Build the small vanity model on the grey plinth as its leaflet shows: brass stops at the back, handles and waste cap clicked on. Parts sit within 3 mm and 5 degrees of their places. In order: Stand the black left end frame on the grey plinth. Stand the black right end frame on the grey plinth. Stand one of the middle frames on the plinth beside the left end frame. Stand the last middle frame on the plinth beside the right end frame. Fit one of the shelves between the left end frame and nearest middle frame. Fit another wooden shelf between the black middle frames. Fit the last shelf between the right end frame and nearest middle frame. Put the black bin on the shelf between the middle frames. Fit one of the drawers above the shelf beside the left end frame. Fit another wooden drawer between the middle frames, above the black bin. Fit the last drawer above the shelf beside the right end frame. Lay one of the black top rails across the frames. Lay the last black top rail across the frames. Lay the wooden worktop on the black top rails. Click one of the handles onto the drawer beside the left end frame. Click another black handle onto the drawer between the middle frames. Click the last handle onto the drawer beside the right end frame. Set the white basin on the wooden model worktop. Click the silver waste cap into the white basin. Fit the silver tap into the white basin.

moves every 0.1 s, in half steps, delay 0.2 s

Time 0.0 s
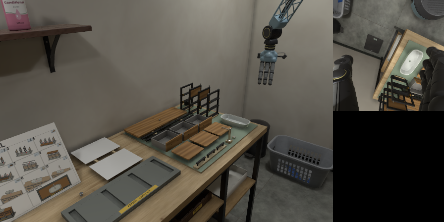C525 R656618631500600500461500408152t500408676i530590678m500590678r470590678e681457564

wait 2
R498500498500502500500
R493498495500504500500
R487498492500506500500
R482498491500508500500
R480498487500510500500
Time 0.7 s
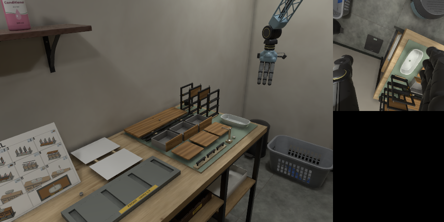C525 R655618630500600500459500409152t500408676i530590678m500590678r470590678e680457563

R477498483500514500500
R472496480500516500500e483494495
R468496479500518500500e483492493
R466496477500520500500e478492491
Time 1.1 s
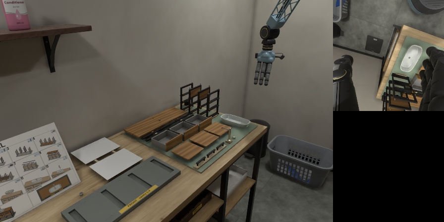C525 R651618627500600500452500412152t500408676i530590678m500590678r470590678e677456562

R461496474498522500500e472492490
R457494471498524500500e469488487
R456494469500524500500e467488485
R456494465500526500500e465488483
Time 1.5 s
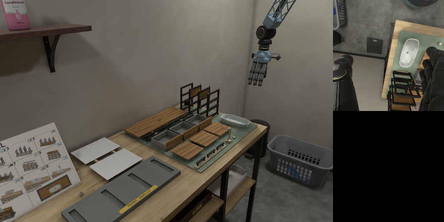C525 R643617622500600500439500421152t500408676i530590678m500590678r470590678e672454560

R453494461500530500500e465486483
R451494461500532500500e463486482
R451494457498532500500e462486480
R452494455498532500500e462486478
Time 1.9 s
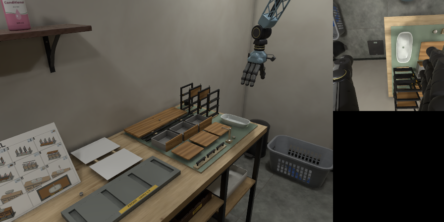C525 R633615615499600500424500435152t500408676i530590678m500590678r470590678e665451557

R454492453500534498500e462484476
R454492451500534498500e461484474
R451492449500534500500e463484474
R453494449498536500500e463486474
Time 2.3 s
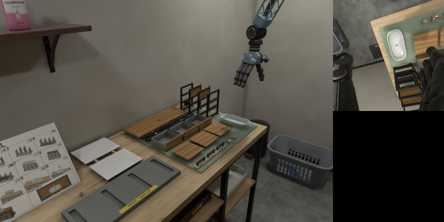C525 R623614606500600500410500456152t500408676i530590678m500590678r470590678e656448552

R457492446498536500500e463486472
R459492446500536500500e465484469
R461492446500536500500e467484469
R463492445500536500500e467486471
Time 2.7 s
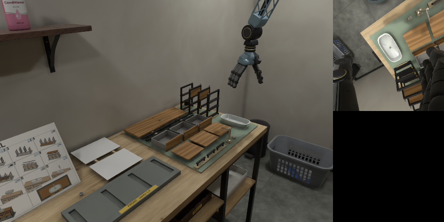C525 R613613595500600499402499481152t500408676i530590678m500590678r470590678e648445546

R465492447500536498500e469486471
R465492449500536498500
R469494448500534500500
R472494450500532500500e477486471
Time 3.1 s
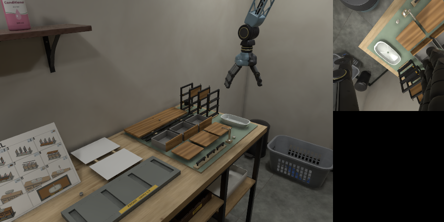C525 R605611583500600500400500508152t500408676i530590678m500590678r470590678e641441540

R474492452498532500500e482488475
R476492453498530500500e481488473
R478492455500528500500e481488471
R481494457500528500500e481490473
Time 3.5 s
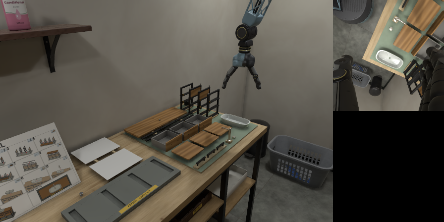C525 R600610573500600499405500533152t500408676i530590678m500590678r470590678e635438533

R484494462500526500500e484490476
R486496464500524500500e486490478
R489496467500522500500e487492480
R487496470500520500500e489492480
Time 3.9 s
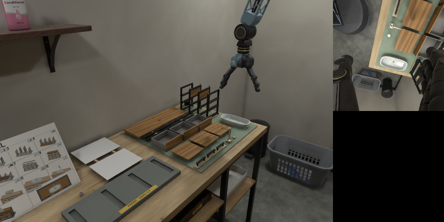C525 R596608564500600500414500551152t500408676i530590678m500590678r470590678e631436527

R490496473500518498500e491494483
R492496475500514498500
R495496481500512500500
R495498485500510500500
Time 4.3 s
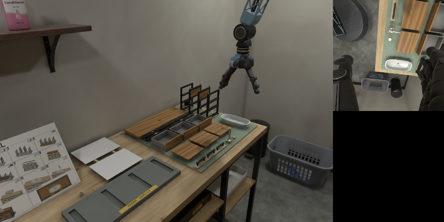C525 R593608558500600500422500563152t500408676i530590678m500590678r470590678e629434523

R496498488500508500500
R497498492
R499498496500502500500
hold
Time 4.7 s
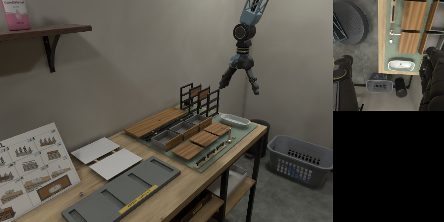C525 R592607555500600500427500568152t500408676i530590678m500590678r470590678e627433520

hold
hold
B500500503
B500500513
R500500500 B500500528
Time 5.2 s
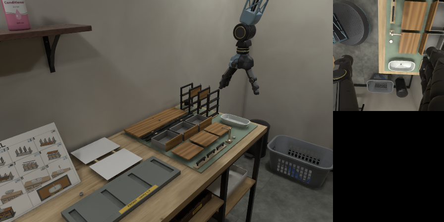C525 R592607555500600500427500568152t500408676i530590678m500590678r470590678e627433520

R498500498 B500500544
R497500496 B500500556
R497500496 B500500563
B500500565
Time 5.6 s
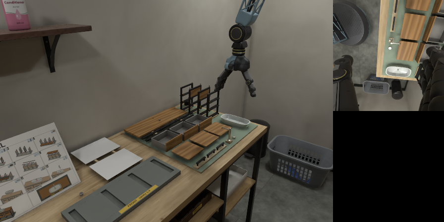C525 R582607544500600500421500561152t500408676i530590678m500590678r470590678e622433514

B500500561
B500500552
B500500539
R502500502 B500500522
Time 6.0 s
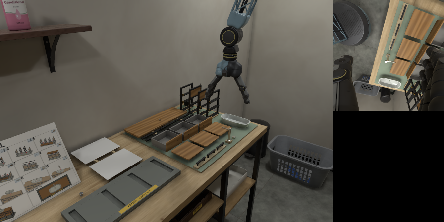C525 R567607520500600500411500546152t500408676i530590678m500590678r470590678e611433497

R503500504 B503500507
B513500500
B527500499
B540500500
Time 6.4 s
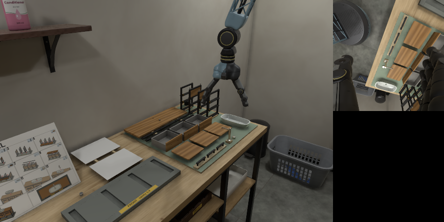C525 R563607513500600500409500541152t500408676i530590678m500590678r470590678e607433490

B550500500
B558500500
B563500500
B563500500
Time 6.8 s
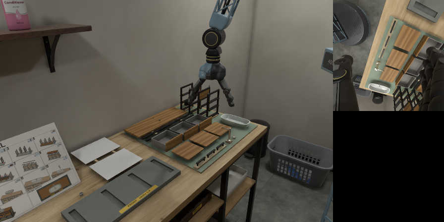C525 R545607514500600500409500541152t500408676i530590678m500590678r470590678e593433491

B560500500
B554500500
B545500501
B532500501
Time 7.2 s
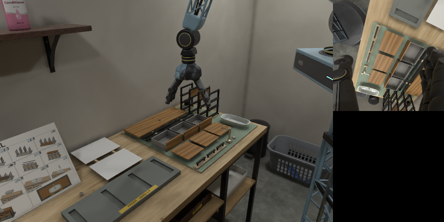C525 R519607515500600500409500541152t500408676i530590678m500590678r470590678e567433493

B518500500
B507500497
B502500490
B503500478
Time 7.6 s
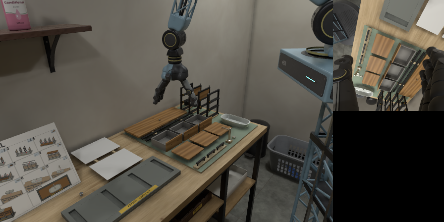C525 R508607516501600500409501541152t500408676i530590678m500590678r470590678e552433494

R498500502 B505500466
R499502504 B506500455
R503500504 B507500446
B509499437
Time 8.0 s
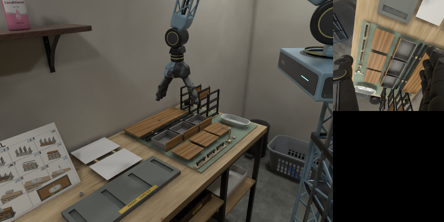C525 R511607526500600500412500547152t500408676i530590678m500590678r470590678e553433499

B510499431
R498502502500502500500 B511499427
R500500502 B512499426
B512499425
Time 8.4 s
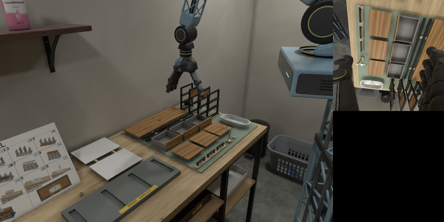C525 R524607551500600500422500563152t500408676i530590678m500590678r470590678e560433516

B511499426
B510499429
B510499435
B509499442
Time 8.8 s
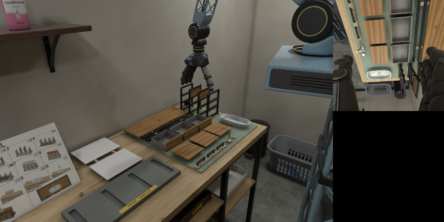C525 R543607577500600500438500579152t500408676i530590678m500590678r470590678e571433535

R500500498 B508499451
B506500462
B504500473
R498498498 B502500484
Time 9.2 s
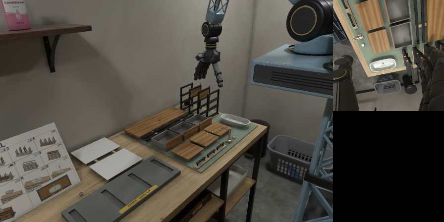C525 R561607593500600500452500587152t500408676i530590678m500590678r470590678e582433548

R495500497500498500500
hold
R500500498
hold
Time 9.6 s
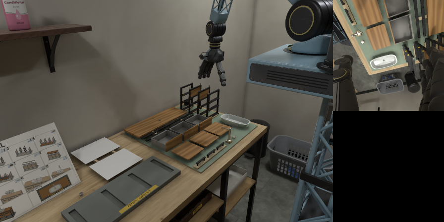C525 R565607596500600500454500589152t500408676i530590678m500590678r470590678e586433551

hold
hold
R496502513500498500500t500501500i500499500m500499500r500499500
R492506528500496500500t500505500i500495500m500495500r500495500
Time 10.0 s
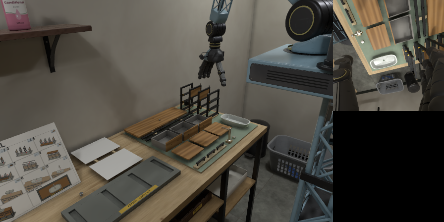C525 R565607596500600500454500589152t500408676i530590678m500590678r470590678e586433551

R487514555502492502500t500508500i500492500m500492500r500492500
R480522578503488504500t500510500i500490500m500490500r500490500
R474528601503484504500t500510499i500490499m500490499r500490499
R470530616503482504500t500509499i500490499m500490499r500490499
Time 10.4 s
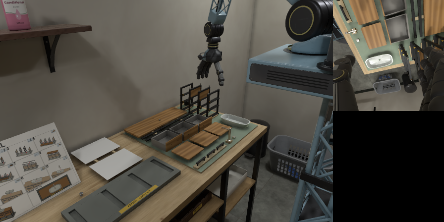C525 R563609604500600501450499587146t500414676i530583679m500583679r470583679e586436554

R469532621505482503500t500507500i500490500m500490500r500490500
R469530621505482503500t500506500i500490500m500490500r500490500
R469530621507482503500t500506500i500489500m500489500r500489500
R469530621507482505500t500507500i500488500m500488500r500488500
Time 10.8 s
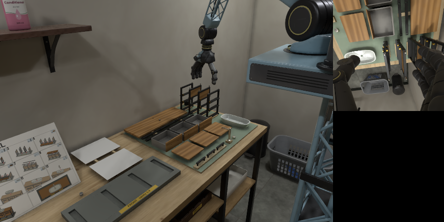C525 R557615628498600502440497580124t500424676i530571678m500571678r470571678e588449566

R470532616507482505500t500508499i500488500m500488500r500488500
R473532608507484503500t500509499i500488500m500488500r500488500
R479532582505488503500t500509500i500488500m500488500r500488500
R484534553505492503500t500509500i500488500m500489500r500488500
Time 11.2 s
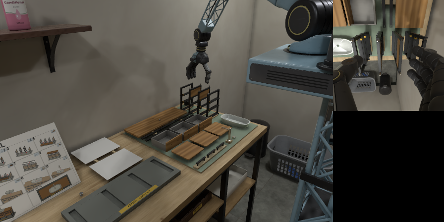C525 R551622653495600504430494571102t500432676i530557678m500557678r470557678e589467577

R492532526t500510500i500488500m500488500r500488500
R497528509t500511500i500488500m500488500r500488500
R498516500t500511500i500488500m500488500r500488500
Rt500510500i500488500m500488500r500488500
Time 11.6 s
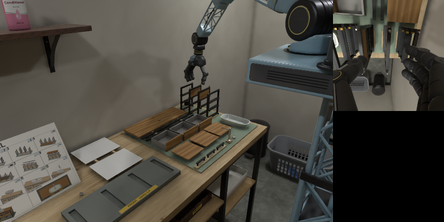C525 R549629663494600505427492568078t500442676i530543678m500543678r470543678e589480583

Rt500511500i500488500m500488500r500488500
Rt500512500i500495500m500495500r500495500
Rt500512500i500495500m500495500r500495500
Rt500512500
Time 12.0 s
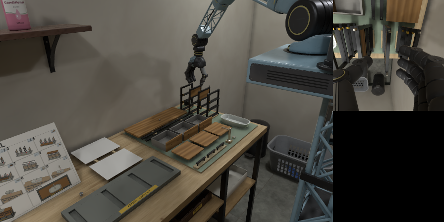C525 R548630663494600506427491567052t500454676i530529678m500529678r470529678e589482583

Rt500512500
Rt500502500
Rt500508498i500495499m500495499r500495499
Rt500502500i500499500m500499500r500499500
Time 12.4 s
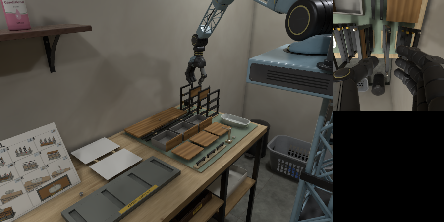C525 R548630663494600506427491567036t500467676i530526678m500526678r470526678e589482583

hold
Rt500507498i500498499m500498499r500498499
Rt500501500i500502500m500501500r500502500
Rt500501500m500502500
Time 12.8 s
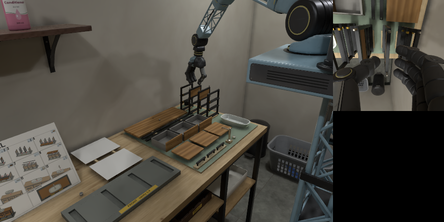C525 R548630663494600506427491567031t500470676i530524678m500524678r470524678e589481583

Rt500500501m500502501
Rt500500501
R500504498t500501500i500498500m500498500r500498500
R500514498t500504500i500496500m500495500r500496500
R500526498t500505500
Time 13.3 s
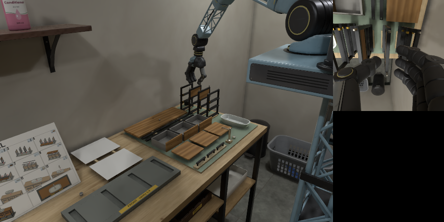C525 R548630663494600506427491567030t500472676i530525678m500526678r470525678e589481583

R500538500i500497500r500497500
R498544502502500500500t500503499m500498499
R498538502t500500501i500501500m500499500r500501500
R498528500t500502500i500500501m500499500r500500501
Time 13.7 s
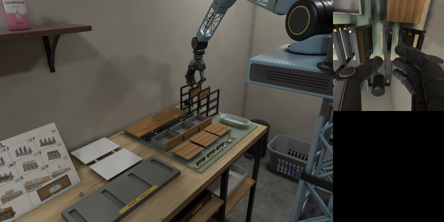C525 R548636663494600506427491568021t500476676i530522678m500521678r470522678e589485584

Rt500507498i500497499m500497499r500497499
Rt500501500i500501500m500500501r500501500
Ri500499500m500501500r500499500
R500500500t500500501i500499501m500499501r500499501
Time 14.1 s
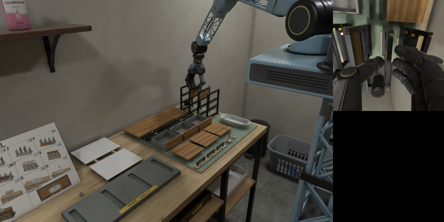C525 R548641663494600507427491567016t500479675i530520678m500519677r470520678e587490585

Rt500504501i500496501m500495500r500496501
Ri500495500r500495500
Rt500505500i500494500m500494500r500494500
Rt500506500i500494500m500495500r500494500
Rt500506500i500495500m500495500r500495500
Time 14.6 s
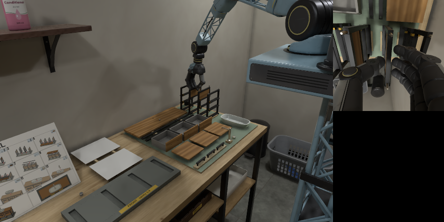C525 R548641663494600507427491567012t500481676i530518678m500516678r470518678e587490585

Rt500500499i500494500m500499500r500494500
Rt500507497i500496498m500496498r500496498
Rt500516492i500492496m500491496r500492496
Rt500525488i500489495m500488495r500489495
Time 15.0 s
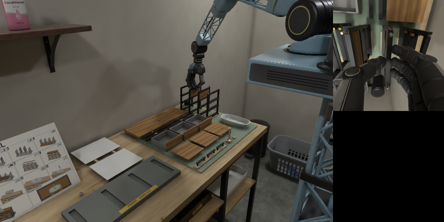C525 R548641663494600507427491567007t500483677i530513679m500514679r470513679e588490585

R500496498t500525488i500488495m500488495r500489495
R500486498
R500472500m500487495r500488495
R500448502
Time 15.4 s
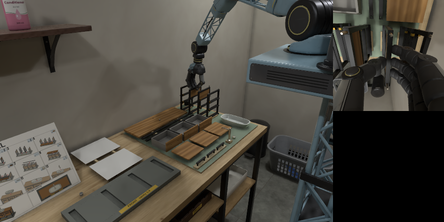C525 R548641663494600507427491567004t500485676i530513678m500513678r470512678e587490585

R500424500
R500416500
R500426498
R500448498
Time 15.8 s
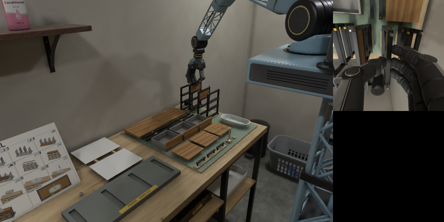C525 R548631663494600507427490567004t500485676i530513678m500513678r470512678e588483583

R500466500
R502482500
hold
hold
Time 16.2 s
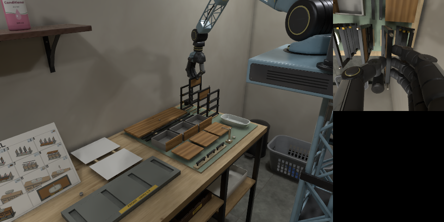C525 R548622663494600507427491567004t500485676i530513678m500513678r470512678e589476581

R497494496
R492494491
R482494479
R470494464
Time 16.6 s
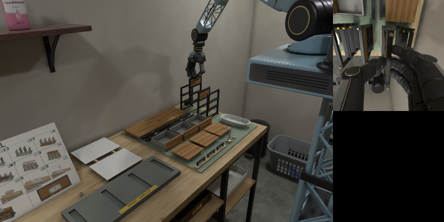C525 R548622663494600507427491567004t500485676i530513678m500513678r470512678e589475581

R453494445
R436494427
R418494410
R410494395500504500500
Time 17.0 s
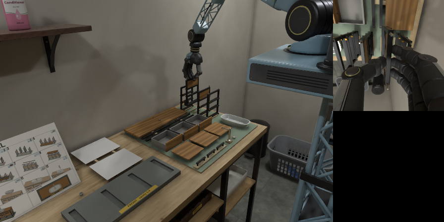C525 R540622655494600507427491567004t500485676i530513678m500513678r470512678e585472578

R410494385498508498500
R413492378498512498500
R420492371498518500500
R426492366500522500500
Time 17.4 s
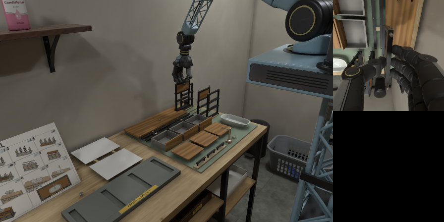C525 R521622633494600507429491570004t500485676i530513678m500513678r470512678e571466569

R431492363498526498500
R431490363498526498500
R433490365498528498500
R433490365498528498500
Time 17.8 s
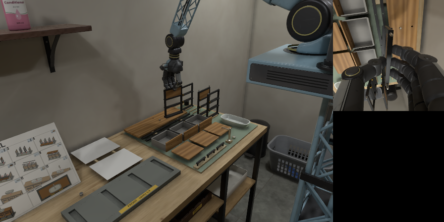C525 R506622605495600507442492581004t500485676i530513678m500513678r470512678e554458553

R433492363498528498500
R433490363500528500500
R433490363500528500500
R435490365500528498500
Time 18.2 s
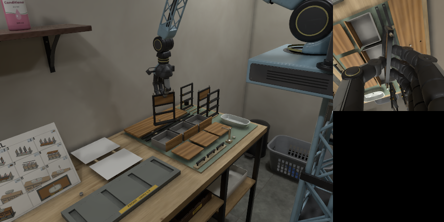C525 R491621576497600506460493592004t500485676i530513678m500513678r470512678e538454532

R434492369500528498500
R434494369500528500500
R436492369500526500500
R436490367500526500500
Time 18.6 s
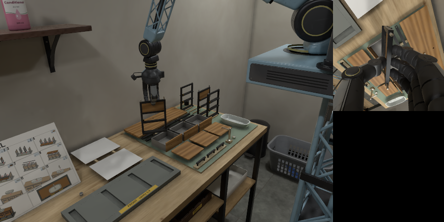C525 R477621548499600507480493598004t500485676i530513678m500513678r470512678e526453508

R433490365500528500500
R431492363500528500500
R433492363500528500500
R433492365500528500500
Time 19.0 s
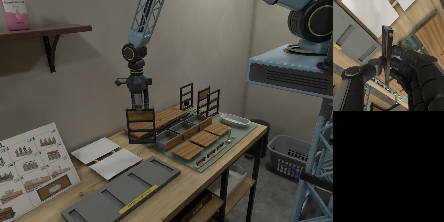C525 R463620520500600507501493600004t500485676i530513678m500513678r470512678e518455483

R434490367500528500500
R432490365500528500500
R431492363500528500500
R433492365502528502500
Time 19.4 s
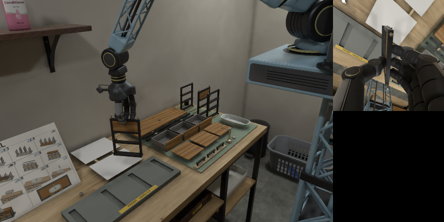C525 R448619491502600506521493597004t500485676i530513678m500513678r470512678e514460459

R434492367502528502500t500522489i500487494m500487494
R433492365500528502500
R432492367500528500500
R434492367500528500500
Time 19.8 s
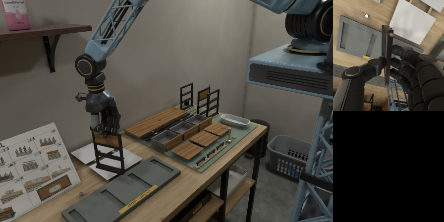C525 R434619463504600507541492591004t500485676i530513678m500513678r470512678e514470438

R437494372500526502500
R442498382500524502500
R452508402500520502500
R462518425500516502500
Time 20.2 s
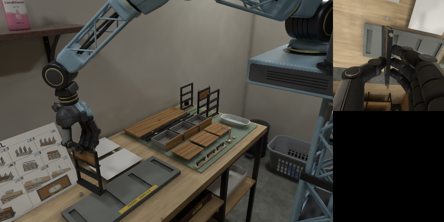C525 R420619435506600507558491581004t500485676i530513678m500512678r470512678e513484424

R476530451500510502500
R486538474500506502500
R494538491
R498534500
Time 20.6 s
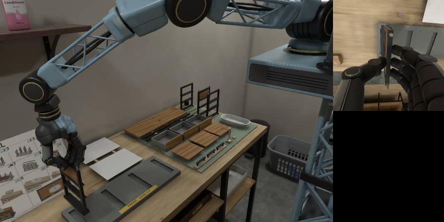C525 R413625420506600507566490574004t500485676i530513678m500512678r470512678e511500420

R500526502
R502518502
R502508500
R502502502
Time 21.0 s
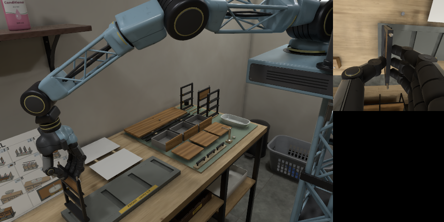C525 R412633419506600507567491574004t500485676i530513678m500512678r470512678e510508420

hold
hold
hold
hold
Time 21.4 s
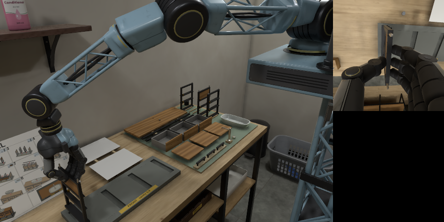C525 R412635420506600507567491574004t500485676i530513678m500512678r470512678e509509420

hold
R502490502
hold
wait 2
R502494500
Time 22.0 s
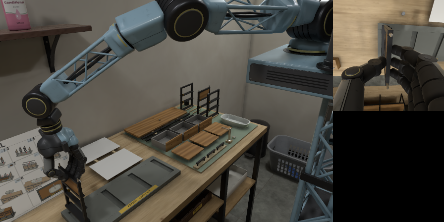C525 R412634420506600507567491574004t500485676i530513678m500512678r470512678e509508420

hold
R506496497500502500500
R507498493
R507500493
R507500493
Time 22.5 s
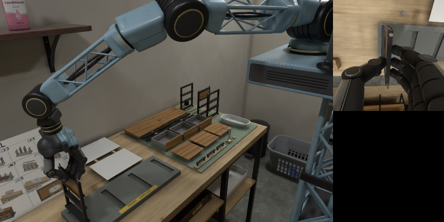C525 R412634420506600507567491573004t500485676i530513678m500512678r470512678e509509420

R505498495
hold
hold
R502492500
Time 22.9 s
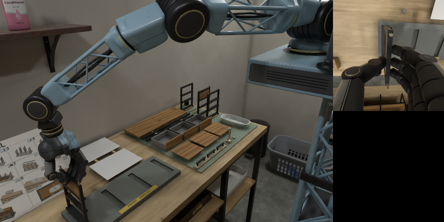C525 R413636418506600507568491573004t500485676i530513678m500512678r470512678e510509419

hold
hold
hold
hold
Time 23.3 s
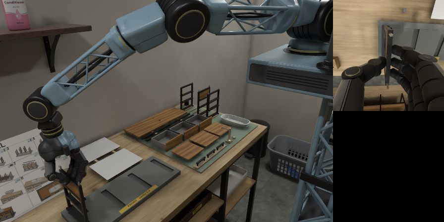C525 R414636418506600507568491573004t500485676i530513678m500512678r470512678e510509419

R504494499
R506494497
R506494497
R508494497
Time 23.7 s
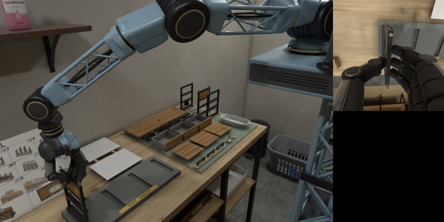C525 R414636417506600507568491573004t500485676i530513678m500512678r470512678e510509419

R508496497
R507498495
R506500497
R502502500
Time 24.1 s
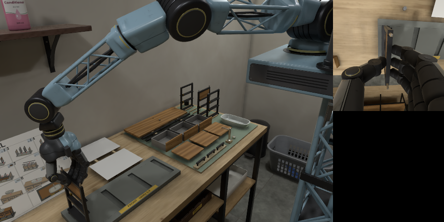C525 R415636417506600507568491573004t500485676i530513678m500512678r470512678e510508418

R502502500
R502502500
R502502500
R500504500
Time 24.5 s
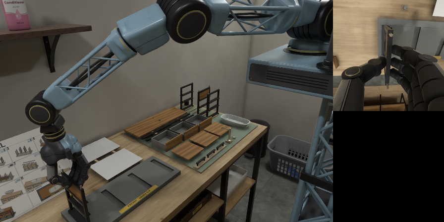C525 R415638416506600507568491573004t500485676i530512678m500512678r470512678e510509418

R500504502
R502504502
R502500502
R504498499
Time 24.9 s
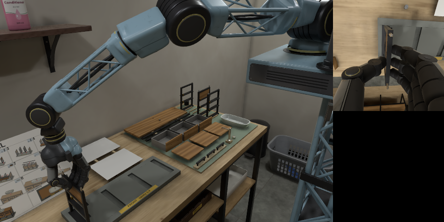C525 R415641416506600507568491573004t500485676i530513678m500512678r470512678e510511418

R502500500
R502500500
hold
hold
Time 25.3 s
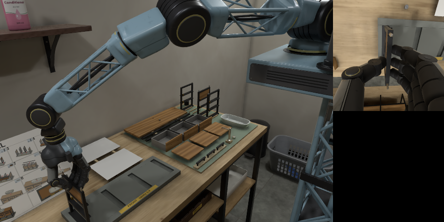C525 R415641416506600507568491573004t500485676i530512678m500512678r470512678e510512418

R502494500
hold
R500494500
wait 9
R502498502t500518492i500490496m500490496r500490496
Rt500507497i500496498m500496498r500496498
Rt500499500i500501500m500501500r500501500
R502498500
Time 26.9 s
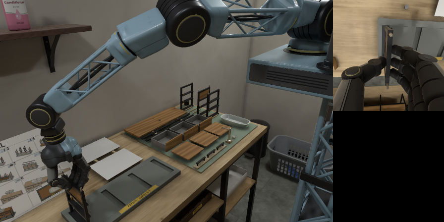C525 R415641416506600507568491573004t500485676i530513678m500512678r470512678e510512418

Ri500501500m500501500r500501500
Rt500500499r500501500
Rt500498500i500502500m500502500r500503500
Rt500496500i500504500m500504500r500504500
Rt500496500
Rt500498500
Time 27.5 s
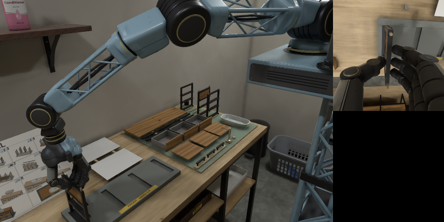C525 R415641416506600507568491573010t500482676i530515678m500515678r470516678e510512418

Ri500501500m500501500
R502490502t500497500i500503500m500503500r500503500
R502476502t500493500i500507500m500507500r500507500
R505450507
R511432518500498500500
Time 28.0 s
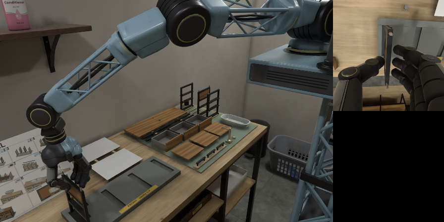C525 R415640416506600507568491573016t500479676i530519678m500519678r470519678e510511418

R525436541500492500500
R543458566500488500500
R557480592498484498500
R566492609498480498500
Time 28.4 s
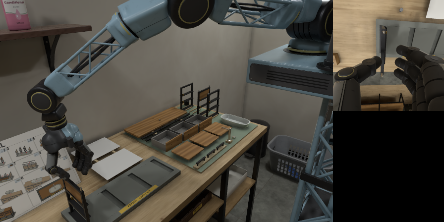C525 R418629420505600507566491575029t500473676i530525678m500525678r470525678e512498418

R572496616500478498500
R574498616500478500500
R574498616500478500500
R574498618500478498500
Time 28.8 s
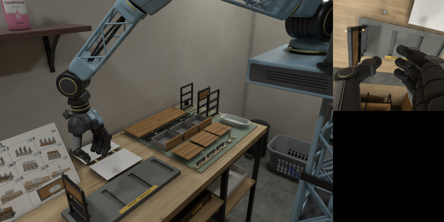C525 R431626442504600506555493583029t500473676i530525678m500525678r470525678e514480425

R574498616500478498500
R574500616500478498500
R574500616500478500500
R572498618500478500500
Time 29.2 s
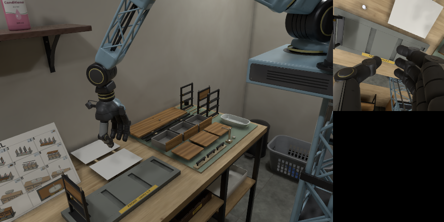C525 R446626466503600506540493591029t500473676i530525678m500525678r470525678e514467440

R572498616500478498500
R574498616500478498500
R574500616500478500500
R574500616500478500500
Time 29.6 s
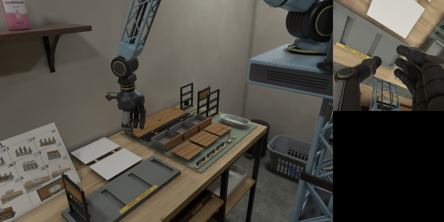C525 R461626490502600506525493597029t500472676i530525678m500525678r470525678e515459460

R574500616500478498500
R571500614500480498500
R572500616498480500500
R574500616498478500500
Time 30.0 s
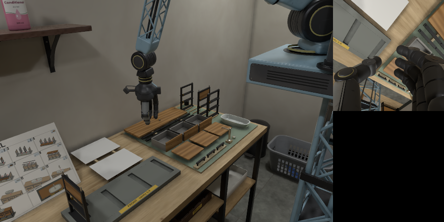C525 R477626515501600507508493599029t500472676i530525678m500525678r470525678e519453482

R574498618500478500500
R574500616500478500500
R571500614500478500500
R572500616500478500500
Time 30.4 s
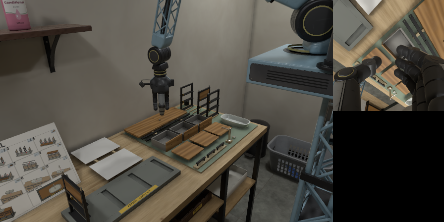C525 R492626539500600506492494600029t500472676i530525678m500525678r470525678e527450506

R572500616500478500500
R574500616500478500500
R571500614500478502500
R574500616500480502500
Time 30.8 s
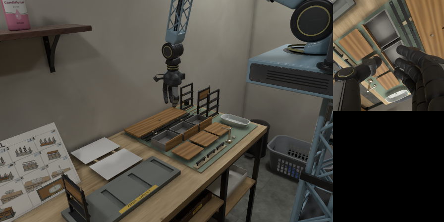C525 R507626563499600506476494597029t500472676i530525678m500525678r470525678e539450528

R574500616500480500500
R572500616500478500500
R571500614500478500500
R572500616500478502500
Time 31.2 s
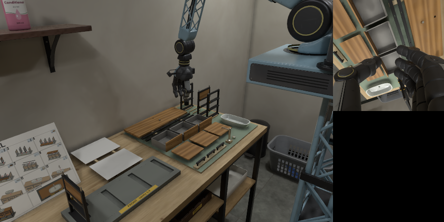C525 R523627588497600506461493592029t500472676i530525678m500525678r470525678e555451548

R572500616502478502500
R572500616502478502500
R572500616502478502500
R574500616500478502500
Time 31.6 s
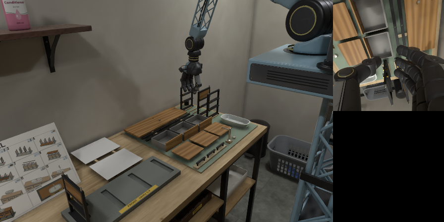C525 R538627612496600506446493584029t500472676i530525678m500525678r470525678e573455564

R571500612500480502500
R566502607502480500500
R553504587502484500500
R539506563502488502500
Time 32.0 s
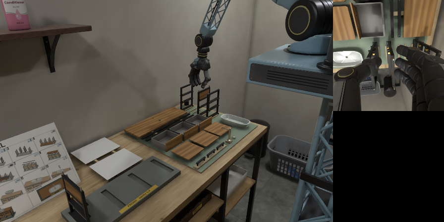C525 R553627636494600505434492574029t500472676i530525678m500525678r470525678e592463576

R522512535
R508516515502498500500
R500512502
hold
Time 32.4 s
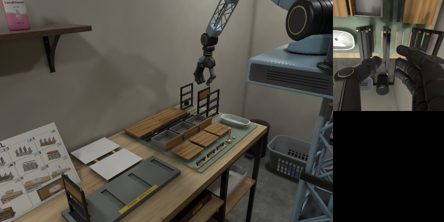C525 R562628650494600505427492568029t500472676i530525678m500525678r470525678e602470582

hold
hold
hold
hold
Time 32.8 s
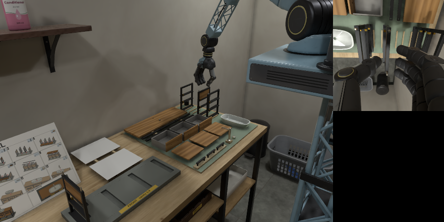C525 R562630651494600506427492568029t500472676i530525678m500525678r470525678e601471582

R498500498
R498502498
hold
hold
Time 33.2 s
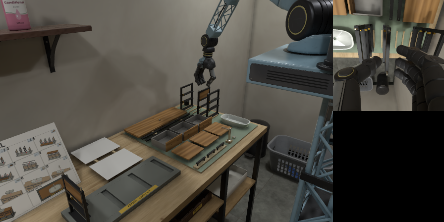C525 R562630651494600506427492568029t500472676i530525678m500525678r470525678e601471582

hold
R500510498t500502500i500498500m500498500r500498500
R500524498500498502500t500505500i500495500m500495500r500495500
R500540498502498502500t500506498i500496499m500496499r500496499
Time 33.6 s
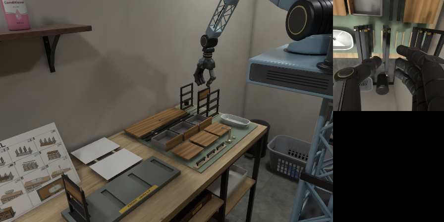C525 R562630651494600506427492568029t500472676i530525678m500525678r470525678e601471582

R500544502t500501500i500498500m500498500r500498500
R498540500t500502499i500498499m500498499r500498499
R498530500t500508498i500495499m500495499r500495499
R500518500t500500501i500499500m500499500r500499500
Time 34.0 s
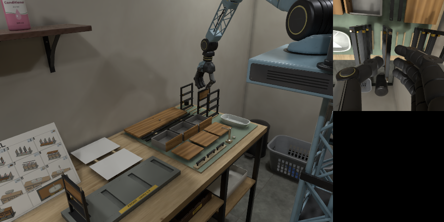C525 R562637650493600507426491567021t500477675i530521678m500521678r470521678e601476584

Rt500502500i500498500m500499500r500499500
Rt500497502i500502501m500502501r500502501
Rt500500501i500499500m500499500r500499500
Rt500504500i500496500m500496500r500496500
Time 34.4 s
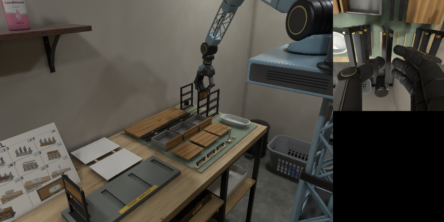C525 R562641651493600507426491567016t500479675i530519678m500519678r470519678e600480585

Rt500505500i500495500m500495500r500495500
Rt500505500i500495500m500495500
Rt500505500i500495500m500495500r500495500
Rt500502500i500495500m500495500r500495500
Rt500499500i500500499m500499500r500495500
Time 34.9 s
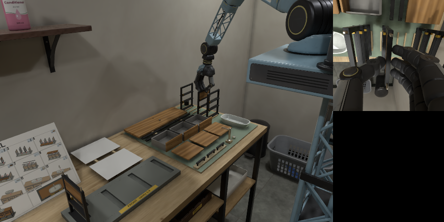C525 R562641651493600507426490567009t500482676i530515678m500515678r470515678e600480585

Rt500505498i500498499m500498499r500498499
Rt500515494i500494497m500494497r500495497
Rt500523489i500489496m500490495r500491495
R500498500t500524488i500487495m500488495r500489495
R500488500
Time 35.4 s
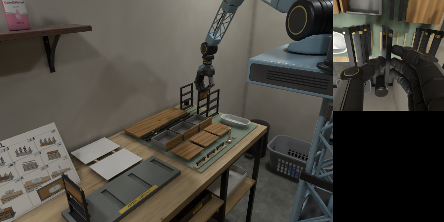C525 R562641651493600507426490567005t500484676i530513678m500513678r470513678e600480585

R500476500t500522489
R500452500e515464490
R500432498
R500418498
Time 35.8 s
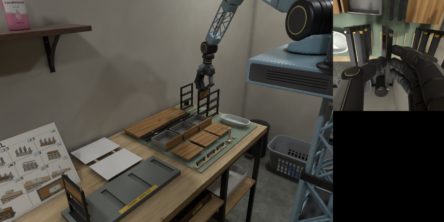C525 R562639651493600507426490567004t500485675i530513678m500513678r470512678e600478585

R500422500
R500440500
R502464500
R500480500
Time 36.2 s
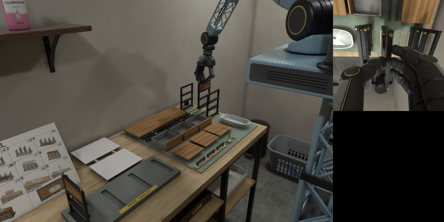C525 R562625651493600507426490567004t500485675i530513678m500513678r470512678e603468581

hold
hold
hold
hold
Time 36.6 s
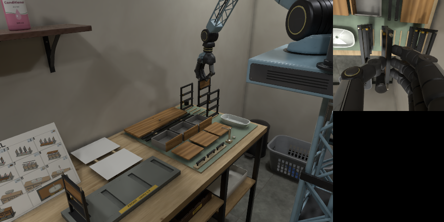C525 R562622651493600507426490567004t500485675i530513678m500513678r470512678e604465580

hold
R502494498
hold
hold
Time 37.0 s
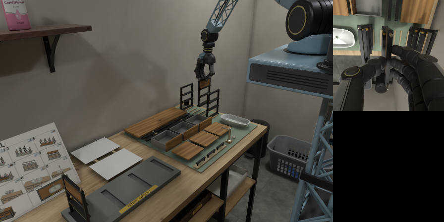C525 R562622651493600507426490567004t500485675i530513678m500513678r470512678e603465580

hold
R499494496
R495494493
R485494482
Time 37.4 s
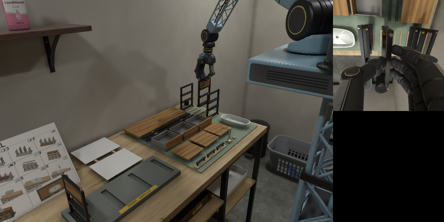C525 R562622651493600507426490567004t500485675i530513678m500513678r470512678e604465580

R475492470
R460494452
R445496436
R430496418500502500500
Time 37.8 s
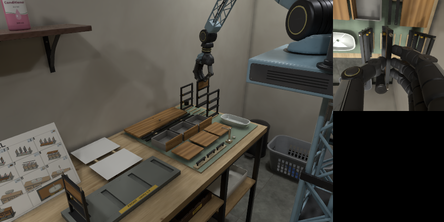C525 R558622646493600507426490567004t500485675i530513678m500513678r470512678e601464579

R422494407500504500500
R423494399498508500500
R426494393498514498500
R433492389498522498500
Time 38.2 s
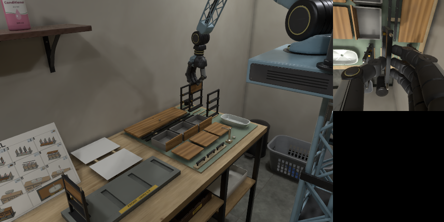C525 R543622629493600507428490569004t500485675i530513678m500513678r470512678e589458572

R440492382498530498500
R446490379498536500500
R452490378498540498500
R454488380498542498500
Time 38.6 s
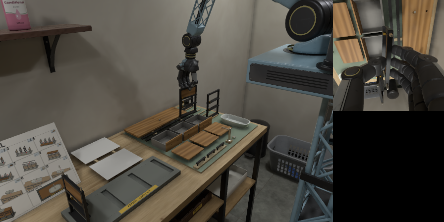C525 R529622605495600507441491580004t500485675i530513678m500513678r470512678e571452560

R456490379498544498500
R456490381498544498500
R457490383498542498500
R457490385500542498500
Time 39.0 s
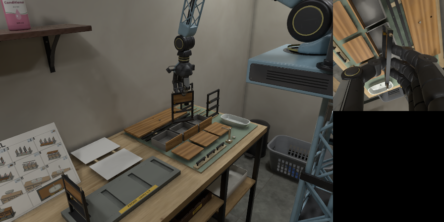C525 R519621580497600507469492595004t500485675i530513678m500513678r470512678e554447542

R459490385500542498500
R459492387500540500500
R460492391500540500500
R462492393500540498500
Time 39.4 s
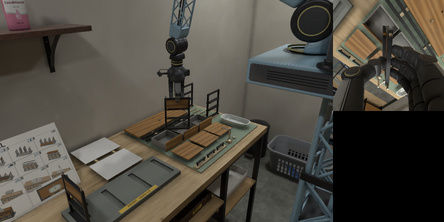C525 R510620556500600507500493600004t500485675i530513678m500513678r470512678e540444522

R460490393500538498500
R460490391500538500500
R461490395502538500500
R463492397502538500500
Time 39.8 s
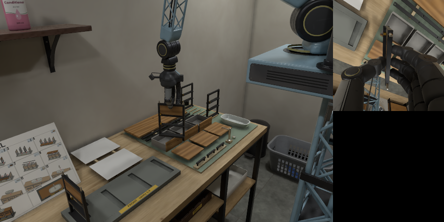C525 R501620533502600506528493596004t500485675i530513678m500513678r470512678e530443500

R463494397502538500500
R464498401502536500500
R468508416500530500500e485520417
R475518435500524500500e485524444
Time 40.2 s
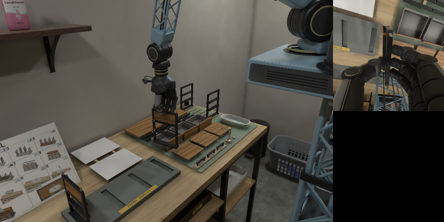C525 R493619512504600507554492584004t500485675i530513678m500513678r470512678e524444476

R485530460500516500500e480532467
R492536477500510500500e480534487
R496538488e480532501
R499534496e481530509
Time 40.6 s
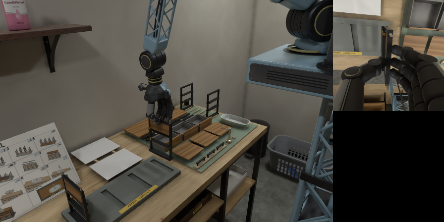C525 R488625499506600506567492574004t500485675i530513678m500513678r470513678e520450462

R502526500e486524512
R502518500e492514511
R502510502e495510507
R500504500e497506505
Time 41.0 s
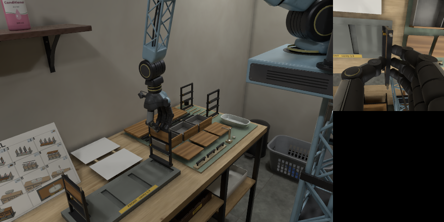C525 R488633498506600506567491573004t500485675i530513678m500513678r470513678e516456462

Re499502504
hold
hold
hold
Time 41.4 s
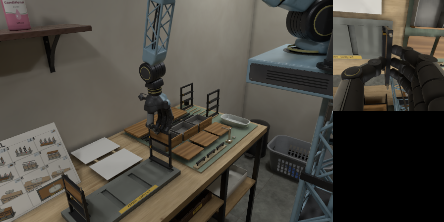C525 R488635498506600506567492573004t500485675i530513678m500513678r470513678e515458463

hold
R502494502
R502492502
Rt500522490m500488495r500488495
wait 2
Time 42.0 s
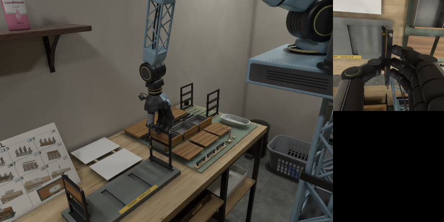C525 R488635498506600506567492573004t500485675i530513678m500513678r470513678e515458464

hold
R502496500
hold
R504498497
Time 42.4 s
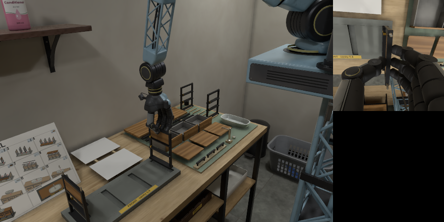C525 R488635498506600506567492573004t500485676i530513678m500513678r470512678e515458464

R504500497
R504502497
R504502497
R504504497
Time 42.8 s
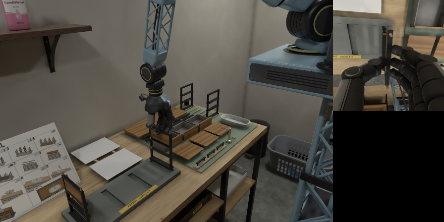C525 R489636498506600506567492573004t500485676i530513678m500513678r470512678e515459464

R504506497
R502506498
R502504500
R502504500
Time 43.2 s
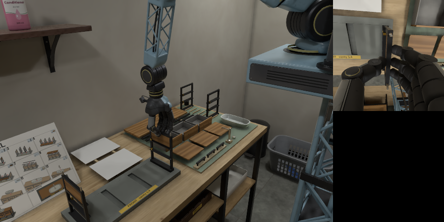C525 R489638497506600506567492573004t500485676i530513678m500513678r470512678e514460464

R502504500
R500506500
R500504500
R502504500
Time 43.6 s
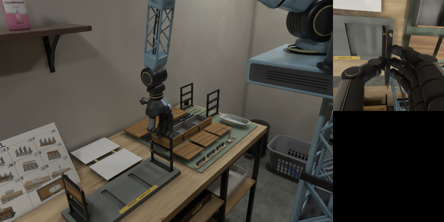C525 R489640497506600506567492573004t500485676i530513678m500513678r470512678e513462465

R502504500
hold
R502494500
hold
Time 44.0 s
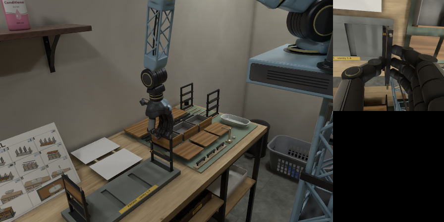C525 R489641497505600506567492573004t500485676i530513678m500513678r470512678e513463465

hold
hold
hold
hold
hold
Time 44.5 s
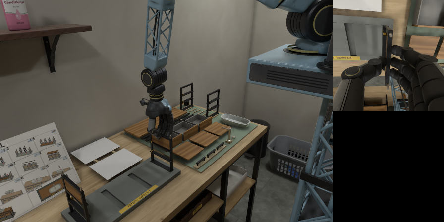C525 R489641497505600506567492573004t500485676i530513678m500513678r470512678e513463465

R502498500
R502502500
R502504500
R502506500
R502508500
R500494500
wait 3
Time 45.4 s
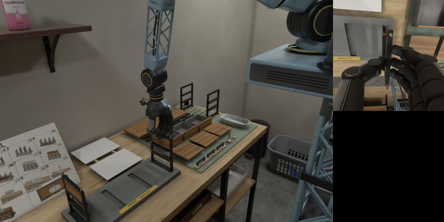C525 R489641497505600506567492573004t500485676i530513678m500513678r470512678e513463465

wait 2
R502502500t500515493i500492497m500491497r500491497
Rt500505498i500498499m500497499r500497499
R502500500t500499500i500501500m500501500r500501500
hold
Rt500499500i500501500m500501500r500501500
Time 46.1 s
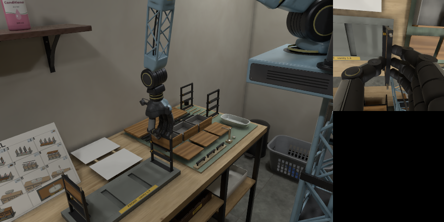C525 R489641497505600506567492573006t500484676i530514678m500513678r470513678e513463465

Ri500501500m500501500r500501500
Rt500497500i500503500m500503500r500503500
Rt500496500i500503500m500504500r500504500
Rm500503500r500503500
Ri500502500
R500496500i500502500m500501500r500501500
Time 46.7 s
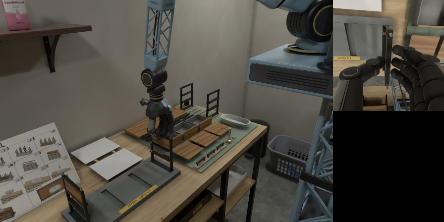C525 R489641497505600506567492573013t500480676i530517678m500517678r470517678e513463465

R500486500t500496500i500505500m500505500r500505500
R502470502t500493500i500508500m500508500r500508500
R506448509500498500500
R514436522500494500500i500504500m500504500r500504500
R527446544500486500500
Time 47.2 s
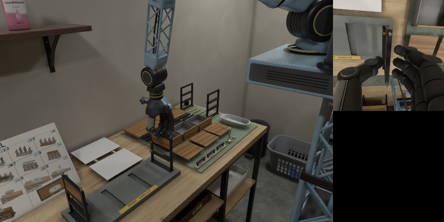C525 R489638497505600506567492573022t500476676i530521678m500522678r470521678e514460465

R541466566500480500500
R550484585498474500500
R556494592498470498500
R562500595498470498500
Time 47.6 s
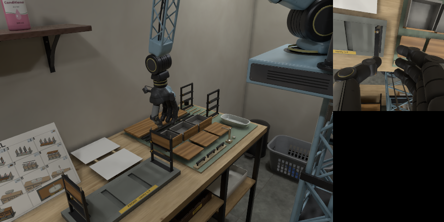C525 R495627505504600507560492579030t500472676i530525678m500525678r470525678e520450471

R560500594498470500500
R560500594498470500500
R560500596498470500500e536494597
R560500598500470500500e537498589
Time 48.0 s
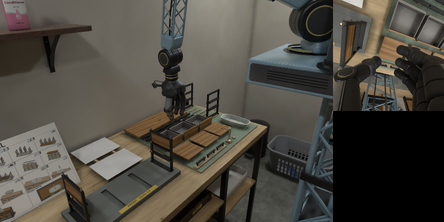C525 R507627525503600507542493591030t500472676i530525678m500525678r470525678e525447495

R562500597500468500500e541498591
R563500601500468500500e545500590
R564500605498468500500e551500591
R563500601498468502500e562502593
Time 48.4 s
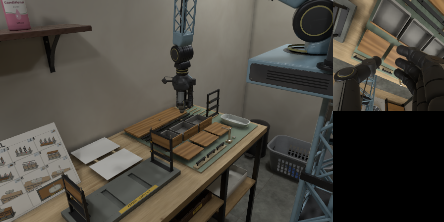C525 R519627545502600507520493598030t500472676i530525678m500525678r470525678e534446515

R563500601500468502500e570502594
R565500603502468500500e574504591
R566498607500466500500e577504587
R566500607500466500500
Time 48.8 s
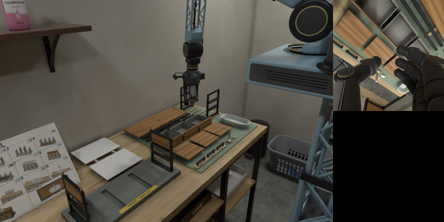C525 R533627567499600506497494600030t500472676i530525678m500525678r470525678e546446534

R566500609500466502500
R568500608500466502500
R569498610502464502500
R569500610502464502500
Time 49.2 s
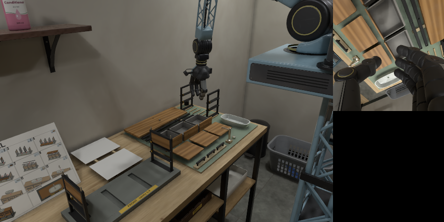C525 R547627589498600506472494596030t500472676i530525678m500525678r470525678e563448552

R566500609502466502500
R568500608502466502500
R566500605502468502500
R563502599502470500500
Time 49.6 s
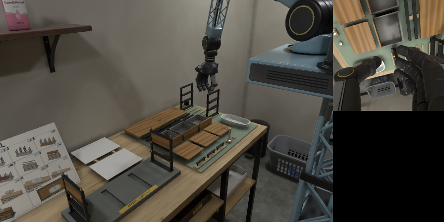C525 R561627613496600506448493585030t500472676i530525678m500525678r470525678e582452566

R550504581502474500500
R534506559502482502500
R520512533502490502500
R508514513
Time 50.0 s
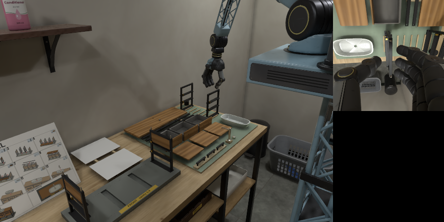C525 R574627633494600506430492571030t500472676i530525678m500525678r470525678e598458575

R500512500
hold
hold
hold
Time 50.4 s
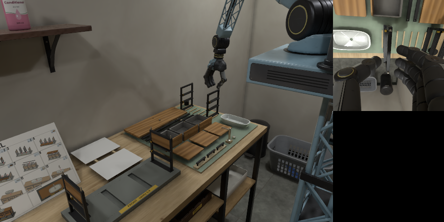C525 R577630637493600506427491568030t500472676i530525678m500525678r470525678e602461578

R500500500
hold
hold
R498500500
hold
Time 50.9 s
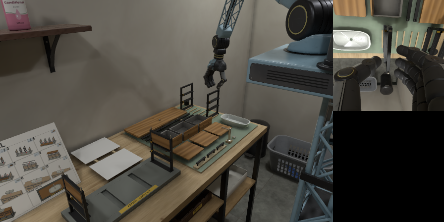C525 R577630637494600506427491568030t500472676i530525678m500525678r470525678e602461578

hold
hold
R500512500500498500500t500502500i500499500m500499500r500499500
R498526500t500505500i500495500m500495500r500496500
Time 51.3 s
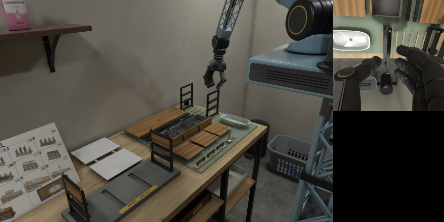C525 R577630637494600506427491568030t500472676i530525678m500525678r470525678e602462578

R496538501t500504499i500498500m500498500r500498500
R494544501t500511496i500494498m500494498r500494498
R496540503t500502500i500498500m500498500r500498500
R498530502t500505498i500497499m500497499r500498499
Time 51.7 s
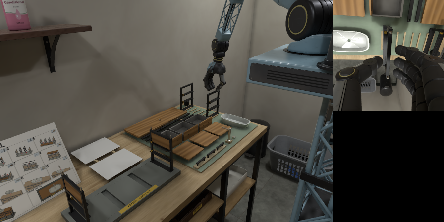C525 R576636638494600506427491567023t500476676i530522678m500523678r470523678e601465580

R500516500502500500500t500509497i500495499m500495499r500496499
Rt500499501i500501501m500501501r500501501
Rt500496502i500501501m500501501r500501501
Ri500501501m500501501
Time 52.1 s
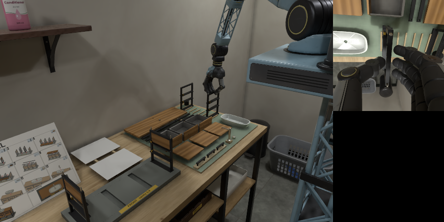C525 R576642638494600507427491567012t500483673i530518677m500518677r470519677e600471582

Ri500496500m500496500r500497500
Rm500495500r500496500
Ri500495500m500495500r500496500
Ri500495500m500495500r500496500
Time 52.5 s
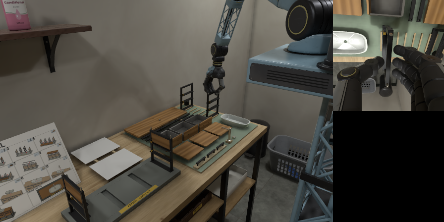C525 R576642638494600507427491567016t500478676i530518678m500518678r470519678e600471582

Ri500495500m500495500r500496500
Ri500495500m500495500r500496500
R500500500i500495500m500495500r500496500
Ri500495500m500495500r500495500
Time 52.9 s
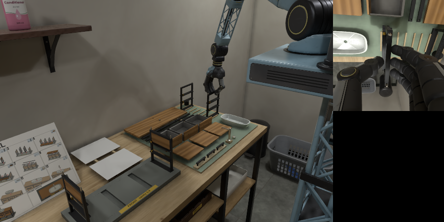C525 R576641638494600507427491567011t500478676i530513678m500513678r470515678e600471582

Ri500496500
Ri500499500m500499500r500495500
Rt500505499i500498499m500497499r500499500
Rt500514495i500493497m500493497r500495498
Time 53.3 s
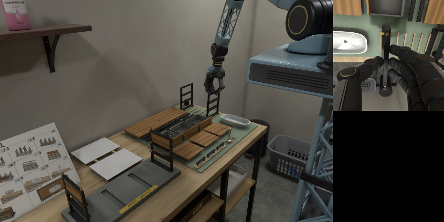C525 R576641638494600507427491567008t500477676i530509679m500508679r470510678e600471582

Rt500522491i500489495m500489495r500492496
R500498500t500522490i500487494m500487494r500490495
R500488500t500522490i500486494m500486494r500489495
R500476500
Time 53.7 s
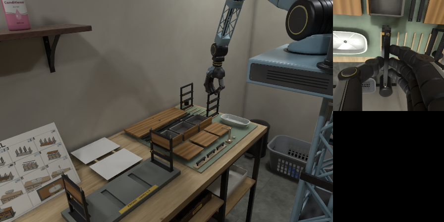C525 R576642638494600507427491567004t500480675i530508678m500508678r470508678e600471582

R500452500
R500432500
R500416500
R500422498
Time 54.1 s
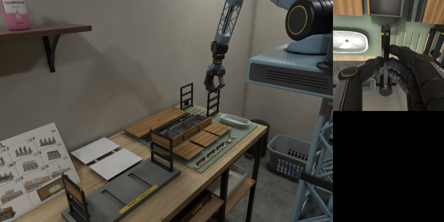C525 R576636638494600507427491567004t500480675i530507678m500508678r470508677e600468580

R500440498
R500462500
R500480500
hold
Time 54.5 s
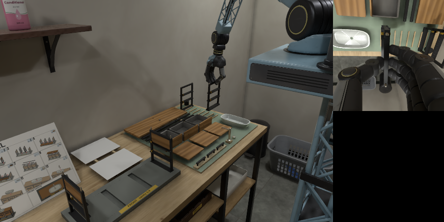C525 R575623638494600507427490567004t500480675i530507678m500508678r470508678e602457575

hold
hold
R499492496
R495490493
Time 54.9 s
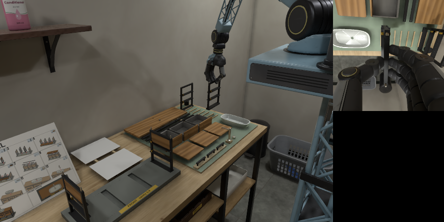C525 R575622638494600507427491567004t500480675i530507678m500508678r470508678e602456574

R483486481
R470482466
R455474445
R439468427
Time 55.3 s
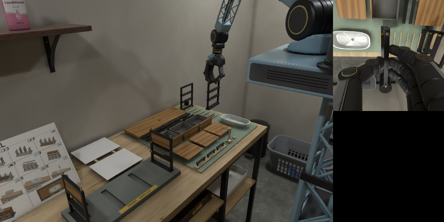C525 R573621635494600507427491567004t500480675i530507678m500508678r470508678e601454573

R424462407498502498500
R414460396498506498500
R415456388498514498500
R421456385498520500500
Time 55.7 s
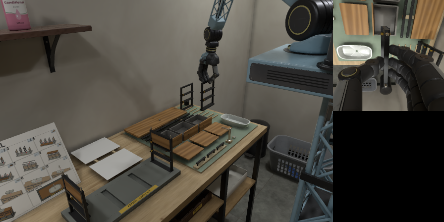C525 R559615619494600507427491568004t500480675i530507678m500508678r470508678e591447565

R429458388498528500500
R438462395498532498500
R443462400498536498500
R447464401498538498500
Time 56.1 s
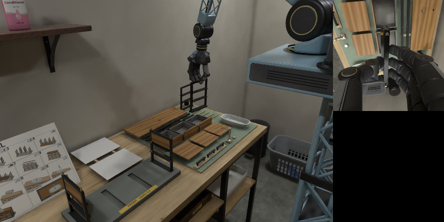C525 R543608596495600507440491579004t500480675i530507678m500508678r470508678e575436549

R452464402496538499500e459470420
R454466402496538499500e475472431
R452464406498538498500e483472436
R452464404500538498500e488476437
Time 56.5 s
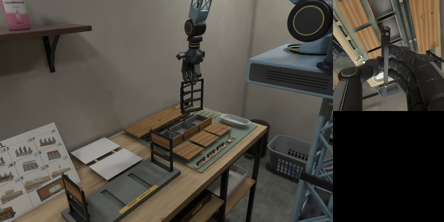C525 R532601576497600507464493593004t500480675i530507678m500508678r470508678e563429531

R452464404500538500500e492476438
R452466404498540500500e493478442
R454466406498540500500e492482440
R453468408498538500500e489482433
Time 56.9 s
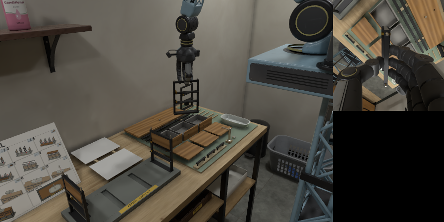C525 R522595556499600507491493599004t500480675i530507678m500508678r470508678e560423517

R453468408500536498500e484486426
R451468409500536498500e481488420
R446468407500534500500e483492420
R444472406500532500500
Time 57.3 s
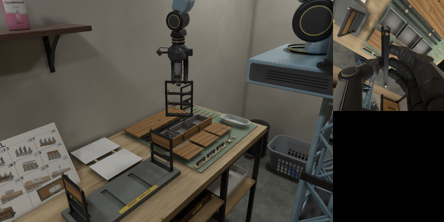C525 R511590536502600507519493598004t500480675i530507678m500507678r470508678e557419503

R437474401500530500500
R428478394500526500500
R415482390500524500500
R406486386500520500500
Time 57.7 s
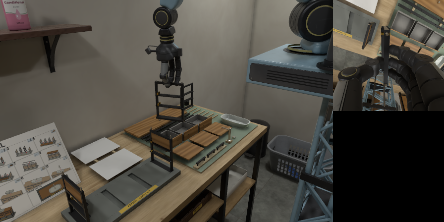C525 R499585516503600506541493591004t500480675i530507678m500508678r470508678e553418485

R402490384500516500500
R400490385500514502500
R401492386500514502500
R401494386500514502500
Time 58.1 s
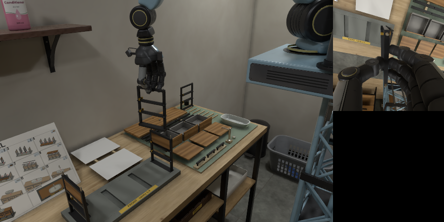C525 R479583492505600506553492584004t500480675i530507678m500507678r470508678e545422469

R403500388500514500500m500486493e458548442
R405506392500514500500
R413518401498512502500
R423532411498510502500
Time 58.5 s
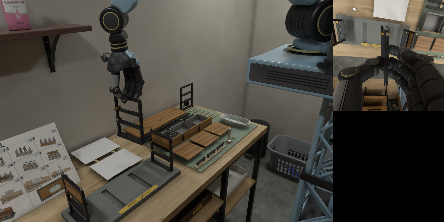C525 R458584468506600507562491578004t500480675i530507678m500507678r470508678e536431454

R438548429500508502500
R453564447500506502500
R468576467499506504500
R483584483
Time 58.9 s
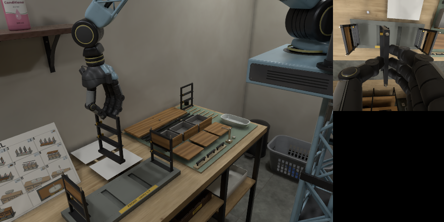C525 R442593450507600507567491573004t500480675i530507678m500507678r470508678e526446443

R493588493
R498590498
R500586502
R503576504
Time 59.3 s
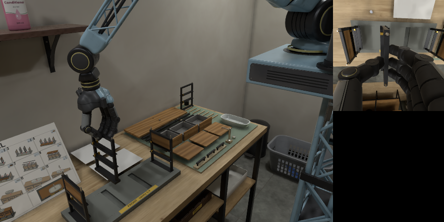C525 R438612446506600506569492572004t500480675i530507678m500507678r470508678e518460440

R503562504500500502500
R505548503
R502534502
R502522502
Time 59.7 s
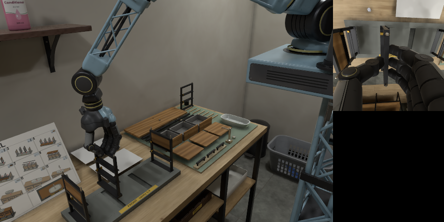C525 R438629446506600506569491572004t500480675i530507678m500507678r470508678e512472439

R502512502
R502504502
hold
R500496502
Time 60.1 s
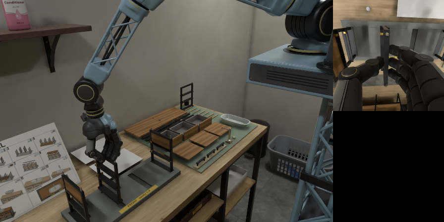C525 R439635446506600506569492572004t500480675i530507678m500507678r470508678e510477438

hold
hold
R502492500
hold
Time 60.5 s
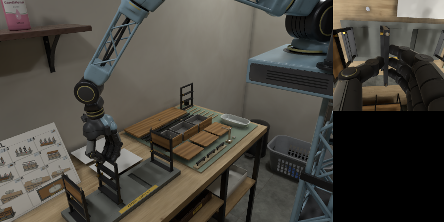C525 R438635446505600506569492572004t500480675i530507678m500507678r470508678e510478439

hold
R504490501
hold
hold
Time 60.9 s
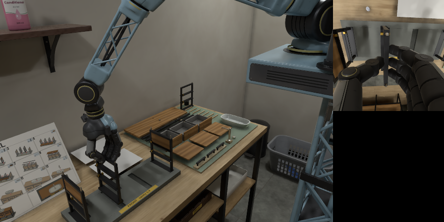C525 R439635446505600506569492572004t500480675i530507678m500507678r470508678e510478438

hold
hold
hold
hold
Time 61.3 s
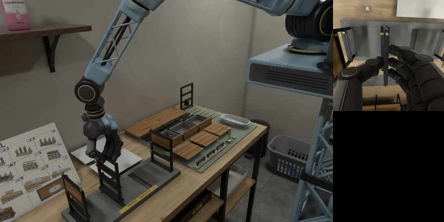C525 R439635446505600506569492572004t500480675i530507678m500507678r470508678e510477439

R502494498
R504494497
R503496495
R505496495
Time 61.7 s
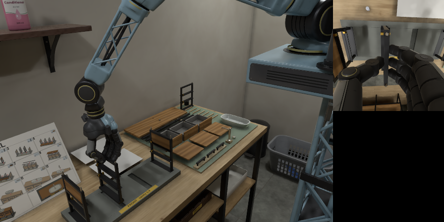C525 R439635446505600506569492572004t500480675i530507678m500507678r470508678e510477438

R507498493
R507498493
R505500493
R503500495
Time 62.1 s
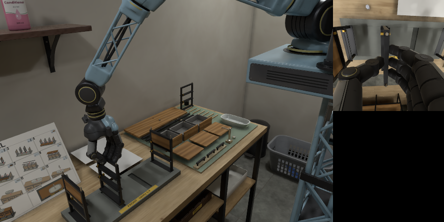C525 R440636445505600506569492572004t500480675i530507678m500507678r470508678e510478438

R502502498
R502502500
R502502500e495504509
R502502500
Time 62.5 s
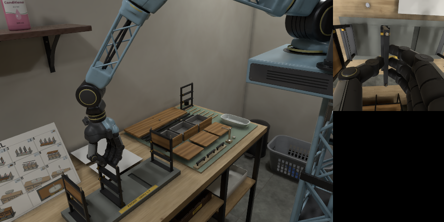C525 R440638444506600506569492572004t500480675i530507678m500507678r470508678e510479437

R500502502
R502506502
R500510500
R500494500
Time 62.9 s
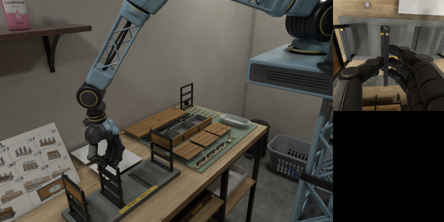C525 R440638444505600506569492572004t500480675i530507678m500507678r470508678e510480438

Rt500521491m500485493
hold
hold
hold
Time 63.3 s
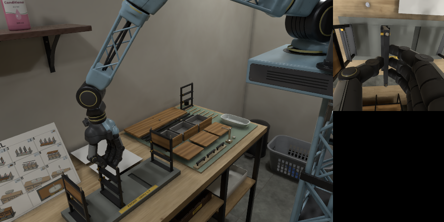C525 R440638444505600506569492572004t500480675i530507678m500507678r470508678e510479438

hold
hold
R502494502
R500492502
R500488502
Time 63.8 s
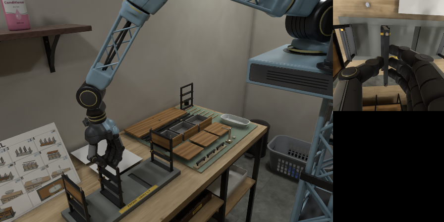C525 R440638444505600506569492572004t500480675i530507678m500507678r470508678e510479438

R499486504
R497484507
R495486509
R495486509
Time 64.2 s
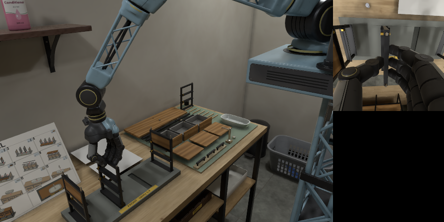C525 R440637444505600506569492572004t500480675i530507678m500507678r470508678e510479438

hold
R501490504
hold
hold
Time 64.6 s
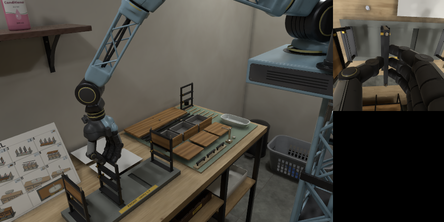C525 R439636446505600506569492572004t500480675i530507678m500507678r470508678e510478439

hold
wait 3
R502494500
R504494497
R505492495
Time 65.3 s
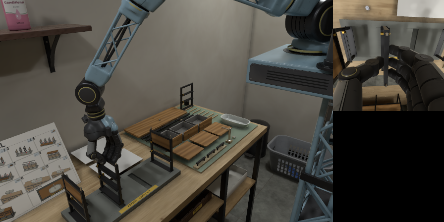C525 R439636446505600506569492572004t500480675i530507678m500507678r470508678e510478439

R505492493
R505494493
R505498495
R506500497
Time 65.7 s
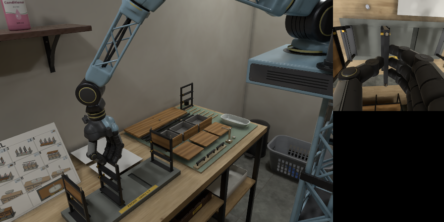C525 R440636445505600506569492572004t500480675i530507678m500507678r470508678e510478439

R504502497
R502502500
R500504500
R500504500
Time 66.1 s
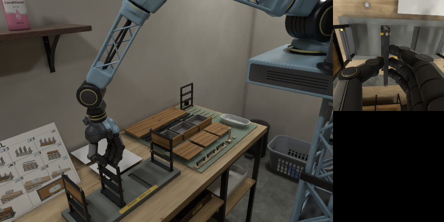C525 R441638444506600506569492572004t500480675i530507678m500507678r470508678e510479438

R502504500
R502502500
R502502500
R502500500
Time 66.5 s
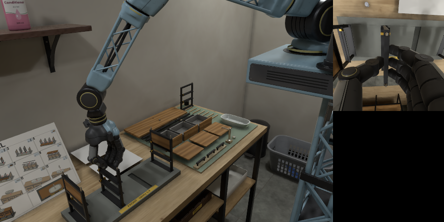C525 R440640444506600506569492572004t500480675i530507678m500507678r470508678e509480438

R502498502
R502498500
R502498500
hold
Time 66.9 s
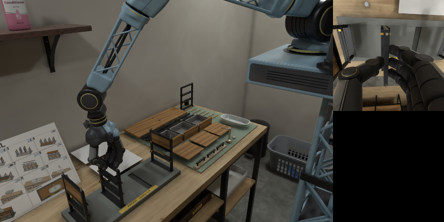C525 R440641444505600506569492572004t500480675i530507678m500507678r470508678e509481438

hold
R500494500
hold
hold
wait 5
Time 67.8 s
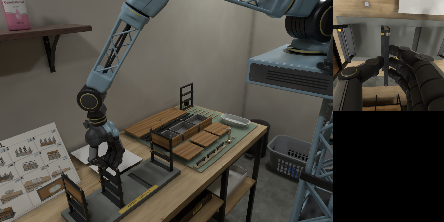C525 R440641444505600506569492572004t500480675i530507678m500507678r470508678e509481438

hold
R502498500t500511496i500493497m500492497r500495498
Rt500501500i500499500m500499500r500499500
Rt500499500i500501500m500501500r500501500
hold
Rt500500499i500501499m500501499r500501499
Rt500499499i500501499m500501499r500501499
Rt500497500i500504500m500504500r500504500
Rt500496500i500504500m500504500r500504500
Rt500498500i500503500m500503500r500503500
R500500502i500504500m500504500r500505500
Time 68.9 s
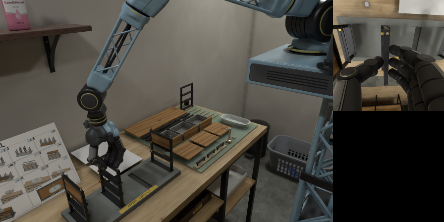C525 R440641444505600506569492572010t500477675i530510678m500511678r470511677e509481438

R500494502t500498500i500509500m500508500r500507500
R502484502t500494500i500512500m500511500r500510500
R505464507i500510500m500510500r500509501
R509444517500496500500
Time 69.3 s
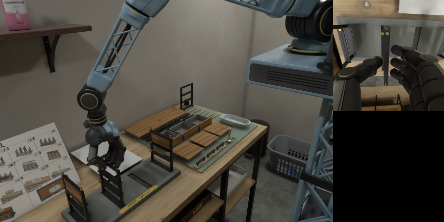C525 R440640444505600506569492572017t500475675i530515678m500516678r470517677e509481438

R515440540500492500500t500499500
R527456567500488500500t500501500r500501500
R537476593498482498500t500502500
R544488610498478498500t500502500
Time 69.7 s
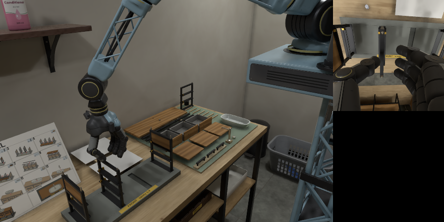C525 R442631448505600506567492574032t500470675i530525678m500525678r470525678e512472440

R548494620498478500500
R550496620498476500500
R550496620500476500500
R548496620500478500500e510476598
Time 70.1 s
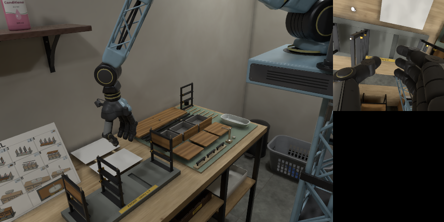C525 R451627470504600506556493583031t500471675i530525678m500526678r470525678e513463455

R550498620500478498500
R550496622500476498500
R548496620498476500500
R550498620498478500500
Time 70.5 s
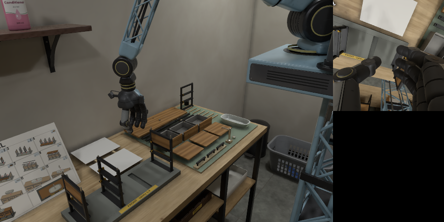C525 R461627495503600506541493591030t500472675i530525678m500526678r470525678e516458476

R550500622500478500500
R548500620500476500500
R548498620500476500500
R550500620500478500500
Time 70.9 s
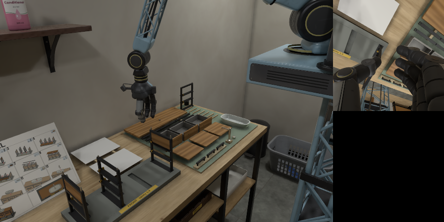C525 R472627520501600506524494597030t500472675i530525678m500526678r470525678e521455496

R550500620500478500500e545502604
R548502620500476500500
R548500620500476500500
R548500620498478502500
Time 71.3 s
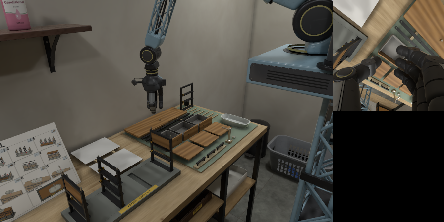C525 R482627545500600506507494600030t500472675i530525678m500526678r470525678e529454517

R548500620500478502500
R550502620500476500500
R550502620500476500500
R548502620500478502500
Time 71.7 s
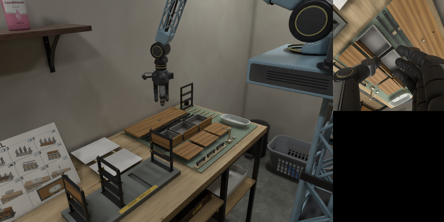C525 R492627571499600506490494599030t500472675i530525678m500526678r470525678e541456537

R548500620500478502500
R548500620500476502500e576528579
R548502620500476500500e577532577
R548502620502478502500e574536571
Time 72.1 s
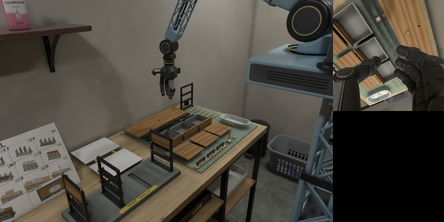C525 R502627596498600506473494596030t500472675i530525678m500526678r470525678e554461555

R548502620502478502500
R550500620502476502500
R548500620500476502500
R548502620500478502500
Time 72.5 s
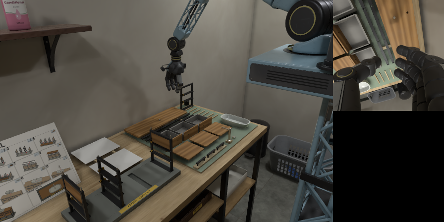C525 R512627621496600506457493590030t500472675i530525678m500526678r470525678e570468570

R548502620502478502500
R548502618502476502500
R547500616502476500500
R547502614504478499500
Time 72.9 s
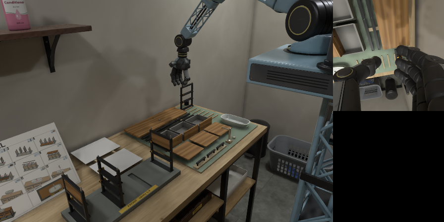C525 R523628646495600505442493581030t500472675i530525678m500526678r470525678e584480581

R538504599504482501500e537568526
R528508574502486502500
R520510547502492502500
R507516521
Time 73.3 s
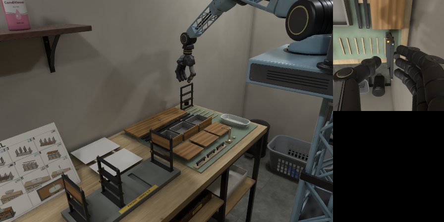C525 R532628670494600505430492571030t500472675i530525678m500526678r470525678e593495588

R501514504502498500500
hold
hold
hold
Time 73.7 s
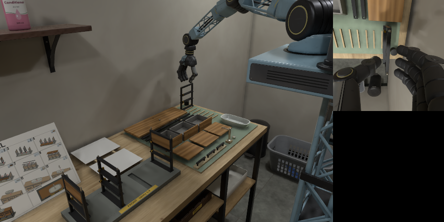C525 R535631676493600505427492568030t500472675i530525678m500526678r470525678e594502589

R500500500
hold
R498502500
hold
hold
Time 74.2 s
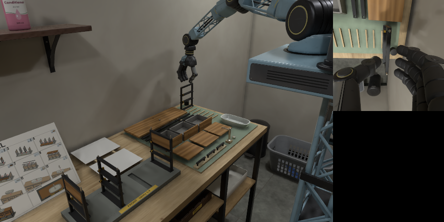C525 R535631676493600506427491567030t500472675i530525678m500526678r470525678e594502589

hold
R500510498500502500500t500502501i500496500m500496500r500496500
R500522498t500504501i500495500m500495500r500495500
R498536498t500504500
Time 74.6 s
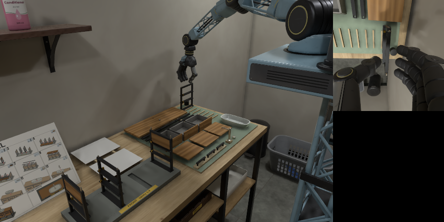C525 R535631676493600506427491567030t500472675i530525678m500526678r470525678e594502589

R498542500502500500500i500499500m500498500r500499500
R498538500t500508498i500496499m500495499r500496499
R498528500t500501500i500499500m500499500r500499500
R498516500t500505498i500497499m500497499r500497499
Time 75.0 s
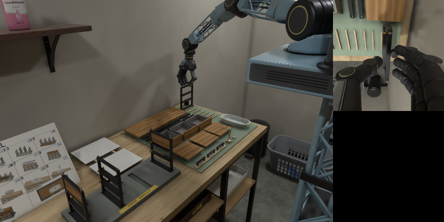C525 R535639676494600506427491568022t500475676i530521678m500521678r470521678e593507590

Rt500499500i500501500m500502500r500501500
hold
Rt500499501i500500501m500499500r500499500
Rt500503501i500496500m500496500r500496500
Rt500503501i500496500
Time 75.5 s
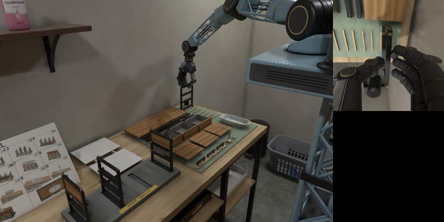C525 R534642676494600506427491568018t500478675i530520678m500520678r470520678e592511590

Rt500504500i500495500m500496500r500496500
Rt500505500i500496500m500496500r500496500
Rt500505500i500496500m500496500r500496500
Rt500499500i500495500m500496500r500496500
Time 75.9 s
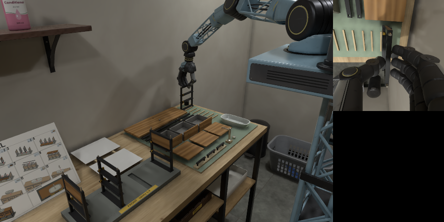C525 R534642676494600506427491568011t500481676i530515678m500516678r470515678e592511590

Rt500499500i500499500m500496500r500496500
Rt500505498i500498499m500499499r500499499
Rt500516494i500495498m500495498r500496498
Rt500524489i500490496m500492496r500492496
Rt500524488i500489495m500489495r500489495
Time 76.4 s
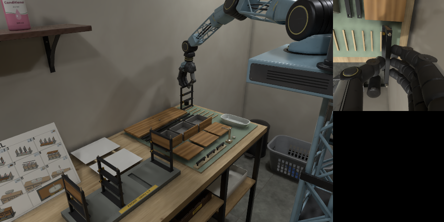C525 R534642676494600506427491568007t500482676i530513678m500513678r470512678e592511590

R500496500t500523489i500488495m500488495r500488495
R500488500t500522489
R500476500
R500452500
R500428500
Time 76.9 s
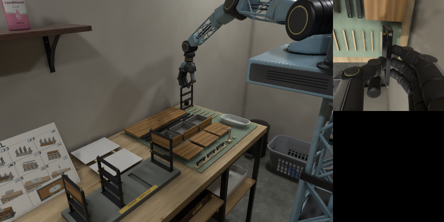C525 R534641676494600506427491568004t500485675i530512678m500512678r470512677e592510590

R500414500
R500420498
R500440500
R502462500
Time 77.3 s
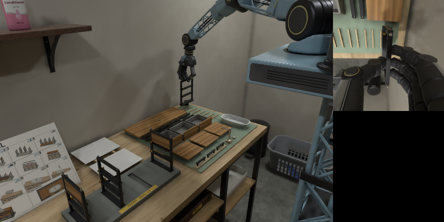C525 R534628676494600507427491568004t500485675i530512678m500512678r470512677e593501589

R502480500
hold
R500492498
hold
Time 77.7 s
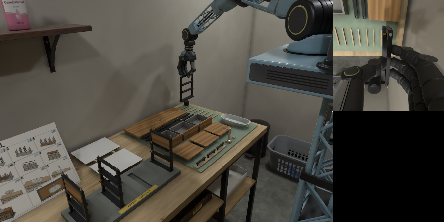C525 R534622676494600507427491568004t500485675i530512678m500512678r470512677e594495588

hold
hold
hold
R502492498
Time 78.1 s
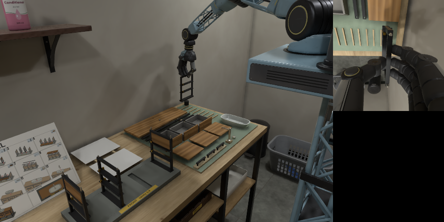C525 R534622676494600506427491568004t500485675i530512678m500512678r470512677e594495588

hold
hold
hold
R499492496
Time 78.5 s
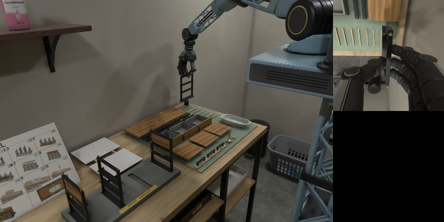C525 R534622676494600506427491568004t500485675i530512678m500512678r470512677e594495588

R494490491
R485486480
R473482468e493478495
R455474450
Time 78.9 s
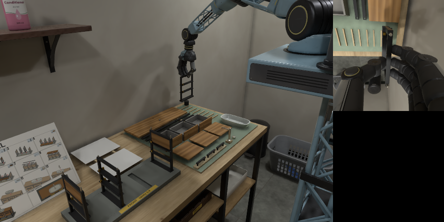C525 R533622675494600506427491568004t500485675i530512678m500512678r470512677e594494588

R440470431
R427462413500502500500
R423460399498504500500
R427456388498510498500
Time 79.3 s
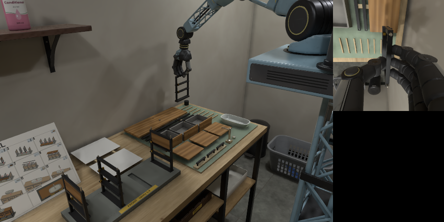C525 R523618664494600507427491568004t500485675i530512678m500512678r470512677e590487585

R438456380498516498500
R453458372498524500500e461418448
R466460366498530498500
R478460362498534498500
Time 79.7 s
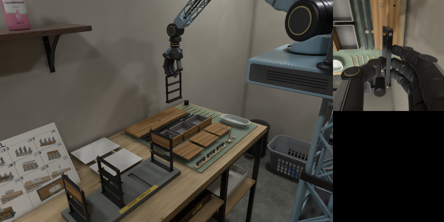C525 R508610640494600507434491574004t500485675i530512678m500512678r470512677e580471576

R483460359496538499500
R487460358496540499500t500521490i500487494
R489460358498542498500
R491462360498542498500
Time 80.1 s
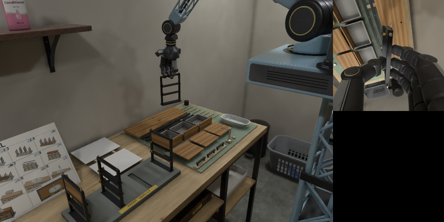C525 R503604611496600507455492589004t500485675i530512678m500512678r470512678e571453561

R489462358498540498500
R489462360498540498500e467444406
R489462358500542498500e470448404
R489462358500542498500e473452399
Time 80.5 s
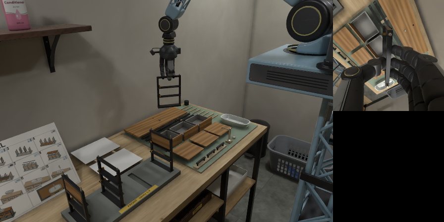C525 R501597582498600507484493598004t500485675i530512678m500512678r470512678e562438541

R489464358500540498500
R488464362500540498500
R486464364500538498500
R479468368500536498500
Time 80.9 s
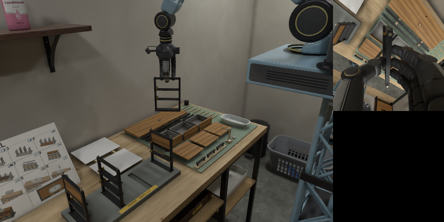C525 R498590552501600507514493599004t500485675i530512678m500512678r470512677e556427519

R471472369500534500500
R461476371500532500500
R449478371500528498500
R437484372500526498500e470508426
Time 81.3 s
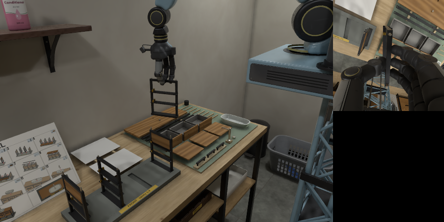C525 R493585524503600507539492592004t500485675i530512678m500512678r470512677e553421498

R429488376502524500500e466516430
R428496382502520500500e462524431
R429504386500518500500
R437520397500518502500
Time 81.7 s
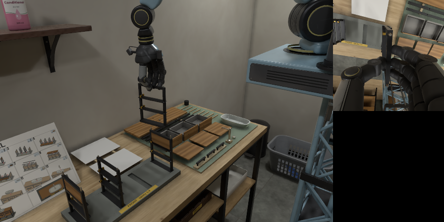C525 R479583498505600507556491582004t500485675i530512678m500512678r470512678e547422481

R445538412500516502500
R459558434500512502500
R470572454500508502500
R484582474
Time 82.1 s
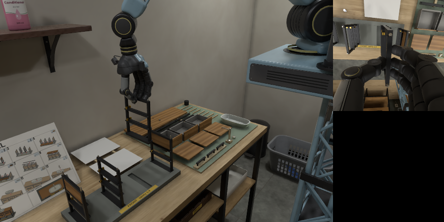C525 R466590477506600507566491575004t500485675i530512678m500512678r470513678e537430468

R492588487
R497590496
R502588500e454564505
R502582502
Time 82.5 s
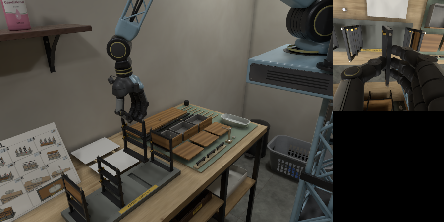C525 R463609471506600507568490573004t500485675i530512678m500512678r470513678e526443462

R503572504
R502556502
R502542502
R502528502
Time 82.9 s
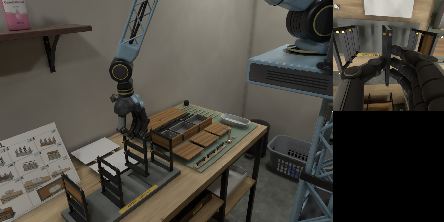C525 R463627471506600507568491573004t500485675i530512678m500512678r470513678e517456462

R502518502500502500500
R502510500
R500502500
R502498500
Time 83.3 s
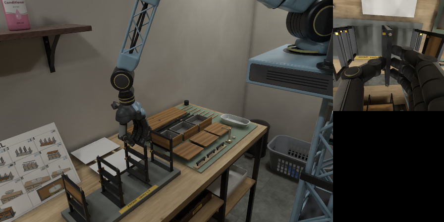C525 R463634472506600507568491573004t500485675i530512678m500512678r470513678e513462462

hold
hold
hold
hold
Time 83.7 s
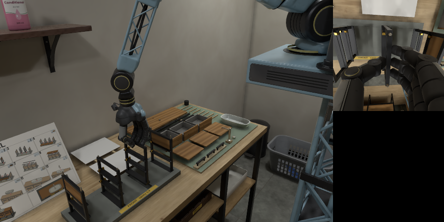C525 R463635471506600507568491573004t500485675i530512678m500512678r470513678e513463462

hold
hold
R502496500
R504498497
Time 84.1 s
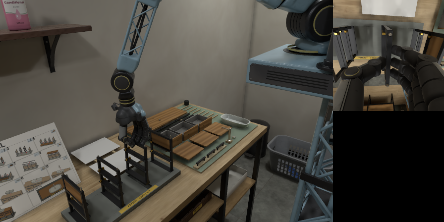C525 R463635471506600507568491573004t500485675i530512678m500512678r470513678e513463462

R505500495
R507500495
R508500497
R506502497
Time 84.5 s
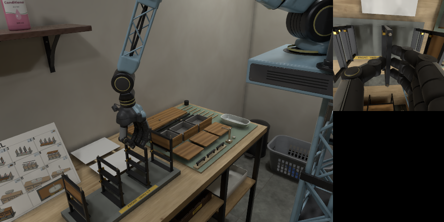C525 R463636471506600507568491573004t500485675i530512678m500512678r470513678e512464461

R502504500
R502504500
R500502500
R502502500
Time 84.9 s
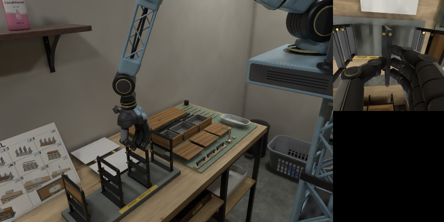C525 R464638470506600507568491573004t500485675i530512678m500512678r470513678e512465461

R502504500
R502508500
R500494500
hold
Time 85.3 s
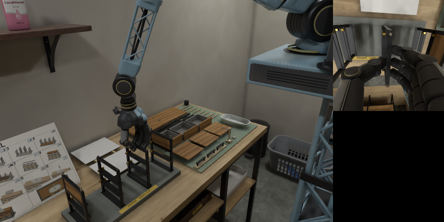C525 R464639470506600507568491573004t500485675i530512677m500512678r470512677e511466461

R502496500
hold
hold
hold
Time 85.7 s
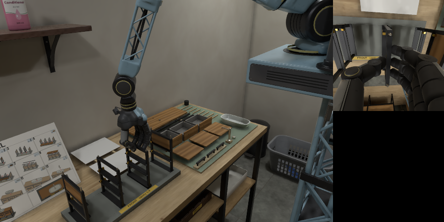C525 R464639470506600507568491573004t500485675i530512677m500512678r470513678e511466461

R500492500
hold
R500490500
R500488502
R499484504
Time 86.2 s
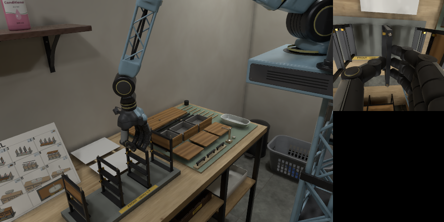C525 R464639470506600507568491573004t500485675i530512677m500512678r470513678e511466461

R497484505
R495484505
R495486505498500498500
R497488505
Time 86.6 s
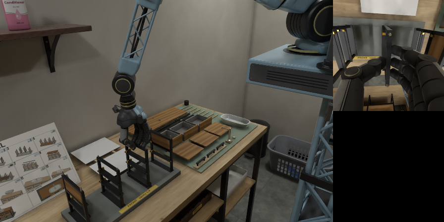C525 R463637471506600507568491573004t500485675i530512677m500512678r470513678e512465461

Ri500489495r500487494
R500492502500502500500
hold
R500494500
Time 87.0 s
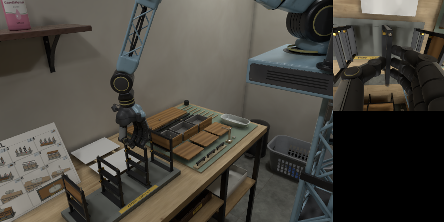C525 R463636472507600506568491573004t500485675i530512677m500512678r470513678e512465463

hold
hold
hold
hold
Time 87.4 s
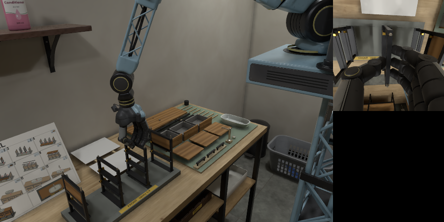C525 R463636472507600506569491572004t500485675i530512677m500512678r470512677e512465463

R502492502
hold
hold
hold
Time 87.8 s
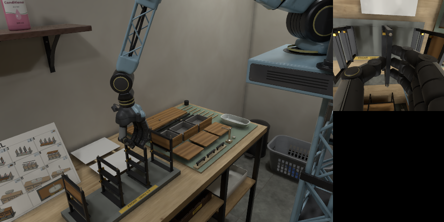C525 R463636472507600506569491572004t500485675i530512677m500512678r470512677e512465463

hold
R502494500
R504496499
R506496497500498500500
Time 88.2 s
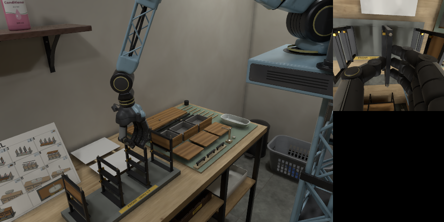C525 R463636472507600506569491572004t500485675i530512677m500512678r470512677e512465463

R505496495
R505496495
R506498497t500520491i500488495m500487495
R504500499
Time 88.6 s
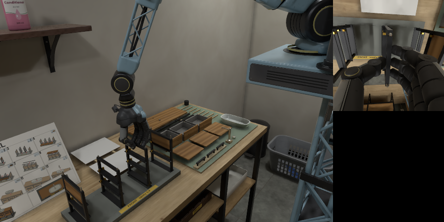C525 R463637471507600506568491573004t500485675i530512677m500512678r470512677e512465463

R502502500
R500504500
R500504500
R502504500
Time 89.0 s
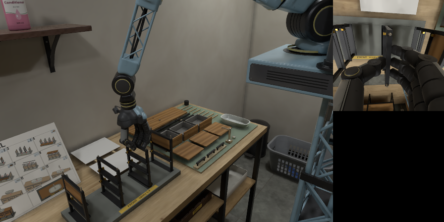C525 R464638471507600506568491573004t500484676i530512677m500512678r470512677e511466462

R502506500
R500508502
R500494502
hold
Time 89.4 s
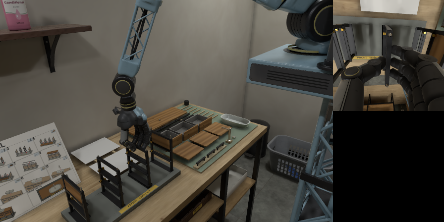C525 R464639470507600506568491573004t500484676i530512677m500512678r470512677e511467462

hold
hold
hold
hold
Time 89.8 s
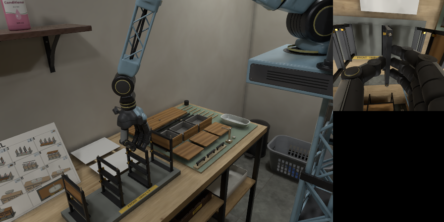C525 R464639471507600506568491573004t500484676i530512677m500512678r470512677e511466462

hold
R502494502
R500492502
R498490502
R496488501
R494486501500498500500
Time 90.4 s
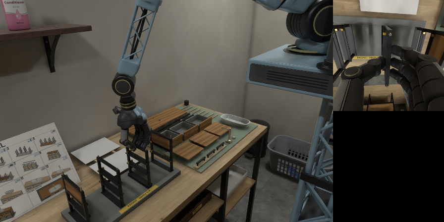C525 R464638471507600506568491573004t500484676i530512678m500512678r470512677e511466462

R494486501
R494486503
R494488503
hold
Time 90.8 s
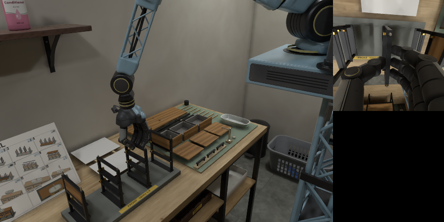C525 R463637471507600506567491573004t500484676i530512678m500512678r470512677e511466462

hold
hold
hold
R502492500
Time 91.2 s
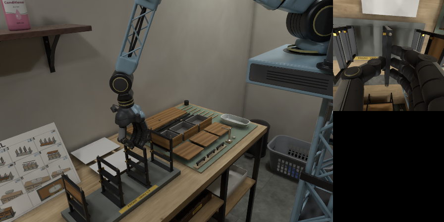C525 R462637471507600506567491573004t500484676i530512678m500512678r470512677e512465463

R504492499
R506492497
R505494495t500521490m500487494r500489495
R505496495
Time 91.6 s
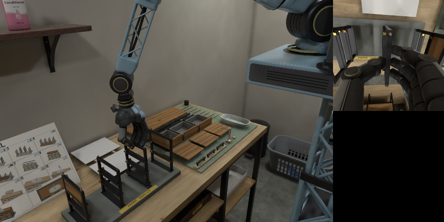C525 R462637471507600506567491573004t500484676i530512678m500512678r470512677e512465462

R508498497
R506500497
R504500497
R502502500
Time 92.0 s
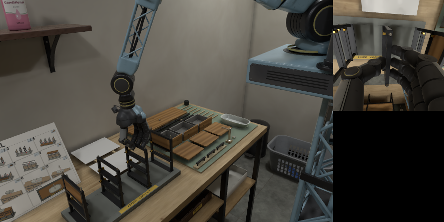C525 R463637470507600506567491573004t500484676i530512678m500512678r470512677e512465462

R502504500
R502504500
R502504500
R502504502
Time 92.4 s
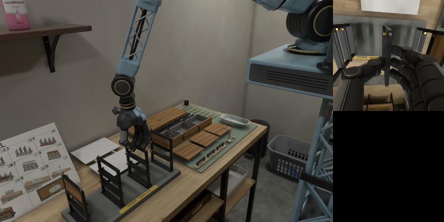C525 R464639470507600506567491573004t500484676i530512678m500512678r470512677e511466461

R500502502
R500500500
R500498500
R502500500
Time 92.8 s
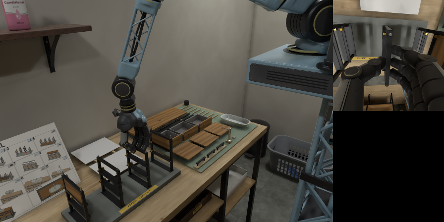C525 R464641470507600506567491573004t500484676i530512678m500512678r470512677e510468461

hold
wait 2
R500494500
hold
hold
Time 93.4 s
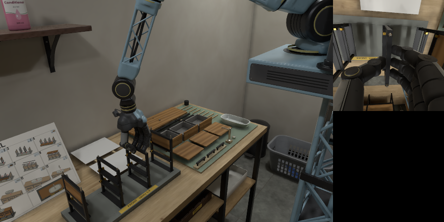C525 R464641470507600506567491573004t500484676i530512677m500512678r470512677e510468461

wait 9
R502500500t500517492i500491496m500490495r500491496
Rt500507498i500497499m500496499r500497499
Rt500499500i500501500m500501500r500501500
R500498500
Rt500499500
Rt500499500i500501500m500500499r500501500
Rt500498500i500502500m500502500r500502500
Rt500497500i500503500m500503500r500503500
Rm500503500
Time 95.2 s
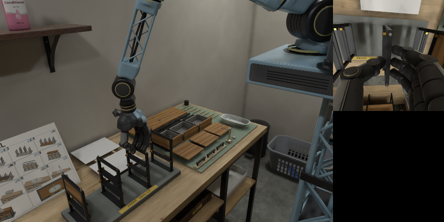C525 R464641470507600506567491573009t500482676i530514678m500514678r470514678e510468461

hold
Rt500500499m500499500
R500490502t500497500i500504500m500504500r500504500
R500478502t500493500i500508500m500508500r500508500
R505454503500498500500i500508500
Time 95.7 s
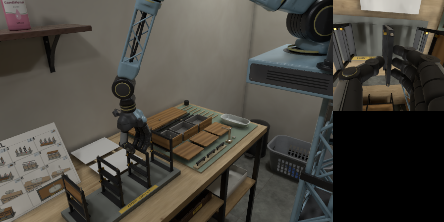C525 R464641470507600506567491573014t500480676i530517678m500517678r470517678e510468461

R509436507500494500500m500506500
R517436517498486500500
R529452530498478498500
R546474547496466499500t500496500i500504500m500504500r500504500
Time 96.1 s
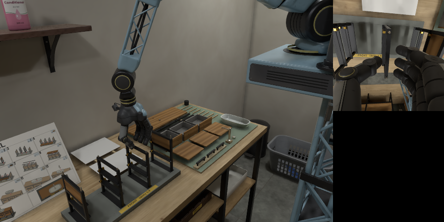C525 R464632471507600506566491575027t500474676i530525678m500524678r470524678e514461461

R563490563496454499500t500493500i500507500m500507500r500508500
R577496575494444499500t500490500i500510500m500510500r500511500
R584496584494436499500t500488500i500511500m500511500r500512500e528470607
R587496587494434499500t500488500i500512500m500512500r500512500
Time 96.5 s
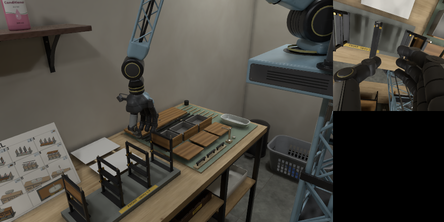C525 R473626480505600506546493588035t500470676i530528678m500528678r470528678e519452471

R589498589494434499500t500487500i500512500m500512500r500511500
R587498585494434501500t500487500i500512500m500512500r500511500
R584500582494438501500t500487500i500512500m500512500r500512500
R572504571496446501500t500487500i500512500m500512500r500512500
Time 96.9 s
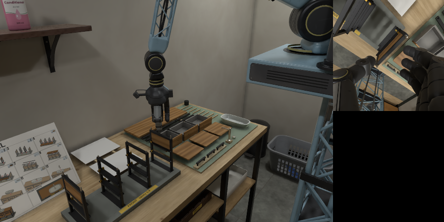C525 R491625498503600504500496600061t500457676i530541678m500542678r470542678e525446493

R558512559496456501500t500487500i500512500m500512500r500512500
R546532545498464498500t500487500i500512500m500512500r500512500
R541556540498470498500t500488499i500512500m500512500r500512500
R539582540498472500500t500487500i500512500m500511500r500512500
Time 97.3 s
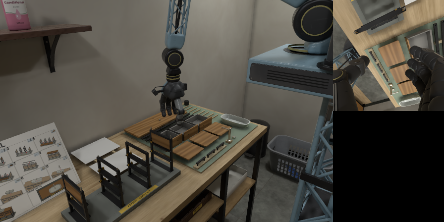C525 R507626513501600501460499592089t500443676i530556678m500556678r470555678e532444509

R541600542498470502500t500488500i500510500m500510500r500510500
R541606540500470502500t500491500
R538604536500472502500
R529588530500478502500t500499500e452590490
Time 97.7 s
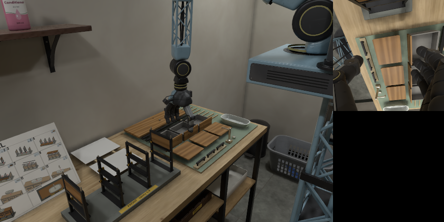C525 R515642521501600500440501580117t500429676i530570679m500569678r470570678e527458517

R524570524500484502500r500501500e461574486
R512548514502490502500e473552486
R507530505e482534487
R500514500e488516486
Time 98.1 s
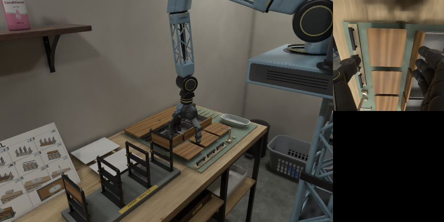C525 R522661528500600499427501569124t500425676i530572678m500573678r470572678e518477519

Re494506491
Re497502494
Re500500498
Re500500498
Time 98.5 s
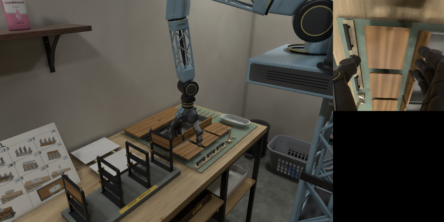C525 R522666528499600500426500568124t500425676i530572678m500573678r470573678e515481517

Re500502498
Re500500498
R500500500
R502508498
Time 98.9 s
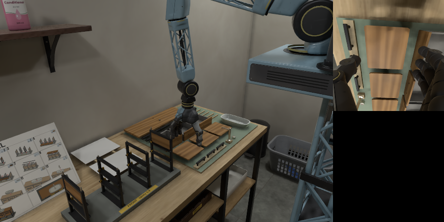C525 R523665528499600500426499568124t500425676i530572678m500573678r470573678e515481517

R501520496
R501536494
R501548492
R503550493
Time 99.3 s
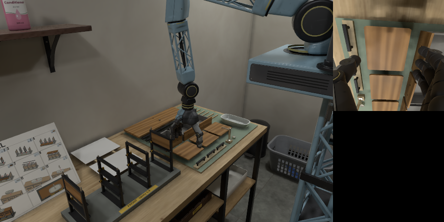C525 R523668528500600500426500568124t500425676i530572678m500573678r470573678e514483516

R501546496
R502536498
R500526498
R500514500
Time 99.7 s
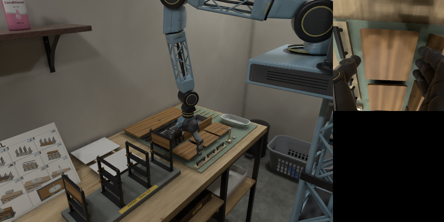C525 R523678526500600500426500568124t500425676i530572678m500573678r470573678e511494514

hold
hold
Rt500501500m500499500r500499500
Rt500505500i500496500m500496500r500496500
hold
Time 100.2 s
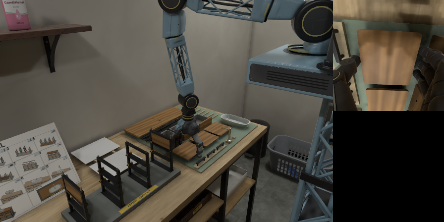C525 R523681526499600500426499568124t500425676i530572678m500572678r470573678e509498514

Rm500496500r500495500
Rt500498500i500496500m500495500r500495500
Rt500501500i500499500m500499500r500499500
Rt500512501i500495501m500495501r500495501
Rt500524501i500490501m500491501r500491501
R500498500t500527501i500487501m500488501r500488501
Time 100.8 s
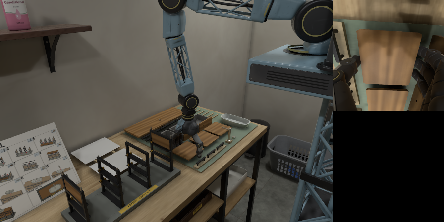C525 R523681526499600500426499568118t500427676i530568678m500568678r470568678e509498514

R500488500t500527500i500485501m500485501r500485501
R500472500i500484501m500484501
R500448500
R500432500t500525500m500485501
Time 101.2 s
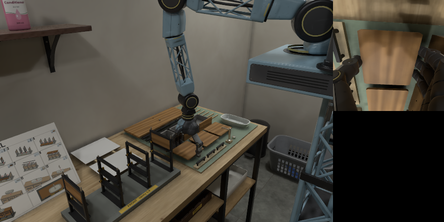C525 R523680526499600500426499568114t500431677i530568678m500568678r470568678e510497514

R500438500500500498500
R500456500t500524500i500486501m500486501r500486501
R502478500t500523500
R500492500
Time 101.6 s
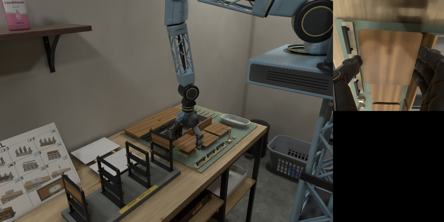C525 R523668526499600501426499568114t500431676i530568678m500568678r470568678e513484515

hold
Rt500522501m500487501r500487501
hold
hold
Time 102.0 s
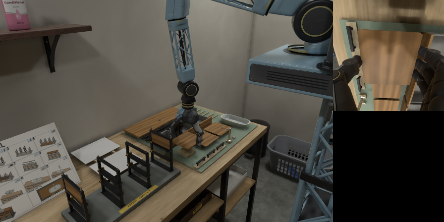C525 R523665526500600500426500568114t500431676i530568678m500568678r470568678e515481516

R500500500
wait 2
R497488496
R494472491t500521501i500487501
R491446479
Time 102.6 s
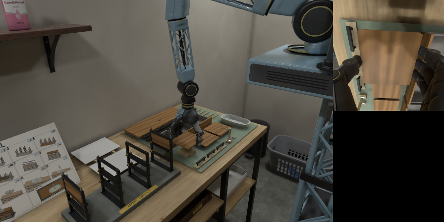C525 R523665526500600500426500568114t500430676i530568678m500568678r470568678e515481516

R486422466
R478402455
R476392449
R475392445
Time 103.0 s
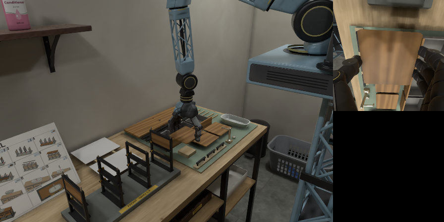C525 R520653521500600501426500568114t500430676i530568678m500568678r470568678e518470513

R475402445
R475430445
R472456442
R463480425
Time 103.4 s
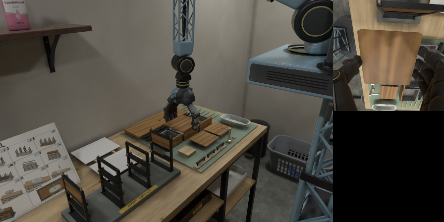C525 R515631510500600501426499568114t500430676i530568678m500568678r470568678e528449507

R455490408e485496446
R450498393e477504433
R447500385e478508427
R445500383
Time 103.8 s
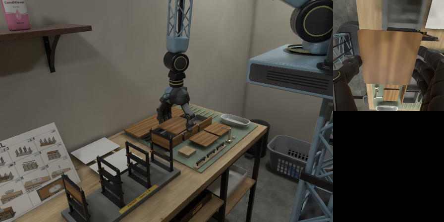C525 R507627493500600500427500568114t500430676i530568678m500568678r470568678e529444497

R445500383
R445500385
R445500385
R445502385498500502500
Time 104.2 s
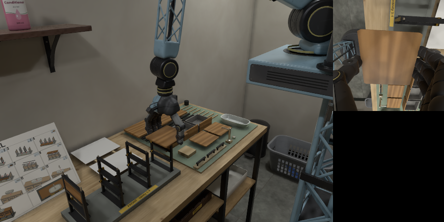C525 R495627468501600500427500568114t500430676i530568678m500568678r470568678e524446481

R447502385e484522440
R447502385
R445502385
R445504383
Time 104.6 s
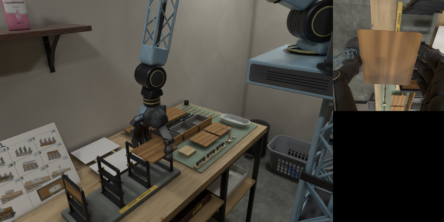C525 R483627444500600500427500568114t500430676i530568678m500568678r470568678e521450467

R445502383
R447502385
R448504389e485542448
R454516402
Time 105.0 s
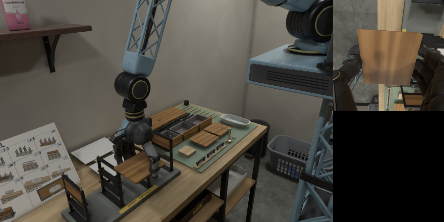C525 R471628420500600500427500568114t500430676i530568678m500568678r470568678e517456453

R463534423
R478564451
R488590474498498502500
R497612492
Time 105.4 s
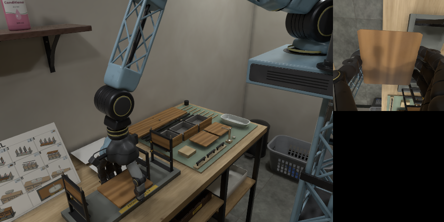C525 R462633400500600500427500568114t500430676i530568678m500568678r470568678e514467443

R498618500498500502500
R495606509
R486582516m500488501r500488501
R474552529
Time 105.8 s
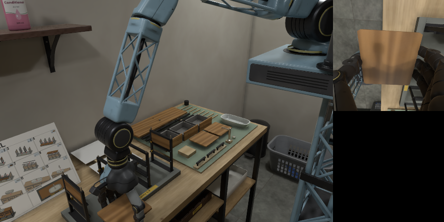C525 R461656398501600500426501568114t500430676i530568678m500568678r470568678e508485436

R465528536e483536535
R467510534
R474504527
R486500514
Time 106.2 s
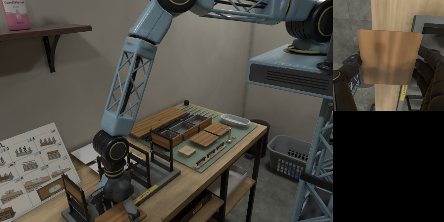C525 R455667404500600500426500568114t500430676i530568678m500568678r470568678e505498439

hold
hold
hold
R495496505
R487494510
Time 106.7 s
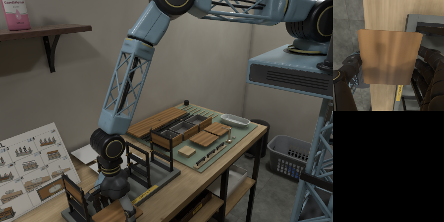C525 R453667406500600499426500568114t500430676i530568678m500568678r470568678e503500443

R477496522
R468498529
R460500539
R456500542
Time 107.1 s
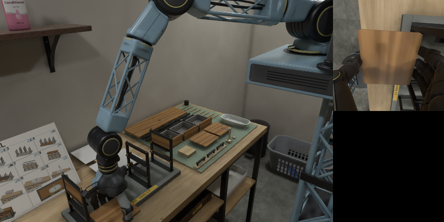C525 R449666410500600500426500568114t500430676i530568678m500568678r470568678e503500445

R454500544
R454498542
R456500542
R460500539
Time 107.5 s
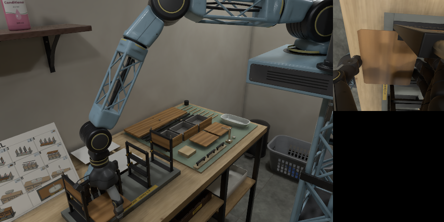C525 R440666418500600499426500568114t500430676i530568678m500568678r470568678e501504452

R465500532
R474498525
R481500519
R481500517
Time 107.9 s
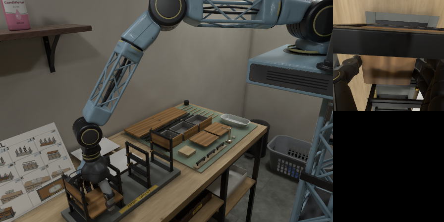C525 R432666426500600499426500568114t500430676i530568678m500568678r470568678e500508458

R488504512
R495506505
hold
hold
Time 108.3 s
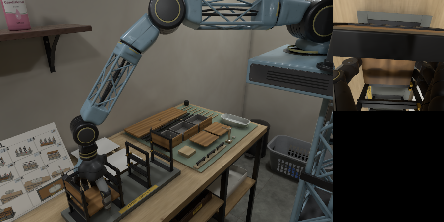C525 R429667429500600499426500568114t500430676i530568678m500568678r470568678e500511460

Rt500516501i500491501m500491501r500491501
Rt500505500i500497500m500497500r500497500
Rt500499500i500501500m500501500r500501500
hold
Ri500501500m500501500r500501500
Rt500500501i500501500m500501500r500501500
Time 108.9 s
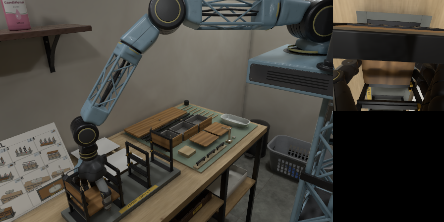C525 R429667429499600499426500568117t500429676i530569678m500569678r470569678e500511460

Rt500498500i500503500m500503500r500503500
Rt500497500i500504500m500504500r500504500
Rt500497500i500502500m500502500r500503500
Rr500501500
R500498502m500501500
R500486502t500496500i500504500m500504500r500504500
R500470500e500478512
R500442500r500503500e503454516
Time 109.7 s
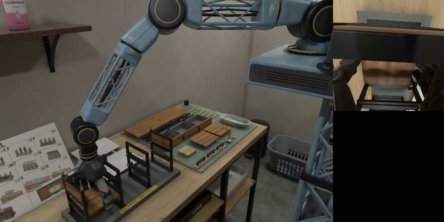C525 R429667429500600499426500568125t500425676i530573678m500573678r470573678e500512460

R500422500e508434509
R500408500e509426507
R502404500
R503400504
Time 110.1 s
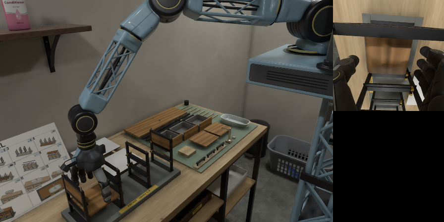C525 R429654429499600499426500568132t500421676i530576678m500576678r470576678e500502462

R505404507
R517416519
R532436535t500503500i500499500m500499500r500499500
R554460560t500501500i500501500m500501500r500501500
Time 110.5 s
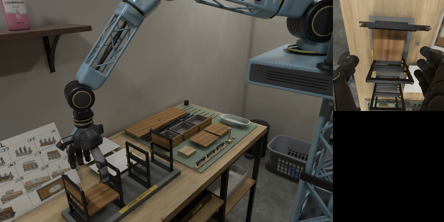C525 R429634429499600499426500568132t500421676i530576678m500576678r470576678e504485464

R574480579t500507501i500497500m500497500r500497500e525438555
R585494589t500501500i500499500m500499500r500499500
R588498593i500500499m500499500r500499500
R588498595t500509501i500496501m500495501r500495501
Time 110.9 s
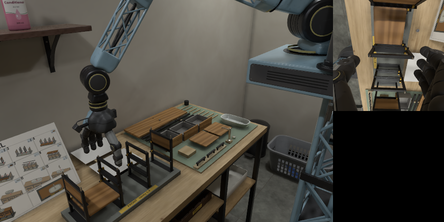C525 R442627443499600499426499568128t500424677i530575678m500575678r470575678e509470472

R588498593t500499500i500499500m500499500r500499500
R588498595t500501500i500498500m500499500r500499500e530462558
R588498595t500507501i500495501m500496501r500496501
R588498595t500499500i500501500m500501500r500501500
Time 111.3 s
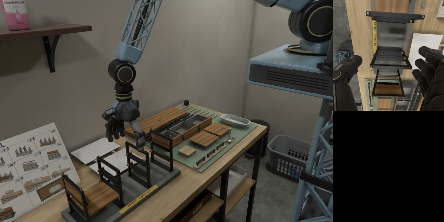C525 R461627462499600499426499568122t500427677i530573679m500573679r470572679e516459482

R588498593t500505500i500498500m500497500r500497500
R588500593t500495498i500502499m500502499r500502499
R588500593
R588500595t500495499
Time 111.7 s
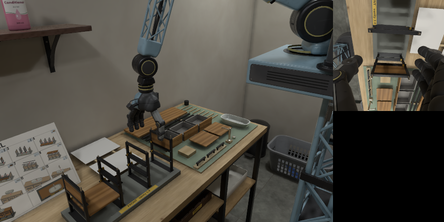C525 R479626482499600499426500568118t500430677i530571679m500571679r470571679e522451494

R586500593
R581504586
R573510577
R571526574
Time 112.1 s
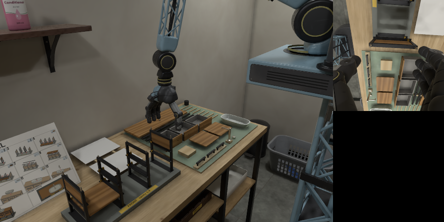C525 R498627502499600499426500568124t500425676i530573678m500573678r470573678e529446505

R571542576
R574554579
R574560581
R578562581
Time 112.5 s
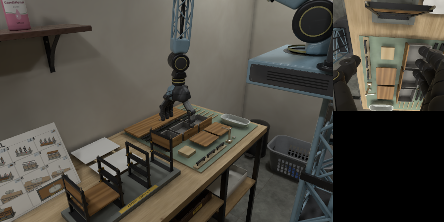C525 R513633517499600499426500567125t500425676i530573678m500573678r470573678e532449515

R578562581
R576562581e493562554
R576562583e495566554
R576562581
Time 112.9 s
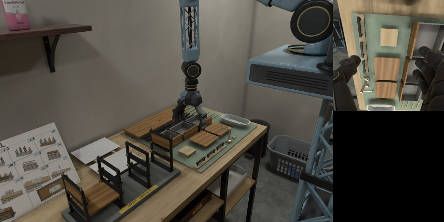C525 R529646534500600499426500567125t500425676i530573678m500573678r470573678e531460527

R571560576
R559552563
R544542548
R524530524
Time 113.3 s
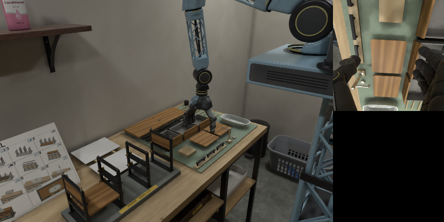C525 R544659551500600499426500568125t500425676i530573678m500573678r470573678e533474541

R510522509
R502512502
hold
hold
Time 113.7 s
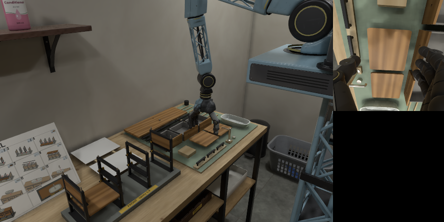C525 R549666556500600499426500567125t500425676i530573678m500573678r470573678e534482547

hold
R498508500
R498520500
R500538500502500498500
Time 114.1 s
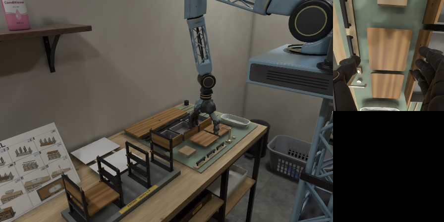C525 R549666556500600500426500568125t500425676i530573678m500573678r470573678e533482546

R500548500
R500550498502502500500
R500542500
R502532500
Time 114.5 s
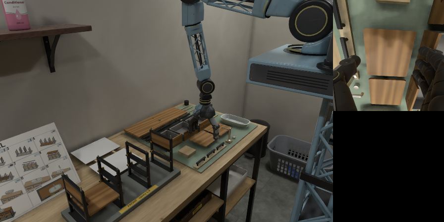C525 R549674556501600500426500568125t500425676i530573678m500573678r470573678e530490546

R500524500e486528490
R500514502
hold
hold
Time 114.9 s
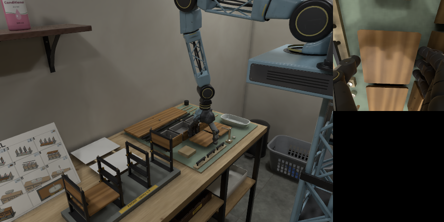C525 R549681556500600501427500568125t500425676i530573678m500573678r470573678e527498545

Rt500504500i500498500m500498500r500498500
Rt500507500i500495500m500495500r500495500
Ri500495500
Rt500504500i500495500m500495500r500495500
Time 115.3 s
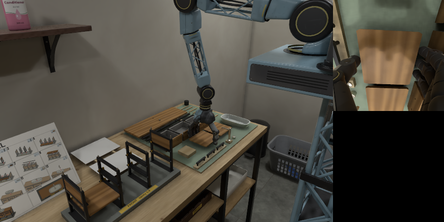C525 R549681556500600501427500568122t500426676i530572678m500572678r470572678e527499544

Rt500502501i500498501m500498501r500498501
Rt500512502i500493501m500493501r500493501
Rt500523501i500488501m500489501r500489501
Rt500527501i500487501m500487501r500487501
R500498500t500527500i500486501m500486501r500486501
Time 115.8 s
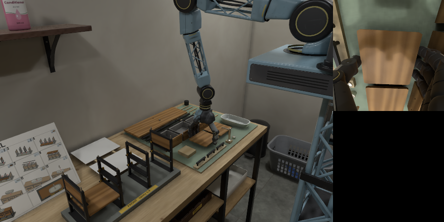C525 R549681556500600501427500568116t500429676i530568678m500568678r470568678e526499544

R500486500t500527500i500485501m500485501r500485501
R500470500
R500448500t500525500i500486501m500486501r500486501
R500432500
R500438500t500523501i500487501m500487501r500487501
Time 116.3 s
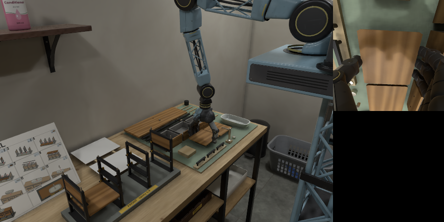C525 R549678556500600501427500568114t500430676i530568678m500568678r470568678e527495544

R500458500
R500480500t500522501
Ri500488501m500488501r500488501
hold
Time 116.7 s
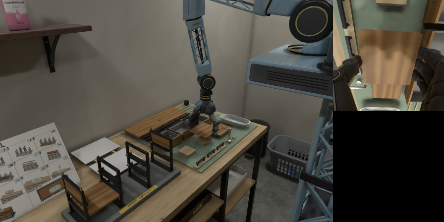C525 R549666556500600501427499568114t500430676i530568678m500568678r470568678e531483544

hold
R500488498t500521501
R497470492
R488448474
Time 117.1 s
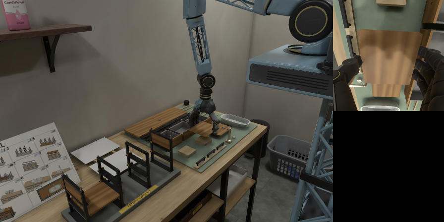C525 R549665556500600501427500568114t500430676i530568678m500568678r470568678e532482545

R476436451
R463434423e477434423
R454438402
R450440395
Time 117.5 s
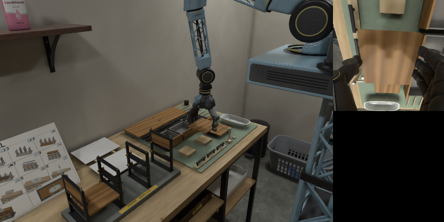C525 R546656551500600501427499568114t500430676i530568678m500568678r470568678e532472540

R452442394
R453442396
R450444395
R450444393
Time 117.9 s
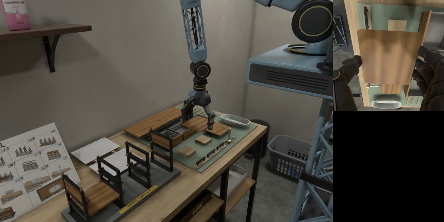C525 R536643530500600501427499568114t500430676i530568678m500568678r470568678e527459519

R450446395
R454454402
R457468410498500498500
R457484410
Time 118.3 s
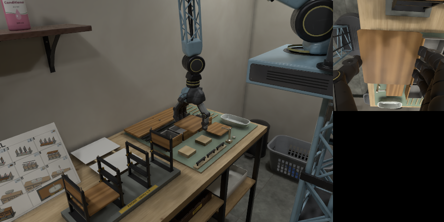C525 R525631507500600501427499568114t500430676i530568678m500568678r470568678e527446499

R454494406
R451498397498498500500
R447500387
R445500383
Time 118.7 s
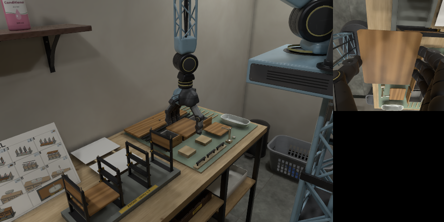C525 R516627488501600500427500568114t500430676i530568678m500568678r470568678e527442486

R445502383e490510425
R445502383e491514431
R445504383e491518431
R445504383e491520433
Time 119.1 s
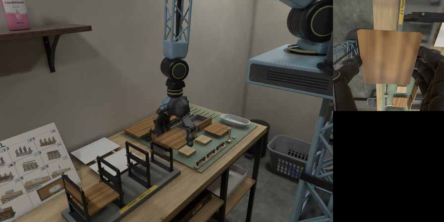C525 R504627463501600500427501568114t500430676i530568678m500568678r470568678e525444469

R447506385
R453518398
R460534417
R473562446
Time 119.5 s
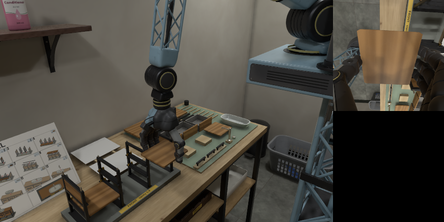C525 R493628439501600500427501568114t500430676i530568678m500568678r470568678e523448455

R485588470
R496610488
R498618500
R495608509
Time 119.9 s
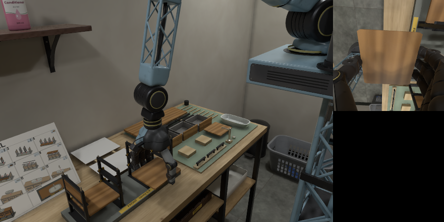C525 R486640426502600500427501568114t500430676i530568678m500568678r470568678e517461444

R488586516
R476554526
R465528534
R465510534
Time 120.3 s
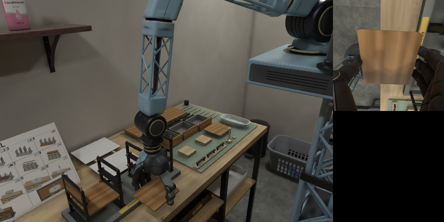C525 R485663426502600500427501568114t500430676i530568678m500568678r470568678e509481440

R474504527
R488500514
R497500505
hold
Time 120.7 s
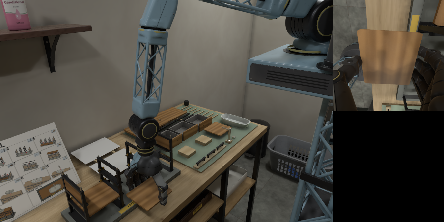C525 R478667433501600500427501568114t500430676i530568678m500568678r470568678e506486447

hold
R495498505
R488496512e496502523
R477496522e494502535
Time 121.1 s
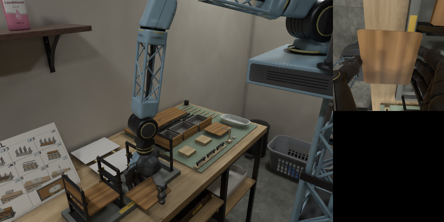C525 R478667433501600500427501568114t500430676i530568678m500568678r470568678e506486447

R469498531e492506540
R459500537
R456500540
R454498542
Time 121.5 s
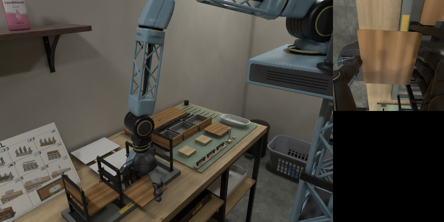C525 R473666438501600500427501568114t500430676i530568678m500568678r470568678e504487453

R454500544
R456500542
R458500539
R465500532
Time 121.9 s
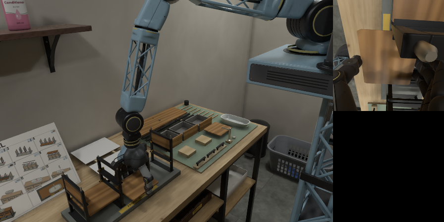C525 R464666446501600500427501568114t500430676i530568678m500568678r470568678e503490463

R474500525
R479498520
R481500517
R488504512
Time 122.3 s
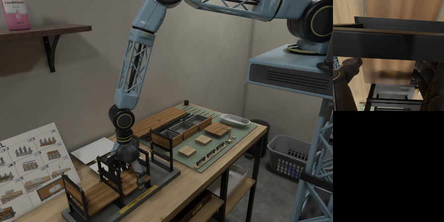C525 R456667453501600500427501568114t500430676i530568678m500568678r470568678e502493470

R497506507
R500504500
hold
hold
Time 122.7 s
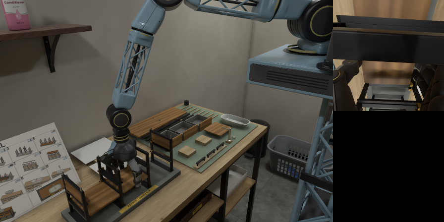C525 R454667456501600500427501568114t500430676i530568678m500568678r470568678e502494472

hold
R500500502
R498500502
R499500504
hold
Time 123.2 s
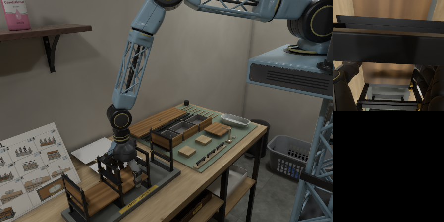C525 R454667456501600500427500568114t500430676i530568678m500568678r470568678e502494472

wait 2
Rt500510501i500494501m500494501r500494501
Rt500501500i500500501m500500501r500500501
Rt500499500i500501500m500501500r500501500
R500502500i500501500m500501500r500501500
Rt500500501i500501500m500501500r500501500
Rt500499500i500501500m500501500r500501500
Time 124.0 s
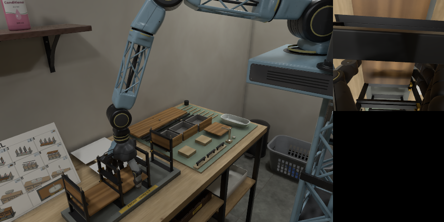C525 R453667456501600500427500568118t500428676i530569679m500569679r470569679e502494472

Rt500497500i500504500m500504500r500504500
Ri500503500m500502500r500502500
hold
Rm500501500r500501500
R500492500t500497500i500503500m500503500r500503500
R500478500t500496500i500504500m500505500r500505500
R500454502m500504499r500504499
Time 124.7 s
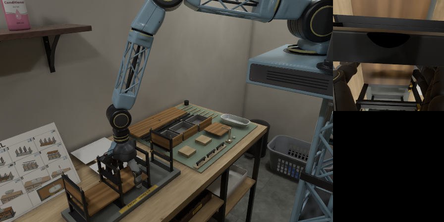C525 R453668456501600500427501568123t500425676i530572679m500572679r470572679e502495472

R502428502
R500408500
R500400500e527418518
R502400502
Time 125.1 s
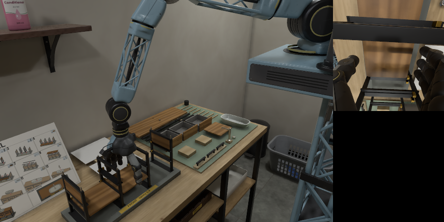C525 R453659456500600500427500568131t500421676i530576679m500576678r470576678e504487473

R505402505
R517412519
R534432537
R557456562t500504499i500498499m500497500r500497500
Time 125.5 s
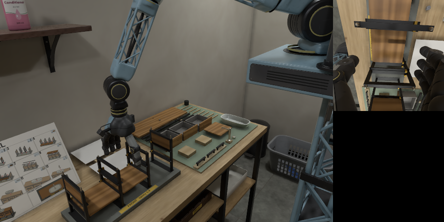C525 R454638457500600500427500568132t500421676i530576679m500576678r470576678e510469476

R576476583t500504501i500501500m500498501r500498501
R588490593t500510501i500497500m500495501r500495501
R593494596t500501500i500498500m500498500r500498500
R593496598t500503500i500497500m500497500r500497500e533470568
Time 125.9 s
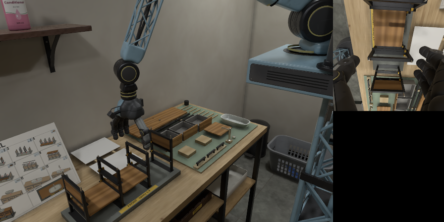C525 R464627468500600500427500568128t500424676i530575678m500575678r470575678e517456483

R593498598t500509501i500494501m500494501r500494501
R591500599t500499500i500499500m500500499r500499500
R591500597t500497499i500501499m500502499r500502499
R591502597t500494499i500503499m500504499r500504499
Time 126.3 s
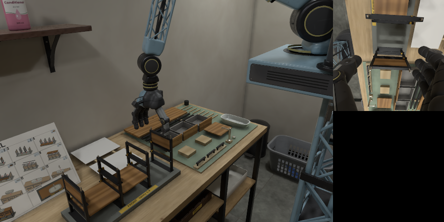C525 R484627489500600500427500568119t500428677i530572679m500571679r470571678e525449496

R591510597
R591520597
R588530595
R588534593
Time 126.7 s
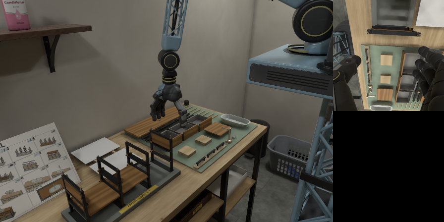C525 R503627509500600500427500568124t500426676i530573678m500573678r470573678e531446509

R588536593
R588536593
R588536593
R588534593
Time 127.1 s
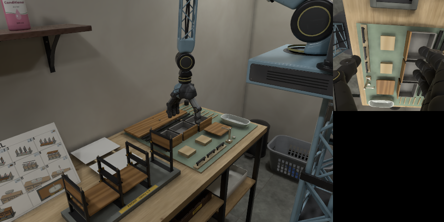C525 R522634529500600500426501568124t500425676i530573678m500573678r470573678e536450524

R588536593
R588536593
R586536593
R588534593
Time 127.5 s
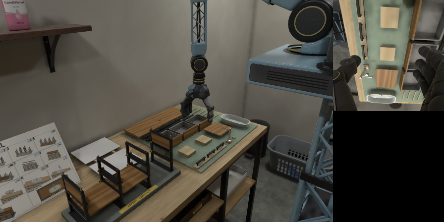C525 R540642548501600500426501568124t500425676i530573678m500573678r470573678e544457542

R588536593
R586536591500500502500
R583538588
R568544572
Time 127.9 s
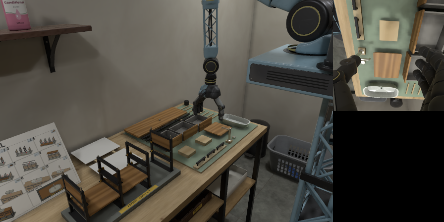C525 R559650568501600500426501568124t500425676i530573678m500573678r470573678e559465561

R544552546
R518552521
R503544508e472544504
R500528500e467530495
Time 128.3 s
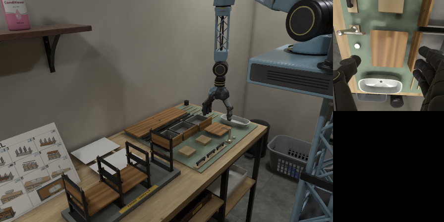C525 R573659583500600499426501568124t500425676i530573678m500573678r470573678e575474575

R502512498
R500502500
hold
hold
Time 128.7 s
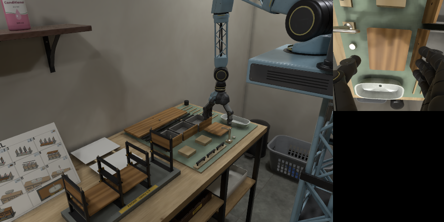C525 R574666584500600500426500568124t500425676i530573678m500573678r470573678e572481576

R500508498
R500520498
R500538498502500500500
R500550500
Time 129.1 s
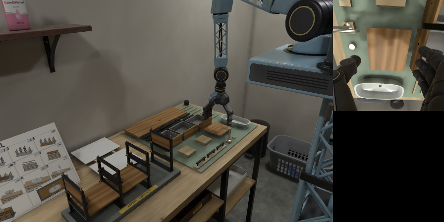C525 R574666584500600500426500568124t500425676i530573678m500573678r470573678e571482576

R500550500
R502542500
R502532502
R500526500
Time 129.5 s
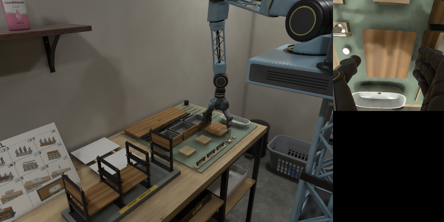C525 R574676583500600500426500568124t500425676i530573678m500573678r470573678e566491576

hold
R500504500
hold
Rt500503500i500498500m500498500r500498500
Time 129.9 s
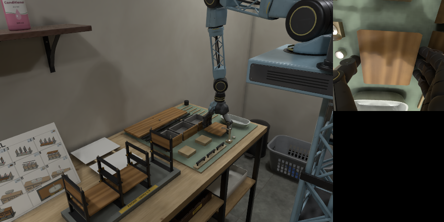C525 R574681584500600500426500568124t500425676i530573678m500573678r470573678e564497576

Rt500506500i500495500m500494500r500495500
Ri500495500r500495500
Ri500494500m500494500r500494500
Ri500498501m500497501r500498501
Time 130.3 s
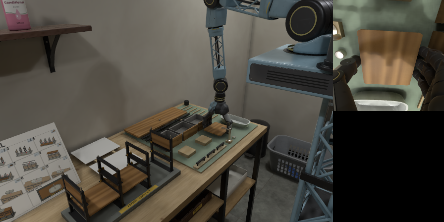C525 R574681584500600501426500568118t500428676i530570678m500570678r470570678e563497576

Rt500513501i500493501m500493501r500493501
Rt500524501i500489501m500488501r500489501
Rt500527501i500487501m500487501r500487501
R500498500t500528500i500485501m500484501r500485501
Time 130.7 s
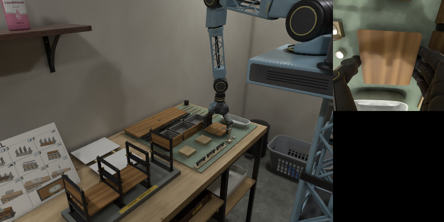C525 R574681583500600501426500568116t500429676i530568678m500568678r470568678e563497576

R500490500t500527500
R502482502t500525500i500486501m500485501r500486501
R510468511t500523501m500486501r500487501
R515454518t500522501i500487501
R515446518t500521501i500488501m500487501r500488501
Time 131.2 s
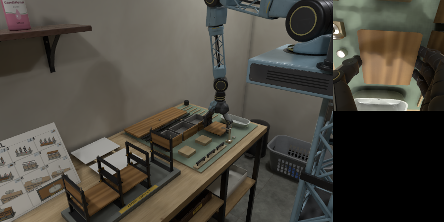C525 R574679584500600501426500568114t500430676i530568678m500568678r470568678e564495576

R510448511t500520501m500488501r500489501
R505460503500500498500t500519501i500489501
R502472500
R500486500m500489501r500490501
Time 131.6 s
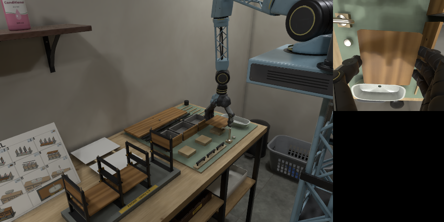C525 R577669587500600501426499568114t500430676i530568678m500568678r470568678e572485577

Rt500518501
R500500500
hold
R498496500
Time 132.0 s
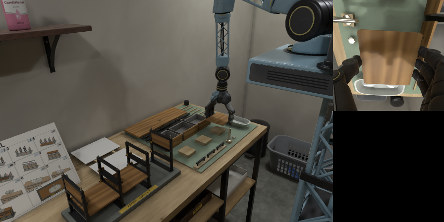C525 R577666587501600501426500568114t500430676i530568678m500568678r470568678e574481577

R500486498
R497470494
R488450478
R479438457
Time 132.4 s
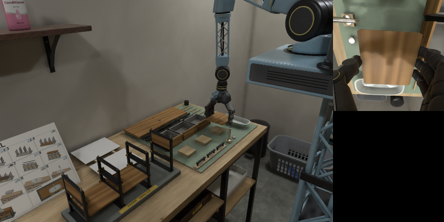C525 R577664587501600501426500568114t500430676i530568678m500568678r470568678e574480577

R464444429
R454456406e422458432
R448466391e415466425
R447466387e413468415
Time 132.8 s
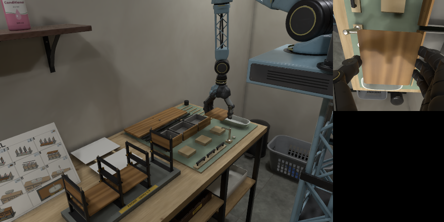C525 R573653578500600501427500568114t500430676i530568678m500568678r470568678e568469569

R445466385e414470407
R443466384498500500500e421470403
R443468386e429470400
R445468385e439470397
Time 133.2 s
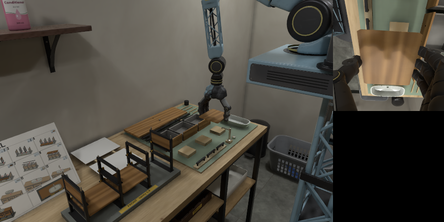C525 R561646555500600501427500568114t500430676i530568678m500568678r470568678e549462551

R447468385
R445466385
R443466386
R445468385
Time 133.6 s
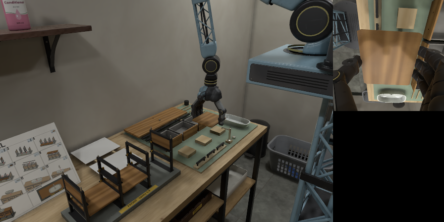C525 R549639531500600501427500568114t500430676i530568678m500568678r470568678e535455528

R445468385
R445468387
R448470395
R452474404
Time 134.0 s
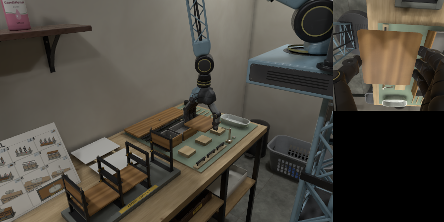C525 R537632507500600501427500568114t500430676i530568678m500568678r470568678e528448504

R461482421
R467492432
R464498427
R458500416
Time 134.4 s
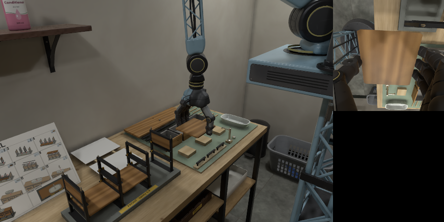C525 R527627486500600501427500568114t500430676i530568678m500568678r470568678e527442484

R461500421
R469504436
R473518446
R471536444
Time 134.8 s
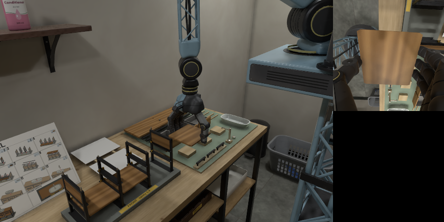C525 R519627470501600500427500568114t500430676i530568678m500568678r470568678e526442470

R470562440
R472584442
R481604460
R491616483
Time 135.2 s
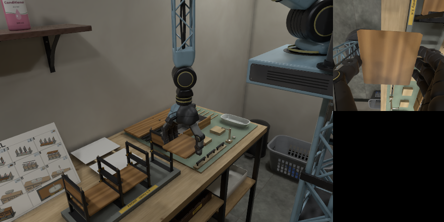C525 R513634458501600500427500568114t500430676i530568678m500568678r470568678e521450459

R494610501
R490592512
R477562522
R467534532
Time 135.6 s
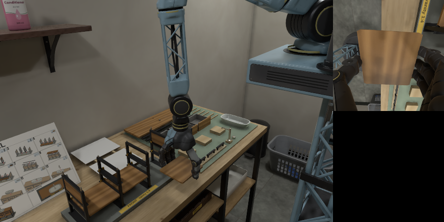C525 R510657453501600500427501568114t500430676i530568678m500568678r470568678e510472453

R465514534
R472506529
R484502517
hold
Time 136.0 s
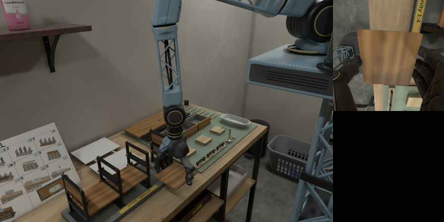C525 R504667458501600500427500568114t500430676i530568678m500568678r470568678e505482459

R498498502
hold
hold
hold
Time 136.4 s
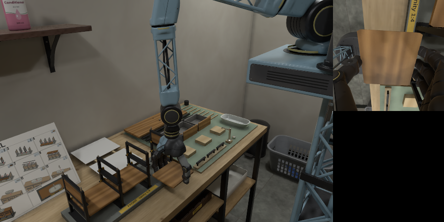C525 R502667460501600500427500568114t500430676i530568678m500568678r470568678e505482461

R493498505
R484498515
R468498529
R458500541
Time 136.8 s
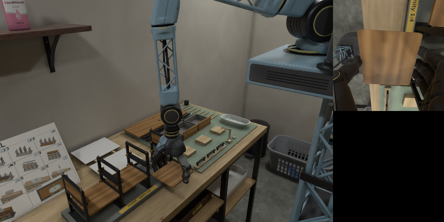C525 R501667461500600500427500568114t500430676i530568678m500568678r470568678e505482462

R451500546
R451500546
R449498547
R451498546
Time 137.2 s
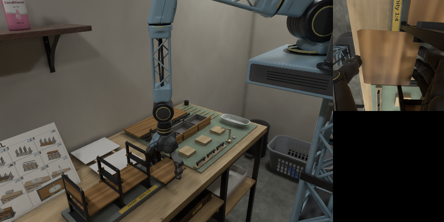C525 R493667468501600500427500568114t500430676i530568678m500568678r470568678e505482469

R458500539
R466500530
R473498523
R479498520e501504528
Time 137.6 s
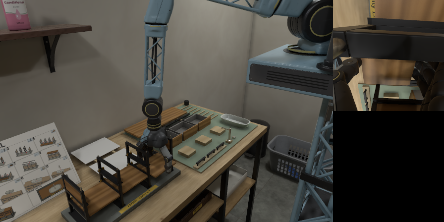C525 R483667478501600500427501568114t500430676i530568678m500568678r470568678e505484477

R486504514e500506522
R493508507e499506506
Re498508502
hold
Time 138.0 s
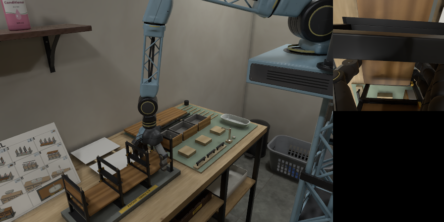C525 R478667482501600500427500568114t500430676i530568678m500568678r470568678e505485482

hold
hold
Rt500514501i500492501m500492501r500493501
Rt500505500i500497500m500497500r500498500
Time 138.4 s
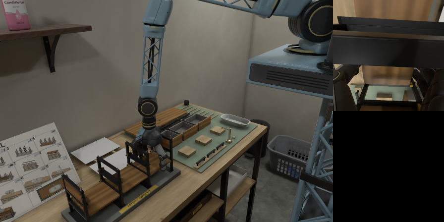C525 R478668482500600500427500568114t500430676i530568678m500568678r470568678e504486482

Rt500499500i500501500m500501500r500501500
hold
Rt500499500i500501500m500501500r500501500
Ri500501500m500501500r500501500
Rt500498500i500503500m500503500r500503500
Rt500496500i500504500m500504500r500504500
Ri500503500r500503500
Rt500498500i500501500
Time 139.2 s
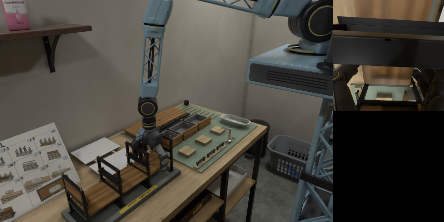C525 R478668482500600500427500568121t500427676i530571678m500571678r470571678e504486482

R500498500
R500486500t500497500i500504500m500504500r500504500
R500470500
R500442502m500503500
R500418502
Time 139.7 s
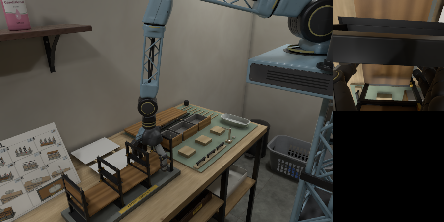C525 R478667482500600500427500568126t500424676i530573678m500574678r470573678e505485482

R502404500e534414498
R500402500e538414498
R500402502e540416500
R501404508500498498500e543418505
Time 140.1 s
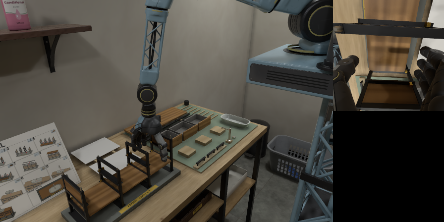C525 R478651482500600500427500568132t500421676i530576678m500576678r470576678e510471482

R508414525500496498500
R512430549500492500500t500504500i500499500m500498500r500499500
R521454582500490500500t500508500i500495500m500495500r500495500
R527474605500486500500t500511500i500492500m500491500r500492500
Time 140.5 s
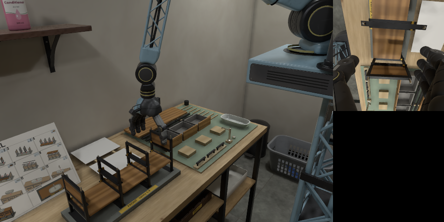C525 R479631484500600500426500567132t500421676i530576678m500576678r470576678e519454483

R534486620502484500500t500510500i500489500m500489500r500490500
R535488626502482500500t500508500i500489500m500489500r500489500
R535488626502482500500i500489500m500489500r500489500
R535490628502482502500t500505500i500489500m500489500r500488500
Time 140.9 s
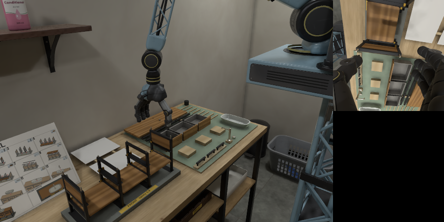C525 R484624505499600501419499559114t500431676i530569678m500568678r470569678e526447498

R535490626502482502500t500506500i500488500m500488500r500488500
R535488626502482502500t500507500i500488500m500488500r500488500
R535488626502482502500t500509500i500488500m500488500r500488500
R535488626502484502500t500509500i500488500m500488500r500489500
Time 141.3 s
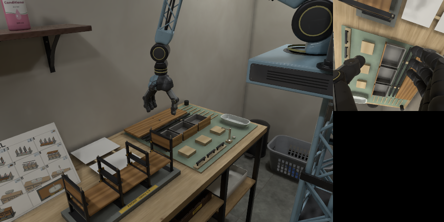C525 R492622531498600502412497548096t500436676i530556678m500555678r470555678e536446518

R535490626502484502500t500510500i500489500m500490500r500489500
R532488624502482502500t500510500i500495500m500495500r500495500
R534488624504482499500t500510500i500496500m500496500r500496500
R535488626504482499500t500511500m500498500r500498500
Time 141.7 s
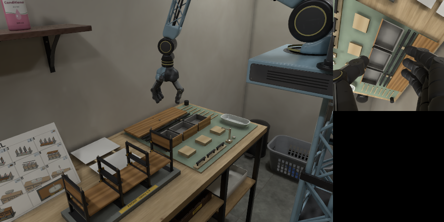C525 R499620558497600504407496536072t500445676i530542678m500541678r470542678e548446536

R535490626502482502500t500502500r500497500
R535490626502482502500t500509499i500494499m500494499r500493499
R535488628504484501500t500502500i500499500m500499500r500499500e572524567
R533488626504484501500t500501500e571528563
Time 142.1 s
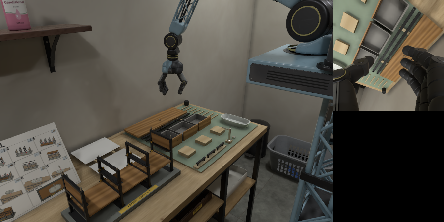C525 R506617584496600505403495522059t500456676i530538678m500538678r470538678e562449551

R533488626504482501500t500502500r500503500
R534490624502482502500m500502500
R535490626504482501500t500502500i500501500
R535490626504482501500
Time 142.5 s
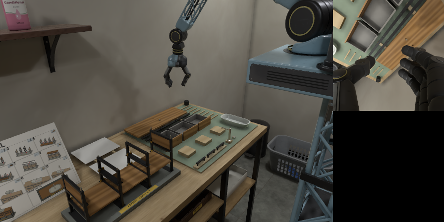C525 R514615611495600507401494510055t500458676i530537678m500536678r470537678e576455565

R532488624504482501500
R533488626504484501500
R533490626504484501500
R533490626504482501500
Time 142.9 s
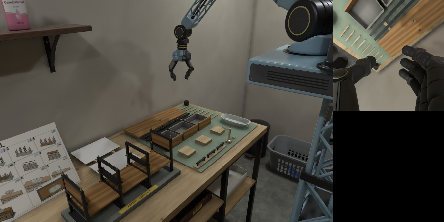C525 R521612638494600508400494496054t500460676i530537678m500538678r470538678e589465576

R535490626506482501500
R532488624506482501500
R531490618504484499500
R528492611504486499500
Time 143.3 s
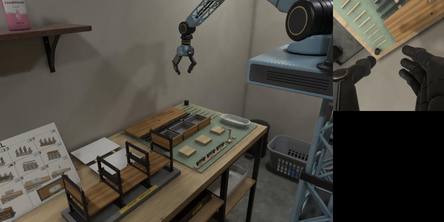C525 R528610664492599509402494483054t500460676i530537678m500538678r470538678e597478584

R523496593506488501500
R517500570506490501500
R510508539
R503516516502498500500
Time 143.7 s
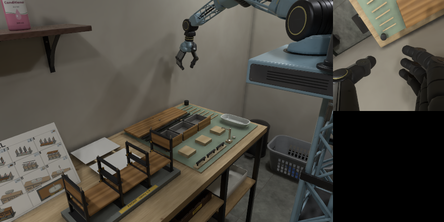C525 R535608687491599510404494472054t500460676i530537678m500538678r470538678e597496589

hold
hold
R500500498
hold
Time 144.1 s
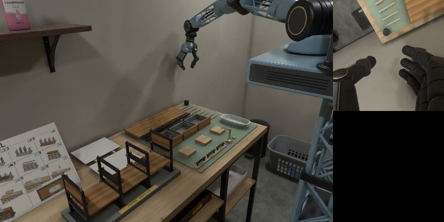C525 R536610693491599511405494470054t500460676i530537678m500538678r470538678e596504590

hold
hold
R500500500
R500506500e504510501
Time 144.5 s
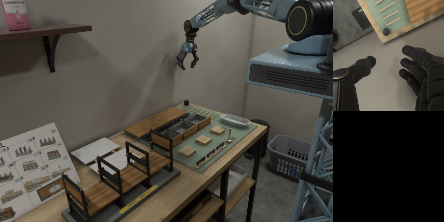C525 R536611693491599511405495470054t500460676i530537678m500538678r470538678e596503590

R500518500e504520501
R500530498e504528501
R500536500e500534500
R500544500e498540498
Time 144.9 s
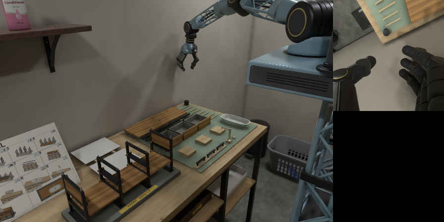C525 R536613693491599511405495470054t500460676i530537678m500538678r470538678e597505590

R500546500e498542498
R500540498e502540500
R500538500e502540500
R500538500e502540500
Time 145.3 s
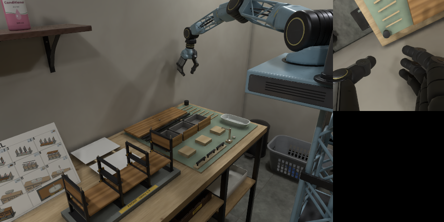C525 R536623693491599511405495470054t500460676i530537678m500538678r470538678e596513590

R500538500e500538500
R500538500e500538500
R500538500e500538498
R500538500e502538498
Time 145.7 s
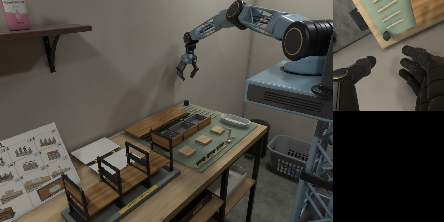C525 R536631693491599511405495470054t500460676i530537678m500538678r470538678e596522590

R500540500e500540500
R500538498e500536500
R500534498e500532500
R500530500e502532500
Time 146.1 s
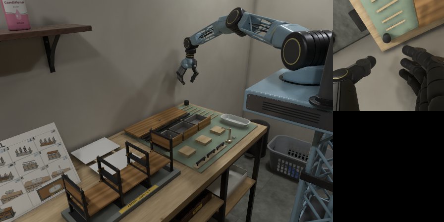C525 R536639693491599511405495470054t500460676i530537678m500538678r470538678e596530590

R500532500e500534500
R500534500e500534498
R500538500e500538500
R500534500e502536500
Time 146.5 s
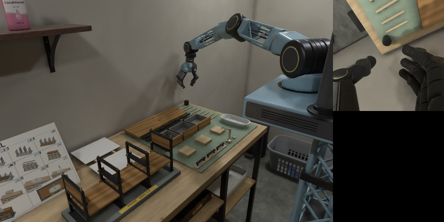C525 R536646693491599511405495470054t500460676i530537678m500538678r470538678e596537590

R500534500e502536500
R500536500e502536498
R500542500e500542498
R500544500e498544498
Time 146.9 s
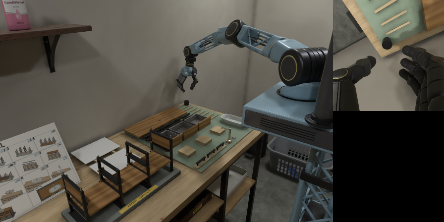C525 R536653693491599511405495470054t500460676i530537678m500538678r470538678e596545590

R500546500e500546500
R500538498e502538500
R500538498e502538500
R500536500e502538500
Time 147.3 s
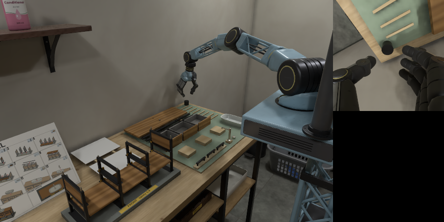C525 R536663693491599511405495470054t500460676i530537678m500538678r470538678e596554590

R500532500e502534500
R502520502e500522498
R502510500e500512498
Re500506500
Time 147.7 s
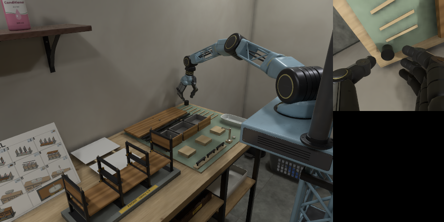C525 R536670693491599511405495470054t500460676i530537678m500538678r470538678e597562590

hold
hold
hold
R498512500t500502500i500498500m500498500r500498500
R498524500m500499500r500499500
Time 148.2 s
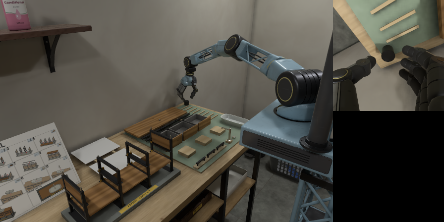C525 R536670693491599511405495470054t500460676i530537678m500538678r470538678e597563590

R498536500502500500500t500508498i500496499m500496499r500496499
R499540504t500501500i500499500m500500501r500500501
R496536503t500505500i500497500m500497500r500497500
R496530503t500498501i500501500m500500501r500500501
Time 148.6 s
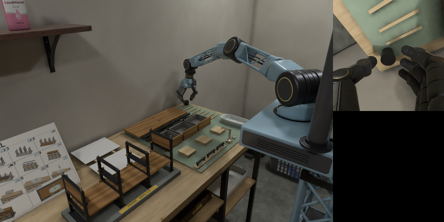C525 R536676693491599512405495470049t500464675i530535678m500536677r470535678e596566590

R498514502i500501500
R500504500r500501500
hold
Rt500502500i500499500m500498499r500497499
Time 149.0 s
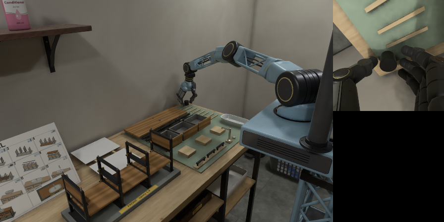C525 R536681694491599512405495470049t500463676i530535678m500535678r470535678e594572590

Rt500505500i500495500m500494500r500494500
Rt500509500i500492500m500491500r500491500
Rt500511500i500489500m500489500r500489500
Rt500502500i500499500m500499500r500499500
Rt500509497i500496499m500495498r500496499
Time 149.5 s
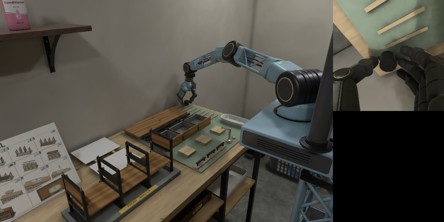C525 R535681694491599512405495470041t500467676i530531678m500531678r470531678e594572590

Rt500517494i500493498m500491497r500493498
Rt500522492i500489497m500486496r500489497
R500498500r500491497
R500484500t500518494i500493498m500479494r500492498
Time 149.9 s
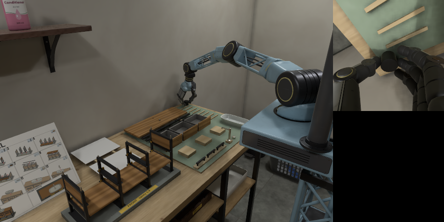C525 R535681694491599512405495470032t500473675i530525677m500529678r470524677e594572590

R500472500t500515495i500495499m500476493
R500462500i500497500m500475493
R500466500t500513496m500478494r500499500
R500478500t500511497i500501501m500481496r500501501
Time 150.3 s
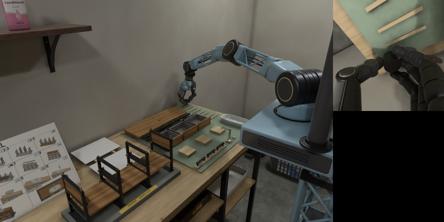C525 R535678694491599512405495470030t500479674i530515675m500533679r470514675e595569590

Rt500509498i500502501r500502501
Rt500506498i500503501m500482496r500503501
Rt500504498i500504501m500484496r500504501
Rt500502499i500505501m500486496r500505501
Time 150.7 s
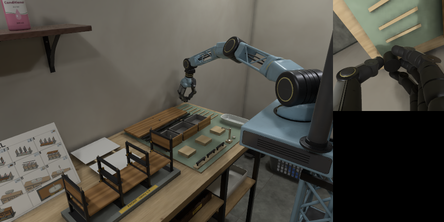C525 R535673694491599512405495470031t500478675i530515675m500533680r470513675e595566590

R500494500i500504501r500504501e502498502
R500484500m500485496e502488502
R500474500t500509497i500499500m500484496r500499500e500476500
R500466498t500512496i500497499m500484495r500497499e500466500
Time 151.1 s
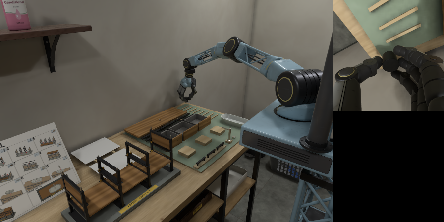C525 R535673694491599512405495470032t500475675i530519676m500530679r470518676e595566590

R500458498t500513496e502460500
R500456500r500498500e500460500
R502458500t500512496m500483495e500462500
R500466500t500511496e498466500
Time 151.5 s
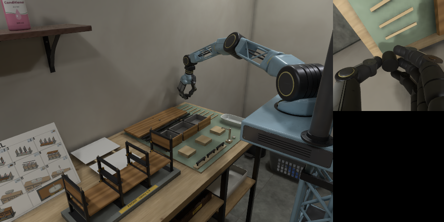C525 R535666694491599512405495470031t500475675i530518676m500529679r470517676e596559590

R500466500t500510497m500485496e500466500
R500462500e498464502
R500456500t500508497i500501500m500486496r500501500e502460502
R500456498t500508498i500501501e502458502
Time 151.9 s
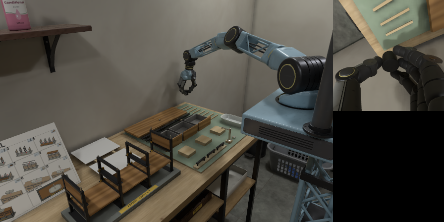C525 R535658694491599512405495470031t500476675i530517676m500530679r470516676e595552590

R500458500e498458500
R500456500m500484496e498458500
R500462500e498462500
R502460500t500507498i500501500m500486497r500501501e500462502
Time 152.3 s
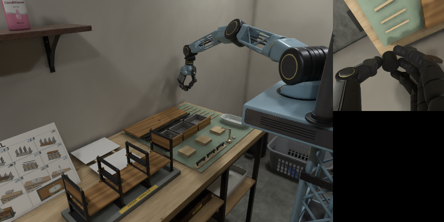C525 R535649694491599512405495470031t500475676i530518676m500530679r470517676e596543590

R500460500m500487497e500460500
R500458500e500460500
R500464498t500506498m500488497r500501500e498464500
R500468500e500468500
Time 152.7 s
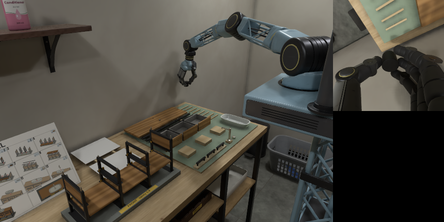C525 R535641694491599512405495470031t500475676i530519677m500530679r470517677e596534590

R500464500i500501500e500466502
R500458500t500506498m500487496r500501500e500460500
R500458500m500486496e500460500
R500462498e498462500
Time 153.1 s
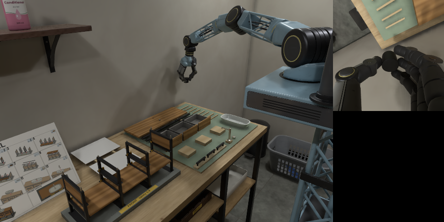C525 R535634694491599512405495470032t500475676i530520677m500530679r470518677e596527590

R500466500t500507498e500464500
R500460500t500509498i500499500m500486496r500499500e500460500
R500456500t500509497e500458500
R500456498e500458500
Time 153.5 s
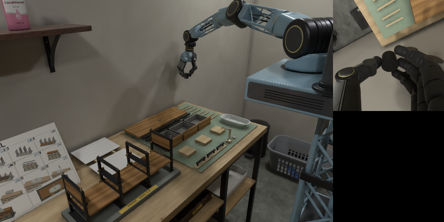C525 R535625694491599512405495470031t500474676i530520677m500529679r470519677e596519590

R500466498e500466500
R500470500m500487497e500470500
R500474500e500474502
R500480500t500507498e498478500
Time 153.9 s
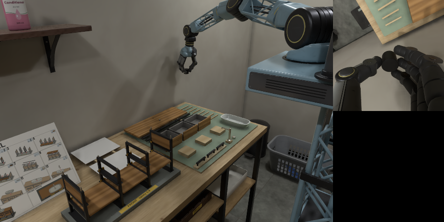C525 R535617694491599512405495470031t500474676i530519677m500529679r470518677e596511590

hold
Rm500486496
Rt500506498
Rm500487496r500501500
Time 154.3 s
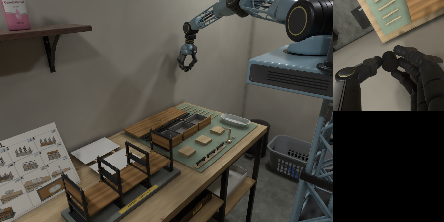C525 R535613694491599512405495470031t500475676i530519677m500529679r470518677e595506590

Ri500501500
R499498496
R495500485500502500500t500508498i500500501m500486496r500499500
R491500469500504500500t500509498i500499500
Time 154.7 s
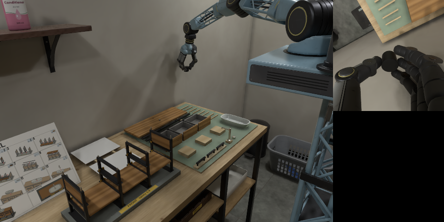C525 R535613694491599512405495470031t500474676i530519677m500529679r470518677e595506590

R480500440500508500500m500485496
R474502413498510500500t500510497
R466504390498512500500t500509498m500487497
R462504379498514500500t500507498m500488497
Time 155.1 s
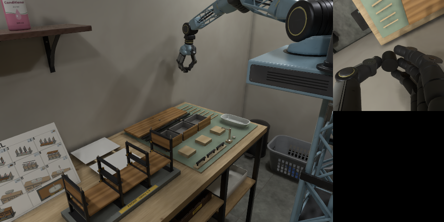C525 R533614687491599513404495473031t500474676i530519677m500529679r470518677e596499589

R459504375498516502500i500501500r500501500
R459504375498516502500t500505498m500488497e470422466
R459504375498516500500m500489497r500502500e464432463
R459504375498516500500i500501500e451438457
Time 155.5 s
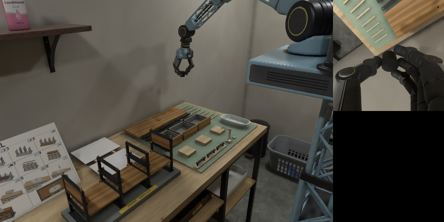C525 R525615663492599513402494483031t500474676i530519677m500529679r470518677e593479583

R459506375498514500500m500487496
R459504375498514500500t500508498i500499500r500499500
R459504375498514500500t500510497m500486496r500498500
R460506377498516500500t500511497i500498500m500486496
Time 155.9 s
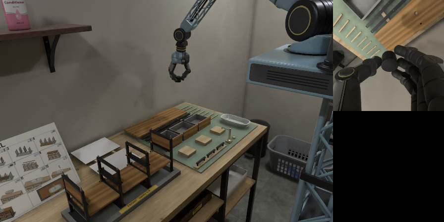C525 R516616637492599514400493494032t500474676i530520677m500529679r470519677e583465574

R460506377498516500500
R459506375498516500500t500510498m500487497
R459504375498514500500t500508498m500488497
R460504377500514500500t500507498i500501500r500501500
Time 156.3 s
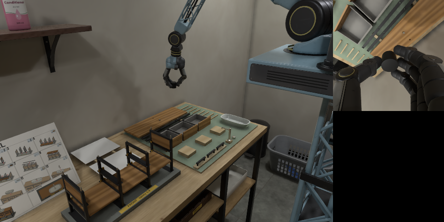C525 R508618611493599514400492505031t500474676i530519677m500529679r470518677e568456561

R460506377500516500500t500505498i500502500m500488497
R457506375500516500500t500504498m500489497r500502500
R459506375500514500500t500504499i500502501m500490498
R459504375500514500500m500489497
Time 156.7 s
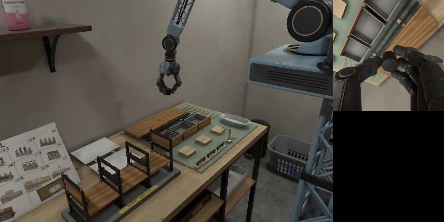C525 R499619585493599515402491517031t500474676i530519677m500529679r470518677e552450543

R460504377498516500500t500508498i500499500m500487497r500499500
R460506377500516500500t500509497m500487496
R462506377500514500500
R459506375500514502500m500489497
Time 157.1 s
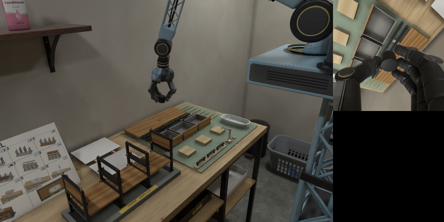C525 R490620559494599515404490528032t500473677i530521678m500528679r470519677e537447523

R459506375500516502500t500508498
R460506377500516500500
R460506377500514500500m500489497e470508402
R460506377500514502500t500507498r500501500e476508403
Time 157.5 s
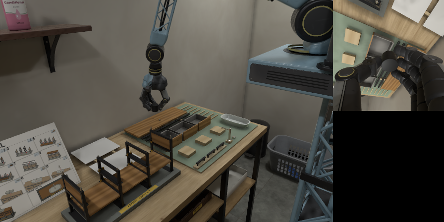C525 R481622532495599516408489538031t500474676i530520677m500528679r470518677e527447500

R460506377500514502500
R458504377500516502500i500501500
R457506375500516502500
R459506375500514502500
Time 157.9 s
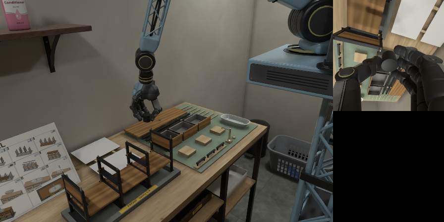C525 R473623507496599516413488548031t500473676i530520677m500528679r470519677e521449479

R460506377500514502500m500488496
R460506379500514502500t500508498i500499500r500499500
R462510380500514502500
R464514388501514504500m500487497
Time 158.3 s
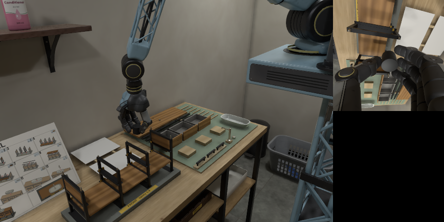C525 R464624480497598517419487558031t500473676i530520677m500528679r470519677e519453458

R472532413500510502500
R481554442500506502500m500489497
R489576471
R496586488498502502500
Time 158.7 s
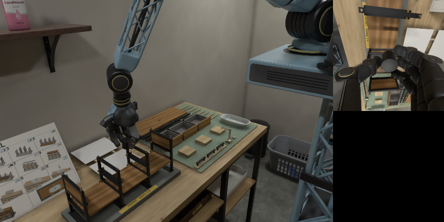C525 R456628457497598518425486565031t500473676i530519677m500528679r470518677e517461441

R500588498t500506498i500501500m500489497r500501500
R502580502
R502560502
R502538502
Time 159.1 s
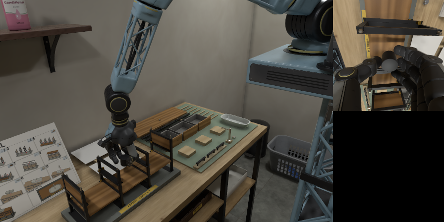C525 R455645453497598518427486567031t500474676i530519677m500528679r470518677e512475437

R500516500t500507498m500488496
Rt500508498i500499500m500487496r500499500
hold
hold
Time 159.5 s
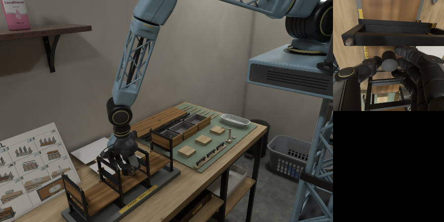C525 R455655453497598518427486566032t500473676i530520677m500528679r470519677e509483436

Rm500488497
hold
R498506502
R497516505t500507498i500501500m500489497r500501500
R497522507
R499524504
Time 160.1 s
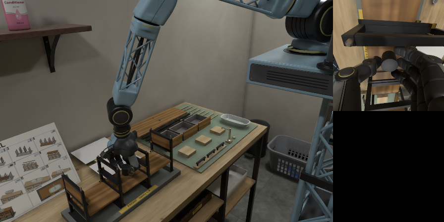C525 R455655453496598517427486566031t500473676i530519677m500528679r470518677e509483436

R500522502
R500516502m500488497
hold
Rt500508498
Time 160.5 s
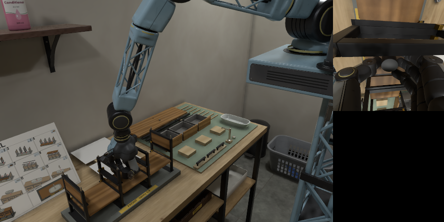C525 R454660454497598517427486566031t500473676i530520677m500528679r470519677e507488437

R502500500
Ri500499500
Rt500507498m500489497
Rt500503499i500499500m500494499
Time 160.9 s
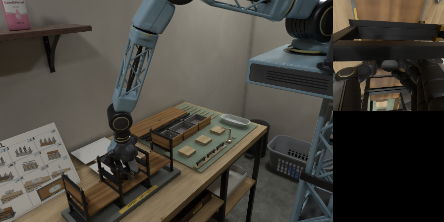C525 R454661454496598517427486566031t500474676i530520677m500528679r470519677e507489437

Rt500499500i500501500m500499500
Rm500501500r500501500
Rt500499500i500502500
Rt500499500i500502500m500501500r500502500
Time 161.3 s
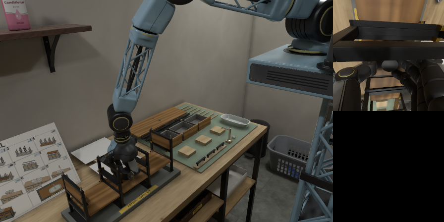C525 R454661454497598517427486566033t500473676i530520677m500529680r470519677e507489437

Rt500498500i500503500m500501499r500503500
Rt500494500i500507500m500505499r500507500
Rt500494500i500509501r500510501
Rm500503500
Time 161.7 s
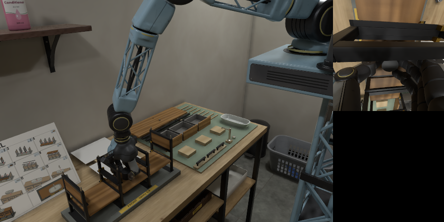C525 R454661454497598517427486566036t500472676i530522677m500531679r470521677e507489437

Rm500499500
Rt500499499i500502500m500497499r500503500
Rt500501499m500496499r500501500
R500492500t500497499i500504500m500501499r500504500
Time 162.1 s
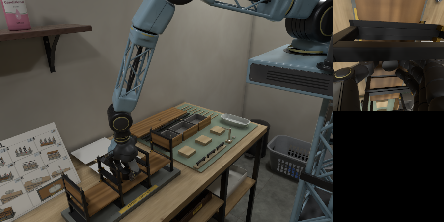C525 R454661454497598517427486566045t500466677i530530678m500534679r470530678e507489437

R500478500t500494500i500507500m500506500r500507500
R500452502t500493500i500507500r500507500
R500424502e518436509
R500406500e524422512
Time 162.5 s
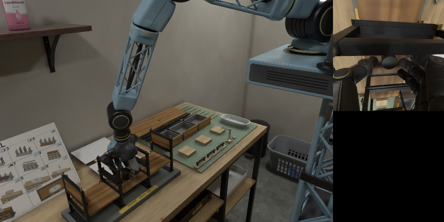C525 R454658454497598518427486566049t500463676i530535678m500535678r470535678e508487437

R500400500e528418512
R503402508e531420513
R507408517e532424521
R516428538500500498500t500496500i500504500m500504500r500504500
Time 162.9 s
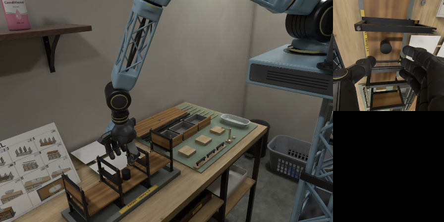C525 R454639454496598517427485566055t500460676i530538678m500538678r470538678e513472439

R526454563497500496500t500492500i500507500m500508500r500508500
R535476590495500497500t500489500i500510500m500511500r500510500
R542490611493500497500t500488500i500512500m500512500r500512500
R550496622493502497500t500488500i500512500m500512500r500512500
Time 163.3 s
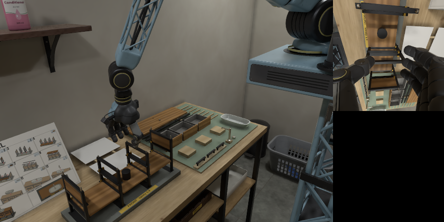C525 R458625464497599516426486566064t500455676i530543678m500543678r470543678e518458446

R553498625494502499500t500488500i500512500m500512500r500512500
R553498625492500499500t500487500i500512500m500512500r500512500
R552498623491500497500t500487500i500512500m500511500r500512500
R550500624493500497500t500487500i500512500m500511500r500512500
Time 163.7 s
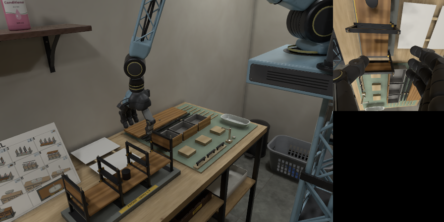C525 R469625489498599512427490567091t500442676i530557678m500557678r470557678e519452466

R549502618494500499500t500486500i500512500m500511500r500511500
R545504604494500499500i500511500m500511500r500511500
R537508589t500492500
R533526578496500499500r500504500
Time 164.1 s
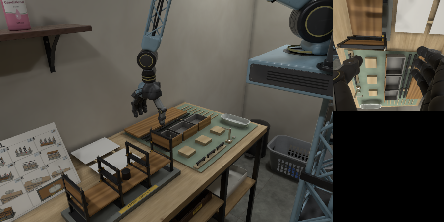C525 R479625514499600507426494567120t500427676i530571678m500571678r470571678e523450492

R530548572496500499500t500497500
R530570574496502499500
R531588578496502501500
R533598580496500501500
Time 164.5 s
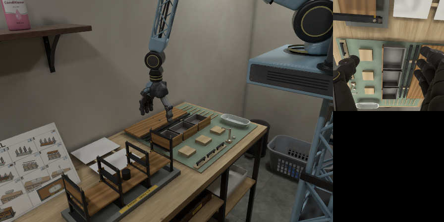C525 R486632531500600504426497567131t500422676i530576678m500576678r470576678e526454510

R533600580496500501500
R530590570496500501500
R525578555
R516556536
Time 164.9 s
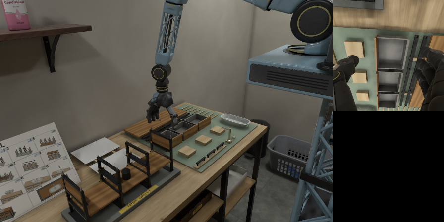C525 R493652547500600501426500568132t500421676i530576678m500576678r470576678e526471529

R507538517
R501520506
R502508500500500500500
hold
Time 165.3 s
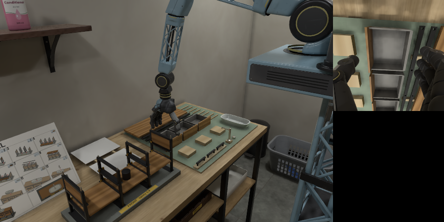C525 R496663554500600500426500568132t500421676i530576678m500576678r470576678e527483538

hold
R500500500t500502500
R498508500
R498518500t500505500i500499500m500499500r500498500
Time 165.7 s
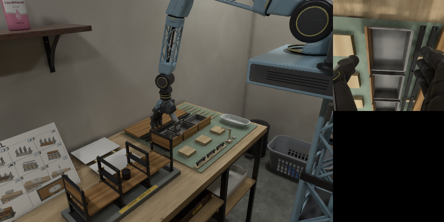C525 R496664554500600500426500568132t500421676i530576678m500576678r470576678e527484539

R498534498t500501500r500499500
R498544498t500501500
R500546498t500506502i500497501m500497501r500497501
R498540500502500502500t500499500i500501500m500501500r500499500
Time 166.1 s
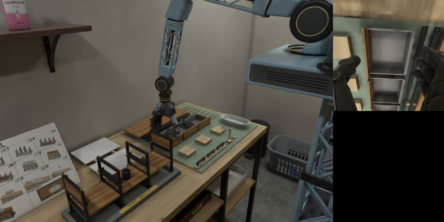C525 R496669553500600500426500568128t500424676i530576678m500575678r470575678e526487539

R500532500t500504500i500498500m500498500r500498500
R500522500t500507500i500496500m500496500r500496500
R500512502t500508501
Rt500495499i500501499m500502499r500502499
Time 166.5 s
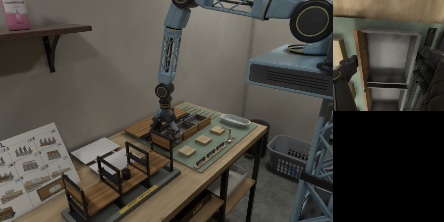C525 R495677553500600501426500568124t500427677i530574679m500574679r470573678e523496539

R502500500t500492499r500503500
Rt500494499i500500499m500500499r500499500
Rt500498499i500495500m500495500r500495500
Rt500501500r500496500
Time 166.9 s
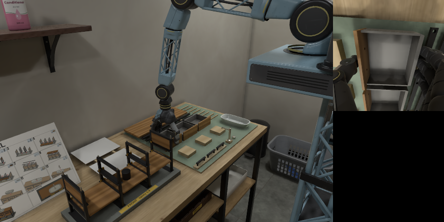C525 R495678553500600501426499568126t500425676i530574678m500574678r470574678e523497539

Ri500494500m500494500r500496500
Rt500501500i500499500m500499500r500500499
Rt500511502i500496501m500496501r500495501
Rt500521502i500491501m500491501r500491501
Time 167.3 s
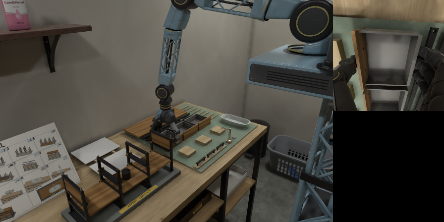C525 R495678554500600501426499568120t500425676i530568678m500568678r470569678e523497539

Rt500529500i500485501m500485501r500485501
R500498500t500527500i500485501m500485501
R500492500i500484501m500484501r500485501
R500480500
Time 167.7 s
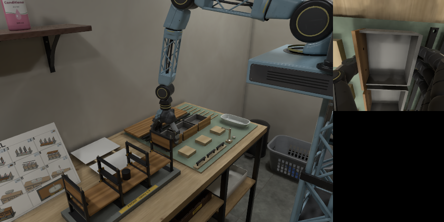C525 R495678553500600501426499568114t500430676i530568678m500568678r470568678e523497539

R500460500
R500444500t500524501i500485501m500485501
R500438500t500523501r500486501
R500440500t500522501
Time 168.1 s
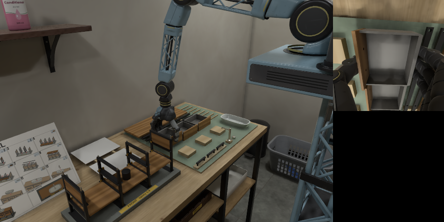C525 R495672553499600501426499568114t500430676i530568678m500568678r470568678e524493538

R500454500t500521501i500486501m500486501r500487501
R500470500
R500486500
hold
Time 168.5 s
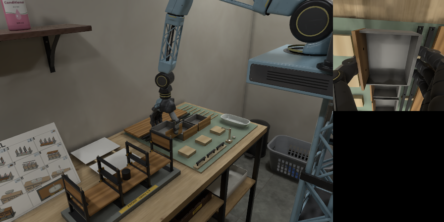C525 R495661553499600501426499568114t500430676i530567678m500567678r470568678e526482537

hold
Rt500520501i500487501
R500496500m500487501
R499486496
R498468488r500488501
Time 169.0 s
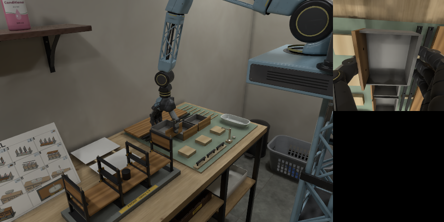C525 R495660554500600501426499568114t500430676i530567678m500567678r470568678e527481537

R496442472e511446482
R493418457e515424467
R489398445e516408449
R485388435
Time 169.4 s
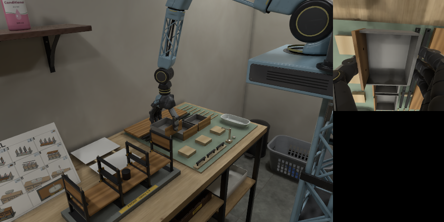C525 R495654551500600501426499568114t500430676i530567678m500567678r470568678e528474535

R485388432
R487398433
R488428437
R485458435
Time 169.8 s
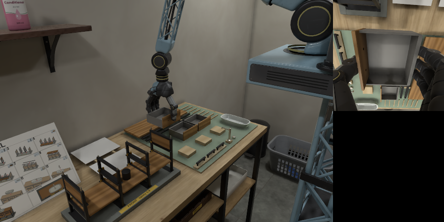C525 R492631538499600501426498568114t500430676i530567678m500567678r470568678e532454522

R481484420
R478494400
R475498383
R473498373
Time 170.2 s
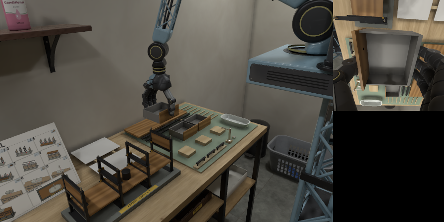C525 R489621523499600501426499568114t500430676i530568678m500567678r470568678e533445510

R473500369
R473500369
R473500369
R473500369
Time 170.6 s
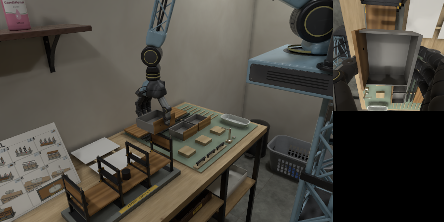C525 R483621497500600501426499568114t500430676i530567678m500567678r470568678e527444491

R473500369
R473502369
R473502369
R473502369
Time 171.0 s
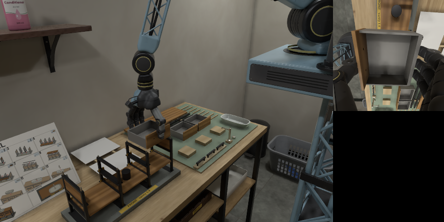C525 R477621470500600501427499568114t500430676i530567678m500567678r470568678e523446470

R473504369e499518417
R473504369498500502500e499522419
R473502371e503524418
R473506371e503530418
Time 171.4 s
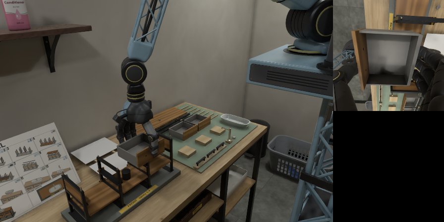C525 R471622442500600501426499568114t500430676i530567678m500567678r470568678e522449451

R473514371e501540419
R474526379e496550424
R480546402e490560437
R485564434e482568452
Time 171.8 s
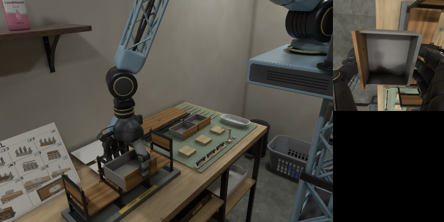C525 R465624414500600500427499568114t500430676i530567678m500567678r470568678e523456433

R487578470e475572472
R486580498e470570491
R476560524e470554513
R465532536e474534529
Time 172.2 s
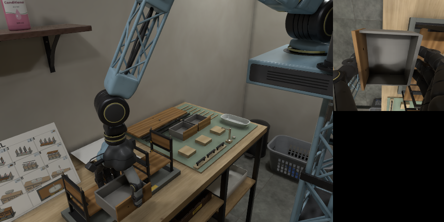C525 R461636399500600501427499568114t500430676i530567678m500567678r470568678e519470422

R463510536e480520530
R472504529e485514523
R486500516e492506513
Re497502505
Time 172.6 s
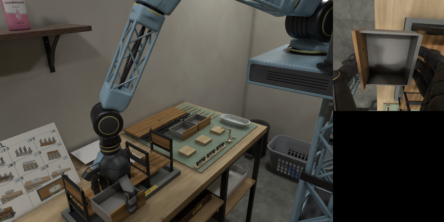C525 R455645404500600500426499568114t500430676i530567678m500567678r470568678e514479426

R500498502
hold
hold
R495498505
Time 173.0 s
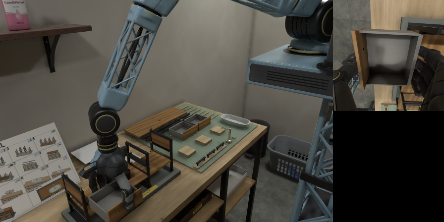C525 R453645406499600500426499568114t500430676i530567678m500567678r470568678e513479428

R488496512
R477496522
R468496529
R461498537
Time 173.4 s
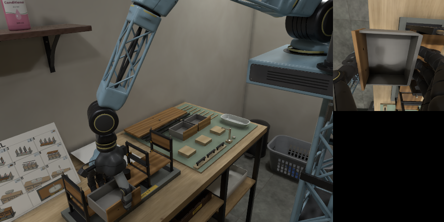C525 R451645408499600500426499568114t500430676i530567678m500567678r470568678e513480429

R456498542
R454500544
R454500544
R456498542
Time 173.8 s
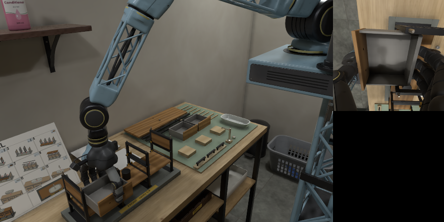C525 R442645416499600500426499568114t500430676i530567678m500567678r470568678e510482434

R458498539
R465498534
R474500527
R477498520
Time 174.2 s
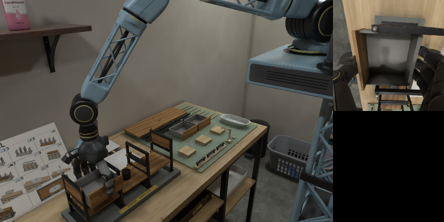C525 R433645424499600500426500568114t500430676i530567678m500567678r470568678e507487441

R483498517
R488502512
R495506505
hold
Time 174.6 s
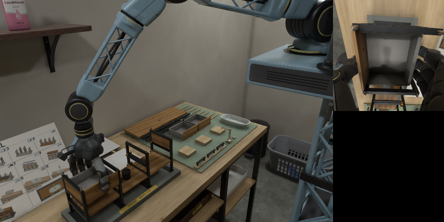C525 R429645428499600500426499568114t500430676i530567678m500567678r470568678e505489444

R500500500
hold
R500500502500500500500
Rt500515501i500490501m500490501r500491501
Rt500505500i500497500m500497500r500497500
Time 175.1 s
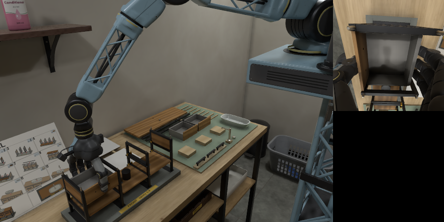C525 R428646428499600500427499568114t500429676i530567678m500567678r470567678e505491444

R500500502500500500500t500499500i500501500m500501500r500501500
hold
Ri500501500m500501500r500501500
Rt500500501i500501500m500501500r500501500
Rt500498500i500503500m500503500r500503500
Rt500497500i500504500m500504500r500504500
Ri500503500m500503500r500503500
hold
R502498500
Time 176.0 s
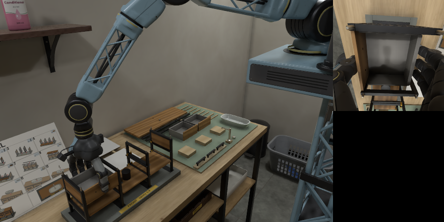C525 R428646429499600501427499568122t500425676i530571678m500571678r470571678e505491444

R502486500t500497500i500504500m500504500r500504500
R502470500t500496500i500505500m500505500r500505500
R502444502i500505500m500505500r500505500
R505424507
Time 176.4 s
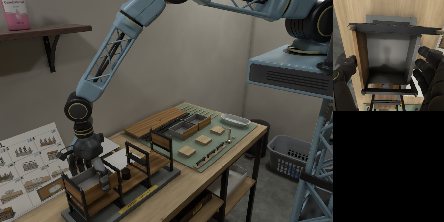C525 R428644429499600500427499568128t500423676i530574678m500574678r470574678e505490444

R514422526
R528440548t500501500i500499500m500499500r500499500
R545464576i500499500m500499500
R556484594
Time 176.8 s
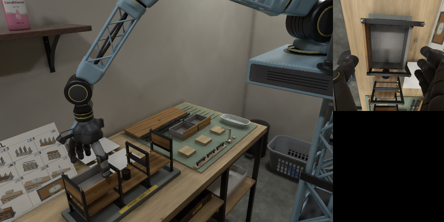C525 R431630432499600501427499568134t500420676i530577678m500577678r470577678e509478446

R564496607
R567498611
R567498613e513462579
R567498611
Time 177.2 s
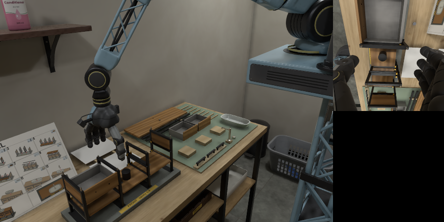C525 R442627452499600500427499568132t500421676i530576678m500576678r470576678e512466457

R567498611
R569498612
R567496611
R567498611
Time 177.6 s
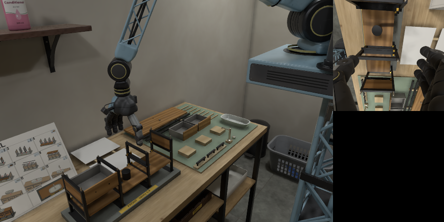C525 R457627475499600500427499568132t500421676i530576678m500576678r470576678e515458473

R567500613500500498500
R567500613
R567500611
R566500609
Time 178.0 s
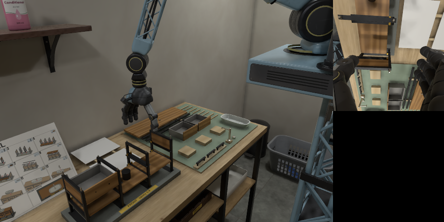C525 R471626499499600500427499568132t500421676i530576678m500576678r470576678e520453490

R561502603
R558508596
R554522593
R555538590
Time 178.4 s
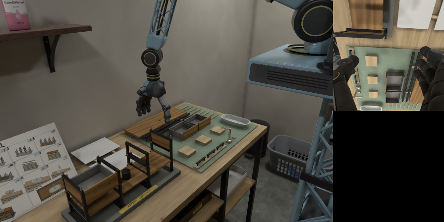C525 R484627521499600500427499568132t500421676i530576678m500576678r470576678e527451507

R556552592
R558558596
R558560598
R558560598
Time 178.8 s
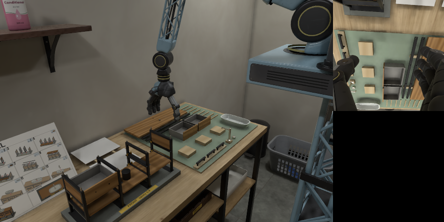C525 R496635540500600500426500568132t500421676i530576678m500576678r470576678e531456523

R558562596
R558562596500500500500
R558560596
R556556592
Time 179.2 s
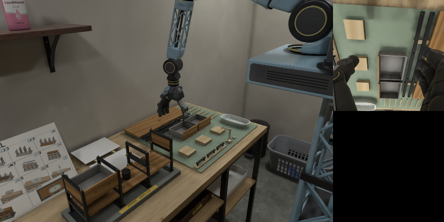C525 R508648561500600500427500568132t500421676i530576678m500576678r470576678e537467541

R547550575
R533542555
R517532530
R506522513
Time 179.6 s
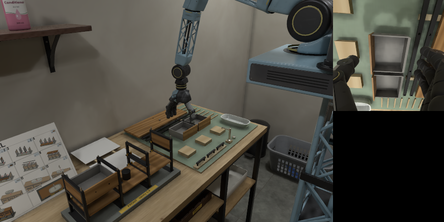C525 R519660579500600500426500568132t500421676i530576678m500576678r470576678e545479557

R502512500
hold
hold
hold
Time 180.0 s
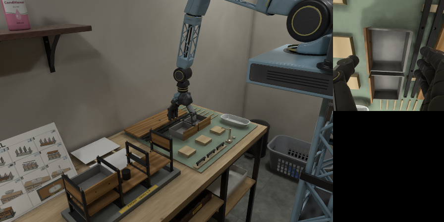C525 R520664581500600500427500568132t500421676i530576678m500576678r470576678e547484561

R500508500t500501500i500501500m500501500r500501500
R500518500500502500500t500505501i500498500m500498500r500498500
R500534500t500501500i500499500m500499500r500499500
R500544500t500503501
R502546500t500509502i500496501m500496501r500496501
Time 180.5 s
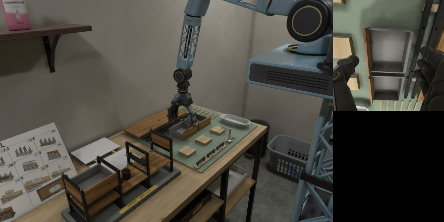C525 R520666581500600500427500568131t500422676i530577678m500577678r470576678e546485561

R502540500502500500500t500501500i500499500m500499500r500499500
R500530500t500505501i500497501m500497501r500497501
R500522498t500508501i500495501m500495501r500495501
Rt500496499i500501499m500501499r500501499
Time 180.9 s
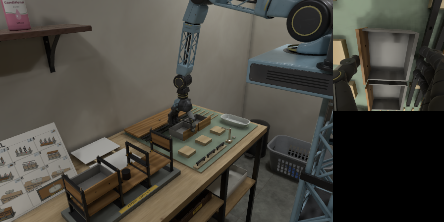C525 R521675581500600500427500569123t500427677i530574679m500574679r470573679e544494562

R500502502
Rt500492498
Rt500499499i500500499m500500499r500500499
Rt500505500i500495500m500495500r500495500
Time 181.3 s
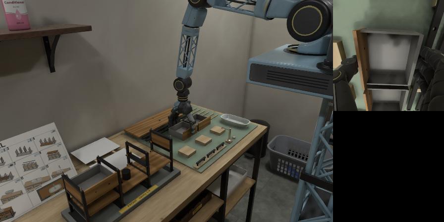C525 R521678581500600501427500569123t500426677i530573678m500573678r470573678e543496562

Rt500507500
Ri500494500m500494500r500494500
Ri500494500m500494500r500495500
Rt500502501i500497501m500497501r500497501
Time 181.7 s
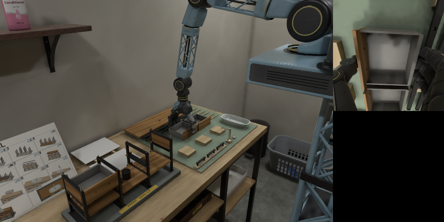C525 R521678581500600501427500569119t500428676i530570678m500570678r470570678e543496562

Rt500513502i500494501m500494501r500494501
Rt500524502i500490502m500490502r500489502
Rt500527501i500488501m500488501r500488501
R500492500t500527500i500485501m500485501r500485501
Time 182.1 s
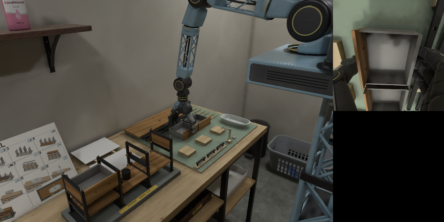C525 R521678581500600501427500569116t500429676i530568678m500568678r470568678e543496562

R500482500
R500462500
R500444500
R500436500
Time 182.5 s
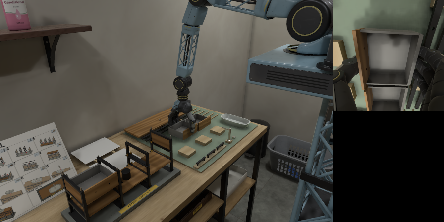C525 R521675581500600501427499569114t500431676i530568678m500568678r470568678e543495561

R500440500
R500454500
R500470500t500524501
R500486500
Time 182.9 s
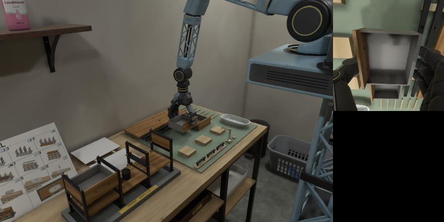C525 R520663581500600501427499569114t500431676i530568678m500568678r470568678e546484560

R500496500
hold
hold
R499486492
R497474480
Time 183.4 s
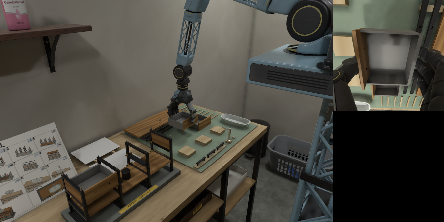C525 R521660581500600501427500569114t500430676i530568678m500568678r470568678e547480559

R490458453
R486448425
R478438402
R476436390
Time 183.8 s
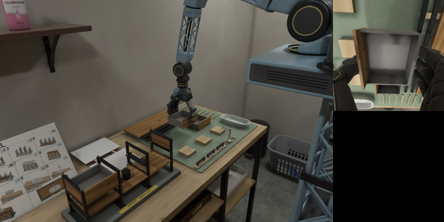C525 R519654575500600501427499569114t500430676i530568678m500568678r470568678e545475556

R475434384
R477434384
R477434386
R475434386
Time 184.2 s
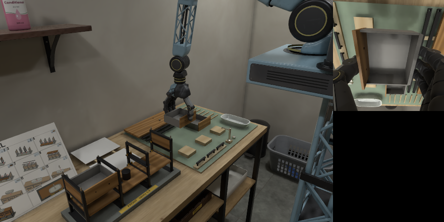C525 R514641552500600501427499569114t500430676i530568678m500568678r470568678e538461538

R473434385
R475438386e500444413
R477450396e502456423
R480464404e496468428
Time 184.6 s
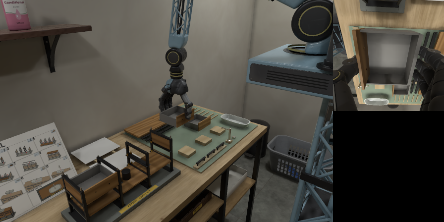C525 R509627528500600501427499569114t500430676i530568678m500568678r470568678e535447517

R480480400e487482423
R476492388e480492414
R472498377e476500405
R471500371e477500398
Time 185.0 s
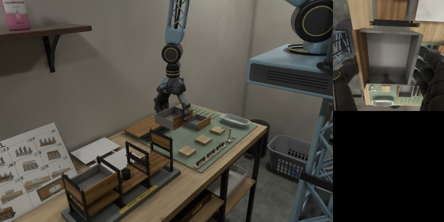C525 R504620506500600501427499569114t500430676i530568678m500568678r470568678e534439500

R473500369e481502398
R473500371498498500500e487504397
R473500371e492506398
R473502371e496510399
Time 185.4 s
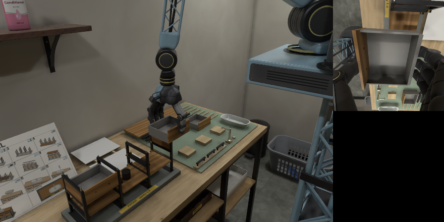C525 R498620479500600501427500569114t500430676i530568678m500568678r470568678e529439479

R473504369e498514401
R473510369e498520403
R473520373e494530404
R475532381e491540410
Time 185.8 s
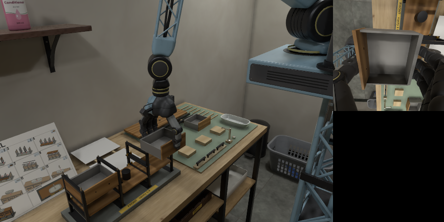C525 R492621451500600500427500568114t500430676i530568678m500568678r470568678e527441457

R480550404e482552426
R485564434e473562448
R487576472e463570474
R486578500e459570497
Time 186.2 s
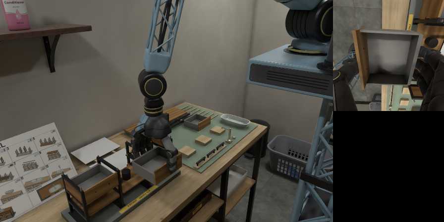C525 R487630428501600500427500568114t500430676i530568678m500568678r470568678e525450438

R476558524e463556520
R463532536
R465512536
R472504529
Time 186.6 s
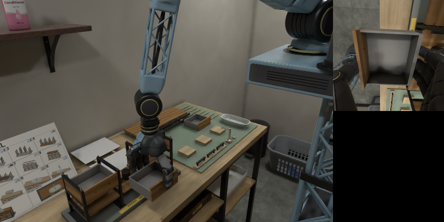C525 R482644428501600500427500568114t500430676i530568678m500568678r470568678e518463435

R484500515
hold
R502498500
hold
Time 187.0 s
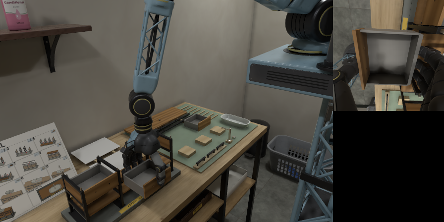C525 R477645433500600500427500568114t500430676i530568678m500568678r470568678e515466441

hold
hold
R495498505
R488498512
R475498522
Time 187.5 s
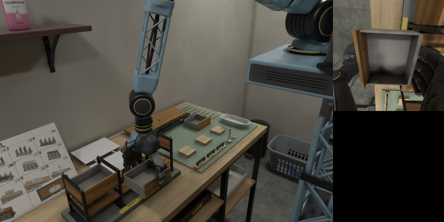C525 R478645433500600500427500568114t500430676i530568678m500568678r470568678e515466441

R467498532
R460498539
R458498541
R454498542
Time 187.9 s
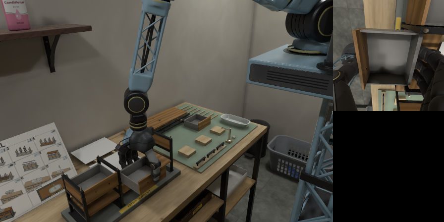C525 R472645438500600500427500568114t500430676i530568678m500568678r470568678e513467444

R454498542
R456500542
R460500539
R467498532
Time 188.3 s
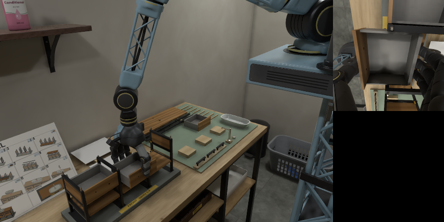C525 R462645447500600500427500568114t500430676i530568678m500568678r470568678e511470451

R474498525
R479498520
R483500517
R487502510
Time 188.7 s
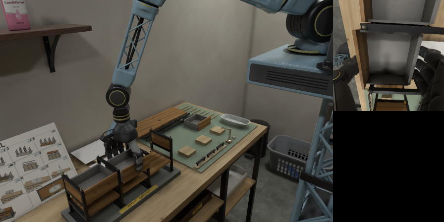C525 R456645454500600500427500568114t500430676i530568678m500568678r470568678e509472457

R497506505
hold
hold
hold
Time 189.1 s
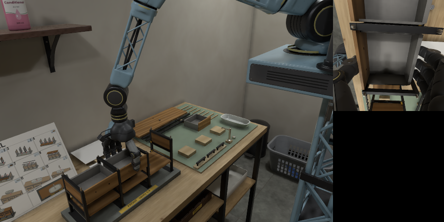C525 R454646455500600500427500568114t500431676i530568678m500568678r470568678e508474459

hold
R500500500t500512501i500493501m500493501r500493501
Rt500499500i500500501m500500501r500500501
Ri500501500m500501500r500501500
hold
Rt500500501i500501500m500501500r500501500
Rt500499500i500501500
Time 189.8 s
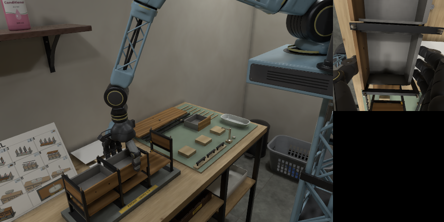C525 R454646455500600500427500568118t500428676i530570678m500570678r470570678e508474458

Rt500497500i500503500m500503500r500503500
hold
Rt500498500i500501500m500501500r500501500
Ri500501500m500501500r500501500
R500492500t500497500i500503500m500503500r500503500
R500478500t500495500i500505500m500505500r500505500
R503456504
R505430507
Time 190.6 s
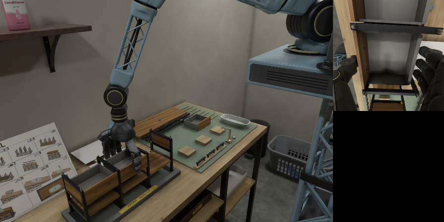C525 R453645455500600500427500568126t500424676i530574679m500574679r470574679e508474458

R514424524
R528436546
R542458574t500501500
R556478596
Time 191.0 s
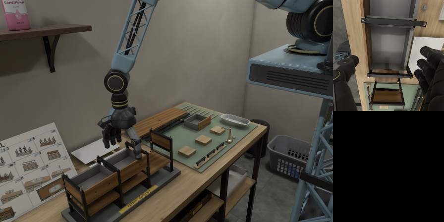C525 R456631459500600500427500568133t500421676i530577679m500577679r470577679e513463460

R565490611
R569494614
R567494615
R569498614
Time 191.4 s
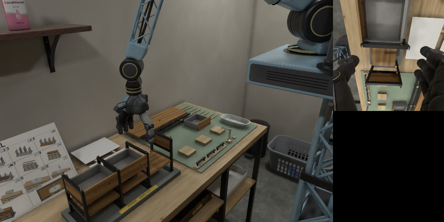C525 R468627479500600500427500568132t500421676i530577679m500577679r470577679e518454473

R567498615
R567500615
R567504613
R567512611
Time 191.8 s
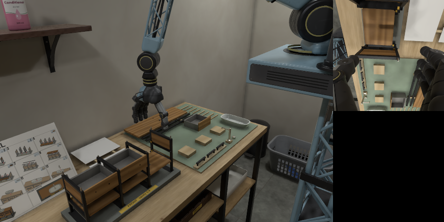C525 R482626503500600500427500568132t500422676i530577679m500577679r470577679e523450491

R565522611
R566532609
R566538609
R564542609
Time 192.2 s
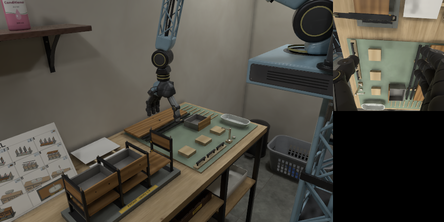C525 R496630526500600500427500568132t500422676i530577679m500577679r470577679e529450511

R564540609
R564540607
R564540607
R564542607
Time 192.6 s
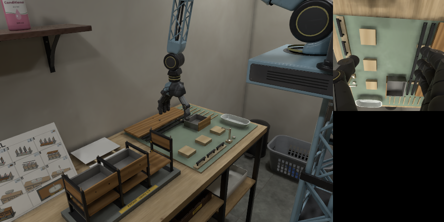C525 R510638549500600500427500568132t500422676i530577679m500577679r470577679e536457531

R564542607500500500500
R564540609
R564540607
R564540607e572546582
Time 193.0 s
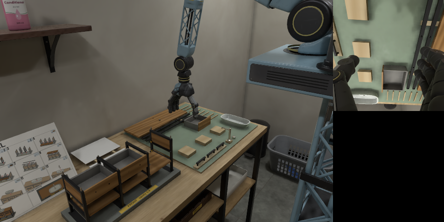C525 R523647572501600500427501568132t500422676i530577679m500577679r470577679e546465550

R562540607
R564540605
R556536592
R544532574
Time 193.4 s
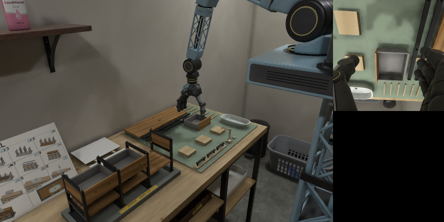C525 R537656595501600499426501568132t500422676i530577679m500577679r470577679e561475567

R528528548
R514524522
R501516506
R500508500
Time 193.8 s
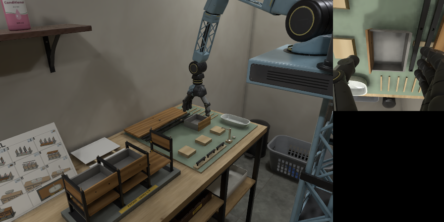C525 R545663608500600499427501568132t500422676i530577679m500577679r470577679e572485577

hold
hold
hold
R500508500500498500500t500502500i500498500m500498500r500498500
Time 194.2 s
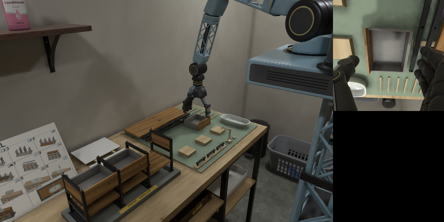C525 R545664609500600500427500568132t500422676i530577679m500577679r470577679e572487578

R500518500t500505501r500499500
R500532500t500500499i500500499m500500499r500500499
R500542500502500502500t500501500i500500499m500500499r500500499
R502544498t500508501i500496501m500496501r500496501
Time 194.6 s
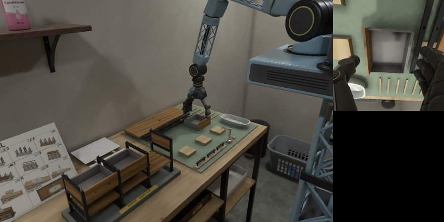C525 R545667609500600500426500567128t500424677i530575679m500575679r470576679e572488578

R502538500t500499500i500499500m500499500r500499500
R500530500t500499499
R498522500t500496499
R500512500
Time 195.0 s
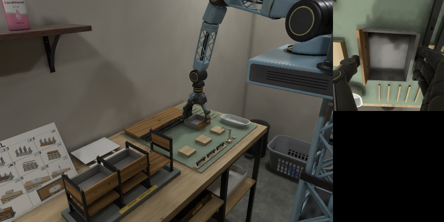C525 R546675609500600500426500567124t500426677i530574678m500574678r470574678e570496579

hold
hold
Rt500503500i500498500m500498500r500498500
Rt500506500i500495500m500495500r500495500
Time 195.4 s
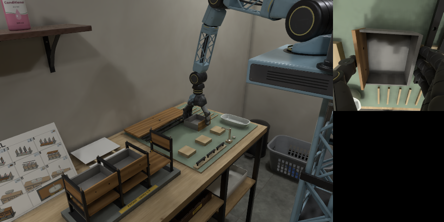C525 R546678609500600501426499567128t500423676i530575678m500575678r470575678e570499580

Ri500495500m500495500r500495500
Ri500495500m500495500r500495500
Rt500497500i500495500m500495500r500495500
Rt500501501i500498501m500498501r500498501
Rt500512502i500494501m500494501r500494501
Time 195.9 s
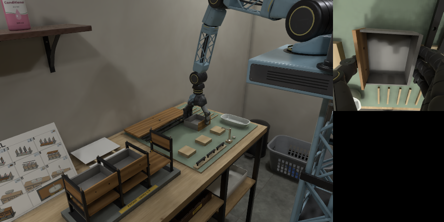C525 R546678609500600501426499567118t500428676i530570678m500569678r470569678e570499580

R500500498t500524501i500490501m500490501r500489501
Rt500526501i500487501m500487501r500487501
R500492500t500526500i500485500m500484500r500485500
R500480500i500484500r500484500
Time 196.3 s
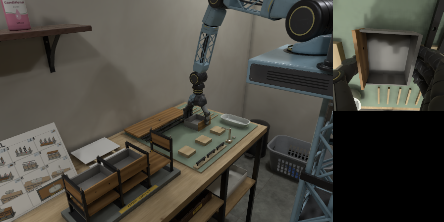C525 R545678609500600501426499567115t500430677i530568678m500568678r470568678e570499580

R500460500
R500446500i500485501m500485501r500485501
R498436500t500524501i500487501m500486501r500487501
R500440500t500522501i500488501m500487501r500488501
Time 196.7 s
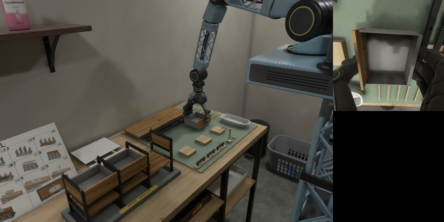C525 R545672609499600501426499567114t500429676i530567678m500567678r470567678e570495579

R500454500t500520501m500488501
R502472500i500489501r500489501
R500486500t500519501
Rm500489501
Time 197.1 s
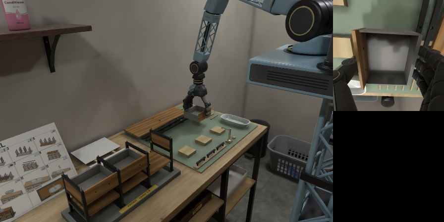C525 R545661608499600501426499567114t500429676i530567678m500567678r470567678e572484577

hold
hold
R498496486
R495488470
R489478443
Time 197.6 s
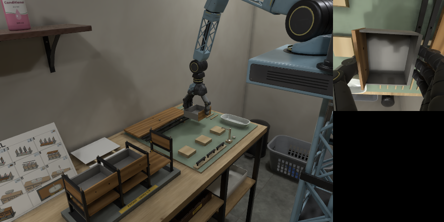C525 R545660609500600501426499567115t500429676i530567678m500567678r470567678e572483577

R483470420
R477462398
R475458384
R475456381
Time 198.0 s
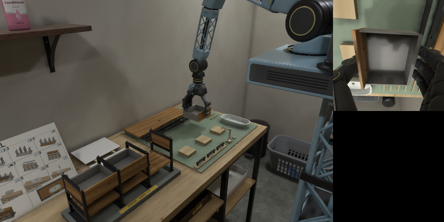C525 R543656598499600501426499567115t500429676i530567678m500567678r470567678e567477572

R475456381
R475456381
R476456380
R476456380
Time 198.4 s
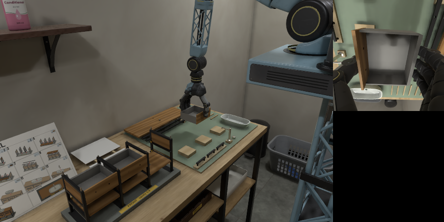C525 R537647573499600501426498567115t500429676i530567678m500567678r470567678e554465557

R475456381
R475456381
R475456381
R475456381
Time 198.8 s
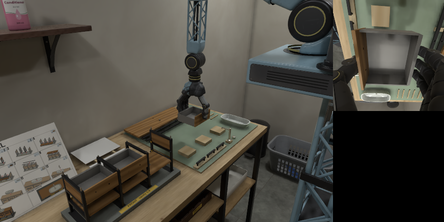C525 R532638548499600501426499567115t500429676i530567678m500567678r470567678e543454538

R475458381
R475458381
R477458382
R477464386
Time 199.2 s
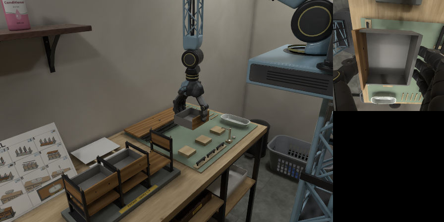C525 R526629523499600501426499567115t500429676i530567678m500567678r470567678e536445516

R476472390
R475484386
R475494383
R475498383
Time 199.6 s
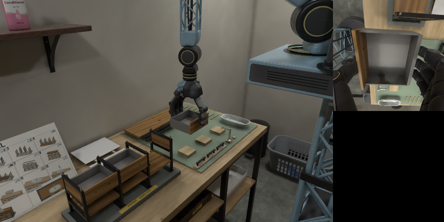C525 R521622499499600501426499567115t500429676i530567678m500567678r470567678e534437494

R476498390498500500500
R481500410
R486506429
R485520430
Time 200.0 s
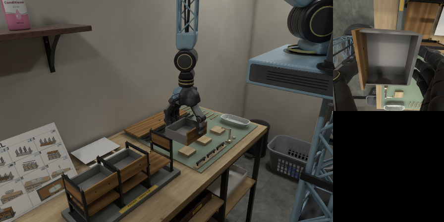C525 R516621474500600501426499567115t500429676i530567678m500567678r470567678e531437473

R484536424
R485558434
R488574453
R489582484
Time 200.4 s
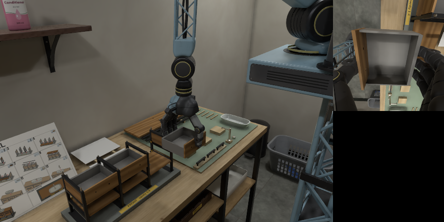C525 R513625458500600500426500568115t500429676i530567678m500567678r470567678e528441459

R485576507
R474552527
R465526534
R467510534
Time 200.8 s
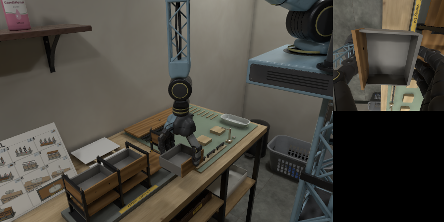C525 R510641453500600500426500567115t500429676i530567678m500567678r470567678e517457455

R476504526
R486500514
hold
hold
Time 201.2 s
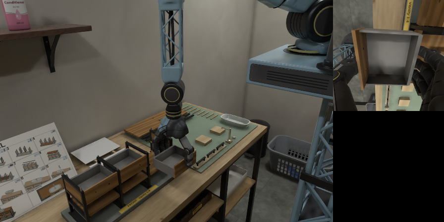C525 R503645459500600500426500567115t500429676i530567678m500567678r470567678e514461461

hold
hold
R495500507
R488500512
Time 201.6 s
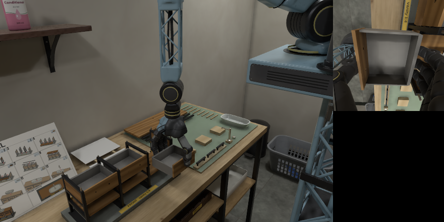C525 R502645460499600500426500567115t500429676i530567678m500567678r470567678e514461461

R477500522
R468500529
R461498537
R456498542
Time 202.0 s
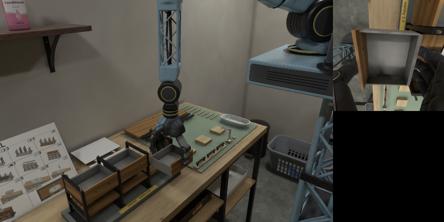C525 R500645462500600500426500567115t500429676i530567678m500567678r470567678e514461463

R452498544
R454498544
R456498542
R458498539
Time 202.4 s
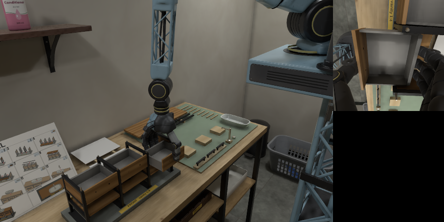C525 R491645471500600500426500567115t500429676i530567678m500567678r470567678e513462469

R465500532
R474500525
R477500522
R481498517
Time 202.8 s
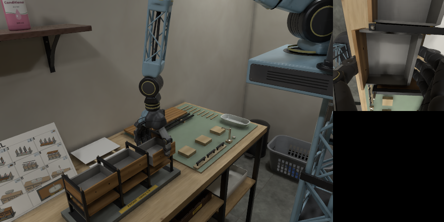C525 R482645479500600500426500567115t500429676i530567678m500567678r470567678e512464474

R488502512
R497506505
hold
R500502500
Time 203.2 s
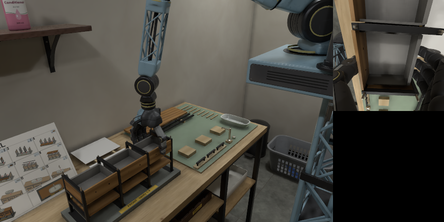C525 R478646482500600500426500567115t500429676i530567678m500567678r470567678e512466477

R500502500500502500500
hold
R500502500
R500498500500500500500
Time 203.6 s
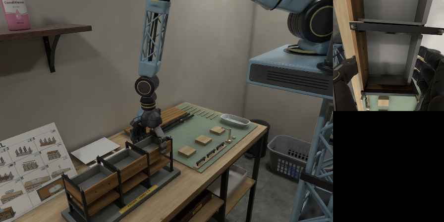C525 R478646482499600500426499568115t500429676i530567678m500567678r470567678e512466476

hold
hold
hold
R500500500t500516501i500490501m500490501r500490501
Rt500506501i500496501m500496501r500496501
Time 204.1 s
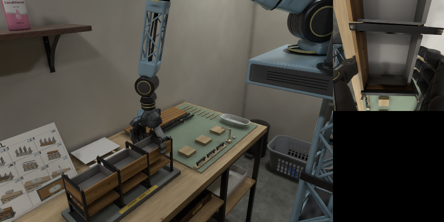C525 R478646483499600501427499568115t500429676i530567678m500567678r470567678e512466476

Rt500499500i500501500m500501500r500501500
hold
Ri500501500m500501500r500501500
Rt500499500i500501500m500501500r500501500
Rt500498500i500502500m500502500r500502500
Rt500496500i500504500m500504500r500503500
Ri500503500m500503500r500503500
Rt500498500
Rt500501500
R502490502t500498500i500503500m500504500r500504500
R502476502t500496500i500505500m500505500r500506500
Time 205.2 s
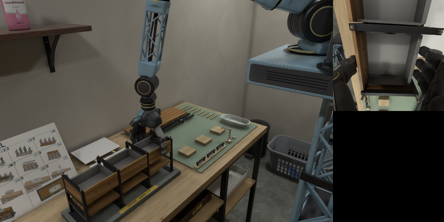C525 R478646482499600501427499568125t500424676i530572678m500572678r470572678e511466476

R500450502
R502428502
R504420512
R508428527t500504500i500499500
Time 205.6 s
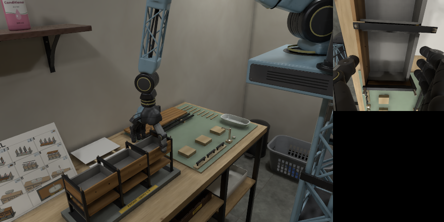C525 R478641483499600501427499568132t500421676i530576678m500576678r470577678e514461476

R511452555t500508500i500496500m500496500r500496500
R517478578t500511500i500493500m500493500r500493500
R525496601500500500500t500511500i500490500m500490500r500490500
R527498617502500502500i500489500m500489500r500489500
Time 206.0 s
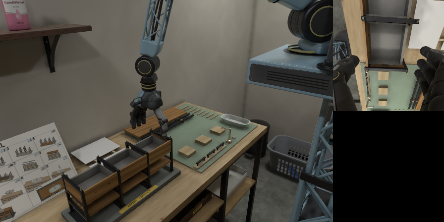C525 R479626488498600501427498568129t500423676i530576678m500576678r470577678e521449478

R527502619t500505500i500489500m500489500r500489500
R526508613502500502500t500504500i500489500m500489500r500489500
R526524607t500505500i500488500m500489500r500489500
R525540605t500507500i500488500m500488500r500489500
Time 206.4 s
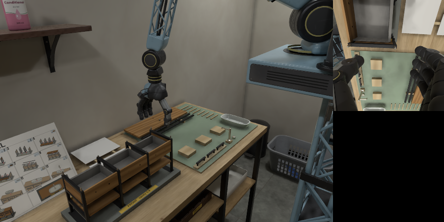C525 R485626511498600502426497568107t500433676i530564678m500564678r470564678e525448495

R525554605502500502500t500508500i500488500m500488500r500489500
R526558609t500509500i500489500m500488500r500488500
R528560609503500504500t500509500i500489500m500489500r500488500
R526560611t500510500i500488500m500489500r500488500
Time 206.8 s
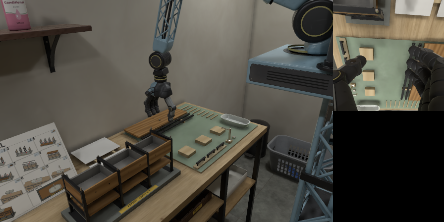C525 R490633534497600503426496568088t500439676i530550678m500550678r470552678e527455513

R526562609t500510500i500488500m500488500r500488500
R526562609502502502500t500511500i500488500m500488500r500488500
R526560611503502504500t500511500i500488500m500488500r500488500
R526560611503500504500t500512500i500488500m500488500r500488500
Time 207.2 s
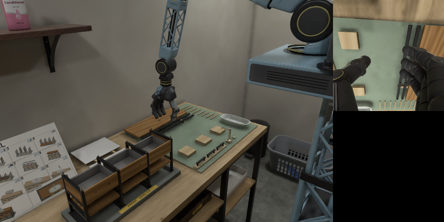C525 R496646557496600503426495567065t500449676i530536678m500537678r470538678e530468533

R526560609503500504500t500512500i500494500m500494500r500489500
R525560605t500512500i500494500m500494500r500494500
R520552588t500512500m500496500r500496500
R517542568502500502500t500512500
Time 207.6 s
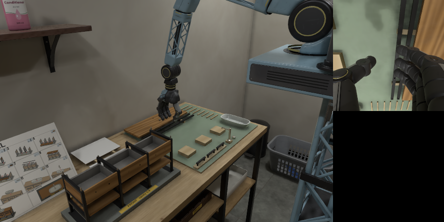C525 R501659580495600504427493568039t500462676i530523678m500524678r470524679e537482550

R509532541t500502499i500498499m500498499r500497499
R505524517502500502500t500507497i500495498m500494498r500495498
R500514502t500502500i500499500m500499500r500500499
Rt500503501
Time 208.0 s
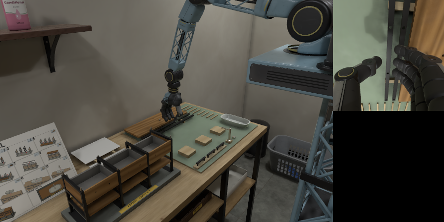C525 R505669595494600505427493568023t500474676i530520678m500520678r470520678e542494560

Ri500502501r500502501
R500500500t500501500i500499500m500500499r500500501
Ri500501500m500501500r500501501
R500508500t500502500
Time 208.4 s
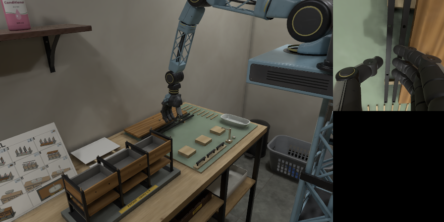C525 R505671596494600506427492568019t500476676i530519678m500519678r470519678e542495560

R498518500502500500500
R498530500
R496538499502500502500
R498534500
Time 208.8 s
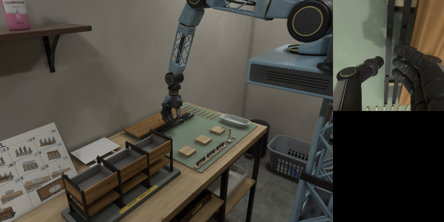C525 R505673596494600506427491568018t500478676i530520678m500519678r470520678e542497560

R500524500
R504514497
R505506495
R505500495
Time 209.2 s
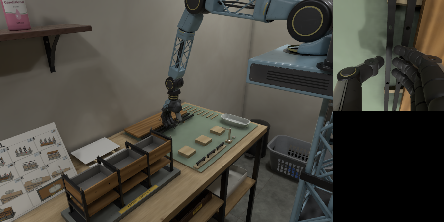C525 R505680596493600507427491568018t500478676i530519678m500519678r470519678e540503560

R505500495
R505502495r500499500
R504506497
R500508500i500499500
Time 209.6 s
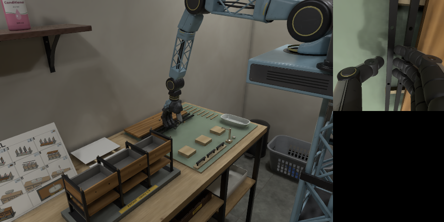C525 R505680595493599507427490568019t500478676i530520678m500520678r470520678e540503560

R500510500r500499499
R500506500r500499499
hold
Rt500501500m500499500
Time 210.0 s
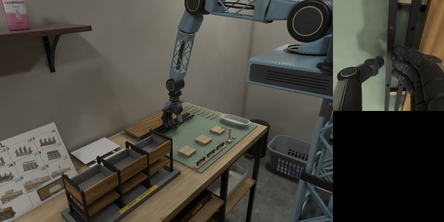C525 R505681595493599507427490568018t500478676i530519678m500519678r470519678e540504560

Rt500504500m500496500r500501500
Rt500505500m500501500
Rt500505500m500501500
Rt500505500
Rt500505500
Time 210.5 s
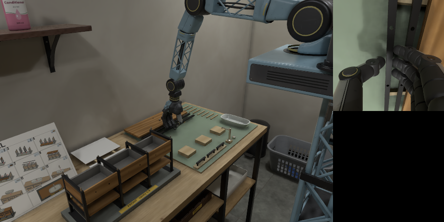C525 R505681595493599507427490568014t500481676i530519678m500518678r470519677e540505561

Rt500502499i500499500m500499500
Rt500510496i500494498m500494498r500495499
Rt500517491i500489496m500489496r500490497
Rt500521489i500487495m500487495r500488496
Rr500490496
R498490502t500521490m500488496r500489496
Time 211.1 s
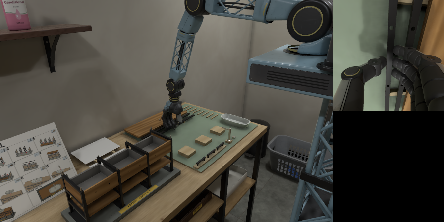C525 R506682595493600507427490568009t500485675i530517678m500518677r470518677e540505561

R498476502
R498454502
R500434500
R498438500
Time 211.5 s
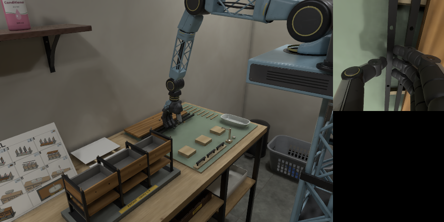C525 R505680595493600507427490568008t500486675i530517677m500517677r470517677e540503560

R500456500
R500478500
hold
R500496500
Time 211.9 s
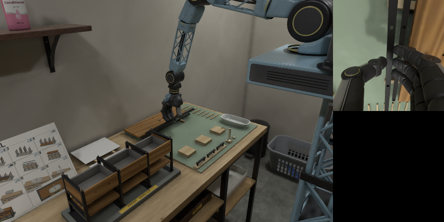C525 R505669595493599507427490568008t500486675i530517677m500517677r470517677e542493559

hold
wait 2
R494492489
R486484474
R472470450
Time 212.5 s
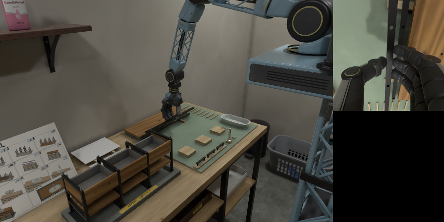C525 R505668595493600507427490568008t500486675i530517677m500517677r470517677e542492559

R462458427500500498500
R450450407
R445444398
R443442396
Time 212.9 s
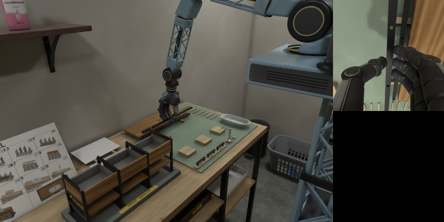C525 R500663586493600507427490568008t500486675i530517677m500517677r470517677e537486552

R445440396498500498500
R444440394
R442442394
R442442394500500498500
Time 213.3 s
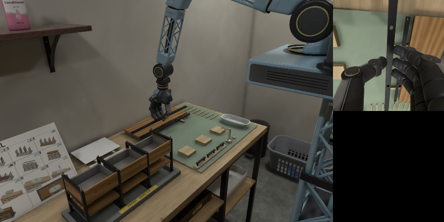C525 R488651564494600506427491568008t500486675i530517677m500517677r470517677e527475534

R444444394
R442450394498500498500
R442460392
R440466392
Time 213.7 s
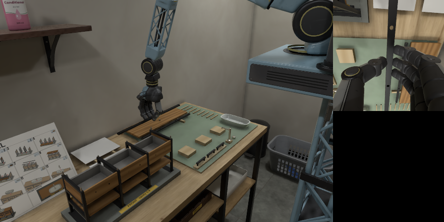C525 R476640542495600506427492568008t500486675i530517677m500517677r470517677e521465514

R437468389500500498500
R439470388
R442472390
R450478407498500500500
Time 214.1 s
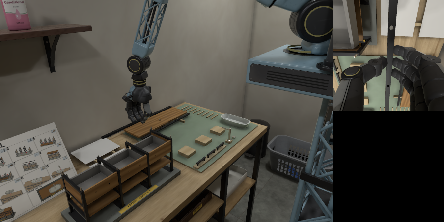C525 R463632519496600505427493568008t500486675i530517677m500517677r470517677e517461494

R459484422
R460490426
R454494418
R448498403
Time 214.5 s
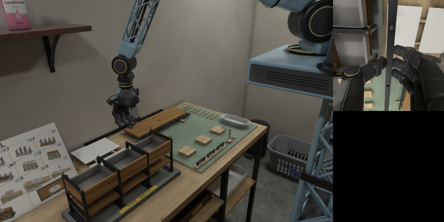C525 R452628499496600504427494568008t500486675i530517677m500517677r470517677e514461479

R445500399498500498500
R454504414
R468508440
R483514468
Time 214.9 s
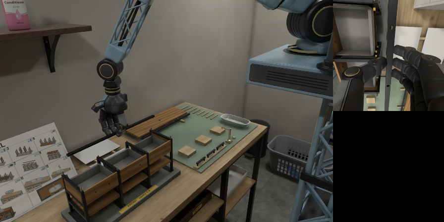C525 R441628479497600503427495568008t500486675i530517677m500517677r470518677e512465466

R494518489
R500512500
hold
hold
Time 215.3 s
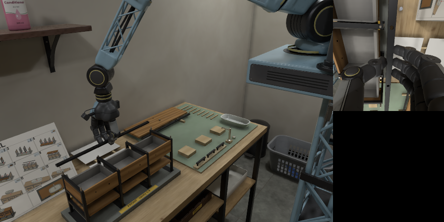C525 R437631470497600503427496569008t500486675i530517677m500517677r470517677e509471460

hold
hold
hold
hold
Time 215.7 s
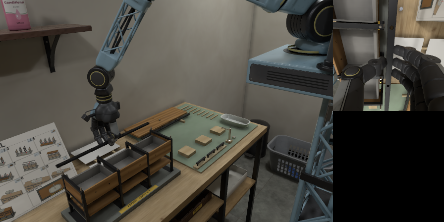C525 R437632470497600503427496569008t500486675i530517677m500517677r470517677e509471460

R502496502
hold
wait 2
R509500494t500520491
R516502487
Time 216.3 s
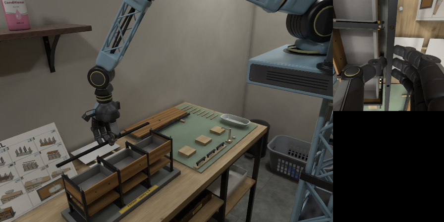C525 R437632471497600503427496569008t500486675i530517677m500517677r470517677e509471461

R521504482
R519502483
R513500490
hold
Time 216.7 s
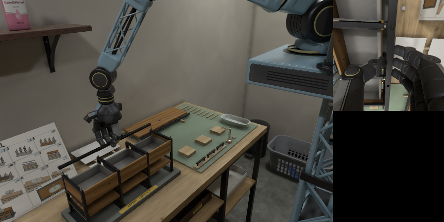C525 R439633469497600503427496569008t500486675i530517677m500517677r470517677e510470459

hold
hold
R500500500
R500504498
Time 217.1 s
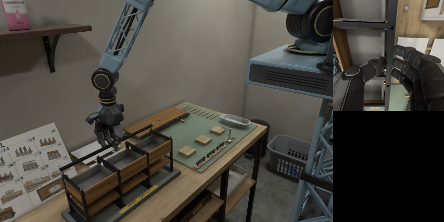C525 R441633467497600503427496569008t500486675i530517677m500517677r470517677e510470458

R500508498
R500508500
R502508502
R502508502
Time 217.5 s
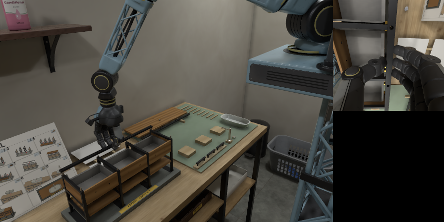C525 R441635467497600503427496569008t500486675i530517677m500517677r470517677e510471458

R502508502
R500508500
R500506500
R500506500
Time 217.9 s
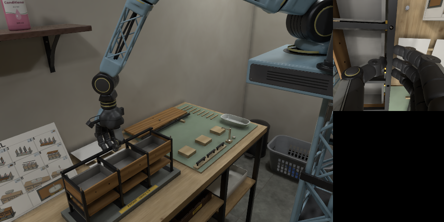C525 R441637467497600503427496569008t500486675i530517677m500517677r470517677e509472458

hold
hold
R500498500
hold
hold
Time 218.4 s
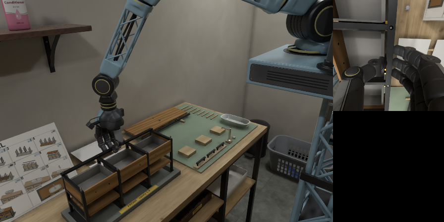C525 R441638467497600503427496569008t500486675i530517677m500517677r470517677e508473458

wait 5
Rt500514494i500492498m500491497r500492497
Rt500504498i500498499m500497499r500498499
Rt500499500i500501500m500501500r500501500
hold
R502500500i500501500m500501500r500501500
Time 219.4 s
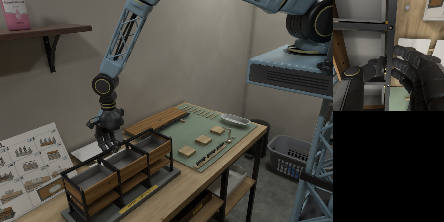C525 R441638467497600503427496569009t500484676i530517678m500517678r470518677e508473458

Rt500500499i500501500m500501500r500501500
Rt500498500i500502500m500502500r500502500
Rm500502500r500502500
Rt500499500
Rt500497500
R500496502t500495500i500501500m500501500r500502500
R500488502
R503474506r500500501
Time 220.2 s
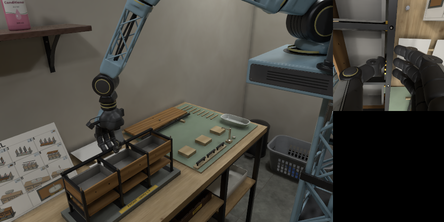C525 R441638467497600503427496569016t500481676i530520678m500521678r470521677e509473458

R509456521t500498500
R519448542t500501500i500499500m500499500
R530458572t500501500i500501500m500501500
R542476597500500500500t500504499i500499500m500498500r500498499
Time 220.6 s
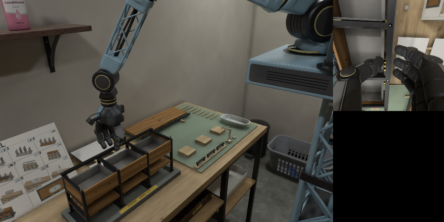C525 R442633469497600503427496568021t500477676i530521678m500521678r470522678e510469459

R547488612t500501500m500499500r500498500
R549492614502500500500t500503499r500498499
R548494608t500506498i500497499m500497499r500496499
R545500600t500501500i500501500m500499500r500499500
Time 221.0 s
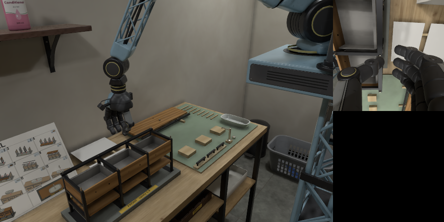C525 R449627487496600503427495568018t500479675i530521678m500520678r470520678e514460472

R540510599500500500500t500498501i500500501
R543524600
R546534606500500502500
R546538610i500499500
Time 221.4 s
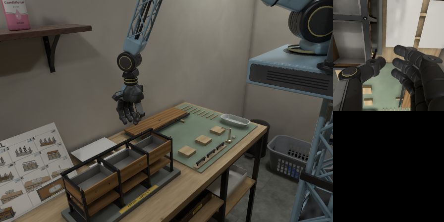C525 R459627509496600504427494568014t500481675i530520678m500519678r470519678e517458487

R549540612r500501500
R549544612
R546546610502500502500
R546548608
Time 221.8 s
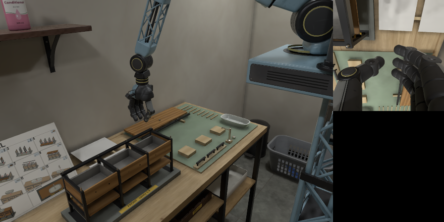C525 R468635532495600504427494568017t500479676i530520678m500519678r470519678e519462506

R546550606
R548552608
R548552608
R546550608500500502500
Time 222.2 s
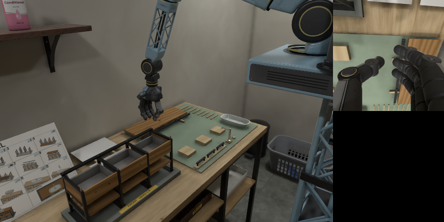C525 R478645554495600505427493568017t500479676i530520678m500519678r470520678e523471524

R546552606
R546552608502500502500
R546550606
R542546598
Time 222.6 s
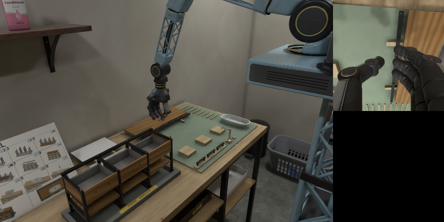C525 R488656577495600505427493568017t500479676i530520678m500519678r470520678e531482543

R535542579
R525536557
R511528531
R504520512502498502500
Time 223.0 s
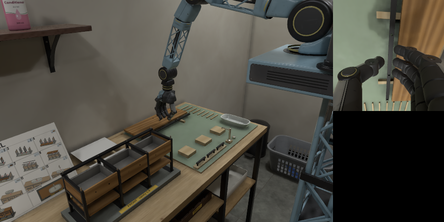C525 R497666598495600505427493568017t500479676i530520678m500519678r470520678e539494557

hold
R502502500
hold
hold
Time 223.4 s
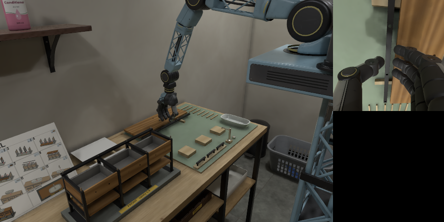C525 R499671602494600506427492567017t500479676i530520678m500519678r470520678e541499560

hold
R500500500
R500500498
hold
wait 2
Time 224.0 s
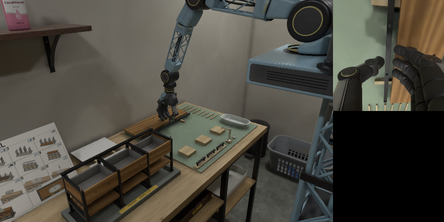C525 R499671601494600506427491567017t500479676i530520678m500519678r470520678e541499560

R502510498
R503520495
R505530495500502502500
R505532495
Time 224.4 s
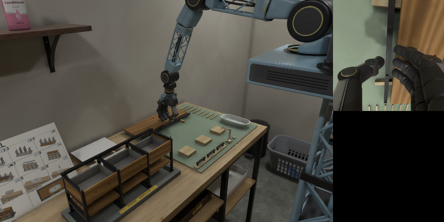C525 R499672601494600506427491567017t500479676i530520678m500519678r470520678e540499560

R505530495
R502522498
R505512495
R513504490
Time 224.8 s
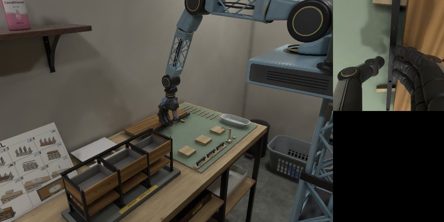C525 R500678600493600506427491568017t500479676i530520678m500519678r470520678e540504561

R518502485
R516502485
R509500492r500499500
R498500502r500498500
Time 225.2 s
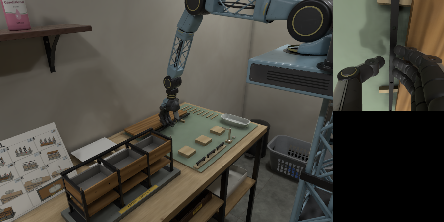C525 R502679598493600507427490568017t500479676i530520678m500520678r470521678e540504561

R493504507r500497500
R491510508
R495514505
R500516500
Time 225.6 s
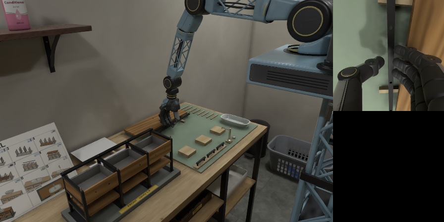C525 R501679599493600507427490568017t500479676i530520678m500519678r470519678e540504561

R502512500
hold
Ri500501500
Rt500501500i500499500m500500501
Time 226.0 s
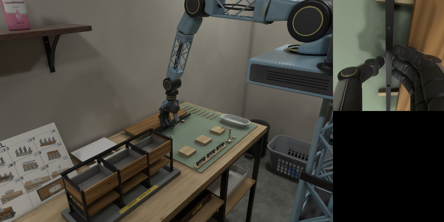C525 R501681599493600507427490568016t500479676i530518678m500519678r470519678e540507561

Rt500505500i500495500m500496500
hold
Ri500495500m500495500
Rt500501500i500499500m500499500
Rt500508496i500496498m500496498r500496498
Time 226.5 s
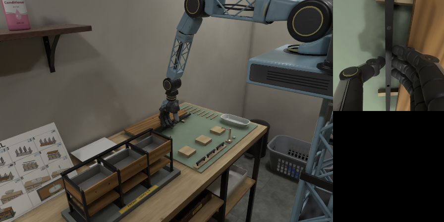C525 R501681599493600507427490568011t500482676i530515678m500516678r470518678e540507561

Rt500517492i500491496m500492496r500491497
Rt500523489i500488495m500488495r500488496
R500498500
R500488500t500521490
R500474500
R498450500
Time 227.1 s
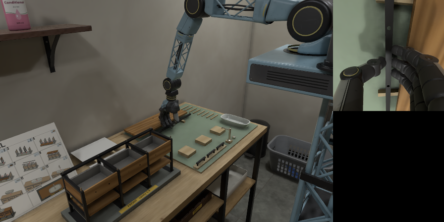C525 R501682599493600507427490568008t500484675i530514678m500515677r470517677e540507561

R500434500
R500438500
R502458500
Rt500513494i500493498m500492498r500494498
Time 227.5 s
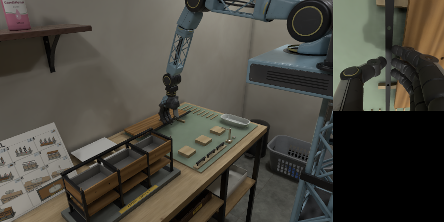C525 R501673599493600507427490568008t500484675i530514678m500515677r470517678e541499560

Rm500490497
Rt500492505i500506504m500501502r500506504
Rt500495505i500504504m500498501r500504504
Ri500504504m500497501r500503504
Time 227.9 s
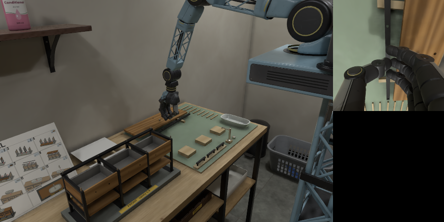C525 R501668599493600506427491568000t500495671i530502674m500513677r470505674e541494559

Rt500492502i500509501m500501500r500506501
Rt500489501i500511501m500506500r500509501
Rt500489500i500511500m500507500r500509500
Rm500506500r500506500
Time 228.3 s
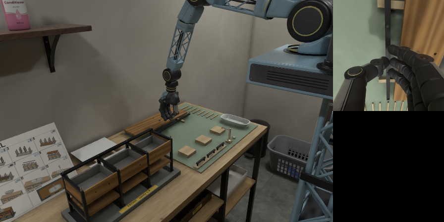C525 R501668599493600506427491568000t500489675i530508678m500512678r470510678e541494559

Rt500496500
Ri500502500
hold
hold
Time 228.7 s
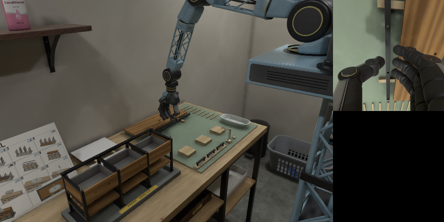C525 R501668599493600506427491568017t500479676i530519678m500519678r470519678e541494559

R500512500500498500500
R500528502500496500500
R500544502500492500500
R498550502500492500500
R500544500
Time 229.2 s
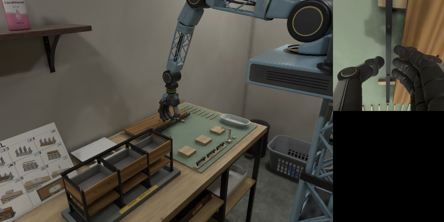C525 R501672599493600506426491566017t500479676i530520678m500520678r470519678e541497560

R500530500502498500500
R504514497
R507504493
R505502495
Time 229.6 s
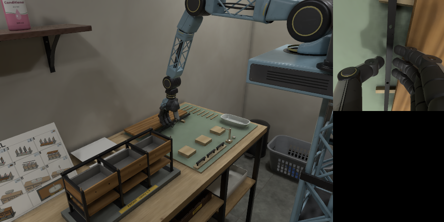C525 R501680599493600506424491564018t500479676i530520678m500520678r470519678e541505561

R504506497
R502508500
R500508500i500499500m500499500
hold
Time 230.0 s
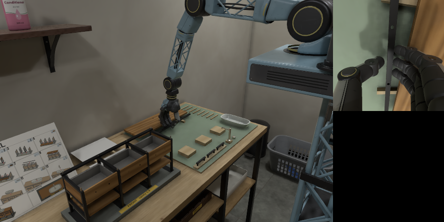C525 R502681599493600507424491564018t500479676i530520678m500520678r470520678e540506561

R500502500
hold
Rt500503500i500497500m500496500r500501500
Rt500505500i500495500m500495500
Ri500495500m500499500
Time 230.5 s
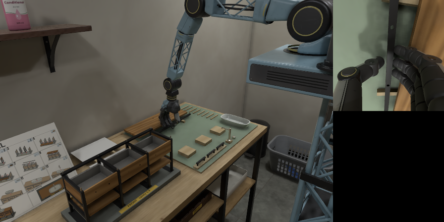C525 R502681599493600507424491564018t500479676i530520678m500520678r470519678e540507561

Rt500505500i500501500m500501500
Rt500501500i500499500m500498500
Rt500508497i500494498m500493498r500496499
Rt500516492i500488496m500488496r500491497
Rt500522489i500486495m500486495r500488496
R500492500i500487495r500491497
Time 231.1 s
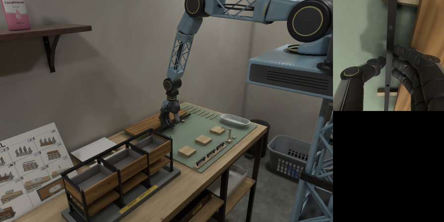C525 R502681599493600507424491564011t500483676i530517678m500517679r470519678e540507561

R500480500t500521490i500486495r500491497
R498462502i500487495m500487495
R498442502r500490497
R498436500
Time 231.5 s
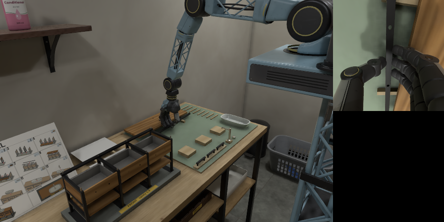C525 R502680599493600506424491564008t500484675i530515678m500516678r470517677e540506561

R498448500
R500470500
hold
hold
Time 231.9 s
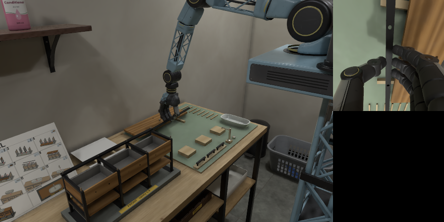C525 R501669599493600507424490564008t500484675i530515678m500516678r470517677e541496560

R502496500
hold
R499494494
R495490483
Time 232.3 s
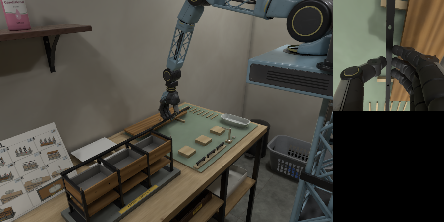C525 R501668599493600506424491564008t500484675i530515678m500516678r470517678e542494560

R490476461
R484460438
R476446417
R472440401500502498500
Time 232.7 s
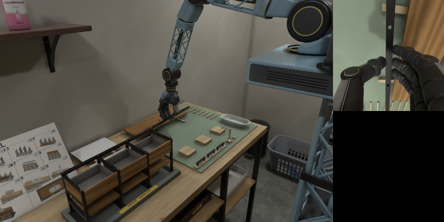C525 R500666596493600506424491564008t500484675i530515678m500516678r470517678e540492557

R471436393
R470434389498502498500
R470432391
R471434393500502500500
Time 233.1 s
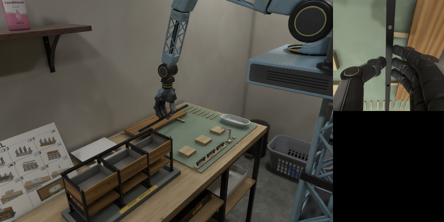C525 R495654576494600507424491565008t500484675i530515678m500516678r470517678e533478543

R470434391r500489496
R470436389500502498500
R470436391
R471436393498502498500
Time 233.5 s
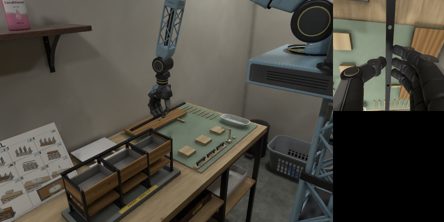C525 R488641553493600507425490565008t500484675i530515678m500516678r470517678e527464525

R471444395
R473460399
R473478395500502498500
R467488386
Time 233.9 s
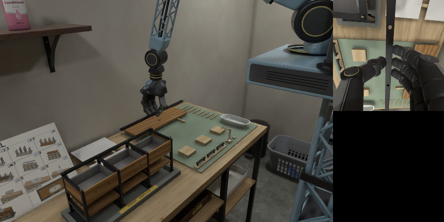C525 R482628531494600506426491567008t500484675i530515678m500516678r470517678e525452505

R466496378
R466498376500502500500
R468500376
R466500376
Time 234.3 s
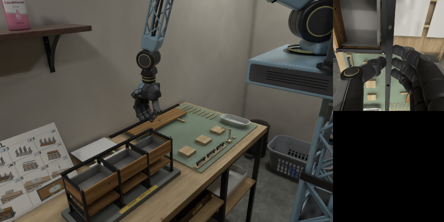C525 R475625507494600506427492567008t500484675i530515678m500516678r470517678e522450485

R466502376500502500500
R466502376
R466502378
R469502383500502500500
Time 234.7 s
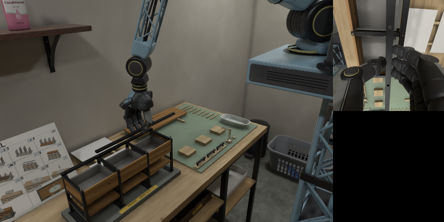C525 R468626481495600506428492569008t500484675i530515678m500516678r470517678e519452463

R473506399
R479510422
R486514454
R495518483
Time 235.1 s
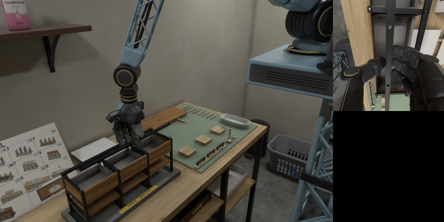C525 R461627456495600506429492570008t500484675i530515678m500516678r470517678e519456444

R500514498
hold
R500498500
hold
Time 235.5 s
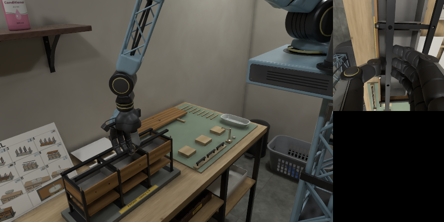C525 R459631450495600506429492570008t500484675i530515678m500516678r470517678e518460440

hold
R509500492
R518502485
R523502480
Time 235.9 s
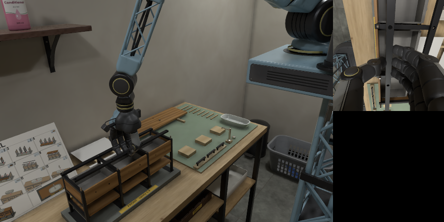C525 R459631450495600506428492569008t500484675i530515678m500516678r470517678e518461440

R521502482r500488495
R515502490
hold
hold
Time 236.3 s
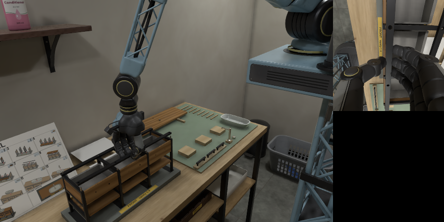C525 R463632446495600506429492569008t500484675i530515678m500516678r470517678e519460437

hold
hold
R500502500
R500506500500498500500
R500508502
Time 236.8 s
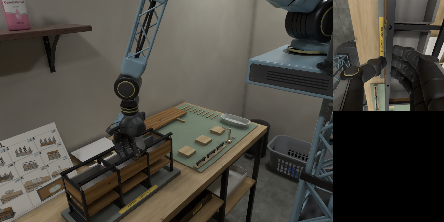C525 R463633446495600506429492570008t500484675i530515678m500516678r470516677e519460437

R500508502
R502508500
R502506500
R502506500
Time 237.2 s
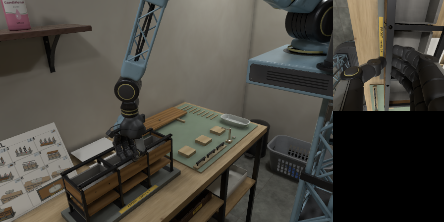C525 R463635446495600506428492569008t500484675i530515678m500516678r470516677e518462437

R500508500
R500508500
R502504500
R502500500
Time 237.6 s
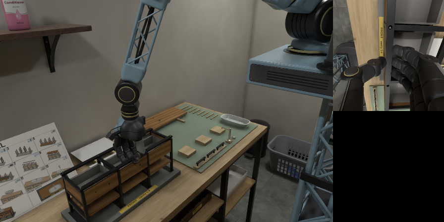C525 R463637446495600506428492569008t500484675i530515678m500516678r470516677e517464437

hold
hold
R500500502t500510496i500494498m500493498r500494498
Rt500501500i500499500m500499500r500499500
Rt500499500i500501500m500501500r500501500
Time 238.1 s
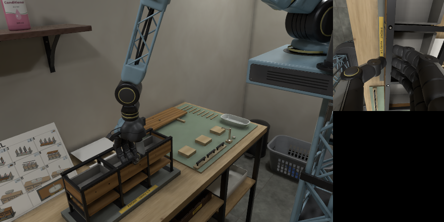C525 R463638446495600506428492569008t500484675i530515678m500516678r470516677e517464437

Rr500501500
R502500500t500500499i500501500m500501500r500501500
Rt500500499i500501500m500502500r500502500
Rt500498500i500503500m500503500r500503500
Rt500498500
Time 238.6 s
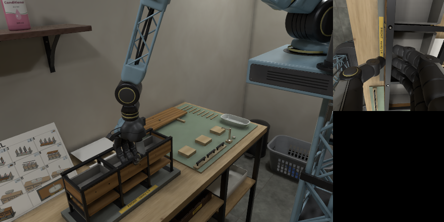C525 R463638446495600506428492569013t500482675i530517678m500518679r470518678e517464437

Rr500501500
Rt500498500
R500492502t500497500i500502500m500502500r500501500
R501480504t500497500
R503466516
R504454536
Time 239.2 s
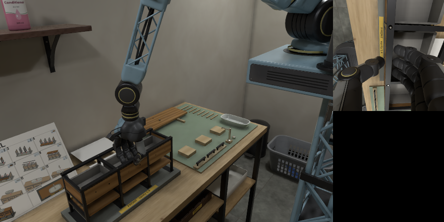C525 R464637446495600506428492569018t500479675i530520678m500520678r470520678e517464437

R504452564t500496501i500503500m500503500r500503501
R509466596498500498500t500493501i500507500m500506500r500507501
R511478618t500490500i500510499m500509499r500510500
R513486628t500488500i500511500m500511500r500511500
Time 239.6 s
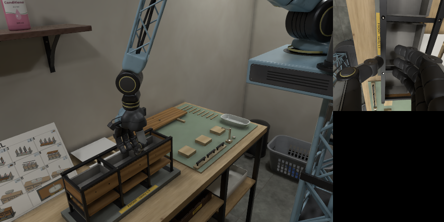C525 R464629453495600506428492569022t500477676i530521678m500522679r470521678e520457442

R513490628500500498500t500488500i500512500m500512500r500512500
R514492625t500488500i500512500m500512500r500512500
R512494626498500498500t500488500i500512500m500512500r500512500
R513498628498500498500t500487500i500512500m500512500r500512500
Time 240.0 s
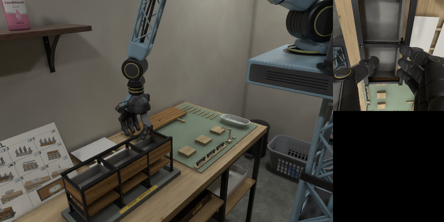C525 R467626479496600505428493569045t500465676i530533678m500533678r470533678e519452463

R513500630498500498500t500487500i500512500m500512500r500512500
R513500628t500487500i500512500m500512500r500512500
R512500624t500487500i500512500m500512500r500512500
R511500620500500498500t500487500i500512500m500512500r500512500
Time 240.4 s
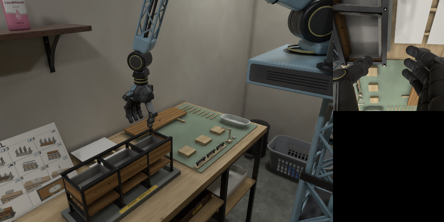C525 R470625505497600504428495569072t500451676i530547678m500547678r470547678e520452484

R512506612t500487500i500512500m500512500r500512500
R508516602t500487500i500512500m500512500r500512500
R510530600498500500500t500486500i500511500m500511500r500511500
R509542606t500488500i500511500m500511500r500511500
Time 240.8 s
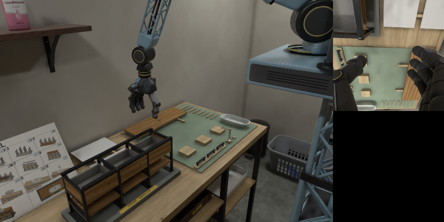C525 R472625531498600503427496569101t500437676i530562678m500562679r470562679e523455503

R512552613i500511500m500511500r500511500
R513558615500500500500t500490499i500512499m500512499r500512499
R512558613t500488500i500510500m500511500r500510500
R510558612500500500500t500491500i500508499m500508499r500508499
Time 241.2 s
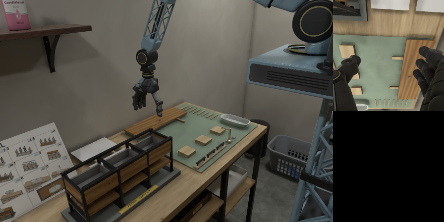C525 R474634553498600502427497568128t500424677i530575679m500576679r470576679e524464520

R510556612i500504500m500504500r500504500
R510558614500500500500t500497499
R512558613500500500500
R512558613
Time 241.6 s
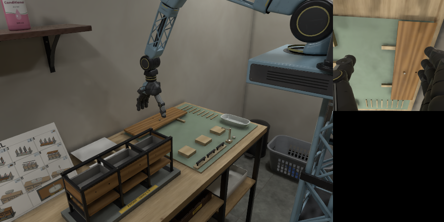C525 R477646577499600501427499568150t500413677i530586678m500587678r470586678e527480537

R510556612500500500500
R510556610t500499500
R510552598
R508546576500500502500
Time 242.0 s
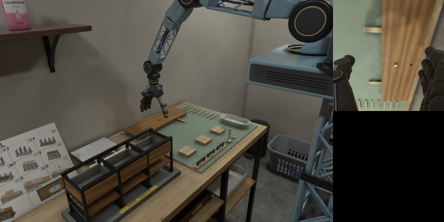C525 R479658601501600500427500568152t500412676i530587678m500587678r470587678e532499551

R504534548
R500526522
R499516506
hold
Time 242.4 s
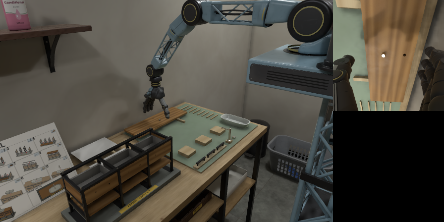C525 R481668617501600499427501568152t500411676i530587678m500587678r470587678e537516559

R500500500
hold
hold
R500512498t500501500i500499500m500499500r500499500
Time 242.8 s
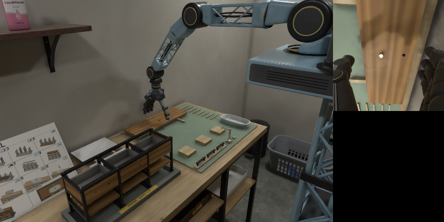C525 R481670618500600500427500568152t500411676i530587678m500587678r470587678e537519559

R500526498502498500500
R502540498
R500546500
R502542500
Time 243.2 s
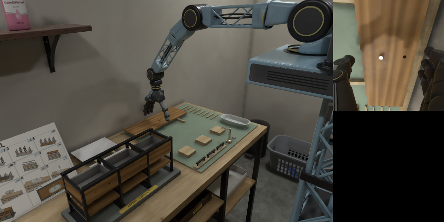C525 R481674618500600501426500568151t500412676i530586678m500586678r470586678e537521559

R502532500
R500516500
hold
hold
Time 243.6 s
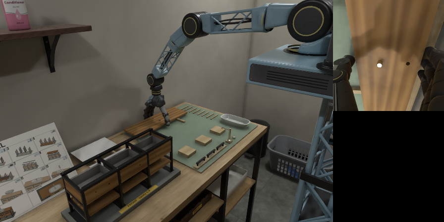C525 R481681618500600500426500568151t500412676i530586678m500586678r470586678e537529558

Rt500502500i500498500m500499500r500499500
Rt500505500i500495500m500495500r500495500
hold
Rt500504500i500496500m500496500r500496500
Rt500503500i500496500m500496500r500496500
Rt500498500i500500499m500496500r500496500
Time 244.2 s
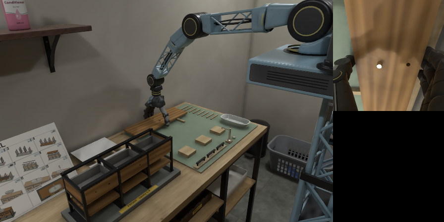C525 R481682618500600501426500568141t500416676i530581678m500581678r470581678e537530558

Rt500503501i500498500m500499500r500499500
Rt500514504i500493502m500495502r500495502
Rt500526505i500488503m500490503r500490503
Rt500528505i500486504m500487503r500487503
R500498500t500527504i500484503m500485503r500485503
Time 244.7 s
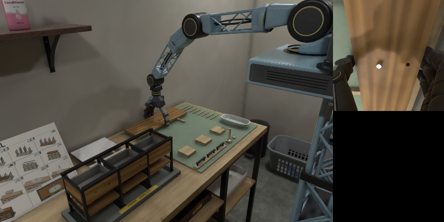C525 R481682618500600501426500568140t500417676i530580678m500580678r470580678e537530558

R500490500r500485502
R500478500
R500454502m500486502r500486502
R500438500
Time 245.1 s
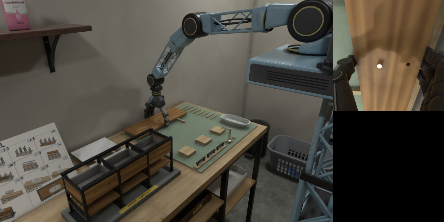C525 R481681618500600501426500568137t500419677i530579678m500579679r470579679e537529558

R498440500
R500458500
R500480500
hold
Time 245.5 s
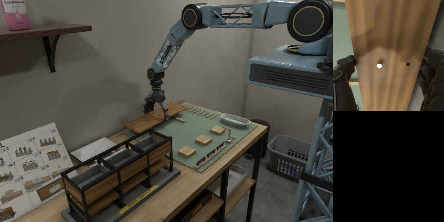C525 R481671618500600501426499568137t500418677i530579678m500579679r470579679e537519558

hold
hold
R498488488
R495478470
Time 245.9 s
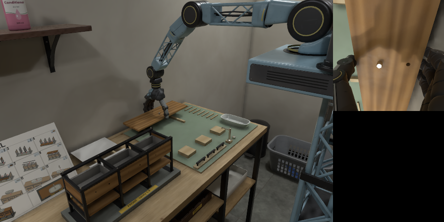C525 R481669618500600501426500568137t500418677i530579678m500579679r470579679e537517558

R491462443
R487450419
R481438398t500525503i500486502
R480434388
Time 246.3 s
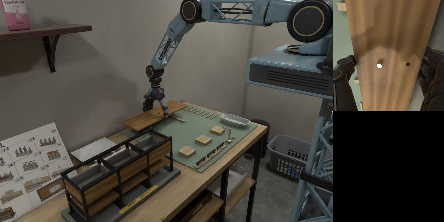C525 R480666612500600501426499568137t500418677i530579678m500579679r470579679e535511556

R479430384498500498500
R481430384
R481430384
R481432384t500524503i500487502m500488502r500488502
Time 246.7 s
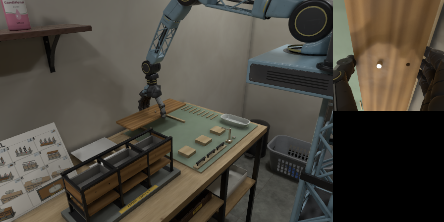C525 R476653589499600501426499568137t500418677i530579678m500579679r470578679e528491544

R481432384t500523503i500488502
R479432384
R479432384t500522503
R479436384
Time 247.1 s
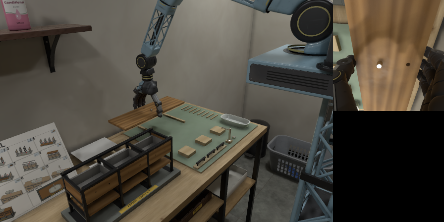C525 R471640565500600501426499568137t500418676i530579678m500579679r470579678e524474528

R482450387t500521503i500489502m500489502r500489502
R482466389t500520504
R479482382m500490502
R477490372498500498500
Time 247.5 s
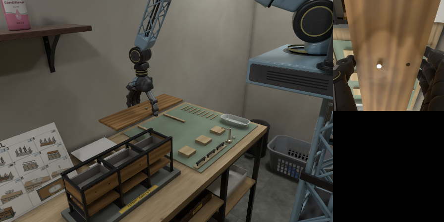C525 R467628541500600501426499568137t500418676i530579678m500579679r470578678e522461511

R477496368
R477496368
R479498368
R479498368
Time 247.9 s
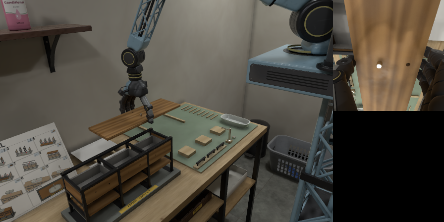C525 R462626515500600500427500568137t500418676i530579678m500579679r470578678e519457494

R477500368
R477502370498498500500
R479502372
R480502380
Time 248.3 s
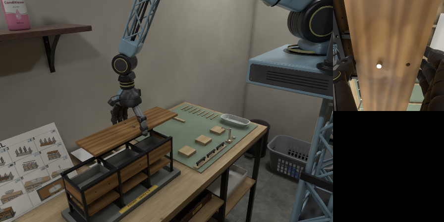C525 R457626487501600500427501568137t500418676i530579678m500579679r470578678e516458475

R482506402
R489512431
R495518466
R498518490
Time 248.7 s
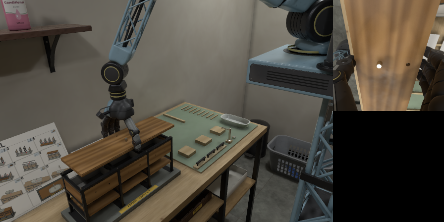C525 R453628462501600499426501567137t500418676i530579678m500579679r470578678e514461459

R500510500
hold
hold
R502496502
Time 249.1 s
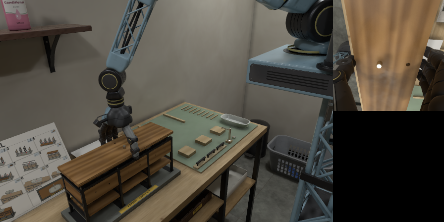C525 R452632457501600499426501567137t500418676i530579678m500579679r470578678e513464456

hold
hold
hold
R502496502
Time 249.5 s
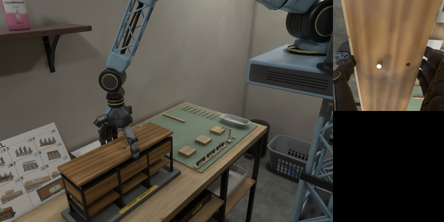C525 R452632457500600499426501567137t500418676i530579678m500579679r470578678e513464456

hold
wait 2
R502498500
R500500500
R500504500
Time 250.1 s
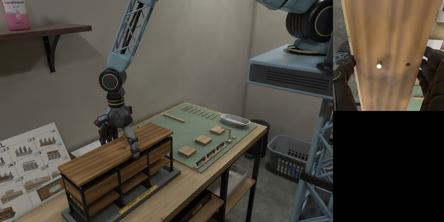C525 R452632457500600499426501567137t500418676i530579678m500579679r470578678e513464456

R500506500
R500508500
R500506500
R500506502
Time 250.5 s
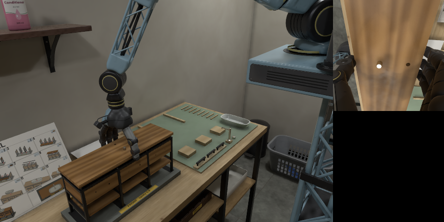C525 R452634457501600499426501567137t500418676i530579678m500579679r470578678e512466456

R500506502
R502504502
hold
hold
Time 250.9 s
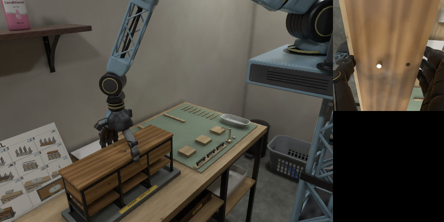C525 R452636457501600499426501567138t500418676i530579678m500579679r470578678e511467456

R500502500t500515503i500493502m500492502r500492502
Rt500505502i500498501m500497501r500497501
Rt500499500i500501500m500501500r500501500
hold
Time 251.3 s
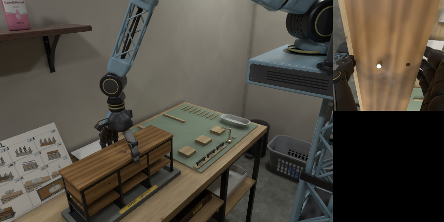C525 R452636457500600499426501567138t500418676i530579678m500579679r470578678e511467456

Ri500501500m500501500r500501500
Rt500500501i500501500m500501500r500501500
Rt500498500i500503500m500503500r500503500
Rt500497500i500503500m500503500r500503500
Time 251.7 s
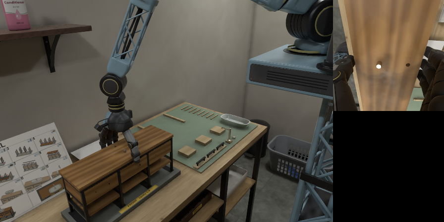C525 R452636457500600499426501567142t500415676i530581678m500580678r470580678e511468456

Rt500497500
Rt500499500r500501500
R502496500i500501500m500501500r500501500
R502486500t500499500i500502500m500503500r500503500
R502472502i500502500
R505448503
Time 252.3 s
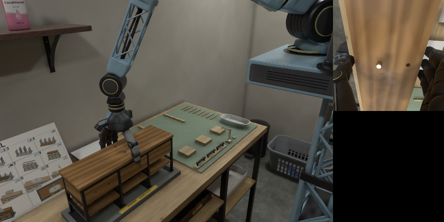C525 R452636457500600499426501567148t500412676i530584678m500584678r470584678e511468456

R513430508
R531438515502502500500
R549460525t500503500i500497500m500498500r500498500
R573484537502500502500t500506500i500494500m500495500r500495500
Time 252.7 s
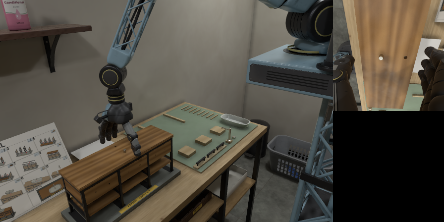C525 R453626458500600499426501567152t500411676i530586678m500587678r470587678e515459457

R591496548t500509500i500491500m500492500r500492500
R608500555502500502500t500510500i500490500m500490500r500490500
R613500557502500502500t500509500i500490500m500490500r500489500
R613502557504500501500t500508500i500489500m500489500r500489500
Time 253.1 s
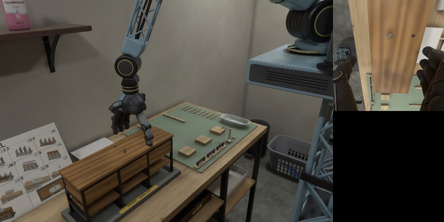C525 R467621465499600500426499568142t500416676i530580678m500582678r470581678e521449460

R613504557504500501500t500506500i500489500m500489500r500489500
R615504558504500501500t500506500i500488500m500489500r500489500
R613504559502500502500t500507500i500489500m500489500r500489500
R611504557502500502500t500508500i500488501m500489500r500489500
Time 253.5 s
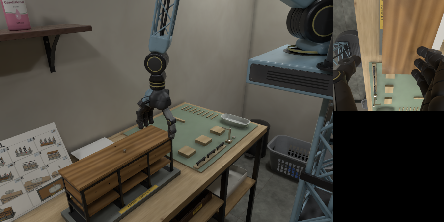C525 R490622477497600503426496568119t500426676i530567678m500568678r470568678e526442468

R604508552502500502500t500508500i500488501m500489500r500488500
R586514543502500502500t500509500i500488500m500489500r500488500
R568526533502502502500t500510500i500489500m500488500r500488500
R558552531t500510500i500489500m500488500r500489500
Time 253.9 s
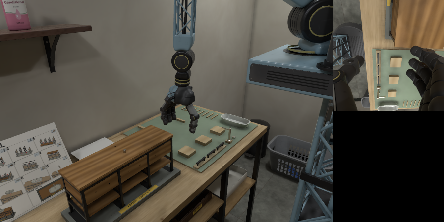C525 R513623489494600505426493567098t500434676i530554679m500555678r470555678e529439480

R555578529502500500500t500510500i500489500m500488500r500489500
R553592528t500510500i500488500m500488500r500488500
R553596526502500502500t500510500i500488500m500488500r500488500
R548598523t500511500i500488500m500488500r500488500
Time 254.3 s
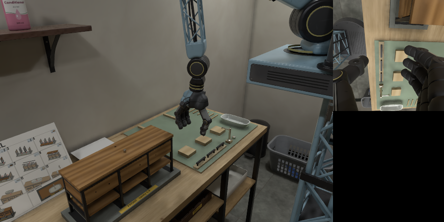C525 R527633496493600506427491568074t500444676i530540679m500542678r470541678e523449490

R542596520t500511500i500494500m500488500r500488500
R529590516t500512500i500494500m500494500r500494500
R516582510502500502500t500512500i500495500m500495500r500495500
R507564503t500513500
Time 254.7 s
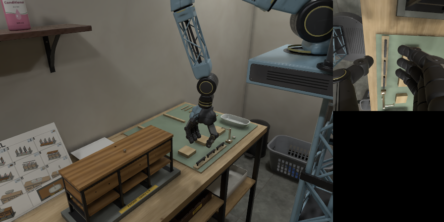C525 R537654500493600507427490567049t500455677i530527679m500528678r470527678e512473501

R502544500t500513500
R500522500t500505498i500497499m500497499r500497499
Rt500502500i500500499m500499500r500500499
Rt500503500
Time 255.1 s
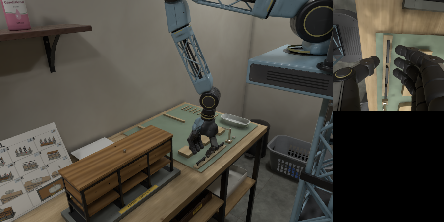C525 R539668501492599508427489567030t500469677i530523679m500523678r470523678e508490503

Rt500506499i500498500m500498500r500499500
Rt500512496i500495499m500495498r500495499
Rt500502500i500501501m500501500r500501501
R500504500t500501501i500500501m500500501r500500501
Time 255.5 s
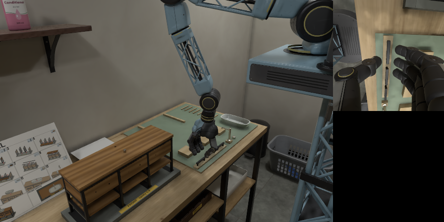C525 R539669501492599508427489567025t500474676i530522678m500522678r470522677e507491503

R500516498t500498501i500500501m500500501r500501500
R498528500t500499501i500500499m500500501r500499500
R496540501i500500499m500500499
R496544503
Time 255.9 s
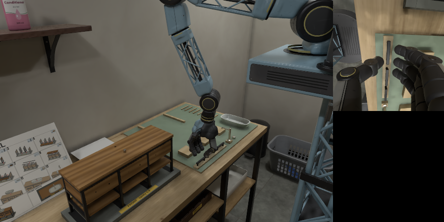C525 R539670501492599508427489567020t500477676i530521679m500521679r470521678e507492503

R496538503500500502500
R498526502
hold
hold
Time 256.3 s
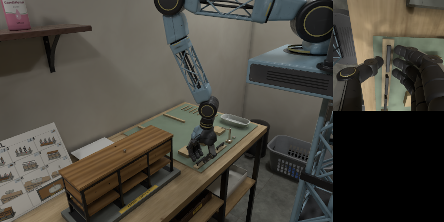C525 R538679502492599508427489567020t500477676i530520678m500520678r470520678e506501504

Rt500501500r500499500
Rt500505500i500497501m500497501r500496500
Ri500496500m500496500r500495500
Rt500505500i500496500m500496500r500495500
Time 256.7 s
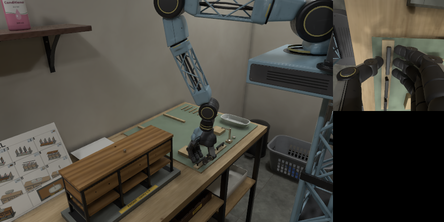C525 R538680502491599508427488567020t500477676i530520678m500521678r470520678e505503505

Rt500505500i500495500m500495500r500495500
Rt500505500i500495500m500495500r500495500
Rt500505500i500495500m500495500r500495500
Rt500501500i500495500m500495500r500498500
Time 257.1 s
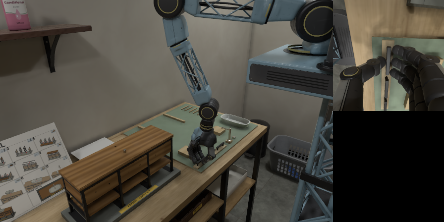C525 R538680502491599508427488567010t500483676i530516678m500516678r470514678e505502505

Rt500501500i500499500m500499500
Rt500509496i500496498m500497498r500496498
Rt500518491i500493496m500493496r500491496
Rt500525487i500488494m500488494r500487494
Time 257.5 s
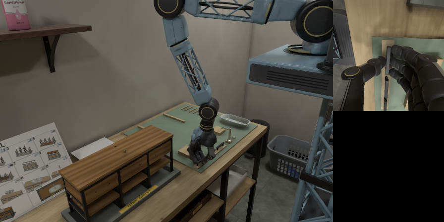C525 R538680502491599508427488567006t500483677i530513679m500513679r470512679e505502505

Ri500488495m500489495
R500492500t500523489
R500482500m500489496
R500464500
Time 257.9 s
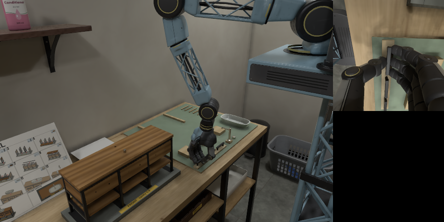C525 R538680502491599508427488567003t500486675i530513677m500512677r470511678e505503505

R500452500
R500454500
R500468500
R500482500
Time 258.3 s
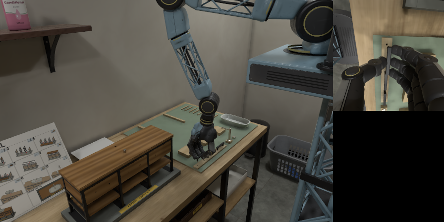C525 R538672502491599508427488567003t500486675i530513678m500512677r470511678e507495504

hold
hold
hold
hold
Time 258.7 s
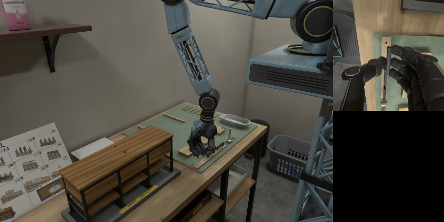C525 R538669502491599508427488567003t500486675i530513678m500512677r470511678e508490504

hold
hold
R500500500
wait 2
R498494490503500504500e492496473
R496486476507500507500e487498447
R493474455512500512500e481496406
R488466437517500519500e478498376
R478464427522500523500e483502385
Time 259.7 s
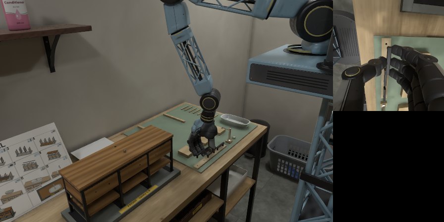C525 R537668500489599510427485567003t500486675i530513678m500512677r470511678e506490499

R469468424524500524500e489508396
R462472427524500524500e493510382
R451478425525500526500e499516354
R443480422525500526500e508514347
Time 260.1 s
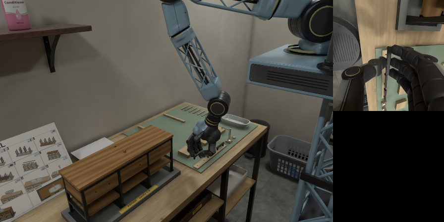C525 R532661486475594523431466564003t500486675i530513678m500512677r470511678e503490477

R434484420525500526500e518514347
R426484419525500528500
R421484414527500530500
R416484404529500532500
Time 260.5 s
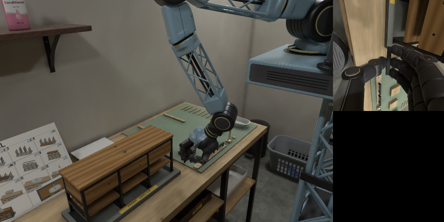C525 R520656470459583538439444556003t500486675i530513678m500512677r470511678e504492448

R411484399532500533500
R409484399532500535500
R409484401532500535500
R409486401530500536500
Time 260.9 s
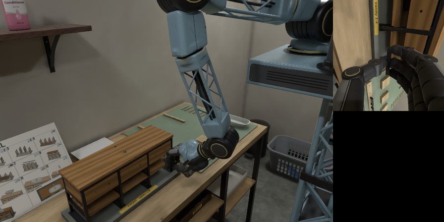C525 R502652452443563553454422543003t500486675i530513678m500512677r470511678e512497420

R409486401530500536500
R409484401530498536500
R409484401530498534500
R410486405530498534500
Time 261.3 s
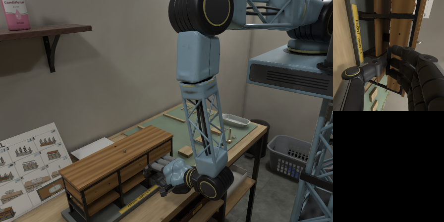C525 R483648432432535564475406524003t500486675i530513678m500512677r470511678e520509400

R415486414527498532500
R426488429525498526500
R435488448520498521500
R442492481512496514500
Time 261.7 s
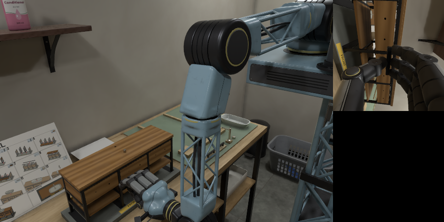C525 R464644413427504569497400504003t500486675i530513678m500512677r470511678e528529389

R447492511508496509500t500521489
R457494525
R472496525
R486498514e498494502
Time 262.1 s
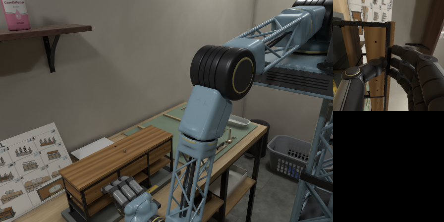C525 R452642407428489568508401493003t500486675i530513678m500512677r470511678e531540388

hold
hold
hold
R500512500e500510500
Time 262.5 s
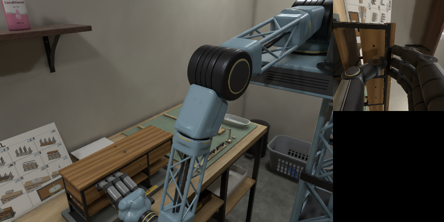C525 R448641410427489568509401493003t500486675i530513678m500512677r470511678e530540389

R500528500e500528500
R500540500e500540500
R500536500e500536500
R502528502e500528500
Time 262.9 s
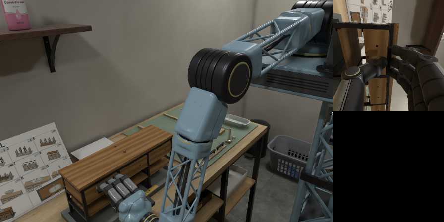C525 R448644410427489568508401493003t500486675i530513678m500512677r470511678e530543389

hold
hold
hold
R500500500
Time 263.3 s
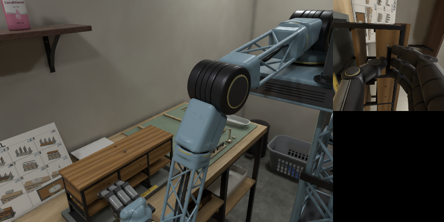C525 R448650410427489568509401493003t500486675i530513678m500512677r470511678e530549389

hold
R500500502
R499500504
R495500507
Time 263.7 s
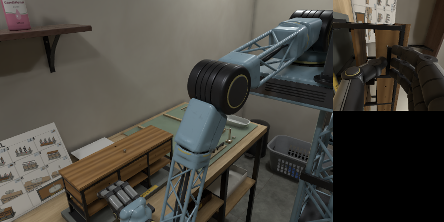C525 R448650410427489568509401493003t500486675i530513678m500512677r470511678e530549389

R493498509
R493498509
R495500509
R495500507
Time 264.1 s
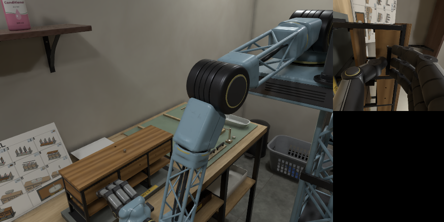C525 R447650412427489568509401493003t500486675i530513678m500512677r470511678e529549390

R495500507
R495498507
R495500507
R495500507
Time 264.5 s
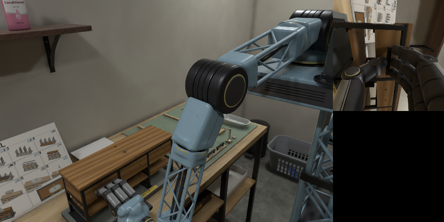C525 R446650413427489568509401493003t500486675i530513678m500512677r470511678e529549391

R495500507
R495500505
R495500505
R495500505t500521490m500488495r500487494
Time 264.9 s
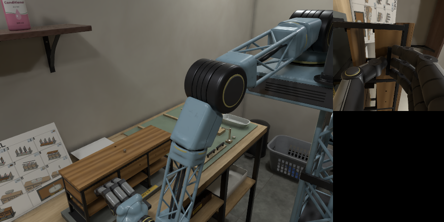C525 R445650414427489568509401493003t500486675i530513678m500512677r470511678e528549392

hold
hold
R500500500
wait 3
R500500500
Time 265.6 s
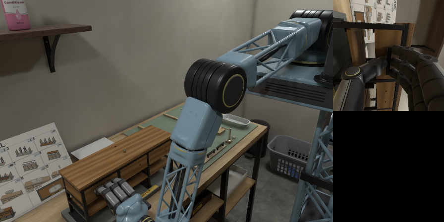C525 R445650414427489568509401493003t500486675i530513678m500512677r470511677e528549392

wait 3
Rt500518492i500489496m500490496r500489496
Rt500508497i500495498m500496498r500495498
Rt500499500i500501500m500501500r500501500
hold
Ri500501500
Rt500499500m500501500r500501500
Rt500498500i500502500m500502500r500502500
Rt500496500i500503500m500504500r500503500
Rt500497499m500503499
Rt500498500m500502500r500503500
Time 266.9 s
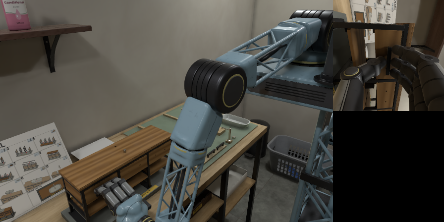C525 R445650414427489568509401493009t500483676i530516678m500515678r470514678e528549392

hold
R508500497t500496501i500504500m500504501r500505500
R515502490t500495500i500505500m500505500r500505500
R531504477i500504500m500504500
R546506470498500498500t500497500
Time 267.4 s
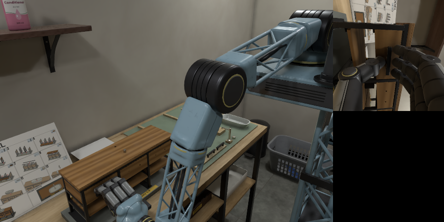C525 R445650414427489568509401493015t500480676i530518678m500518678r470518678e528549391

R557506489493500493500
R560502519488500486500
R565502550480500479500
R574502569478502475500e473402523
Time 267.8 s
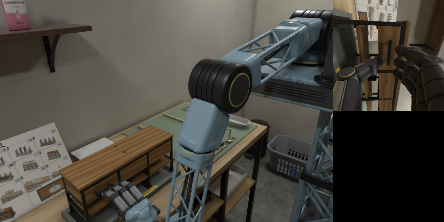C525 R454652409427492567506400495023t500476676i530522678m500522678r470522678e530547388

R582502582475502472500
R589504589471502468500
R594504594468502467500
R595504596470504464500
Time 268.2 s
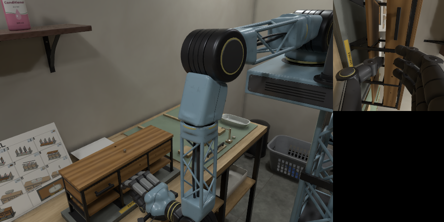C525 R469653422427514566490401510023t500476676i530522678m500522678r470522678e525528393

R594504594470504464500
R594506594470502464500
R595506596470502464500
R595506598470502464500
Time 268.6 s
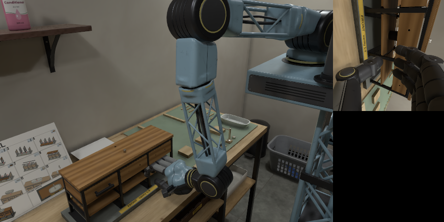C525 R489655440434545560467411531023t500476676i530522678m500522678r470522678e517509407

R590506595470502466500
R585506589471502468500e473454618
R581506584473502468500e480460615
R575506577475502472500e480468627
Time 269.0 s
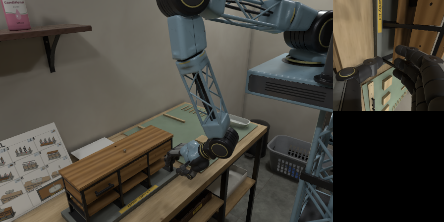C525 R508657459448571547448429548023t500476676i530522678m500522678r470522678e510497430

R571506576475502474500e484476638
R567508576478500475500e489482646
R565508579478500475500e499486646
R564510581480500477500e503488617
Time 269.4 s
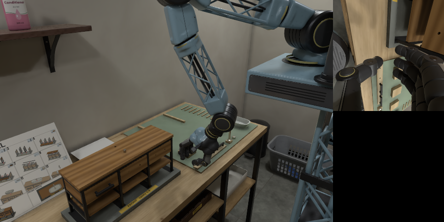C525 R525658475463587534436450559023t500476676i530522678m500522678r470522678e506491454

R561512591480500479500e506496584
R563516599483500481500e503506570
R561518603485502482500e503516566
R557516604485502484500e502520564
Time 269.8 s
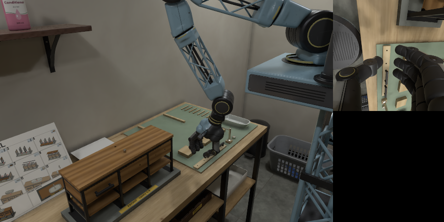C525 R538661492477595520430470565023t500476676i530522678m500522678r470522678e506490478

R549516589488500486500e505518570
R540518569490500487500e511512579
R523522543e508516562
R511522520e501522530
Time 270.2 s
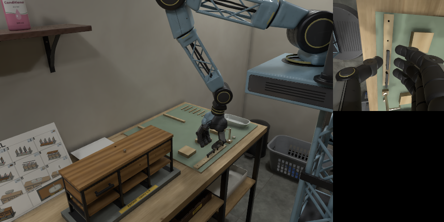C525 R550665512489599510427485567023t500476676i530522678m500522678r470522678e506494493

R503516504500500498500e497516507
hold
hold
hold
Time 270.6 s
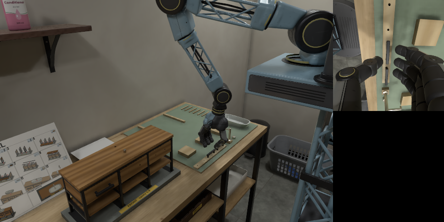C525 R554669518492599507427489568023t500476676i530522678m500522678r470522678e507497501

R500512500t500502500i500498500m500498500r500498500
R498526500502500502500t500503499m500499500r500499500
R498538502t500501500i500499500
R496542503t500502500i500499500m500499500r500499500
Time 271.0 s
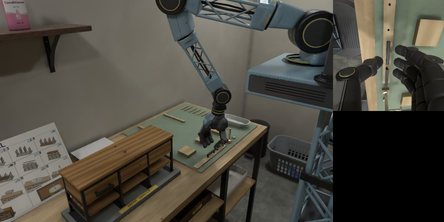C525 R554670518492599507427489568023t500476676i530522678m500522678r470522678e507498501

R498540502t500506498i500497499m500497499r500497499
R496530503t500500501i500499500m500499500r500499500
R498516500
Rt500497501m500501501
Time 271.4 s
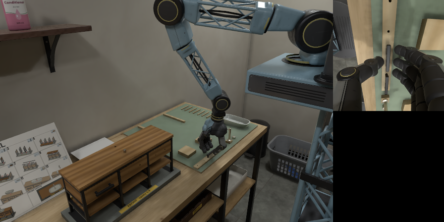C525 R553678518492599508427488568019t500478675i530520678m500520678r470520678e505508501

R502500500i500501500
Rt500502500i500499500m500499500r500499500
Rt500505500i500495500m500495500r500496500
hold
Rt500505500i500495500m500495500r500496500
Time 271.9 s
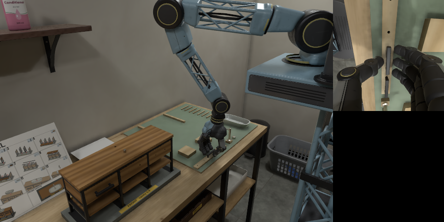C525 R553680518492599508427488568019t500478676i530520678m500520678r470520678e505510501

Rt500505500i500495500m500495500r500496500
Rt500505500i500495500m500495500r500496500
Rt500505500i500495500m500495500r500496500
Rt500501500i500499500m500499500r500499500
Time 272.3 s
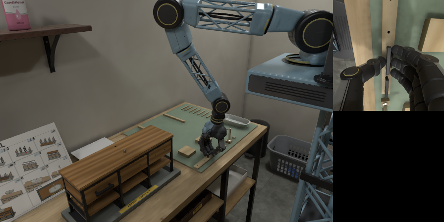C525 R553680518492599508427488568008t500483676i530514678m500515678r470515678e505510501

Rt500509496i500496498m500495498r500496498
Rt500518491i500491496m500491496r500492496
R500500500t500524487i500488494m500487494r500488495
R500490500t500523488
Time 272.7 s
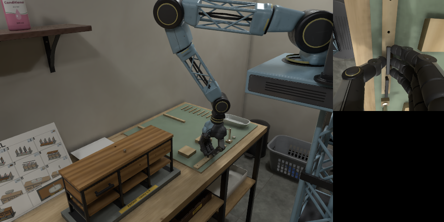C525 R553680518492599508427488568005t500484677i530513679m500513679r470514678e505510501

R500478500i500487495
R500462500e505458493
R500450500e509446492
R500456500
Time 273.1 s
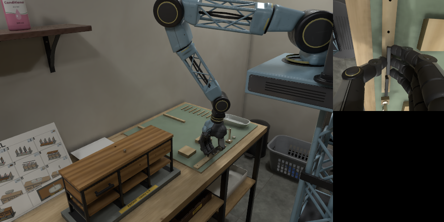C525 R553678518492599508427488568003t500486675i530512678m500512678r470513677e505508501

R500470502
R500486502
hold
hold
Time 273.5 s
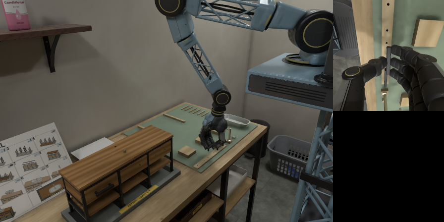C525 R553670518491599508427488568003t500486675i530512678m500512678r470513677e507498500

R496496488502498502500
R490490473505498505500
R479482447508500509500
R470474426512500512500
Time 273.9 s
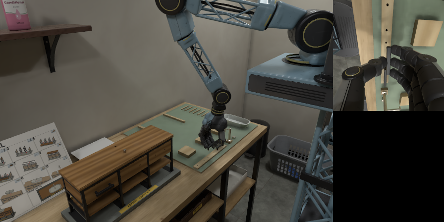C525 R553669518491599509427488567003t500486675i530512678m500512678r470513677e507498499

R462472413515500518500e488490378
R457472408517500519500e498484403
R456474414520500521500e502490425
R455480424520500521500e501502421
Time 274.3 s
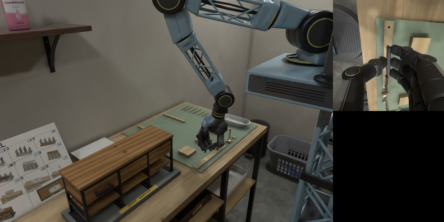C525 R546664504482597516428476566003t500486675i530512678m500512678r470513677e504496478

R454484428520500523500e501512394
R450488431522500525500
R449490435523500527500
R445492438525500528500
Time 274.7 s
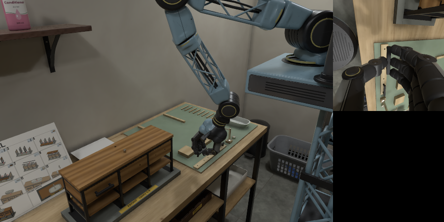C525 R536659488468590529434457561003t500486675i530512678m500513678r470513678e504495460

R441494437527500530500
R438494431527500532500
R434494428530500534500
R429494424532500535500
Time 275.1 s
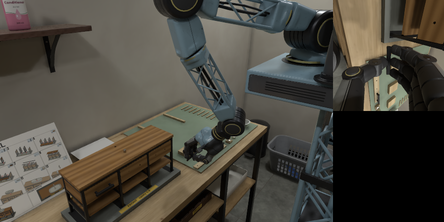C525 R524657475452576544444435552003t500486675i530512678m500513678r470513678e508500431

R429494422532500537500
R427494423533500539500
R427496425532500537500
R425496425532500537500
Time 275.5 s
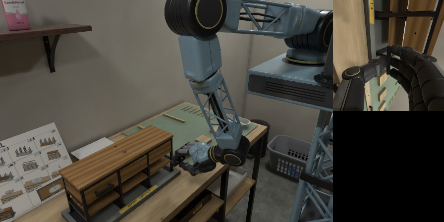C525 R510655460437552558463414536003t500486675i530512678m500513678r470513678e518510406

R425494425532500537500
R425494425532498537500
R428494433528498534500e543586452
R434496446525498530500e537584466
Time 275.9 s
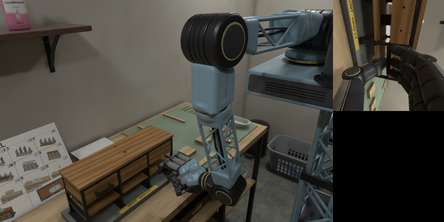C525 R495653444429519567487402514003t500486675i530512678m500513678r470513678e527525390

R441494473518498521500
R446494505510498513500
R453494522505496507500
R466496526
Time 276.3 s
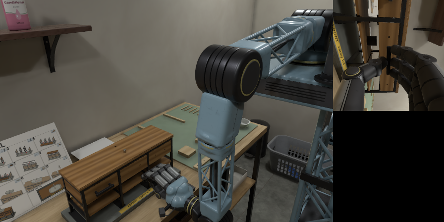C525 R481651433428492569507400496003t500486675i530512678m500513678r470513678e533540384

R481496517500498500500
Rt500521490i500487494m500487494r500488495
hold
R500500500
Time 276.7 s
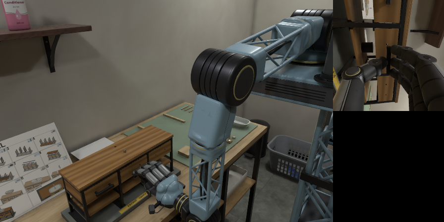C525 R474650437427489568510401494003t500486675i530512678m500513678r470513678e531542386

hold
R498500502
R497500505
R493500507
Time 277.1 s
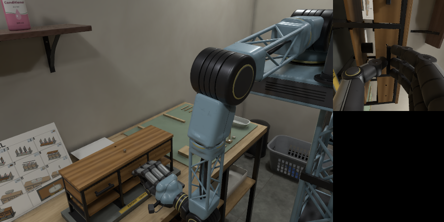C525 R474650437427489568510401494003t500486675i530512678m500512678r470513678e531542387

R491500510
R493500509
R493500507
R495500507
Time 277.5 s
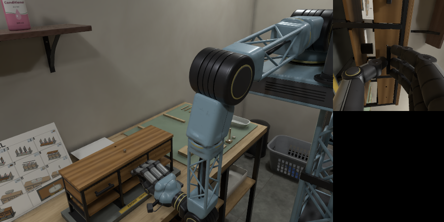C525 R472650438427489568510401494003t500486675i530512678m500512678r470513678e530542387

R495500507
R495500507
R495500505
R495500505
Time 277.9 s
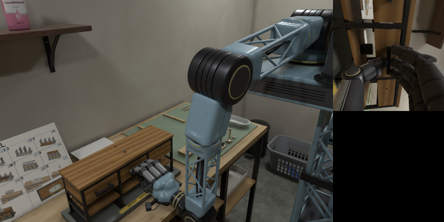C525 R471650440427489568510401494003t500486675i530512678m500512678r470513678e530542388

R495500505
R495498505
R493500505
R493500505
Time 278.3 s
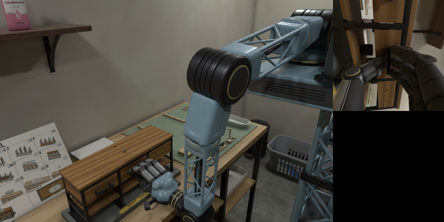C525 R470650441427489568510401494003t500486675i530512678m500513678r470513678e529542389

R500500500
hold
hold
hold
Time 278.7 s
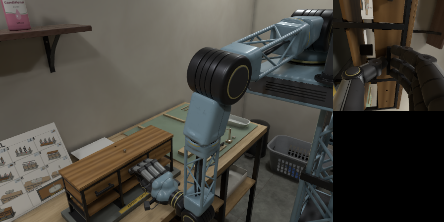C525 R470650441427489568510401494003t500486675i530512678m500513678r470513678e529542389

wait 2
Rt500516493i500490496m500490496r500490496
Rt500505498i500496499m500496499r500497499
Rt500499500i500501500m500501500r500501500
hold
Rt500499500i500501500m500501500r500501500
hold
Rt500497500i500503500m500503500r500503500
Rt500496499i500504499m500504499r500504499
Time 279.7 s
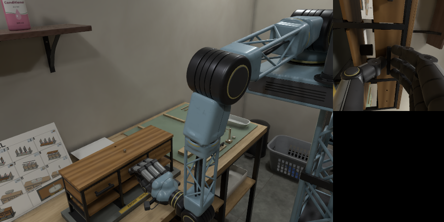C525 R470650441427489568510401494007t500484676i530514678m500515678r470516678e529542389

hold
Rt500498500i500503500m500502500r500501500
R502500500t500497501i500503501m500502501r500501501
R511500492t500495501i500505501m500504501r500503501
R521502482m500504500
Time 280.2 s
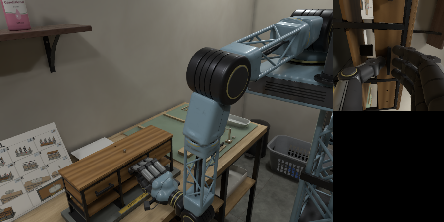C525 R470650441427489568510401494014t500481675i530517677m500518677r470519677e529542389

R536504472498500498500r500503500
R546506474497500496500t500498500
R554504495492500491500
R560506523485500484500
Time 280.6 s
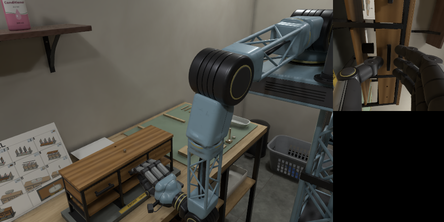C525 R474651437427490568509401495022t500477676i530522678m500522678r470522678e531542387

R567504550478502475500
R573504565473502470500e470424529
R577504575472502466500
R581506574470500466500
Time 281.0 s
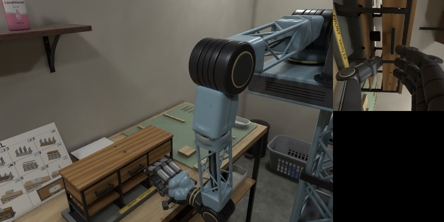C525 R486653440426505568498400505024t500476676i530522679m500523678r470522678e529534388

R581506576470502466500
R580506578470502464500
R580506578470502464500
R580506578470500464500
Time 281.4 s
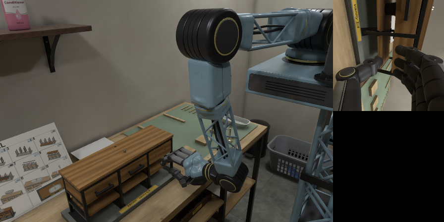C525 R503655455431535563475406525024t500476676i530522679m500523678r470523678e522519397

R580508578470500464500
R576508579470500464500e455458611
R562506583473502468500e463464609
R548504583475502472500e467468619
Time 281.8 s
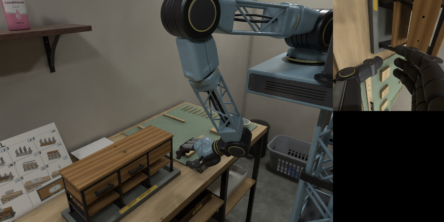C525 R520657471443563552454423543024t500476676i530522679m500523678r470523678e513509415

R534504586478500475500
R519504592480500479500
R508504600483500483500
R501504603483500483500
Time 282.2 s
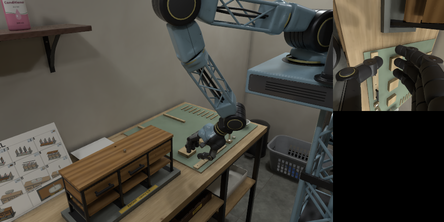C525 R531658488458582539440442556024t500476676i530522679m500523678r470523678e505502440

R497502606485500482500
R507502606485500484500
R528506599483500484500e524468650
R555510586483500483500e530478645
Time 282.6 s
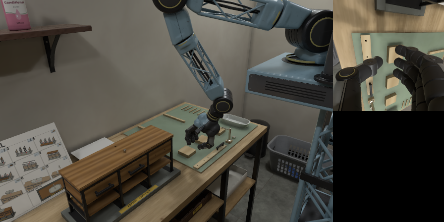C525 R533660508469590529434457561024t500476676i530522679m500523678r470523678e504494472

R584514565483500483500e533496639
R605516550483500483500
R614516538485500484500
R603516534488500486500
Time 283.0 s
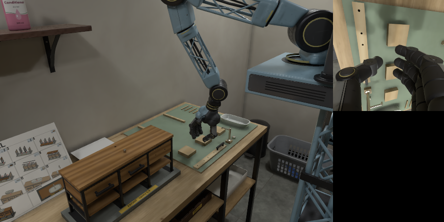C525 R543662526480596518429473565024t500476676i530522679m500523678r470523678e510490502

R581518525490502487500
R557520517492502491500
R530520509495500495500
R511518504
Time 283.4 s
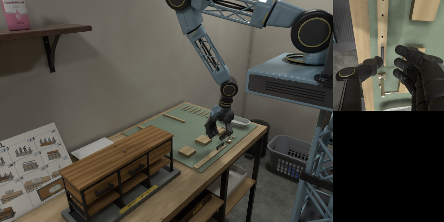C525 R565666533490599510427486567024t500476676i530522679m500523678r470523678e517495525

R502512500
hold
hold
hold
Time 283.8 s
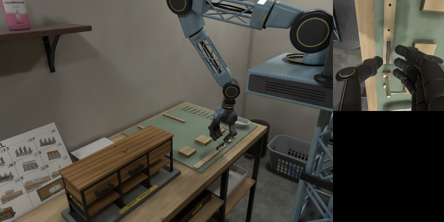C525 R569669534492599507427489567024t500476676i530522679m500523678r470523678e519499530

R498510502t500502500i500498499m500498500r500498500e493514493
R498524502t500503499i500497499m500499500e489530494
R496538503t500501500i500498500r500499500e489546498
R496542503502500500500t500502500i500499500m500499500r500499500e492548501
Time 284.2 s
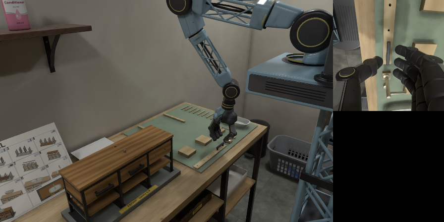C525 R569670534492599507427489568023t500476676i530522678m500522678r470522678e518500529

R499538504t500506498i500497499m500497499r500497499e494542503
R498530502t500500501i500501500m500499500r500499500e496536501
R498516500i500501500e495518497
Rt500497501
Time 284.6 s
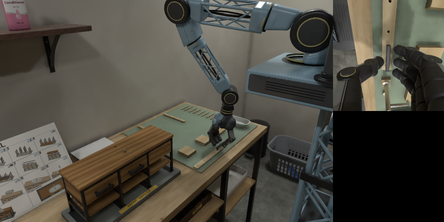C525 R568678535492599508427489567019t500478675i530520678m500521678r470521678e516509529

Rr500501500
Rt500502500i500499500m500499500r500499500
Rt500505500i500496500m500496500r500495500
hold
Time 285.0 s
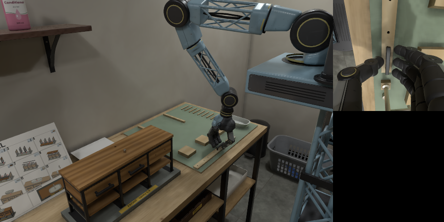C525 R568680535492599508427489567020t500477676i530520678m500520678r470520678e516511529

Rt500505500i500496500m500496500r500495500
Rt500505500i500496500m500496500r500495500
Rt500505500i500496500m500496500r500495500
Rt500505500i500496500m500496500r500495500
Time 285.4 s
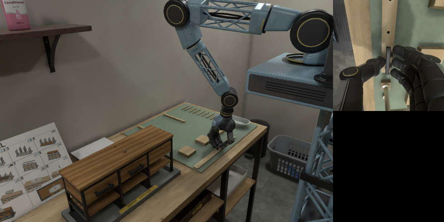C525 R568680535492599508427489567012t500482676i530517678m500517678r470516678e516511529

Rt500500499i500499500m500495500r500500499
Rt500502499m500499500r500499499
Rt500511495i500496498m500496498r500495498
Rt500520491i500491496m500493496r500490496
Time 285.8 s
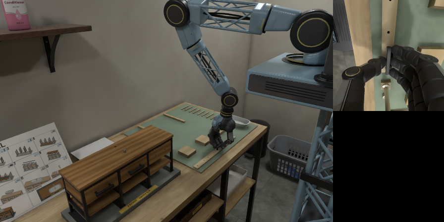C525 R568680535492599508427489567006t500484677i530514678m500513678r470513679e516511529

Rt500525488i500488495m500489495r500487495
hold
R500490500r500487495
R500478500
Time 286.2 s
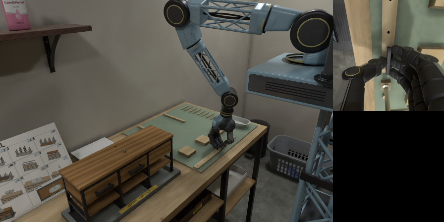C525 R568680535492599508427489567003t500486676i530513677m500513678r470512678e516511529

R500462502
R502452500
R502456500
R500470500
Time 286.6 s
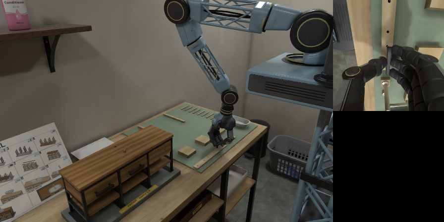C525 R568676535492599508427489567003t500486675i530513677m500513678r470512678e516506529

R500486500
hold
hold
R491496493500500502500
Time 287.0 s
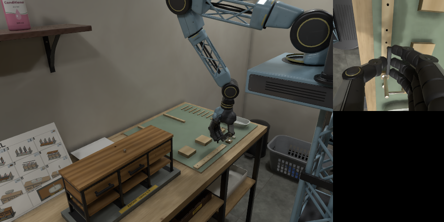C525 R568669535492599508427489567003t500486675i530513677m500513678r470512678e518499528

R479492481503500506500
R459486462507500507500e469496432
R442482443510500511500e455492400
R423476427512500512500e455486376
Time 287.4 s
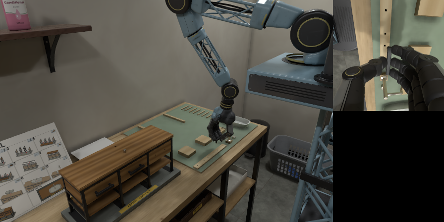C525 R565668533490599510427486567003t500486675i530513677m500513678r470512678e517498526

R416474420512500514500
R420474418515500518500e474478391
R427478415515500518500e485488405
R443482412517500517500e481506386
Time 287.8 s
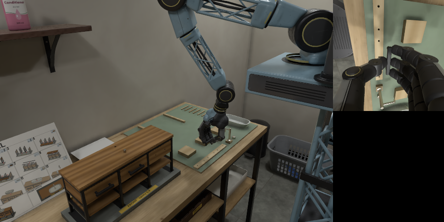C525 R549663518481597518429474566003t500486675i530513677m500513678r470512678e508494503

R459488409517498519500e475526360
R471492407520498521500e479542347
R474494415522500523500e489550346
R475494423523500527500e497554346
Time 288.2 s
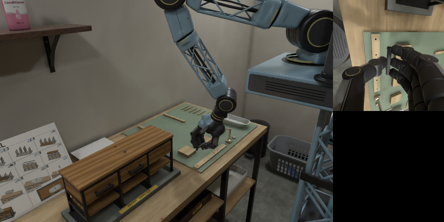C525 R537659499468590529434457561003t500486675i530513677m500513678r470512678e504494479

R474494429525500528500
R471494434529500532500
R466494441532500533500
R463494447532500535500
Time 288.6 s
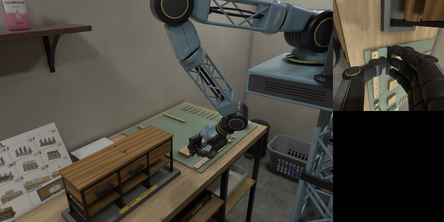C525 R531657484453577543444436553003t500486675i530513677m500513678r470512678e503504448

R460494454532500535500
R460494456534498535500t500522489m500488495
R459494460534498535500
R459494460532500535500
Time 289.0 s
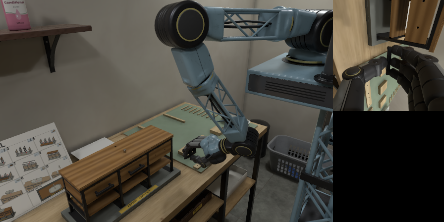C525 R523655473438552558462415536003t500486675i530513677m500513677r470512678e509517421

R457494460532500535500
R457496460532500535500
R457496462532500535500
R456496469530498534500e551574439
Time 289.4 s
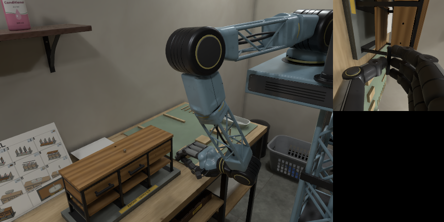C525 R514653465429521567484402514003t500486675i530513677m500513677r470512678e517531405

R455494483525498526500e555560438
R456494501517498517500e533534464
R457494519510500509500e504518499
R464496528e492504511
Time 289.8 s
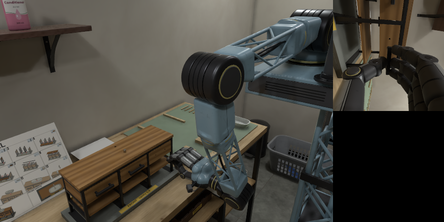C525 R505651459427493568505400494003t500486675i530513677m500513677r470512678e526545393

R475496522e490496512
hold
hold
R500500502
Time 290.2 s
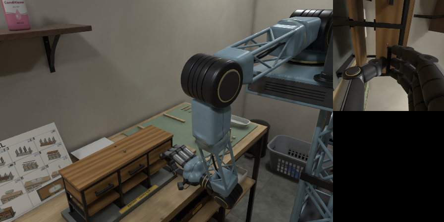C525 R499650464427489568507401492003t500486675i530513677m500513677r470512678e526547394

hold
R498498502
R496498503
R495500505
R493502507
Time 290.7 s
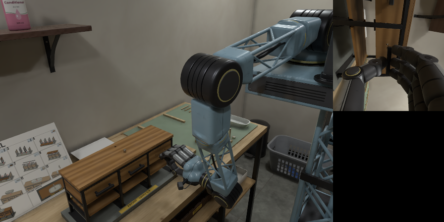C525 R498650464427489568507401492003t500486675i530513677m500513677r470512678e526546394

R493500507
R493500507
R493500505
R493500505
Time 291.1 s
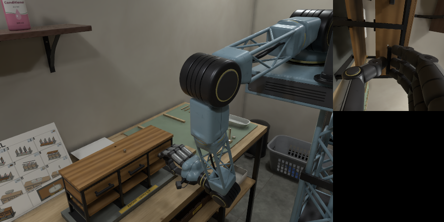C525 R497650465427489568507401492003t500486675i530513677m500513677r470512678e525546395

R495500505
R495500505
R495500505
R495498505
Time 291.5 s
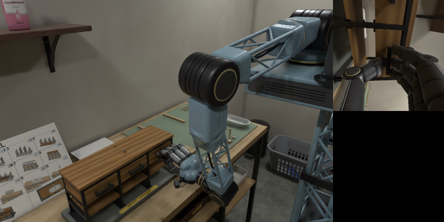C525 R495650466427489568507401492003t500486675i530513677m500513677r470512678e524546395

R497498507
R497500507
R495500507
R493500507
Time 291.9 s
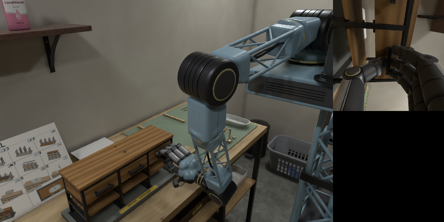C525 R494650467427489568507401492003t500486675i530513677m500513677r470512678e524546396

hold
R500500502
hold
hold
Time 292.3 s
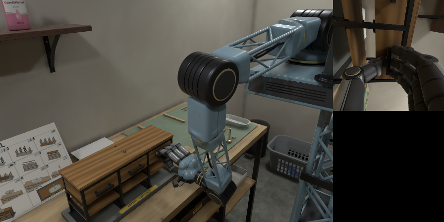C525 R494650467427489568507401492003t500486675i530513677m500513677r470512678e524546396

hold
hold
hold
R500500500
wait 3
Rt500518492i500490496m500490496r500489496
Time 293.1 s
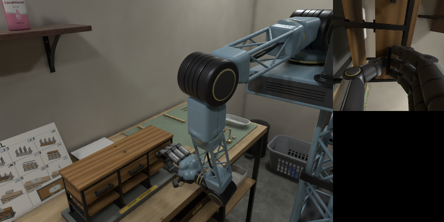C525 R494650467427489568507401492004t500486676i530514678m500513678r470512678e524546396

Rt500508497i500496499m500496499r500495499
Rt500499500i500501500m500501500r500501500
hold
Ri500501500
Rt500500499i500501500m500501500r500501500
Rt500498500i500502500m500502500r500502500
Rt500496500i500504500m500504500r500504500
Rt500496500i500503500
Ri500501500m500501500
Rt500499500
R509500494t500496500i500503500m500503500r500504500
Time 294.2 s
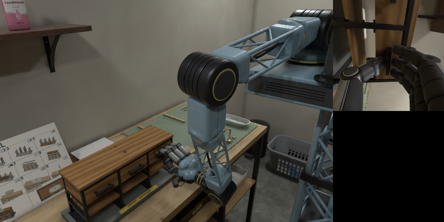C525 R494650467427489568507401492013t500481676i530518678m500517678r470517678e524546396

R520502485t500495500i500504500m500505500r500505500
R532504474498500500500
R542506469495500497500
R546506482488500488500
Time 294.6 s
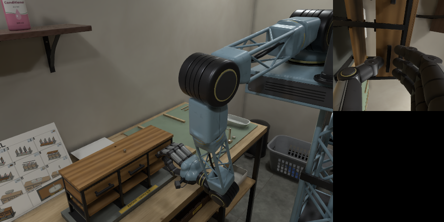C525 R497651465427490568507401492020t500477676i530521678m500521678r470521678e525547395

R547504502480500479500t500499500i500501500m500501500r500501500
R544504523473500472500t500496500i500505500m500505500r500504500
R542504532471500468500t500492500i500508500m500508500r500508500
R540502536468500467500t500489500i500511500m500510500r500511500
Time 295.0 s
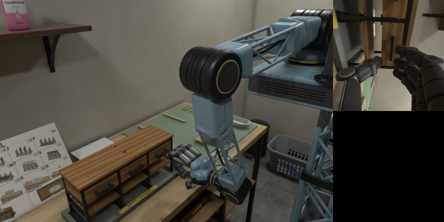C525 R507652463426504568496400503024t500475676i530522678m500523678r470523678e525542394

R542502536468502465500t500488500i500512500m500511500r500512500
R542504536468502465500t500488500i500512500m500512500r500512500
R540504534468500465500t500488500i500512500m500512500r500512500
R538504536468500465500t500488500i500512500m500512500r500512500
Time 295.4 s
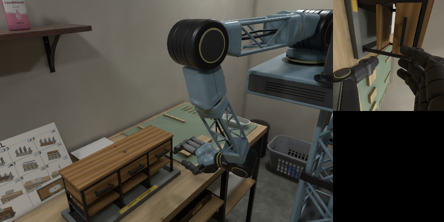C525 R515654470431537563473407525046t500464676i530534678m500534678r470534678e518526403

R538504536468502465500t500487500i500512500m500512500r500512500
R539504538468502465500t500487500i500512500m500512500r500512500
R539504538468500465500t500487500i500512500m500512500r500512500
R539504538468500465500t500487500i500512500m500512500r500512500e478426625
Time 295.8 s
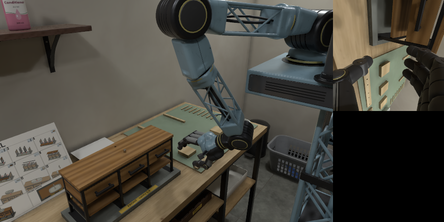C525 R524656477444565551452424544074t500451676i530548678m500548678r470548678e510511420

R537506541468502467500t500488500i500511500m500511500r500511500e487432620
R535504543469504471500e491438629
R532502546471504474500e495444645
R530500550474504476500
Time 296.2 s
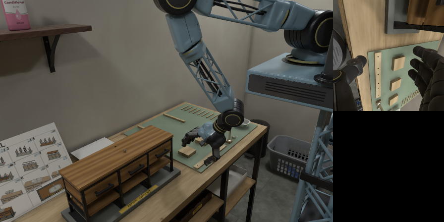C525 R532657484462586535437449559102t500437676i530562678m500562678r470562678e506497444

R530498558476506480500
R529494564479510483500
R525494569481512485500
R525492579484514488500
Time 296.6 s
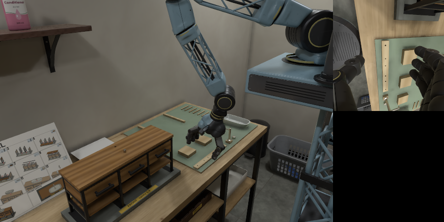C525 R540657494478595520433470568107t500434676i530564678m500564678r470564678e506487473

R527488589487516492500
R527484593489518494500
R528484595491518493500
R525484593491518493500
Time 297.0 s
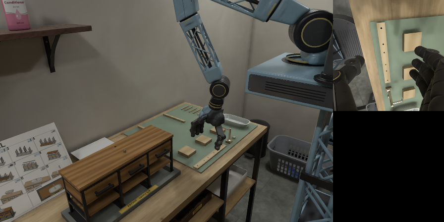C525 R546655511487598512439483577107t500434676i530564678m500564678r470564678e514479504

R527484593491520493500
R528484595491520493500
R530484594491518493500
R532488594491520493500
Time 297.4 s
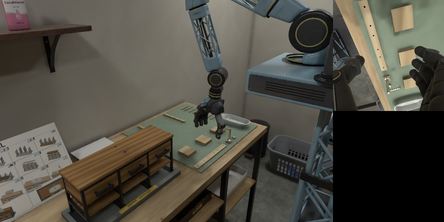C525 R552652530492599507450490586107t500434676i530564678m500564678r470564678e530471528

R535492594493524493500
R539496593493528495500
R550504593495534497500
R560514596498542498500
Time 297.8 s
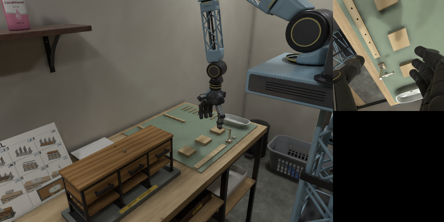C525 R559649550498600501464498593107t500434676i530564678m500564678r470564678e550465548

R573524598498548498500
R579530599500552500500
R581532598500556500500
R582532596500556500500
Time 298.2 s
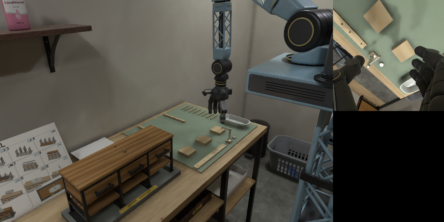C525 R573653570500600499495501600107t500434676i530564678m500564678r470564678e571467564

R582532596500556500500
R582534596502556500500
R578532595502552500500
R573530587502548500500
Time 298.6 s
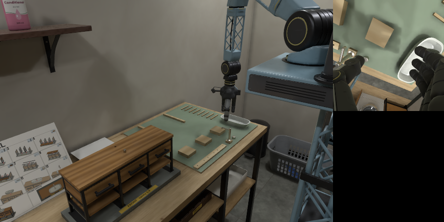C525 R590660591500600499536501593107t500434676i530564678m500564678r470564678e593475578

R558526572502540500500
R545526551502530500500
R523524531502518500500
R510522511
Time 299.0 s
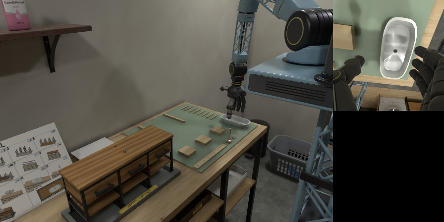C525 R604666608499600499564501577107t500434676i530564678m500564678r470564678e608483585

R500514502
hold
hold
hold
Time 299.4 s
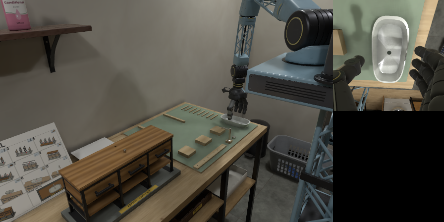C525 R607670610499600500568501573107t500434676i530564678m500564678r470564678e611488587

R504510499t500504500i500497500m500497500r500498500
R506524499i500499500m500499500r500499500
R506538499t500509500i500497500m500496500r500497500
R502542500t500501500m500498500
R502540498t500501500i500498500m500498500
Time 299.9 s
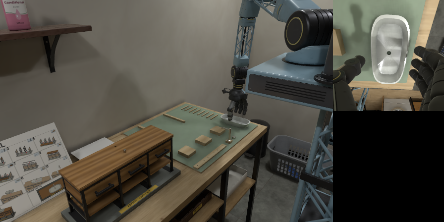C525 R607672610500600500568500574103t500436676i530563678m500563678r470564678e611490587

R500528500t500507500i500494500m500494500r500495500
R500516500t500497500i500499500m500499500r500500499
Rt500504500i500497500m500497500r500497500
R500500498t500496499i500502500m500502500r500501500
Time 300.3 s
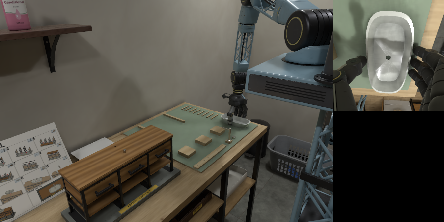C525 R608680610500600500568500574097t500439676i530561678m500560678r470561678e611497590

Rt500499499i500498500m500498500r500498500
Rt500502500i500495500m500495500r500495500
Rt500507500i500491500r500491500
Rt500510500i500495500m500495500r500495500
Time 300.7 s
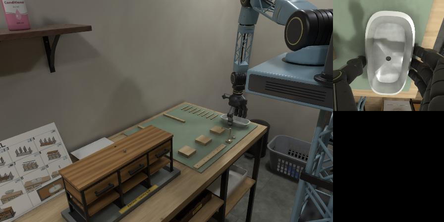C525 R608681610500600500568500574096t500439676i530559678m500559678r470560678e611498590

Ri500495500m500495500r500495500
Rt500496500i500499500m500495500r500495500
Rt500504500i500495500
Rt500515499i500490500m500491500r500491500
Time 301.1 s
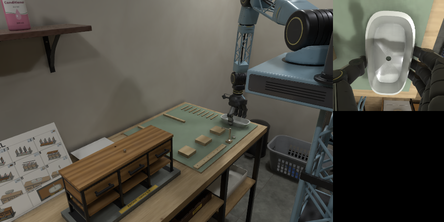C525 R608681610500600500568500574086t500443676i530553678m500552678r470552678e611498590

R500498500t500526497i500487499m500489499r500489499
R500486500m500489499r500489499
R500470500t500526496i500484498m500485498r500485498
R500446500t500524497i500485499m500485499r500485499
R500430500t500523497m500486499r500486499
R500438500500500498500t500522498i500486499m500487499r500487499e503444481
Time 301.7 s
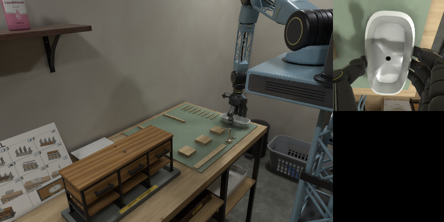C525 R608679610500600500568500574082t500446676i530551678m500551678r470551678e611495589

R500458500t500521498i500487499e502464488
R500480500m500488499r500488499e501484494
Re502494498
hold
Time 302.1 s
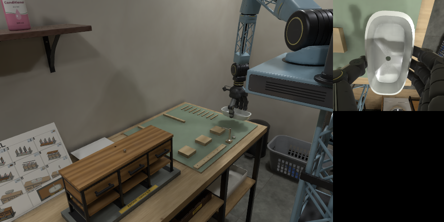C525 R608667610500600500568500574082t500445676i530551678m500551678r470551678e612484586

hold
R490494489500498500500t500520498
R480488479500494500500
R461478460500488500500
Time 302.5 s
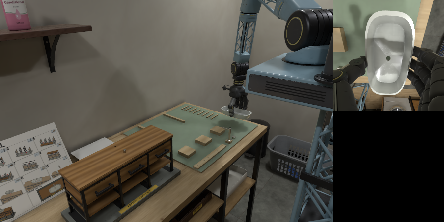C525 R608666610500600500568500574082t500445676i530551678m500551678r470551678e612484585

R444470440500484500500
R427460425500480500500
R417456414500476500500
R415454411500474500500
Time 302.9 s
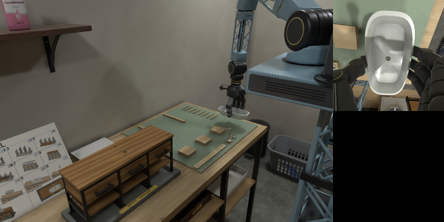C525 R600662602500600500562500579082t500445676i530551678m500551678r470551678e605479582

R415454411498474500500
R415454411498474500500
R415454413498474500500
R415456411498474500500
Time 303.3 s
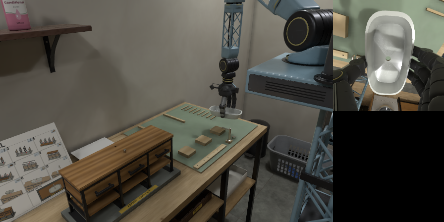C525 R582653584500600500547500588082t500445676i530551678m500551678r470551678e587469572

R417456410498474500500
R417456412498474500500
R415454413500476500500
R415454411500476500500
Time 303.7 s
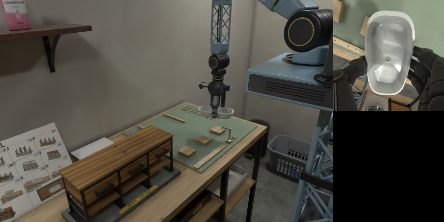C525 R564644565500600500529500596082t500445676i530551678m500551678r470551678e569459558

R415454411498474500500
R415456413498474500500
R415456413498474500500
R415456411500474500500
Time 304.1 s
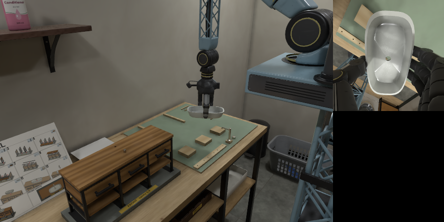C525 R546634547500600500511500599082t500445676i530551678m500551678r470551678e556450539

R413454411500474500500
R415456411498474500500
R415460413498474500500
R413472411500474500500e478488425
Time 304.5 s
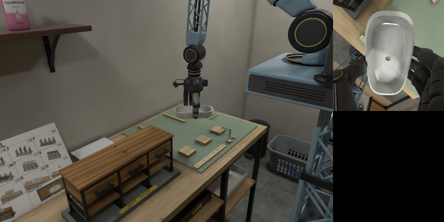C525 R528625528500600500492500600082t500445676i530551678m500551678r470551678e547442517

R410484407500474500500e471500432
R408494408498474500500e467510434
R410498407498474502500e465514437
R410498407500472502500e466518441
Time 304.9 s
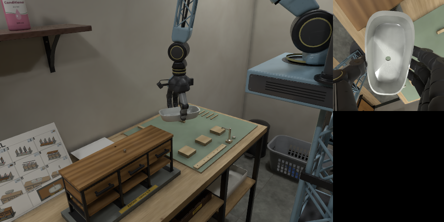C525 R509619509500600500473500596082t500445676i530551678m500551678r470551678e542439501

R410498405500472502500e466520443
R408498406498472502500
R410498407498474502500
R410498407500474502500
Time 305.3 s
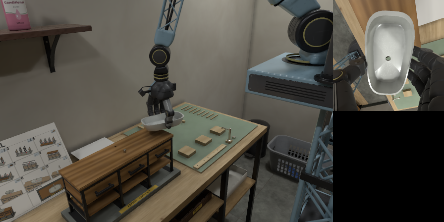C525 R490619489500600500454500589082t500445676i530551678m500551678r470551678e534443487

R412498407500472502500
R412500409500474500500
R418500418498476500500
R435504434498480502500
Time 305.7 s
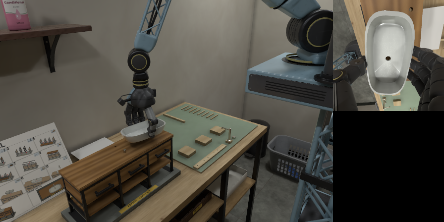C525 R471619469500600499438500578082t500445676i530551678m500551678r470551678e528449476

R456510452498486502500
R480516475
R493518493500498502500
R498512502
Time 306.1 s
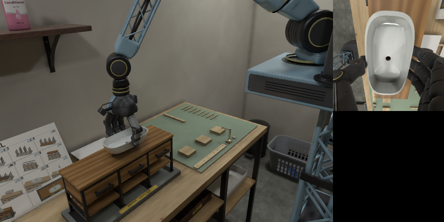C525 R457621455500600499427501568082t500445676i530551678m500551678r470551678e522456470

hold
R502498502
hold
hold
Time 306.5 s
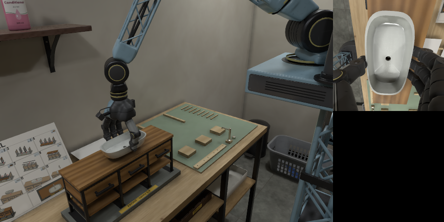C525 R455624454500600499426500568082t500445676i530551678m500551678r470551678e520459469

hold
R500500502
R498502502
R498504502
R498506502
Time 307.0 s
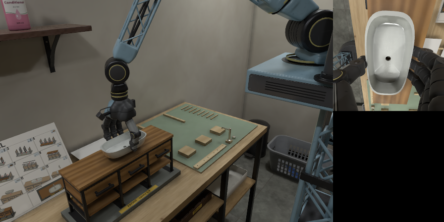C525 R456624454499600499426500568082t500445676i530551678m500551678r470551678e520459469

R498506502
R500506500
R500506500
R500506500
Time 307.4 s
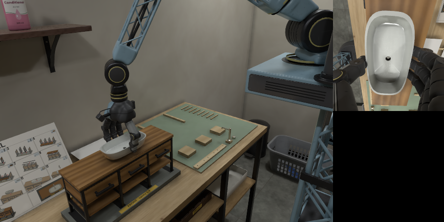C525 R455625454499600499426500568082t500445676i530551678m500551678r470551678e519460469

R500508500
R502508500
R502508502
R502508502
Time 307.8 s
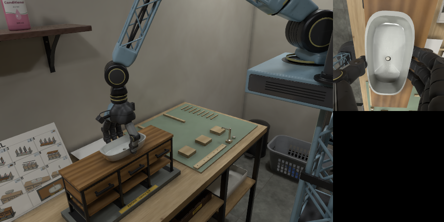C525 R455627454499600499426500568082t500445676i530551678m500551678r470551678e518462469

hold
R500502500
hold
hold
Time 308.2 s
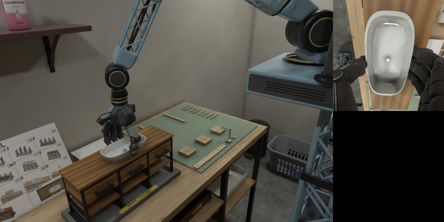C525 R455629454499600499426500568082t500445676i530551678m500551678r470550678e518462468

Rt500515500i500494500m500491500r500495500
Rt500504503i500507501m500503503r500510502
Rt500483506i500539499m500518504r500539499
R500504502t500467502i500559489m500535501r500561487
Rt500465498i500554485m500529499r500555483
Rt500475495i500533484m500519497r500533484
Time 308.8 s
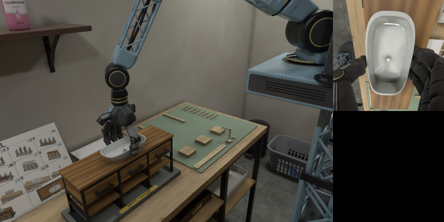C525 R455629454499600499426500568090t500443679i530561680m500556681r470562680e518463468

Rt500489496i500517488m500510497r500518488
Rt500493497i500511491m500506498r500510491
Rt500496499i500508493
R500492500t500501499m500497499
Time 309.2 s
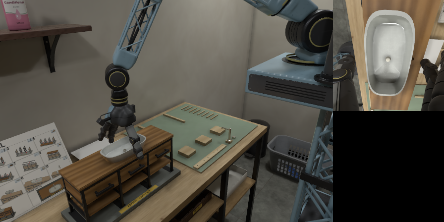C525 R455629455499600499426500568152t500410677i530616664m500587679r470618663e517463469

R502478500t500507500m500493500
R507460505t500511500m500490500
R516442514500504500500t500510499m500490500
R535440529500508500500t500509499m500490499
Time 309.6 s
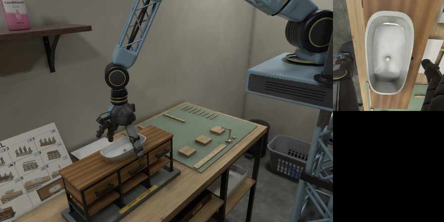C525 R455627454499600499426500568152t500410677i530624657m500586678r470619662e518461469

R560458547500512498500t500508499m500490499e541448530
R581480562500516498500t500507500m500489500e539456538
R591496574500518498500t500507500m500489500
R598504577500518498500t500507500m500489500
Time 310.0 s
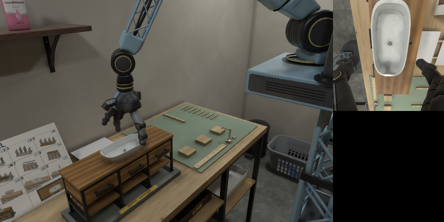C525 R462617460499600499430500571127t500422676i530624657m500573678r470619662e526451472

R602512579500520500500t500508500m500489500
R602518579500520500500t500508499m500489500
R602522581500520498500t500508499m500488500
R602526581500520498500t500509500m500488500
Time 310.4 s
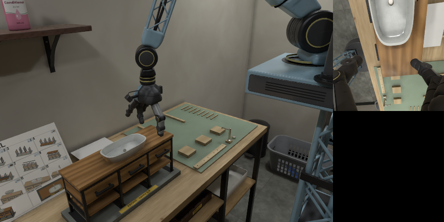C525 R482617476499600499441500580106t500430676i530624657m500560678r470619662e533443480

R600530579502520498500t500509500m500488500
R600534577502520498500t500510500m500488500
R598540577500520498500t500510500m500488500
R598544577500520500500t500509500m500488500
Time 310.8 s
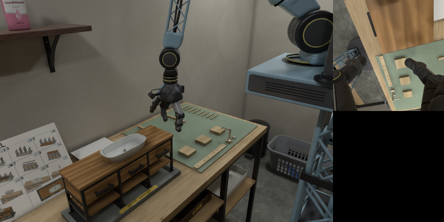C525 R504623493499600499453500588083t500439676i530624657m500546678r470619662e536442490

R598544579500520500500t500510500m500488500
R597542575502520500500t500511500m500495500
R597542575502518498500t500512500m500495500
R597544575500518498500t500512500
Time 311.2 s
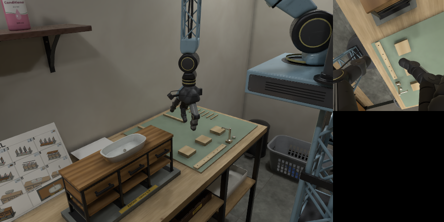C525 R524632509499600499466501594059t500449676i530624657m500532678r470619662e537447506

R598544577500520500500t500512500e520546600
R598544577500520500500t500508500m500499500
R597542575502520500500t500505499i500498502m500491498r500504496
R597542575502520500500t500501500i500501500m500500501r500506495
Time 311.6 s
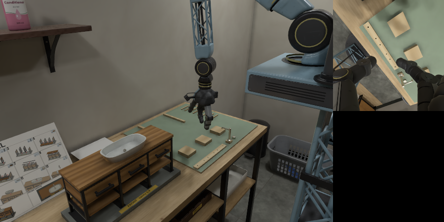C525 R545641525500600499480501598041t500462676i530624657m500527678r470619662e540456527

R597542575500520500500t500503500m500501500
R598546577500520500500t500505499i500499500m500497499r500505496
R595550576502518500500t500511497i500496504m500485495r500499501
R591556572502518500500t500502500i500502498m500502500r500501499
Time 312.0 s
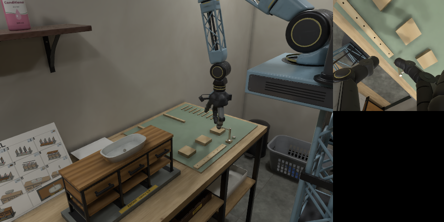C525 R565650541500600499494501600035t500467676i530625657m500525678r470622660e551466549

R586562567502518500500t500500501
R574562559500516500500e562566569
R558556545500512500500r500502498e547558551
R535544529502508500500m500502501e530546534
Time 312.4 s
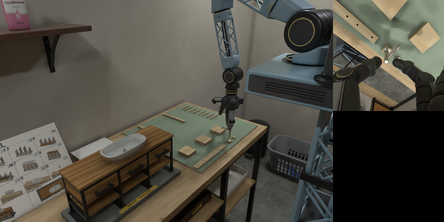C525 R585662556500600500507500600026t500472675i530623658m500522677r470623659e567479569

R516532514e507534517
R505518503e497522507
R500508500r500503497e494508501
Re494502499
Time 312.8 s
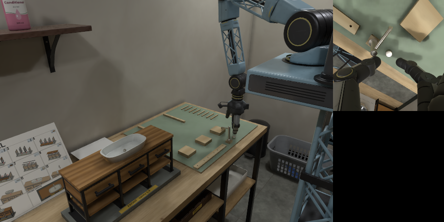C525 R594672563500600500514500599033t500471676i530625657m500527678r470623659e575489577

hold
hold
R500510500t500501499i500499501m500497499r500502498
R500522502t500504499i500496503m500493498r500500499
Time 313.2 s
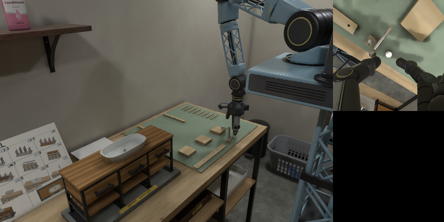C525 R594673563500600500514500599033t500471676i530625656m500527678r470623659e574491578

R500536502t500501500i500499500m500498500r500502498
R500542502t500504499i500498502m500494498r500501499
R500538500t500499501i500503498m500503501r500503497
R500528500r500505496
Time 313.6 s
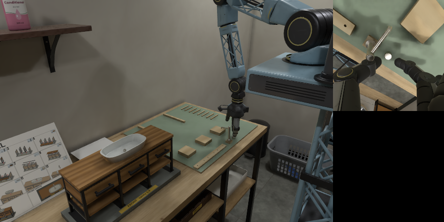C525 R594677563500600500514500599027t500473675i530622659m500523677r470620661e574495579

R500514500500500500500i500501499
Rr500503497
Rr500504496
R502502498t500502500m500499500r500503497
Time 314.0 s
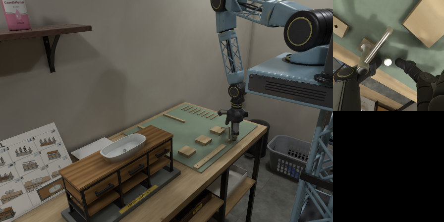C525 R594683563500600500514500599029t500473676i530625657m500525678r470621660e573501580

Rt500505500m500495500
Rm500491500
Rt500505500m500495500
Rt500505500m500495500
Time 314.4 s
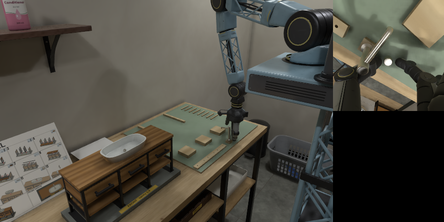C525 R594683563500600500514500599028t500474676i530625657m500525678r470620661e573501580

Rt500505500m500496500
Rt500505500
Rt500504498i500499501m500493497
Rt500513495i500494505m500481492r500500499
Rt500520491i500493506m500470485r500496503
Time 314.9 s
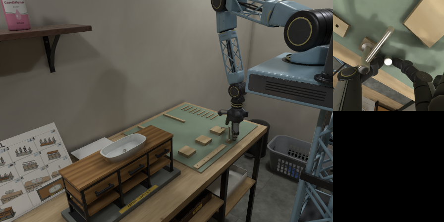C525 R594683563500600500514500599017t500478676i530625657m500518679r470621661e573501580

R500500502t500517493i500493506m500475488r500493506
R500492502t500518492i500492506m500474487r500494504
R500480500i500492506m500473487r500496503
R500462498i500492506r500496502
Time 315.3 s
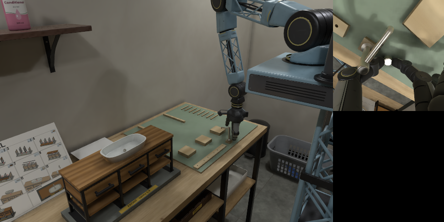C525 R594683563500600500514500599013t500479675i530619662m500516677r470614666e573501580

R500448500t500518492i500492505m500472486r500494504
R500454500i500492505r500496502
R500470500t500519492i500493504r500494503
R500486500i500493504m500471485
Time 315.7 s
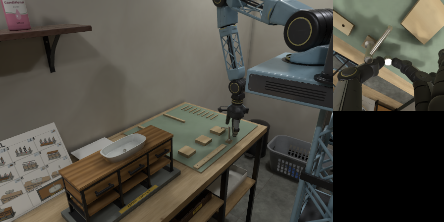C525 R594676563500600500514500599013t500480675i530610669m500516677r470608670e574494579

Ri500494503r500494503
Ri500495502r500494503
Ri500496502r500494503
R500498500i500496502
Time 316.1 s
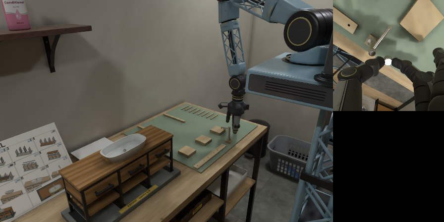C525 R594672563500600500514500599013t500480675i530601674m500516677r470602673e575490578

R500486500
R498470498r500498501
R491444493
R481424485500498500500
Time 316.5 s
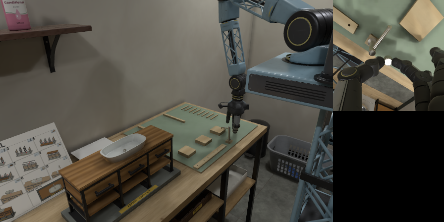C525 R594671563500600500514500599013t500480675i530596676m500516677r470596676e576489577

R458424466500496500500
R434438446
R414450431498494498500e416450418
R405458424498492498500e408456410
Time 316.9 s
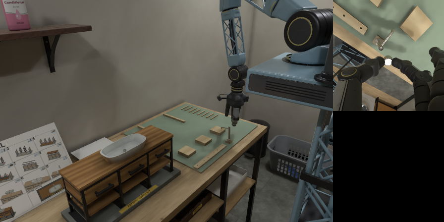C525 R590657560499600500512500599013t500480675i530596676m500516677r470595676e574474570

R402460423500492500500e414458405
R402460423500494500500e425458403
R402462423500494500500e435456401
R402462423500492500500e445458399
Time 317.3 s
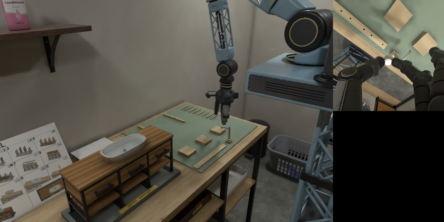C525 R570648545500600500508500600013t500480675i530595676m500516677r470595676e556464552

R402460421500492500500e453456396
R402460423498492500500e461458395
R402462423498494500500e469460396
R403462425500494500500e477464398
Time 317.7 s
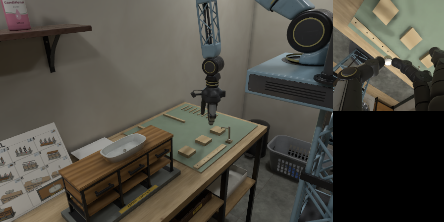C525 R550639528500600501503499600013t500480675i530595676m500516677r470595676e543455530

R402460423500492500500
R400460423500492500500
R400462423500494500500
R402464423498494500500
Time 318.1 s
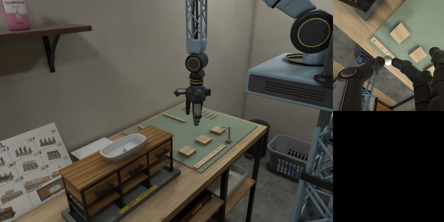C525 R529631512500600500498500600013t500480675i530595676m500516677r470595676e538447508

R400466423498492502500e494486426
R400472423500492502500e490494429
R400476421500492500500
R398478419500492500500
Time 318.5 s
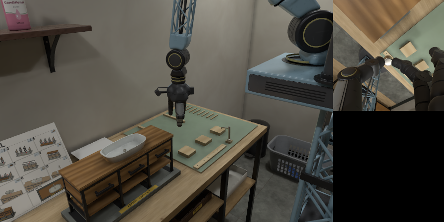C525 R508623496500600500493500600013t500480675i530595676m500516677r470595676e535442488

R398482419500492502500
R398486419500494502500
R398492419498494500500
R398496419498492502500
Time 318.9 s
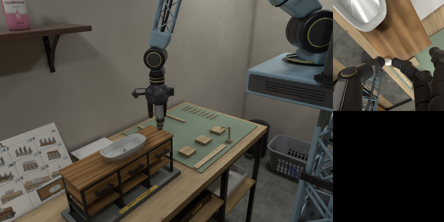C525 R486619479500600500488500599013t500480675i530595676m500516677r470595676e532443473

R403502425500492502500
R412506431500494502500
R437518447500496502500
R463530470
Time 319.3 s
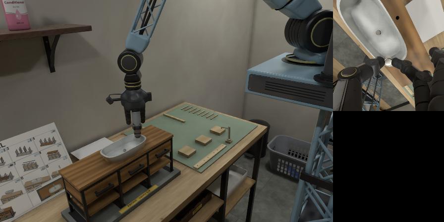C525 R465618462500600500483500598013t500480675i530595676m500516677r470595676e526450462

R484534488498498502500
R496530499
R500518502
hold
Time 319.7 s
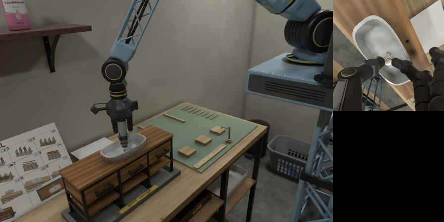C525 R455623454500600500481500598013t500480675i530595676m500516677r470595676e521459456

hold
hold
hold
R500500500
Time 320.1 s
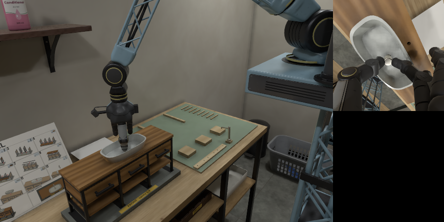C525 R455626454499600500480500598013t500480675i530595676m500516677r470595676e520460457

R500502500
R500504500
R500506500
R500508500
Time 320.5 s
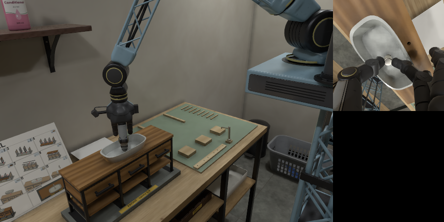C525 R455626454499600500480500598013t500480675i530595676m500516677r470595676e520460457

R500510500
R500508500
R500508502
R502508502
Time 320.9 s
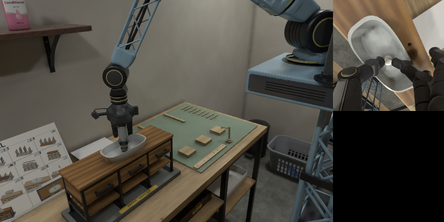C525 R455628454499600500480500598013t500480675i530595676m500516677r470595676e519461457

R502508502
R500508500
R500506500
hold
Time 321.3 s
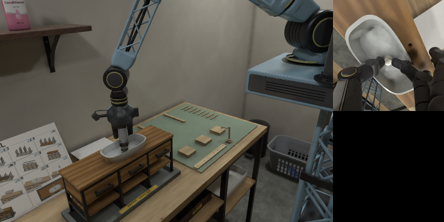C525 R455629454499600500480500598013t500480675i530595676m500516677r470595676e518463457

hold
R500506500i500499500m500470485
R500508500
R502510500
R502512500
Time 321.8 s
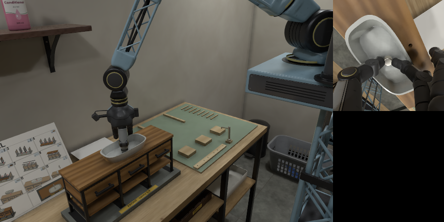C525 R455630454499600500480500598013t500480675i530595676m500516677r470595676e518463457

R500514500
R500516500502500498500t500519492m500469484
Rt500520491
Rm500468483
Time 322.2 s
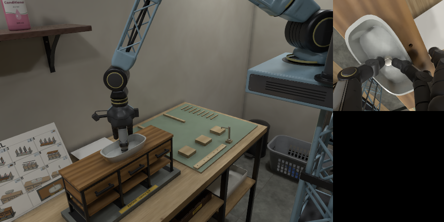C525 R455630454499600499480501598013t500480675i530594676m500516677r470595676e518463457

Rt500521491
hold
hold
R500510502
R502506502t500516494m500475489
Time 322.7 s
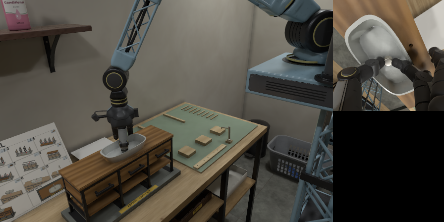C525 R455630454500600499481500598013t500480674i530594676m500516677r470595676e518464457

R502504500t500505498m500491497
Rt500499500m500500501
Rm500501500
Rt500499500
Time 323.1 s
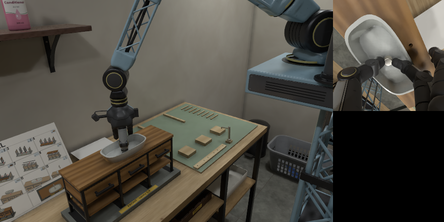C525 R455630454500600500481500598014t500480675i530594676m500517677r470595676e518463457

Rm500501500
R500502502t500499500m500501500
R500490502
R502474502t500499500m500501500e512480510
R507448505500496500500m500501500e525460514
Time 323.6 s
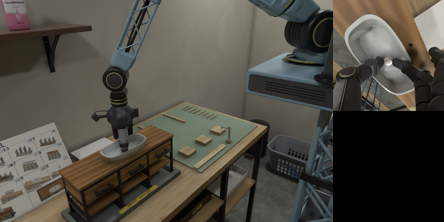C525 R455630454500600500480500598017t500478675i530594676m500518677r470595676e518463456

R519434515500492500500t500498500i500511494m500504500r500511494
R535446529498484500500t500495501i500519489m500506501r500517491
R555472542498474500500t500496501i500522487r500519489
R577490560500462500500i500519488r500515490
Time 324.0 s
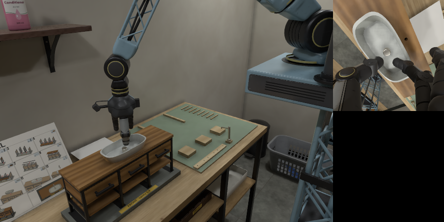C525 R458619456499600500477500597021t500477675i530599674m500520677r470600674e523456459

R593498572500456500500i500512492m500502500r500512490
R604502578498452500500t500499500i500507494r500508494
R607504582498450500500i500504497r500507494
R607512582498448500500t500499500i500503497
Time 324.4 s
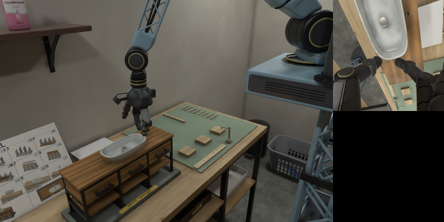C525 R474617469499600500450500587028t500474676i530622660m500525678r470619662e529447470

R604516580498450500500
R604520580500450500500i500502498
R604520580500450500500
R606522580500450500500
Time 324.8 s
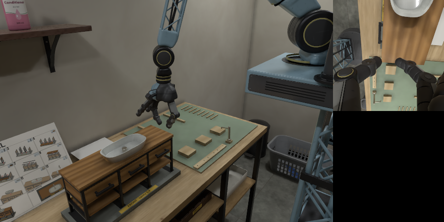C525 R496619486498600498422499562029t500473676i530624657m500525678r470625657e536441487

R604526580498452502500
R602534579498452502500
R602538577500452502500
R600542577500452502500
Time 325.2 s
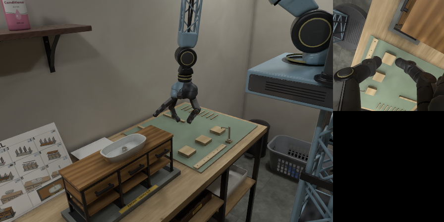C525 R519625503497600497404498530029t500473676i530625657m500525678r470625657e541441503

R599544575500454502500e485540545
R600544579502454502500e476546536
R602542577502454502500e471552533
R600542577502454502500e470562537
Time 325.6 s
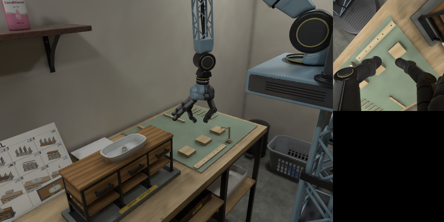C525 R540634519496600495400496494029t500473676i530625657m500525678r470625657e541448517

R599544575502452502500
R600544577502452502500
R598544577503454504500
R595542576503456504500
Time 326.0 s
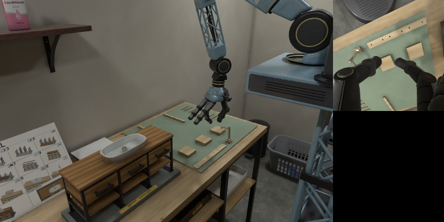C525 R561643535495600495409494460029t500473676i530625657m500525678r470625657e536460526

R588540569502458502500
R571534553502466502500
R551530538502476502500e493560530
R528524522502488500500
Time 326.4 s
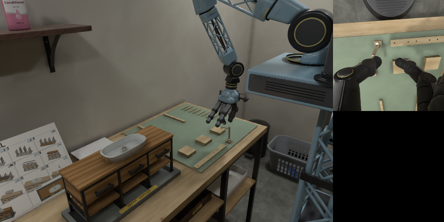C525 R580652550495600494426492433029t500473676i530625657m500525678r470625657e534477539

R510520509502496500500
R500512500
hold
R500500500
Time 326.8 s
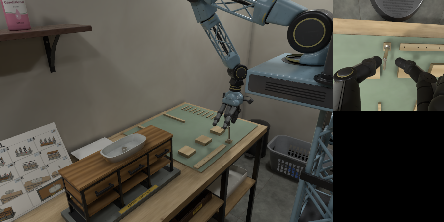C525 R585657554494600494432492427029t500473676i530625657m500525678r470625657e533487544

hold
R500500502
R499498506
R496498515
R494498527502498500500
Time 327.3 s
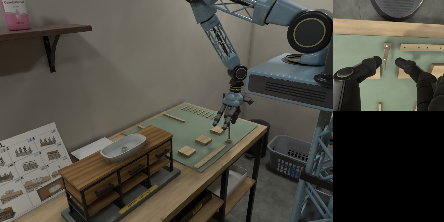C525 R585657554494600494432492427029t500473676i530625657m500525678r470625657e533488544

R492498536
R493498532
R496498523
hold
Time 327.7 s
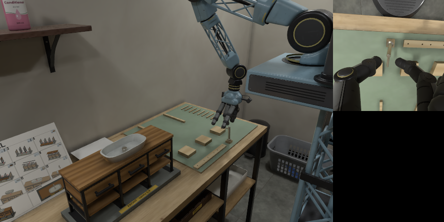C525 R584656559495600495433493426029t500473676i530625657m500525678r470625657e535486546

hold
hold
hold
R500510500500498502500t500501500m500498500
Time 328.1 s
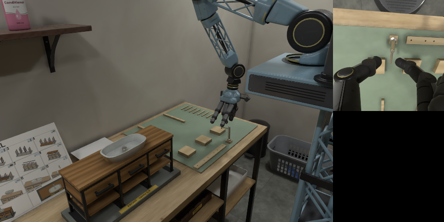C525 R584656562495600495433493426029t500473676i530625657m500525678r470625657e536485547

R498522498i500499501m500497499
R496536499t500506498i500495504m500490497r500497502
R494540499t500499500i500501500m500499500r500500499
R498536498t500504499i500499501m500494499r500499500
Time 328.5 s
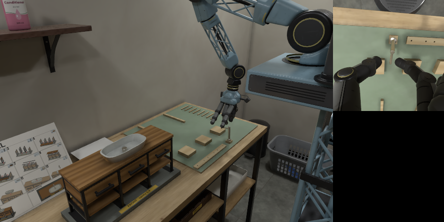C525 R584658562494600495434492426028t500473676i530625657m500524678r470625657e536488547

R500526498500500502500t500499501i500503498m500504502r500502498
R500516500r500502499
hold
hold
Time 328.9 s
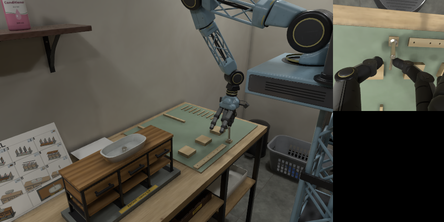C525 R583666561494600495434492426020t500476675i530624658m500519677r470623658e534495549

Rt500501500m500498500
Rt500504500m500495500
hold
Rt500504500m500495500
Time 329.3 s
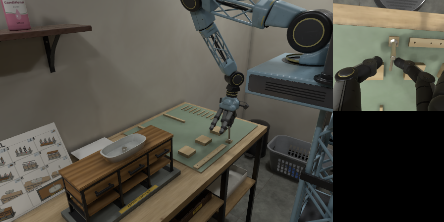C525 R583667562493600495434492426025t500475676i530625657m500523678r470625657e534496549

Rt500504500m500500499
Rt500504500
Rt500504500
Rt500504500
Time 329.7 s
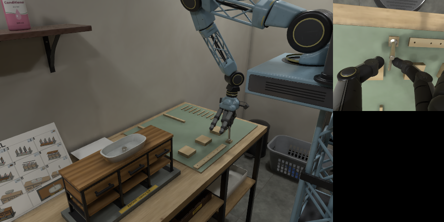C525 R583667561493600495434492426016t500479676i530625657m500519678r470625657e534496549

Rt500504500m500501500
Rt500504500
Rt500504500
Rt500504500
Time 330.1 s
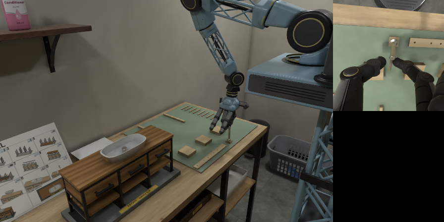C525 R583667562493600495434492426013t500483676i530625657m500520678r470625657e534496549

Rt500504500
Rt500504500m500501500
Rt500501500m500498500
Rt500507497i500497502m500486496r500497503
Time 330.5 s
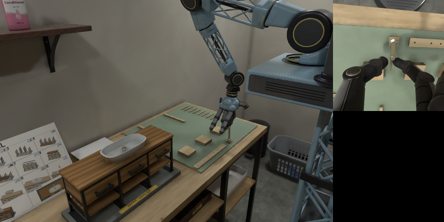C525 R583667562493600495434492426010t500488676i530625657m500521678r470625657e534496549

Rt500502500i500500499m500498500r500499500
Rt500501500i500501499m500499500
Rt500507497i500498502m500489495r500499501
Rt500515492i500495505m500474488r500494505
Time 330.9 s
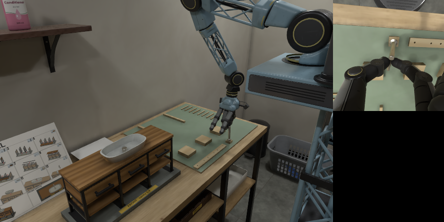C525 R583667561493600495434492426001t500491675i530622659m500516677r470623659e534496549

R500498500t500520489i500493506m500468484r500492506
R500492500t500516491i500492506m500475488r500492506
R502484498t500511495i500492506m500483493r500492506
R502468500t500511495i500492506m500482492r500492505
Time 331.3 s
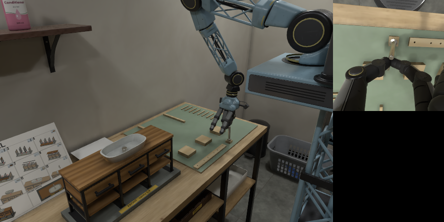C525 R582666562493600495434492426000t500495673i530620661m500510674r470618662e534496549

R500456500t500495503i500510492m500507503r500510492
R500460500t500501500i500510492m500497500r500511491
R500474500t500496502i500511491m500505502r500513490
R500488500t500498501m500499501e499490494
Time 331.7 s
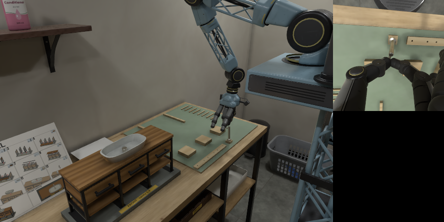C525 R583660561493600495434492426000t500494674i530613666m500512676r470612667e535489548

Rm500498501
Ri500501499m500497501
R500500500t500494500
R502500500498502500500t500491500m500502500
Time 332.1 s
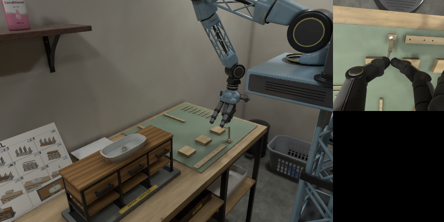C525 R583657561493600495434492426000t500491675i530624658m500514678r470625657e536486547

R502500500494504499500t500489500m500506500
R502502500490506500500t500488500m500510500
R502502500488508500500t500488500m500511500
R504502499488508498500
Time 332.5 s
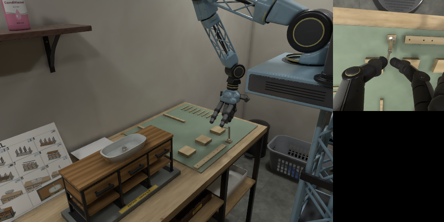C525 R583657561493600493433490427007t500484676i530624657m500514678r470625657e537485548

R504502499488508498500
R504502499488508498500
R504502501486508498500
R504502499486508498500
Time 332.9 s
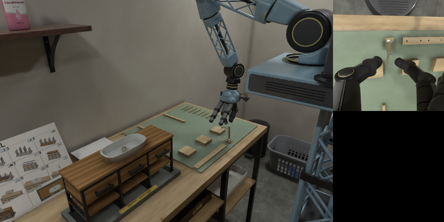C525 R583657561494599485428485432028t500473676i530625657m500525678r470625657e542484552

R504502499488508498500e506510511
R504504497488508498500
R502502500489506498500
R502502500493504497500
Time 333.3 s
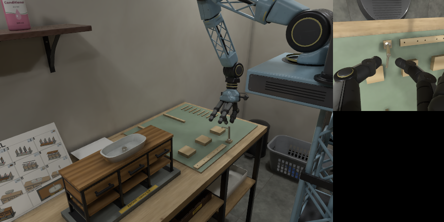C525 R584657561494597476424480438029t500473676i530625657m500525678r470625657e544486555

R500500500
hold
hold
R502508498m500499500
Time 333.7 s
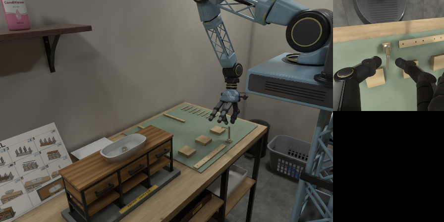C525 R585658560494596471422478441029t500472676i530625657m500525678r470625657e543488556

R501518494500498502500t500501500m500498500
R501528492t500505499i500497503m500491498r500497503
R499534492t500500501i500500499m500499500r500500501
R498532490t500505499i500498502m500493498r500498502
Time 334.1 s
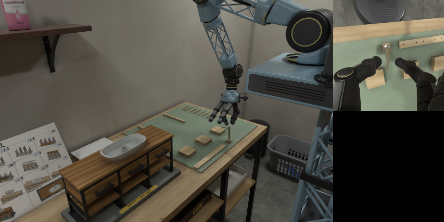C525 R585660560494596471422478441029t500473676i530625657m500525678r470625657e543490556

R499522492t500500501i500501499m500503501r500501499
R499510496i500504496
R500504500i500503497r500503497
Rt500499500i500503497
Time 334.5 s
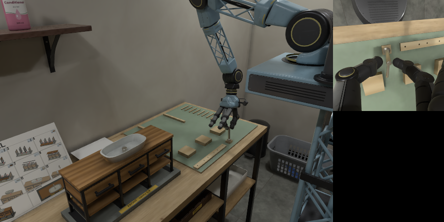C525 R584666558494596471423477441020t500476675i530622660m500519677r470622659e543495559

Rt500502500i500502498m500498500
Rt500506500i500503497m500495500
Rr500503497
Rt500506500m500495500
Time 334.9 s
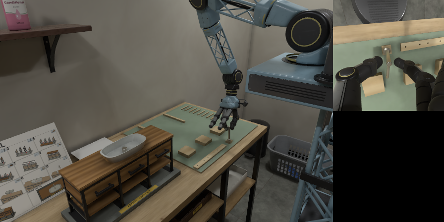C525 R584666558494596471423477441023t500475676i530622660m500522678r470622660e543495559

Rt500506500m500495500
Rt500506500m500495500
Rt500506500m500495500
Rt500504498i500503497m500494497r500503497
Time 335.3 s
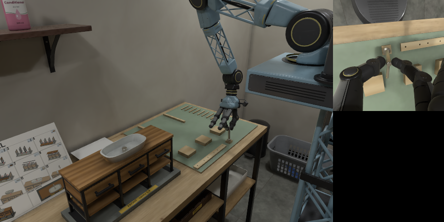C525 R584666558494596471423477441010t500482676i530621660m500516678r470621660e543495559

Rt500512494i500500499m500480491r500500499
Rt500520490i500497503m500468483r500497503
R500498500t500522488i500494505m500466481r500494505
R500490502t500522489i500494505m500466481r500494505
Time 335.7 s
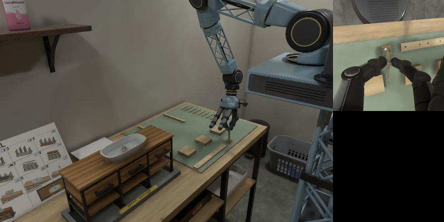C525 R584667558494596471423477441006t500485676i530619662m500514678r470619662e543495559

R501480504t500522489i500493505m500466481r500493505
R501468506i500494504r500494504
R503460504i500496503r500496503
R502462502i500495503r500495503
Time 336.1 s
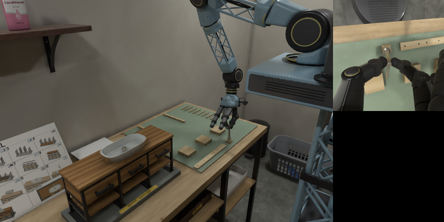C525 R584664559494596472423477441005t500485675i530611668m500514678r470611668e544494558

R500470500
R500484498i500498501r500498501
Ri500497501r500497501
Ri500496502r500496502
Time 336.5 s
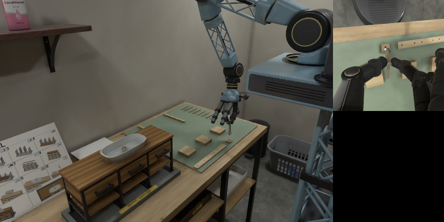C525 R585657559494596472423477441005t500485675i530605672m500514678r470605672e544487556

hold
R500498500502500500500i500495503r500495503
R500490500506500501500
R500480498510500500500
R497466496518502501500
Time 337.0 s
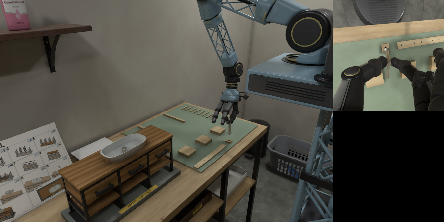C525 R585657559494596472423478441005t500485675i530601674m500514678r470601674e544486555

R494452491527504502500
R487446482527512502500
R473450474522520498500
R450458466512530496500
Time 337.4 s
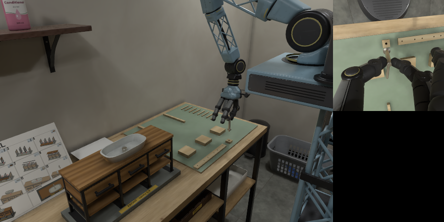C525 R584650559493599484422485439005t500485675i530598675m500514678r470598675e546476551

R432462454503540495500
R416460443499552496500
R407458436499558494500
R400456433497560494500
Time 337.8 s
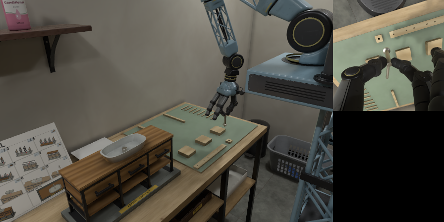C525 R574641552493600496411492456005t500485675i530598675m500514678r470598675e543463539

R398456433497562496500
R400456435499562496500
R400456433499562496500
R398456432499560496500
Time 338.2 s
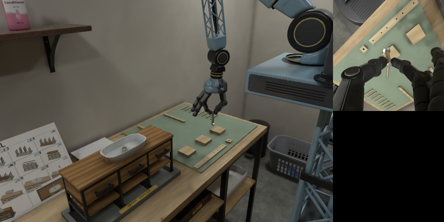C525 R554632538495600498400495499005t500485675i530598675m500514678r470598675e548448528

R400456433500560498500
R400456435500562498500
R400456433500562498500
R398456432500560498500
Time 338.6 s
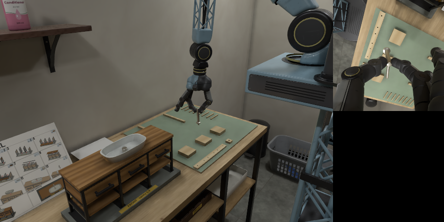C525 R533622524498600500410498543005t500485675i530598675m500514678r470598675e552439519

R398458432502560498500
R398458433502562500500
R398460432502562500500
R398466433504562499500e472502426
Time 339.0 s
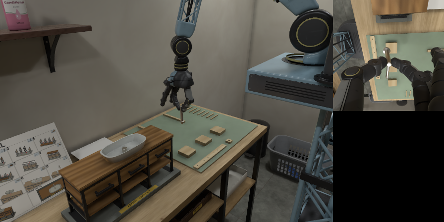C525 R511613510501600501438499579005t500485675i530598675m500514678r470598675e550435506

R396472432504562497500
R393476430504564499500
R393478430506564499500
R395478430506564501500
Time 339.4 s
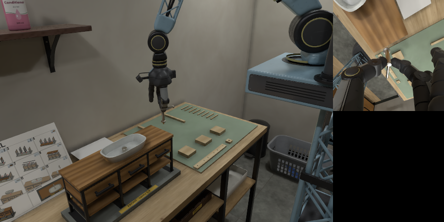C525 R490606496503600503480498598005t500485675i530598675m500514678r470598675e543435490

R395482430506564501500
R398488433506562501500
R400496435506560501500e456550430
R414506443506550501500e458550442
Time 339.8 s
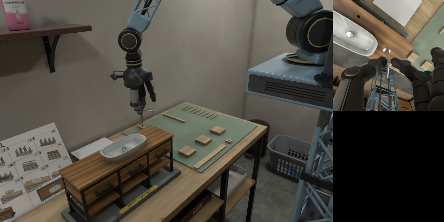C525 R467601481506600504528494596005t500485675i530598675m500514678r470598675e535441473

R434514456504540501500e464548453
R459530474502526502500e469542471
R480544487502512502500e473538484
R494546499502504502500e479530495
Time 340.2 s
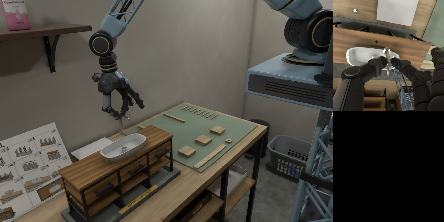C525 R449602469508599506561490579005t500485675i530598675m500514678r470598675e526452460

R498536500e486522498
R500518502
hold
R502500502
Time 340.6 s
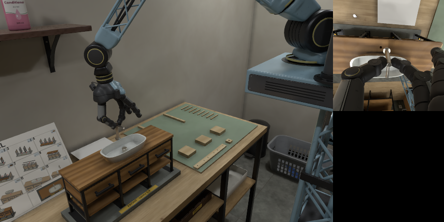C525 R446611467508599507566489575005t500485675i530598675m500514678r470598675e521459458

hold
hold
R500500498
R497500494
R495502493
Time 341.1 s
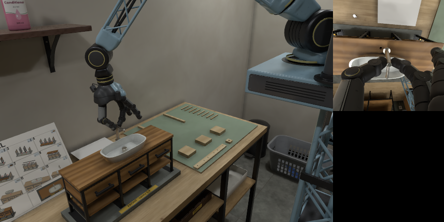C525 R446612467508599507566490575005t500485675i530598675m500514678r470598675e520459458

R493504493
R495504493
R495502493
R494502491
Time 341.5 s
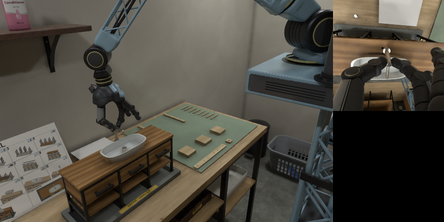C525 R445613466508599507566490575005t500485675i530598675m500514678r470598675e520460457

R494504491
R495506495
R498506498
R500506500
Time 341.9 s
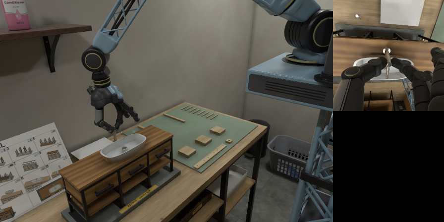C525 R444614464508599507566490575005t500485675i530598675m500514678r470598675e519462456

R502508500
R502510500
R500510500
R500508500
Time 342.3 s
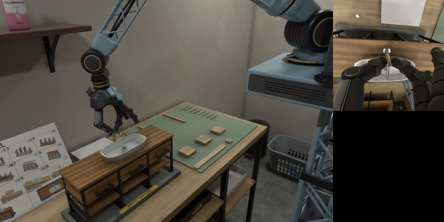C525 R444615464508599507566490575005t500485675i530598675m500514678r470598675e518463456

R500508500
hold
hold
Rt500517492m500471485
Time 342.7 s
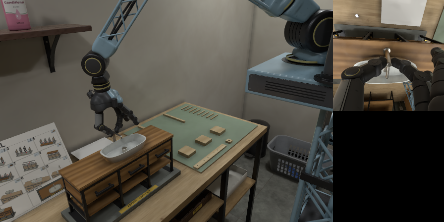C525 R443617464508599507566490575005t500485675i530598675m500514678r470598675e517464456

Rt500507498m500488496
Rt500499500m500500501
Rm500501500
hold
Rt500499500m500500499
Rt500497499m500501499
Rt500494500i500507496m500504500r500507496
Rt500493500i500515491m500505500r500515491
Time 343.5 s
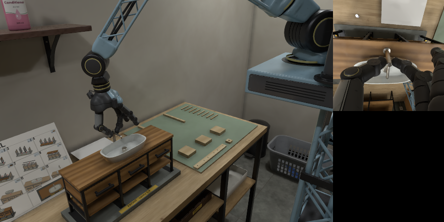C525 R443618464508599507566490575010t500483676i530598675m500517678r470598675e517464456

Rt500496501i500515490m500503500r500515490
Ri500514490r500514490
R502488502t500496500i500512491m500503500r500512491
R502474500t500493500i500511492m500507500r500511492
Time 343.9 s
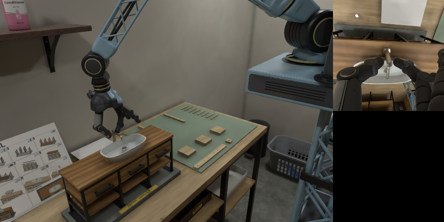C525 R443618464508599507566490575020t500477676i530612667m500521678r470612667e517464456

R504456497t500490500i500507494m500510500r500507494
R509442492t500499500m500501500
R521430480t500498500i500503497m500501500r500503497
R535422468t500497500m500503500
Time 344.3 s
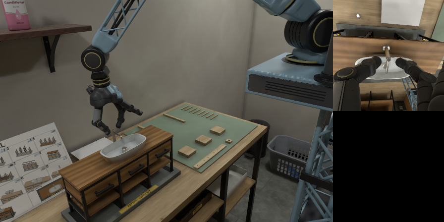C525 R444611464508599507566490575034t500471676i530622659m500528678r470622659e519461455

R544422460t500492500m500508500
R543426463t500489500m500511500
R532444473t500488500i500504496m500511500
R519466483t500488500m500512500
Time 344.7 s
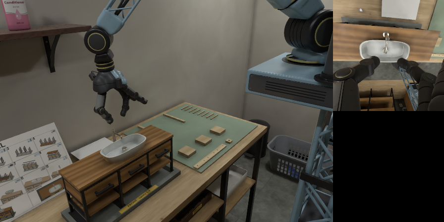C525 R451595457507600507566490575041t500467676i530622659m500532678r470622659e529449452

R509484492t500488500m500512500
Rt500489500m500511500
Rm500507500
hold
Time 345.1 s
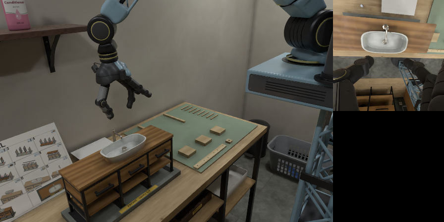C525 R455589453507599507566490575068t500454676i530622659m500545678r470622659e535442450

hold
hold
hold
hold
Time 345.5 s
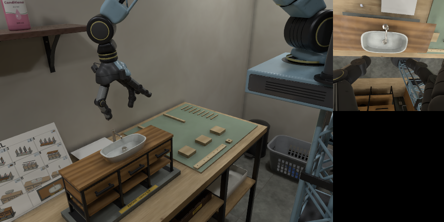C525 R455589454508599507566490575079t500448676i530622659m500550678r470622659e535442450

hold
hold
hold
hold
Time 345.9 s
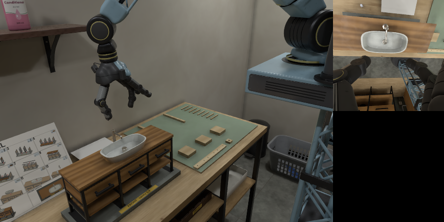C525 R455589453508599507566490575079t500448676i530622659m500550678r470622659e535442450

done
